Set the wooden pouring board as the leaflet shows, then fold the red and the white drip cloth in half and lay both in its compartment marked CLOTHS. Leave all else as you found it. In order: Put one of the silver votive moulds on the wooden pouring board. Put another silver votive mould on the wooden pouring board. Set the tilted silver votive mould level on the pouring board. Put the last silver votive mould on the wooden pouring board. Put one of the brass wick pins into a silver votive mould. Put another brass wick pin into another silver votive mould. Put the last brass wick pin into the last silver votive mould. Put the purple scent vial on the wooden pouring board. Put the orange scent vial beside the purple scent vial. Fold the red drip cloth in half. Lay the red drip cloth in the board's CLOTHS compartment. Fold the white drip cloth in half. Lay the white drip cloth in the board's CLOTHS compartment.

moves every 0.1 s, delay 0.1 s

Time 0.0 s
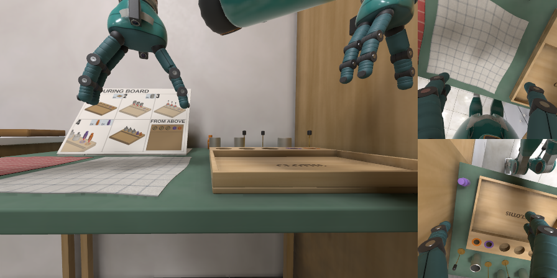C502 R576475312500600499404500472126t500425646i512574647m488574647e507444309 L470484310500600500596501528126t500575645i512426647m488426647e403437279

hold
R500498500e504505505 L500498500
R500492500e509512512 L500492500e500502503
R500485500e511508513 L500484500e501501505
R500479500501500500500e507492505 L500479500e502495504
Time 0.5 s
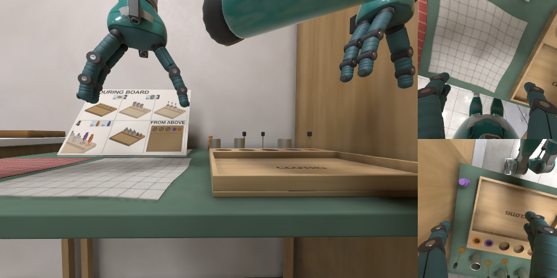C502 R576473312500600499404500472126t500425646i512574647m488574647e508447311 L470483310500600500596500528126t500575645i512426647m488426647e403438279

R500474499e503479498 L500474499501500500500e503488502
R500473499e501475495 L500473499e503485501
R500475500e501475495 L500474500e503483500
R500476500e500476495 L500476500e503483499
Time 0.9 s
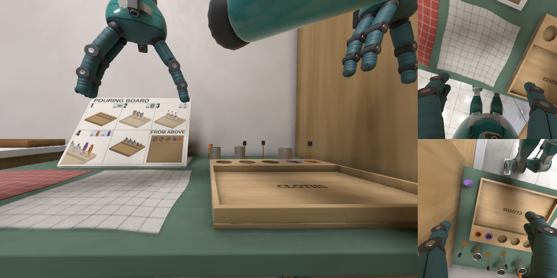C503 R577475316500600500404500471126t500425646i512574647m488574647e511453315 L470484313500600501596500529126t500575645i512426647m488426647e405447283

R500478500e500477495 L500479500e503483499
R500479500e500478495 L500478500e503482499
R501477500e501477495 L500477500e503481498
R501479500e501479495 L500480500e503482498
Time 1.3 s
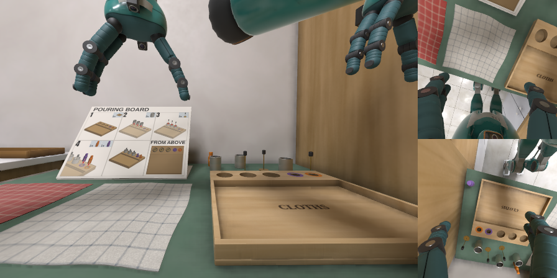C501 R579469311500600500404500472126t500425646i512574647m488574647e513447309 L472478310500600501596500528126t500575645i512426647m488426647e408443279

R500481500e500480495 L500481500e503484498
R500483500e499481494 L500483500e502484498
R500487501e498484493 L500488501e502486497
R499495501499500500500 L500496501499500500500e501496499
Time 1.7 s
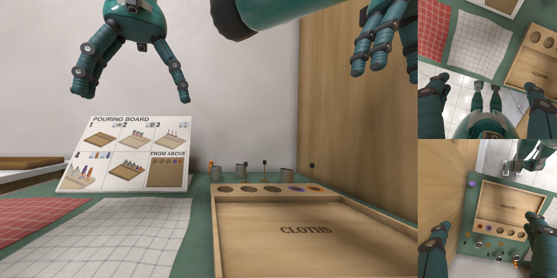C503 R577472310500600500404500471126t500425646i512574647m488574647e511449305 L470481308499600500596500529126t500575645i512426647m488426647e407447275

R499500501 L500501501e502503502
Le500506502
L500497500
hold
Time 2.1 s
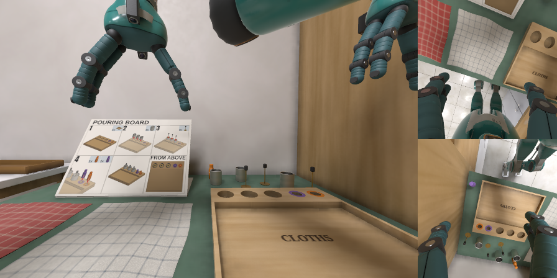C502 R576478309500600499404499472126t500425646i512574647m488574647e510454304 L470488308500600499596501528126t500575645i512426647m488426647e407453276

Rt500501500i500499500m500499500 Lt500499500i500501500m500501500
R501498501500499497500t500509500i500491500m500491500e495497496 L495500497500497500500t500491500i500509500m500509500e495495495
R502496502500497493500t500512500i500488500m500488500e487495489 L488501491500493500500t500488500i500512500m500512500e484489489
R501492503499496488500t500511500i500489500m500489500e483499487 L480501484500488500500t500489500i500511500m500511500e476483480
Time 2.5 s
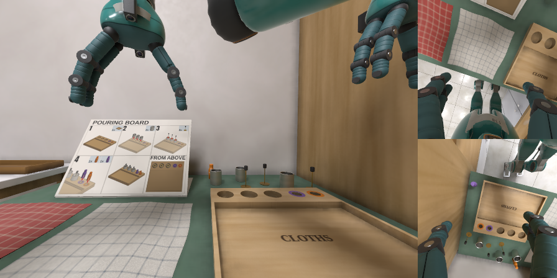C502 R577478309503600499404502471121t500430646i512568647m488568647e510454303 L469488307499600499595501531121t500570646i512432647m488432647e406453275

R502489504499495484500t500508499i500490499m500490499e482509488 L474502478500483500500t500492500i500511500m500511500e471483473
R503488506499494481500t500507500i500489500m500489500e483515490 L470503476500481500500t500493500i500511500m500511500e469489472
R503488507499493481500t500506500i500489500m500489500 L469503476500481500500t500494500i500511500m500511500
R502486507498493481500t500506500i500488500m500488500 L470503476500481500500t500494500i500511500m500511500
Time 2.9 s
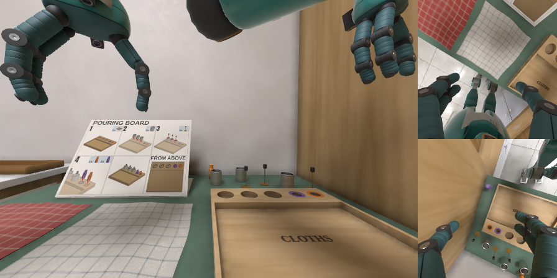C502 R578473312527596498410524463096t500442646i512554647m488554647e502456298 L457490298499600500585501553096t500559646i512446647m488446647e394447265

R502484507498494482500t500507500i500489500m500489500 L470502475500481500500t500493500i500511500m500511500
R502484508499494482500t500508500i500489500m500489500e492522496 L470503476499481500500t500493500i500511500m500511500
R501484509499494481500t500508500i500495500m500495500e492523495 L470503476499481500500t500492500i500511500m500511500
R501484510498494481500t500509500i500495500m500495500e492521494 L470503476500481500500t500492500i500505500m500505500
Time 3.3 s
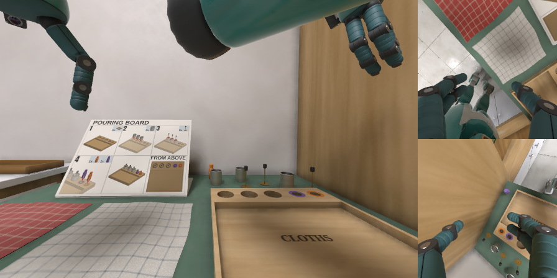C502 R580466315552585500424546454075t500450646i512542647m488542647e498465295 L444491287500600500566500575076t500551646i512458647m488458647e382447252

R500483509498494482500t500509500i500496500m500496500e497525499 L469503475500481500500t500491500i500505500m500505500
R499482509498494482500t500509500e503530504 L469503475499481500500t500491500i500504500m500504500
R499481511498494481500t500506499i500492499m500492499e506530505 L470503476499481500500t500491500
R498480512497495481500t500503500i500499500m500499500e507528505 L470504476499481500500t500497499i500505499m500505499
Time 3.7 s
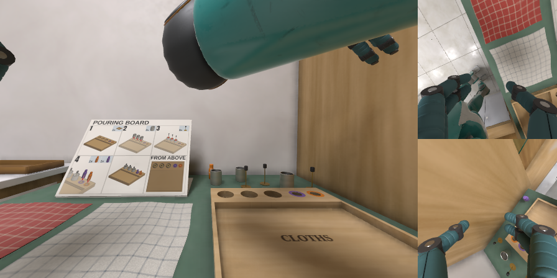C502 R580458320573568503444563446060t500460646i512537647m488537647e496476295 L431492277500600500542500591059t500541646i512464647m488464647e372447235

R498480512497495481500t500508499i500495499m500495499e508526505 L470504476500481500500t500488498i500511498m500511498
R497480513498495481500t500501500i500503500m500503500e511527506 L469503476500481500500t500498500i500499500m500499500
R496480513498495481500t500499500e509524504 L469503476500481501500i500497500m500497500
R495480513497495481500 L470503476499481501500
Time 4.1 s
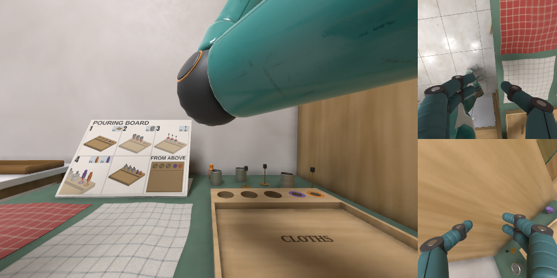C502 R579450325589545508468573440053t500465645i512535646m488535646e500487297 L417494267501600500514500599046t500533645i512469646m488469646e367448215

R494479513497496481500 L470503476499481500500
R493478514497496481500 L470503476500481500500
R493479515497496481500 L470503475500481500500
R492480515497497481500 L470503475500481500500
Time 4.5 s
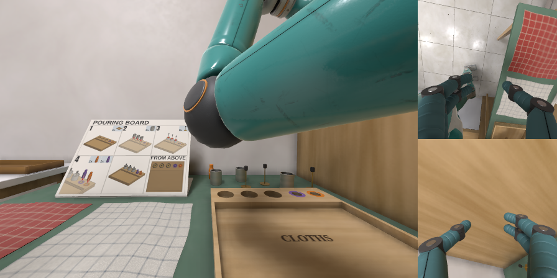C502 R577440332597519512494575435057t500462645i512537646m488537646e502495297 L404495256501600500485500599052t500535646i512466646m488466646e367450195

R491480515496497481500 L469503476500481501500
R489479516496497481500 L474503480499481501500
R489479516497497481500e507513500 L481502485499481500500
R488481516497497480500 L485503488500483500500
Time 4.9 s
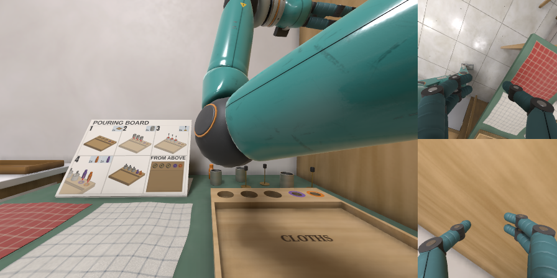C502 R573430339598492517517570431057t500462645i512537646m488537646e506501298 L392496247501600499458501591052t500535646i512466646m488466646e371451177

R487481516497497480500 L485505488500486500500
R486481516497498481500 L483514487500490500500
R485481516497498481500 L482526486e511503480
R483482516497498480500 L486532489e508503485
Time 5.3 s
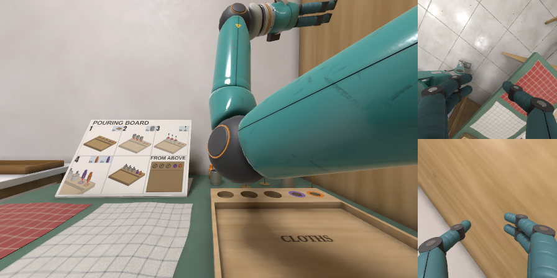C502 R567422346591466521539558429057t500462645i512537646m488537646e510507299 L385501241501600500442501581052t500535646i512466646m488466646e375451169

R482483515498498480500 L493529495e504501493
R482484515498498480500 L499520499
R481484516498499480500 L501509500
R480484514498499481500e515507506
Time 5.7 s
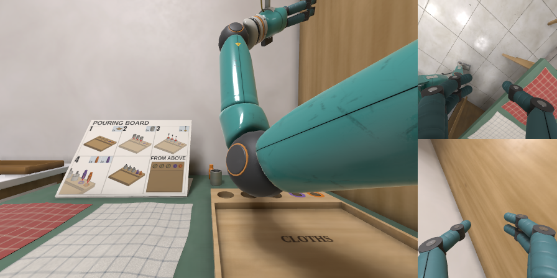C502 R559414353577442526556541428058t500462645i512537646m488537646e517512300 L382512239501600500442501581052t500535646i512466646m488466646e378451165

R478485513498498481500e514507505
R477486513498498480500e516507505
R476488513498498480500
R476490513498498480500
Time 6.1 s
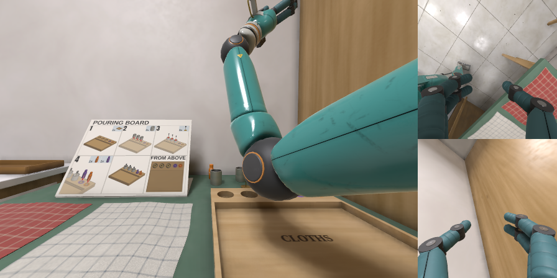C502 R549407359556423530567521428058t500462645i512537646m488537646e524515303 L382512239501600500442501581052t500535646i512466646m488466646e378451165

R475491512498499480500
R474492512498499480500
R473493511498498480500
R473496511498498480500
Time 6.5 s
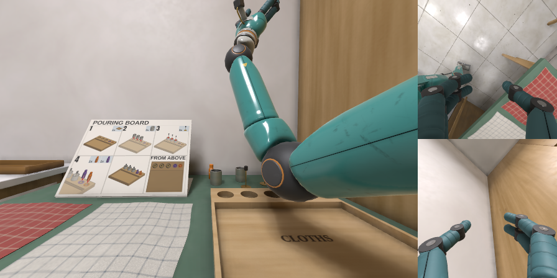C502 R538403365531411534571498430058t500462645i512537646m488537646e532516306 L382512239501600500442501581052t500535646i512466646m488466646e378451165

R473497511498499481500e516500505
R473499511497499481500
R472501510497499480500
R473503510497499480500
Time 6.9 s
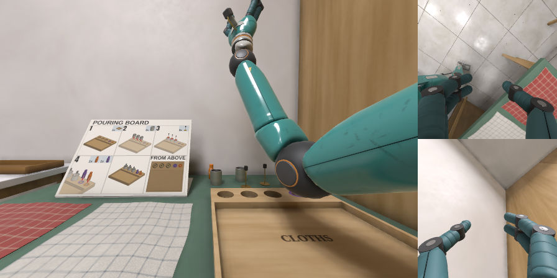C502 R526402370504408538569475432058t500462645i512537646m488537646e540516308 L382512239501600500442501581052t500535646i512466646m488466646e378451165

R475504511496499481500
R481504508497499486500
R492502503499499493500
hold
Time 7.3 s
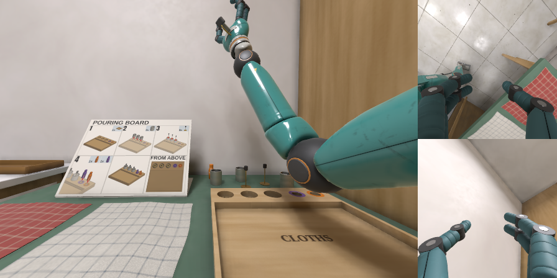C502 R516403374482411542562457435058t500462645i512537646m488537646e546515310 L382512239501600500442501581052t500535646i512466646m488466646e378451165

hold
hold
hold
R490503504498500492500
R480507508496500484500
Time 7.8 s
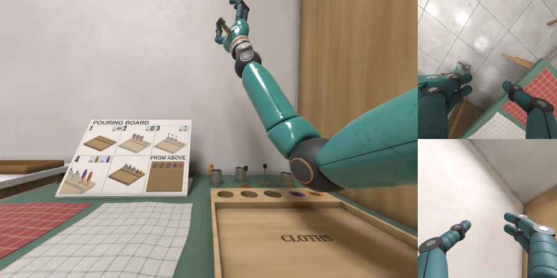C502 R516403374481411542562456435058t500462645i512537646m488537646e547515310 L382512239501600500442501581052t500535646i512466646m488466646e378451165

R477510510496500481500
R478511509496500481500
R479512509496500480500
R480513508495500480500
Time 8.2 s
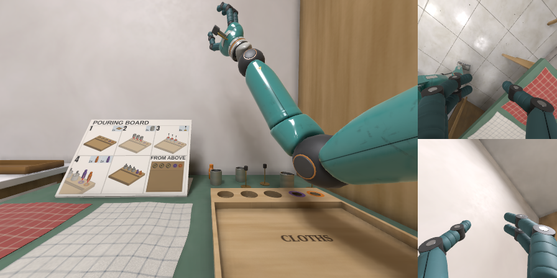C502 R507407377460421547549438438058t500462645i512537646m488537646e550513311 L382512239501600500442501581052t500535646i512466646m488466646e378451165

R482514506495501481500
R483513504495500481500
R482513502495500481500
R483513501495499481500
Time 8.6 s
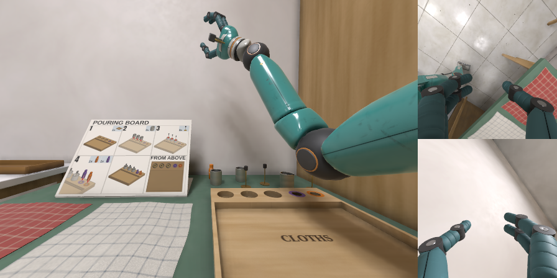C502 R498413380440440552529423444058t500462645i512537646m488537646e553510313 L382512239501600500442501581052t500535646i512466646m488466646e378451165

R483515498496499481500
R484515496496498480500
R483518495495498480500
R484520495495498481500
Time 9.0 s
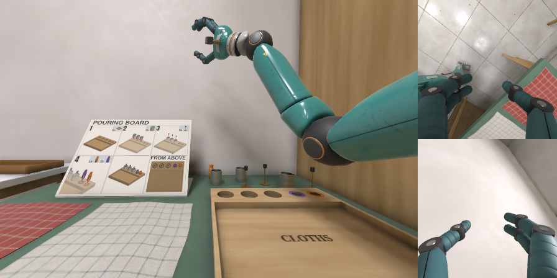C502 R490420380424463554506414450058t500462645i512537646m488537646e558504315 L382512239501600500442501581052t500535646i512466646m488466646e378451165

R485523494496498481500
R487526495496498481500
R489529495496498481500
R491530495496497480500
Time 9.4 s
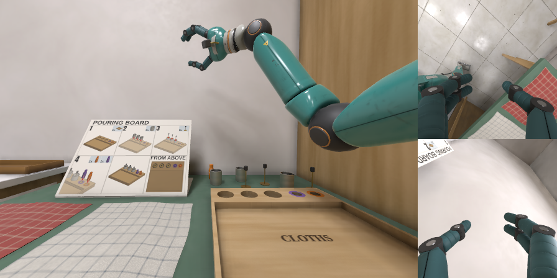C502 R483430377416489553483412456058t500462645i512537646m488537646e562498317 L382512239501600500442501581052t500535646i512466646m488466646e378451165

R493532496496497480500
R495534496496498481500
R498536496496498481500
R501536496496497481500
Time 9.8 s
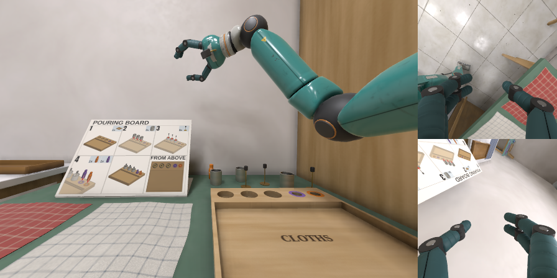C502 R480445375415517550460418460058t500462645i512537646m488537646e565494318 L382512239501600500442501581052t500535646i512466646m488466646e378451165

R503536496496497481500
R505536495496497481500
R508536495496497481500
R510536495495497481500
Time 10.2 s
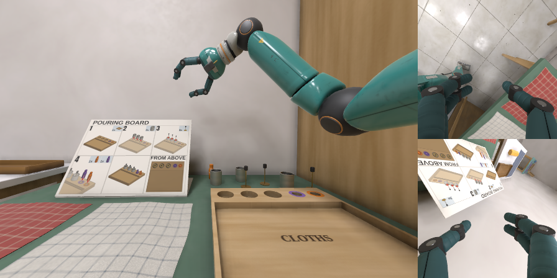C502 R481461373422543545440430462058t500462645i512537646m488537646e568491318 L382512239501600500442501581052t500535646i512466646m488466646e378451165

R512536495495497481500
R514535494495496481500e508489500
R517534494495496481500e509488500
R519533493494496481500
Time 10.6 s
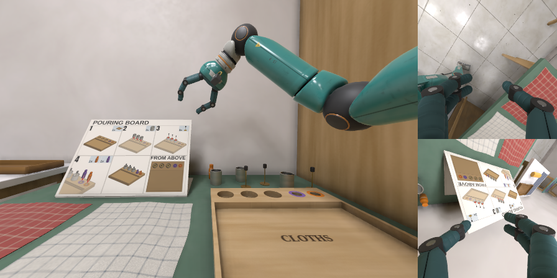C502 R486477370435567536424446463058t500462645i512537646m488537646e570488318 L382512239501600500442501581052t500535646i512466646m488466646e378451165

R520532492494496481500
R521529492494496481500
R523528492493496482500
R525527491493496482500e506492500
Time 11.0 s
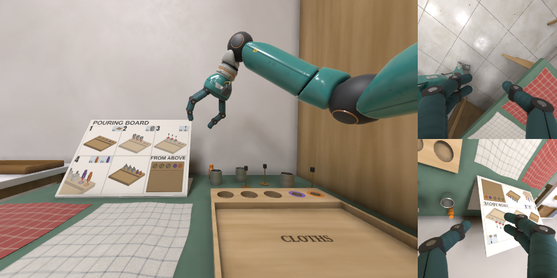C502 R495491366454585526414465462058t500462645i512537646m488537646e573485318 L382512239501600500442501581052t500535646i512466646m488466646e378451165

R527526491493495482500e510485499
R528524490492495482500e510480499
R529521490492496483500e509478499
R528519489492496483500e508482498
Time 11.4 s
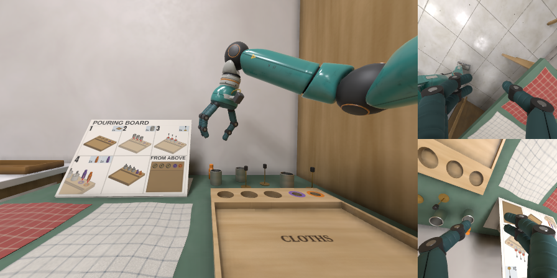C502 R507503362477596514410484458058t500462645i512537646m488537646e576479317 L382512239501600500442501581052t500535646i512466646m488466646e378451164

R525514491492496485500e503483499
R519510493493497488500e501486499
R511505496496499493500
hold
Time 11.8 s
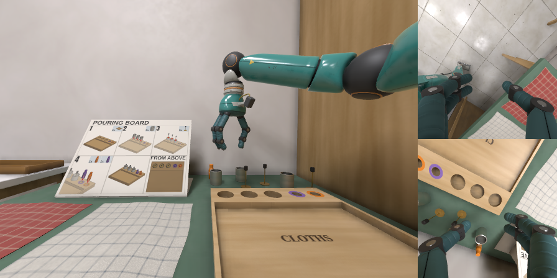C502 R517509358496600503411498455058t500462645i512537646m488537646e579472317 L382512239501600500442501581052t500535646i512466646m488466646e378451165

hold
hold
B501501499
B504504495
B509509489
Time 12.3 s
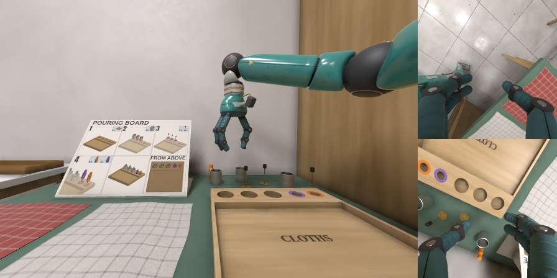C502 R519510357500600501411500454058t500462645i512537646m488537646e578472317 L382512239501600500442501581052t500535646i512466646m488466646e378451165

R499501501 B513515484
B518519479
B522523474
B525527469
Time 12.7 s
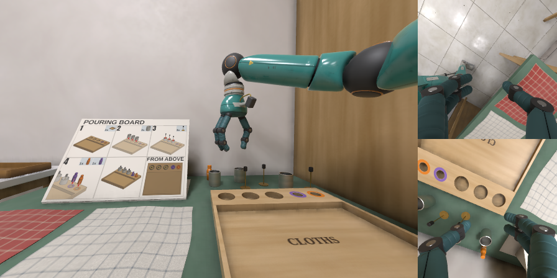C503 R517509355500600501411500454058t500462645i512537646m488537646e577471315 L381511237501600500442500581052t500535646i512466646m488466646e378451160

B528530465
B531532463
B533534461
B534535459
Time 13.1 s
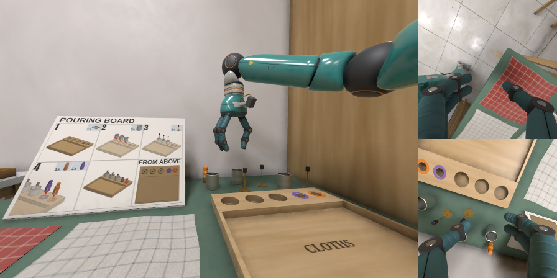C502 R520506354500600501411500454058t500462645i512537646m488537646e581468314 L384508236501600500442501581052t500535646i512466646m488466646e383448158

B535535458
B535535458
B534535459
B533534460
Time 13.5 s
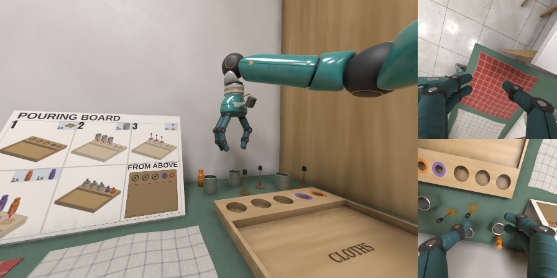C502 R522506359500600501411500455058t500462645i512537646m488537646e582468319 L385508242501600500443501582052t500535646i512466646m488466646e382448165

B531532463
L500500500 B528529466
B525526469
B521523473
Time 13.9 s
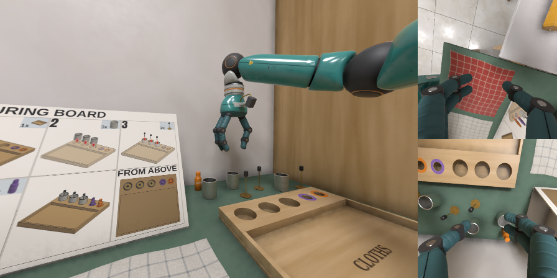C502 R519506357500600501411500454058t500462645i512537646m488537646e580468317 L383508239501600500441501581052t500535646i512466646m488466646e381447162

B517519479
B513514484
B509509489
B504504495
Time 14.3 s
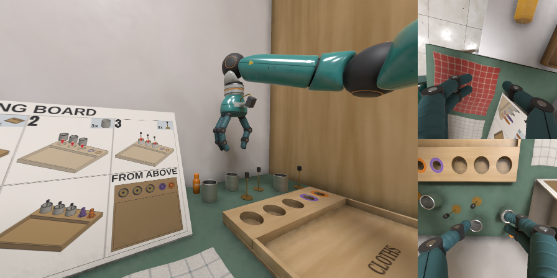C502 R520506358500600501411500454058t500462645i512537646m488537646e580468318 L384508240501600500442501581052t500535646i512466646m488466646e380448164

hold
hold
hold
hold
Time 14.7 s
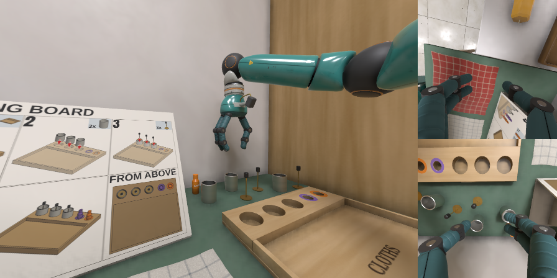C502 R520506358500600501411500454058t500462645i512537646m488537646e580468318 L384508239501600500441501581052t500535646i512466646m488466646e380448164

R494502500500496500500
R488504499500492500500e492496502
R481505499500488500500e487494503
R477506499500485500500e483497504
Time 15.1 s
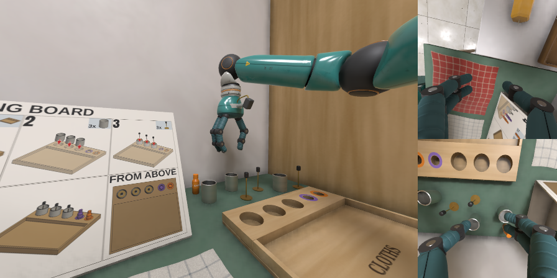C502 R516507357500600501415500447058t500462645i512537646m488537646e578468318 L384508239501600500441501581052t500535646i512466646m488466646e380448164

R477507498499484500500
R481507499499484500500
R483507499500484500500
R483509499500486500500
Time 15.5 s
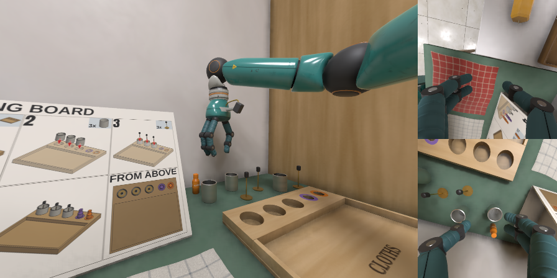C502 R507510357500600500431500428058t500462645i512537646m488537646e571467320 L384508239501600500441501581052t500535646i512466646m488466646e380448164

R484515499500492500500
R486520499
R492518500
R498513500
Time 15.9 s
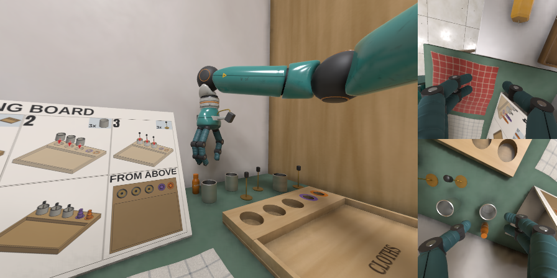C502 R501517357500600500438500421058t500462645i512537646m488537646e565470321 L384508239501600500441501581052t500535646i512466646m488466646e380448164

R500508500
hold
R500501500
hold
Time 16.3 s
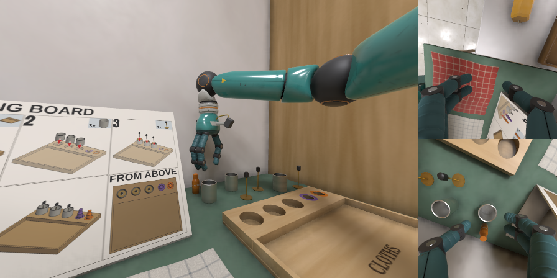C502 R501519357500600500438500422058t500462645i512537646m488537646e565472321 L384508239501600500441501581052t500535646i512466646m488466646e380448164

hold
hold
R500509500
R500520500t500504500i500496500m500496500
R501529499t500505500i500495500m500495500
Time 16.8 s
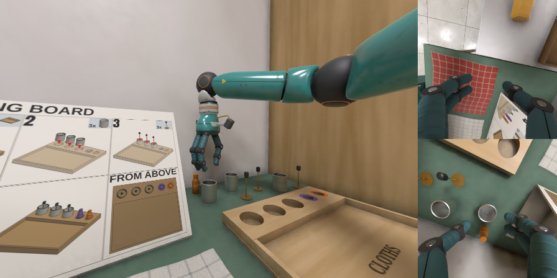C502 R501521357500600500438500422058t500462645i512537646m488537646e565473321 L384508239501600500441501581052t500535646i512466646m488466646e380448164

R501531500t500505500
R500528500t500505500i500495500m500495500
R499521500t500505500i500495500m500495500
R500512500t500505500i500495500m500495500
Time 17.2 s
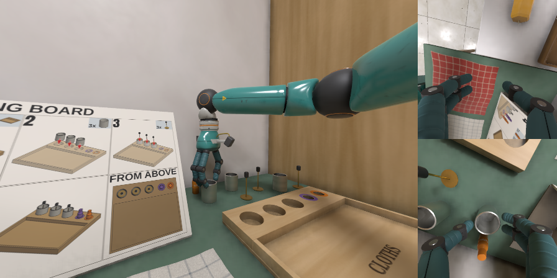C502 R501533357500600500438500422048t500467645i512532646m488532646e566479321 L384508239501600500441501581052t500535646i512466646m488466646e380448164

Rt500499500i500495500m500495500
Ri500499500m500501500
Rt500506499i500497500m500497500
Rt500513497i500495499m500494499
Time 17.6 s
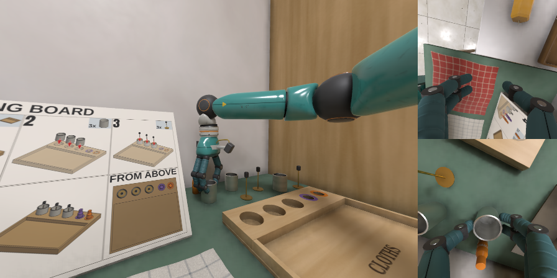C502 R501536357500600500438500422043t500468646i512528647m488529647e566480320 L384508239501600500441501581052t500535646i512466646m488466646e380448164

Rt500516496i500492498m500490498
R500497499i500491497m500489497
R500493499i500490497m500488497
R500485500
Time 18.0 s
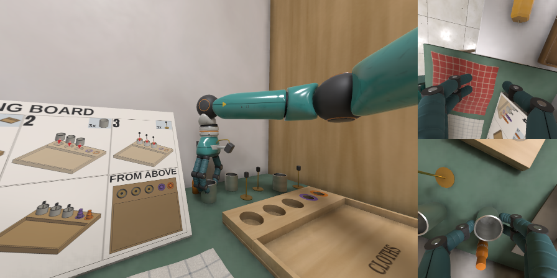C502 R501536356500600500438500422040t500472645i512528646m488529647e566480320 L384508239501600500441501581052t500535646i512466646m488466646e380448164

R501478499i500490498
R504471494
R508469487
R514476477
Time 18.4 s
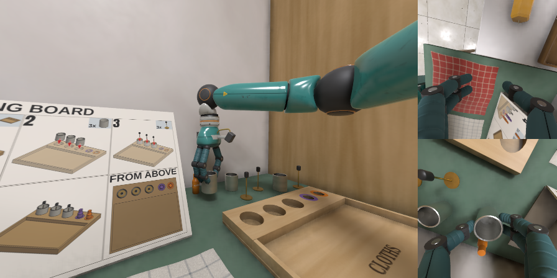C502 R502527355500600500438500422039t500471645i512528646m488529646e567476321 L384508239501600500441501581052t500535646i512466646m488466646e380448164

R521487468
R525495462
R525498460
R525500459
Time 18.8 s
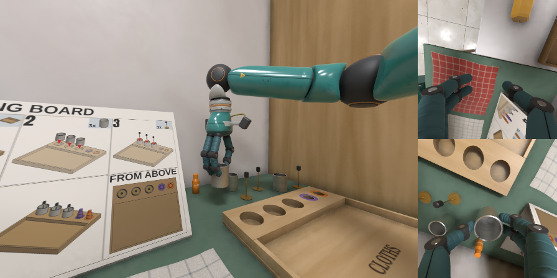C502 R509520343500600501438500422039t500471645i512528646m488529646e579473318 L384508239501600500441501581052t500535646i512466646m488466646e380448164

R525500460
R522501466
R516501474
R508503486
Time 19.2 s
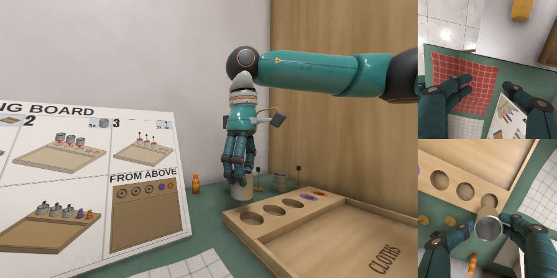C502 R520520326500600501438501422039t500471645i512528646m488529646e593472313 L384508239501600500441501581052t500535646i512466646m488466646e380448164

R503505495
R500506499499500500500
R500504500
R500503501
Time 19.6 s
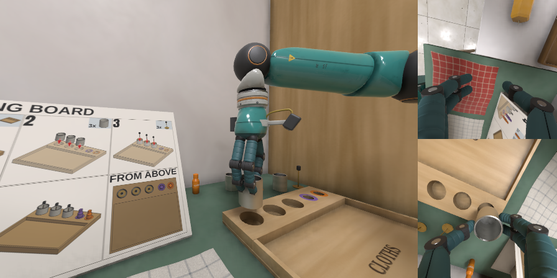C502 R522522322500600500438500422039t500471645i512528646m488529646e595473312 L384508239501600500441501581052t500535646i512466646m488466646e380448164

R500502501
hold
hold
hold
R501507501
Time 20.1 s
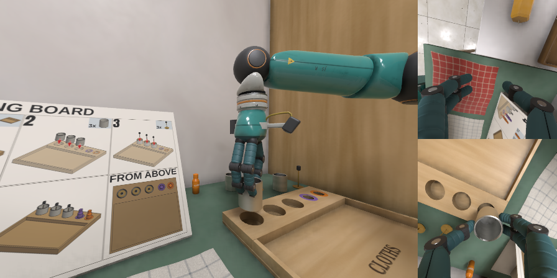C502 R522523322500600500438500422039t500471645i512528646m488529646e595473312 L384508239501600500441501581052t500535646i512466646m488466646e380448164

R502514502
R502515502
R501512501
R501511500
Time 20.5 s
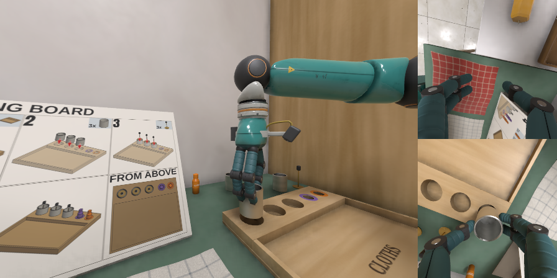C502 R522527323500600500438500422039t500471645i512528646m488529646e596475312 L384508239501600500441501581052t500535646i512466646m488466646e380448164

R500510500e502501499
R499511500
R499513500
R499512499
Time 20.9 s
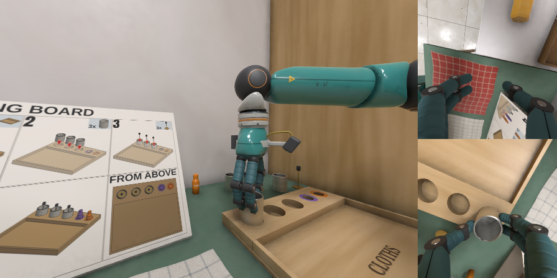C502 R523532323500600500438500422039t500471645i512527646m488528646e596476311 L384508239501600500441500581052t500535646i512466646m488466646e380448164

Ri500493498m500491498
hold
hold
hold
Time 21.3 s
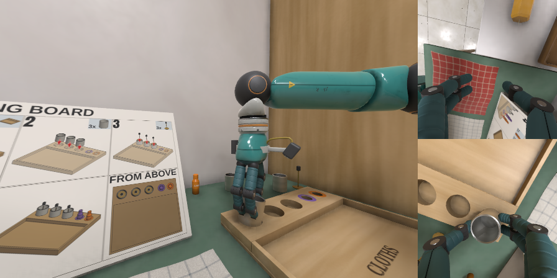C502 R523534323500600500438500422040t500469645i512526646m488528646e596478311 L384508239501600500441501581052t500535646i512466646m488466646e380448164

hold
hold
hold
hold
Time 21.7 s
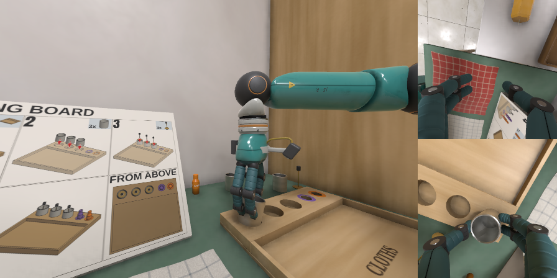C502 R523534323500600500438500422040t500469645i512526646m488528646e596478311 L384508239501600500441501581052t500535646i512466646m488466646e380448164

hold
R500502500
Rt500510498i500495499m500494499
Rt500502500i500499500m500498500
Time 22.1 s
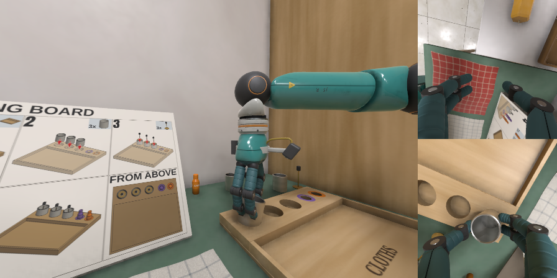C502 R523534323500600500438500422040t500470645i512526646m488528646e596478311 L384508239501600500441501581052t500535646i512466646m488466646e380448164

R500501500t500499500i500501500m500501500
Rt500498500i500502500m500502500
R500496500t500497500i500504500m500503500
R500484500t500497500i500504500m500504500
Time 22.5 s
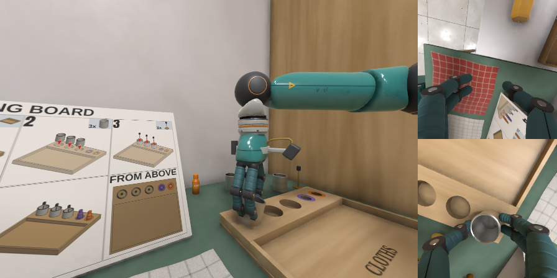C502 R523534323500600500438500422044t500468646i512527646m488529646e596478311 L384508239501600500441501581052t500535646i512466646m488466646e380448164

R502472503t500497500m500503500
R508466510
R513469516500498500500t500497500i500505501m500503501
R515480518500493500500m500503501
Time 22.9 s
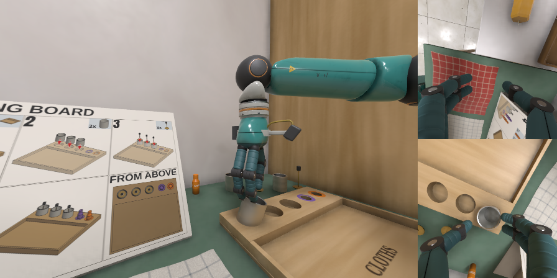C502 R524524325500600500438500422051t500464646i512531646m488533646e597473311 L384508239501600500441501581052t500535646i512466646m488466646e380448164

R516491519499487500500
R520498523499483499500i500502500m500502500
R524500529500481499500
R527500534500480500500i500501500
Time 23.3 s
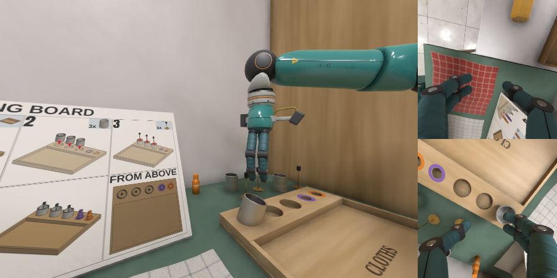C502 R531519334500600499452499412056t500462646i512536647m488536647e601470308 L384508239501600500441501581052t500535646i512466646m488466646e380448164

R530500537500480500500
R531501537500480500500
R531500537500480500500
R531500537500481500500
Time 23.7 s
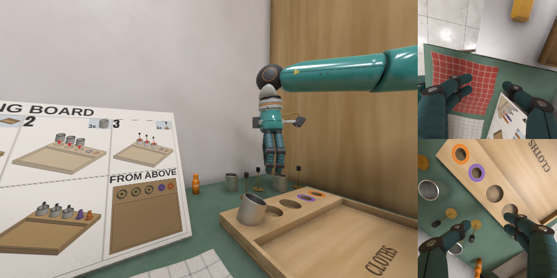C502 R544519349500600499480499402057t500462646i512536647m488537647e605470306 L384508239501600500441501581052t500535646i512466646m488466646e380448164

R530500538501480500500
R530500538501480499500
R529499536500481499500
R525500531500483500500
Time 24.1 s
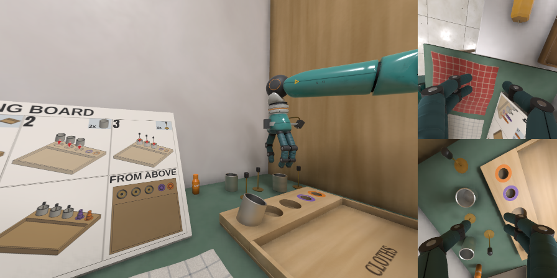C502 R558519365500600500509500400057t500462646i512536647m488537647e603470307 L384508239501600500441501581052t500535646i512466646m488466646e380448164

R519502523501487500500
R510505512
R503508503
R500506500
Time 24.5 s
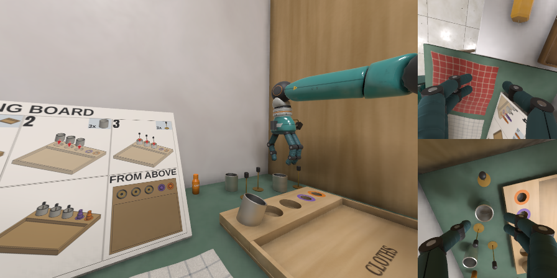C502 R566520375500600500526500404057t500462646i512536647m488537647e600471309 L384508239501600500441501581052t500535646i512466646m488466646e380448164

R499503500500500500500
hold
hold
hold
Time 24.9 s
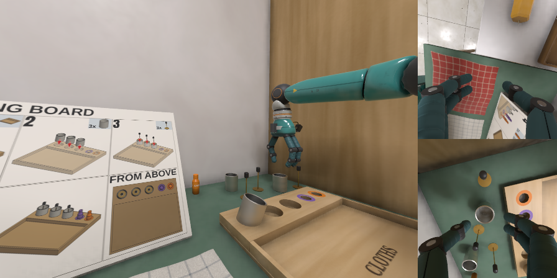C502 R566521375500600500527500404057t500462646i512536647m488537647e600471309 L384508239501600500441501581052t500535646i512466646m488466646e380448164

R499509501
R498519503t500504500i500496500m500496500
R498527504t500505500i500495500m500495500
R498529504t500505500i500495500m500495500
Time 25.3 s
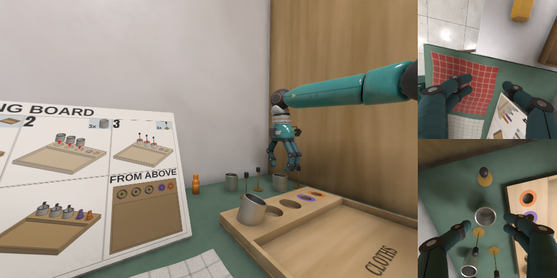C502 R566527376500600500526500404054t500464646i512535647m488535647e600473309 L384508239501600500441501581052t500535646i512466646m488466646e380448164

R499526502t500505500i500495500m500495500
R499520500t500505500i500495500m500495500
R499511500t500505500i500495500m500495500
Rt500501500i500495500m500495500
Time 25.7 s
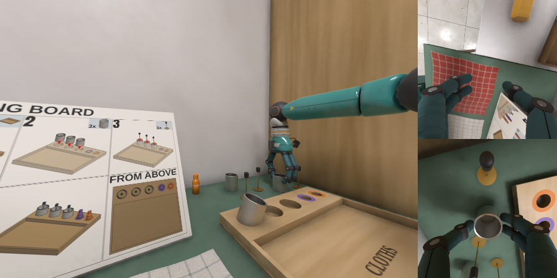C502 R565537376500600500526500404043t500469646i512529647m488530647e599478310 L384508239501600500441501581052t500535646i512466646m488466646e380448164

R500500500t500503499i500498499m500498499
Rt500508498i500495499m500495499
Rt500514497i500492498m500492498
Rt500515496i500490498m500490498
R500497500i500489497m500489497
R500493500
R500485500
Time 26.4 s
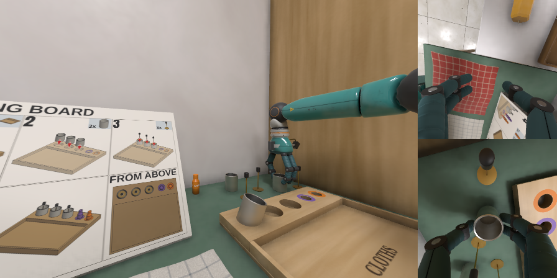C502 R565537376500600500526500404040t500471645i512528647m488529646e599478310 L384508239501600500441501581052t500535646i512466646m488466646e380448164

R500477499
R498471493
R496470484
R493477473
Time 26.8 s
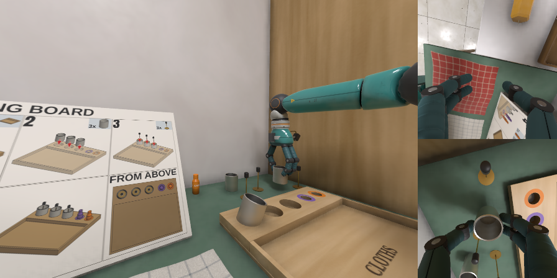C502 R565530376500600500526500404040t500471645i512528646m488528646e600474309 L384508239501600500441501581052t500535646i512466646m488466646e380448164

R491487463e522487484
R489495457
R488498454
R487501453
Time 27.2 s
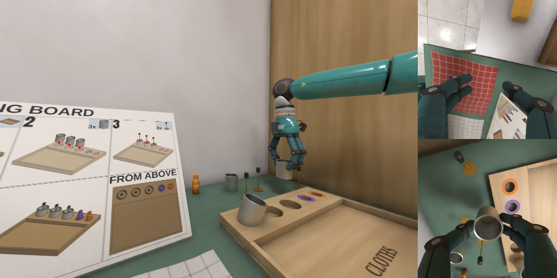C502 R561521361500600501527501404040t500471645i512528646m488528646e608469303 L384508239501600500441501581052t500535646i512466646m488466646e380448164

R488500455
R490500461
R492501471
R495503484
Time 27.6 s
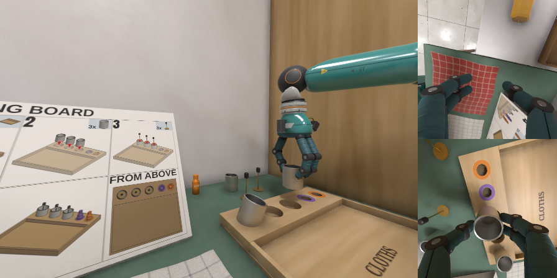C502 R556521344500600501527501404040t500471645i512528646m488528646e615466297 L384509239501600500441501581052t500535646i512466646m488466646e380448164

R498505495
R500505500
R500505500
R500503500
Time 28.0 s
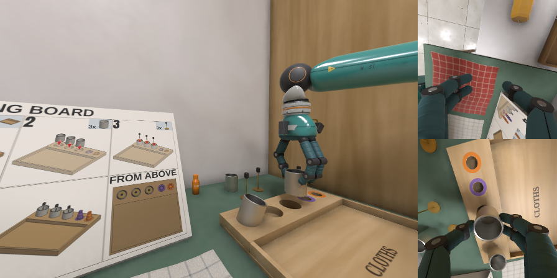C502 R554523338500600500526500404040t500471645i512528646m488528646e616466296 L384509239501600500441501581052t500535646i512466646m488466646e380448164

R500502500
hold
hold
hold
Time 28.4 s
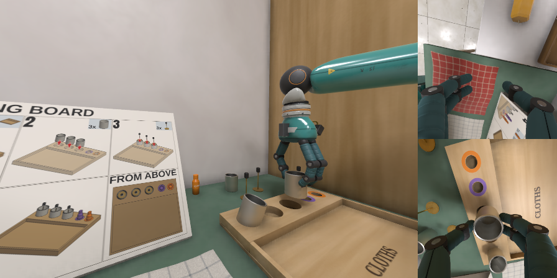C502 R554524338500600500527500404040t500471645i512528646m488528646e616466296 L384509239501600500441501581052t500535646i512466646m488466646e380448164

R497503502
R495506504
R494507504
R495507504
R497505502
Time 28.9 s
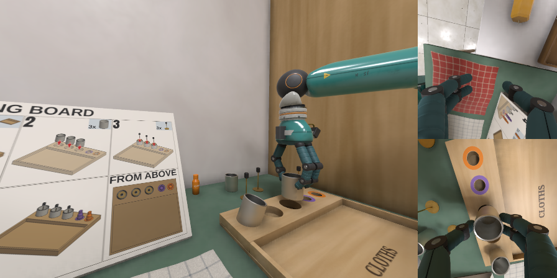C502 R553526339500600500527500404040t500471645i512528646m488528646e615468297 L384509239501600500441501581052t500535646i512466646m488466646e380448164

R499503500
R500502500
R500502500
hold
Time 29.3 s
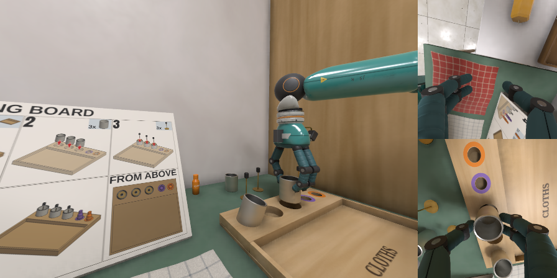C502 R552528340500600500526500404040t500471645i512528646m488528646e614469298 L384509239501600500441501581052t500535646i512466646m488466646e380448164

hold
hold
R500502500
R500505499
R500507499
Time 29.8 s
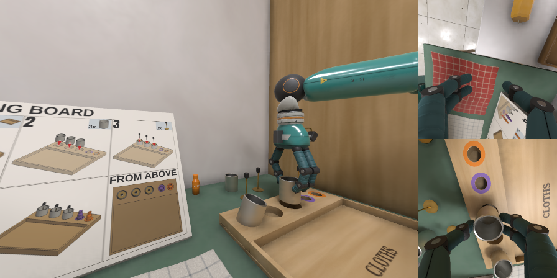C502 R552529340500600500526500404040t500471645i512528646m488528646e614470298 L384509239501600500441501581052t500535646i512466646m488466646e380448164

R500507500
R500508500
R500509500
R500509500
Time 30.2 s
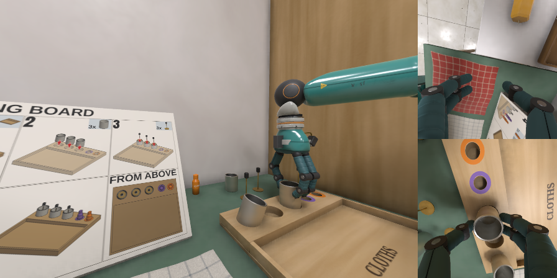C502 R552532340500600500526500404040t500471645i512528646m488528646e614471298 L384509239501600500441501581052t500535646i512466646m488466646e380448164

R500508500
R500505500
hold
hold
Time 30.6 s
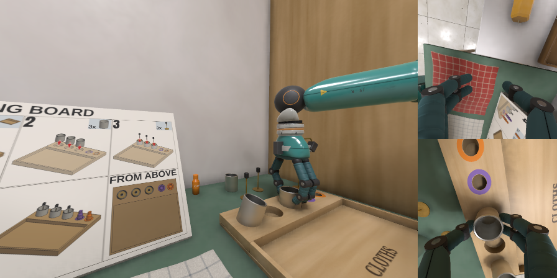C502 R552535340500600500526500404040t500471645i512528646m488528646e614472298 L384509239501600500441501581052t500535646i512466646m488466646e380448164

Rt500510497i500492498m500492498
Rt500503499i500497499m500497499
R500499500t500499500i500501500m500501500
R500497500t500498500i500502500m500502500
R500487500t500497500i500503500m500503500
R499475500t500496500i500504500m500504500
R494466497t500496500i500505500m500505500
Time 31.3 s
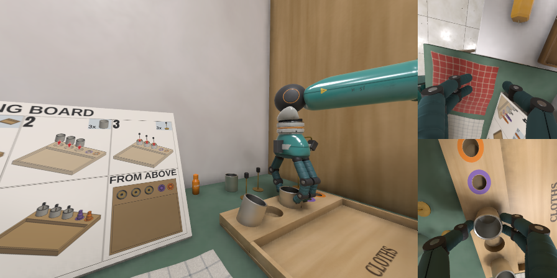C502 R552534339500600500526500404044t500469645i512530646m488530646e614471298 L384509239501600500441501581052t500535646i512466646m488466646e380448164

R489465492500500501500t500496500
R486474490499504505500t500496500i500504500m500504500e500488499
R484486488498508510500i500503500
R481494485498511513500
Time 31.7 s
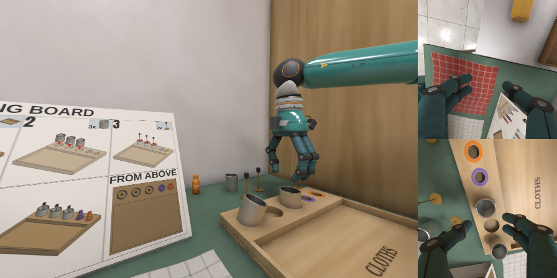C502 R548519337497600500524501403054t500464645i512534646m488535646e613466298 L384509239501600500441501581052t500535646i512466646m488466646e380448164

R478498483498512515500
R475500481498512515500
R473501481498511515500
R476501483498509513500
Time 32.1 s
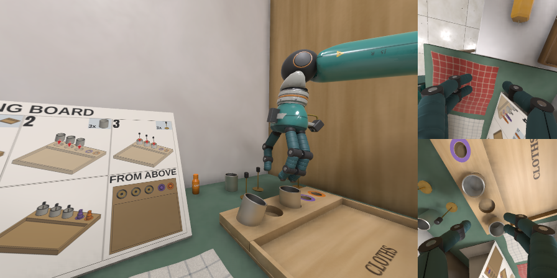C502 R538517330476597500507502400057t500462645i512536646m488536646e617465294 L384508239501600500441501581052t500535646i512466646m488466646e380448164

R481501486498508510500
R489505492499505506500
R496508497
R500507500
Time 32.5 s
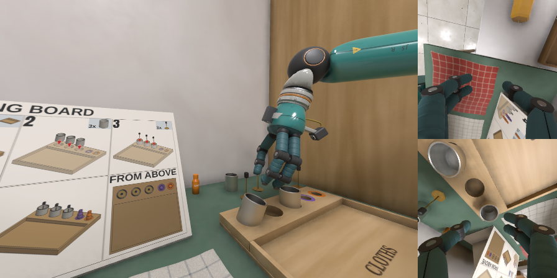C502 R529518324463593501496500400057t500462645i512536646m488536646e619465292 L384508239501600500441501581052t500535646i512466646m488466646e380448164

R501504500
hold
hold
hold
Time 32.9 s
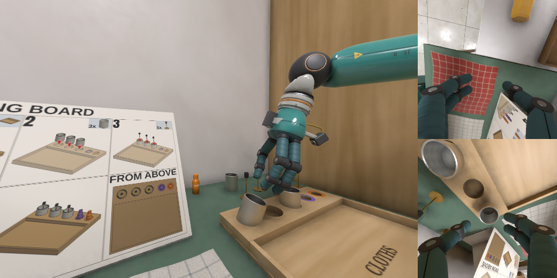C502 R529520324462593502496500400057t500462645i512536646m488536646e619465292 L384508239501600500441501581052t500535646i512466646m488466646e380448164

R496508499
R492517499500499499500t500504500i500496500m500496500
R490522498t500505500i500495500m500495500
R490523499t500505500
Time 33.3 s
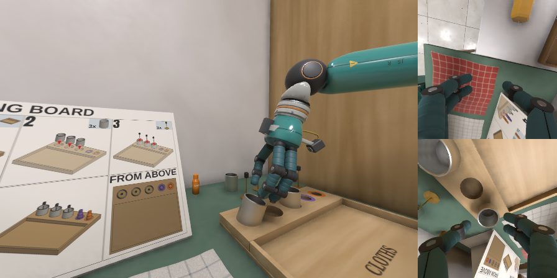C502 R527525324463593501496500400054t500464645i512535646m488535646e618468294 L384508239501600500441501581052t500535646i512466646m488466646e380448164

R492521499t500505500i500495500m500495500
R493517500t500505500i500495500m500495500
R496509500t500505500i500495500
R499503500t500502500i500495500m500495500
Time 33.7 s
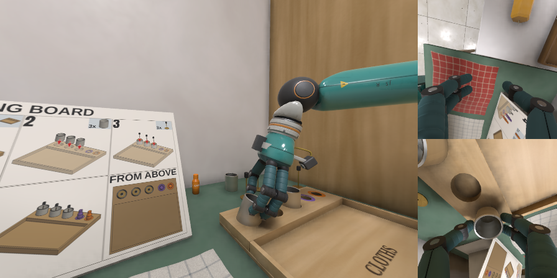C502 R524533324463593501497500400043t500469646i512530646m488530646e615474297 L384508239501600500441501581052t500535646i512466646m488466646e380448164

Rt500502500i500499500m500499500
Rt500507498i500495499m500496499
Rt500513496i500492498m500492498
Rt500514496i500490498m500491498
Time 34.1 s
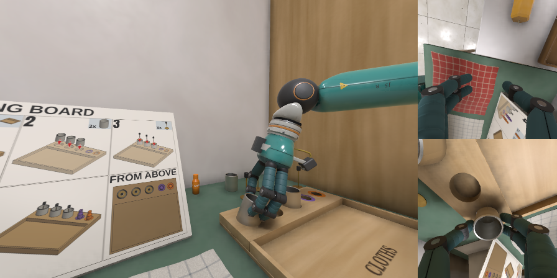C502 R524533324463593501496500400041t500470645i512529647m488529646e615474297 L384508239501600500441501581052t500535646i512466646m488466646e380448164

R501498500t500514497i500489498m500490498
R501495500500500499500t500513497
R500492501500500494500
R497490501500500488500
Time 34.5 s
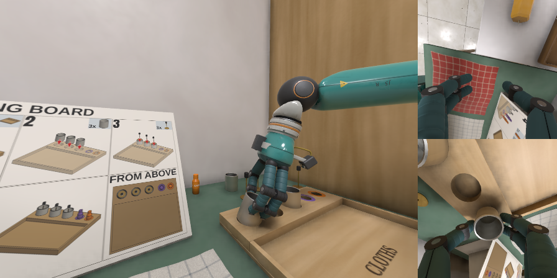C502 R524532324465593501496500400040t500471645i512529647m488528646e615474297 L384508239501600500441501581052t500535646i512466646m488466646e380448164

R495490502500500483500
R494491502500500482500e466498526
R494493501500500483500
R494494501500500485500
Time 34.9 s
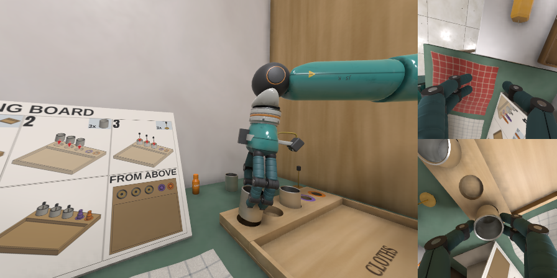C502 R522529324487599500496500400040t500471645i512529647m488528646e604474306 L384508239501600500441501581052t500535646i512466646m488466646e380448164

R496497500500500490500
R498499500500500495500
hold
hold
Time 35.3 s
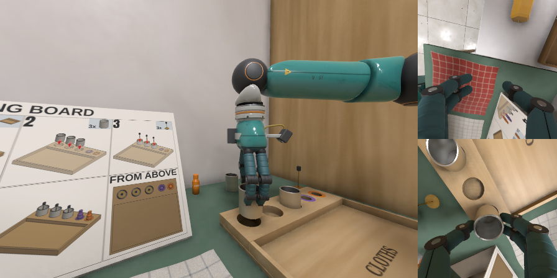C502 R521528324500600500496500400040t500471645i512529647m488528646e595474312 L384508239501600500441501581052t500535646i512466646m488466646e380448164

hold
R499501499
R497503498
R498503498
hold
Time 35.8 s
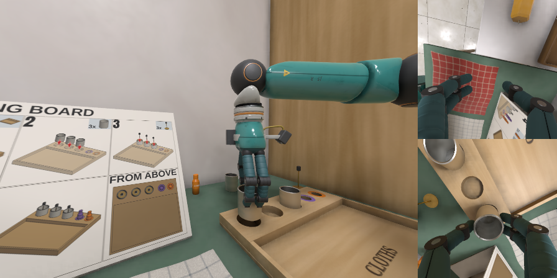C502 R520529323500600500497500400040t500471645i512529647m488528646e594474312 L384508239501600500441501581052t500535646i512466646m488466646e380448164

R500500500
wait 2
R500502501499500502500
R500504501497500504500
R501505501
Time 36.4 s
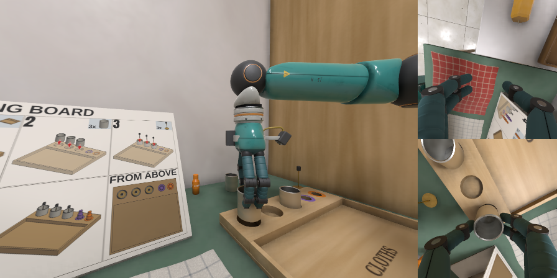C502 R520529323500600499497499400040t500471645i512529647m488528646e595475312 L384508239501600500441501581052t500535646i512466646m488466646e380448164

R500506500499500501500
R499508499
R499509500
R500509500
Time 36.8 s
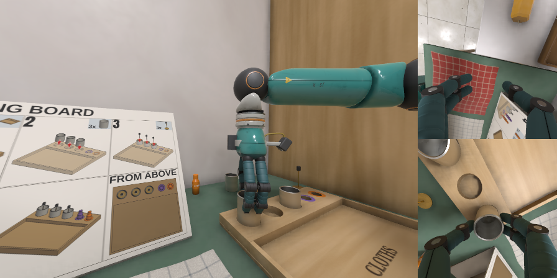C502 R520532323496600497496497400040t500471645i512529647m488528646e596476311 L384508239501600500441501581052t500535646i512466646m488466646e380448164

R500509500
hold
hold
R501500500
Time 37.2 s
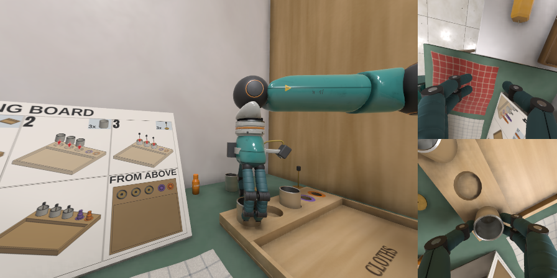C502 R520535324496600497496497400040t500471645i512529647m488528646e596478311 L384508239501600500441501581052t500535646i512466646m488466646e380448164

hold
hold
hold
Rt500506499i500494499m500495499
R500500500t500501500i500499500m500499500
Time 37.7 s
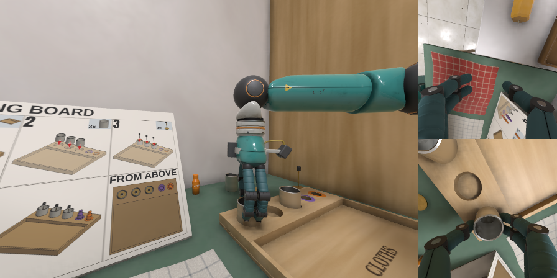C502 R520535324496600497496497400040t500471645i512529647m488528646e596478311 L384508239501600500441501581052t500535646i512466646m488466646e380448164

Rt500499500i500502500m500502500
R500498500t500498500i500503500m500503500
R500488500t500497500i500504500m500504500
R500476501t500495500i500505500m500505500
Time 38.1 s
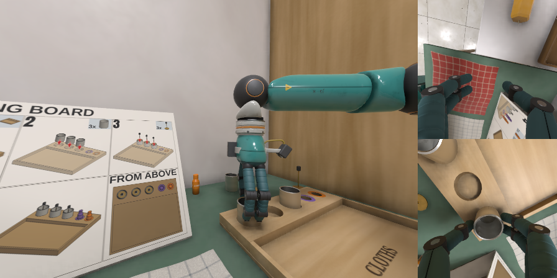C502 R520534323497600497496497400045t500469646i512531647m488531647e596478311 L384508239501600500441501581052t500535646i512466646m488466646e380448164

R500468507
R500466516t500496500
R501474529500502499500t500496500i500503500m500503500
R501485541501503499500
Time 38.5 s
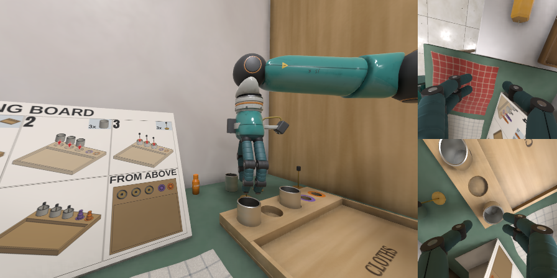C502 R521521328496600497496497400053t500464646i512535647m488535646e595472312 L384508239501600500441501581052t500535646i512466646m488466646e380448164

R501494548501503499500
R502498552501503499500
R502500553501503498500
R502500553502503498500
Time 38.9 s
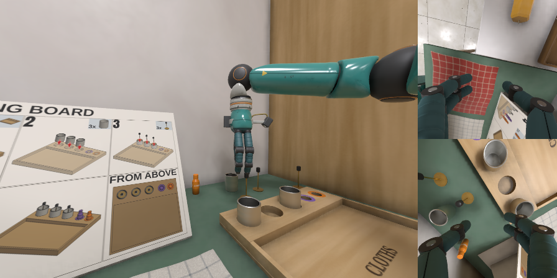C502 R522518349498600497491497400058t500462646i512537647m488536646e589471315 L384508239501600500441501581052t500535646i512466646m488466646e380448164

R502500553502503499500
R502500552502503499500
R501500545502502499500
R500500535502502499500
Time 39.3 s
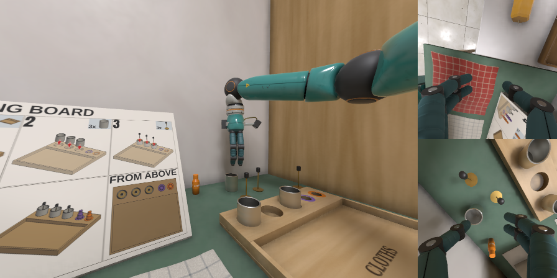C502 R523519371499600498487498401058t500462646i512537647m488537646e577471319 L384508239501600500441501581052t500535646i512466646m488466646e380448164

R500504520
R500508507
R501507501
R500504500
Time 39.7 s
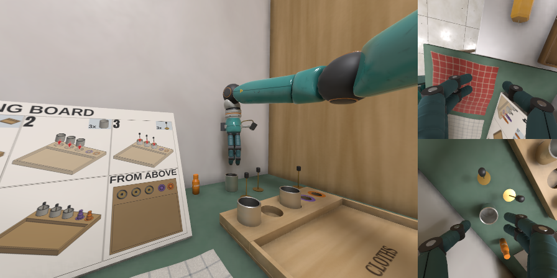C502 R523521378500600499486499401058t500462646i512537647m488537646e569471320 L384508239501600500441501581052t500535646i512466646m488466646e380448164

hold
hold
hold
hold
R498509499
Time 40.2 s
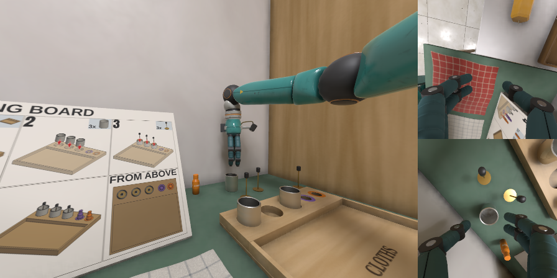C502 R523521378500600500486500401058t500462646i512537647m488537646e569472320 L384508239501600500441501581052t500535646i512466646m488466646e380448164

R496519499t500504500i500496500m500496500
R496528499t500505500i500495500m500495500
R496529499t500505500i500495500m500495500
R498527499t500505500i500495500m500495500
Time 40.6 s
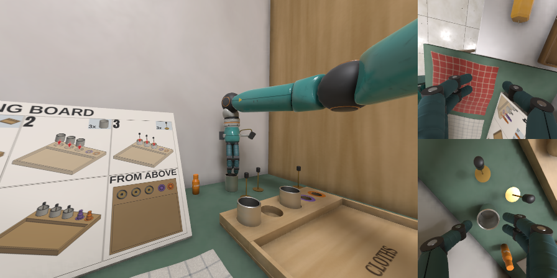C502 R522530378500600500485500401051t500465646i512534647m488533647e569475320 L384508239501600500441501581052t500535646i512466646m488466646e380448164

R499520500t500505500i500495500m500495500
R500511500t500505500i500494500m500495500
Rt500505500i500494500m500495500
Rt500502500i500499500m500499500
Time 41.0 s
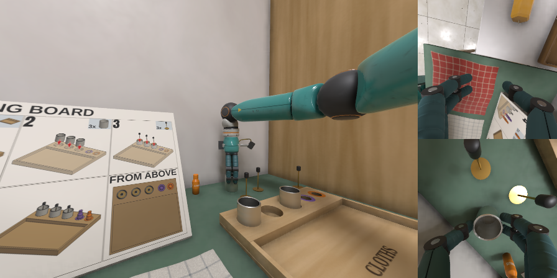C502 R521537378500600500485500401042t500470646i512529647m488528647e568479320 L384508239501600500441501581052t500535646i512466646m488466646e380448164

Rt500507498i500496498m500496499
Rt500512496i500492497m500493498
Rt500514496i500489497m500490498
R500497500m500490498
R500493500i500489498
R499483499
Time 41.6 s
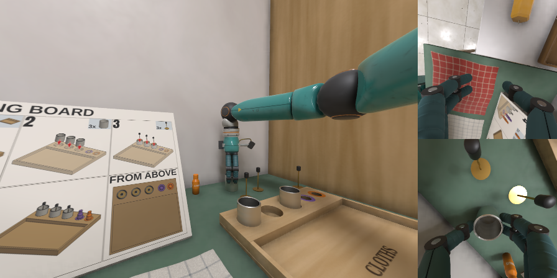C502 R522537378500600500485500401040t500471645i512529646m488528647e568479320 L384508239501600500441501581052t500535646i512466646m488466646e380448164

R498474495
R495470483
R493474470
R496485457
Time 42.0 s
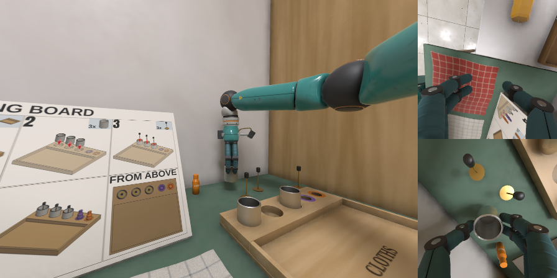C502 R520526373500600500486500401039t500471645i512528647m488528647e571475320 L384508239501600500441501581052t500535646i512466646m488466646e380448164

R503496449
R514501448e540497488
R521500449
R526501450
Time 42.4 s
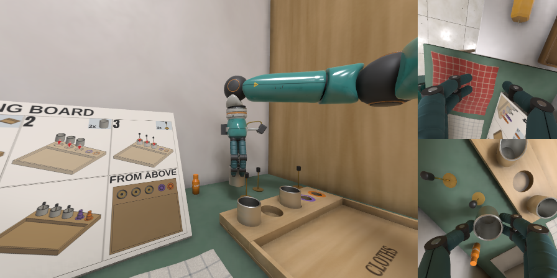C502 R523523352500600501486501401039t500471645i512528647m488528647e585473316 L384508239501600500441501581052t500535646i512466646m488466646e380448164

R528501453
R526500460
R521501468
R511503482
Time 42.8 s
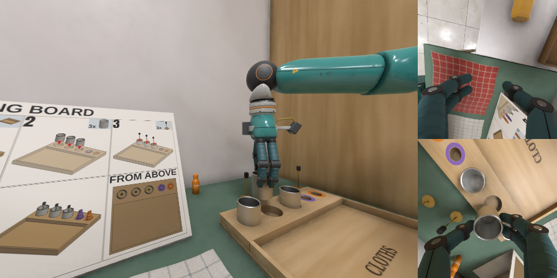C502 R533523333500600501486501401039t500471645i512528647m488528647e602470308 L384508239501600500441501581052t500535646i512466646m488466646e380448164

R503506494
R500506500
R500505501
R500503500
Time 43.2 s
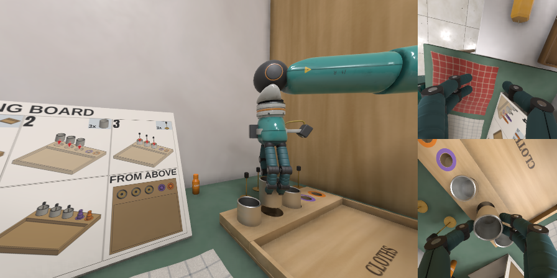C502 R535525330500600500486500401039t500471645i512528647m488528647e605470305 L384508239501600500441501581052t500535646i512466646m488466646e380448164

hold
hold
hold
R502503502
R504506503
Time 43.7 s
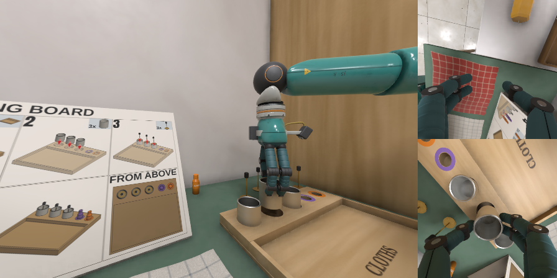C502 R535526330500600500486500401039t500471645i512528647m488528647e605471306 L384508239501600500441501581052t500535646i512466646m488466646e380448164

R503507502
R501505501
hold
R500501499
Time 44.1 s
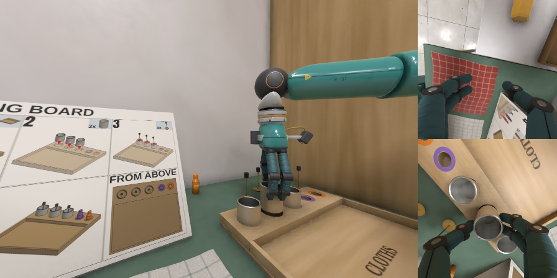C502 R536529331500600500485500401039t500471645i512528647m488528647e606472305 L384508239501600500441501581052t500535646i512466646m488466646e380448164

hold
R500500500
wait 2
R500501500
R499502500
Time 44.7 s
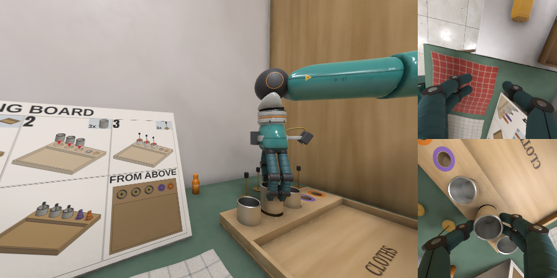C502 R536529331500600500485500401039t500471645i512528647m488528647e606472305 L384508239501600500441501581052t500535646i512466646m488466646e380448164

R499504500
R500505501500500501500
R501507500
R500508500
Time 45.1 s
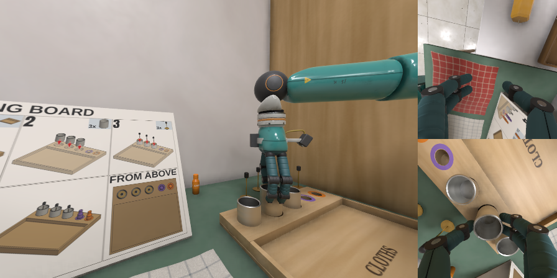C502 R536531331500600500486500401039t500471645i512528647m488528647e606472305 L384508239501600500441501581052t500535646i512466646m488466646e380448164

R500509500
R500509500
hold
Rm500489497
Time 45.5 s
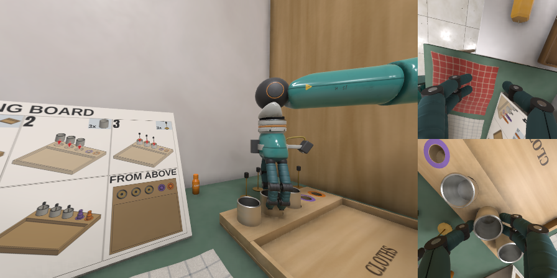C502 R536534331500600500486500401039t500471645i512528647m488528647e606474305 L384508239501600500441501581052t500535646i512466646m488466646e380448164

hold
hold
Rt500507499i500495499m500495499
Rt500501500i500500501m500500501
Rt500499500i500502500m500502500
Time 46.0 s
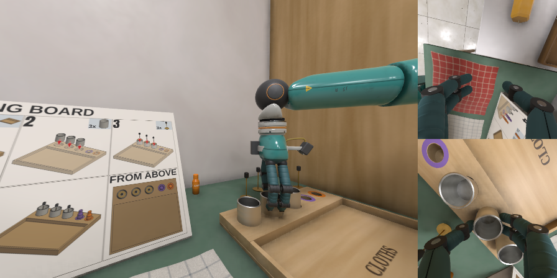C502 R536535331500600500486500401040t500471645i512528647m488528646e606474305 L384508239501600500441501581052t500535646i512466646m488466646e380448164

R499498500t500498500i500503500m500503500
R500489500t500496499i500504499m500504499
R500477500t500495500i500505500m500505500
R500467502
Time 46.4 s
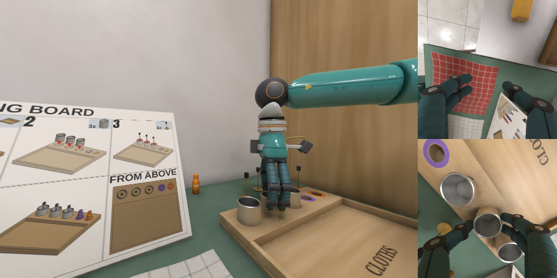C502 R536533331500600500486500401045t500468645i512531647m488531647e606473305 L384508239501600500441501581052t500535646i512466646m488466646e380448164

R499463505500499499500t500504500i500495500m500495500
R498468512500497499500t500512500i500488500m500488500e492487505
R496476518500494500500t500512500i500488500m500488500e491491506
R496485522499489500500t500512500i500488500m500489500e488497508
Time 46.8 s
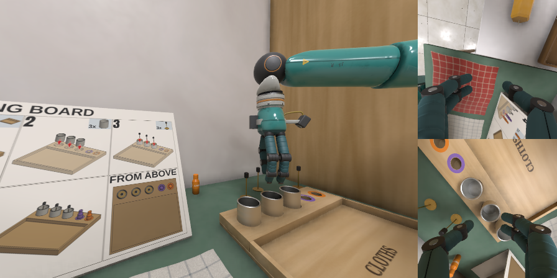C502 R536518334500600500488500401043t500470645i512530647m488529647e605468306 L384508239501600500441501581052t500535646i512466646m488466646e380448164

R496492524500485500500t500503499i500497499m500497499e486501509
R495498529500483500500t500503500i500497500m500497500e485502509
R494499533500482500500t500503499i500497499m500497499
R493500534500482500500t500508498i500493499m500493499
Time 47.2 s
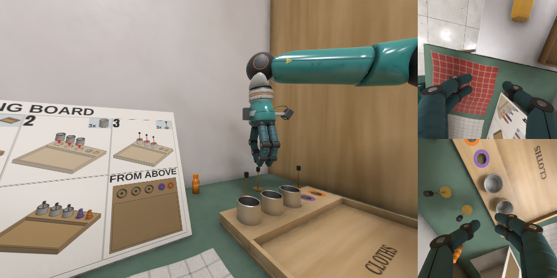C502 R534514344500600500508500400025t500479645i512521646m488520646e599467310 L384508239501600500441501581052t500535646i512466646m488466646e380448164

R493501533501483499500t500501500i500499500m500499500
R494500529501486500500t500504499i500496499m500497499
R496500523500489500500t500498502i500501501m500501501
R498505513500493500500t500498501m500501501
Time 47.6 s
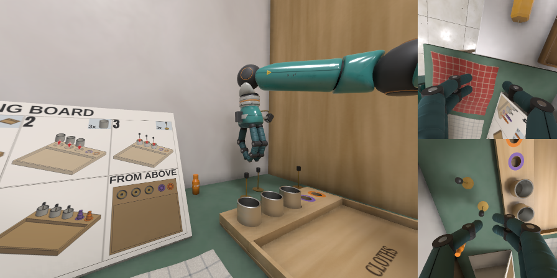C502 R531514358500600500532500405016t500483644i512517646m488516646e590469314 L384508239501600500441501581052t500535646i512466646m488466646e380448164

R499508504
R500507500501500500500
R500503500
hold
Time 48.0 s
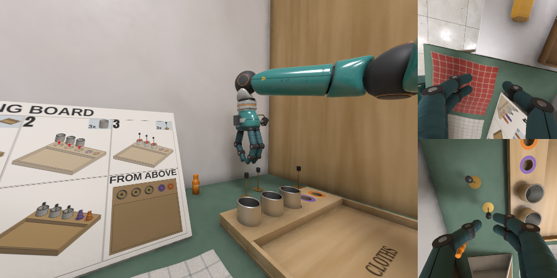C502 R531516361500600499538499407019t500481645i512518647m488517647e588470315 L384508239501600500441501581052t500535646i512466646m488466646e380448164

hold
hold
R498513499t500505500i500494500m500495500
R496525498
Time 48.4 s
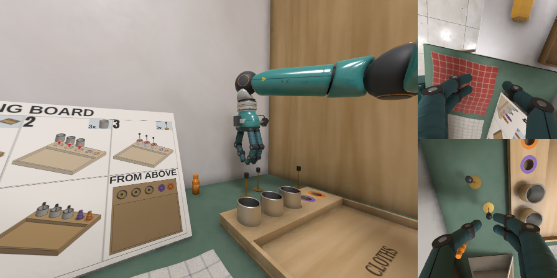C502 R531517362500600500537500407019t500481645i512518647m488517647e588470315 L384508239501600500441501581052t500535646i512466646m488466646e380448164

R497529498t500505500i500494500m500494500
R499524500t500505500i500494500m500494500
R500515500t500505500i500494500m500494500
Rt500505500i500494500m500494500
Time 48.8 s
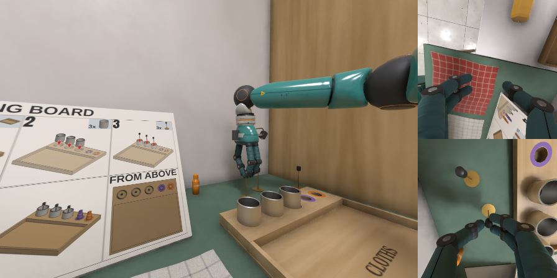C502 R530528361500600500537500407007t500487645i512511647m488512647e588475315 L384508239501600500441501581052t500535646i512466646m488466646e380448164

Rt500502499i500498499m500498499
R500501500t500505497i500496497m500496497
Rt500508495i500494496m500494496
R500500500t500508496i500493497
R500497500
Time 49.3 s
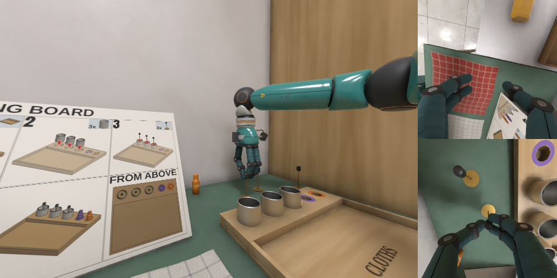C502 R530529361500600500537500407003t500489645i512509646m488509646e588476315 L384508239501600500441501581052t500535646i512466646m488466646e380448164

R500492500
R500483500m500494498
R500475500i500495498
R499466499
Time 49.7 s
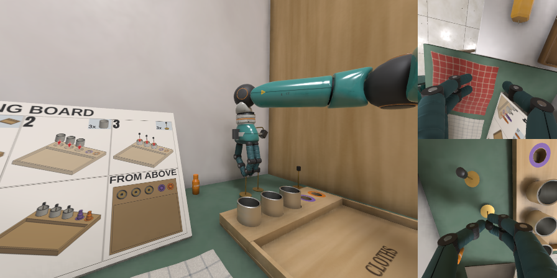C502 R530526361500600500537500407002t500489645i512508646m488509646e588474315 L384508239501600500441501581052t500535646i512466646m488466646e380448164

R499461495
R496464484
R493472471
R489485459
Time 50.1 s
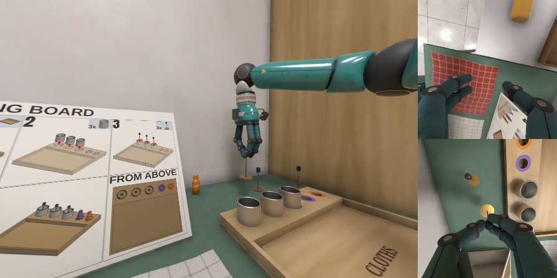C502 R529510358500600500537500407002t500489645i512508646m488509646e588468315 L384508239501600500441501581052t500535646i512466646m488466646e380448164

R487495452
R487500449
R487500450
R489501457
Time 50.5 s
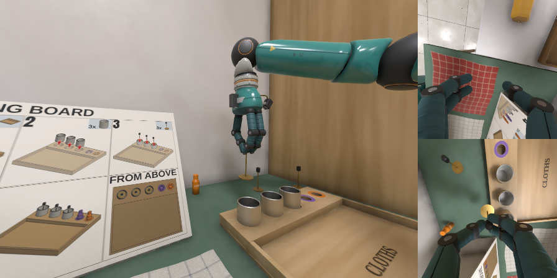C502 R523506338500600501538501407002t500489645i512508646m488509646e591466313 L384508239501600500441501581052t500535646i512466646m488466646e380448164

R491501466e500496500
R495503481
R498505494
R500506500
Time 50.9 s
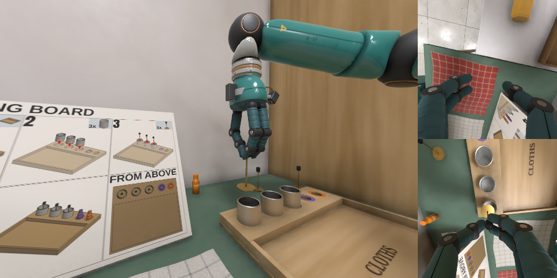C502 R519507324500600500537500407002t500489645i512508646m488509646e591465313 L384508239501600500441501581052t500535646i512466646m488466646e380448164

R500505501
R500503500
R500502500
hold
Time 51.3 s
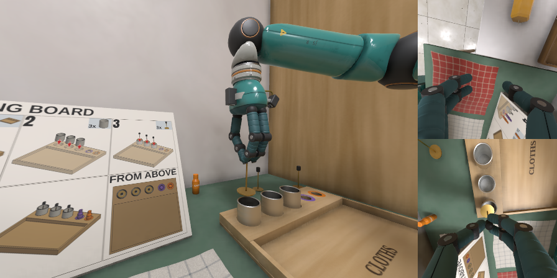C502 R519508324500600500537500407002t500489645i512508646m488509646e592466313 L384508239501600500441501581052t500535646i512466646m488466646e380448164

hold
hold
R502504498
R503507496
R503506497
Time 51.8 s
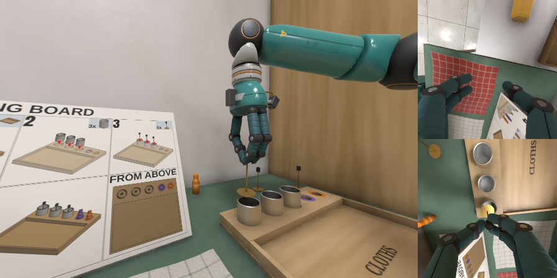C502 R520509324500600500537500407002t500489645i512508646m488509646e592466313 L384508239501600500441501581052t500535646i512466646m488466646e380448164

R501503499
hold
hold
hold
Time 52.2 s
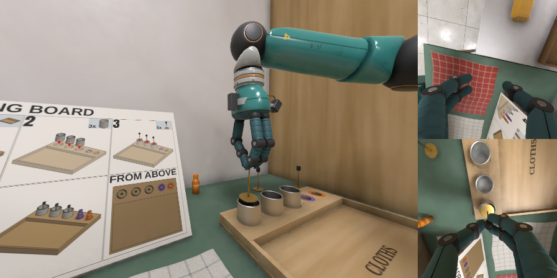C502 R520511323500600500537500407002t500489645i512508646m488509646e593467313 L384508239501600500441501581052t500535646i512466646m488466646e380448164

R500502500
R500504500
R500506500
R500508500
R500513500
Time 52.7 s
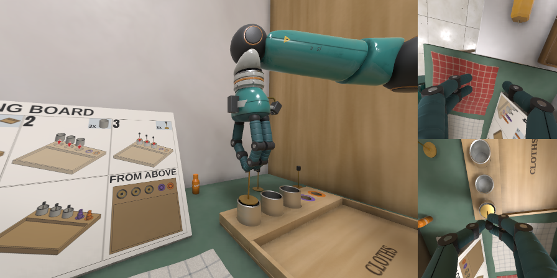C502 R520513323500600500537500407002t500489645i512508646m488509646e593468313 L384508239501600500441501581052t500535646i512466646m488466646e380448164

R500517500
R500518500
R500518499
R500518499
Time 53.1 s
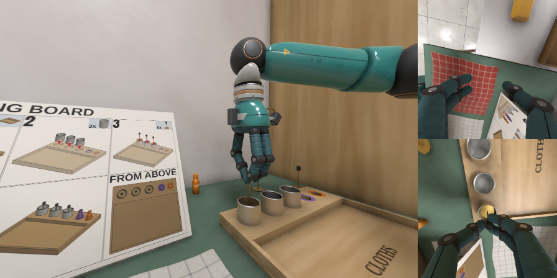C502 R520519323500600500537500407002t500489645i512508646m488509646e594471313 L384508239501600500441501581052t500535646i512466646m488466646e380448164

R500517500
R500511500
R500504500
hold
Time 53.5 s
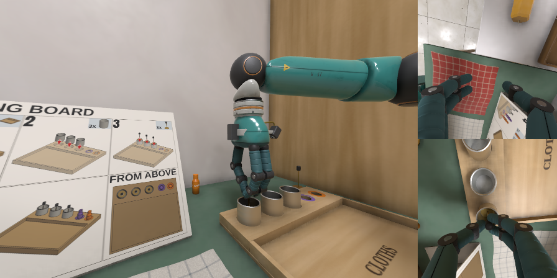C502 R520526323500600500537500407002t500489645i512508646m488509646e594474313 L384508239501600500441501581052t500535646i512466646m488466646e380448164

hold
R501501500t500503499i500497499m500497499
Rt500500501i500500501m500500501
Rt500499500i500502500m500502500
R501499500t500498500i500503500m500503500
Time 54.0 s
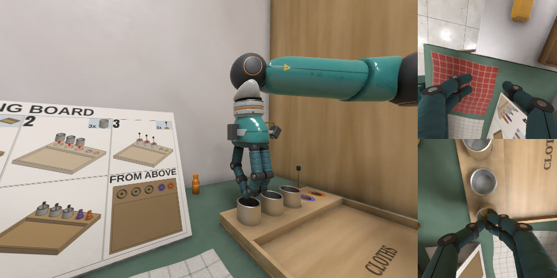C502 R520526323500600500537500407003t500488645i512508647m488509647e594474313 L384508239501600500441501581052t500535646i512466646m488466646e380448164

R501489501t500497499i500504499m500504499
R502477505t500492500i500510500m500509500
R507473515t500492500i500509500
R512476526500499500500t500497500i500505500m500504500
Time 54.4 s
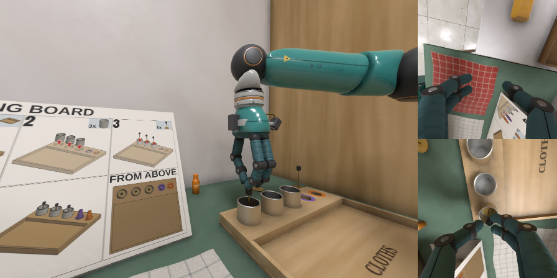C502 R521520324500600500537500407015t500483645i512514646m488515646e594472312 L384508239501600500441501581052t500535646i512466646m488466646e380448164

R517485537500496500500i500501500
R520494544500493500500
R522500546500493500500
R522500547500494500500
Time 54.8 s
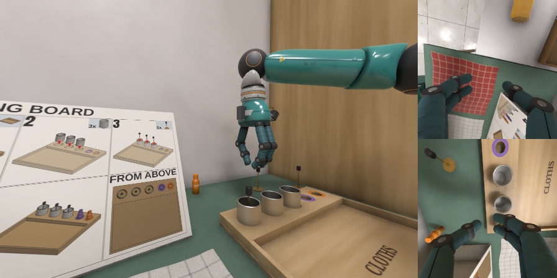C502 R529514341500600500544500410019t500481645i512518646m488518646e596469311 L384508239501600500441501581052t500535646i512466646m488466646e380448164

R522500548500495499500
R522500548501495499500
R522500548501494500500
R522499546501494500500
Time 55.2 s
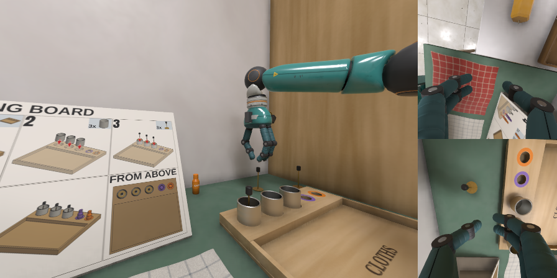C502 R539514361500600499550499414019t500481645i512517646m488518646e594469312 L384508239501600500441501581052t500535646i512466646m488466646e380448164

R519499540501495500500
R514500532501497499500
R507505518501498499500
R502508506
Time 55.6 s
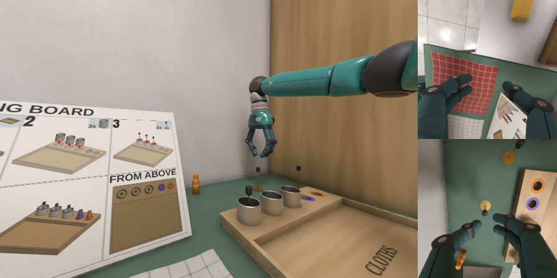C502 R547515377500600499556500417019t500481645i512517646m488518646e588469315 L384508239501600500441501581052t500535646i512466646m488466646e380448164

R501507500
R500504500
hold
hold
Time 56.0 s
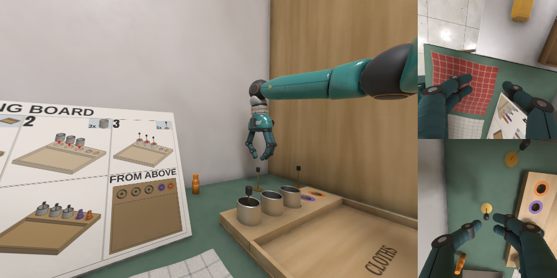C502 R547517377500600500556500417019t500481645i512517646m488518646e587470316 L384508239501600500441501581052t500535646i512466646m488466646e380448164

hold
R496510501t500504500i500496500m500496500
R493521502
R494526502m500496500
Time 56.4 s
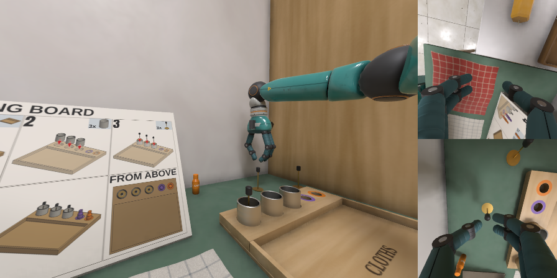C502 R546520378500600500556500417016t500483645i512516646m488516646e587471316 L384508239501600500441501581052t500535646i512466646m488466646e380448164

R498523501t500504500i500496500m500496500
R500514500i500496500m500496500
Rt500504500i500496500m500496500
Rt500504500i500496500m500496500
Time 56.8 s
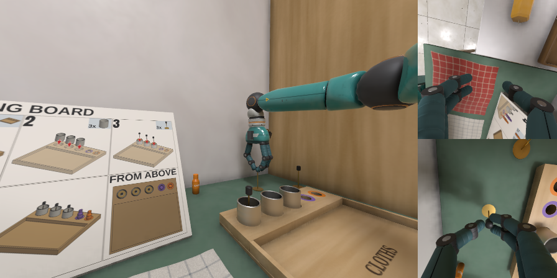C502 R545528378500600500556500417007t500487645i512512646m488512646e586475316 L384508239501600500441501581052t500535646i512466646m488466646e380448164

Rt500499500i500496500m500498500
Rt500501499i500499499m500498499
Rt500505498i500497498m500496498
R500497500t500509497i500496498m500495498
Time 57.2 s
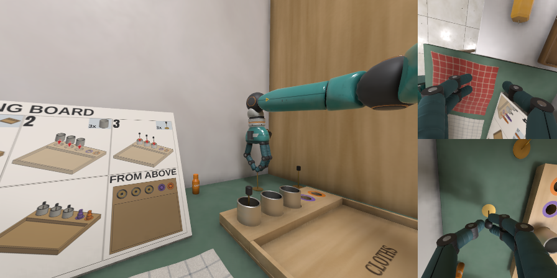C502 R545528378500600500556500417005t500487645i512510646m488510646e586475316 L384508239501600500441501581052t500535646i512466646m488466646e380448164

R500493500t500508497m500495498
R500484500t500507497i500495498m500494498
R500475500i500494498
R500466499
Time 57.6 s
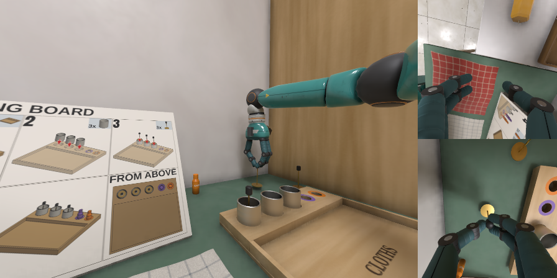C502 R545523378500600500556500417002t500490645i512510646m488509646e586474316 L384508239501600500441501581052t500535646i512466646m488466646e380448164

R500462495
R498465484
R495473472
R493485461
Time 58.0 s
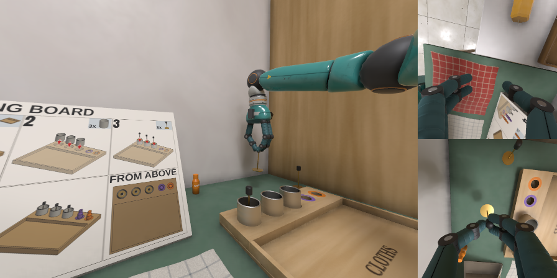C502 R544508373500600500556500417002t500490645i512509646m488509646e587467315 L384508239501600500441501581052t500535646i512466646m488466646e380448164

R492495453e525495488
R492500449e526495486
R491501448
R490501449
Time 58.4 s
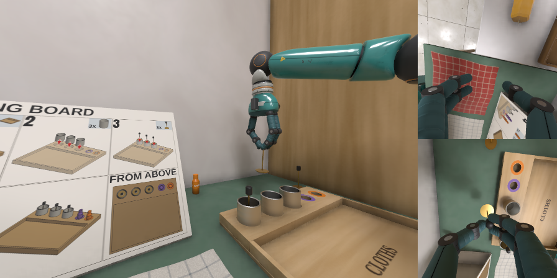C502 R540505353501600501556500417002t500490645i512509646m488509646e597464310 L384508239501600500441501581052t500535646i512466646m488466646e380448164

R490500451
R492501457
R494501466
R497503481
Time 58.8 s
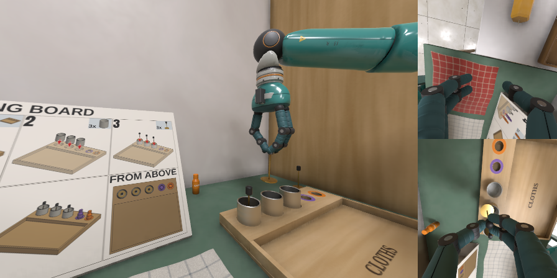C502 R536505334501600501556500417002t500490645i512509646m488509646e603463306 L384508239501600500441501581052t500535646i512466646m488466646e380448164

R499505494
R499506500
R499505501
R500503500
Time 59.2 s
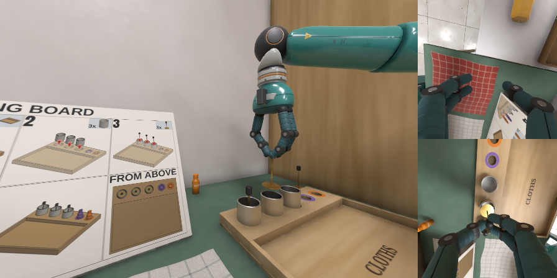C502 R536507331500600500556500417002t500490645i512509646m488509646e604464306 L384508239501600500441501581052t500535646i512466646m488466646e380448164

R501502500
hold
hold
hold
R500504500
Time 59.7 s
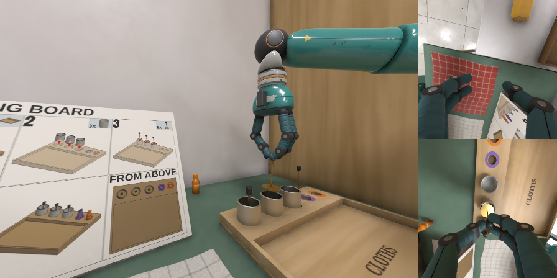C502 R536508331500600500556500417002t500490645i512509646m488509646e604464306 L384508239501600500441501581052t500535646i512466646m488466646e380448164

R500508500
R500509500
R500507500500500501500
R500506499
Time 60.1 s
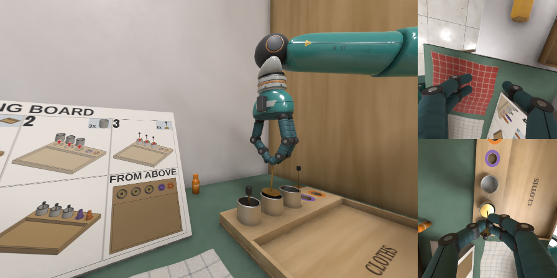C502 R536511331500600500556500417002t500490645i512509646m488509646e605465305 L384508239501600500441501581052t500535646i512466646m488466646e380448164

R500507500
R500511500
R500516500
R500519500
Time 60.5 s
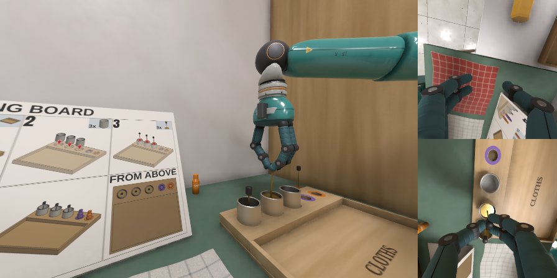C502 R536515331500600500556500417002t500490645i512509646m488509646e605466305 L384508239501600500441501581052t500535646i512466646m488466646e380448164

R500519500
R500518500
R500517499
R500511499
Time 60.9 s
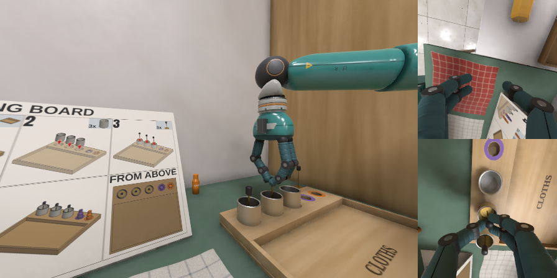C502 R536523331500600500556500417002t500490645i512509646m488509646e606470305 L384508239501600500441501581052t500535646i512466646m488466646e380448164

hold
R500502500
hold
Ri500495498
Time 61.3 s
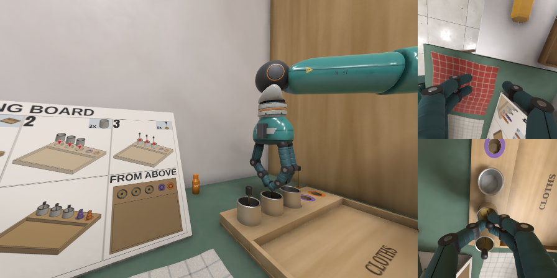C502 R536525331500600500556500417002t500490644i512509646m488509646e606471305 L384508239501600500441501581052t500535646i512466646m488466646e380448164

R500501500t500503499i500499499m500499499
Rt500495500i500505500m500505500
Rt500491501i500510501m500510501
R501498500t500490501i500510501m500510501
R501487500
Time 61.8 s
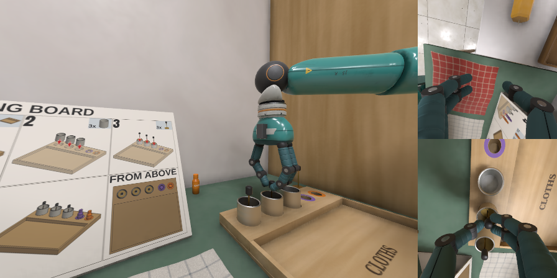C502 R536525331500600500556500417013t500484645i512515646m488515646e606471305 L384508239501600500441501581052t500535646i512466646m488466646e380448164

R502476502t500497500i500503500m500503500
R509474509500498499500
R517478518500496498500t500501500i500499500m500499500
R523488526500492496500t500504499i500497499m500497499
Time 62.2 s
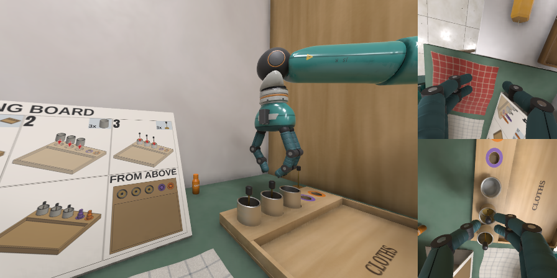C502 R539516333501600500558500418022t500480645i512519647m488519647e606468305 L384508239501600500441501581052t500535646i512466646m488466646e380448164

R528496530500488494500t500502500i500498500m500498500e502494498
R533500534501486493500t500502499i500498499m500497499
R536499538501486493500t500499500i500501500m500501500
R537500539501485494500i500500501m500501500
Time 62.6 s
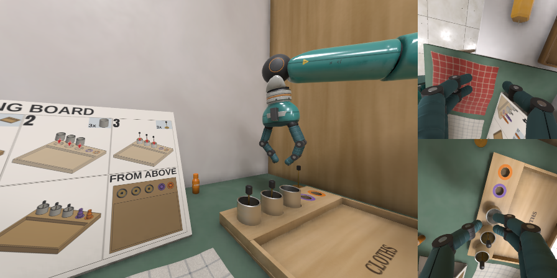C502 R552514347509600502571495430017t500482645i512517646m488517646e607465304 L384508239501600500441501581052t500535646i512466646m488466646e380448164

R537500539501485494500t500499501
R537501539501486493500
R536500539502486493500
R537500539502486493500
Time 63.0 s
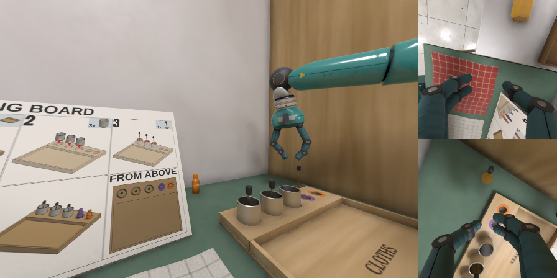C502 R569514364517598505583488446019t500481645i512518647m488518646e607465304 L384508239501600500441501581052t500535646i512466646m488466646e380448164

R536500539501486494500
R531500534501487495500
R524500526501490495500
R513504515501494497500
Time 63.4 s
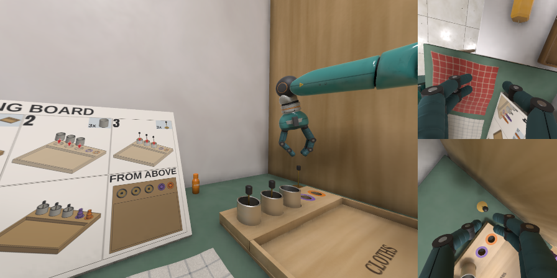C502 R584514379523597510591482463019t500481646i512517647m488518646e604466306 L384508239501600500441501581052t500535646i512466646m488466646e380448164

R504508505501498499500
R500507501
R500504500
hold
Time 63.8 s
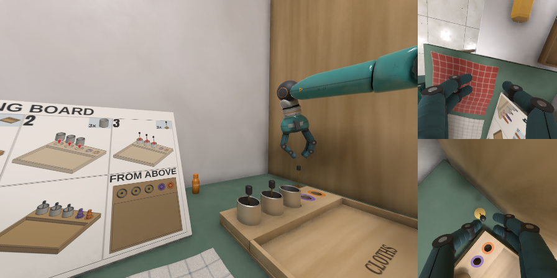C502 R586516381525596511592481465019t500481646i512517647m488518646e603467307 L384508239501600500441501581052t500535646i512466646m488466646e380448164

hold
hold
R497511501t500505500i500494499m500496500
R495523503
R496527503t500505500i500494500
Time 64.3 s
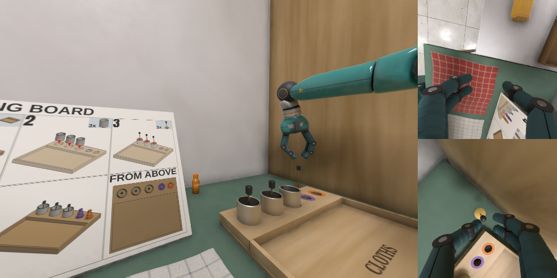C502 R585518381525596512592481465018t500482646i512517647m488517646e603468307 L384508239501600500441501581052t500535646i512466646m488466646e380448164

R499523501t500505500i500495500m500496500
R500514500t500505500i500495500m500496500
R500505500t500505500i500495500m500496500
R500501500t500501500i500499500m500499500
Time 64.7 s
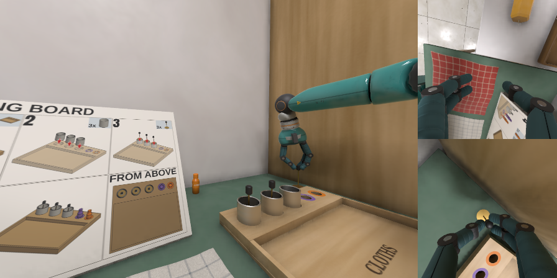C502 R585528382525596511592480465006t500488646i512510647m488513646e602472308 L384508239501600500441501581052t500535646i512466646m488466646e380448164

Rt500504498i500497498m500497499
Rt500507496i500495497m500494497
R500500500t500508496i500494497
R500497500i500494498m500493497
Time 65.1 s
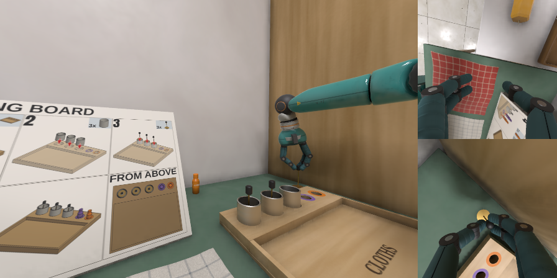C502 R585528382525596512592480465003t500490645i512508646m488512647e602472308 L384508239501600500441501581052t500535646i512466646m488466646e380448164

R500492500
R500482500t500507497i500496499m500492497
R500472500i500497499
R498462498
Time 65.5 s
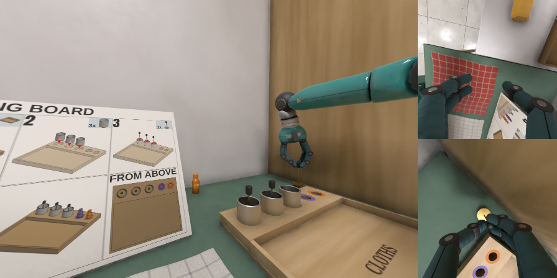C502 R585524382525596512592480465001t500491645i512506646m488512646e602470308 L384508239501600500441501581052t500535646i512466646m488466646e380448164

R495459494
R487465483
R479476471
R473487462e512490490
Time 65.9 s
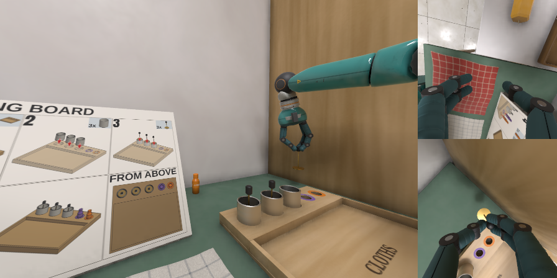C502 R582508379524596512592481466001t500491645i512506646m488512646e603464307 L384508239501600500441501581052t500535646i512466646m488466646e380448164

R468496457e511493491
R466500455e507496494
R466502454
R466500455e500494499
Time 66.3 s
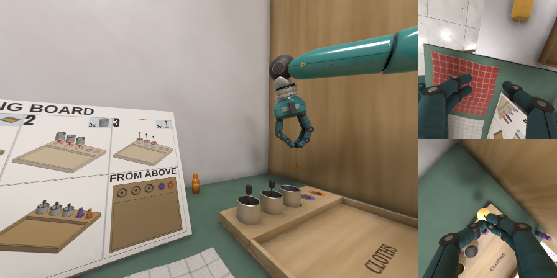C502 R568505361525596512592480466001t500491645i512506646m488512646e607461303 L384508239501600500441501581052t500535646i512466646m488466646e380448165

R467502456e497492501
R470500461e495491503
R476502469e494491504
R487504482e496494502
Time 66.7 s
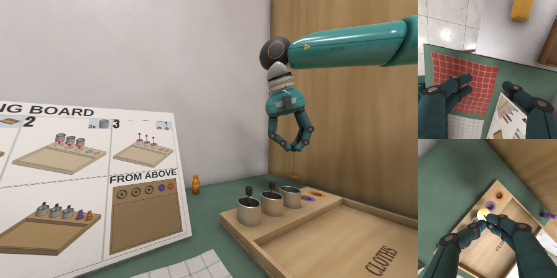C502 R554505343525596512592480466001t500491645i512506646m488512646e606459303 L384508239501600500441501581052t500535646i512466646m488466646e380448164

R495505494
R499506500
R500505501500500500500
R500503500
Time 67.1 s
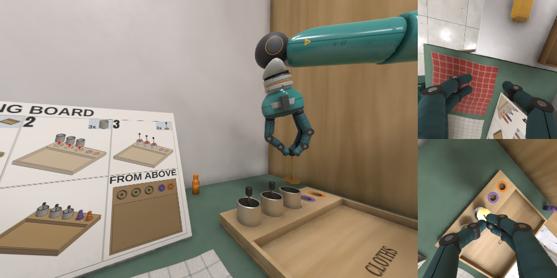C502 R551507338525596511592480465001t500491645i512506646m488512646e605458304 L384509239501600500441501581052t500535646i512466646m488466646e380448164

R500502500
hold
hold
hold
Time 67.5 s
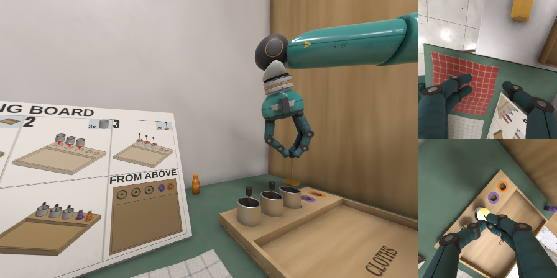C502 R551508339525596512592480465001t500491645i512506646m488512646e605458304 L384508239501600500441501581052t500535646i512466646m488466646e380448164

R498504500
R496507500
R497507500
R499505500i500499499m500491496
R500503500
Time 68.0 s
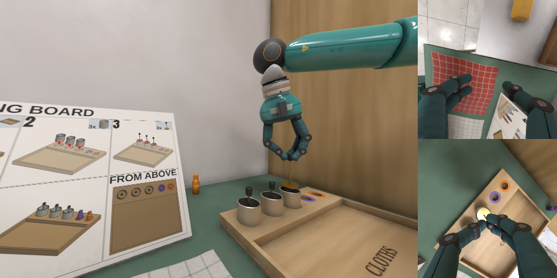C502 R550511339525596512592480465001t500491645i512506646m488512646e604459305 L384508239501600500441501581052t500535646i512466646m488466646e380448164

hold
R500500500
hold
hold
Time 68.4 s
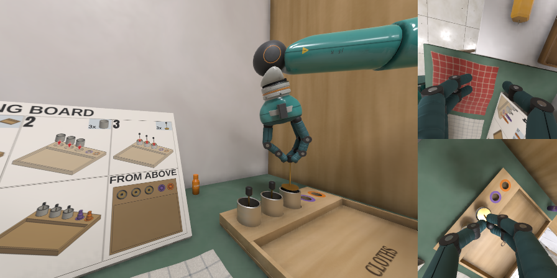C502 R550511339525596512592480465001t500491645i512506645m488512646e605459305 L384508239501600500441501581052t500535646i512466646m488466646e380448164

R500502500t500504499i500500501m500493498
R500504499
R500506499
R500507500t500505498
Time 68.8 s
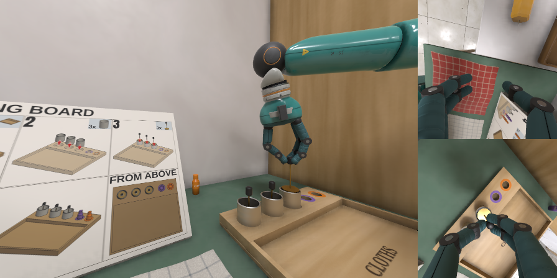C502 R550513338525596512592480465002t500490645i512507646m488512646e605460305 L384508239501600500441501581052t500535646i512466646m488466646e380448164

R500511500
R500516500
R500518500
R500518500
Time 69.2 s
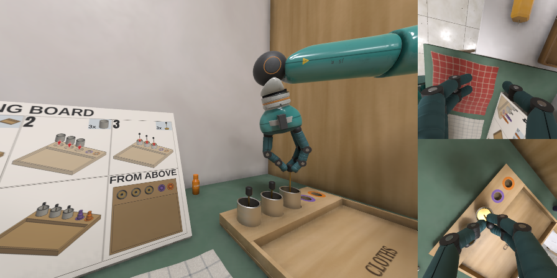C502 R550518338525596512592480465002t500490645i512507646m488512646e605462305 L384508239501600500441501581052t500535646i512466646m488466646e380448164

R500518500
R500517500
R499511499
hold
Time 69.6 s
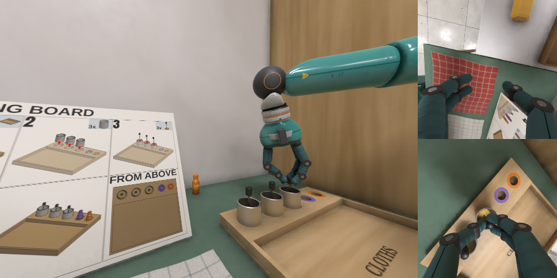C502 R550525339525596512592480465001t500491645i512507646m488512646e605465305 L384508239501600500441501581052t500535646i512466646m488466646e380448164

Rt500505498i500499499m500492497
Rt500506498i500498499
Rt500505498m500493497
R501501500t500501499i500499500m500498499
R501500500t500499500i500501500m500501500
Rt500497500i500502500m500502500
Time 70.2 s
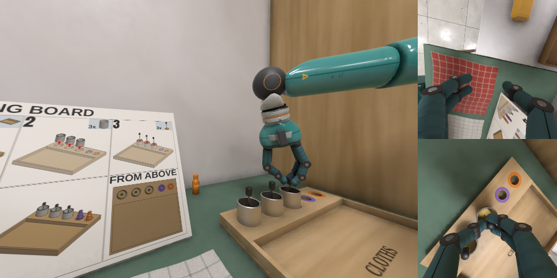C502 R550525338525596512592480465001t500491645i512507646m488512646e605465306 L384509239501600500441501581052t500535646i512466646m488466646e380448164

R500498500t500496500i500504500m500503500
R502488500t500495500i500505500m500504500
R504477499t500492500i500512500m500508500
R512477495499497500500i500509500m500505500
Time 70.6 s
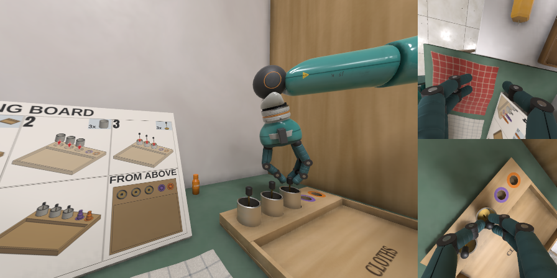C502 R550523338525596512592480465009t500487645i512510646m488516646e605464305 L384508239501600500441501581052t500535646i512466646m488466646e380448164

R519483492498494499500m500502500
R516491494497490499500t500492500i500508500m500505500
R511497495496485498500m500504500
R514500494495482498500
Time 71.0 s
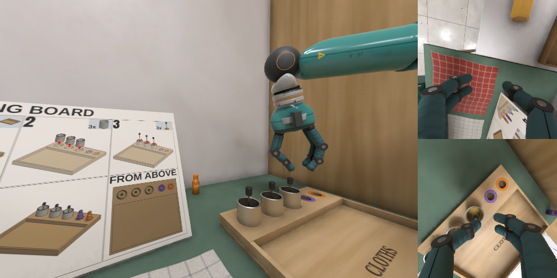C502 R556516336525596512594479474023t500479645i512520646m488521646e610460300 L384508239501600500441501581052t500535646i512466646m488466646e380448164

R521500491495482498500
R525500490495482498500
R526500490495482498500
R526500490495482497500
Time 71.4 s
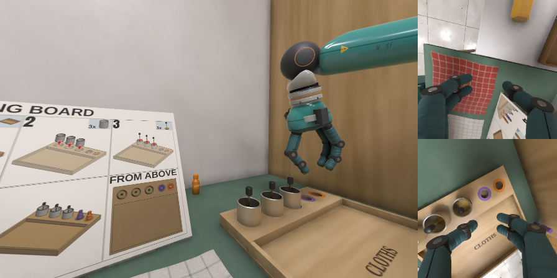C502 R564516332524596512597475502033t500474645i512524646m488524646e617457293 L384508239501600500441501581052t500535646i512466646m488466646e380448164

R525500489495482497500
R525500489495482498500
R525500489495482498500
R525501489494482498500
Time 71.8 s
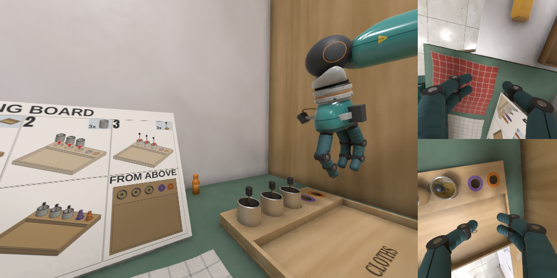C502 R575516328525596512592473529033t500474645i512525646m488524646e624453282 L384508239501600500441501581052t500535646i512466646m488466646e380448164

R525501490494482498500
R525500490495482498500
R525500490495482498500
R525500490495482498500e507492472
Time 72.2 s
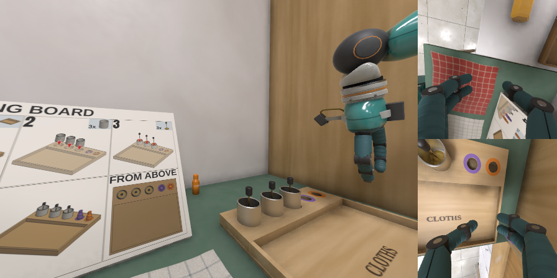C502 R586516323525596512579473555033t500474645i512525646m488524646e629448270 L384508239501600500441501581052t500535646i512466646m488466646e380448164

R525500489495482498500
R524500490495482498500
R525500489495482498500
R525500490495482498500
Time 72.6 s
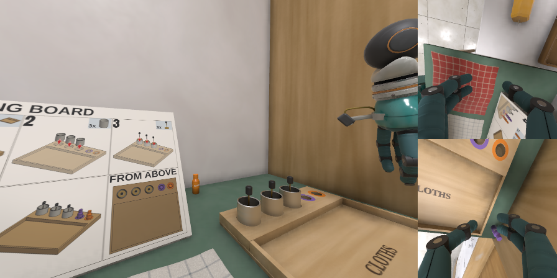C502 R596515319525596512563475573033t500474645i512525646m488524646e631444257 L384508239501600500441501581052t500535646i512466646m488466646e380448164

R525500490495482498500
R525500490495482498500
R525500490496482498500e500496476
R523500490495482498500e500498478
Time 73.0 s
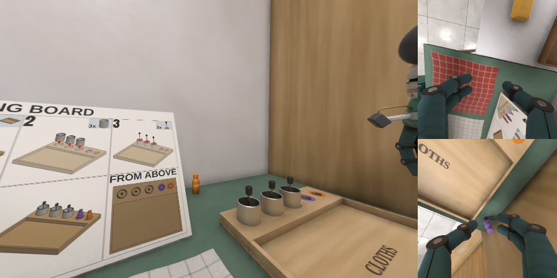C502 R607516315524596511541479589033t500474645i512525646m488524646e631440246 L384508239501600500441501581052t500535646i512466646m488466646e380448164

R519500492495481498500e499498483
R513501495495481497500e499498489
R509501497496483498500e500499493
R514504494497490499500
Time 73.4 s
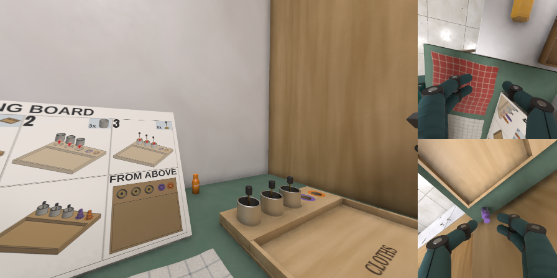C502 R616515311525596512510485598033t500474645i512525646m488524646e631439238 L384508239501600500441501581052t500535646i512466646m488466646e380448164

R520507492
R514510494
R505510497
R500507500
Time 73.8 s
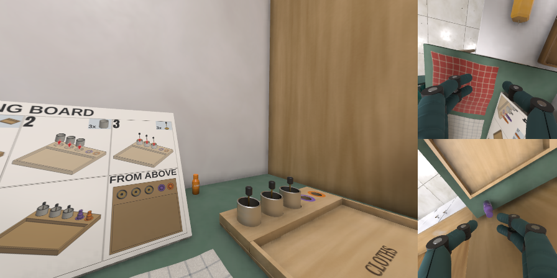C502 R623518308525596512501488599033t500474645i512525646m488524646e630438234 L384508239501600500441501581052t500535646i512466646m488466646e380448164

hold
R499501500
hold
hold
hold
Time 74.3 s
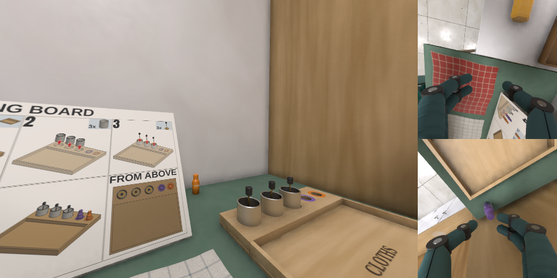C502 R623520308525596512501488599033t500474645i512525646m488524646e631438235 L384508239501600500441501581052t500535646i512466646m488466646e380448164

R506508505
R511517509t500503500i500497500m500496500
R509525507500499500500t500504500i500496500m500495500
R504530502i500496500
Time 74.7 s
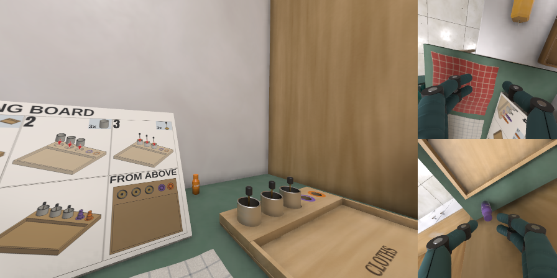C502 R625524310525596512502488599032t500475645i512524646m488524646e631439238 L384508239501600500441501581052t500535646i512466646m488466646e380448164

R501529500t500504500i500496500m500495500e502506513
R499524500t500504500i500496500m500495500e502507511
R499513500t500504500i500496500m500495500
R500504499t500504500i500496500m500501500
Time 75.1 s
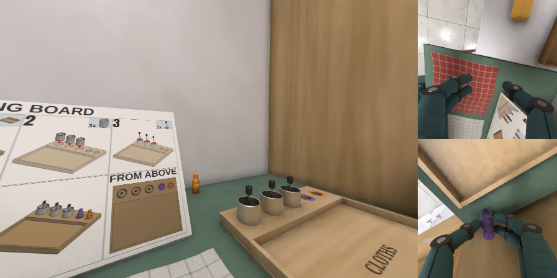C502 R626536311525596512501488599021t500480645i512519646m488518647e632440244 L384508239501600500441501581052t500535646i512466646m488466646e380448164

Rt500499500i500496500
Ri500496500m500500499
Ri500496500
Ri500496500
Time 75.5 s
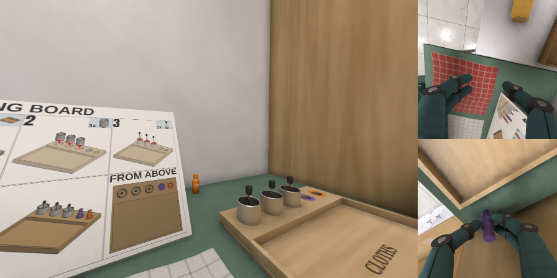C502 R626537311525596512501488599020t500480645i512514646m488519647e632440244 L384508239501600500441501581052t500535646i512466646m488466646e380448164

R500497500i500496500
R500493500i500496500m500501500
R500484501i500496500
R498476502i500496500
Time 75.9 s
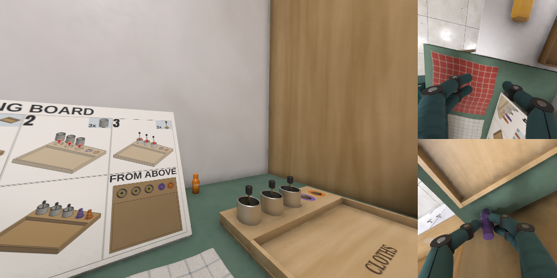C502 R626534311525596512501488599018t500479645i512510646m488519646e632440243 L384508239501600500441501581052t500535646i512466646m488466646e380448164

R490471506i500495500
R481472512i500501500
R471481519500498500500t500504499i500499499m500497499
R463491523500496500500t500503500i500498500m500497500
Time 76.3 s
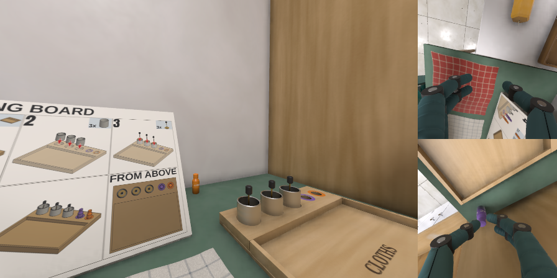C502 R620523315525596512500487599017t500479645i512507646m488519646e631439242 L384508239501600500441501581052t500535646i512466646m488466646e380448164

R458498525500495499500t500504500m500496500
R456500526500496499500t500503501m500497501
R456500527500496500500t500504500m500496500
R456500527500496500500t500504500i500499500m500496500
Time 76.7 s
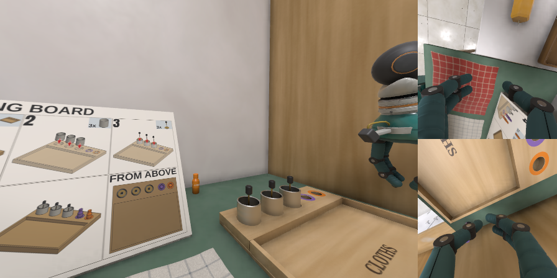C502 R601522326524596513494488599009t500484645i512505646m488516647e631444258 L384508239501600500441501581052t500535646i512466646m488466646e380448164

R456500527501496500500t500505500m500495500
R456499527501496500500t500504500m500496500
R456499527500496500500t500504500m500495500e479515545
R456500526500496500500t500505500m500495500
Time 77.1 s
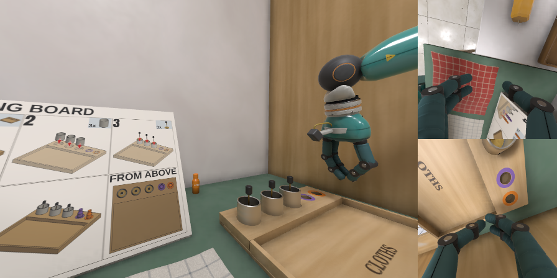C502 R582521337523596515488488599001t500489645i512504646m488511646e626452278 L384508239501600500441501581052t500535646i512466646m488466646e380448164

R462500523501497500500m500495500
R471501517500498500500m500498500
R484502509t500503499i500497499m500498499
R495505503501499500500t500506497i500495498m500496498
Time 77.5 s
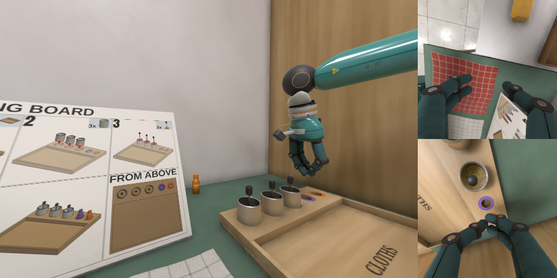C502 R567522346523596515484488598000t500493645i512504647m488506647e616457294 L384508239501600500441501581052t500535646i512466646m488466646e380448164

R500506500t500508496i500493497m500494497
R501505499m500495498
R501504500t500501500i500499499m500500501
Rm500501500
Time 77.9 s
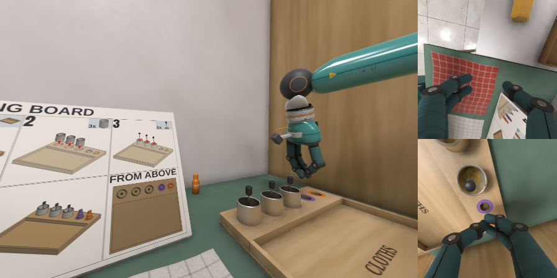C502 R567524346523596516484487598000t500495644i512503646m488504645e615458295 L384508239501600500441501581052t500535646i512466646m488466646e380448164

R500501500
hold
Rt500501499m500499500
hold
R500498499m500499500
R504489497t500495501i500505501m500505501
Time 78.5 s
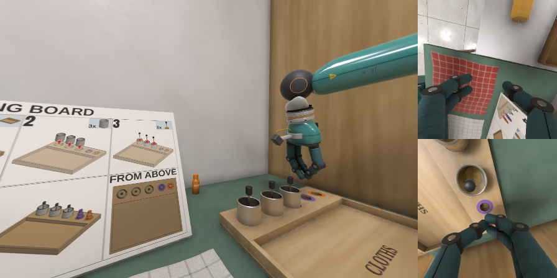C502 R567525346523596516484487598000t500494644i512503646m488505646e615459295 L384508239501600500441501581052t500535646i512466646m488466646e380448164

R511481493t500485501i500516501m500516501
R523483485500502500500t500478501i500521501m500522501
R533490477499504500500t500481500i500520500m500519500
R540496472499504500500t500489500
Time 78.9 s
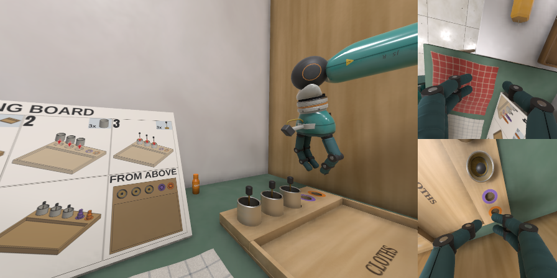C502 R574518341523596516486487598024t500478646i512518647m488520647e619455290 L384508239501600500441501581052t500535646i512466646m488466646e380448164

R543499470499504500500m500505500
R545500470500504500500
R544500470500504501500
R544500469499504501500
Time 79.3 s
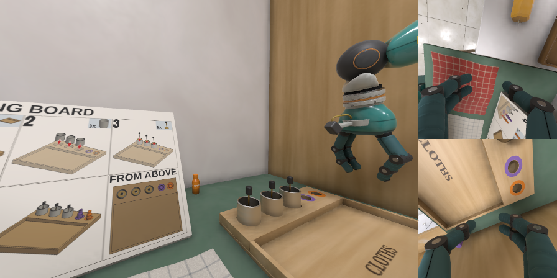C502 R593517329524596515491487599039t500471646i512528647m488528647e629448270 L384508239501600500441501581052t500535646i512466646m488466646e380448164

R544500469499504500500e507486448
R544500470500504500500e503489450
R543501471500504500500e500490452
R537501474500504500500e498491460
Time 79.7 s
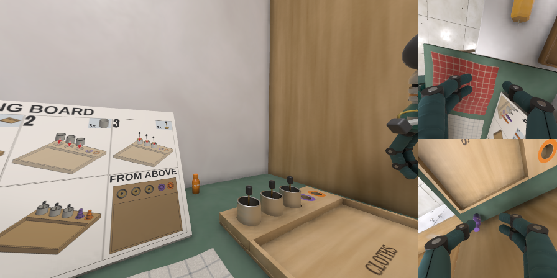C502 R612517316524596513497487599039t500471646i512528647m488528647e632442247 L384508239501600500441501581052t500535646i512466646m488466646e380448164

R529501480500503500500e497494471
R517504490e498497486
R506508497499501500500e499500499
R500507500
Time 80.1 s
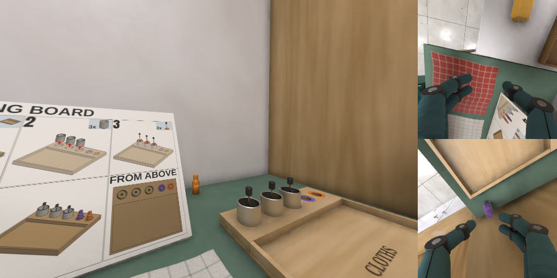C502 R623519308525596512501487599039t500471646i512528647m488528647e631439234 L384509239501600500441501581052t500535646i512466646m488466646e380448164

R499504500
hold
hold
hold
R505506505t500502500i500499500m500498500
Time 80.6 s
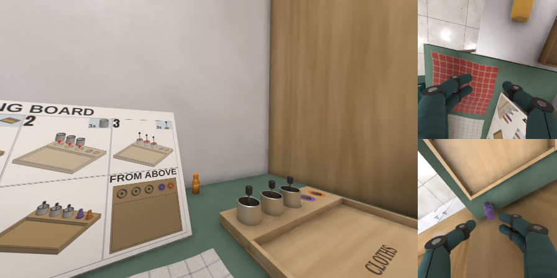C502 R623520308525596512501488599039t500471646i512528647m488528647e631439235 L384508239501600500441501581052t500535646i512466646m488466646e380448164

R510513508t500506499i500496499m500495499
R509518507t500502500i500499500m500498500
R504520504i500499500
R501522501
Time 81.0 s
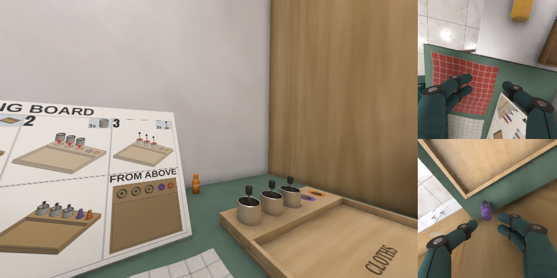C502 R626525311525596511501488599033t500475645i512526646m488525646e631440238 L384508239501600500441501581052t500535646i512466646m488466646e380448164

R500522500
R500520500t500499500
R500516500
R500509500
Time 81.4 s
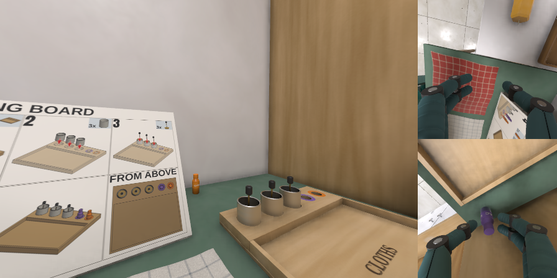C502 R626534311525596511501488599035t500474646i512526646m488526647e632440243 L384508239501600500441501581052t500535646i512466646m488466646e380448164

hold
hold
hold
R502503499t500501500m500499500
R503506499t500505499i500497500m500496499e502503500
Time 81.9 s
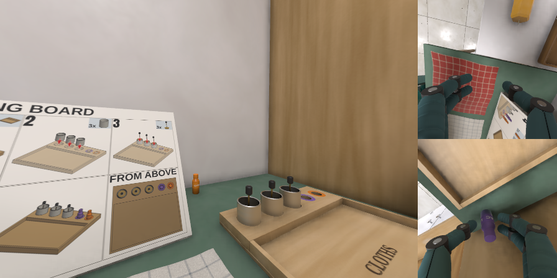C502 R626537311525596512501488599036t500473646i512526646m488526647e632441244 L384508239501600500441501581052t500535646i512466646m488466646e380448164

R502505499t500505500i500496500m500495500
R501502500t500505500i500496500m500495500
Rt500504500i500496500m500496500
Rt500504500i500496500m500495500
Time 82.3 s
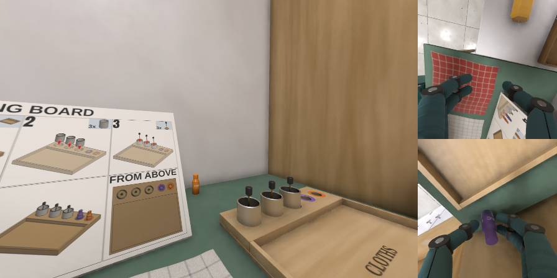C502 R627539311525596512501488599027t500478645i512523646m488521646e632442245 L384508239501600500441501581052t500535646i512466646m488466646e380448164

Rt500504500i500496500m500495500
Rt500504500i500496500m500495500
Rt500499500i500496500m500501500
Rt500499500i500496500m500501500
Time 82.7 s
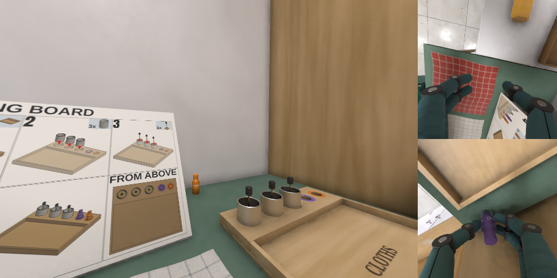C502 R627539311525596512501488599020t500481645i512518646m488518647e632442245 L384508239501600500441501581052t500535646i512466646m488466646e380448164

Ri500496500
Ri500499500
Rt500504499i500499499m500497499
Rt500506499i500498499m500495499
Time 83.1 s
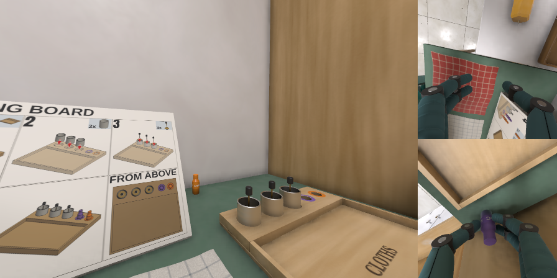C502 R627539311525596512501488599020t500480646i512516647m488519647e632442245 L384508239501600500441501581052t500535646i512466646m488466646e380448164

Rt500504499m500496499
Rt500504499i500497499m500496499
Rt500504498i500496498
Rt500505498m500495499
Rt500506498i500495499m500494498
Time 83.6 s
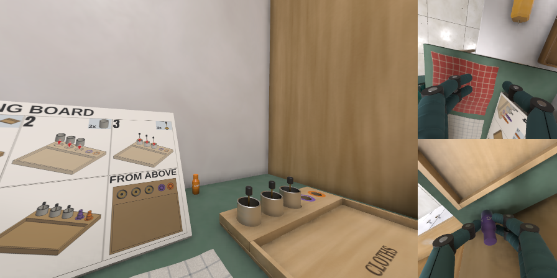C502 R627539311525596512501488599017t500482645i512516646m488517647e632442245 L384508239501600500441501581052t500535646i512466646m488466646e380448164

hold
R500499500
R500496500t500507498
R500491500
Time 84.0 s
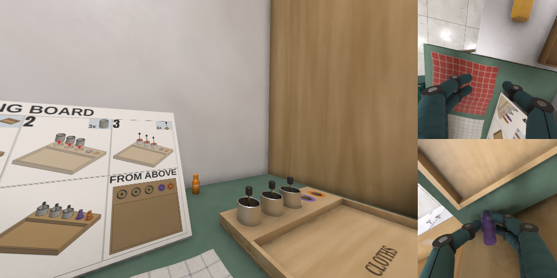C502 R627539311525596512501488599017t500482645i512515646m488517646e632442244 L384508239501600500441501581052t500535646i512466646m488466646e380448164

R499483500
R497475502i500495498
R491470506m500494498
R481471512
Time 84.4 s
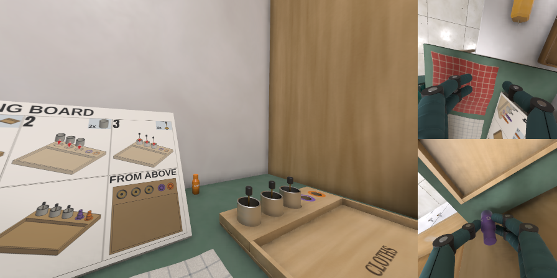C502 R626532311525596512501488599017t500482645i512515646m488517646e632440241 L384508239501600500441501581052t500535646i512466646m488466646e380448164

R470480518500498500500t500508497e502507517
R462491523500495499500e502511530
R458497526500495499500i500494498e500512540
R456499526500496500500
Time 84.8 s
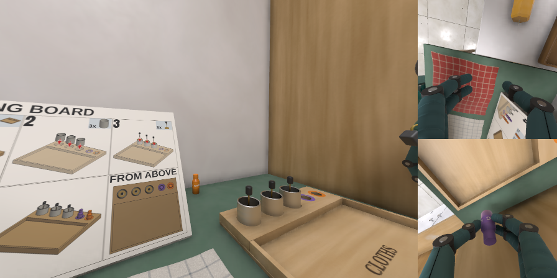C502 R614523318524596513498488599016t500482645i512515646m488517646e632442248 L384508239501600500441501581052t500535646i512466646m488466646e380448164

R455500527500496500500t500508497
R455500527501496500500
R455500527501496500500
R455500526500496500500
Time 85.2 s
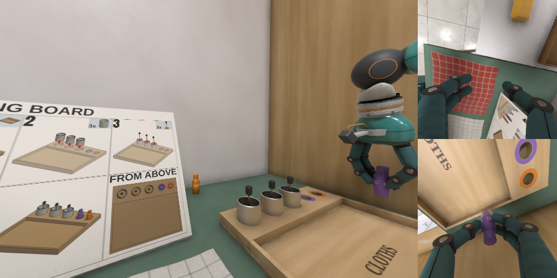C502 R595522330524596514492488599016t500482645i512515646m488517646e630448268 L384508239501600500441501581052t500535646i512466646m488466646e380448164

R455500526500496500500
R456500526501496500500
R462499523501497500500e476509535
R470500517500498500500
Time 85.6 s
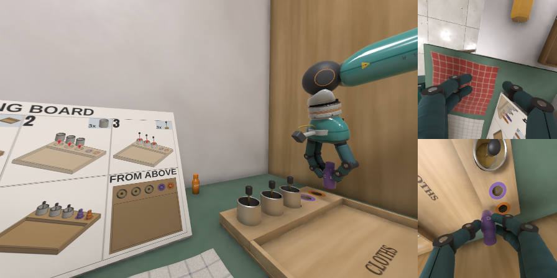C502 R575523341523596515486488598016t500482645i512515646m488517646e621456288 L384508239501600500441501581052t500535646i512466646m488466646e380448164

R483502509500498500500
R495506503
R501506500
R501505500
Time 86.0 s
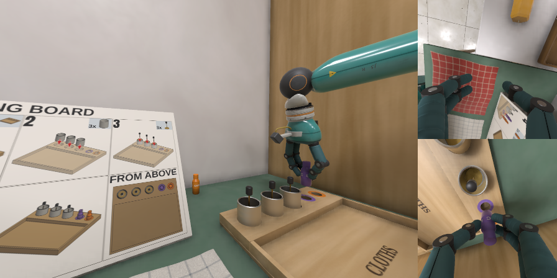C502 R567524346523596516483488598016t500482645i512515646m488517646e615458295 L384508239501600500441501581052t500535646i512466646m488466646e380448164

R500503500
R500502500
hold
hold
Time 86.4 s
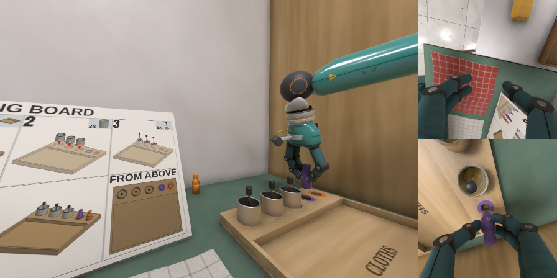C502 R567525346522596516483488598016t500482645i512515646m488517646e615458295 L384508239501600500441501581052t500535646i512466646m488466646e380448164

hold
R500508501498500502500
R501515502496500504500
R501514502496500503500
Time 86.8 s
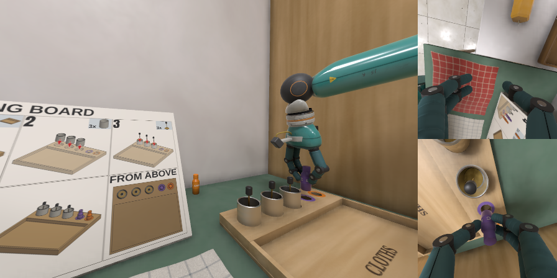C502 R567528346521597514484489598016t500482645i512515646m488517646e615459295 L384508239501600500441501581052t500535646i512466646m488466646e380448164

R500507501
R500503500
hold
hold
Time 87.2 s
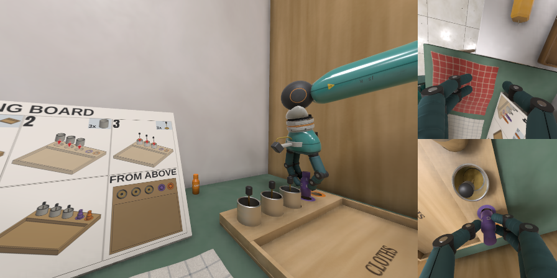C502 R567531346519598511484492598016t500482645i512515646m488517646e615460296 L384508239501600500441501581052t500535646i512466646m488466646e380448164

hold
R501502500
R501504500
R501506500
R500507500
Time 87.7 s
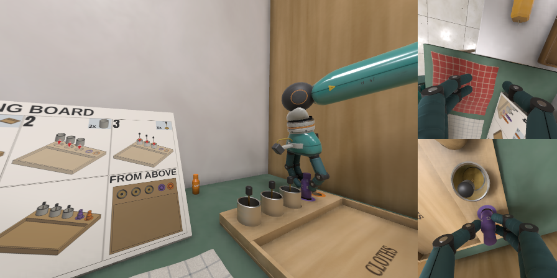C502 R568532346519598512484491598016t500482645i512515646m488517646e615460296 L384508239501600500441501581052t500535646i512466646m488466646e380448164

R500508500
R500508500
R500509500
R500509500
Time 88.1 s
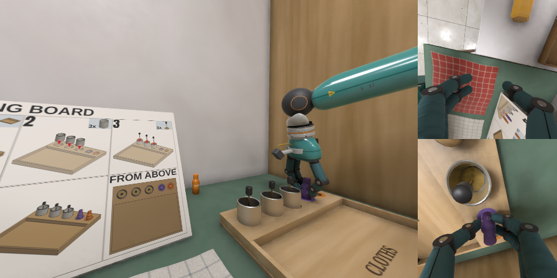C502 R568535346519598512484491598016t500482645i512515646m488517646e615461296 L384508239501600500441501581052t500535646i512466646m488466646e380448164

hold
hold
R500501500
hold
Rt500506498i500496499m500495499
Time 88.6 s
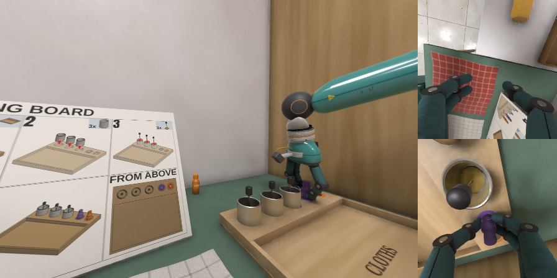C502 R568537347519598512484491598018t500482645i512516646m488517647e615462296 L384508239501600500441501581052t500535646i512466646m488466646e380448164

Rt500502500i500499500m500498500
R500500500t500499500i500501500m500501500
Rt500498500i500502500m500502500
R500498500t500497500i500503500m500503500
R500489500t500496500i500504500m500504500
R499476501t500495500i500507500m500505500
R497466502
R493463503t500497500m500503500
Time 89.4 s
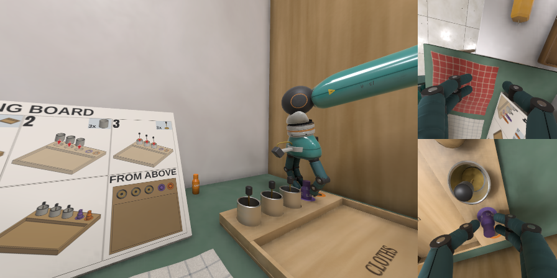C502 R567532347519598512484491598026t500477645i512520646m488521647e615461296 L384508239501600500441501581052t500535646i512466646m488466646e380448164

R484469505500501500500t500497500i500503500m500503500
R474479508501503502500t500498500
R468489510501507506500
R464496511501510509500e482501516
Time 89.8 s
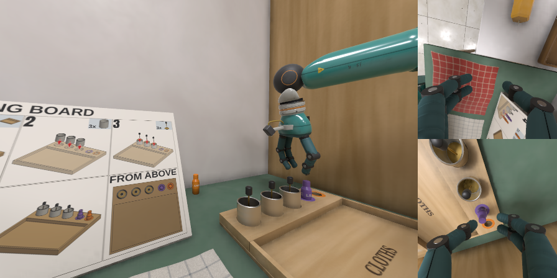C502 R561519349517598512486491599034t500474645i512525646m488525647e612458299 L384508239501600500441501581052t500535646i512466646m488466646e380448164

R459499513502510509500
R454500514502510509500
R451500515502510509500
R450500515502510509500
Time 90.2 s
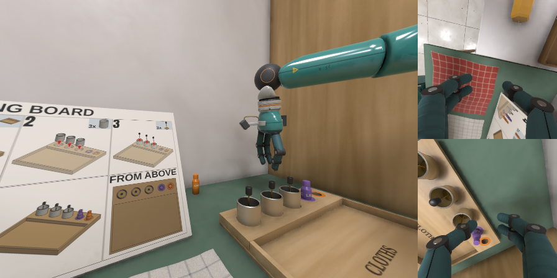C502 R543518354506599512502488599035t500473645i512525647m488526647e602460307 L384508239501600500441501581052t500535646i512466646m488466646e380448164

R451500515502509509500
R451500515502509509500
R451500515502509509500
R451500514502509509500
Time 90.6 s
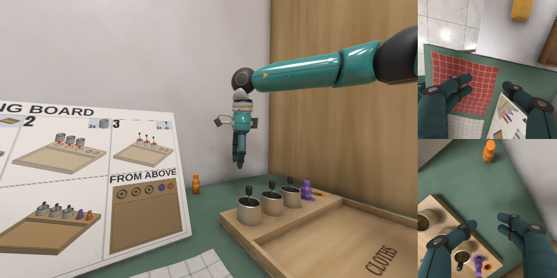C502 R521518361495599514518487598035t500473645i512525647m488526647e588464315 L384508239501600500441501581052t500535646i512466646m488466646e380448164

R451500514502510509500e467504510
R452500514502509509500e467502508
R459500512502508507500
R468500510502506506500
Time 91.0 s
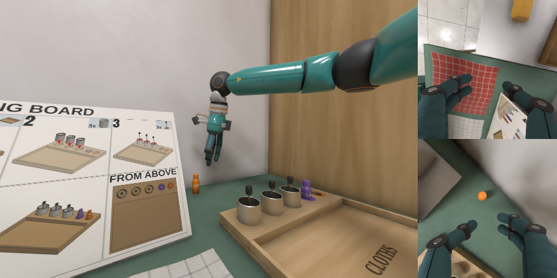C502 R500518367485597517533489594035t500473645i512525647m488526647e573466319 L384508239501600500441501581052t500535646i512466646m488466646e380448164

R482505505501503504500
R494508502
R500507500
R501503500
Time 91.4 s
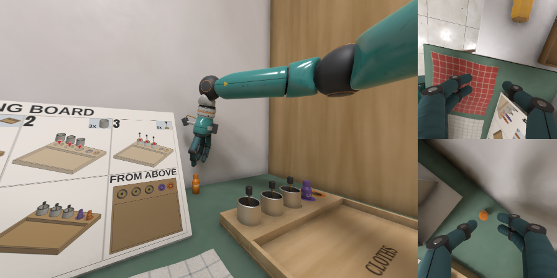C502 R491520370480596519539490591035t500473645i512525647m488526647e567468321 L384508239501600500441501581052t500535646i512466646m488466646e380448164

hold
R500501500
hold
hold
R497511498
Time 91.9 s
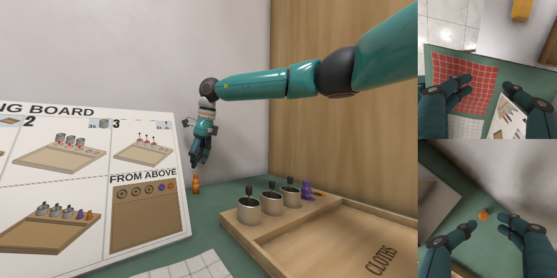C502 R491521370480596519539490591035t500473645i512525647m488526647e567468321 L384508239501600500441501581052t500535646i512466646m488466646e380448164

R494523497t500504500i500496500m500495500
R495531498t500505500i500495500m500494500
R497531500t500505500
R499529499t500505500i500495500m500494500
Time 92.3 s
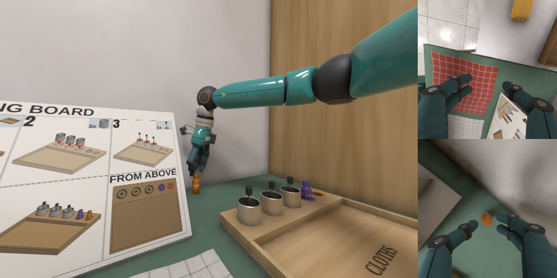C502 R489529369480596519539490591029t500476645i512523647m488523647e566472321 L384508239501600500441501581052t500535646i512466646m488466646e380448164

R499523499t500505500i500495500m500494500
R500514500t500505500i500495500m500494500
Rt500505500i500495500m500494499
Rt500502500i500499500m500497499
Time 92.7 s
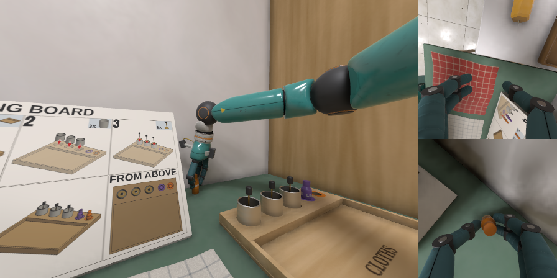C502 R489539369480596520539489591019t500481646i512518647m488517647e565477321 L384508239501600500441501581052t500535646i512466646m488466646e380448164

Rt500505498i500497499m500495498
Rt500508496i500495497m500493497
Rt500509496i500494497m500492497
R500497500t500509497i500493498m500491497
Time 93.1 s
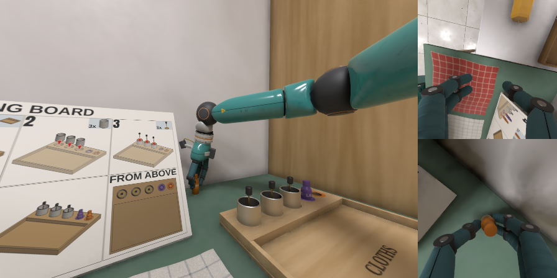C502 R489539369480596520539489591017t500482645i512517647m488517647e565477321 L384508239501600500441501581052t500535646i512466646m488466646e380448164

R500493500
R500483500
R502474500i500494498
R509467499
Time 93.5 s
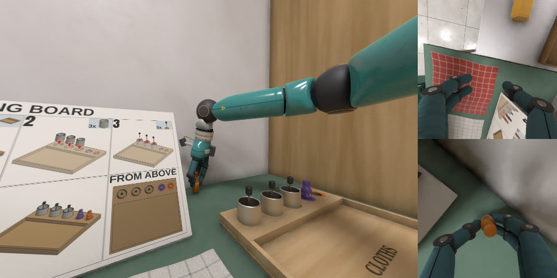C502 R489536369480596519539490591016t500482645i512516646m488516647e565476321 L384508239501600500441501581052t500535646i512466646m488466646e380448164

R518468497500501500500
R522476497500505500500
R521488496500510500500
R519497496500514500500
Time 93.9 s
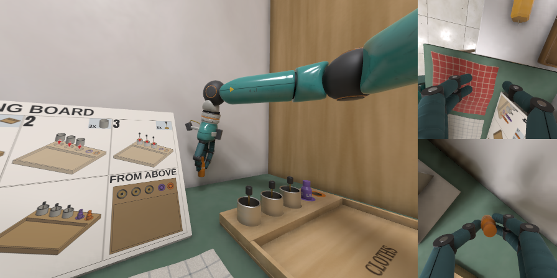C502 R495523368481596520542489590016t500482646i512516646m488516647e572469320 L384508239501600500441501581052t500535646i512466646m488466646e380448164

R518500496500517500500
R525500495499518500500
R533500494499519500500
R537500494500519500500
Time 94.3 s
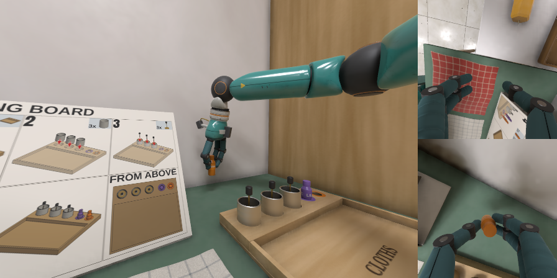C502 R505522366486596524562490578016t500482646i512516646m488516647e579468318 L384508239501600500441501581052t500535646i512466646m488466646e380448164

R537500494500518500500
R536500493500518500500
R536500493500519499500
R537500494500519499500e522491488
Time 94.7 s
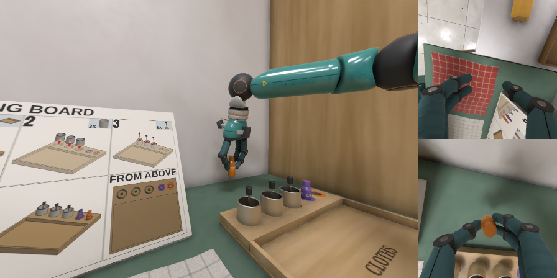C502 R521522363493596527581490558016t500482646i512516646m488516647e591466314 L384508239501600500441501581052t500535646i512466646m488466646e380448164

R537500494500518500500
R536500493500518500500
R536500493499519500500
R536500494499519500500
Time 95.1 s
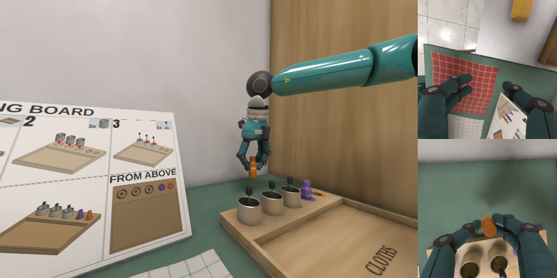C502 R537522361501596528594489533016t500482646i512516646m488516647e601463308 L384508239501600500441501581052t500535646i512466646m488466646e380448164

R537500494500518500500
R537500493500518500500
R537500493500519500500
R537500494500519499500
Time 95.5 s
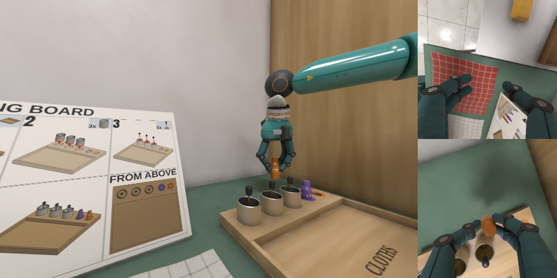C502 R553522358508596526599490506016t500482646i512516646m488516647e610461301 L384508239501600500441501581052t500535646i512466646m488466646e380448164

R536501494500518499500
R536500494500518500500
R536500494500518500500
R531500495500516500500
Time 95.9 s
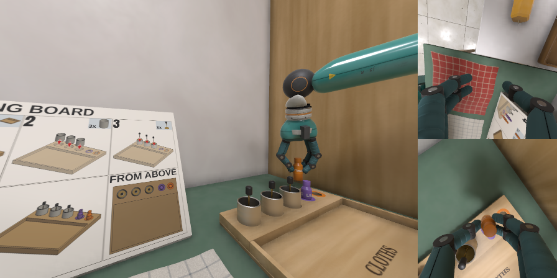C502 R569522355515596523597490478016t500482646i512516646m488516647e617459293 L384508239501600500441501581052t500535646i512466646m488466646e380448164

R524501496500512500500
R514503498500507499500
R504505499
R500505500
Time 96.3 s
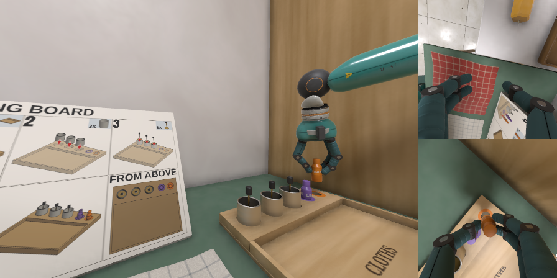C502 R580522353519596520591490461016t500482646i512516646m488516647e620457289 L384508239501600500441501581052t500535646i512466646m488466646e380448164

R499504500
R500503500
R500503500
R500501500500500501500
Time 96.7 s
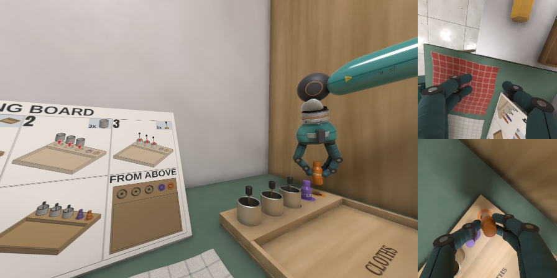C502 R580524353520596520591489461016t500482646i512516646m488516647e620458289 L384508239501600500441501581052t500535646i512466646m488466646e380448164

hold
hold
R500500500
R500501500t500510496m500493498
R500508501
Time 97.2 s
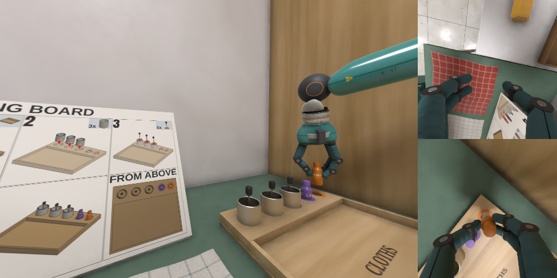C502 R580525353519596520591490461016t500482646i512516646m488516647e620458289 L384508239501600500441501581052t500535646i512466646m488466646e380448164

R499515502
R499513502
R499507501t500506498i500496499m500494498
R500503500
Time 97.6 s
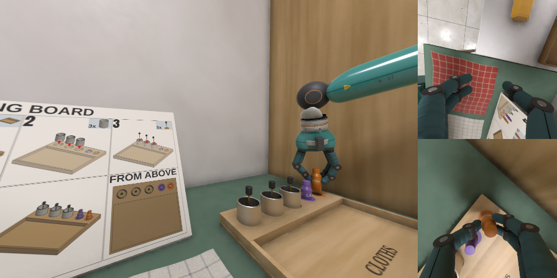C502 R579529353519596520591490461016t500483645i512516646m488516647e620459290 L384508239501600500441501581052t500535646i512466646m488466646e380448164

hold
hold
R500500500
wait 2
R501502500
R501504501
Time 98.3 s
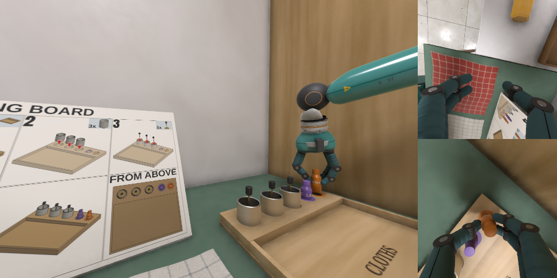C502 R579530353519596520591490461017t500482645i512516647m488516647e620459290 L384508239501600500441501581052t500535646i512466646m488466646e380448164

R501505501
R500506500
R500508500
R500509500
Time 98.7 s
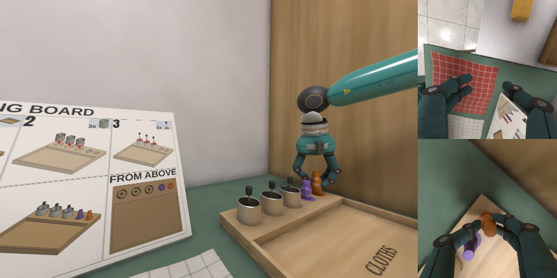C502 R580532354519596520591490461017t500482645i512516647m488516647e620460290 L384508239501600500441501581052t500535646i512466646m488466646e380448164

R500509500
R500509500
hold
hold
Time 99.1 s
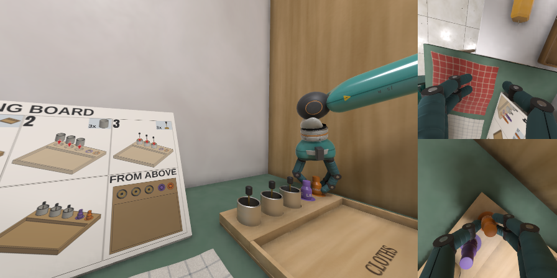C502 R580536354519596520591490461017t500482645i512516647m488516647e620461291 L384508239501600500441501581052t500535646i512466646m488466646e380448164

R500500500
hold
Rt500505498i500497499m500496499 L500501498
Rt500502500i500499500m500499500 L499503490
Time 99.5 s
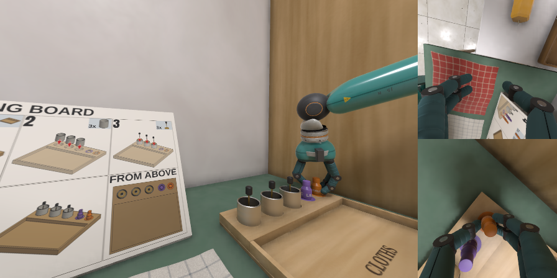C502 R580537354519596520591490461017t500482645i512516647m488516647e620462291 L384508239501600500441501581052t500535646i512466646m488466646e380448164

R500499500t500499500i500501500m500501500 L499507481
Rt500498500i500502500m500502500 L499511480499500500500
R500498500t500497500i500503500m500503500 L499513484
R500488500t500496500i500504500m500504500e500493498 L499509492
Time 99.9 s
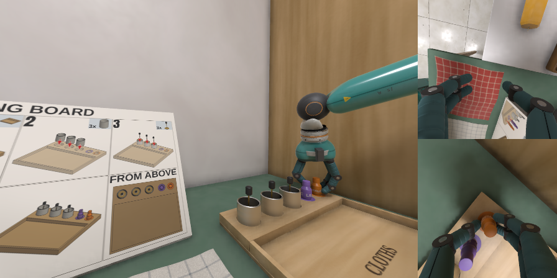C502 R580536354519596520591490461021t500480646i512518647m488518647e620462291 L384512232501600499441501581052t500535646i512466646m488466646e384448159

R499474499t500495500i500505500m500506500e500489497 L499504497
R494463497e499487497
R487459492 L500500500
R477466487499502500500t500491500i500510500m500509499
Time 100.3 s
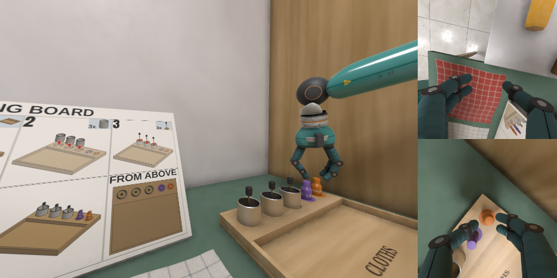C502 R578524353519596520591490461030t500476646i512523647m488524647e620458290 L384514230501600499441501581052t500535646i512466646m488466646e386448157

R469477482499504501500t500489500i500511500m500510499
R461490477499505502500
R456496475499505502500m500505500
R454500473498505502500
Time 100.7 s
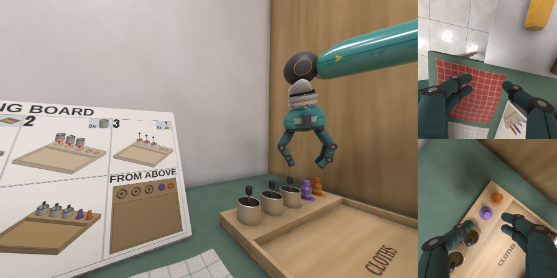C502 R563516344518597518589491456050t500466646i512533647m488533647e617456293 L384513231501600499441501581052t500535646i512466646m488466646e386448157

R453500473498505502500
R453500473499504502500
R454500473499504502500e471501523
R454500473499505503500
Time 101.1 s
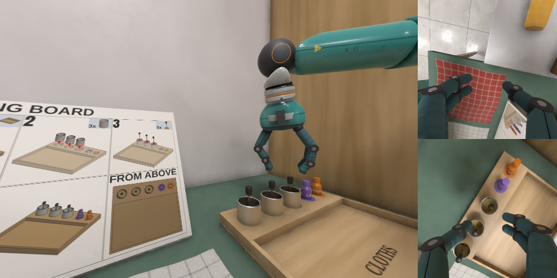C502 R543516332517598515586493450052t500465646i512534647m488534647e607459303 L384513231501600499441501581052t500535646i512466646m488466646e386448157

R453500473499505503500
R453501472498505502500
R454500473498505502500
R454500473499505502500
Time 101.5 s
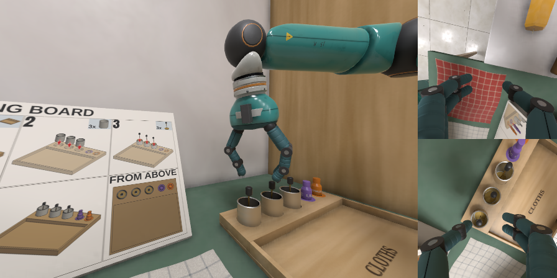C502 R525516322515598512583494445052t500465646i512534647m488534647e591460313 L384514231501600499441501581052t500535646i512466646m488466646e386448157

R454500473499504502500e453500514
R453500473499504503500e453500511
R453499473499505503500e450499507
R454500473499505502500
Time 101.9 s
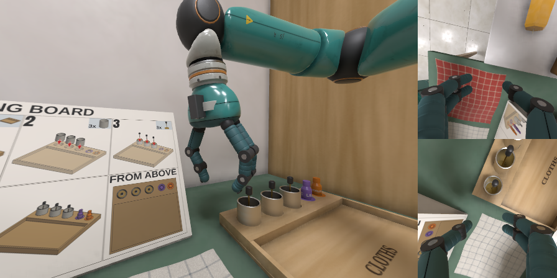C502 R504516310512599509579496439052t500465646i512534647m488534647e570461319 L384513231501600499441501581052t500535646i512466646m488466646e386447157

R453500473499504502500
R453501473498504503500
R453500473499505503500
R454500473499505503500
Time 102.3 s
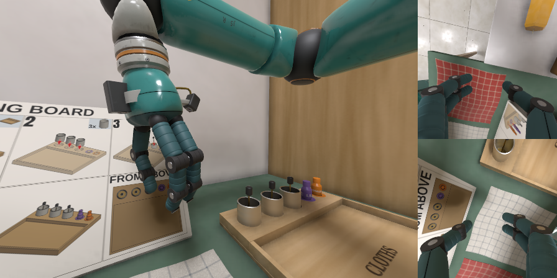C502 R481516296510599506574497433052t500465646i512534647m488534647e548461320 L384514231501600499441501581052t500535646i512466646m488466646e386448157

R454500473499504503500
R453500473499504503500
R453500473499505503500
R453500473499505503500
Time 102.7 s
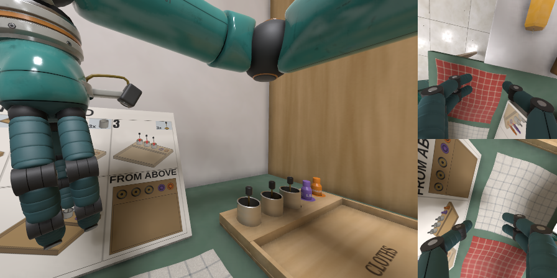C502 R461516285507600504570498428052t500465646i512534647m488534647e527462315 L384514231501600499441501581052t500535646i512466646m488466646e386448157

R453500473499504503500
R453500473499504503500
R454500473499505503500
R456500474499506503500
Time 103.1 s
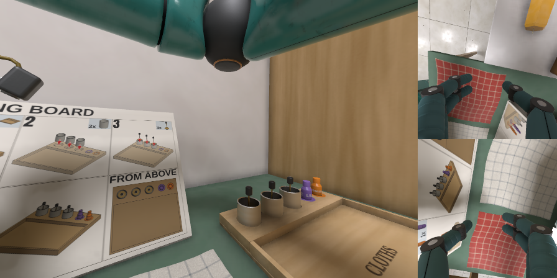C502 R440516273504600501565498424052t500465646i512534647m488534647e508462304 L384514231501600499441501581052t500535646i512466646m488466646e386448157

R458502475499506503500
R462509477499504503500
R467516480
R477524487
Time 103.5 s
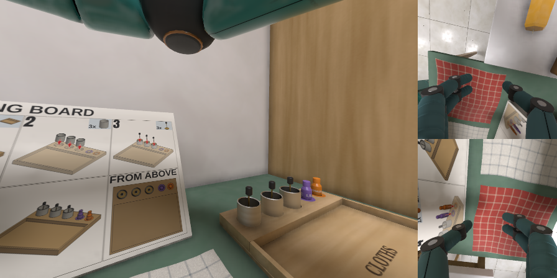C502 R423519262501600499559499419052t500465646i512534647m488534647e494462290 L384514231501600499441501581052t500535646i512466646m488466646e386448157

R488527494500500501500
R496519498
hold
hold
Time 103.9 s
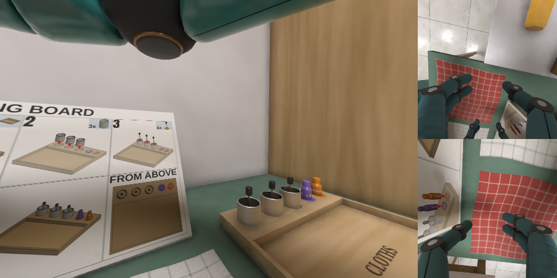C502 R418527259501600499559499419052t500465646i512534647m488534647e489468283 L384514231501600499441501581052t500535646i512466646m488466646e386448157

hold
B496498497
B485495490
B471490480
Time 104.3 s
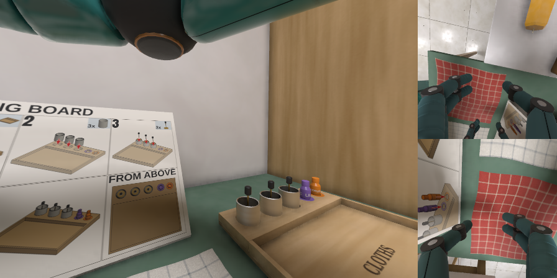C502 R419527259501600499558499419052t500465646i512534647m488534647e489468283 L384514231501600499442502581052t500535646i512466646m488466646e386447156

B458486471
B449484465
B448484464
B453485467
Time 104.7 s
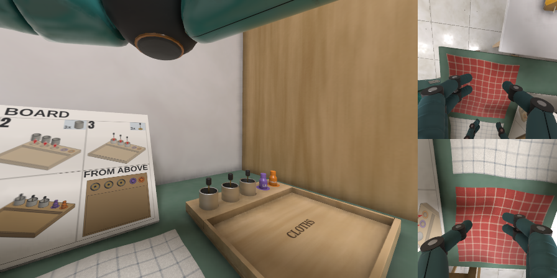C502 R421525252500600499559499419052t500465646i512534647m488534647e488466278 L386512223501600499441501581052t500535646i512466646m488466646e387446150

B463488474
B477492483
hold
hold
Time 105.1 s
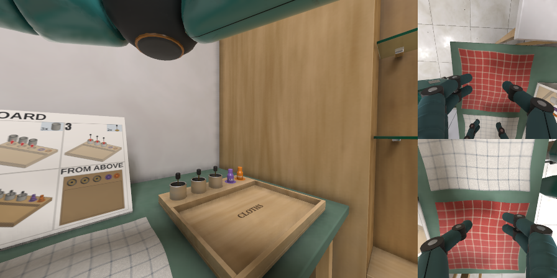C501 R414528261500600500559500419052t500465646i512534647m488534647e483469286 L379515232501600499441501581052t500535646i512466646m488466646e381449159

hold
hold
hold
hold
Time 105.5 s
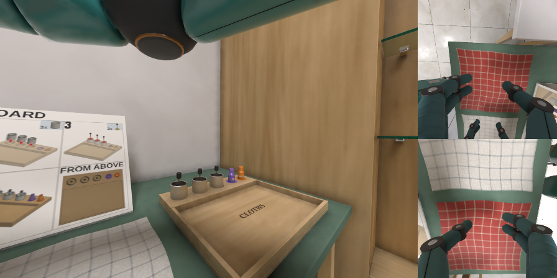C502 R413528261500600499559499419052t500465646i512534647m488534647e484469285 L379515232501600499441501581052t500535646i512466646m488466646e382449158

hold
R500496500 L494506499
R501492499 L490512498
R501497499 L486519497
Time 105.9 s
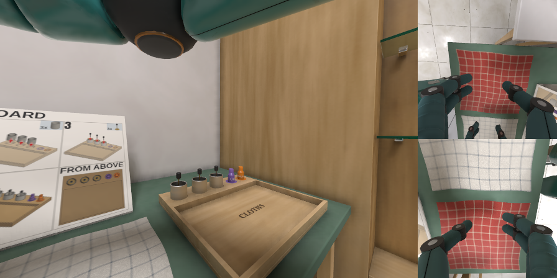C502 R413527261500600499559499419052t500465646i512534647m488534647e484468285 L377516232501600499441501581052t500535646i512466646m488466646e382449158

R501506499 L486524497
R500508499 L489525498
R500504500 L494521499e496503503
L498516499e497503502
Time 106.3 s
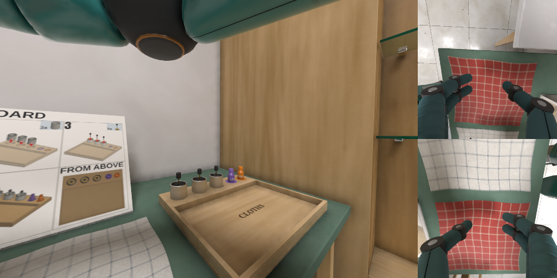C502 R413529261501600499559499419052t500465646i512534647m488534647e484469285 L372526231501600499441502581052t500535646i512466646m488466646e381448160

R500500500500501500500 L500512500
R500500500 L501507500
L500503500
hold
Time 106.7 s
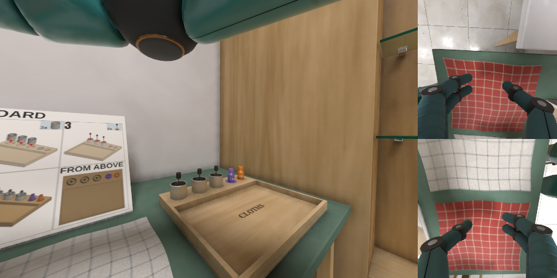C502 R413529261501600499558499419052t500465646i512534647m488534647e484469285 L372531231501600499441501581052t500535646i512466646m488466646e380448161

hold
L500500500
hold
R500502500 L500502500
R501511499500501500500 L501510501500501500500
R501521499500502500500 L501520502
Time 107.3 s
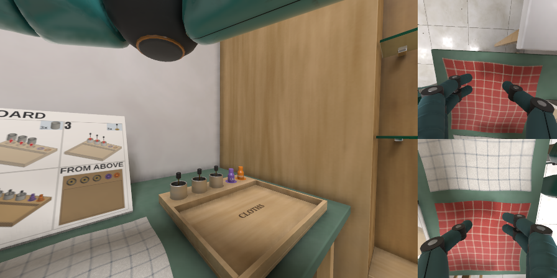C502 R414529261501600499558499419052t500465646i512534647m488534647e484469286 L372532231501600499441501581052t500535646i512466646m488466646e380448161

R501527499500503500500 L501527503
R501528499500504500500 L500528503
R501524498 L500523501501501501500
R501518499 L500517500
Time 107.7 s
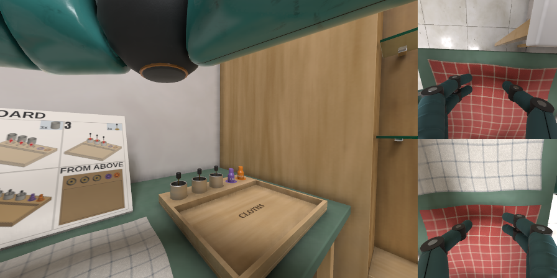C502 R414541260501600499554499416052t500465646i512534647m488534647e484475285 L372543232501600499442501581052t500535646i512466646m488466646e376448166

R500513499 L501512500500500500500e495504505
R500510500 L500509500
L500505501
Ri500501500 L500505500t500501500
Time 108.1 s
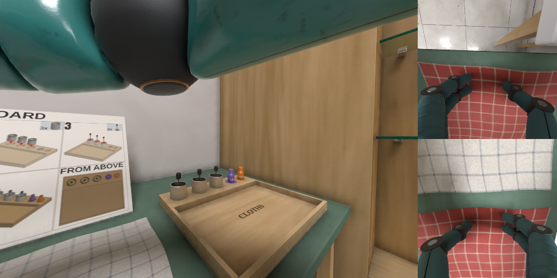C502 R414546260501600499554499416052t500465646i512534647m488534647e484478285 L372547232500600499442501582053t500535646i512465646m488465646e374449168

Li500500501m500500501
R499502501m500501500
Lt500501500
Rm500501500 L500503500501500500500i500500501m500500501
R500501501501500501500 L500501500502500501500
Li500500501
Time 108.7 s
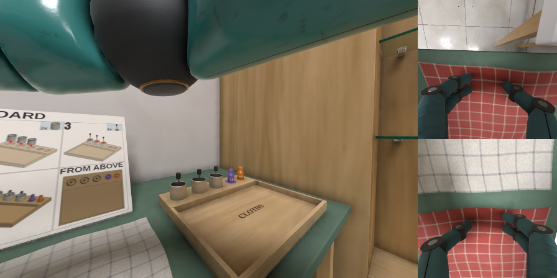C502 R414546260501600499554499416052t500465646i512534646m488534646e483478285 L372547232500600499442501582053t500536645i512466646m488466646e374449169

Rt500504500i500497501m500497501 Lt500496501i500504501m500504501
Rt500505500i500495500m500496500 Lt500495500i500505500m500505500
Rt500505500m500495500 L500503501t500495500i500505500m500505500
R499502501t500505500i500495500m500495500 Lt500494500i500505500m500505500
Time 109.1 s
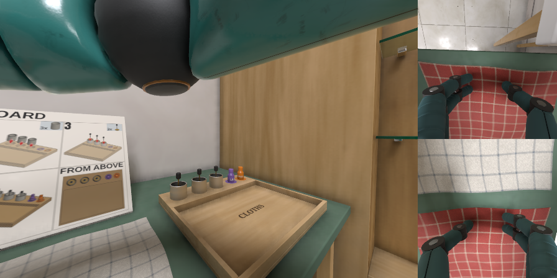C502 R414546260500600499554499416049t500467646i512533647m488533647e484478285 L373546231500600500442500582049t500533646i512467647m488467647e374449168

R499502502501500500500t500506500i500495500m500495500 Lt500495500i500505500m500505500
Rt500506500i500495500m500495500 Lt500495500i500505500m500505500
Rt500506500i500495500m500495500 Lt500495500i500505500m500505500
Rt500506500i500494500m500495500 Lt500495500
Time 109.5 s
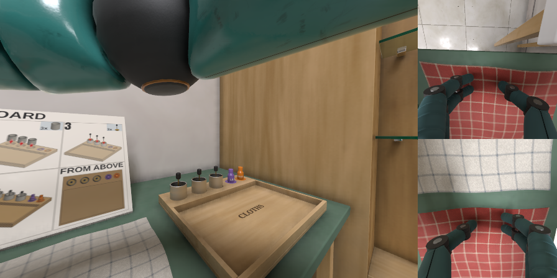C502 R414546260500600499554499416040t500474646i512531647m488532647e484478285 L373547231500600499442500582042t500527646i512468647m488468647e374449168

Rt500506500 Lt500495500i500505500m500505500
Rt500506500i500494500m500499500 Lt500495500i500501500m500501500
Rt500506500 Lt500495500
Rt500506500i500498500 Lt500495500
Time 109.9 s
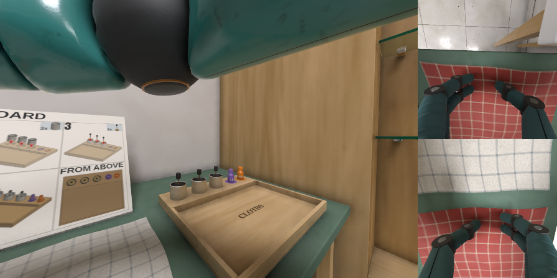C502 R414546260500600499554499416032t500481646i512530647m488531647e484478285 L373547231500600499442500582036t500521646i512468647m488468647e374449168

Rt500506500 Lt500495500i500501500m500501500
Rt500505500 Lt500495500i500501500m500501500
Rt500505500i500498500 Lt500495500
Rt500506500 Lt500494500i500501500m500501500
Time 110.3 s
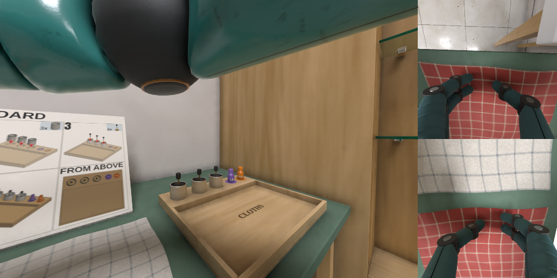C502 R414546260500600499554499416026t500488646i512531647m488532647e484478285 L373547231500600500442500582032t500516646i512467647m488467647e374449168

Rt500506500 Lt500494500i500501500m500501500
Rt500506500 Lt500493497i500506499m500506499
Rt500506500 Lt500485493i500513498m500513498
Rt500503498i500496499m500496499 L500503500t500479489i500520496m500519496
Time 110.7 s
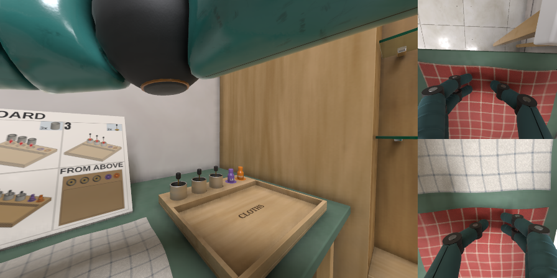C502 R414546260500600499554499416020t500494646i512531647m488532647e484478285 L372546232499600500442499582030t500513646i512466647m488466647e374449168

Rt500510494i500488497m500489497 Lm500518496
Rt500517490i500482496m500483496 Lt500489495i500514497m500513497
R499502502t500517490i500480495m500483496 Lt500511508i500497503m500496503
Rm500488497 Lt500511509i500498503m500497504
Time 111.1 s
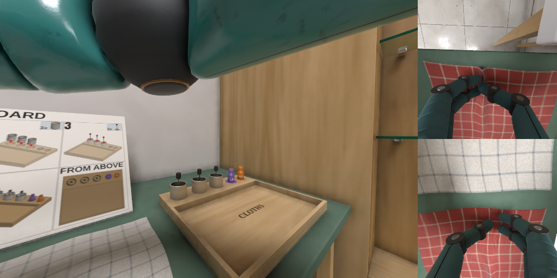C502 R414546260501600500554499416008t500501643i512528646m488526645e484478285 L372547232499600500442499582000t500494637i512482643m488483643e374449168

Rt500489508i500501503m500501503 Lt500508507i500499503m500499503
Rt500488508i500501503m500501503 Lt500501503i500501502m500501502
Ri500500503 Lt500498501i500502501m500502501
Ri500498501m500498501 Li500503501m500503501
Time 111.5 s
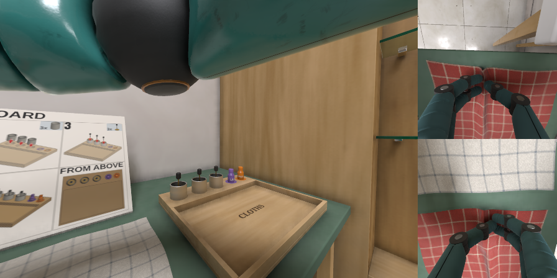C502 R414546260500600500554500416000t500504643i512516645m488517645e484478285 L372547232499600501442499582002t500503645i512484646m488483646e374449168

R499499499i500497501m500497501 L500500500t500499500i500504501m500504501
R499497499499500499500i500496501m500497501 L501498501499500499500m500505500
R498492499i500495500m500496500 L501493502i500505500m500506500
R497486499i500494500m500495500 L502486502i500506500m500506500
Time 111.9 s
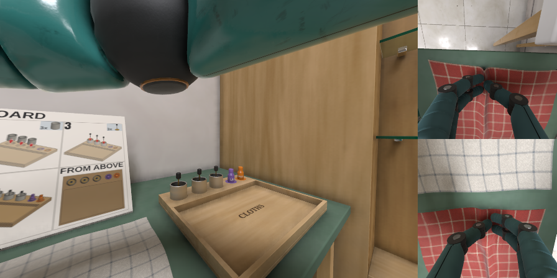C502 R414545260501600500554499416000t500499645i512513647m488514647e484478285 L373546232500600500442500582000t500502646i512487647m488486647e374449168

R497479499i500494500m500495500 L503479501i500506500m500506500
R498475498i500494500m500495500 L502475501i500506500m500506500
R499480499i500494499m500495500 L501481500i500507499m500507499
R500491500t500497500i500498499m500497500 L501491500i500507499m500507499
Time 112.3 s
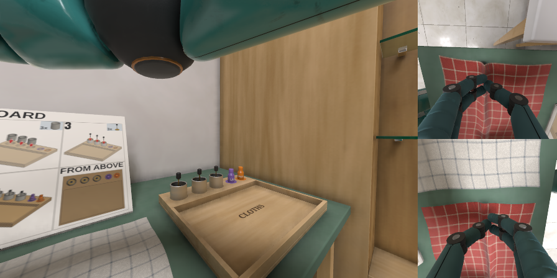C502 R413537259501600499554499416000t500498646i512508648m488510647e483473284 L374538233500600500442500582000t500502646i512492648m488492647e377448165

Rt500498499i500497499m500499499 Lt500496498i500504498m500504498
Ri500498499 Lt500502499i500502499m500501499
R500500500t500505497i500494498m500496498 Li500501499m500501499
Rt500516491i500486493m500487494
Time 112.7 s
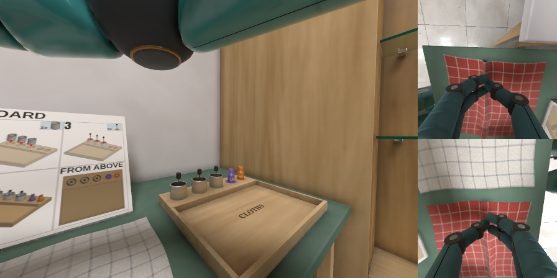C502 R413535259501600499554499416000t500496645i512506647m488507646e483472284 L374536233500600500442500582000t500504646i512495647m488494647e378448164

Rt500518489i500485492m500486493 Lt500495498i500505498m500505498
Rt500510495i500491496m500493497 Lt500494498m500505498
Rt500503499i500497499m500499500 Lt500495498
Rt500498501i500501500m500502501 Lt500500499i500501500m500501500
Rt500499500
Rm500501500 Li500501499
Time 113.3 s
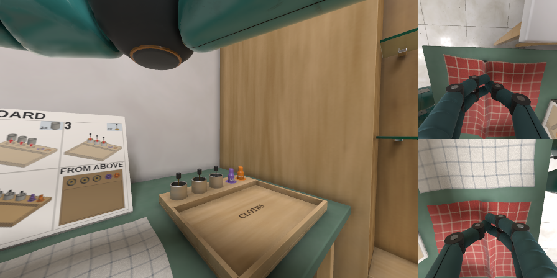C502 R413535259501600499554499416000t500497644i512505646m488506646e483472284 L374536233500600500442500582000t500505645i512496647m488496647e377448164

Lt500498499i500502499m500502499
hold
Lt500497499m500502499
Rm500499500 Li500502499
hold
hold
hold
hold
hold
hold
Ri500498500
hold
hold
hold
Ri500499499
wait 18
Rt500502500i500498500
hold
hold
Rt500501500i500498499
Rt500500499i500499499
Rm500500499
R500501504t500496500i500503500m500503500 L496501501t500501500i500498500m500498500
R501503509t500485502i500513501m500513501 L491502502t500512501i500487501m500487501e497504503
R501504509t500475501i500522500m500520501 L491503502t500521501i500483500m500483500
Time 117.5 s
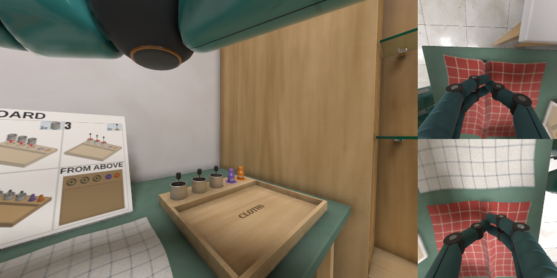C502 R413535259501600499554499416000t500497644i512505646m488506646e483472284 L374536233500600500442500582000t500505645i512496646m488496647e377448164

Rt500475501i500523500m500522501 Lt500525500i500476500m500477500
Rm500515500 L499500500m500482500
Li500488500m500488500
hold
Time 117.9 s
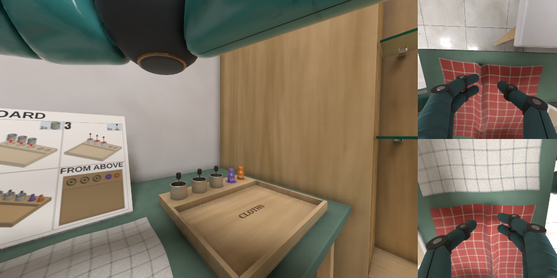C502 R413536262501600499554499416040t500470646i512527647m488528647e484473285 L371536233500600500442500582037t500529646i512474647m488475647e377449165

Lt500501500
hold
R500506500 L500506500
R500515500 L500516500
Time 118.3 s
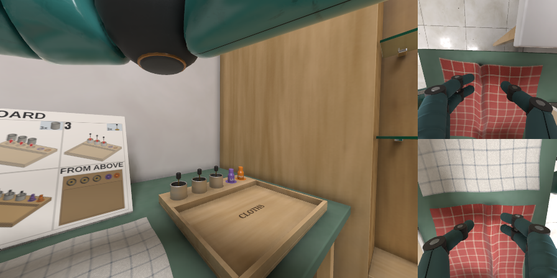C502 R413536262501600499554499416046t500468646i512531647m488531647e484473285 L371537233500600500442500582046t500532645i512469647m488469647e377449165

R500521500 L500521501
R500520500 L500519501
R500515500 L500515500
R501511501 L500511500
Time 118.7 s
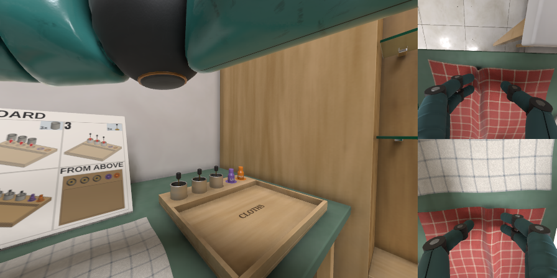C502 R413544262501600499554499416046t500468646i512531647m488531647e484477285 L371545233500600500442500582046t500532645i512469647m488469647e374448168

R500507501 L500507500
R500503500
hold
L500502500
Rt500501499
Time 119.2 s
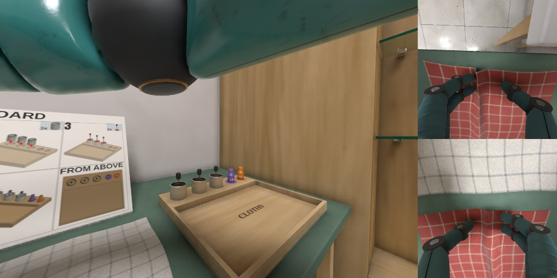C502 R413546262501600499554499416046t500468646i512531646m488530646e483478285 L371547233500600499442501582046t500532645i512470646m488470647e373449170

Rm500501500 Lm500499500
R500501500 L500500500
hold
Lt500499500m500500501
Rt500504500i500496500m500496500 Lt500495500i500505500m500505500
L500501500
Ri500495500 Lt500495500i500505500m500505500
R499502501t500504500i500495500m500496500 Lt500495500i500505500m500505500
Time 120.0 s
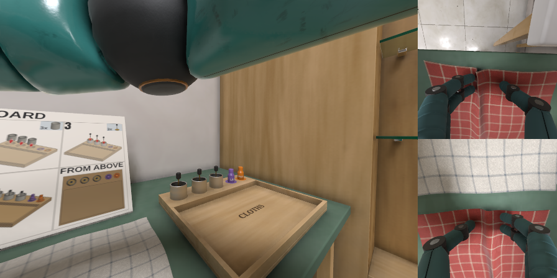C502 R413546262501600499554499416041t500471645i512529646m488529646e483478285 L371547233500600499442501582041t500529645i512471647m488471647e373448170

Rt500504500m500496500 Lt500495500i500505500m500505500
Ri500495500m500496500 Lt500495500i500505500m500506500
Rt500504501m500495500 Lt500495500i500505500m500506500
Rt500504501i500495500 Lt500495500i500506500m500506500
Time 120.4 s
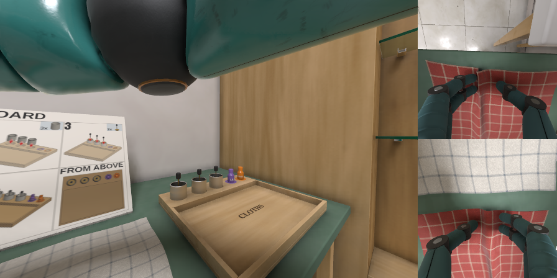C502 R413546262501600499554498416035t500475645i512529647m488527646e483478285 L371547233500600499442501582032t500523645i512473647m488475647e373448170

Rt500504500i500499500m500495500 Lt500495500m500506499
Rt500506500m500495500 L499502502t500495500i500502499m500507499
Rt500506500m500495500 Lt500495500i500502499m500506499
Rt500505500m500494500 Lt500495500m500505500
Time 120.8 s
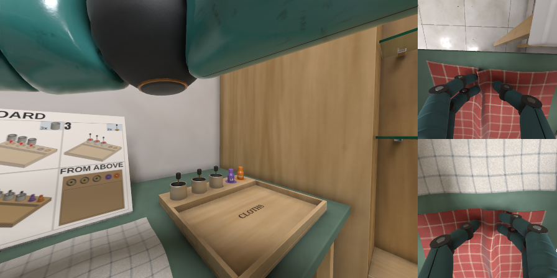C502 R413546262501600499554499416030t500479646i512528647m488524647e483478285 L371546233500600499442501582023t500517645i512474647m488481647e373448170

Rt500506500m500499500 Lt500495500i500501500m500504500
Rt500506500 L499501501501500500500t500495500i500501500m500504500
Rt500506500 Lt500494500m500505500
Rt500507499 Lt500494500m500505500
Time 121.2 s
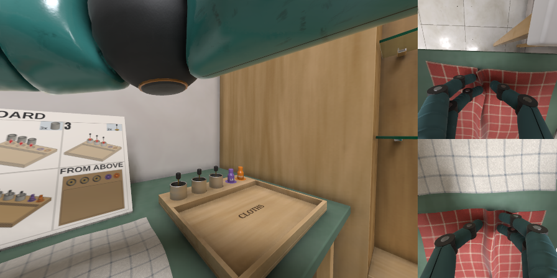C502 R413546262501600499554499416026t500484646i512528647m488525647e483478285 L371546233500600500442500582016t500513646i512473647m488486646e373448170

Rt500509496i500493498m500492498 Lt500494500i500501500m500505500
R501503499500500500500t500516492i500487497m500485496 L500502500t500494499m500505500
Rt500520489i500482495m500480494 Lt500499499m500505500
Lm500506500
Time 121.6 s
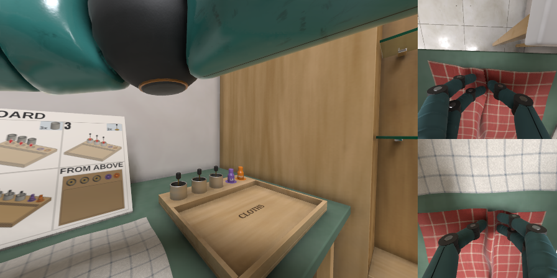C502 R413546262501600499554499416012t500493643i512522645m488522646e484478285 L371546234500600500442500582009t500508646i512473647m488491647e373448170

Rt500510496i500490497m500489496 Lm500506499
Rm500490497 Lt500494498i500503499m500504498
Ri500492498m500489497 Lt500486494i500510498m500509495
Rt500510495i500491497m500488496 Lt500479489i500515495m500515492
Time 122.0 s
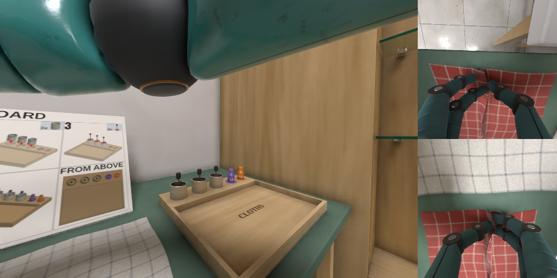C502 R413546262500600499554499416000t500501640i512515644m488514644e484478285 L371546233500600500442500582008t500509646i512474647m488493647e373448170

Ri500490497 Lt500481489i500515496m500517492
Rt500511494m500487495 Li500510497m500517492
Lt500489494
R499499500i500489496 L500499500m500515493
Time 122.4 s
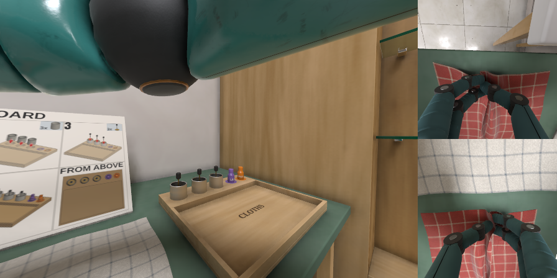C502 R413546262500600499554499416000t500501641i512515645m488513645e484478285 L371547233500600500442500582000t500496640i512488643m488496645e373448170

R499496500 L500496501499500500500i500504499m500516493
R498491499 L501491501t500489494e502503496
R498485499 L502486502i500505498
R498479499t500511494 L503479501t500488493m500514493
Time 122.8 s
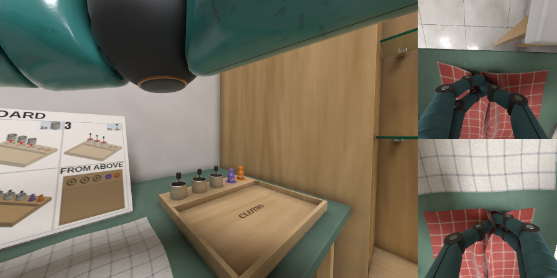C502 R413544262500600499554499416000t500501641i512514645m488513645e483477284 L371545234500600499442501582000t500495641i512488643m488498645e374449169

R498475499 L502475501i500506498m500514493
R498481499 L501481501
R499491499m500487495 L500491501
Rt500511494 L500498500
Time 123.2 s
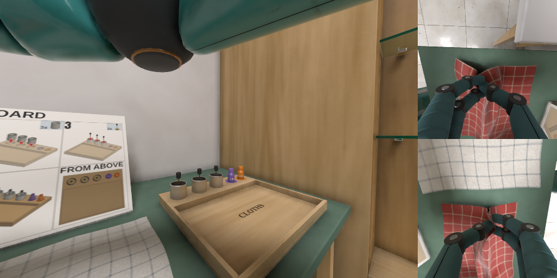C502 R412535262500600499554499416000t500501641i512514645m488512645e483472284 L372535234500600499442501582000t500494641i512488643m488499645e376448166

R500500500i500489496
Rt500512494
Lt500491494m500513494
Rt500512493
Rt500512493i500488495m500486494 L499500501t500492494m500512494
L495500505t500504499i500499500m500501497
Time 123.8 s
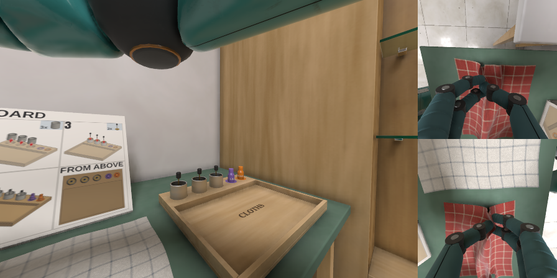C502 R412534261501600499554499416000t500502641i512515645m488513646e483472284 L372535234500600499442501582000t500495641i512488643m488499645e376448165

L492500508t500511502i500502502m500495500
L494500506t500523504i500492503m500481502
Lt500529505i500484503m500476503
Lt500533504i500481501m500470503
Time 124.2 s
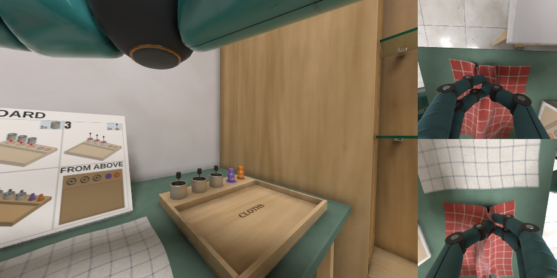C502 R412534262501600499554499416000t500502641i512515645m488513646e483472284 L370535236500600499442501582000t500501640i512487645m488497644e375448168

L500500500t500521501m500480501
Li500492500
hold
hold
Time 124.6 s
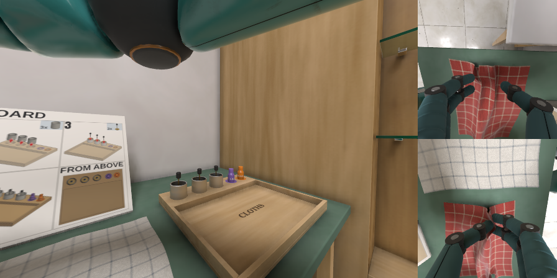C502 R412534262500600499554499416000t500502641i512515645m488513646e483472284 L370535237500600499442501582047t500533645i512469646m488469647e375448168

L500502500
L500507500t500499500m500501499
L500512500
L500515500t500499501
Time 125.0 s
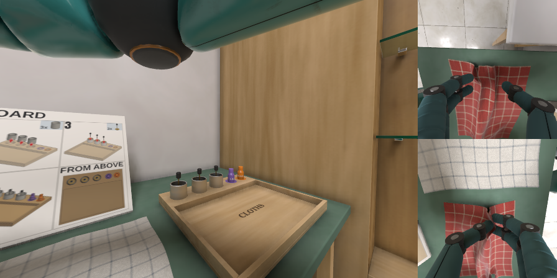C502 R412534262500600499554499416000t500502641i512515645m488513646e483472284 L370536237500600499442501582049t500534645i512468646m488467647e374448168

L500516500e495504505
L500515500
L500512501
L500507500
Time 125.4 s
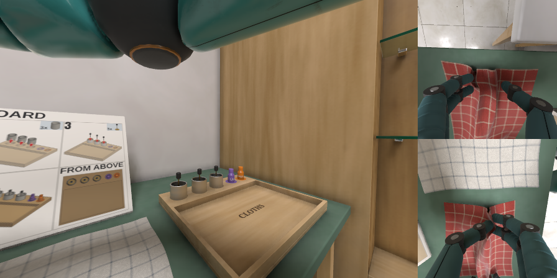C502 R412534261500600499554499416000t500502641i512515645m488513646e483472284 L370543237500600499442501582048t500533646i512468647m488468646e372449171

L500503500
hold
hold
Lt500499500i500501500
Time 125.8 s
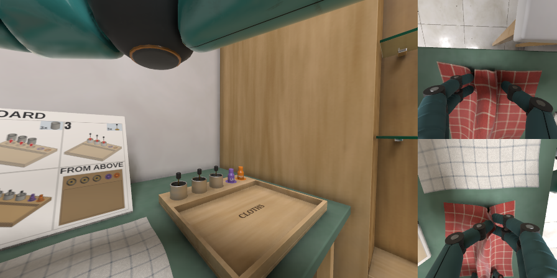C502 R412535261501600499554499416000t500502641i512515645m488513646e483472284 L370545237500600499442501582048t500533646i512468646m488468646e372449172

L500501500t500495500i500505500m500504500
hold
L500501500t500495500i500505500m500504500
Lt500494500i500505500m500504500
Lt500494500i500505500m500504500
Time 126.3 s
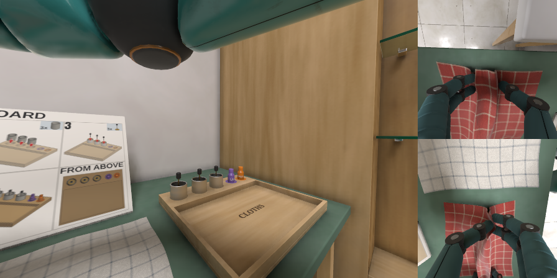C502 R412535261501600499554499416000t500502641i512515645m488513646e483472284 L370545237500600499442501582038t500528646i512473646m488472646e372449172

Lt500494500i500505500m500504500
Lt500494500i500505500m500504500
Lt500494500i500505500m500504500
Lt500494500i500505500m500504500
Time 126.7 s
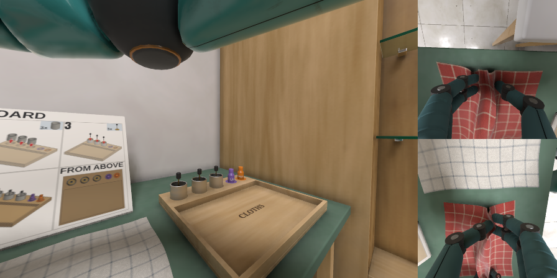C502 R412535261501600499554499416000t500502641i512515645m488513646e483472284 L370545237500600499442501582027t500521646i512478646m488476646e372449172

Lt500494500i500505500m500504500
Lt500494500i500505500m500504500
Lt500494500i500505500m500504500
Lt500494500i500505500m500504500
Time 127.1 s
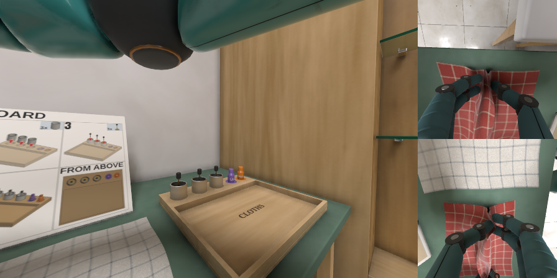C502 R412535261501600499554499416000t500502641i512515645m488513646e483472284 L370545237500600499442501582014t500513646i512484647m488481646e372449172

Lt500494500i500505500m500504501
Lt500494500i500505500m500504501
Lt500494500i500505500m500505500
Lt500494500i500505500m500506500
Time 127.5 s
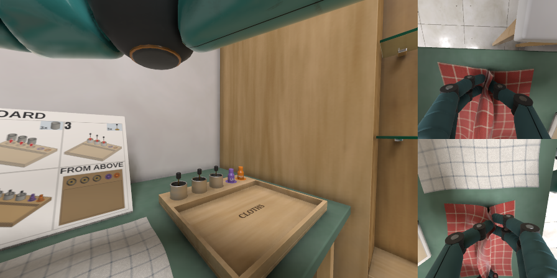C502 R412535261501600499554499416000t500502641i512515645m488513646e483472284 L370545237500600499442501582002t500507646i512489647m488485647e372449172

Li500506499m500506499
Lt500497499i500507499m500506500
Li500504498m500507499
L500499500m500507499
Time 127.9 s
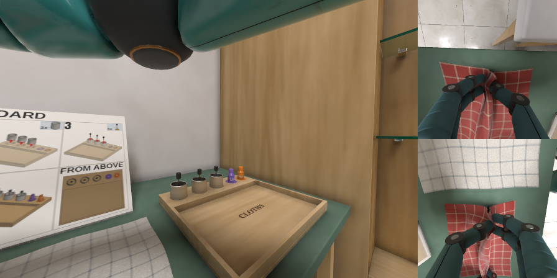C502 R412535261500600499554499416000t500502641i512515645m488513646e483472284 L370545237500600499442501582000t500506647i512490648m488489648e372449172

L500495500i500503498m500508498
L500490500i500503499m500508499
L500486499m500508499
L500483500t500495498m500504498
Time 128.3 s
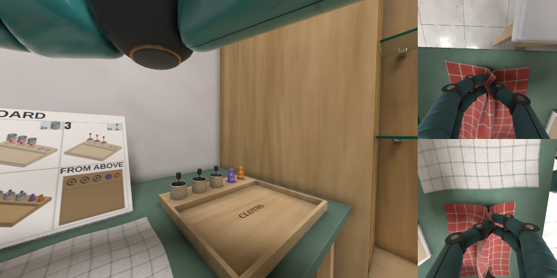C502 R412535261501600499554499416000t500502641i512515645m488513646e483472284 L370542237500600499442501582000t500507647i512490648m488492649e372449171

L500483500t500486494i500510496m500510495
L500485500t500478488i500516492m500516491
L500491500t500475485i500520490m500520489
L500496500i500519491
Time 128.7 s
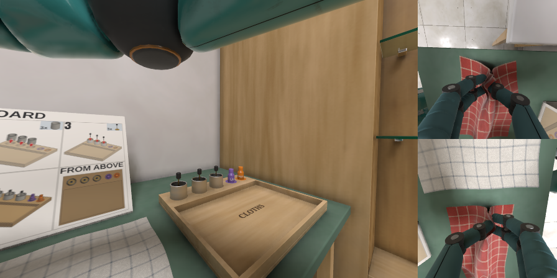C502 R412535261501600499554499416000t500502641i512515645m488513646e483472284 L370536236500600499442501582000t500505647i512491647m488492648e374449168

Lm500520490
hold
hold
R498505503
R496509505
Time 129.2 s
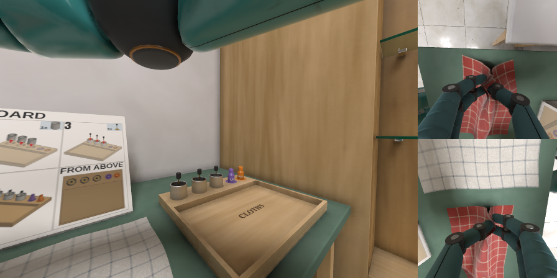C502 R412535261501600499554499416000t500502641i512515645m488513646e483472284 L370535237500600499442501582000t500504646i512491647m488492648e375449168

R497508504t500501498i500495498m500494497
Rt500480503i500508500m500509500
Rt500472504i500517501m500519501
Rt500466504i500519502m500521502
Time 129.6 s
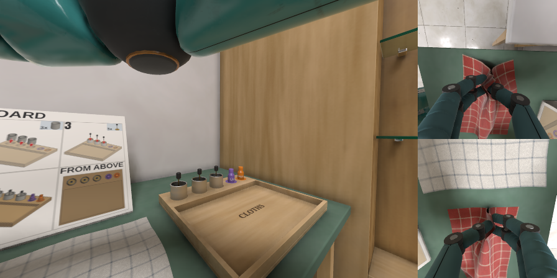C502 R411537263501600499554499416000t500498642i512515645m488513645e482474283 L370535237500600499442501582000t500504646i512491647m488492648e375449168

Rt500478501i500513501
Rt500489500
Ri500502500m500502500
hold
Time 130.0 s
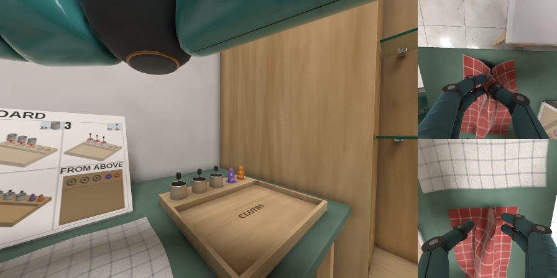C502 R411537263500600499554499416049t500467645i512533646m488533647e482473283 L370535237500600499442501582000t500504646i512491647m488492648e375449168

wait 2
R496500498502500501500t500497500i500503500m500503500
R492501496504500503500t500489500i500511500m500511500
R493505498t500484500i500516500m500516500
R496508502502500501500i500513500
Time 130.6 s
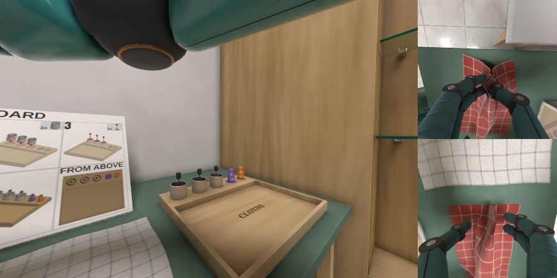C502 R409538262498600503554503416061t500460645i512539647m488539647e481473282 L370535237500600499442501582000t500504646i512491647m488492648e375449168

R498509503
R498509502
R498509502
R499509502
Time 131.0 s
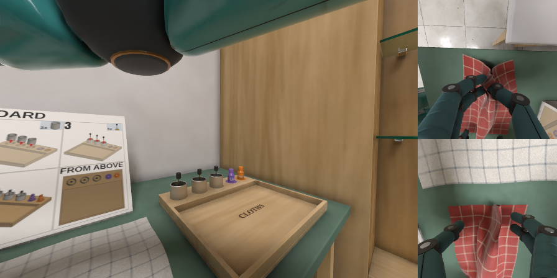C502 R408542263498600504554504416081t500450645i512548646m488549647e481475280 L370535237500600499442501582000t500504646i512491647m488492648e375449168

R500508501
R500506501
R500504500
R501503499
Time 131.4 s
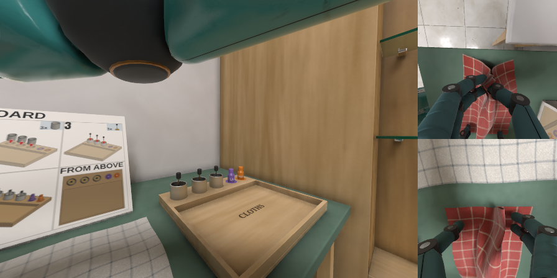C502 R408545264498600504554504416082t500450645i512549646m488549647e481477280 L370535237500600499442501582000t500504646i512491647m488492648e375449168

R503502495
R506501492
R508501489
R509501488m500504500
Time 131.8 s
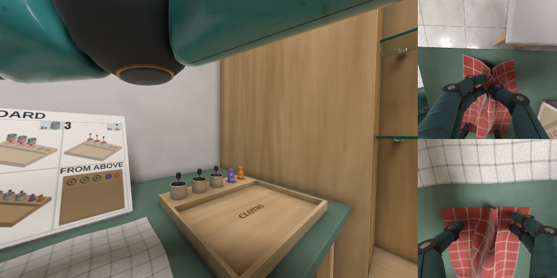C502 R409545261498600504554504416080t500450645i512549646m488546647e481477281 L370535237500600499442501582000t500504646i512491647m488492648e375449168

R510501487
R510502488m500505500
R507502491
R504501494m500507500
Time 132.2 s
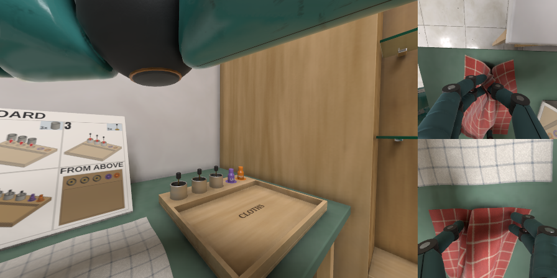C502 R413545257498600504554504416080t500450645i512548646m488546647e482477283 L370535237500600499442501582000t500504646i512491647m488492648e375449168

R502498496
R501496498m500508499
R501496500498500498500m500503499
R500498501495500497500m500498500
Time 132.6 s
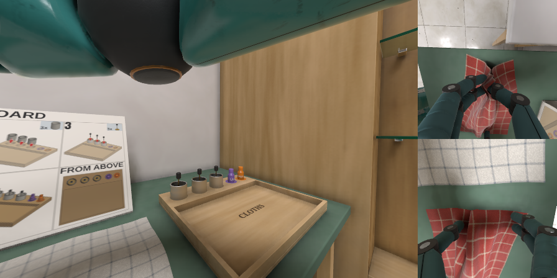C502 R413544256498600503554504416083t500450645i512549646m488552646e482476283 L370535237500600499442501582000t500504646i512491647m488492648e375449168

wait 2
Rm500498500
hold
R499499500t500504500i500495500m500496500
R495498502502500501500m500494500
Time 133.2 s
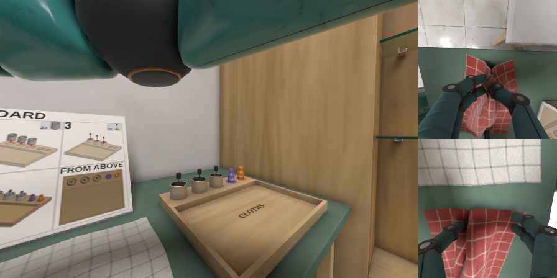C502 R413544256500600499554499416082t500450645i512549646m488549646e482477283 L370535237500600499442501582000t500504646i512491647m488492648e375449168

R491498503504500503500t500504500i500495500
R492501504504500502500t500503500m500496500
R496504503502500501500
R499506502t500498500
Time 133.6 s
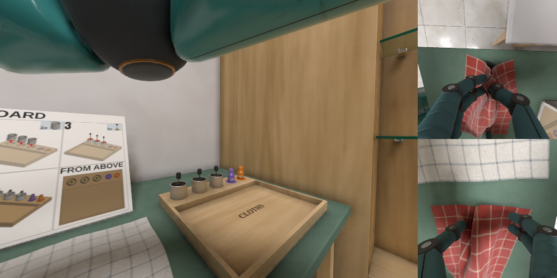C502 R411543257498600503554504416073t500454645i512544646m488544646e481476281 L370535237500600499442501582000t500504646i512491647m488492648e375449168

R500505500t500503500i500496500m500496500
R503503496t500501500i500499500m500499500
R506501492i500499500m500499500
R508501490t500505500i500497500m500497500
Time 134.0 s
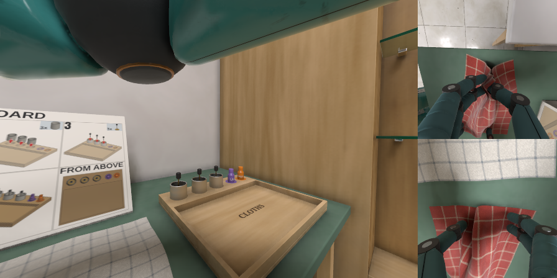C502 R411545257498600504554504416070t500455645i512542646m488542646e481477281 L370535237500600499442501582000t500504646i512491647m488492648e375449168

R508501490i500496500m500497500
R506501492i500497500
R504500495t500497500i500505500m500506500
R502498498i500508501m500508501
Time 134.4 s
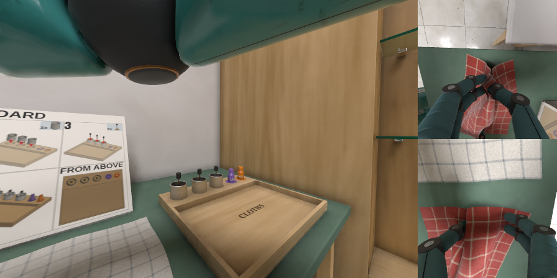C502 R414545253498600504554504416059t500460645i512536646m488536646e482476282 L370535237500600499442501582000t500504646i512491647m488492648e375449168

R501496499i500509501m500509501
Ri500505500m500504500
Ri500501500m500500499
R500500500i500499500m500498500
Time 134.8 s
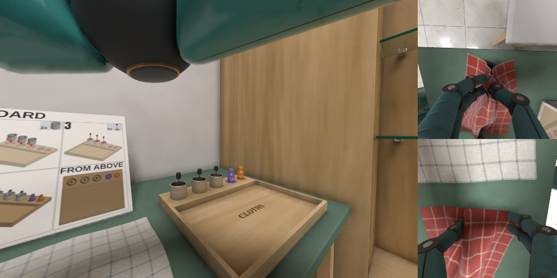C502 R414544252498600504554504416071t500456645i512544647m488545647e482476282 L370535237500600499442501582000t500504646i512491647m488492648e375449168

hold
Rt500505500i500495500m500495500
R499501499497500499500m500495500
R498501499496500497500t500505500i500495500m500495500
R498502499497500498500t500505500i500495500m500495500
R499502500t500505500i500495500m500495500
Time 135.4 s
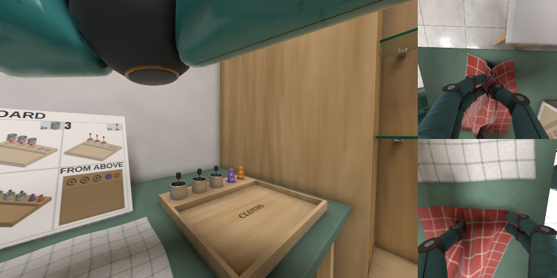C502 R414544252500600501554501416062t500460645i512540647m488539647e482477282 L370535237500600499442501582000t500504646i512491647m488492648e375449168

Rt500505500i500495500m500495500
Rt500505500i500495500m500495500
Rt500505500i500495500m500495500
Rt500505500i500495500m500495500
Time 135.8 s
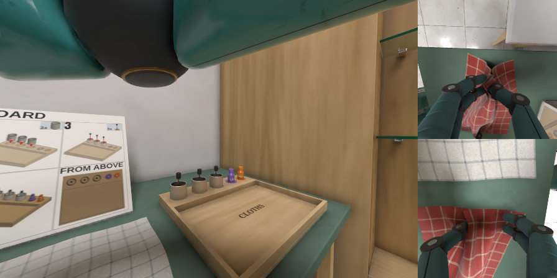C502 R414545252500600500554500416051t500466645i512535647m488534647e482477282 L370535237500600499442501582000t500504646i512491647m488492648e375449168

Rt500505500i500495500m500495500
Rt500505500i500494500m500495500
R499500501t500505500i500494500m500495500
R498500502t500505500i500494500m500495500
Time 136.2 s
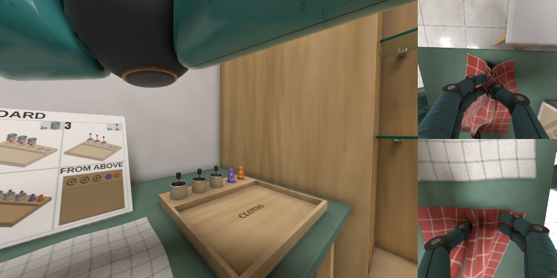C502 R414545252500600500554500416040t500472645i512529647m488528647e482477282 L370535237500600499442501582000t500504646i512491647m488492648e375449168

R498500502t500505500i500494500m500495500
R498500502t500505500i500494500m500495500
R498500502t500505500i500494500m500495500
R498500503t500505500i500494500m500495500
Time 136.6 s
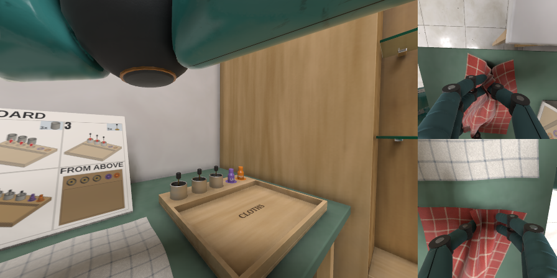C502 R413545253500600500554500416027t500478645i512522647m488522647e482477281 L370535237500600499442501582000t500504646i512491647m488492648e375449168

R498500503t500505500i500494500m500495500
R498500503t500505500i500494500m500495500
R497500503t500505500i500494500m500495500
R497500503t500505500i500494500m500495500
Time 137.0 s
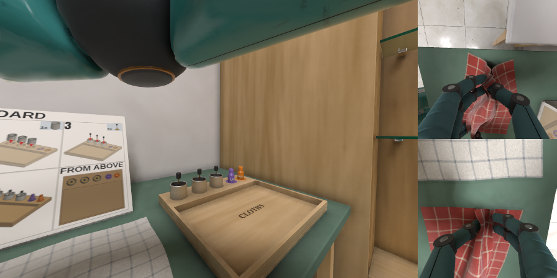C502 R412545254500600500554500416015t500483645i512515647m488517647e481477281 L370535237500600499442501582000t500504646i512491647m488492648e375449168

R498500503t500505500i500494500m500495500
R498500503t500505500i500494499m500495500
R498500503t500505500i500494499m500495500
R498500502t500505500i500494500m500495500
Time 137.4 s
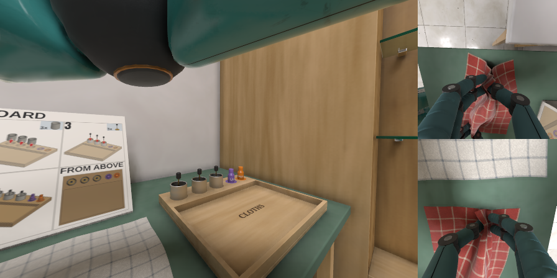C502 R411545255500600499554500416003t500489645i512509647m488511647e481477280 L370535237500600499442501582000t500504646i512491647m488492648e375449168

R499500502t500505500i500495500m500495500
Rt500506500i500494500m500494500
R499500501t500507499i500493498m500494499
Rt500502499i500496498m500492499
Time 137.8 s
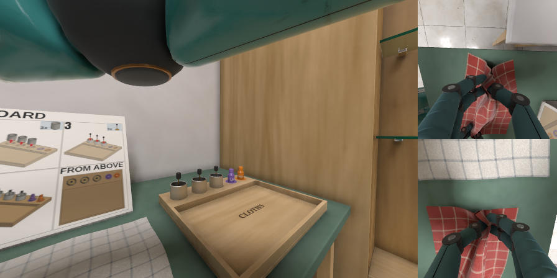C502 R411545256500600499554499416000t500492647i512507648m488508648e481477280 L370535237500600499442501582000t500504646i512491647m488492648e375449168

Rt500509496i500490496m500492497
Rt500517491i500484492m500486493
Rt500525486i500479489m500482489
Rt500525486i500479489m500481490
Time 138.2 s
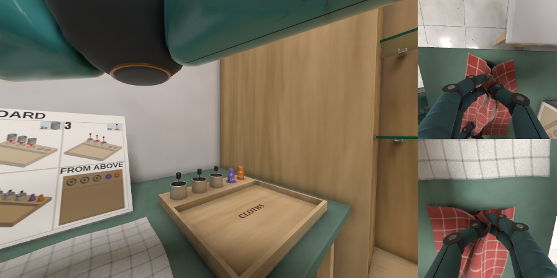C502 R411545256500600499554499416000t500493647i512506648m488506648e481477280 L370535237500600499442501582000t500504646i512491647m488492648e375449168

hold
hold
R501499500 L503506496
R501497499 L506512492
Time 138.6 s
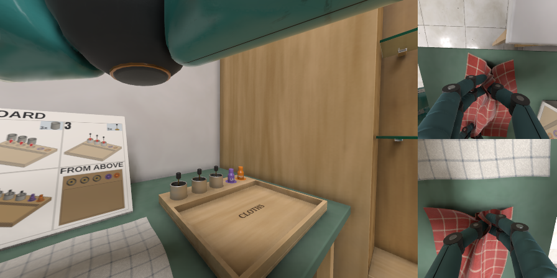C502 R411545256500600500554500416000t500494646i512505648m488505647e481477280 L370535236500600499442501582000t500504646i512491647m488492648e375449168

R501498498 L507514490
R502499497 L508514490
R502500497 L507514490
R502500498t500523487i500480490m500482491 L507513491t500477487i500518492
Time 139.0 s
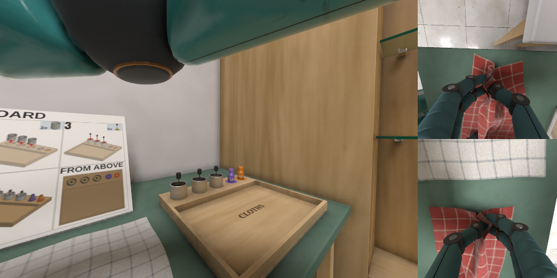C502 R411544255500600500554500416000t500494646i512505648m488505647e481477280 L373541232500600499442501582000t500504646i512491647m488492648e376448167

Rt500513492i500489494m500491494 L504507494t500487492i500510495m500511494
Rt500494497i500507498m500508498 L501502498t500507498i500495499m500495498
Rt500481499i500520499m500519499 Lt500521499i500484500m500483499
Rt500478500i500522499m500521500 Lt500523500i500482500m500481500
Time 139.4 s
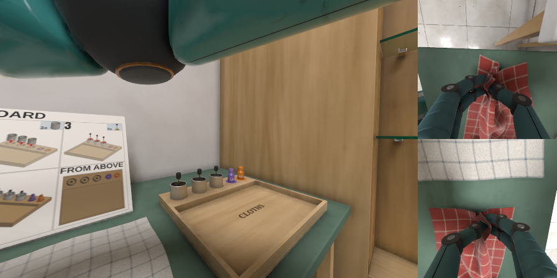C502 R412544255500600500554500416000t500492644i512507646m488508646e481477281 L374544230500600499442501582000t500507645i512490646m488491646e376447166

Rt500483501m500516501 Lt500519500
R500500499t500493500i500508500m500507500 Lt500508500i500494500m500493500
Rt500499500m500502500 Lt500502500
R500498500 L500499500
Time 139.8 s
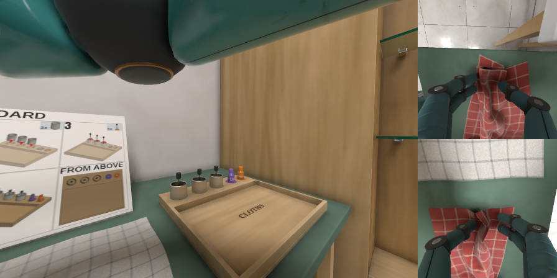C502 R412544255500600500554500416036t500472645i512526646m488526646e481477281 L374544230500600499442501582037t500528645i512474647m488474647e376447166

R500488500 L500491500t500499500
R500477501t500498500i500501500m500502500 L500481500t500501500i500498500m500498500e507501490
R498471505500500499500 L499475502e507502489
R495471511 L496473505e504502493
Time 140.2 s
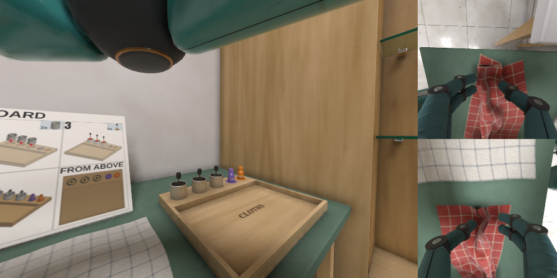C502 R412537255500600499554499416038t500472645i512527646m488527646e481474281 L374539230500600499442501582038t500528645i512473647m488473647e378447164

R492477520 L490477511
R489484527 L486482516
R489490527 L486487517
R491492521 L489491513
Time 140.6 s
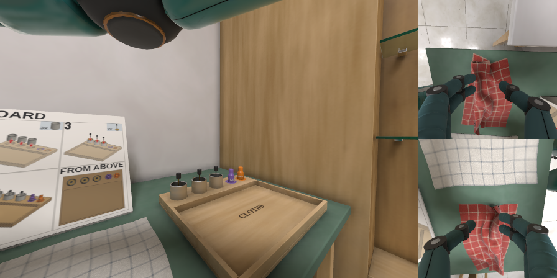C502 R408529264501600499554499416040t500471645i512527646m488528646e481469280 L370529236500600499442501582040t500529645i512472647m488472647e377448164

R494495512 L494496507
R497498505 L497498503
L499500501
hold
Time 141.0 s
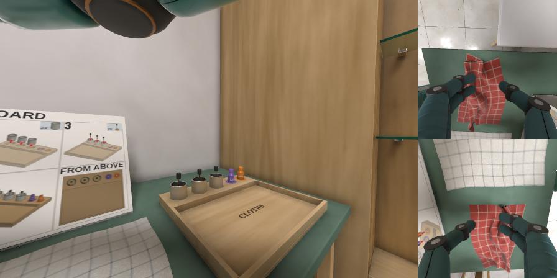C502 R406527269501600499554499416040t500471645i512527646m488528646e480468278 L367528238500600499442501582040t500529645i512472647m488472647e375448167

hold
hold
R498505502500502500500 L494505505501496501500
R496510503500503500500 L488512510502492501500
R494512504500503500500 L483517513502489502500
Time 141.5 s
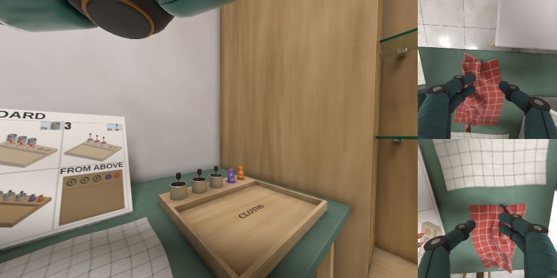C502 R405528269501600499553499415040t500471645i512527646m488528646e479468277 L366529240500600500439500579040t500529645i512472647m488472647e374448168

R493512504500503500500 L482520514502488502500
R494511504500504500500 L485522512502491502500
R496509503500503501500 L490523508502495501500
R497505502 L495522504
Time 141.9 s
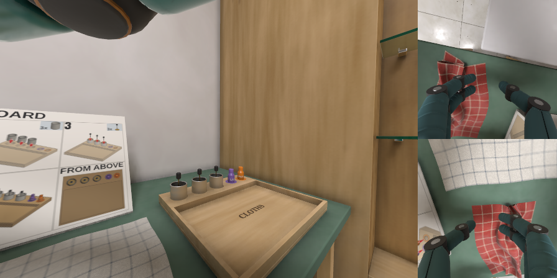C502 R403533271501600499548499413040t500471645i512527646m488528646e477472273 L359538245497600503428496570040t500529645i512472647m488472647e370449175

R499503501 L499520501
L500514500
L500509500
L497504503
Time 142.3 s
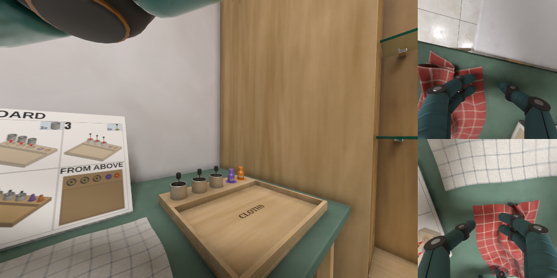C502 R403535271500600499548499412040t500471645i512527646m488528646e477473272 L358546246497600503428496569040t500529645i512472647m488472647e368449180

L494501507
R499500500 L492500510
L491500511i500502500m500501500
L491501510
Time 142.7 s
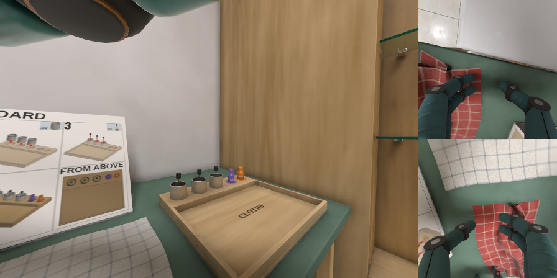C502 R402535271500600499548499412040t500471645i512527646m488528646e477473272 L356546249497600503428496569041t500529645i512470647m488471647e367450182

L492500508i500503500
L496497505
L499493501
L502486497499500499500i500501500e502502493
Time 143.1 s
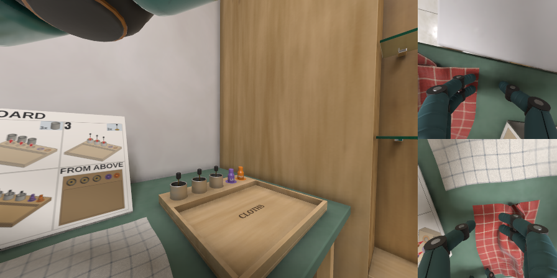C502 R402535271500600499548499412040t500471645i512527646m488528646e477473272 L353545251497600503428496569039t500529645i512472647m488472647e366451185

L505481495498500498500
L509480491497500498500i500499500
L511483486497500498500
L512488485
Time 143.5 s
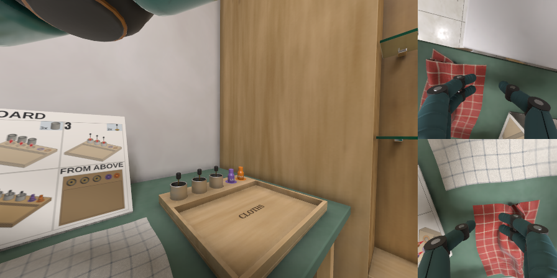C502 R402535271500600499548499412040t500471645i512527646m488528646e477473272 L356538248499600500428499569039t500529645i512472647m488472647e367451181

L511494486
L507498491
L503500497
hold
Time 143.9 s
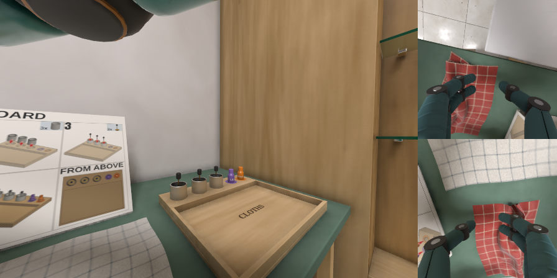C502 R402535271500600499548499412040t500471645i512527646m488528646e477473272 L360535244500600499428500569040t500529645i512472647m488472647e370449175

L500500500
hold
hold
R502508501 L498507495500502500500
R504516502 L497515491500505500500
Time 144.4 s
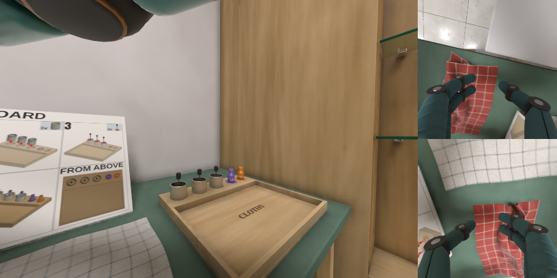C502 R402535271500600499548499412040t500471645i512527646m488528646e477473272 L360535243500600499428500570040t500529645i512472647m488472647e370449175

R504519502 L497519491500505500500
R503517501 L498518493500504500500
R502515500 L498515496
R500512500 L499513499500501500500
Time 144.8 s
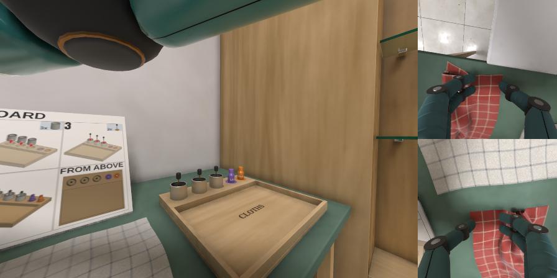C502 R404542272500600499548499412040t500471645i512527646m488528646e478476274 L359543240500600499433501574040t500529645i512472647m488472647e370449175

R500510500 L500510500
R500508500 L500508500
hold
L500502500
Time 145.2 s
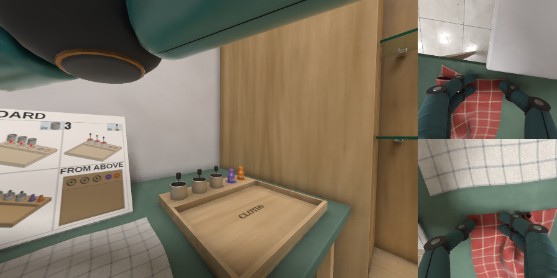C502 R404546272500600499548499412040t500471645i512527646m488528646e478479274 L359547240500600499433501574040t500529645i512472647m488472646e369449177

hold
Ri500501501
Rt500504501i500497501m500497501 Lt500497500i500505500m500504500
Rt500505500i500496500m500496500 L500501500t500496500m500505500
Ri500495500m500496500 Li500505500
Rt500506500i500495500m500495500 Lt500496500i500505500m500505500
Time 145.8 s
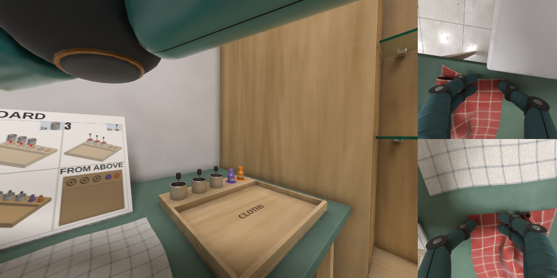C502 R404546272500600499548499412036t500473646i512526647m488526647e478479274 L359547240500600499433501574035t500527645i512476647m488473647e369449177

Rt500506500i500495500m500495500 Lt500496500i500505500m500505500
Ri500495500m500495500 Lt500496500i500505500
Rt500506500i500494500m500495500 Lt500495500i500505500m500502500
Rt500506499i500494499m500495500 Lt500495500i500505500m500501500
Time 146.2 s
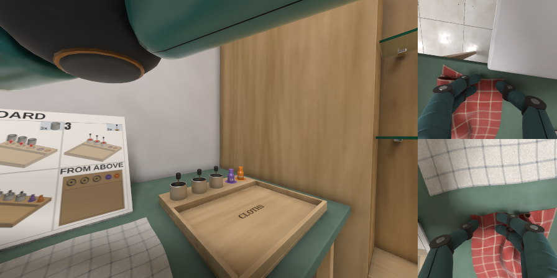C502 R404546272500600499548499412029t500477646i512524647m488521647e478479274 L359547239500600499433501575029t500523645i512480647m488474647e369449177

Rt500507499i500493499m500495500 Lt500495500i500505500
Rt500506499m500495500 Lt500495500i500506500
Rt500506500i500494500m500495500 Lt500495500i500506500m500501500
R500502500t500505500i500495500m500495500 Lt500495500i500506500
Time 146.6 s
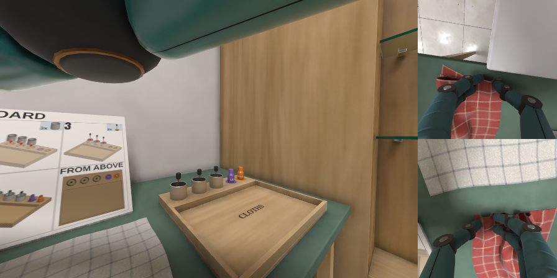C502 R404546272500600499548499412017t500483646i512518647m488516647e478479274 L359547240500600499433501575021t500518646i512487647m488473647e369449177

Rt500505500i500495500m500494500 Lt500495500i500506500
Rt500506500i500494500m500494500 Lt500494500i500506500
Rt500501500i500494500m500494500 L500502500t500494500i500506500
Ri500494500m500493499 Lt500499499i500506499
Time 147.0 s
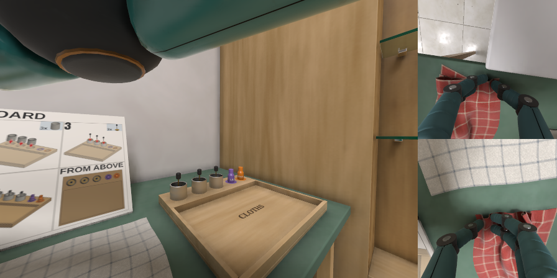C502 R404546272500600499548500412010t500485647i512513647m488512648e478479274 L359547240500600499433500575014t500514646i512493647m488472647e369449177

Rt500500499i500494500m500497499 L501502499500500500500t500497498i500502499
Ri500494500 Lt500489496i500506497m500508498
Ri500494499 Lt500481492i500511494m500513496
Ri500496499 Lt500479489i500515492m500517495
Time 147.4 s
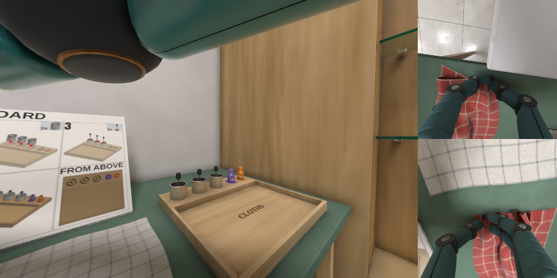C502 R404546272500600499548499412008t500484646i512508648m488510647e478479274 L359547240500600500433500575006t500510645i512497646m488476646e369449177

Rt500510496i500492496m500492497
Rt500518492i500486493m500487494 Lt500484491i500516492m500508498
Rt500522489i500483491m500483492 Lt500490495
Rt500517491i500486493 Li500510495
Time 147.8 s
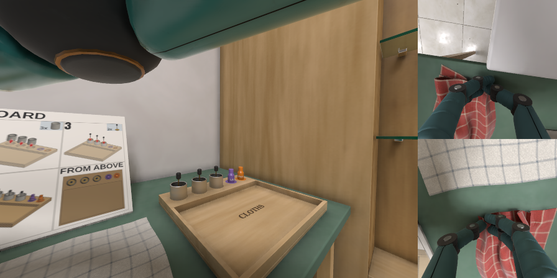C502 R404546272500600499548499412000t500491643i512503645m488505645e478479274 L359547240500600500433500575000t500500640i512504643m488487643e369449177

Lm500506498
Lt500489494i500511495m500507498
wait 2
R500499501 L500498500t500488494m500508498
R500496501 L500496500i500512494
R500490501 L500491500m500508497e502502494
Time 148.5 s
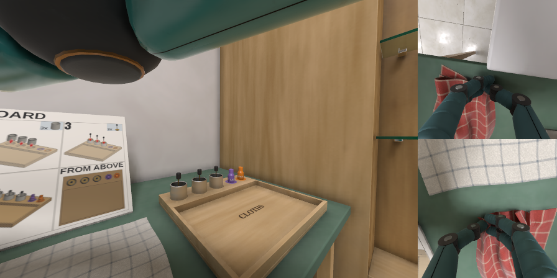C502 R404546272500600499548499412000t500492643i512503645m488504645e478479274 L359547240500600500433500575000t500499641i512504644m488486644e370449177

R500485500 L500485500t500487493m500509497e504501492
R500483499 L500483500e504500492
R500484499 L500484499m500510496
R500488500 L500488500
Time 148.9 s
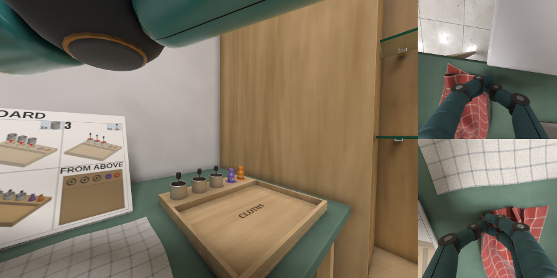C502 R404540272500600499548499412000t500492643i512503645m488503645e478476275 L359541240500600500433500574000t500499642i512504645m488486645e371449174

R500495500 L500495500t500487492
R500498500 L500498501
hold
R500500500
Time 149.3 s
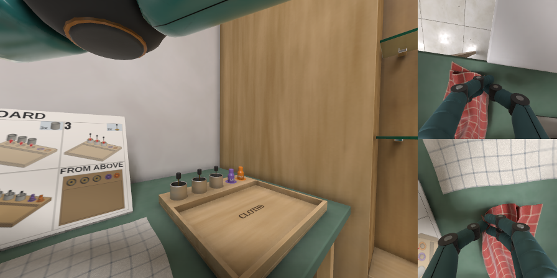C502 R404537272500600499548499412000t500492643i512503645m488503645e478474275 L359538240500600500433500575000t500499642i512503645m488486645e372449173

hold
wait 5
R501492499500499500500 L502492498
R503483497500498500500 L504483497500501500500
R505474496501498500500 L506475496500502500500
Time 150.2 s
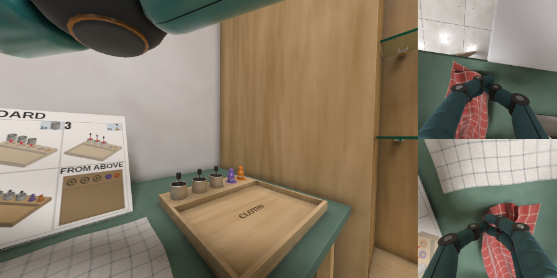C502 R404535272500600499549499413000t500492643i512503645m488503645e479473276 L359535239500600500433500575000t500499642i512503645m488486645e372449172

R505469496501497500500 L506469495500502500500
R506466495500497500500 L507466494500502500500e509502485
R506465495500497500500 L508465494500502500500
R507465495500497500500 L509465495500502500500
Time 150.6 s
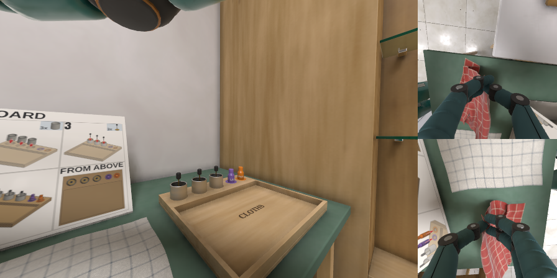C502 R407521270500600500553500415000t500492643i512503645m488503645e480466279 L362522237500600500436500577000t500499642i512503645m488486645e376448166

R508465495500497499500 L509465495500503500500
R509465496500497499500 L509466495e505502493
R509466496500497500500 L510466495500502499500e503503495
R509466497500497500500 L511466497500503499500e501502498
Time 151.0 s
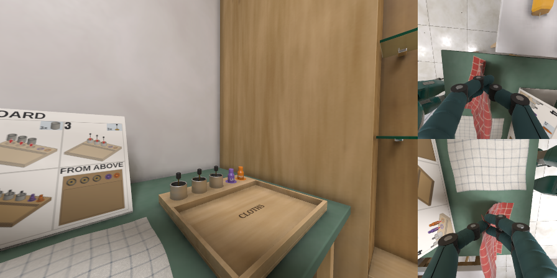C502 R410506268500600500557500418000t500492643i512503645m488503645e482457281 L366507235499600500438499579000t500499642i512503645m488486645e379449161

R510466498500497500500 L511466499e499500501
R512466501 L513466501499501500500e496500505
R513466504 L514467503
R513469506 L514469505
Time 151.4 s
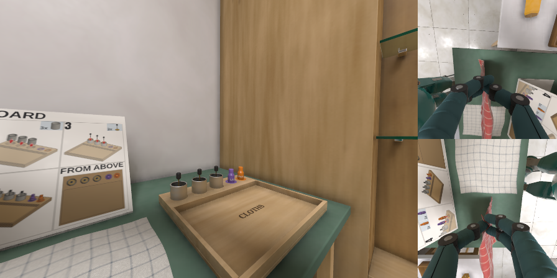C502 R415491267500600500559501420000t500492643i512503645m488503645e486449283 L371492235500600500441500580000t500499642i512503645m488486645e379449161

R513472506 L513472506
R510479505e508486503 L510479505
R507485504e506487501 L507486504
R504492502e504491500 L503493502
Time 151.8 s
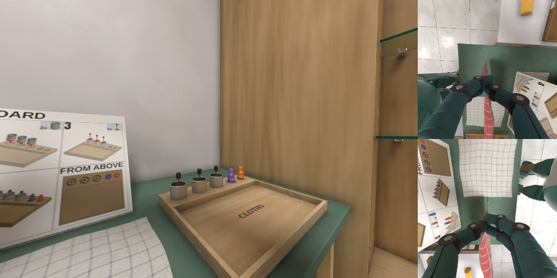C502 R420480269499600500559501420000t500492643i512503645m488503645e490442285 L376481237500600500441500580000t500499642i512503645m488486645e376448166

R501497501500500499500 L501497501
hold
hold
hold
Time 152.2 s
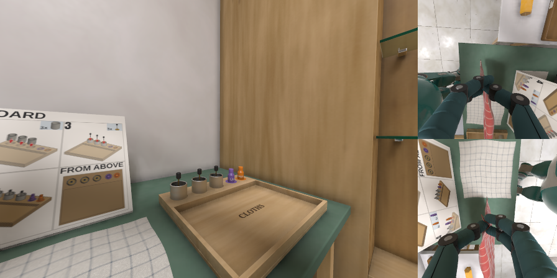C502 R420478270500600500559500420000t500492643i512503645m488503645e491439284 L377479237500600500441500580000t500499642i512503645m488486645e375447167

hold
hold
hold
hold
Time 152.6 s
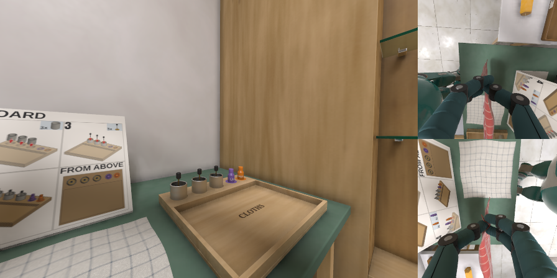C502 R420478270500600500559500420000t500492643i512503645m488503645e491439284 L377479237500600500441500580000t500499642i512503645m488486645e375447167

hold
hold
hold
hold
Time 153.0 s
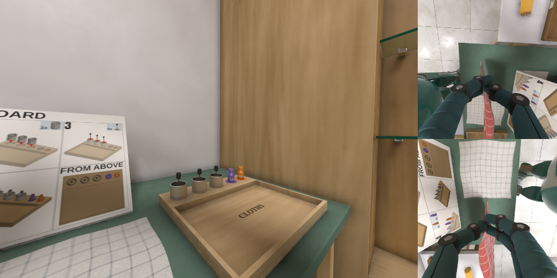C502 R420479270500600500559500420000t500492643i512503645m488503645e491439284 L377479237500600500441500580000t500499642i512503645m488486645e375447167

hold
hold
hold
hold
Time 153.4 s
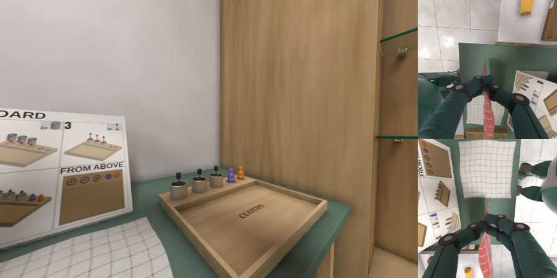C502 R420479270500600500559500420000t500492643i512503645m488503645e491439284 L377479237500600500441500580000t500499642i512503645m488486645e375447167

hold
hold
hold
hold
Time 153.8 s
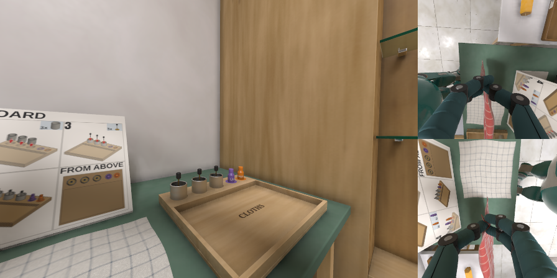C502 R420479270500600500559500420000t500492643i512503645m488503645e491439284 L377479237500600500441500580000t500499642i512503645m488486645e375447167

hold
hold
hold
hold
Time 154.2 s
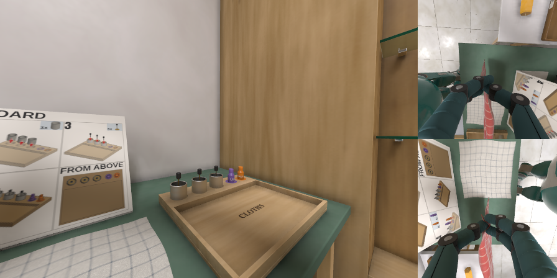C502 R420479270500600500559500420000t500492643i512503645m488503645e491439284 L377479237500600500441500580000t500499642i512503645m488486645e375447167

hold
hold
hold
hold
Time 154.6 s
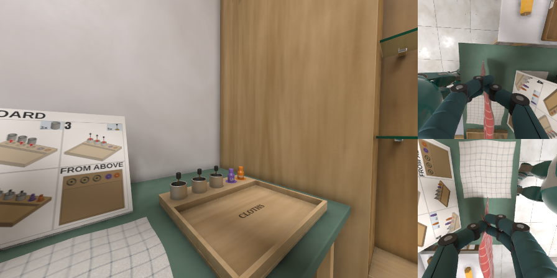C502 R420479270500600500559500420000t500492643i512503645m488503645e491439284 L377479237500600500441500580000t500499642i512503645m488486645e375447167

hold
hold
R501500501 L501500501
R507500504 L507500505
R514500509 L513500509
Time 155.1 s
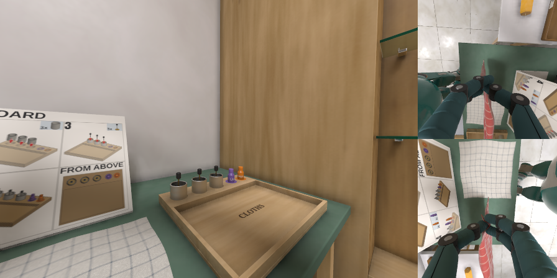C502 R421479270500600500559500420000t500492643i512503645m488503645e491439284 L377479238500600500441500580000t500499642i512503645m488486645e375447168

R521500515e521493521 L520499515
R526499519499500500500e527490524 L526499519
R531499523 L532499522
R535499526 L535499525
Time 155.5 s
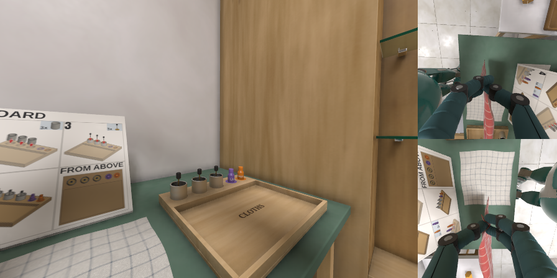C502 R428478276500600500559500420000t500492643i512503645m488503645e499437293 L385479243500600500441500581000t500499642i512503645m488486645e372446174

R537499527e537495526 L537499527
R538499527e540491522 L538499528
R538499527e539495520 L538499527
R538499527 L538499527501500499500
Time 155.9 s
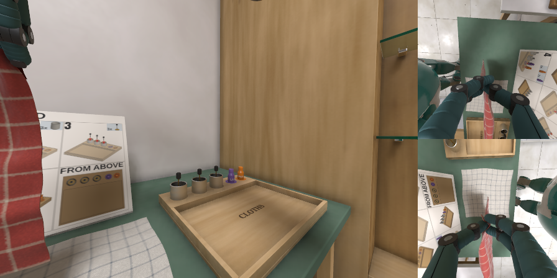C502 R446478288500600500559500420000t500492643i512503645m488503645e515435304 L403479256499600500441500581000t500499642i512503645m488486645e365446195

R538499527 L538499527e500499557
R538498527 L538499527e506496557
R538499527 L538499527e511496557
R538499527 L538499527e515497555
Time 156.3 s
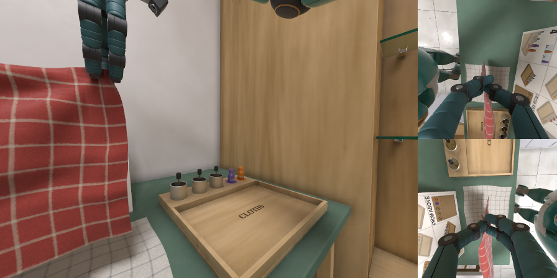C502 R463477300499600500559501420000t500492643i512503645m488503645e532436312 L419479267499600500441500581000t500499642i512503645m488486645e365446220

R537499527499500499500e539496504 L537499527e519496551
R537499527e539494501 L537499528e523494547
R535498528 L536499529e525488539
R535499531 L535500531e527487535
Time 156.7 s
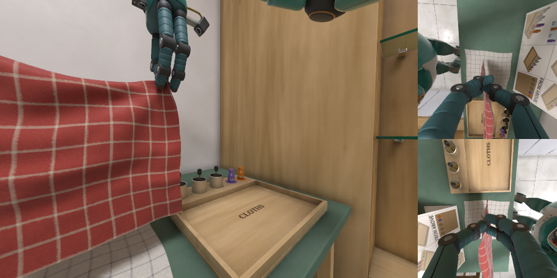C502 R479477312500600500560500420000t500492643i512503645m488503645e550435315 L436478280499600500441500581000t500499642i512503645m488486645e373444243

R533500532 L534500532
R532500533 L533500533500500499500
R532500533 L532500533e531489527
R532499533 L532499533e532488524
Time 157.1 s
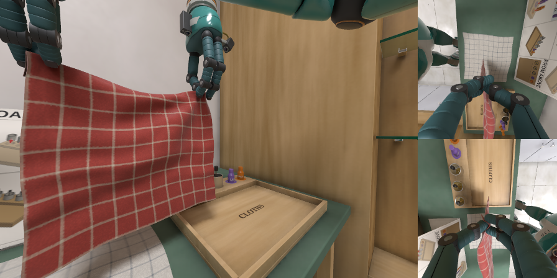C502 R492477324500600500560500420000t500492643i512503645m488503645e563439315 L449478292500600500441500580000t500499642i512503645m488486645e385441259

R532499533e522497494 L532499532e534494525
R532500533e520496493 L532501533e535498525
R532500533e517502496 L532501533
R532500533e514505498 L533500533
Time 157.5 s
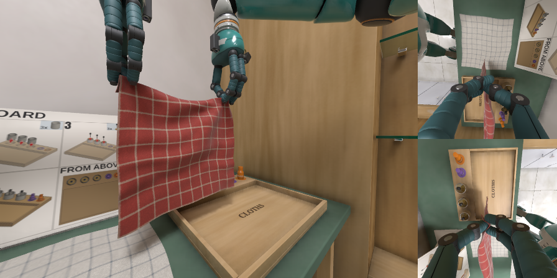C502 R507477341500600500560500420000t500492643i512503645m488503645e573439313 L464478308500600499440500580000t500499642i512503645m488486645e400437270

R532501534e512504498 L533501533
R531502534500500499500 L532502534
R530503533 L530503533
R528504531500500500500 L528504532
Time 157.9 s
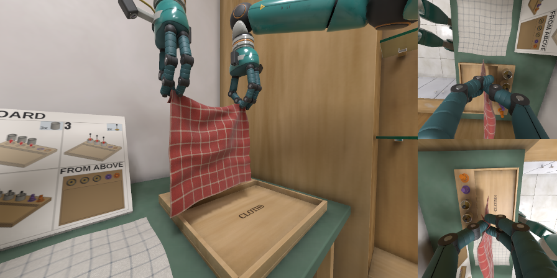C502 R521477355500600500560500420000t500492643i512503645m488503645e578441313 L478479322500600499441500580000t500499642i512503645m488486645e418437278

R524503527 L524504528
R520503523 L520503523
R513502517 L514502516
R509501511 L509501510
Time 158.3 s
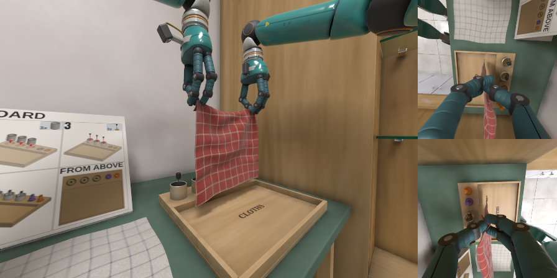C502 R531479366500600500559500420000t500492643i512503645m488503645e579443313 L488480334500600500441500580000t500499642i512503645m488486645e435439283

R505501505 L505501506
R502501502
R500500501 L501500501
hold
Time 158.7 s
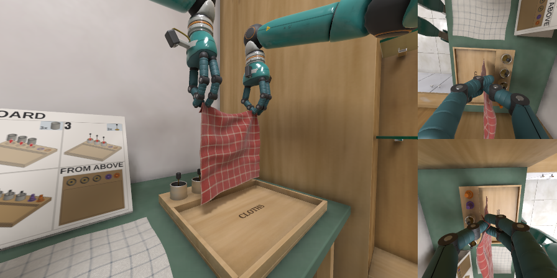C502 R534479369500600500559500420000t500492643i512503645m488503645e578444314 L490481336500600500441500580000t500499642i512503645m488486645e440440283

hold
hold
hold
hold
hold
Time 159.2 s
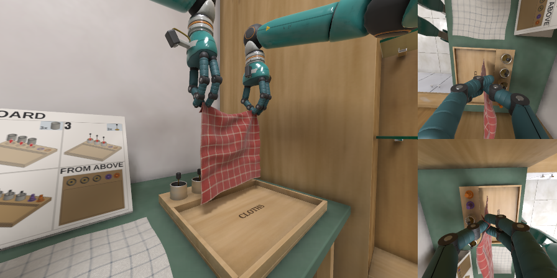C502 R533479369500600500559500420000t500492643i512503645m488503645e578444314 L490480336500600500441500580000t500499642i512503645m488486645e440440283

hold
R498506504 L497504505
R495513508 L494509510
R495520509 L494516510
R497522507 L497518506
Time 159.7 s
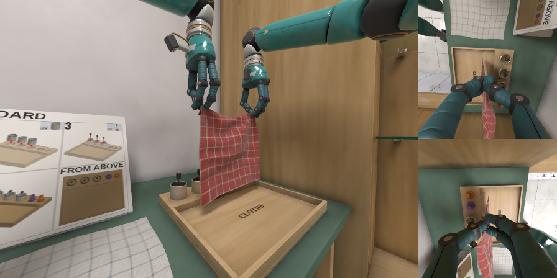C502 R532482370500600500559500420000t500492643i512503645m488503645e577445315 L489482338500600500441500580000t500499642i512503645m488486645e441441284

R504522497 L504518495
R510518486 L510516485
R515516480 L514515481
R515516479 L515515481
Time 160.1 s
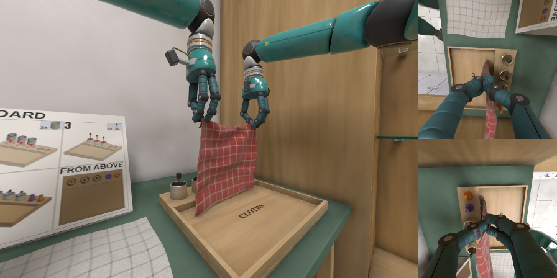C502 R534491369500600500559500419000t500492643i512503645m488503645e581449314 L490490336500600500441500580000t500499642i512503645m488486645e438444285

R514517480 L514516482
R513517482 L513517482
R514518482 L512518482
R514518482 L512518483
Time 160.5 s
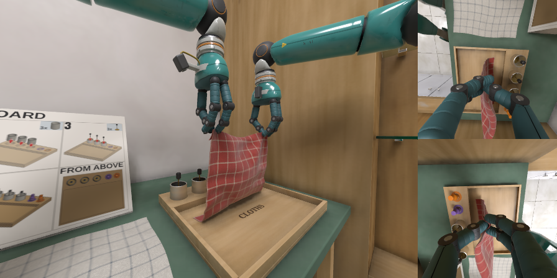C502 R540498361500600501559500419000t500492643i512503645m488503645e593451309 L496497328500600501441499580000t500499642i512503645m488486645e436447285

R513519482 L513519483
R512520483 L513519483
R512520484e517502487 L512519484
R513520483499500501500e515499487 L512520485
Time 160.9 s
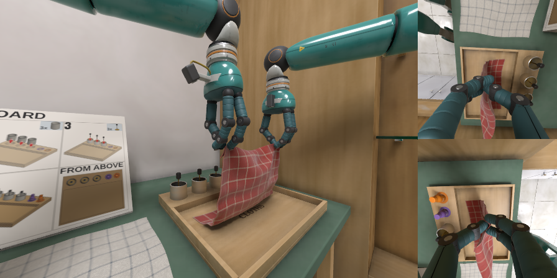C502 R545506353500600501559500419000t500492643i512503645m488503645e601453304 L502505321500600500441499580000t500499642i512503645m488486645e436450286

R512520483e515501487 L511521485
R512520484 L512520484
R511521485 L511520484
R510519486 L510519486
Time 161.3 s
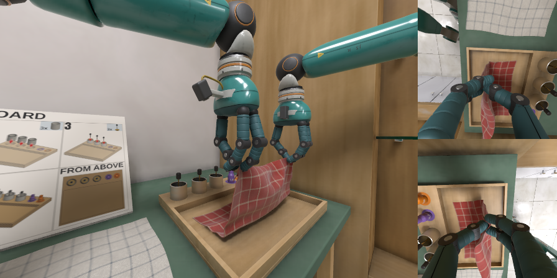C502 R551515346500600500559500419000t500492643i512503645m488503645e608454298 L507514314500600500441500580000t500499642i512503645m488486645e437453287

R508515488 L508515490
R506510492 L506510493
R504506496 L503505496
L501502498
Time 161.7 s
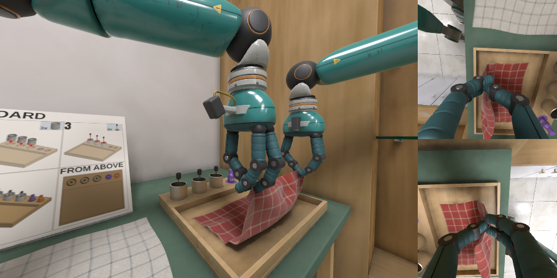C502 R554522341500600500559500419000t500492643i512503645m488503645e612455294 L510521309500600500441500580000t500499642i512503645m488486645e439456288

hold
R500500500
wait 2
R495497505 L494500505
R490494512 L488500511
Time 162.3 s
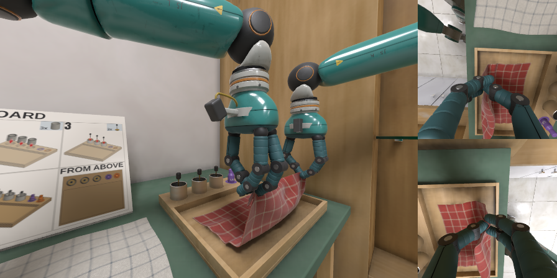C502 R555523341500600500559500419000t500492643i512503645m488503645e612455294 L511521309500600500441500580000t500499642i512503645m488486645e439456288

R486494517 L483501515
R484497519 L482503517
R483501520 L482506518
R484505520 L483508518
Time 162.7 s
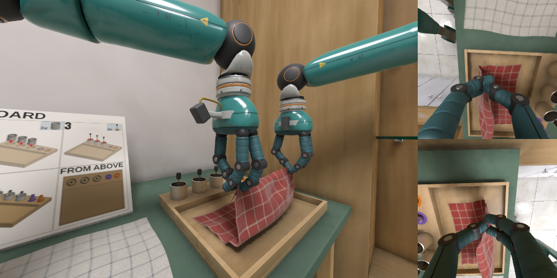C502 R549521347500600500559500419000t500492643i512503645m488503645e607456300 L505522314500600500441500580000t500499642i512503645m488486645e435457288

R485509520 L483510517
R485512519 L484512516
R486515517e482505514 L485515515
R488518515 L487517514
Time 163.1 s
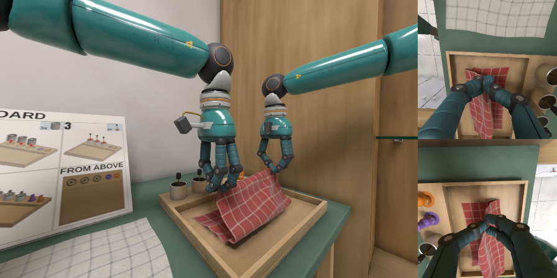C502 R542524356500600500559500419000t500492643i512503645m488503645e599459307 L497526322500600500441500580000t500499642i512503645m488486645e431460288

R489519513501499500500 L489519512
R491521512 L490521510
R492523510 L492523509
R494523508 L494522507
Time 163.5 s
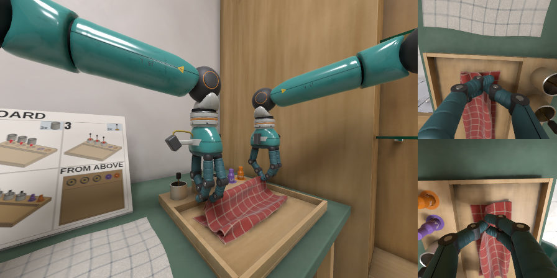C502 R538532362500600500560500420000t500492643i512503645m488503645e592462312 L492534327500600500441500581000t500499642i512503645m488486645e429465288

R496519505 L496518505
R498514503 L498513503
R499507502 L499508501
R499503500
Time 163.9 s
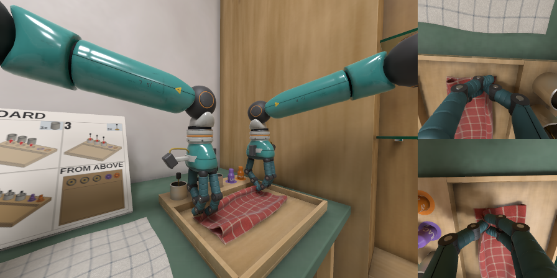C502 R536541364500600500560500420000t500492643i512503645m488503645e589466314 L490542330500600500441500581000t500499642i512503645m488486645e429470288

hold
R500501500
hold
hold
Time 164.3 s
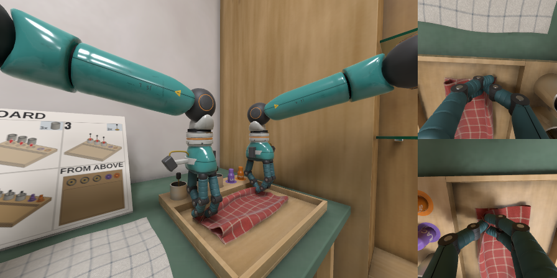C502 R536542365500600500560500420000t500492643i512503645m488503645e589467315 L490543330500600500441500581000t500499642i512503645m488486645e429471289

R502493496 L503494498
R505485492 L506486495
R508478489 L509478491
R510475487 L511474489
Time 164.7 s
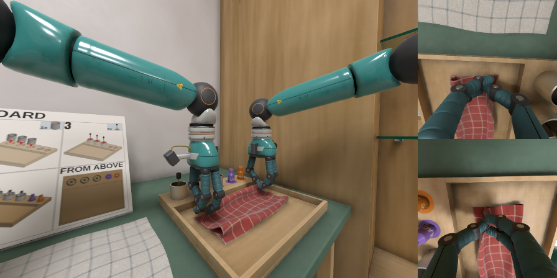C502 R537537362500600500560500420000t500492643i512503645m488503645e591465313 L492539328500600500441500581000t500499642i512503645m488486645e429469288

R510473485 L512473488
R511474484 L512473487
R512475483 L513474485
R513476482 L514476483
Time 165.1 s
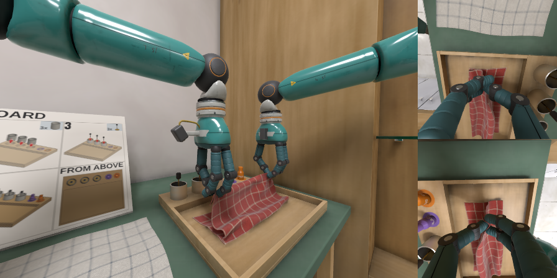C502 R542526356500600501560501420000t500492643i512503645m488503645e598460308 L497527323500600500441500581000t500499642i512503645m488486645e430462288

R515479480 L516479480
R516482479 L516482479
R517487477 L517488477
R518494475 L518495475
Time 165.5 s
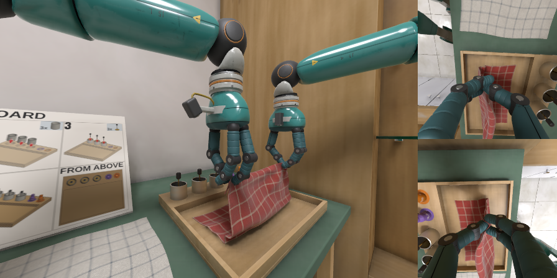C502 R548517347500600501560501420000t500492643i512503645m488503645e605456301 L503518314500600500441500580000t500499642i512503645m488486645e433456288

R519504475 L518505476
R518512476499500500500 L517513477
R515518479 L515518480499500500500
R512520483 L513519483
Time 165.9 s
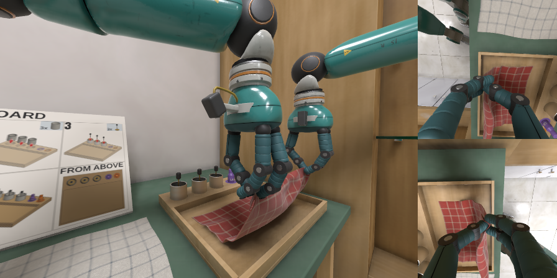C502 R556520336500600500560500420000t500492643i512503645m488503645e614454292 L511521304500600500441499580000t500499642i512503645m488486645e437456288

R509517488 L509517488
R506512492 L506512492
R503507496 L503507496
R501503498
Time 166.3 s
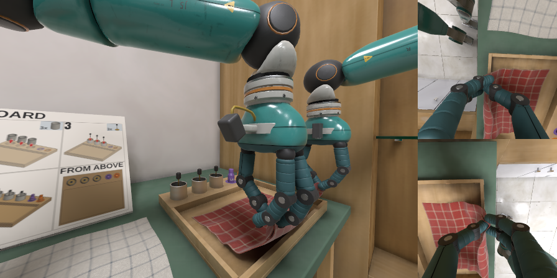C502 R559526332500600500560500420000t500492643i512503645m488503645e617454287 L514528299500600500441500581000t500499642i512503645m488486645e441459288

hold
L500500500
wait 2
R497504505501500501500 L496504504501500501500
R493508511 L491508509502500501500
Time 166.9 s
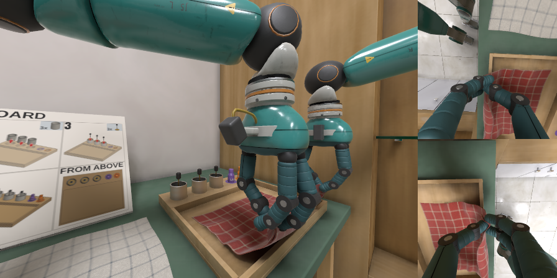C502 R559527332500600500560500420000t500492643i512503645m488503645e618454287 L514528299500600500441500581000t500499642i512503645m488486645e441459288

R490511515502500502500 L487511514502500501500
R488511517503500502500e490502513 L485511516503500502500
R487510519503500502500 L485510517504500503500
R486508519504500503500 L485509518504500503500
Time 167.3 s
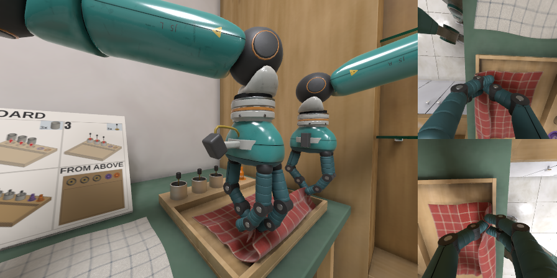C502 R555532338498600503560504420000t500492643i512503645m488503645e615456291 L509533305497600504441495580000t500499642i512503645m488486645e438461289

R486508519504500503500 L485507519504500503500
R486506520505500503500 L485506520504500503500
R486506519505500504500 L486506520504500503500
R486506519505500504500 L486506519505500503500
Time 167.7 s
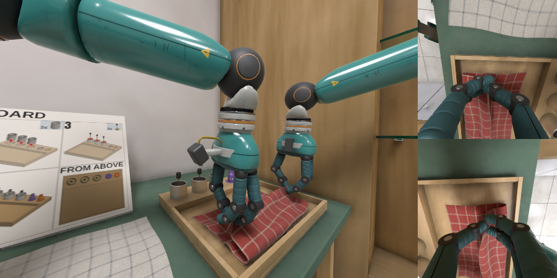C502 R548534347493599510559512420000t500492643i512503645m488503645e610458297 L502536314493599509441488580000t500499642i512503645m488486645e436462289

R486506519505500503500 L486506519505500503500
R485507519504500503500 L486507519505500504500
R486508518505500504500 L486509518505500504500
R488510516505500504500 L488510516505500503500
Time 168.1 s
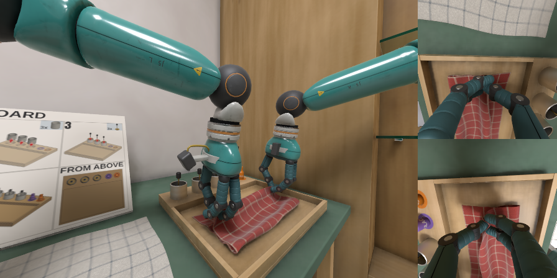C502 R542537356488598516558520421000t500492643i512503645m488503645e607461301 L496538322487598517442479579000t500499642i512503645m488486645e435462289

R491510512504500503500 L491510512504500503500
R494509507 L495508507
R498506503 L498506503
R500503502 L499503502
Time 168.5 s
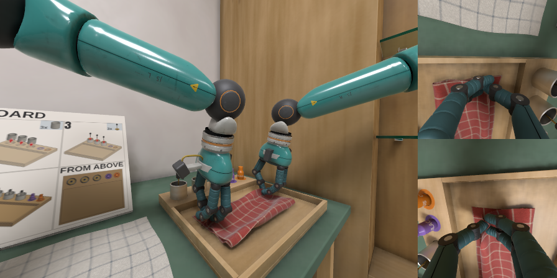C502 R539541360485597520558525422000t500492643i512503645m488503645e604463304 L493542327484597521443474578000t500499642i512503645m488486645e435464289

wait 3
Rt500513494i500489495m500491496 Lt500490494i500509494m500509497
Rt500502498i500501498m500502499 Lt500504499i500495499m500502499
Rt500489502i500515501m500515502 Lt500519503i500484501m500494502
Rt500484502i500519501m500519502 Lt500523504i500479502m500491502
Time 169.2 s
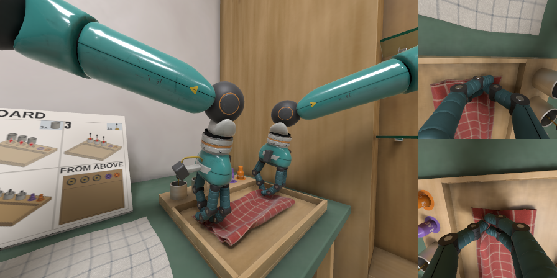C502 R539542360485597520557525422000t500492643i512504645m488504645e604464304 L492543327484597521443474578000t500499642i512503644m488486645e435464289

Rt500483503i500518502m500518502 Lt500524505m500490502
Rt500491502i500510501m500510501 Lt500515503i500483503m500495501
Ri500504500m500504500 Li500490501
Li500494500
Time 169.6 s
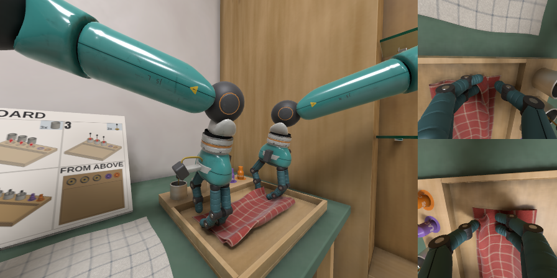C502 R539542360485597520557525422029t500476646i512522647m488523647e604464304 L492543327484597521443474578025t500523646i512483646m488478646e435464289

Rt500501500
hold
R499494500 L500494500
R499483501 L499483501e498487498
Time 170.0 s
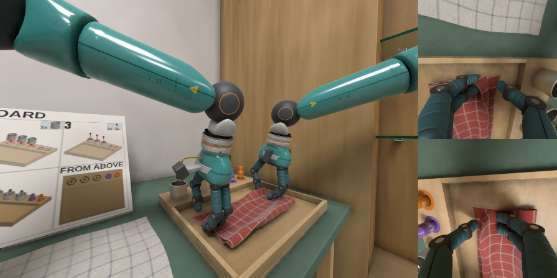C502 R539542360485597520557525422030t500476646i512523646m488523647e604464304 L492543327484597521443474578030t500524646i512477646m488478647e435464289

R500475501499500499500t500495499i500505500m500505500 L499475500499500499500t500505500i500495500m500495500
R502473498497500497500 L501473498497500497500
R504473495493500494500m500504500 L504473494492500495500
R507471492489500491500t500498500 L507471491488500492500
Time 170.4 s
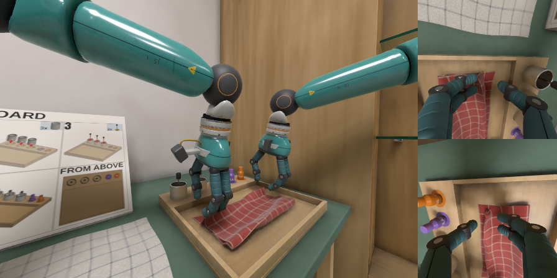C502 R539533360486597519558523422036t500473645i512526646m488526647e604461304 L493534327486597519442477578036t500528646i512474647m488474647e433459288

R507474491488500491500 L507474491487500491500m500499500
R505480493490500492500 L505481492490500492500
R503488495493500495500 L503489495494500495500
R502494498 L502495498497500498500
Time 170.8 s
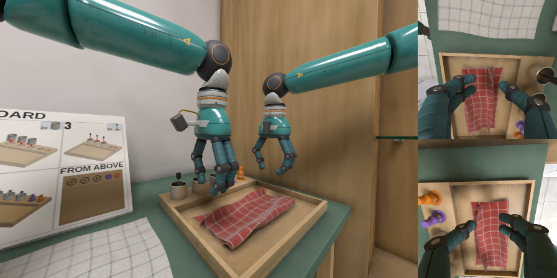C502 R542522356498600503560504420040t500471645i512528646m488528647e600458306 L496523323498600503441497581040t500529646i512472647m488472647e430458287

R501499499499500499500 L501498499
hold
R500500500
hold
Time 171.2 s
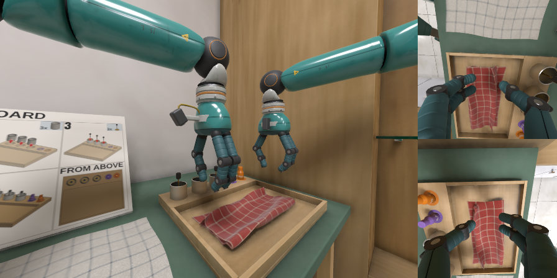C502 R542521355500600500560500420040t500471645i512528646m488528647e599457307 L496522322500600500441500581040t500529646i512472647m488472647e430457287

hold
R496509503e495501504 L501510504
R491519506e491504507 L502520508
R488526509 L502527511
R488528510 L502528512
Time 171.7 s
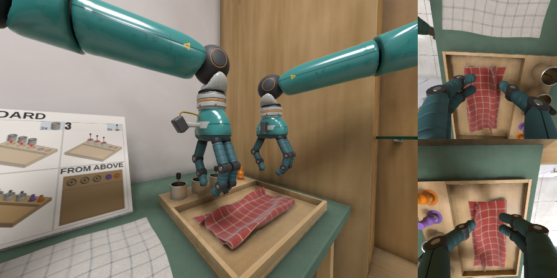C502 R541525357500600500560500420040t500471645i512528646m488528647e597458309 L496526324500600500441500581040t500529646i512472647m488472647e431460288

R491525507 L501524509
R494519504 L501519505
R497516502 L501516502
R498515501 L500515501
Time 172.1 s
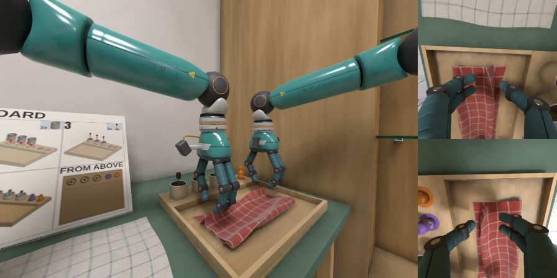C502 R537535360500600500559500420040t500471645i512528646m488528647e592463312 L497536327500600500441500581040t500529646i512472647m488472647e434466289

R499514500 L500514501
R500513500 L500513501
R500508500 L500508500
R500504500 L500504500
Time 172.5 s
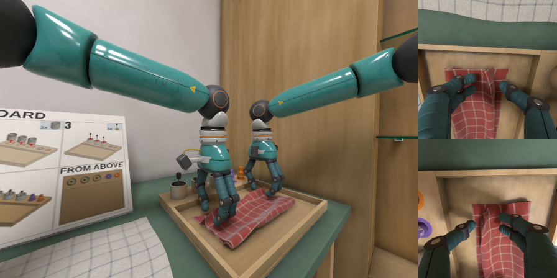C502 R536541360500600500559500420040t500471645i512528646m488528647e591465313 L497542328500600500441500581040t500529646i512472647m488472647e435470289

hold
hold
hold
Rt500505500i500495500m500495500 Lt500494500i500505500m500505500
hold
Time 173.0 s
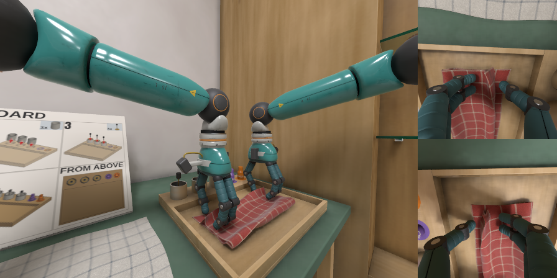C502 R536542360500600500559500420040t500471645i512528646m488528647e591466313 L497543328500600500441500581040t500529646i512472647m488472647e435470289

Rm500495500 Lt500494500i500505500m500505500
Rt500505500i500495500m500495500 Lt500494500i500505500m500505500
Ri500496500m500495500 Lt500494500i500505500m500505500
Rt500504500i500496500m500495500 Lt500494500i500505500m500505500
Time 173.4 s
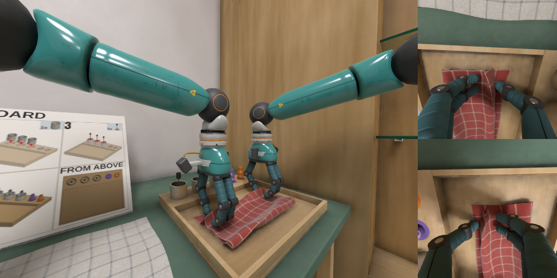C502 R536542360500600500559500420028t500477645i512522646m488522647e591466313 L497543328500600500441500581026t500521646i512478647m488479647e435470289

Rt500504500i500496500m500495500 Lt500494500i500505500m500505500
Rt500504500i500496500m500495500 Lt500494500i500505500m500505500
Rt500504500i500496500m500495500 Lt500494500i500505500m500505500
Rt500504500i500496500m500495500 Lt500494500i500505500m500505500
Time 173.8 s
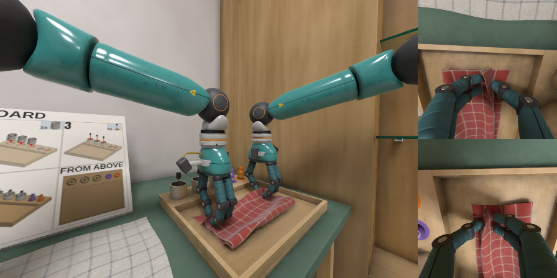C502 R536542360500600500559500420018t500482645i512517646m488516647e591466313 L497543328500600500441500581013t500514646i512484647m488484647e435470289

Rt500504500i500496500m500495500 Lt500494500i500505500m500505500
Rt500504500i500495500m500495500 Lt500494500i500505500m500505500
Rt500504500i500495500m500495500 Lt500494500i500505500m500505500
Rt500504500i500495500m500495500 Lt500494500i500505500m500506500
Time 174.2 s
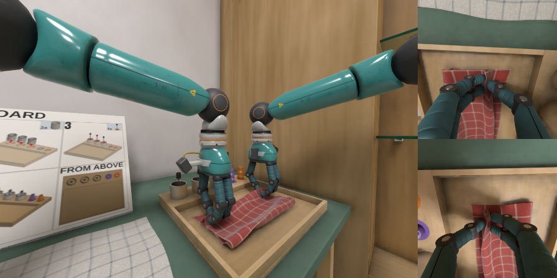C502 R536542360500600500559500420008t500486645i512513646m488511647e591466313 L497543328500600500441500581000t500507646i512490647m488490647e435470289

Rt500504500i500495500m500495500 Lt500495500i500505500m500506500
Rt500504500i500495500m500494500 Lt500495499i500506500m500507499
Rt500504500i500495500m500494500 Lt500497498i500507499m500508498
Rt500505500i500495500m500494500 Li500508499m500508498
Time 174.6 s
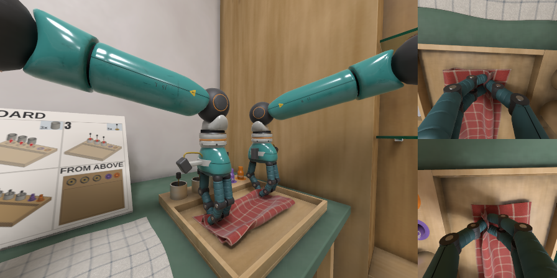C502 R536542360500600500559500420000t500491645i512507647m488505647e591466313 L497543328500600500441500581000t500506648i512492648m488492648e435470289

Ri500494500m500495499 Lt500490496i500506497m500507497
Rt500502499i500494499 Lt500481491i500511494m500512494
Rt500510495i500492496m500490495 Lt500474486i500517491m500518491
Rt500519491i500486493m500484492 Lt500474485i500519490m500519490
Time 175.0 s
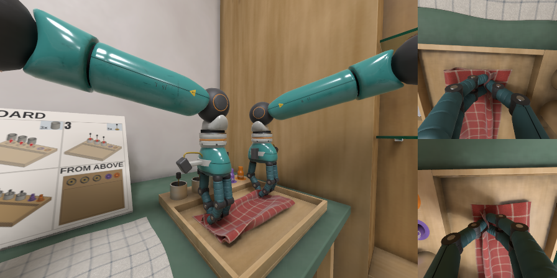C502 R536542360500600500559500420000t500490647i512505648m488504648e591466313 L497543328500600500441500581000t500506647i512493648m488493648e435470289

Rt500525486i500482490m500480489
Rt500524487
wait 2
Rt500519489i500486492m500484491 Lt500479487i500515492m500516491
Rt500504496i500501497m500500497 Lt500497495i500500497m500501496
Rt500486499i500517499m500518499 Lt500517499i500484499m500485499
Rt500479500i500523500m500524500 Lt500524500i500479500m500479500
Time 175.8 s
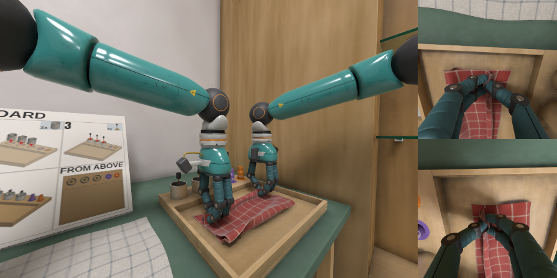C502 R536542360500600500559500420000t500492645i512505647m488504647e591466313 L497543328500600500441500581000t500505646i512493647m488493647e435470289

Rt500478501i500523501m500524500 Lt500525501i500479501m500479501
Rt500488501i500513501m500513500 Lt500513500i500488500m500488500
Rt500496500i500504500 Li500496500
Lm500499500
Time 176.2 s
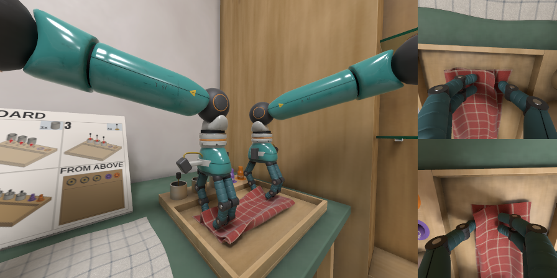C502 R536542360500600500559500420039t500471645i512528647m488527646e591466313 L497543328500600500441500581039t500529646i512473647m488473647e435470289

R500500500502500502500 L500499501502500501500
R498499500505500504500 L501498504505500503500
R498499499505500504500 L502499505505500504500
R499501499 L502502503
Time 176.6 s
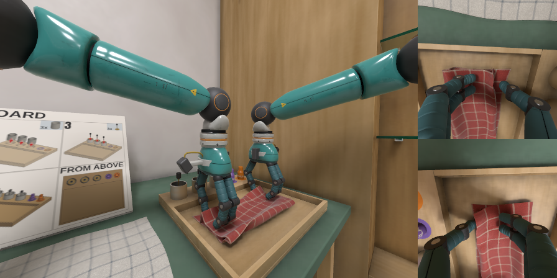C502 R536542360498600504559504420040t500471645i512528647m488528646e593466312 L497543329498600503441496581041t500530646i512472647m488472647e435469289

R500503500 L500504501
R499504501 L499504500
R500503500 L500503500
L500502500
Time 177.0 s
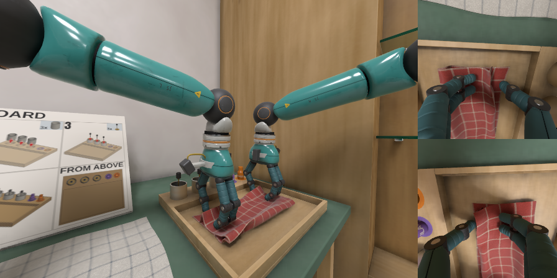C502 R535543360496600506559507420040t500471645i512528647m488528646e594466312 L497544329496600505441493580041t500530646i512472647m488472647e437469289

hold
hold
hold
R501501499t500493500i500508500m500508500 L500501499t500506500i500492500m500493500
R502501498t500485500i500519500m500519500 L501501498t500514500i500481500m500482500
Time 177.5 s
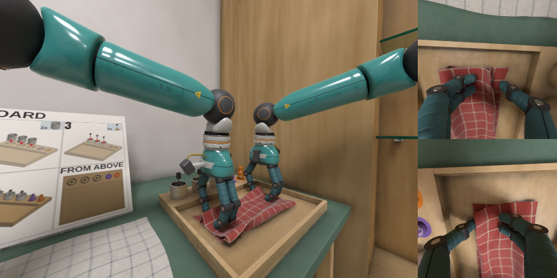C502 R535543360496600506559507420040t500470645i512528646m488528646e594466312 L498544329496600505441493580040t500530646i512472646m488472647e437470289

R502500497t500481500i500527499m500526499 L502501498i500479500m500480499
R502501497t500486500i500526499m500525499 L502501497t500509500i500480500m500482499
R503501497i500519498m500519498 L502502497i500486499m500488499
R503501497i500511498 L502502497m500493499
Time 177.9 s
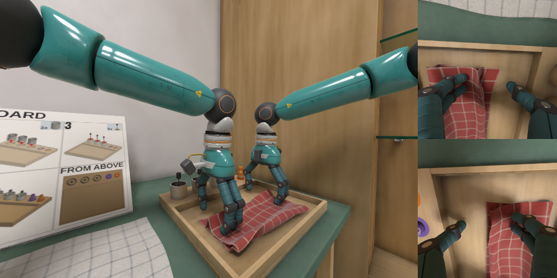C502 R536543359496600506559507420083t500452646i512553646m488553646e595466311 L498544328496600505441493580072t500543646i512454646m488453646e437469289

R503501496i500505499m500505499 L503502497m500503501
R502500496i500499500m500500501 L503501497i500498500m500506501
R502500497i500496501m500497501 L502501497i500500501m500508501
R502500498i500492501m500495501 L502501498i500502501m500507500
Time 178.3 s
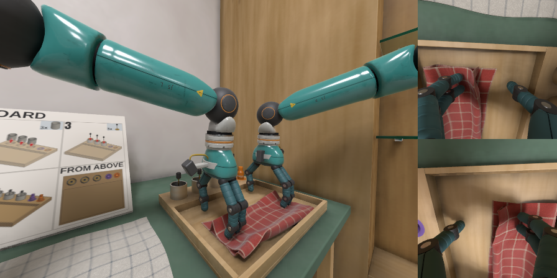C502 R537543357496600506559507420091t500451646i512559645m488559645e597465310 L499544327496600505441494581076t500544646i512449645m488452646e437469289

R502500497i500491502m500494501 L501501498i500503501m500506500
R502500497i500492501m500493501 L501501498i500503501m500505500
Ri500493501m500493501 L501501499i500503501m500502500
Ri500494501m500494501 Li500504501m500499500
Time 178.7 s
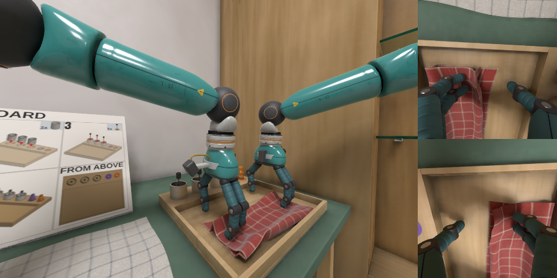C502 R538543356496600505559507420083t500451646i512551646m488552646e598465309 L500544327496600505441493580071t500544646i512453646m488459646e437469289

Rm500495501
Ri500496500m500496500 Li500504500
Li500504500
Ri500498500 Li500504500
Li500504500
Ri500501500
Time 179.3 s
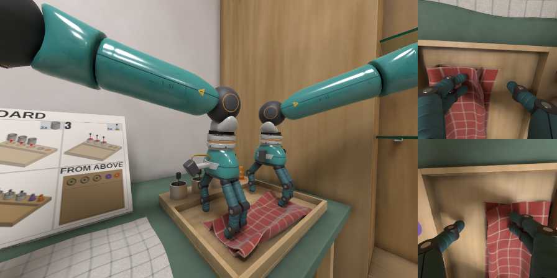C502 R538543356496600505559507420078t500451646i512546647m488547647e598465309 L500544326496600505441493580069t500544646i512457646m488458646e437469289

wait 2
R499501502t500504500i500496500m500496500 L499501501t500497500i500505500m500504500
R499501503t500512500i500488500m500488500 L498502502t500489500i500512500m500512500
R498501503t500512500m500488500 L498502503t500488500i500512500m500512500
R497501503t500510500i500488500m500488500 L498501503t500488499i500511500m500511500
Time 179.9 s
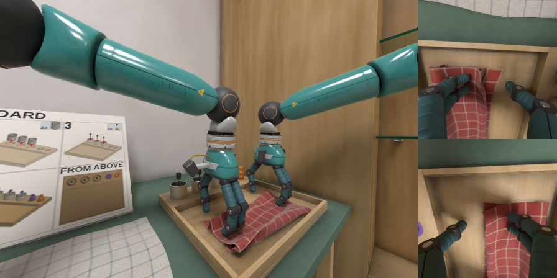C502 R538543357496600505559507420066t500457646i512540647m488541647e597465310 L499544327496600505441493580057t500538646i512463646m488464647e437469289

R497501503t500511500i500490500m500489500 L498501503t500495499i500504500m500504500
R498501504t500505499i500496499m500496499 L498501503t500497500i500502500m500503500
R498501504t500502500i500497500m500498500 L498501503t500495499i500504499m500504499
R498501503t500503500i500498500m500498500 L498501503t500488497i500509498m500510498
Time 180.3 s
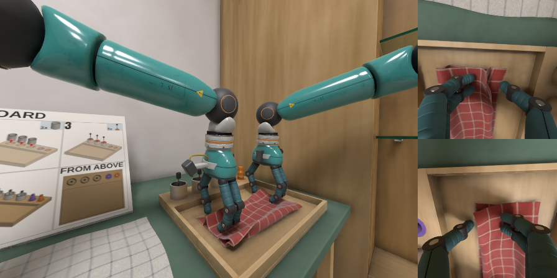C502 R537543358496600505559507420046t500468645i512531646m488531646e596466310 L499544328496600505441493581043t500530645i512469646m488470647e437469289

R498501503t500512498i500491499m500491499 L498501503t500498500i500501500m500502500
R497501503t500502500i500498500m500499500 L498501502t500503501i500499501m500498501
R497501504t500510498i500492499m500492499 L498500502
R498500504t500497501i500502501m500502501 L498500502i500498502
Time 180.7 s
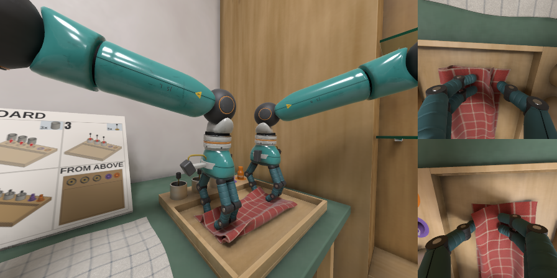C502 R536543360496600505559507420036t500474645i512526646m488527646e595466311 L498544329496600505441493580036t500527645i512473646m488474646e437470289

R499498502t500497501i500503501 L499499502
R500494500e499494500 L500496500
R501486499499500499500i500502500 L501488499499500499500
R503478497498500498500t500504500i500495500m500496500 L503480497t500496500i500505500m500504500
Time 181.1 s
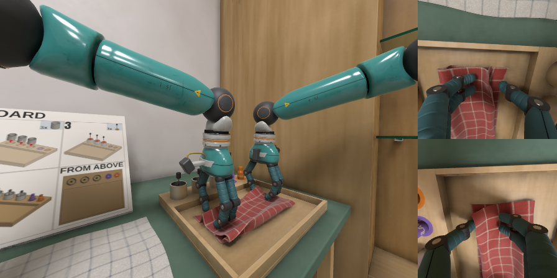C502 R535541360496600505559507420039t500472646i512528647m488528647e594465311 L497543329496600505441493580040t500528645i512471647m488472647e436469289

R508480489498500498500t500505500m500495500 L507480490498500499500i500507499m500505500
R513486482498500499500t500505500i500495500m500495500 L512485483497500498500t500496500i500507499m500505500
R517493477498500499500i500498500m500498500 L516491479t500499500i500502499m500501500
R518498476498500499500t500509497i500493498m500493498 L517497478498500499500t500494499i500505499m500505499
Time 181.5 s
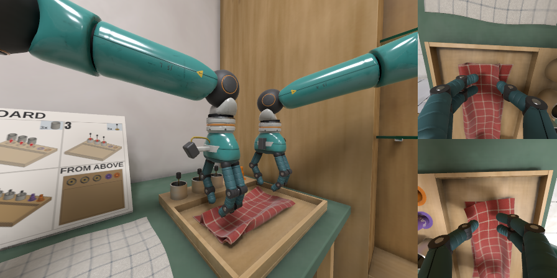C502 R540534355498600502559503420030t500476646i512523647m488523647e597461309 L501535324499600502441497581030t500525645i512477647m488477647e436465289

R517500478498500499500t500503499i500497499m500497499 L515500479498500499500t500498500i500502500m500502500
R514500482498500499500t500508497i500494498m500493498 L512501483t500495499i500504499m500505499
R508500489t500497502i500502501m500501501 L508500490t500501500i500499500m500499500
R503501495i500502501 L504500496i500499500m500500501
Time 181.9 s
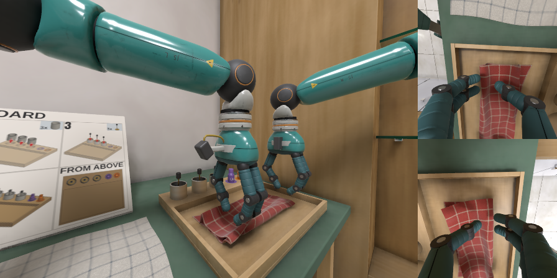C502 R546534346500600500560500420018t500483643i512518645m488518645e605459303 L507535316499600500441499581023t500521645i512480646m488480646e438465289

Rt500495502 L501500499t500502501m500499501
hold
hold
hold
R493502497t500497500i500503500m500504500 L503502503501500497500
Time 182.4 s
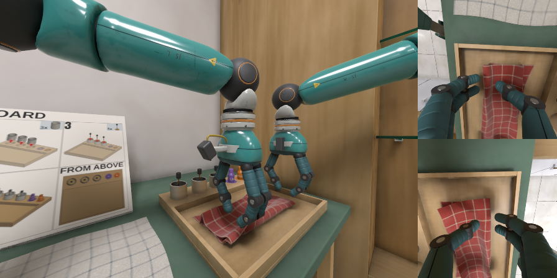C502 R546534345500600500560500420025t500478646i512521646m488520647e605459302 L508535315499600500441499581026t500523645i512479646m488479647e439465289

R486505493 L505504506503500495500
R484507491m500503500 L506507507504500494500
R485509492 L505509505504500495500
R490511494 L503511503503500497500
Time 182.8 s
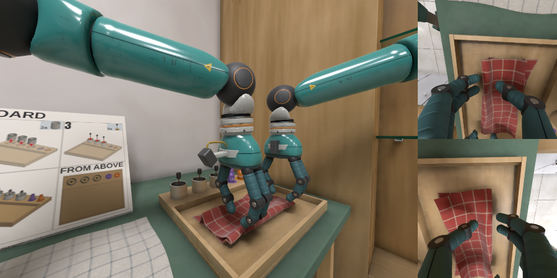C502 R541536342500600500560500420031t500475646i512523646m488524647e604460304 L510537318506600504441500580026t500523646i512479646m488479647e437466289

R495513497e497502503 L502512502
R498513499e497503503 L501512501
R499512500e498503502 L500510500e501503500
R500509499 L500507499
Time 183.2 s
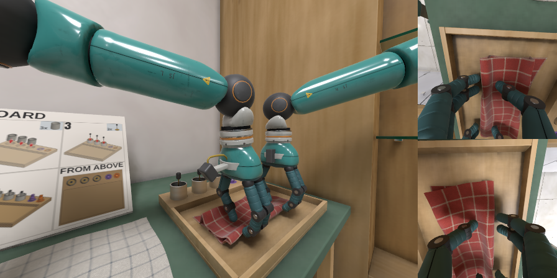C502 R539541341500600500560500420031t500475646i512523646m488524647e601462306 L511541319508599507441499581026t500523646i512479646m488479647e437469289

L501501500
R501502500
hold
hold
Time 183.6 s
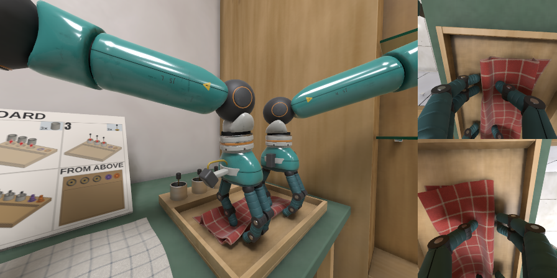C502 R539543341500600500560500420031t500475646i512523646m488524647e601463306 L511544318508599506441500581026t500523646i512479646m488479647e437470289

hold
Rt500505500i500496500m500495500 Lt500495500i500504501m500506500
hold
Rt500505500i500496500m500495500 Lt500495500i500504500m500506499
Rt500505500i500496500m500495500 Lt500495500i500506500m500506500
Rt500505500i500496500m500495500 Lt500495500i500506500m500506500
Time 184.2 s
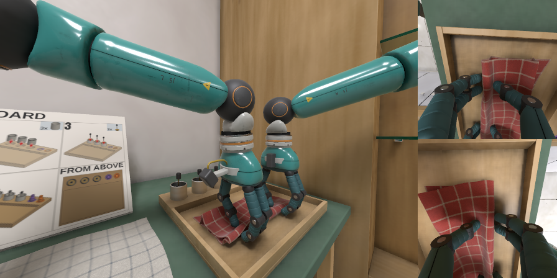C502 R539543341500600500560500420023t500479646i512520646m488520647e601463306 L511544318508599506441500581018t500518646i512482647m488484647e437470289

Rt500505500i500496500m500495500 Lt500495500m500505500
Rt500505500i500496500m500495500 Lt500495500i500506500m500506500
Rt500505500i500496500m500495500 Lt500495500i500506500m500506500
Rt500505500i500496500m500495500 Lt500495500i500506500m500506500
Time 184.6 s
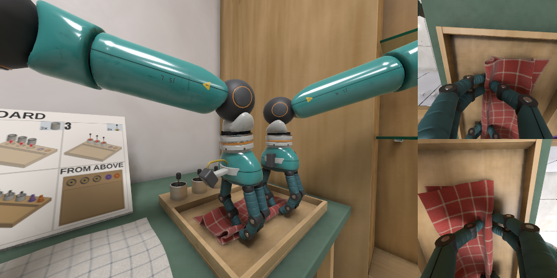C502 R539543341500600500560500420013t500485646i512516646m488514647e601463306 L511544318508599506441500581006t500513646i512488647m488490647e437470289

Rt500505500i500495500m500495500 Lt500494500i500506500m500506500
Rt500505500i500495500m500495500 Lt500494499i500507499m500507499
Rt500505500i500495500m500495500 Lt500494499i500507499
Rt500505500i500495500m500495500 Lt500494498i500505498m500506498
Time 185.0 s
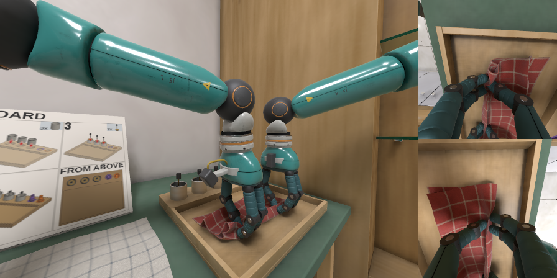C502 R539543341500600500560500420003t500490646i512512646m488509647e601463306 L511544318508599506441500581000t500509646i512493648m488494648e437470289

Rt500506500i500495500m500494500 Lt500486493i500511494m500512494
Rt500506499i500495500m500493499 Lt500478488i500517491m500518491
Rt500502499i500494500 Lt500476486i500519490m500520489
Ri500493499m500496498
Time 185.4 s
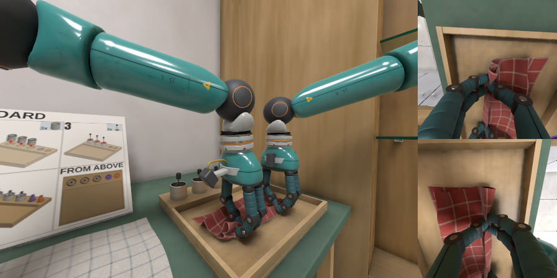C502 R539543341500600500560500420000t500494647i512507647m488507648e601463306 L511543318508599506441500581000t500508646i512495647m488495648e437470289

Rt500509497i500495498m500492497 Li500518491
Rt500517492i500490495m500487494
Rt500524487i500485491m500481490
Rt500525485i500482490m500479489
hold
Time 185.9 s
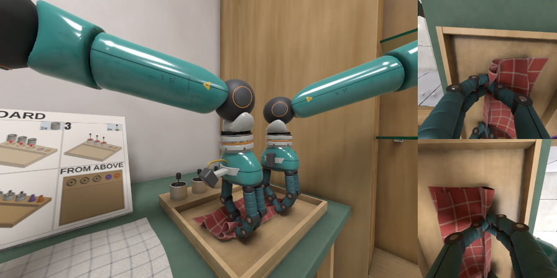C502 R539543341500600500560500420000t500494647i512505647m488506648e601463306 L511544318508599506441500581000t500508646i512496647m488495648e437470289

Ri500483491
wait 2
R499492501 L499493501
R498484501 L499484502
R498478502 L499478502
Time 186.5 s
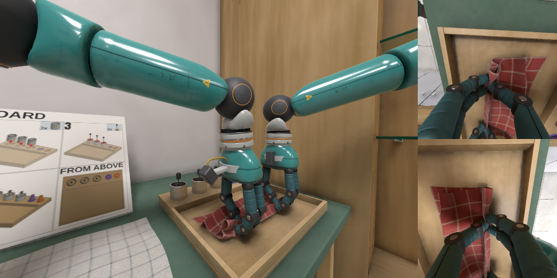C502 R539541341500600500560500420000t500495646i512505647m488505648e601462306 L510541319508599506441500580000t500508646i512496647m488495648e437469289

R499476502 L500476502
R499473502 L500474502
R499472501 L500472501
R500470499 L501470499
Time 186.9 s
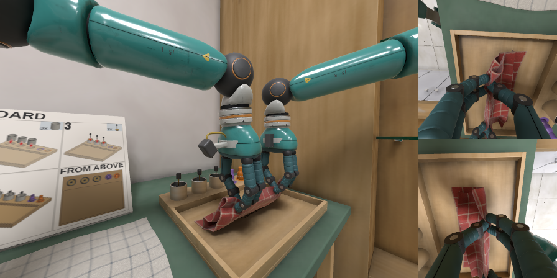C502 R538530342500600500560500420000t500495646i512505647m488505648e602459305 L510531320508599506441499581000t500508646i512496647m488495648e437464289

R502468498 L502468498
R504467495 L504468495
R506468492 L505469493
R508471490500500499500 L508471489
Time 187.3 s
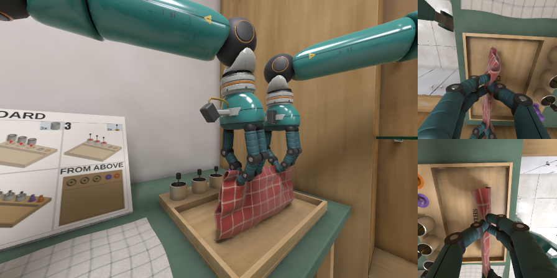C502 R539516340500600500560500420000t500495646i512505647m488505648e603455303 L512517318508599506441500581000t500508646i512496647m488495648e437456288

R509474488 L509475487
R508481489 L508481489
R506488492 L506488492
R503494496 L504494496
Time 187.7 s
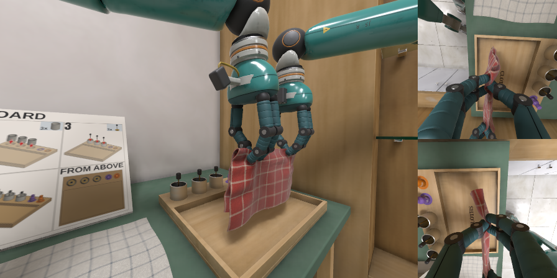C502 R547507333500600500560500420000t500495646i512505647m488505648e611452296 L519508311508599507440499580000t500508646i512496647m488495648e443451283

R501497499
L500499500
hold
hold
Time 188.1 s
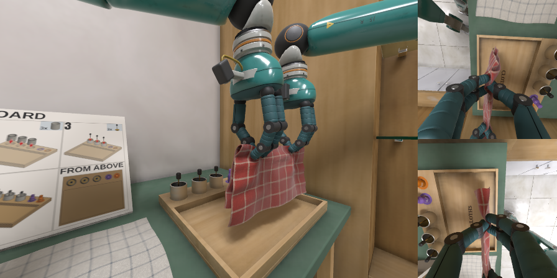C502 R543505335500600500560500420000t500495646i512505647m488505648e607451297 L516506313508599506441500580000t500508646i512496647m488495648e440449286

hold
hold
hold
hold
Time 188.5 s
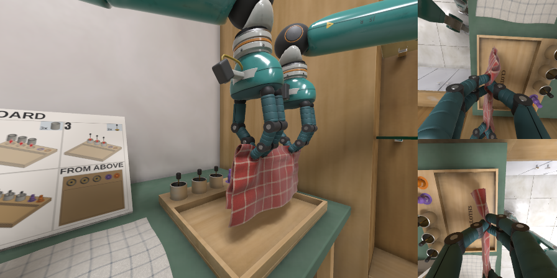C502 R543505335500600500560500420000t500495646i512505647m488505648e607451297 L516506313508599506441500580000t500508646i512496647m488495648e440449286

hold
hold
hold
hold
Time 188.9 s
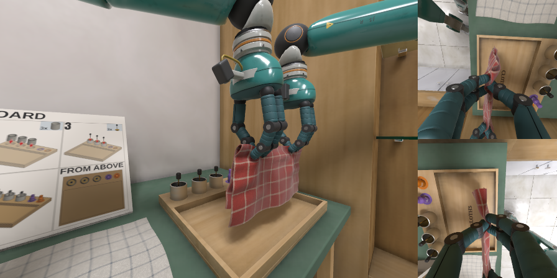C502 R543505335500600500560500420000t500495646i512505647m488505648e607451297 L516506313508599506441500580000t500508646i512496647m488495648e440449286

hold
hold
hold
hold
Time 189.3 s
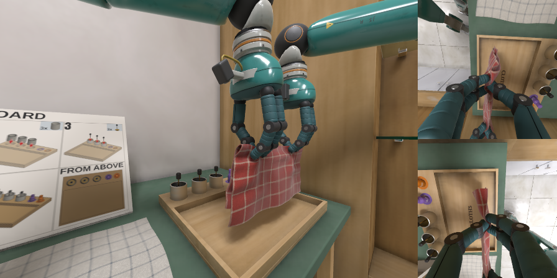C502 R543505335500600500560500420000t500495646i512505647m488505648e607451297 L516506313508599506441500580000t500508646i512496647m488495648e440449286

hold
hold
hold
hold
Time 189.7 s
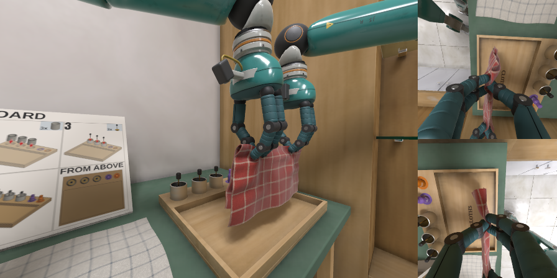C502 R543505335500600500560500420000t500495646i512505647m488505648e607451297 L516506313508599506441500580000t500508646i512496647m488495648e440449286

hold
hold
hold
hold
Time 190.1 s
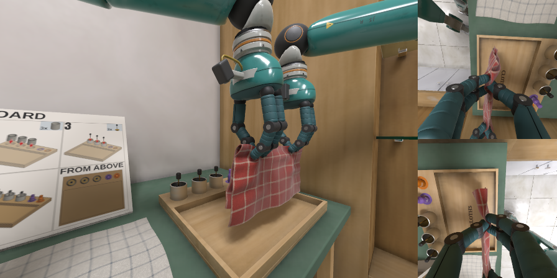C502 R543505335500600500560500420000t500495646i512505647m488505648e607451297 L516506313508599506441500580000t500508646i512496647m488495648e440449286

hold
hold
hold
hold
hold
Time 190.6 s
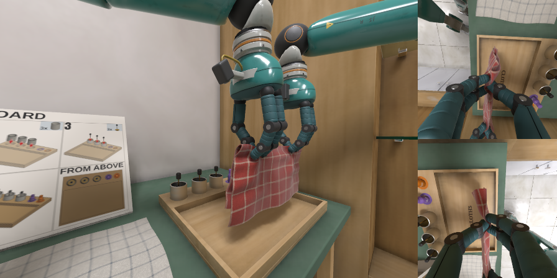C502 R543505335500600500560500420000t500495646i512505647m488505648e607451297 L516506313508599506441500580000t500508646i512496647m488495648e440449286

R495500507e494496504 L495500507
R490499515e488497510 L490500516
R484498523 L483499525
R480499529 L479498530
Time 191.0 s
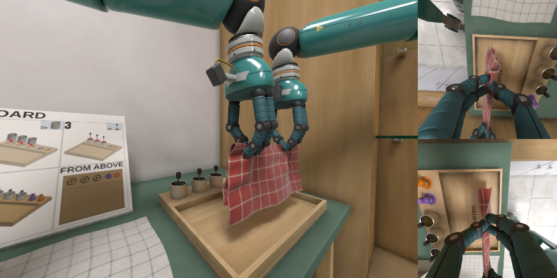C502 R540504339500600500560500420000t500495646i512505647m488505648e605449300 L513506317508599506441500581000t500508646i512496647m488495648e439449287

R478500533 L477499534
R478500534 L477500534
R479501531 L478502531
R481504527 L480504528
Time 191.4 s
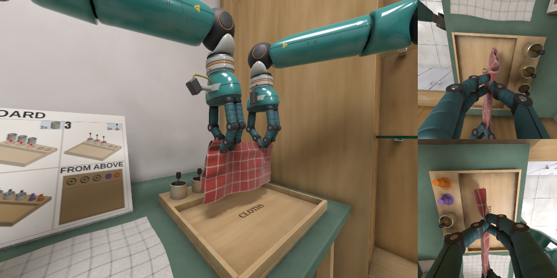C502 R531504353500600499560499420000t500495646i512505647m488505648e593451309 L503505331508599506441500580000t500508646i512496647m488495648e436452287

R482507525501500500500 L482507526
R484508523 L483509524
R487508518 L486508519
R491508512 L491507513
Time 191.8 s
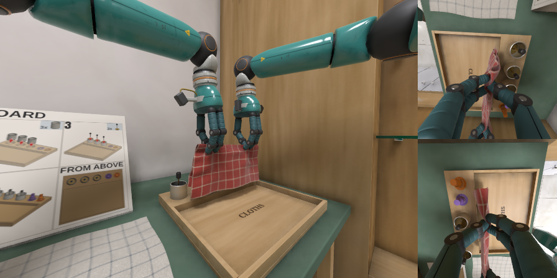C502 R524507364500600499560499420000t500495646i512505647m488505648e582454315 L495508342508599506441500580000t500508646i512496647m488495648e436455288

R499509501 L500509501
R508512490 L507513491
R514516483e522499491 L512516483
R516519479e525501489 L515518480
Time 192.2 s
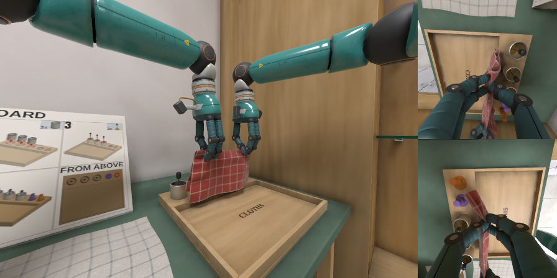C502 R524512363500600500560500420000t500495646i512505647m488505648e581455316 L496513342508599506441500581000t500508646i512496647m488495648e436457288

R515520478e523503490 L516520479
R515522479 L516522479
R515522479 L515523479
R515521480 L515521480
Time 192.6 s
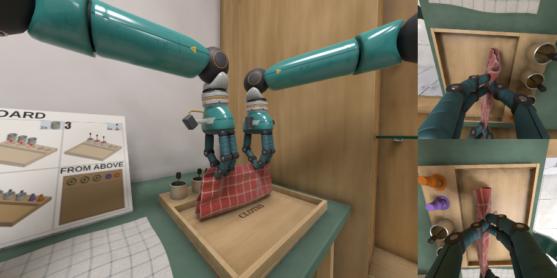C502 R531521354501600500560500420000t500495646i512505647m488505648e591456312 L503522333508599507441499580000t500508646i512496647m488495648e435460288

R514521481 L514521481
R512521483 L512521483
R511520485 L511521485
R510520486499500501500 L510520487
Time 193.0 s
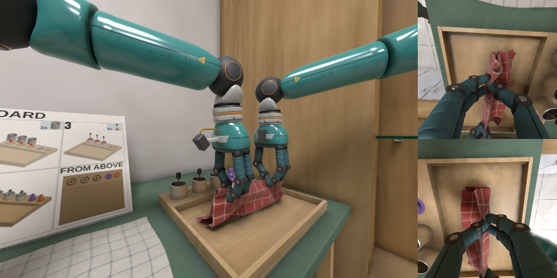C502 R536529347500600500560500420000t500495646i512505647m488505648e598459308 L508530326508599507441499581000t500508646i512496647m488495648e436464289

R509519487 L509519488
R509519488m500480490 L509519488
R508517490t500524486 L508517490
R506513492 L506514492
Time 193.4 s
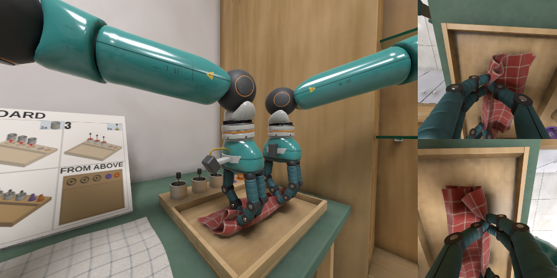C502 R541539340500600500560500420000t500495646i512505647m488505648e603461305 L512540319508599506441499581000t500508646i512496647m488495648e438468289

R504508496 L503508495
R501504498 L501503498
hold
hold
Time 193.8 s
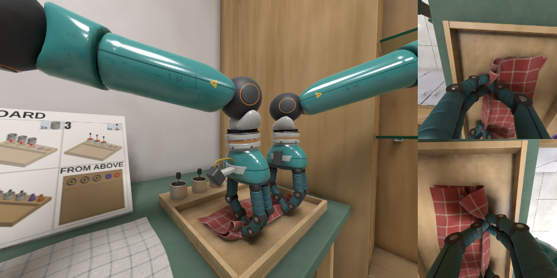C502 R542542339500600500559500420000t500495646i512505647m488505648e604462304 L513543318508599506441499581000t500508646i512496647m488495648e439470289

hold
R501498499502502502500 L500499500502498501500
R501497499504505504500 L501497499504497502500
R501495498506508506500 L502495497507495504500
R502494497507509507500 L502494496509493505500e512483499
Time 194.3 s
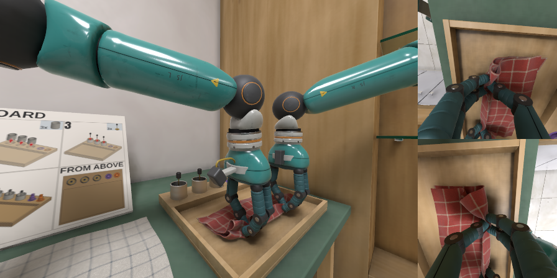C502 R542541339497600503557504418000t500495646i512505647m488505648e606461302 L514542318506599510439496579000t500508646i512496647m488495648e440469289

R503494497509511509500 L503493496511491506500
R502494496509512510500 L503493497512490507500
R502494496508511509500 L503494497511491507500
R501494497507509508500 L502495497509493505500
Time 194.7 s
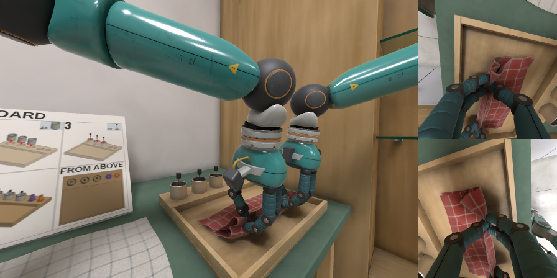C502 R543539338486598516542521411000t500495646i512505647m488505648e613459294 L514540317495597525431479569000t500508646i512496647m488495648e446462289

R500496498506507506500 L501497498507495504500
R500498499504505504500 L500498499505496503500
R501499500
R501499500501501501500 L501499500t500477487
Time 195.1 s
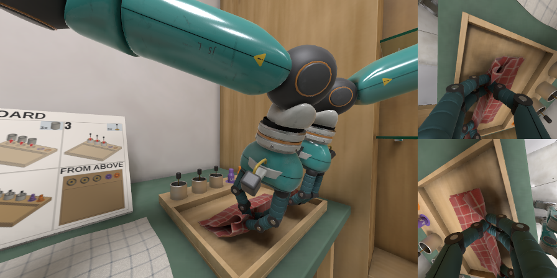C502 R543537337480594527529532410000t500495646i512505647m488505648e617457289 L515538316487593535427467560000t500508646i512496647m488495648e452459288

hold
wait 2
Rt500520488i500486492m500483491 Lt500480489i500515492m500517491
Rt500506494i500497496m500496495 Lt500493495i500502497m500504496
Rt500489498i500511499m500511498 Lt500509498i500489499m500489498
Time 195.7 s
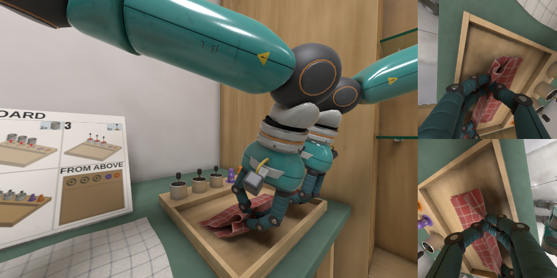C502 R543536337480594528528533410000t500495646i512506647m488505648e618457288 L515537316486593535427467559000t500508646i512496647m488495648e452459287

Rt500483500i500515500m500516499 Lt500514500i500484500m500484499
Rt500481501i500517501m500517501 Lt500517501i500482501m500482500
Rt500489501i500510501m500510501 Lt500510501i500490501m500490501
Rt500497500i500503500m500503500 Lt500503500
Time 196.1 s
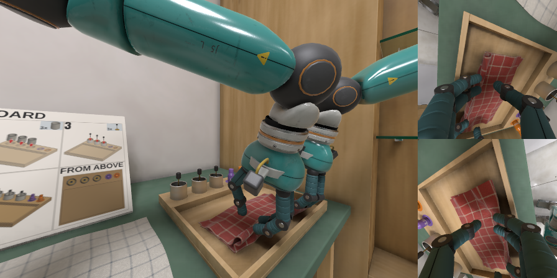C502 R543536337480594528528533410024t500479645i512520646m488520646e618457288 L515538316486593535427467559024t500521645i512480647m488480646e452459287

hold
R501495498 L501494498
R504487495 L503483494i500501500
R505481496499499499500t500493500i500507500m500507500 L502477493498501499500t500507500i500494500m500494500
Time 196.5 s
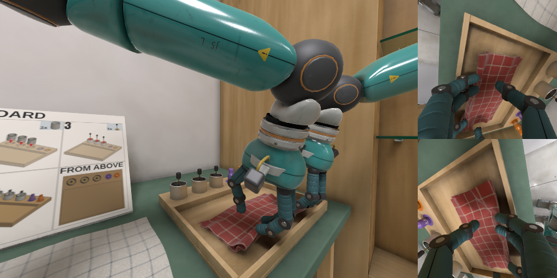C502 R544535336480594528528533410026t500478645i512521646m488521646e618457287 L515536315487593535427467559027t500522645i512478647m488478647e452458287

R505480500498498498500 L498479495494503498500
R504483506496495496500 L493484500490506498500i500494500
R503488509493492493500t500498500 L490487503486508497500
R502491511492490491500 L488488504484509496500
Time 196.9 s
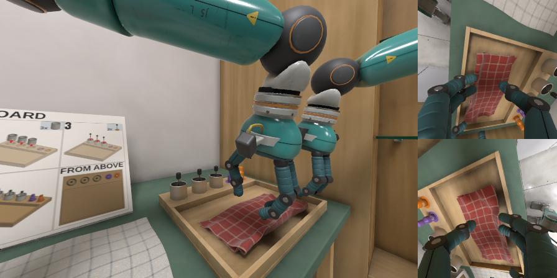C502 R546527337482596523534528410039t500471645i512528646m488527646e619454285 L514527314491596526430475567039t500529645i512473647m488473647e448455287

R502491513491489491500 L487488505484510496500
R502490514491489491500e482500522 L488490504486509496500
R501490514492489491500 L491493503489507497500
R501492512493490492500 L495496502493504498500
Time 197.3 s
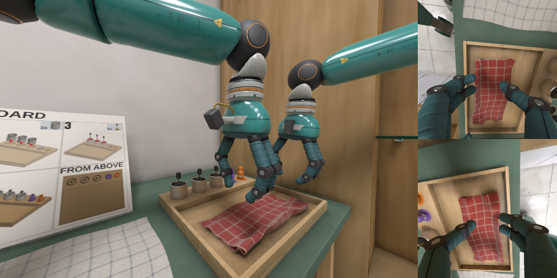C502 R547523342493599508551510415040t500471645i512528646m488528646e613455294 L509523315499600505439496579040t500529645i512472647m488473647e440457288

R501494508494493494500 L497497501
R501496505497496496500 L499498500499500500500
R501498503
hold
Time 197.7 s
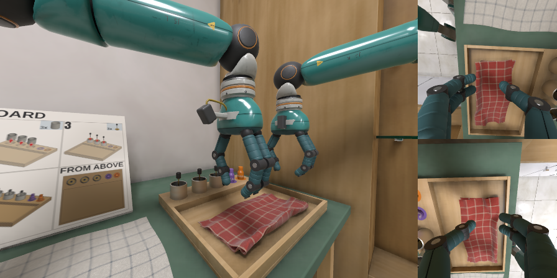C502 R547520345500600500560500420040t500471645i512528646m488528646e607455300 L508521315500600500441500581040t500529645i512472647m488472647e438458288

hold
hold
R488501494t500493500i500506500m500507500 L490501495t500506500i500493500m500493500
R475501487 L478501489
R462501481 L465502484
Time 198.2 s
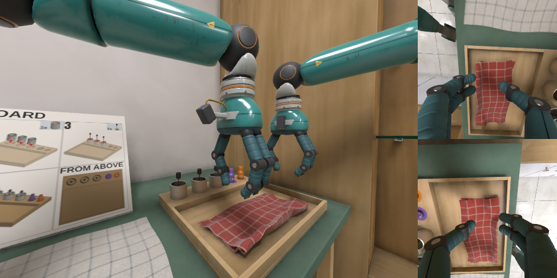C502 R546521344500600500559500419042t500470645i512529646m488529646e606455301 L507522314500600500441500581042t500530645i512471647m488471647e436458288

R454502476t500498500i500503500 L458502480500501500500
R450502474e470500522 L455502478
R450502475e466498522 L455502477t500501500
R451502475500501500500 L454502477
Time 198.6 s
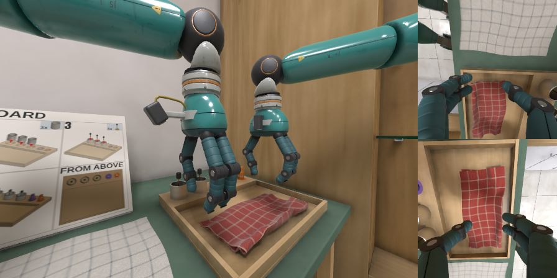C502 R527521335500600500559500420052t500465645i512534646m488535646e596456308 L490522306500600500441500581052t500535645i512466647m488466647e418457285

R451503474 L454503477e456497479
R451501475 L455501478
R451503475 L455502477
R451503475 L454503477
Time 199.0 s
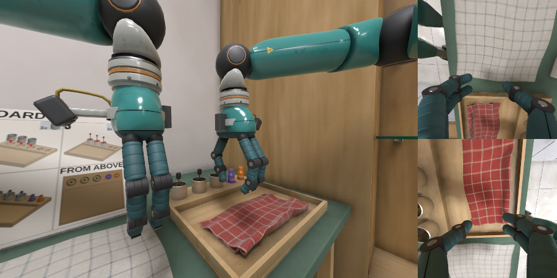C502 R505522324501600500559500419053t500465645i512534646m488535646e579456317 L470523296500600501441500581053t500536645i512466647m488466647e398456276

R451502475 L454502478
R452502476500501500500e449499506 L455502478499501501500
R454503477e449498502 L455502477
R462507480 L456502478
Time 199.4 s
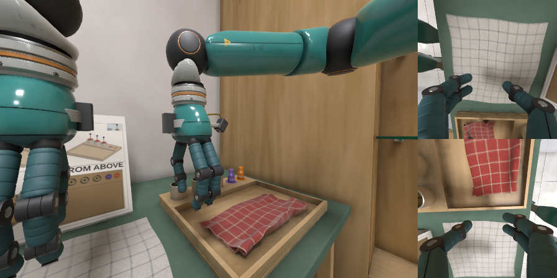C502 R484524313501600499558499419053t500465645i512534646m488535646e557458322 L450524286500600500442500581053t500536645i512466647m488466647e381456260

R471510485 L459503480
R484511492 L467507483
R495511498 L475510487
R501508501 L486511493
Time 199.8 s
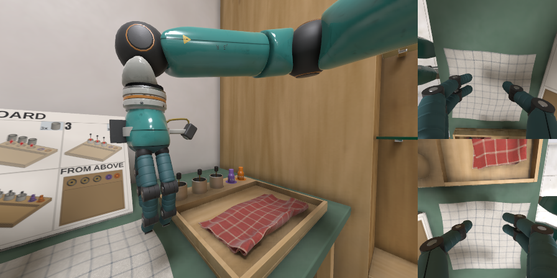C502 R475528303501600499558499419053t500465645i512534646m488535646e547460319 L437527274500600500441501581053t500536645i512466647m488466647e373457238

L496510499
L500507501
R500501500
L500501500
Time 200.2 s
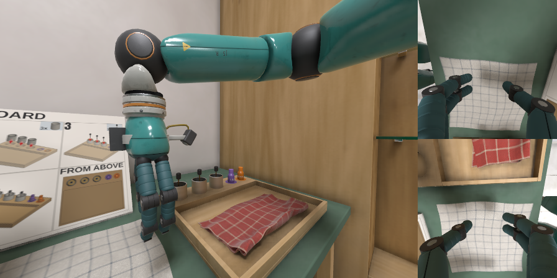C502 R475530303501600499558499419053t500465645i512534646m488535646e547461319 L434531272500600499441501581053t500536645i512466647m488466647e371459234

hold
hold
hold
R499510501500501500500 L498510502e501501502
R498521502500502500500 L497521503500501500500
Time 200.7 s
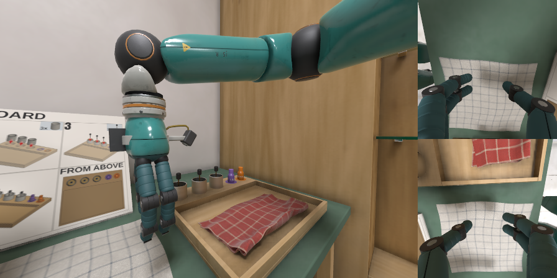C502 R475530303501600499558499419053t500465645i512534646m488535646e547461319 L434531272500600499441501581053t500536645i512466647m488466647e371459234

R498527502500503500500 L496527504
R498527502500503500500 L496527503
R499524501 L498523501
R499517500 L499518501
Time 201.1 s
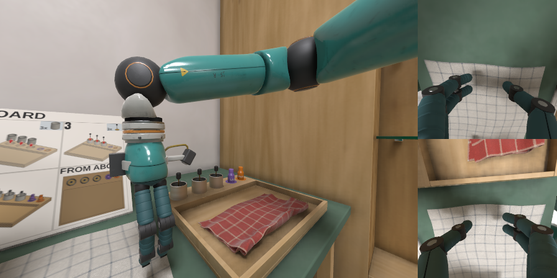C502 R470540307501600499555499416053t500465645i512534646m488535646e541467322 L428541277500600499443501582053t500536645i512466647m488466647e366463240

R500512500 L500513501
R500509500 L500509500
R500505500 L500505499
hold
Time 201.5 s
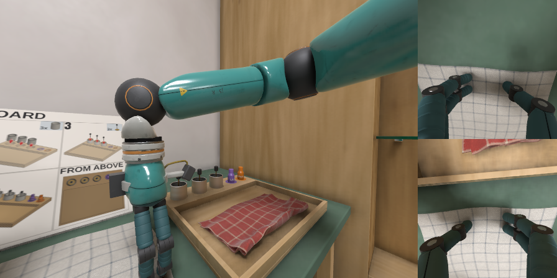C502 R470546307501600499554499416052t500465645i512534646m488535646e541470322 L428547278500600499443501582053t500536645i512466647m488466647e366466241

hold
R500502500500500500500t500504500i500496500m500496500 Lt500496500i500504500m500504500
R500501500t500505500i500495500 L500501500t500495500i500505500m500505500
Rm500495500
Rt500505500i500495500m500495500 Lt500495500i500505500m500505500
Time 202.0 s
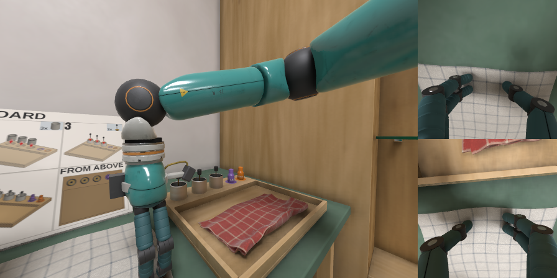C502 R470546307501600500554499416050t500466645i512533646m488534646e541470322 L428547277500600499443501582050t500534645i512467646m488468646e366466241

Rt500505500i500495500m500495500 Lt500495500m500505500
Rt500505500i500495500 L499502500t500495500m500505500
Rt500505500i500495500m500495500 Lt500495500m500505500
Rt500505500i500495500m500496500 Lt500495500i500501500m500505500
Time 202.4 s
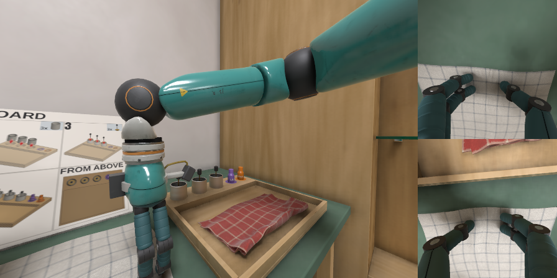C502 R470546307500600500554499416044t500469646i512530647m488530646e541470323 L428547277500600499443501582044t500531646i512467647m488472647e366466241

R501502499t500505500i500495500m500496500 Lt500495500m500505500
R501502499t500506500i500495500m500496500 Lt500494500m500505500
Rt500501499i500495500m500496500 Li500501500m500506500
Ri500495500m500496500 Lt500494500
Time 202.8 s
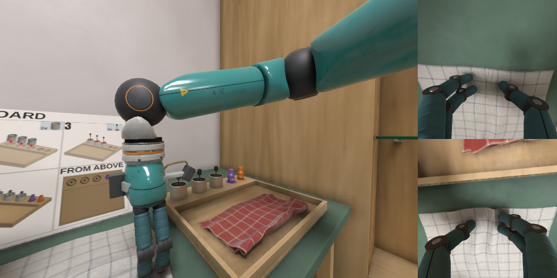C502 R470546307500600500554500416037t500471646i512526647m488524646e541470322 L428547277500600499443501582040t500528646i512467647m488474647e366466241

Ri500494499m500496500 Lt500491497i500507499m500507498
Ri500494500m500496500 Lt500483494i500514498m500514496
Rm500496500 Lt500478491i500519496m500520494
Rt500499500i500495500m500495500 Lt500483493i500516496
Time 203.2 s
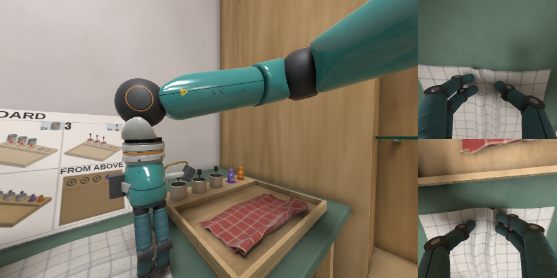C502 R470546307501600500554499416034t500471645i512523647m488521646e541470323 L428547277500600499443501582031t500521645i512470646m488476647e366466241

Ri500500499m500496500 Lt500488495i500513496m500513496
Rm500496500 Lt500492498i500508498m500509498
Rm500495500 L500500500i500508499
Lt500494499m500506499
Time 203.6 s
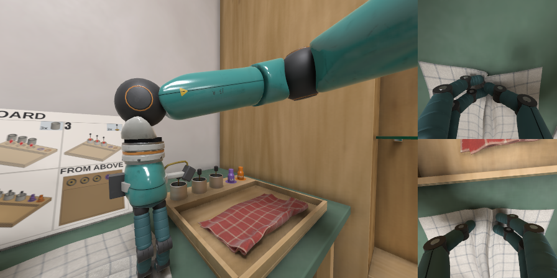C502 R470546307501600499554499416032t500470645i512522646m488517647e541470322 L428547277500600499443501582000t500502638i512487642m488495642e366466241

Rt500502500i500499500m500498499 Lt500494499i500505500m500507498
Rt500511498i500493499m500492497 Lt500493498i500505499m500509497
Rt500519494i500487496m500486494 Lt500492497i500505498
Rt500521493i500484495m500484494 Lt500492496i500506498m500511496
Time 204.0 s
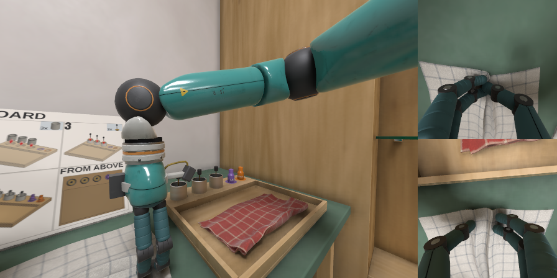C502 R470546307501600499554499416029t500472645i512521646m488515646e541470323 L428547277500600499443501582000t500500639i512492643m488496643e366466241

Rt500517494i500486495m500486495 Lt500492496
Ri500490497m500490497 Lt500492496
Rt500507499i500493499m500492498 Li500505499m500511495
Ri500494499m500491497 Lt500491496m500512495
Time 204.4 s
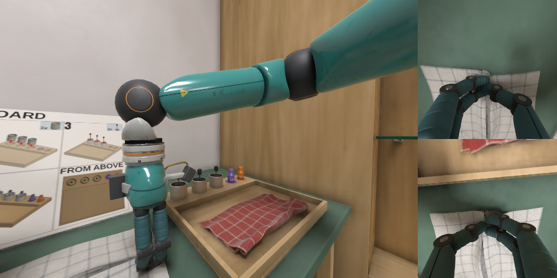C502 R470546307501600499554499416000t500491639i512505641m488502642e541471322 L428547277500600499443501582000t500499640i512494642m488496644e366466241

Rt500508498i500494499m500490497 Li500505498
Rt500509497i500493498m500489496 Lt500491495i500506497
Rt500510496i500493498m500489496 Lt500490494m500513494
Ri500492497m500488495
Rt500511495i500492497
Ri500491496m500487494
Ri500492496m500488494 Lt500490495i500506498
Rt500504498i500500499m500497498 Lt500499499i500499500m500504497
R500501501t500488503i500517503m500516502 L500500500t500519504i500485503m500486501
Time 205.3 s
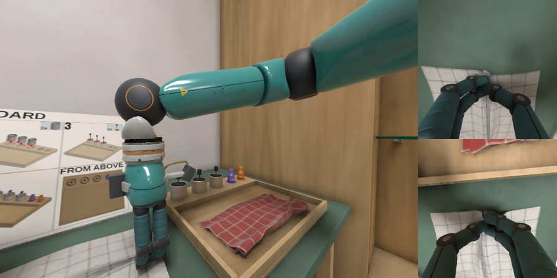C502 R470546307501600499554499416000t500492641i512502643m488500644e541470322 L428547277500600499443501582000t500498640i512495643m488497645e366466241

Rt500475504i500527503m500531502 Lt500533505i500477504m500474502
Rt500472504i500528503 Li500475503
Rt500482502i500519501m500522501 L500500500t500523502i500475502m500474501
Rt500490500i500513500m500515500 Lt500514500i500478500m500479500
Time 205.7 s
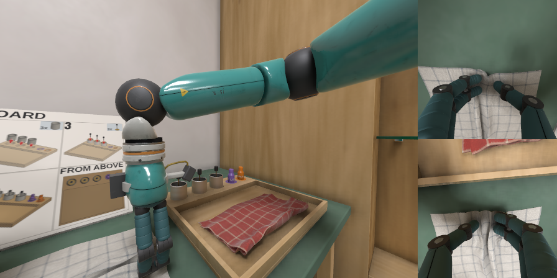C502 R470546307501600499554499416033t500473645i512523646m488522646e541470322 L428547278500600499443500582027t500524645i512479646m488480646e366466241

Rt500495500i500509500m500511500 Lt500508500i500483500m500482500
Rt500496500m500509500 Lt500503500i500489500m500494500
Ri500504500 Lt500499500
Rt500502500i500499500m500499500 Lt500491499i500507500m500508500
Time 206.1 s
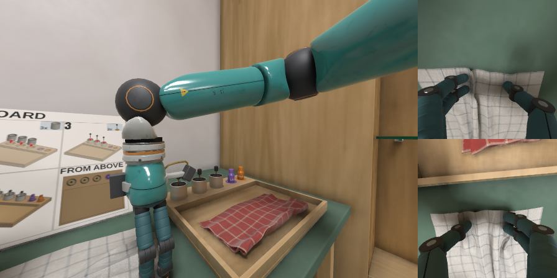C502 R470546307501600499554499416055t500463645i512536646m488536646e541470322 L428547277500600499443501582060t500537646i512459646m488460646e366466241

Rt500509499i500493500m500492500 Lt500483496i500516498m500515498
Rt500516497i500487498m500486498 Lt500478494i500522497m500519497
Rt500518496i500485498m500484498
Rt500494501i500503500m500502500 Lt500493500i500509500m500508500
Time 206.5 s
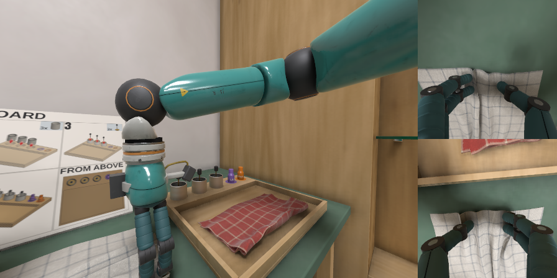C502 R470546307501600499554499416044t500471644i512531646m488532646e541470322 L428547277500600499443501582033t500522642i512470645m488473645e366466241

Ri500508502 Lt500500502m500503501
Lt500520505i500489503m500488503
Rm500504501 Lt500520504i500486502m500486502
Ri500504500 Li500484502
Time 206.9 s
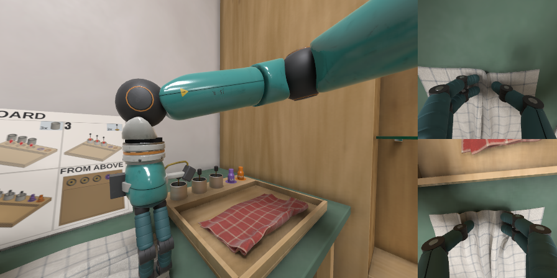C502 R470546307501600499554499416048t500467645i512531646m488532646e541470322 L428547277500600499443501582023t500518643i512478645m488478645e366466241

Lt500508501
Ri500504500 Lt500503500i500492501m500495501
hold
Rm500501500 Li500494501
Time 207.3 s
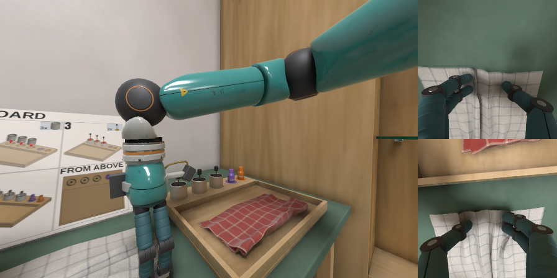C502 R470546307501600499554499416051t500465645i512534646m488533646e541470322 L428547278500600499443501582052t500535646i512465646m488466647e366466241

Lm500498500
Li500496501
hold
Rm500502500 Li500497500
Ri500501501
Ri500500501 Lm500501500
Li500498500
hold
Rm500499500 Li500498501
hold
Lt500504500i500494501m500496500
L500501499t500512500i500484500m500486500
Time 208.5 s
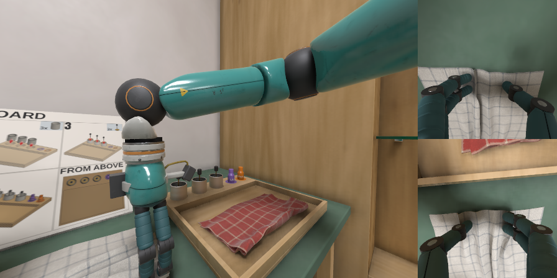C502 R470546307501600499554499416052t500465645i512534647m488534646e541470322 L428547277500600499443501582053t500535646i512465647m488466647e366466241

L501501498t500512500i500481500m500483500
L502502497t500509500i500480499m500484499
L502502497i500485499m500489499
L502501497i500488499m500493499
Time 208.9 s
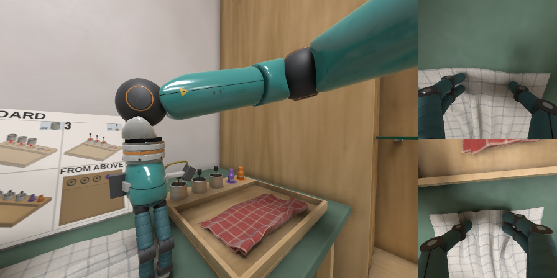C502 R470546307501600499554499416052t500465645i512534647m488534646e541470322 L428547277500600499443501582078t500547646i512452647m488450646e366466241

L502501497m500501500
L502501497t500497500i500501500m500504501
Ri500500499 L502501497t500490500i500511501m500509501
L502501497t500482498i500518500m500514500
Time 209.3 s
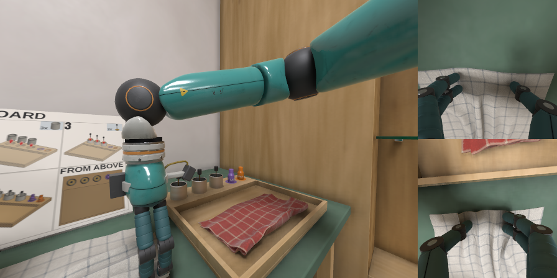C502 R470546307501600499554499416052t500465645i512534647m488534646e541470322 L429547276500600499443501582084t500548646i512445646m488449646e366466241

L502501498t500476497i500522500m500519500
Lt500482497m500515499
L499500501501500500500t500486497i500518498m500515498
R499495500 L499496502t500494500i500514499m500510499
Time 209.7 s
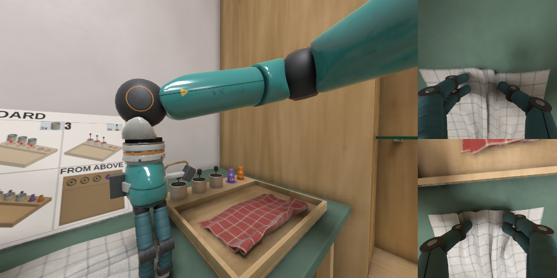C502 R470546307501600499554499416052t500465645i512534646m488534646e541470323 L430547274500600499443501582048t500527643i512460646m488463646e366466242

R500490500t500503500i500497500m500497500 L499491501t500494500i500512499m500509499
R500488500t500505500i500496500m500495500 L499488501t500488497i500514498m500513498
R500490500 L499489502t500485495i500514497m500514497
R500493500t500505500i500496500m500495500 L500493502t500506503i500497502m500497502
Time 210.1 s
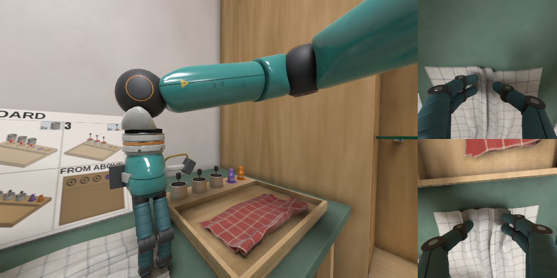C502 R470542307501600499554499416046t500468645i512532646m488531646e541469322 L429543275500600500443500582019t500515641i512479644m488478644e366465240

R500496500t500505500i500496500m500495500 L500496501t500514505i500494503m500494503
Ri500496500 Li500492503m500493503
Rt500503500i500496500
Rt500507498i500496499m500495499
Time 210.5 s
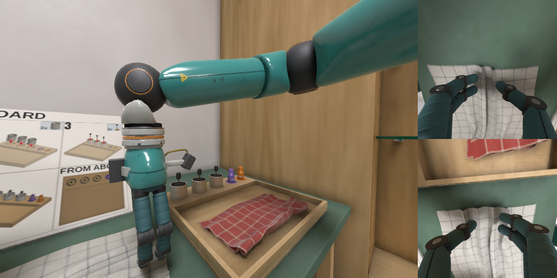C502 R470540307501600499554499416036t500473645i512528646m488526646e541467322 L429541275500600500443500582032t500524645i512476647m488475646e366464240

Rt500501500i500499500m500499500
Rt500504499i500498500m500497500
Rt500497501i500500501m500502501
Rt500502501i500499501m500498501 Lt500497500i500504500m500503500
R500500496500501500500t500503501i500496501m500496501 L503500499500498500500t500496500i500505500m500505500e503497504
R500500491500502500500m500496500 L506500499500495500500t500496500i500505500m500505500
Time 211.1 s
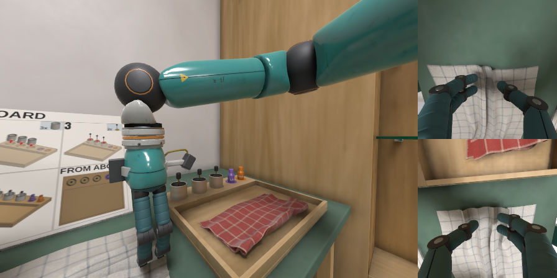C502 R470541307501600499554499416032t500476645i512525646m488524647e541467322 L429541275500600500443500582033t500525645i512476647m488475647e366464240

R500501489t500501500i500499500m500499500 L508500499500495500500t500496500i500505500m500505500
R500501489t500505499i500497499m500496499 L508501499t500496500i500505500m500505500
R500503493t500501500i500498500m500499500 L505503500t500496500
R500505497 L502505500t500496499i500504499m500504499
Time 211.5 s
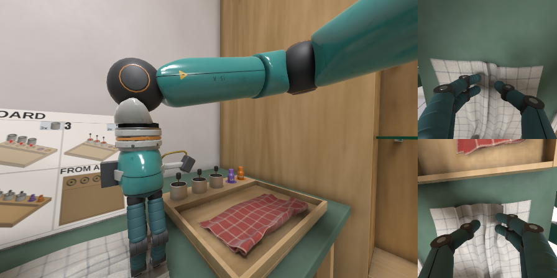C502 R470541303501600499553499415024t500479645i512522647m488520647e540468322 L432542275500600500438500579021t500520645i512482647m488481647e368464243

R500508499t500498500 L500508500t500499500i500501500m500501500
R500510500i500499500e498502500 L500510500t500497499i500504499m500503499
R500510500t500499500 L500510500t500500501i500499500m500500501
R499507500 L500508500i500499500
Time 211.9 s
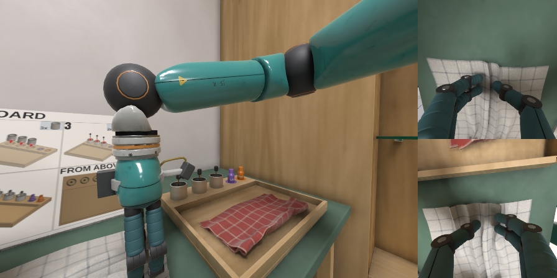C502 R470544302501600499553499415023t500480645i512520647m488519647e540469322 L433545275500600500438500579015t500517645i512485646m488484646e368466244

R500504500 L500504500
L500502500
Lm500499500
hold
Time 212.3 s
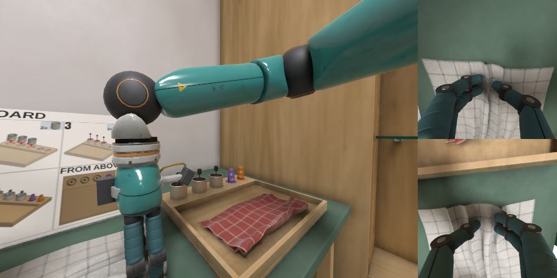C502 R470546302501600499553499415023t500479645i512519647m488519646e539469322 L433547275500600500438500579015t500517645i512484646m488484646e368467244

hold
Rm500501500
Lm500499500
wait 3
Lt500501500
Li500499501
hold
hold
Rt500502500i500497500m500498500 Lt500498500i500502500m500501500
R500501500t500505500i500495500m500496500 Lt500496500i500505500m500504500
Ri500495500m500495500 Lt500495500
Rt500505500i500494500m500495500 Lt500495500i500505500m500504500
Rt500505500i500494500m500495500 Lt500495500i500506500m500504500
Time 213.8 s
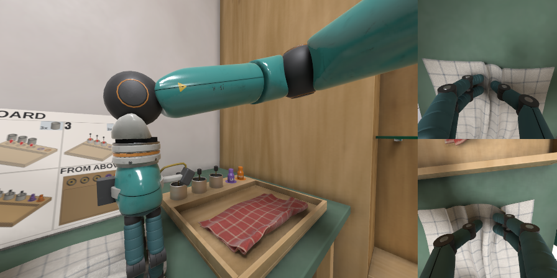C502 R470546302501600499553499415016t500483645i512517647m488516647e539469322 L433546275500600499438501579010t500514645i512486647m488487646e368467245

Rt500505500i500493499m500495500 Lt500495500i500501500m500504500
R499502502t500505500i500498499m500495500 Lt500495500m500504500
Rt500505500m500495500 Lt500495500m500505500
Rt500505500m500495500 Lt500495500m500505500
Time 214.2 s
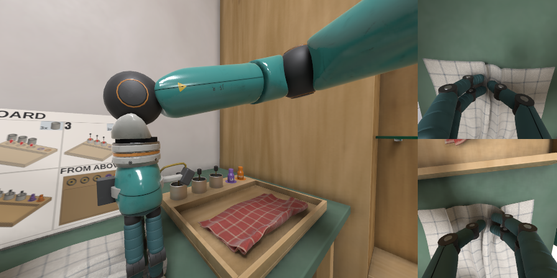C502 R470546302501600499553499415007t500489645i512515647m488511647e539469322 L433546275500600499438501579002t500508646i512486647m488491646e368467245

Rt500505500m500497500 L499502501t500495500m500505500
Rt500505500m500499499 Lt500498500m500505500
Rt500505500 Lt500500499m500507499
Rt500502500i500499500m500497499 Lt500492496i500506498m500507497
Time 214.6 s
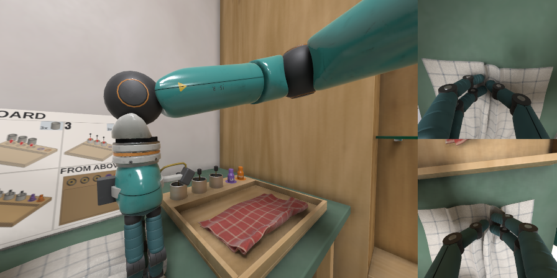C502 R470546302501600499553499415001t500495646i512515647m488511647e539469322 L433546275500600500439500579000t500506646i512487647m488493648e368467244

Rt500509495i500492497m500490496 Lt500484492i500512496m500512494
Rt500516491i500486495m500483494 Lt500477487i500516492m500517490
Rt500519488i500484493m500481492 Lm500518491
Lt500479488i500513494
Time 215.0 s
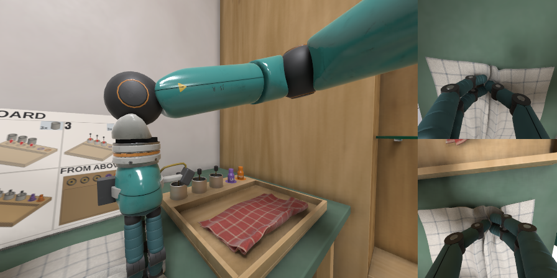C502 R470546302501600499553499415000t500497645i512512646m488510647e539469322 L433546275500600500439500579000t500504645i512492645m488494647e368467244

Rm500482492
hold
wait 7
R500499500 L499500501
R500497500 L500497501
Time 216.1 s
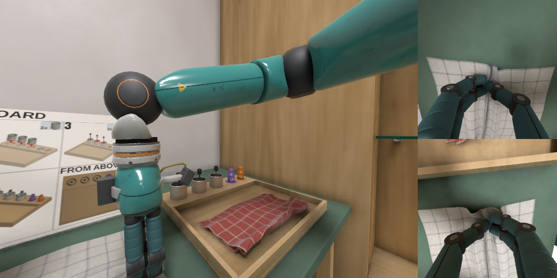C502 R470546302501600499553499415000t500497644i512510645m488509647e539470322 L433546275500600500439501579000t500503645i512492645m488494647e368467244

R499492500 L500492501
R499487499 L501487500
R499484499 L501484500
R499484500 L501484501
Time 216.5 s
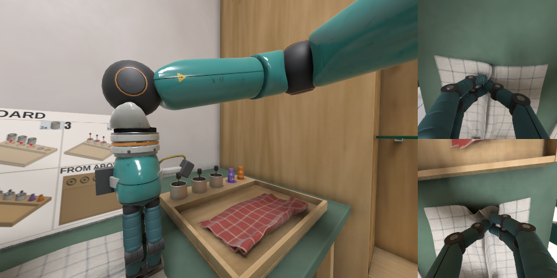C502 R470541302501600499553499415000t500497644i512510645m488509646e539468322 L433542275500600500438500579000t500503645i512492645m488494647e368465244

R499488500 L501488501
R499493500 L501493500
R500497500 L500497500
R500499500
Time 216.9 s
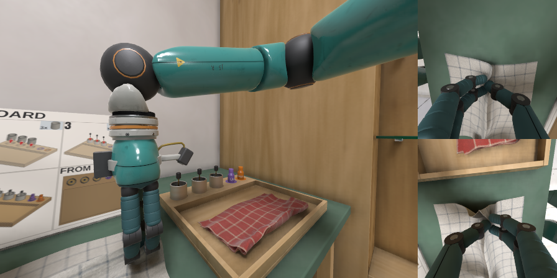C502 R469537302501600499553499415000t500497644i512510645m488509646e540465322 L434538275500600500439500579000t500503645i512492645m488494647e368462243

hold
hold
R502502497 L502502497
R505504493 L505504493
R506505492 L506505492e502499504
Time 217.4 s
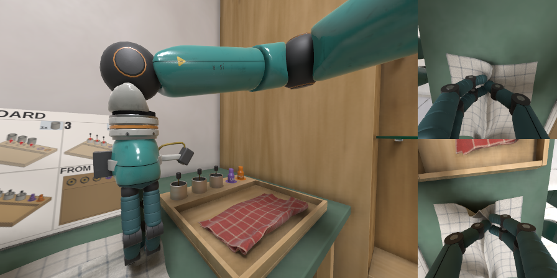C502 R470537301501600499553499415000t500497644i512510645m488509646e540465322 L434538274500600500438500579000t500503645i512492645m488494647e368462244

R505505493 L505505493e501500503
R504503495 L504503495
R502502497 L502502497t500481489i500512495
Rt500508494i500493497m500490495 Lt500490493i500506497m500509495
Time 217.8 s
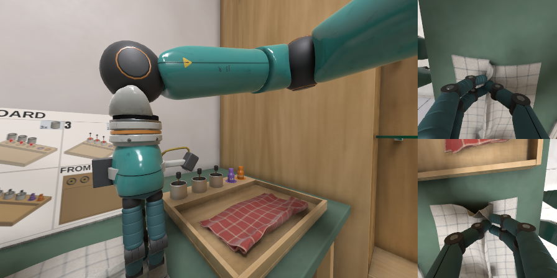C502 R472539298501600499553499415000t500497644i512510645m488509646e541465322 L436540272500600500438500579000t500503645i512492645m488494647e368463245

Rt500491499i500505500m500504499 Lt500508499i500494500m500494499
Rt500479501i500513501m500514500 Lt500520501i500485502m500483500
Rt500478502i500515502m500517501 Lt500522501i500483502m500481500
Rm500513501 Li500488501
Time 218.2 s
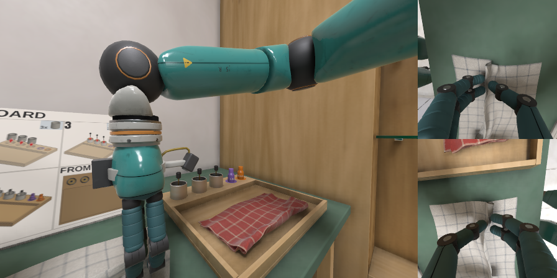C502 R472539298501600499553499415013t500485644i512517645m488515646e541466322 L436540272500600500438500579013t500515645i512484646m488486646e369463245

Rt500494501i500505501 Lt500507500i500495500m500493500
Rm500501500 Lm500498500
hold
Lt500499500
hold
R501500500
hold
R500500501t500496500i500504500m500504500 Lt500505500i500495500m500496500
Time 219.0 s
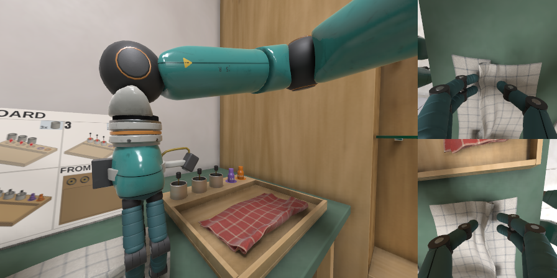C502 R472539298501600499553499415032t500475646i512524647m488524646e541466322 L436540272500600500439500579032t500525645i512476646m488476646e369463245

R499500503t500493500i500507500m500507500 L498500501t500507500i500493500m500493500
R498500505 L496500503
R498501506 L495501503
R498503506 L495503503
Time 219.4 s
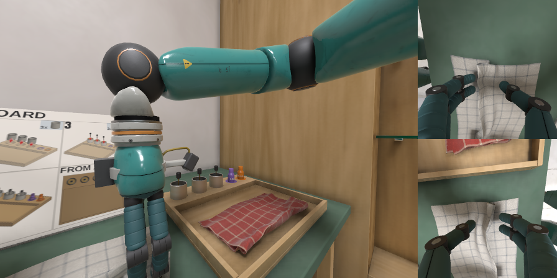C502 R472539299501600499553499415042t500470646i512529647m488529647e541466322 L435540272500600500439500579043t500531645i512471647m488470646e368463244

R499507504 L496507502
R499511501 L499511501
R500511500 L500511500
R500509500 L500509500
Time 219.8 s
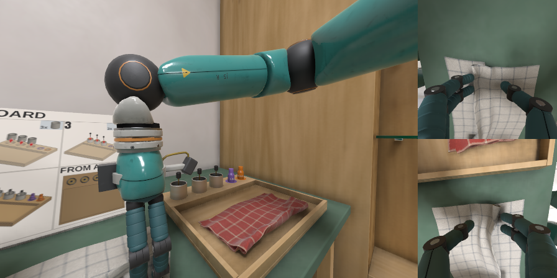C502 R471542301501600499553499415045t500468646i512531647m488531647e541467322 L434543273500600500439500579046t500532645i512469647m488469646e368464244

R500506500 L500506500
hold
hold
hold
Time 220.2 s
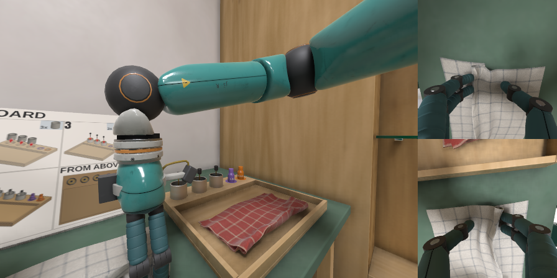C502 R471544301501600499553499415045t500468646i512531647m488531647e540469322 L434545273500600499438500579046t500532645i512469646m488469646e368466244

Rt500506500i500495500m500495500 Lt500495500i500505500m500504500
hold
Rt500506500i500495500m500495500 Lt500495500m500505500
Rt500506500i500495500m500495500 Lt500495500i500505500m500504500
Rt500506500i500495500m500495500 Lt500495500i500505500m500504500
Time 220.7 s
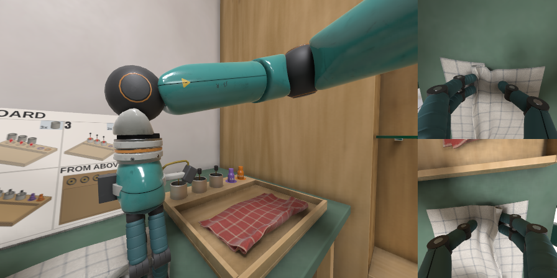C502 R471544301501600499553499415035t500474646i512526647m488526646e540469322 L434545273500600500439500579037t500527645i512473646m488473646e368466244

Rt500506500i500495500m500495500 Lt500495500m500504500
Rt500506500i500495500m500495500 Lt500495500i500505500m500504500
Rt500506500i500495500m500495500 Lt500495500i500505500m500504500
Rt500506500i500495500m500495500 Lt500495500i500505500m500504500
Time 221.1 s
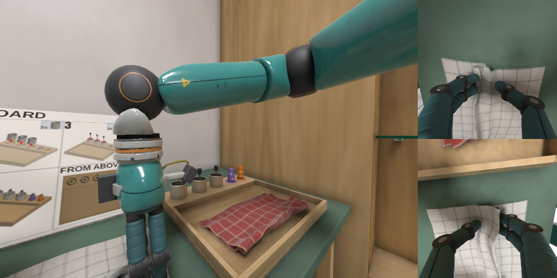C502 R471544301501600499553499415022t500481646i512521647m488520646e540469323 L434545273500600500439500579026t500521645i512478647m488477646e368466244

R500500500t500506500i500495500m500495500 Lt500495500i500505500m500504500
Rt500506500i500495500m500495500 Lt500495500i500505500m500504500
Rt500506500i500494500m500495500 Lt500495500i500505500m500504500
Rt500506500i500494500m500495500 Lt500495500i500506500m500504500
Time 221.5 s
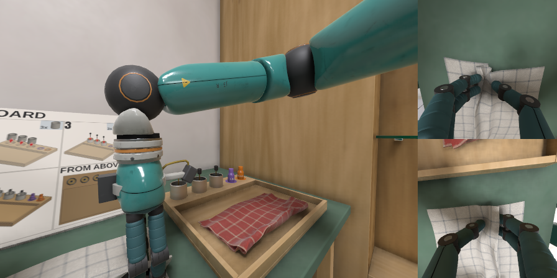C502 R471544301501600499553499415009t500488646i512515647m488515647e540469322 L434545273500600500439500579016t500515645i512482647m488481646e368466244

Rt500506500i500494500m500495500 Lt500495500i500506500m500504500
Rt500506499i500494499m500495500 Lt500495500i500506499m500504500
Rt500506499i500494499m500495500 Lt500495500i500506499m500504500
Ri500494499m500495500 Lt500495500i500506499m500505500
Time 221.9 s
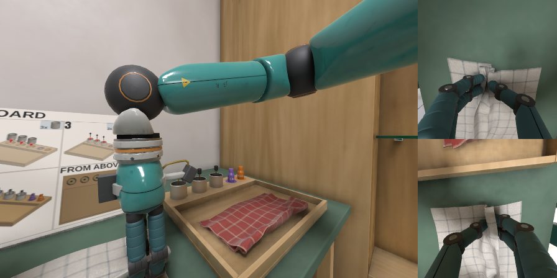C502 R471544301501600499553499415000t500494646i512510647m488510647e540469322 L434545273500600500438500579005t500509645i512488647m488486646e368466244

Rt500503499i500494499m500494499 Lt500495500i500505500m500505500
Rt500502499i500493499m500493499 Lt500495500i500505500m500505500
Ri500497499m500492499 L500500500t500495500i500506500m500505500
Rm500492499 Li500507499m500506499
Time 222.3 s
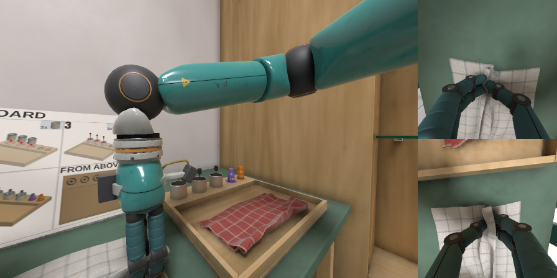C502 R471544301501600499553499415000t500493647i512509648m488508648e540469323 L434545273500600500438500579000t500505646i512491648m488489647e368466244

Rt500509496i500493497m500494497 Lt500498499i500508499m500507499
Rt500517492i500487495m500489494 Li500503498m500507499
Rt500524486i500481491m500483490 Li500503498m500507499
Rt500525486i500480491m500481490 Lm500508499
Lt500492496i500508497m500506497
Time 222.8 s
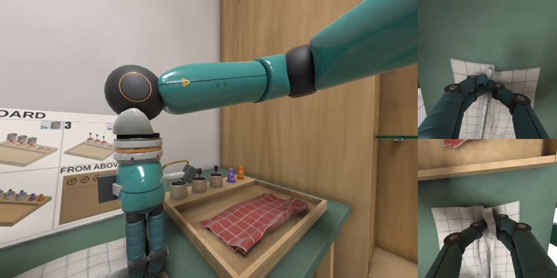C502 R471544301501600499553499415000t500494646i512508647m488506648e540469323 L434545273500600500439500579000t500507647i512492648m488493648e368466244

Lt500484492i500514495m500511494
Lt500477487i500520491m500517491
Lt500476486i500520490m500518490
Lt500476486
Lm500517491
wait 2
R500494500 L500494500
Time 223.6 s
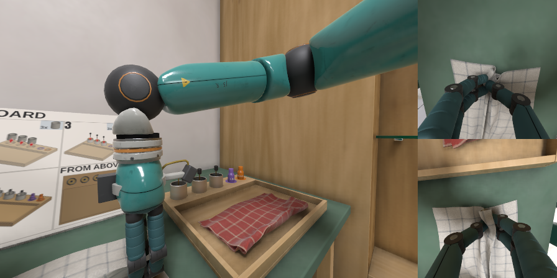C502 R471544301501600499553499415000t500495646i512507647m488506647e540469322 L434545273500600500439500579000t500505646i512493648m488495647e368466244

R499488500 L500488501
R499483500i500482491 L501483501
R500482499 L501482500
R499484499 L501484500
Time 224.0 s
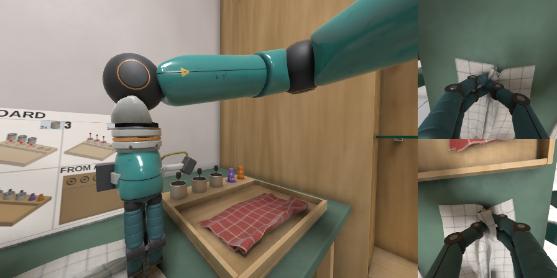C502 R471540301501600499553499415000t500495646i512507647m488506647e540467322 L434541273500600500439500579000t500505646i512493648m488496646e368464244

R499489500e500490499 L501489500
R500494500 L500494501
R500497500 L500497501
hold
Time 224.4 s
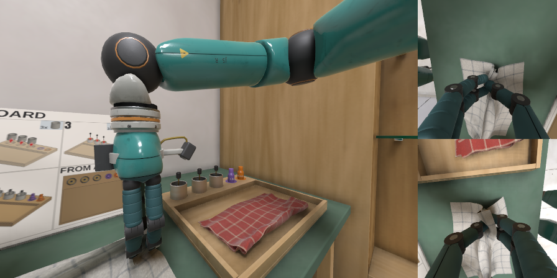C502 R471535300501600499553499415000t500495646i512507647m488506647e541463322 L434536274500600500439500579000t500505646i512493648m488496646e368461243

hold
hold
R501491500500499500500 L502491499e500492499
R503481500 L504481500500501500500e502488500
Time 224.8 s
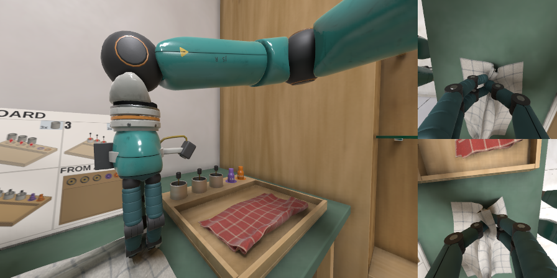C502 R471534300501600499553499415000t500495646i512507647m488506647e541463322 L434535274500600499438500579000t500505646i512493648m488496646e368461243

R506471501500498500500 L506471500e503483500
R507465501500497500500 L508465501500501500500
R509461502 L510460501
R513460503500498500500 L514459502500501500500
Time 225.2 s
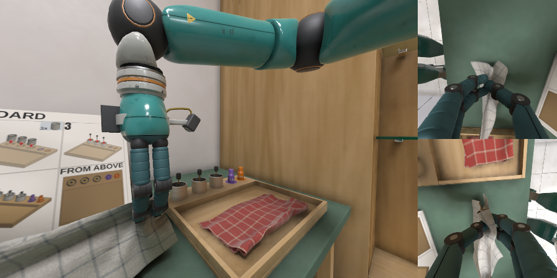C502 R477522297500600499557499418000t500495646i512507647m488506647e548457318 L442523270500600500439500579000t500505646i512493648m488496646e374455239

R520462506500497500500 L521462506
R527468509500497500500 L528469510500501500500
R535478514 L536478514e529485534
R541486517 L542487517e535486538
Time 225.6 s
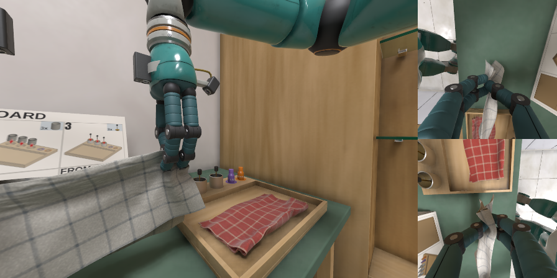C502 R483506304500600500559500419000t500495646i512507647m488506647e554449320 L447507277500600500441500580000t500504646i512493648m488496646e375447250

R546494519 L547495520
R548498520 L549499521
R549501520 L550501522
R549502520500499499500 L550501522
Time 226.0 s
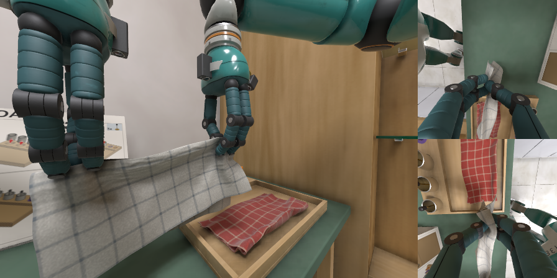C502 R503503312499600500559500419000t500495646i512507647m488506647e575448316 L468505285499600500441500580000t500504646i512493648m488496646e392443267

R549502521e544502479 L549502521
R548501521e543501476 L549501521
R548500520e540502474 L549501521
R549501520e536502473 L549501522
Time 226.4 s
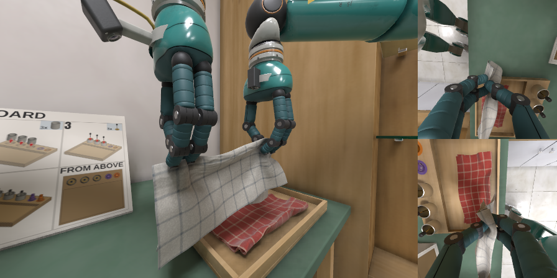C502 R524504321500600500560500420000t500495646i512507647m488506647e595450307 L489505295499600500441500580000t500504646i512493648m488496646e413443279

R548501521499500500500e532501473 L549501521
R546501520 L547501520
R541502517 L541502518
R534501514 L535501516
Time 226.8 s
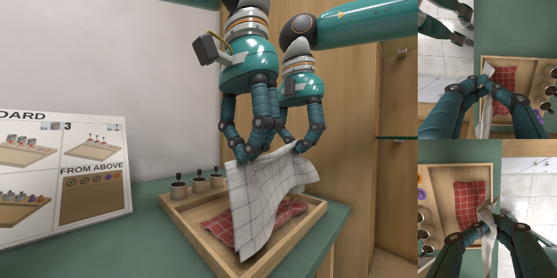C502 R549505327500600500560500420000t500495646i512507647m488506647e613452293 L514507301499600500440500580000t500504646i512493648m488496646e439445281

R524500511 L525500511500500499500
R515500508 L516500507
R508500504 L508500504
L503500502
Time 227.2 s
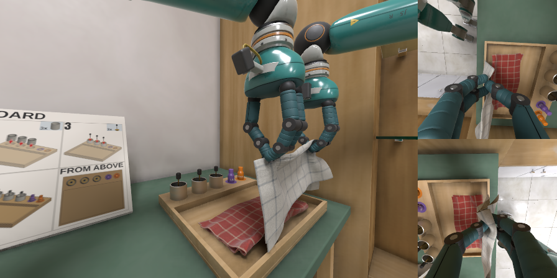C502 R555505334500600500560500420000t500495646i512507647m488506647e614451290 L520506308500600499441500580000t500504646i512493648m488497646e448447285

hold
R500500500
L500500500
hold
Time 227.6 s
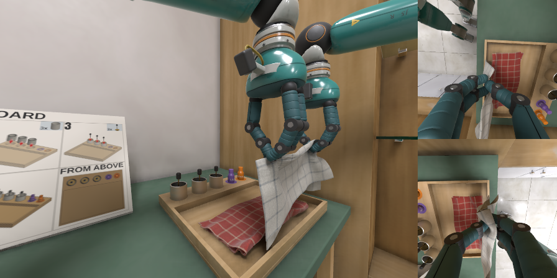C502 R555505334500600500560500420000t500495646i512507647m488506647e615451289 L520506308500600500441500580000t500504646i512493648m488497646e449447285

hold
hold
hold
hold
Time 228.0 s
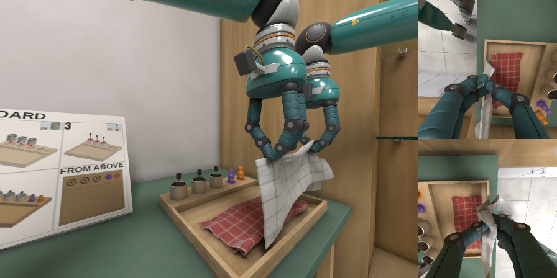C502 R555505334500600500560500420000t500495646i512507647m488506647e615451289 L520506308500600500441500580000t500504646i512493648m488497646e449447285

hold
R497501503 L497499502
R493502506 L494497506
R489504509 L490496510
R487507511 L487497512
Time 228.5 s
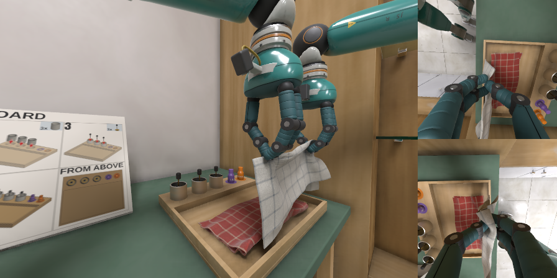C502 R554505335500600500560500420000t500495646i512507647m488506647e613452291 L519506309500600500441500580000t500504646i512493648m488497646e448447285

R486510512 L486499512
R487513511 L487502511
R492517508499500499500 L490507509
R495520505498500498500 L493512506
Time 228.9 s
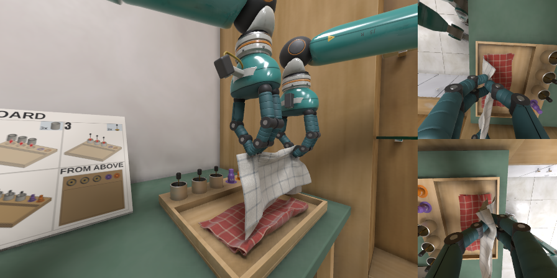C502 R548509340500600500560500420000t500495646i512507647m488506647e609454297 L513505314500600500441500580000t500504646i512493648m488497646e444447285

R498522503496500497500 L496516503499500499500
R499523502494500496500e488505512 L497519502498500498500
R498521503494500495500 L496520505497501498500
R495519506494499495500 L494519508497501498500
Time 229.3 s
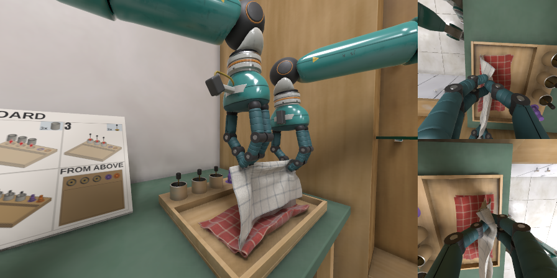C502 R547519342505600493559492420000t500495646i512507647m488506647e605457302 L511512316502600498441502580000t500504646i512493648m488497646e442451287

R493518510492498494500 L491520512497502498500
R491516513492497494500 L488520515498503498500
R488515516493497495500 L485521519498503498500
R487515518493497496500 L484523520497503497500
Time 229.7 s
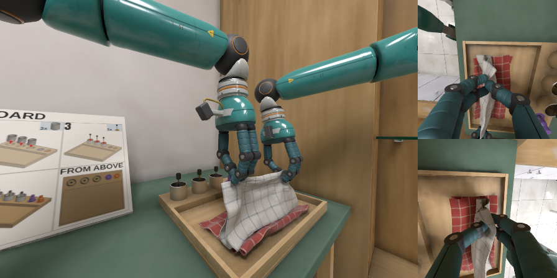C502 R548527343513598483561478424000t500495646i512507647m488506647e599462308 L511521318504600494443507582000t500504646i512493648m488497646e444459285

R487515519493497496500 L484525521497503497500
R487515518494498496500 L484527521498503498500
R488514516495498496500 L485527520498502499500
R490512515495498496500 L487524518498502498500
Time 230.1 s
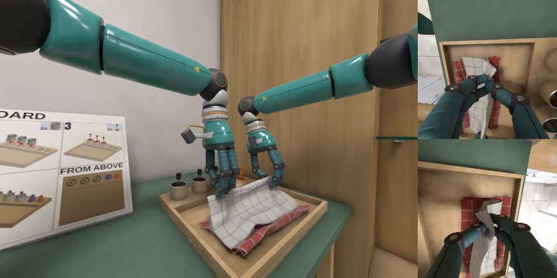C502 R542534350520594473562467429000t500495646i512507647m488506647e585468315 L505532326508599489447513584000t500504646i512493648m488497646e442467285

R492509512495498497500 L490519513499502498500
R494506508496498498500 L493513509499502498500
R497504504498499498500 L496507505
L498503502
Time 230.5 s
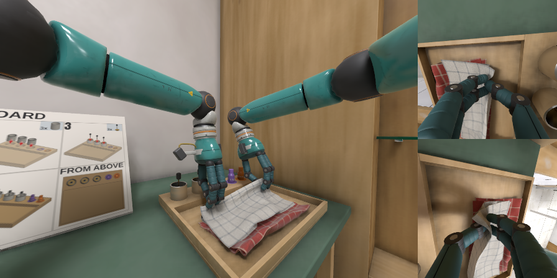C502 R539538355524591466562459434000t500495646i512507647m488506647e573472319 L500540332510599486450517585000t500504646i512493648m488497646e444474286

hold
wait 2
Rt500520488i500485492m500485492 Lt500481489i500517492m500512494
Rt500507494i500495496m500496496 Lt500494495i500506496m500502498
Rt500492499i500507499m500508499 Lt500509498i500493498m500490500
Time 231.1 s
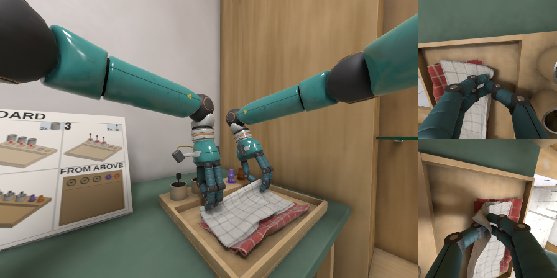C502 R539539355526591466562458434000t500495646i512507647m488506647e572473319 L500541333510598486450517585000t500505646i512493648m488497646e444474286

Rt500486500i500511500m500512500 Lt500514500i500489499m500485501
Rt500485501i500513501m500513501 Lt500516500i500487500m500485501
Rt500491501i500508501m500508501 Lt500510501i500492501m500491501
Rt500497500i500503500m500503500 Lt500503500m500497500
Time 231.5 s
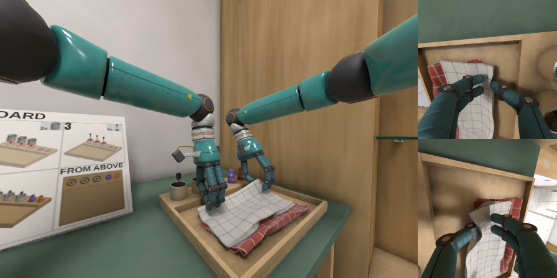C502 R539539355526591466562458434014t500484645i512515646m488515646e572473319 L500541333510598486450517585014t500516645i512485646m488485646e444474286

hold
R498498503499500500500t500495500i500505500m500505500 L500497501t500502500i500497500m500497500
R494494509497500498500t500495500i500505500m500505500 L499493502
R491490512 L499487502m500498500
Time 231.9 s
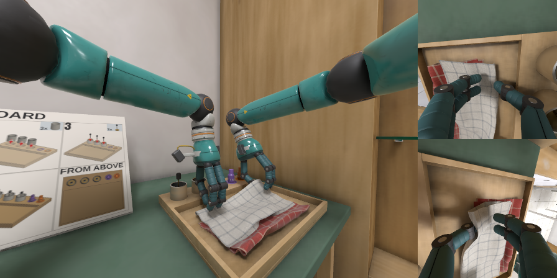C502 R539538356526590466562458434022t500480646i512519646m488519647e571473319 L499541333510598486450517585021t500520645i512481647m488481646e444474286

R490485512500500500500 L498482502501500501500
R492479510504500502500 L499477500502499502500
R495474508507501504500 L501472498503499503500
R498469505510502506500t500492500i500508500m500508500 L502467496503498503500t500509500i500491500m500491500
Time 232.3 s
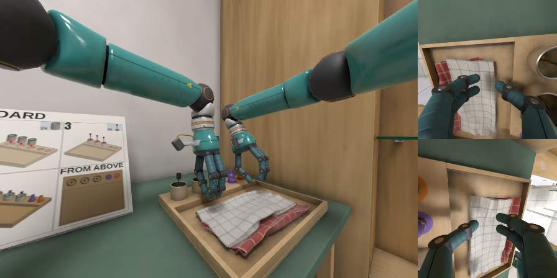C502 R535532360526590466562457434030t500476646i512523646m488523647e563471320 L499533334509599488449515585026t500522645i512479647m488479646e444470286

R502466500512504508500t500490500i500510500m500510500 L502465495503495503500t500512500i500488500m500488500
R505465496513505508500 L503464493503494503500
R508466492513506508500 L506464489503494503500
R512468487512505509500 L509467486503496503500
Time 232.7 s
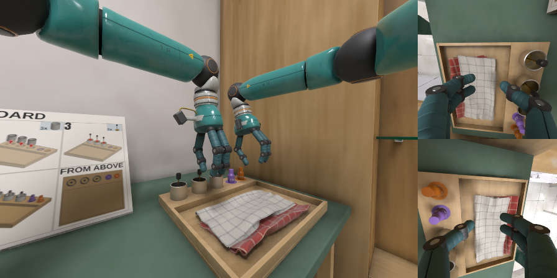C502 R535518361515597481562476425047t500467646i512531647m488531647e576462317 L500519332505600493444509582045t500532645i512469647m488470646e442460285

R517470481511502508500 L511471483504498503500
R517476481508500507500 L511478483504500503500
R513484484506500505500 L508486486
R508492490503500503500 L505493492501500501500
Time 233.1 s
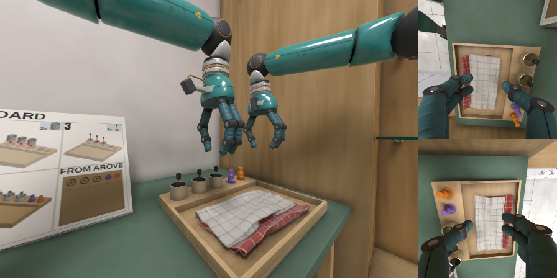C502 R541505355503600497560496420050t500466646i512533647m488533647e595455308 L504506325501600499440501580049t500534645i512467647m488467646e442450283

R504496495 L502496497
L501499499
hold
hold
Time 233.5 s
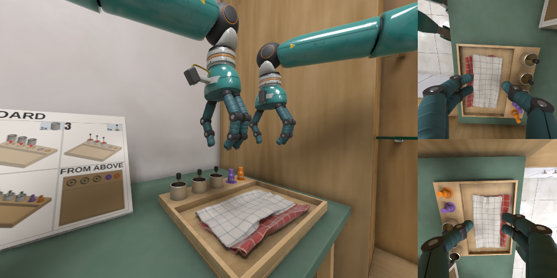C502 R543503352500600500560500420050t500466646i512533647m488533647e600454305 L505504323500600500440500580049t500534645i512467647m488467646e443448282

hold
L500500500
hold
hold
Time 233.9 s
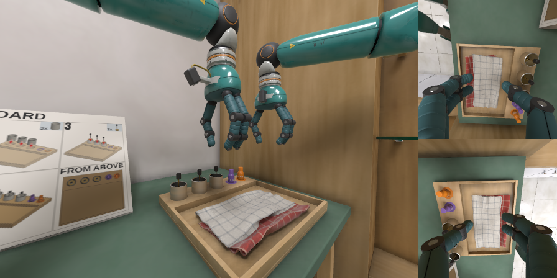C502 R543503352500600500560500420050t500466646i512533647m488533647e600454305 L505504323500600500440500580049t500534645i512467647m488467646e443449282

hold
hold
hold
hold
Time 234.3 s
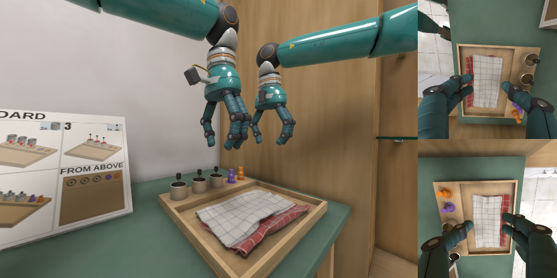C502 R543503352500600500560500420050t500466646i512533647m488533647e600454305 L505504323500600500440500580049t500534645i512467647m488467646e443449282

done
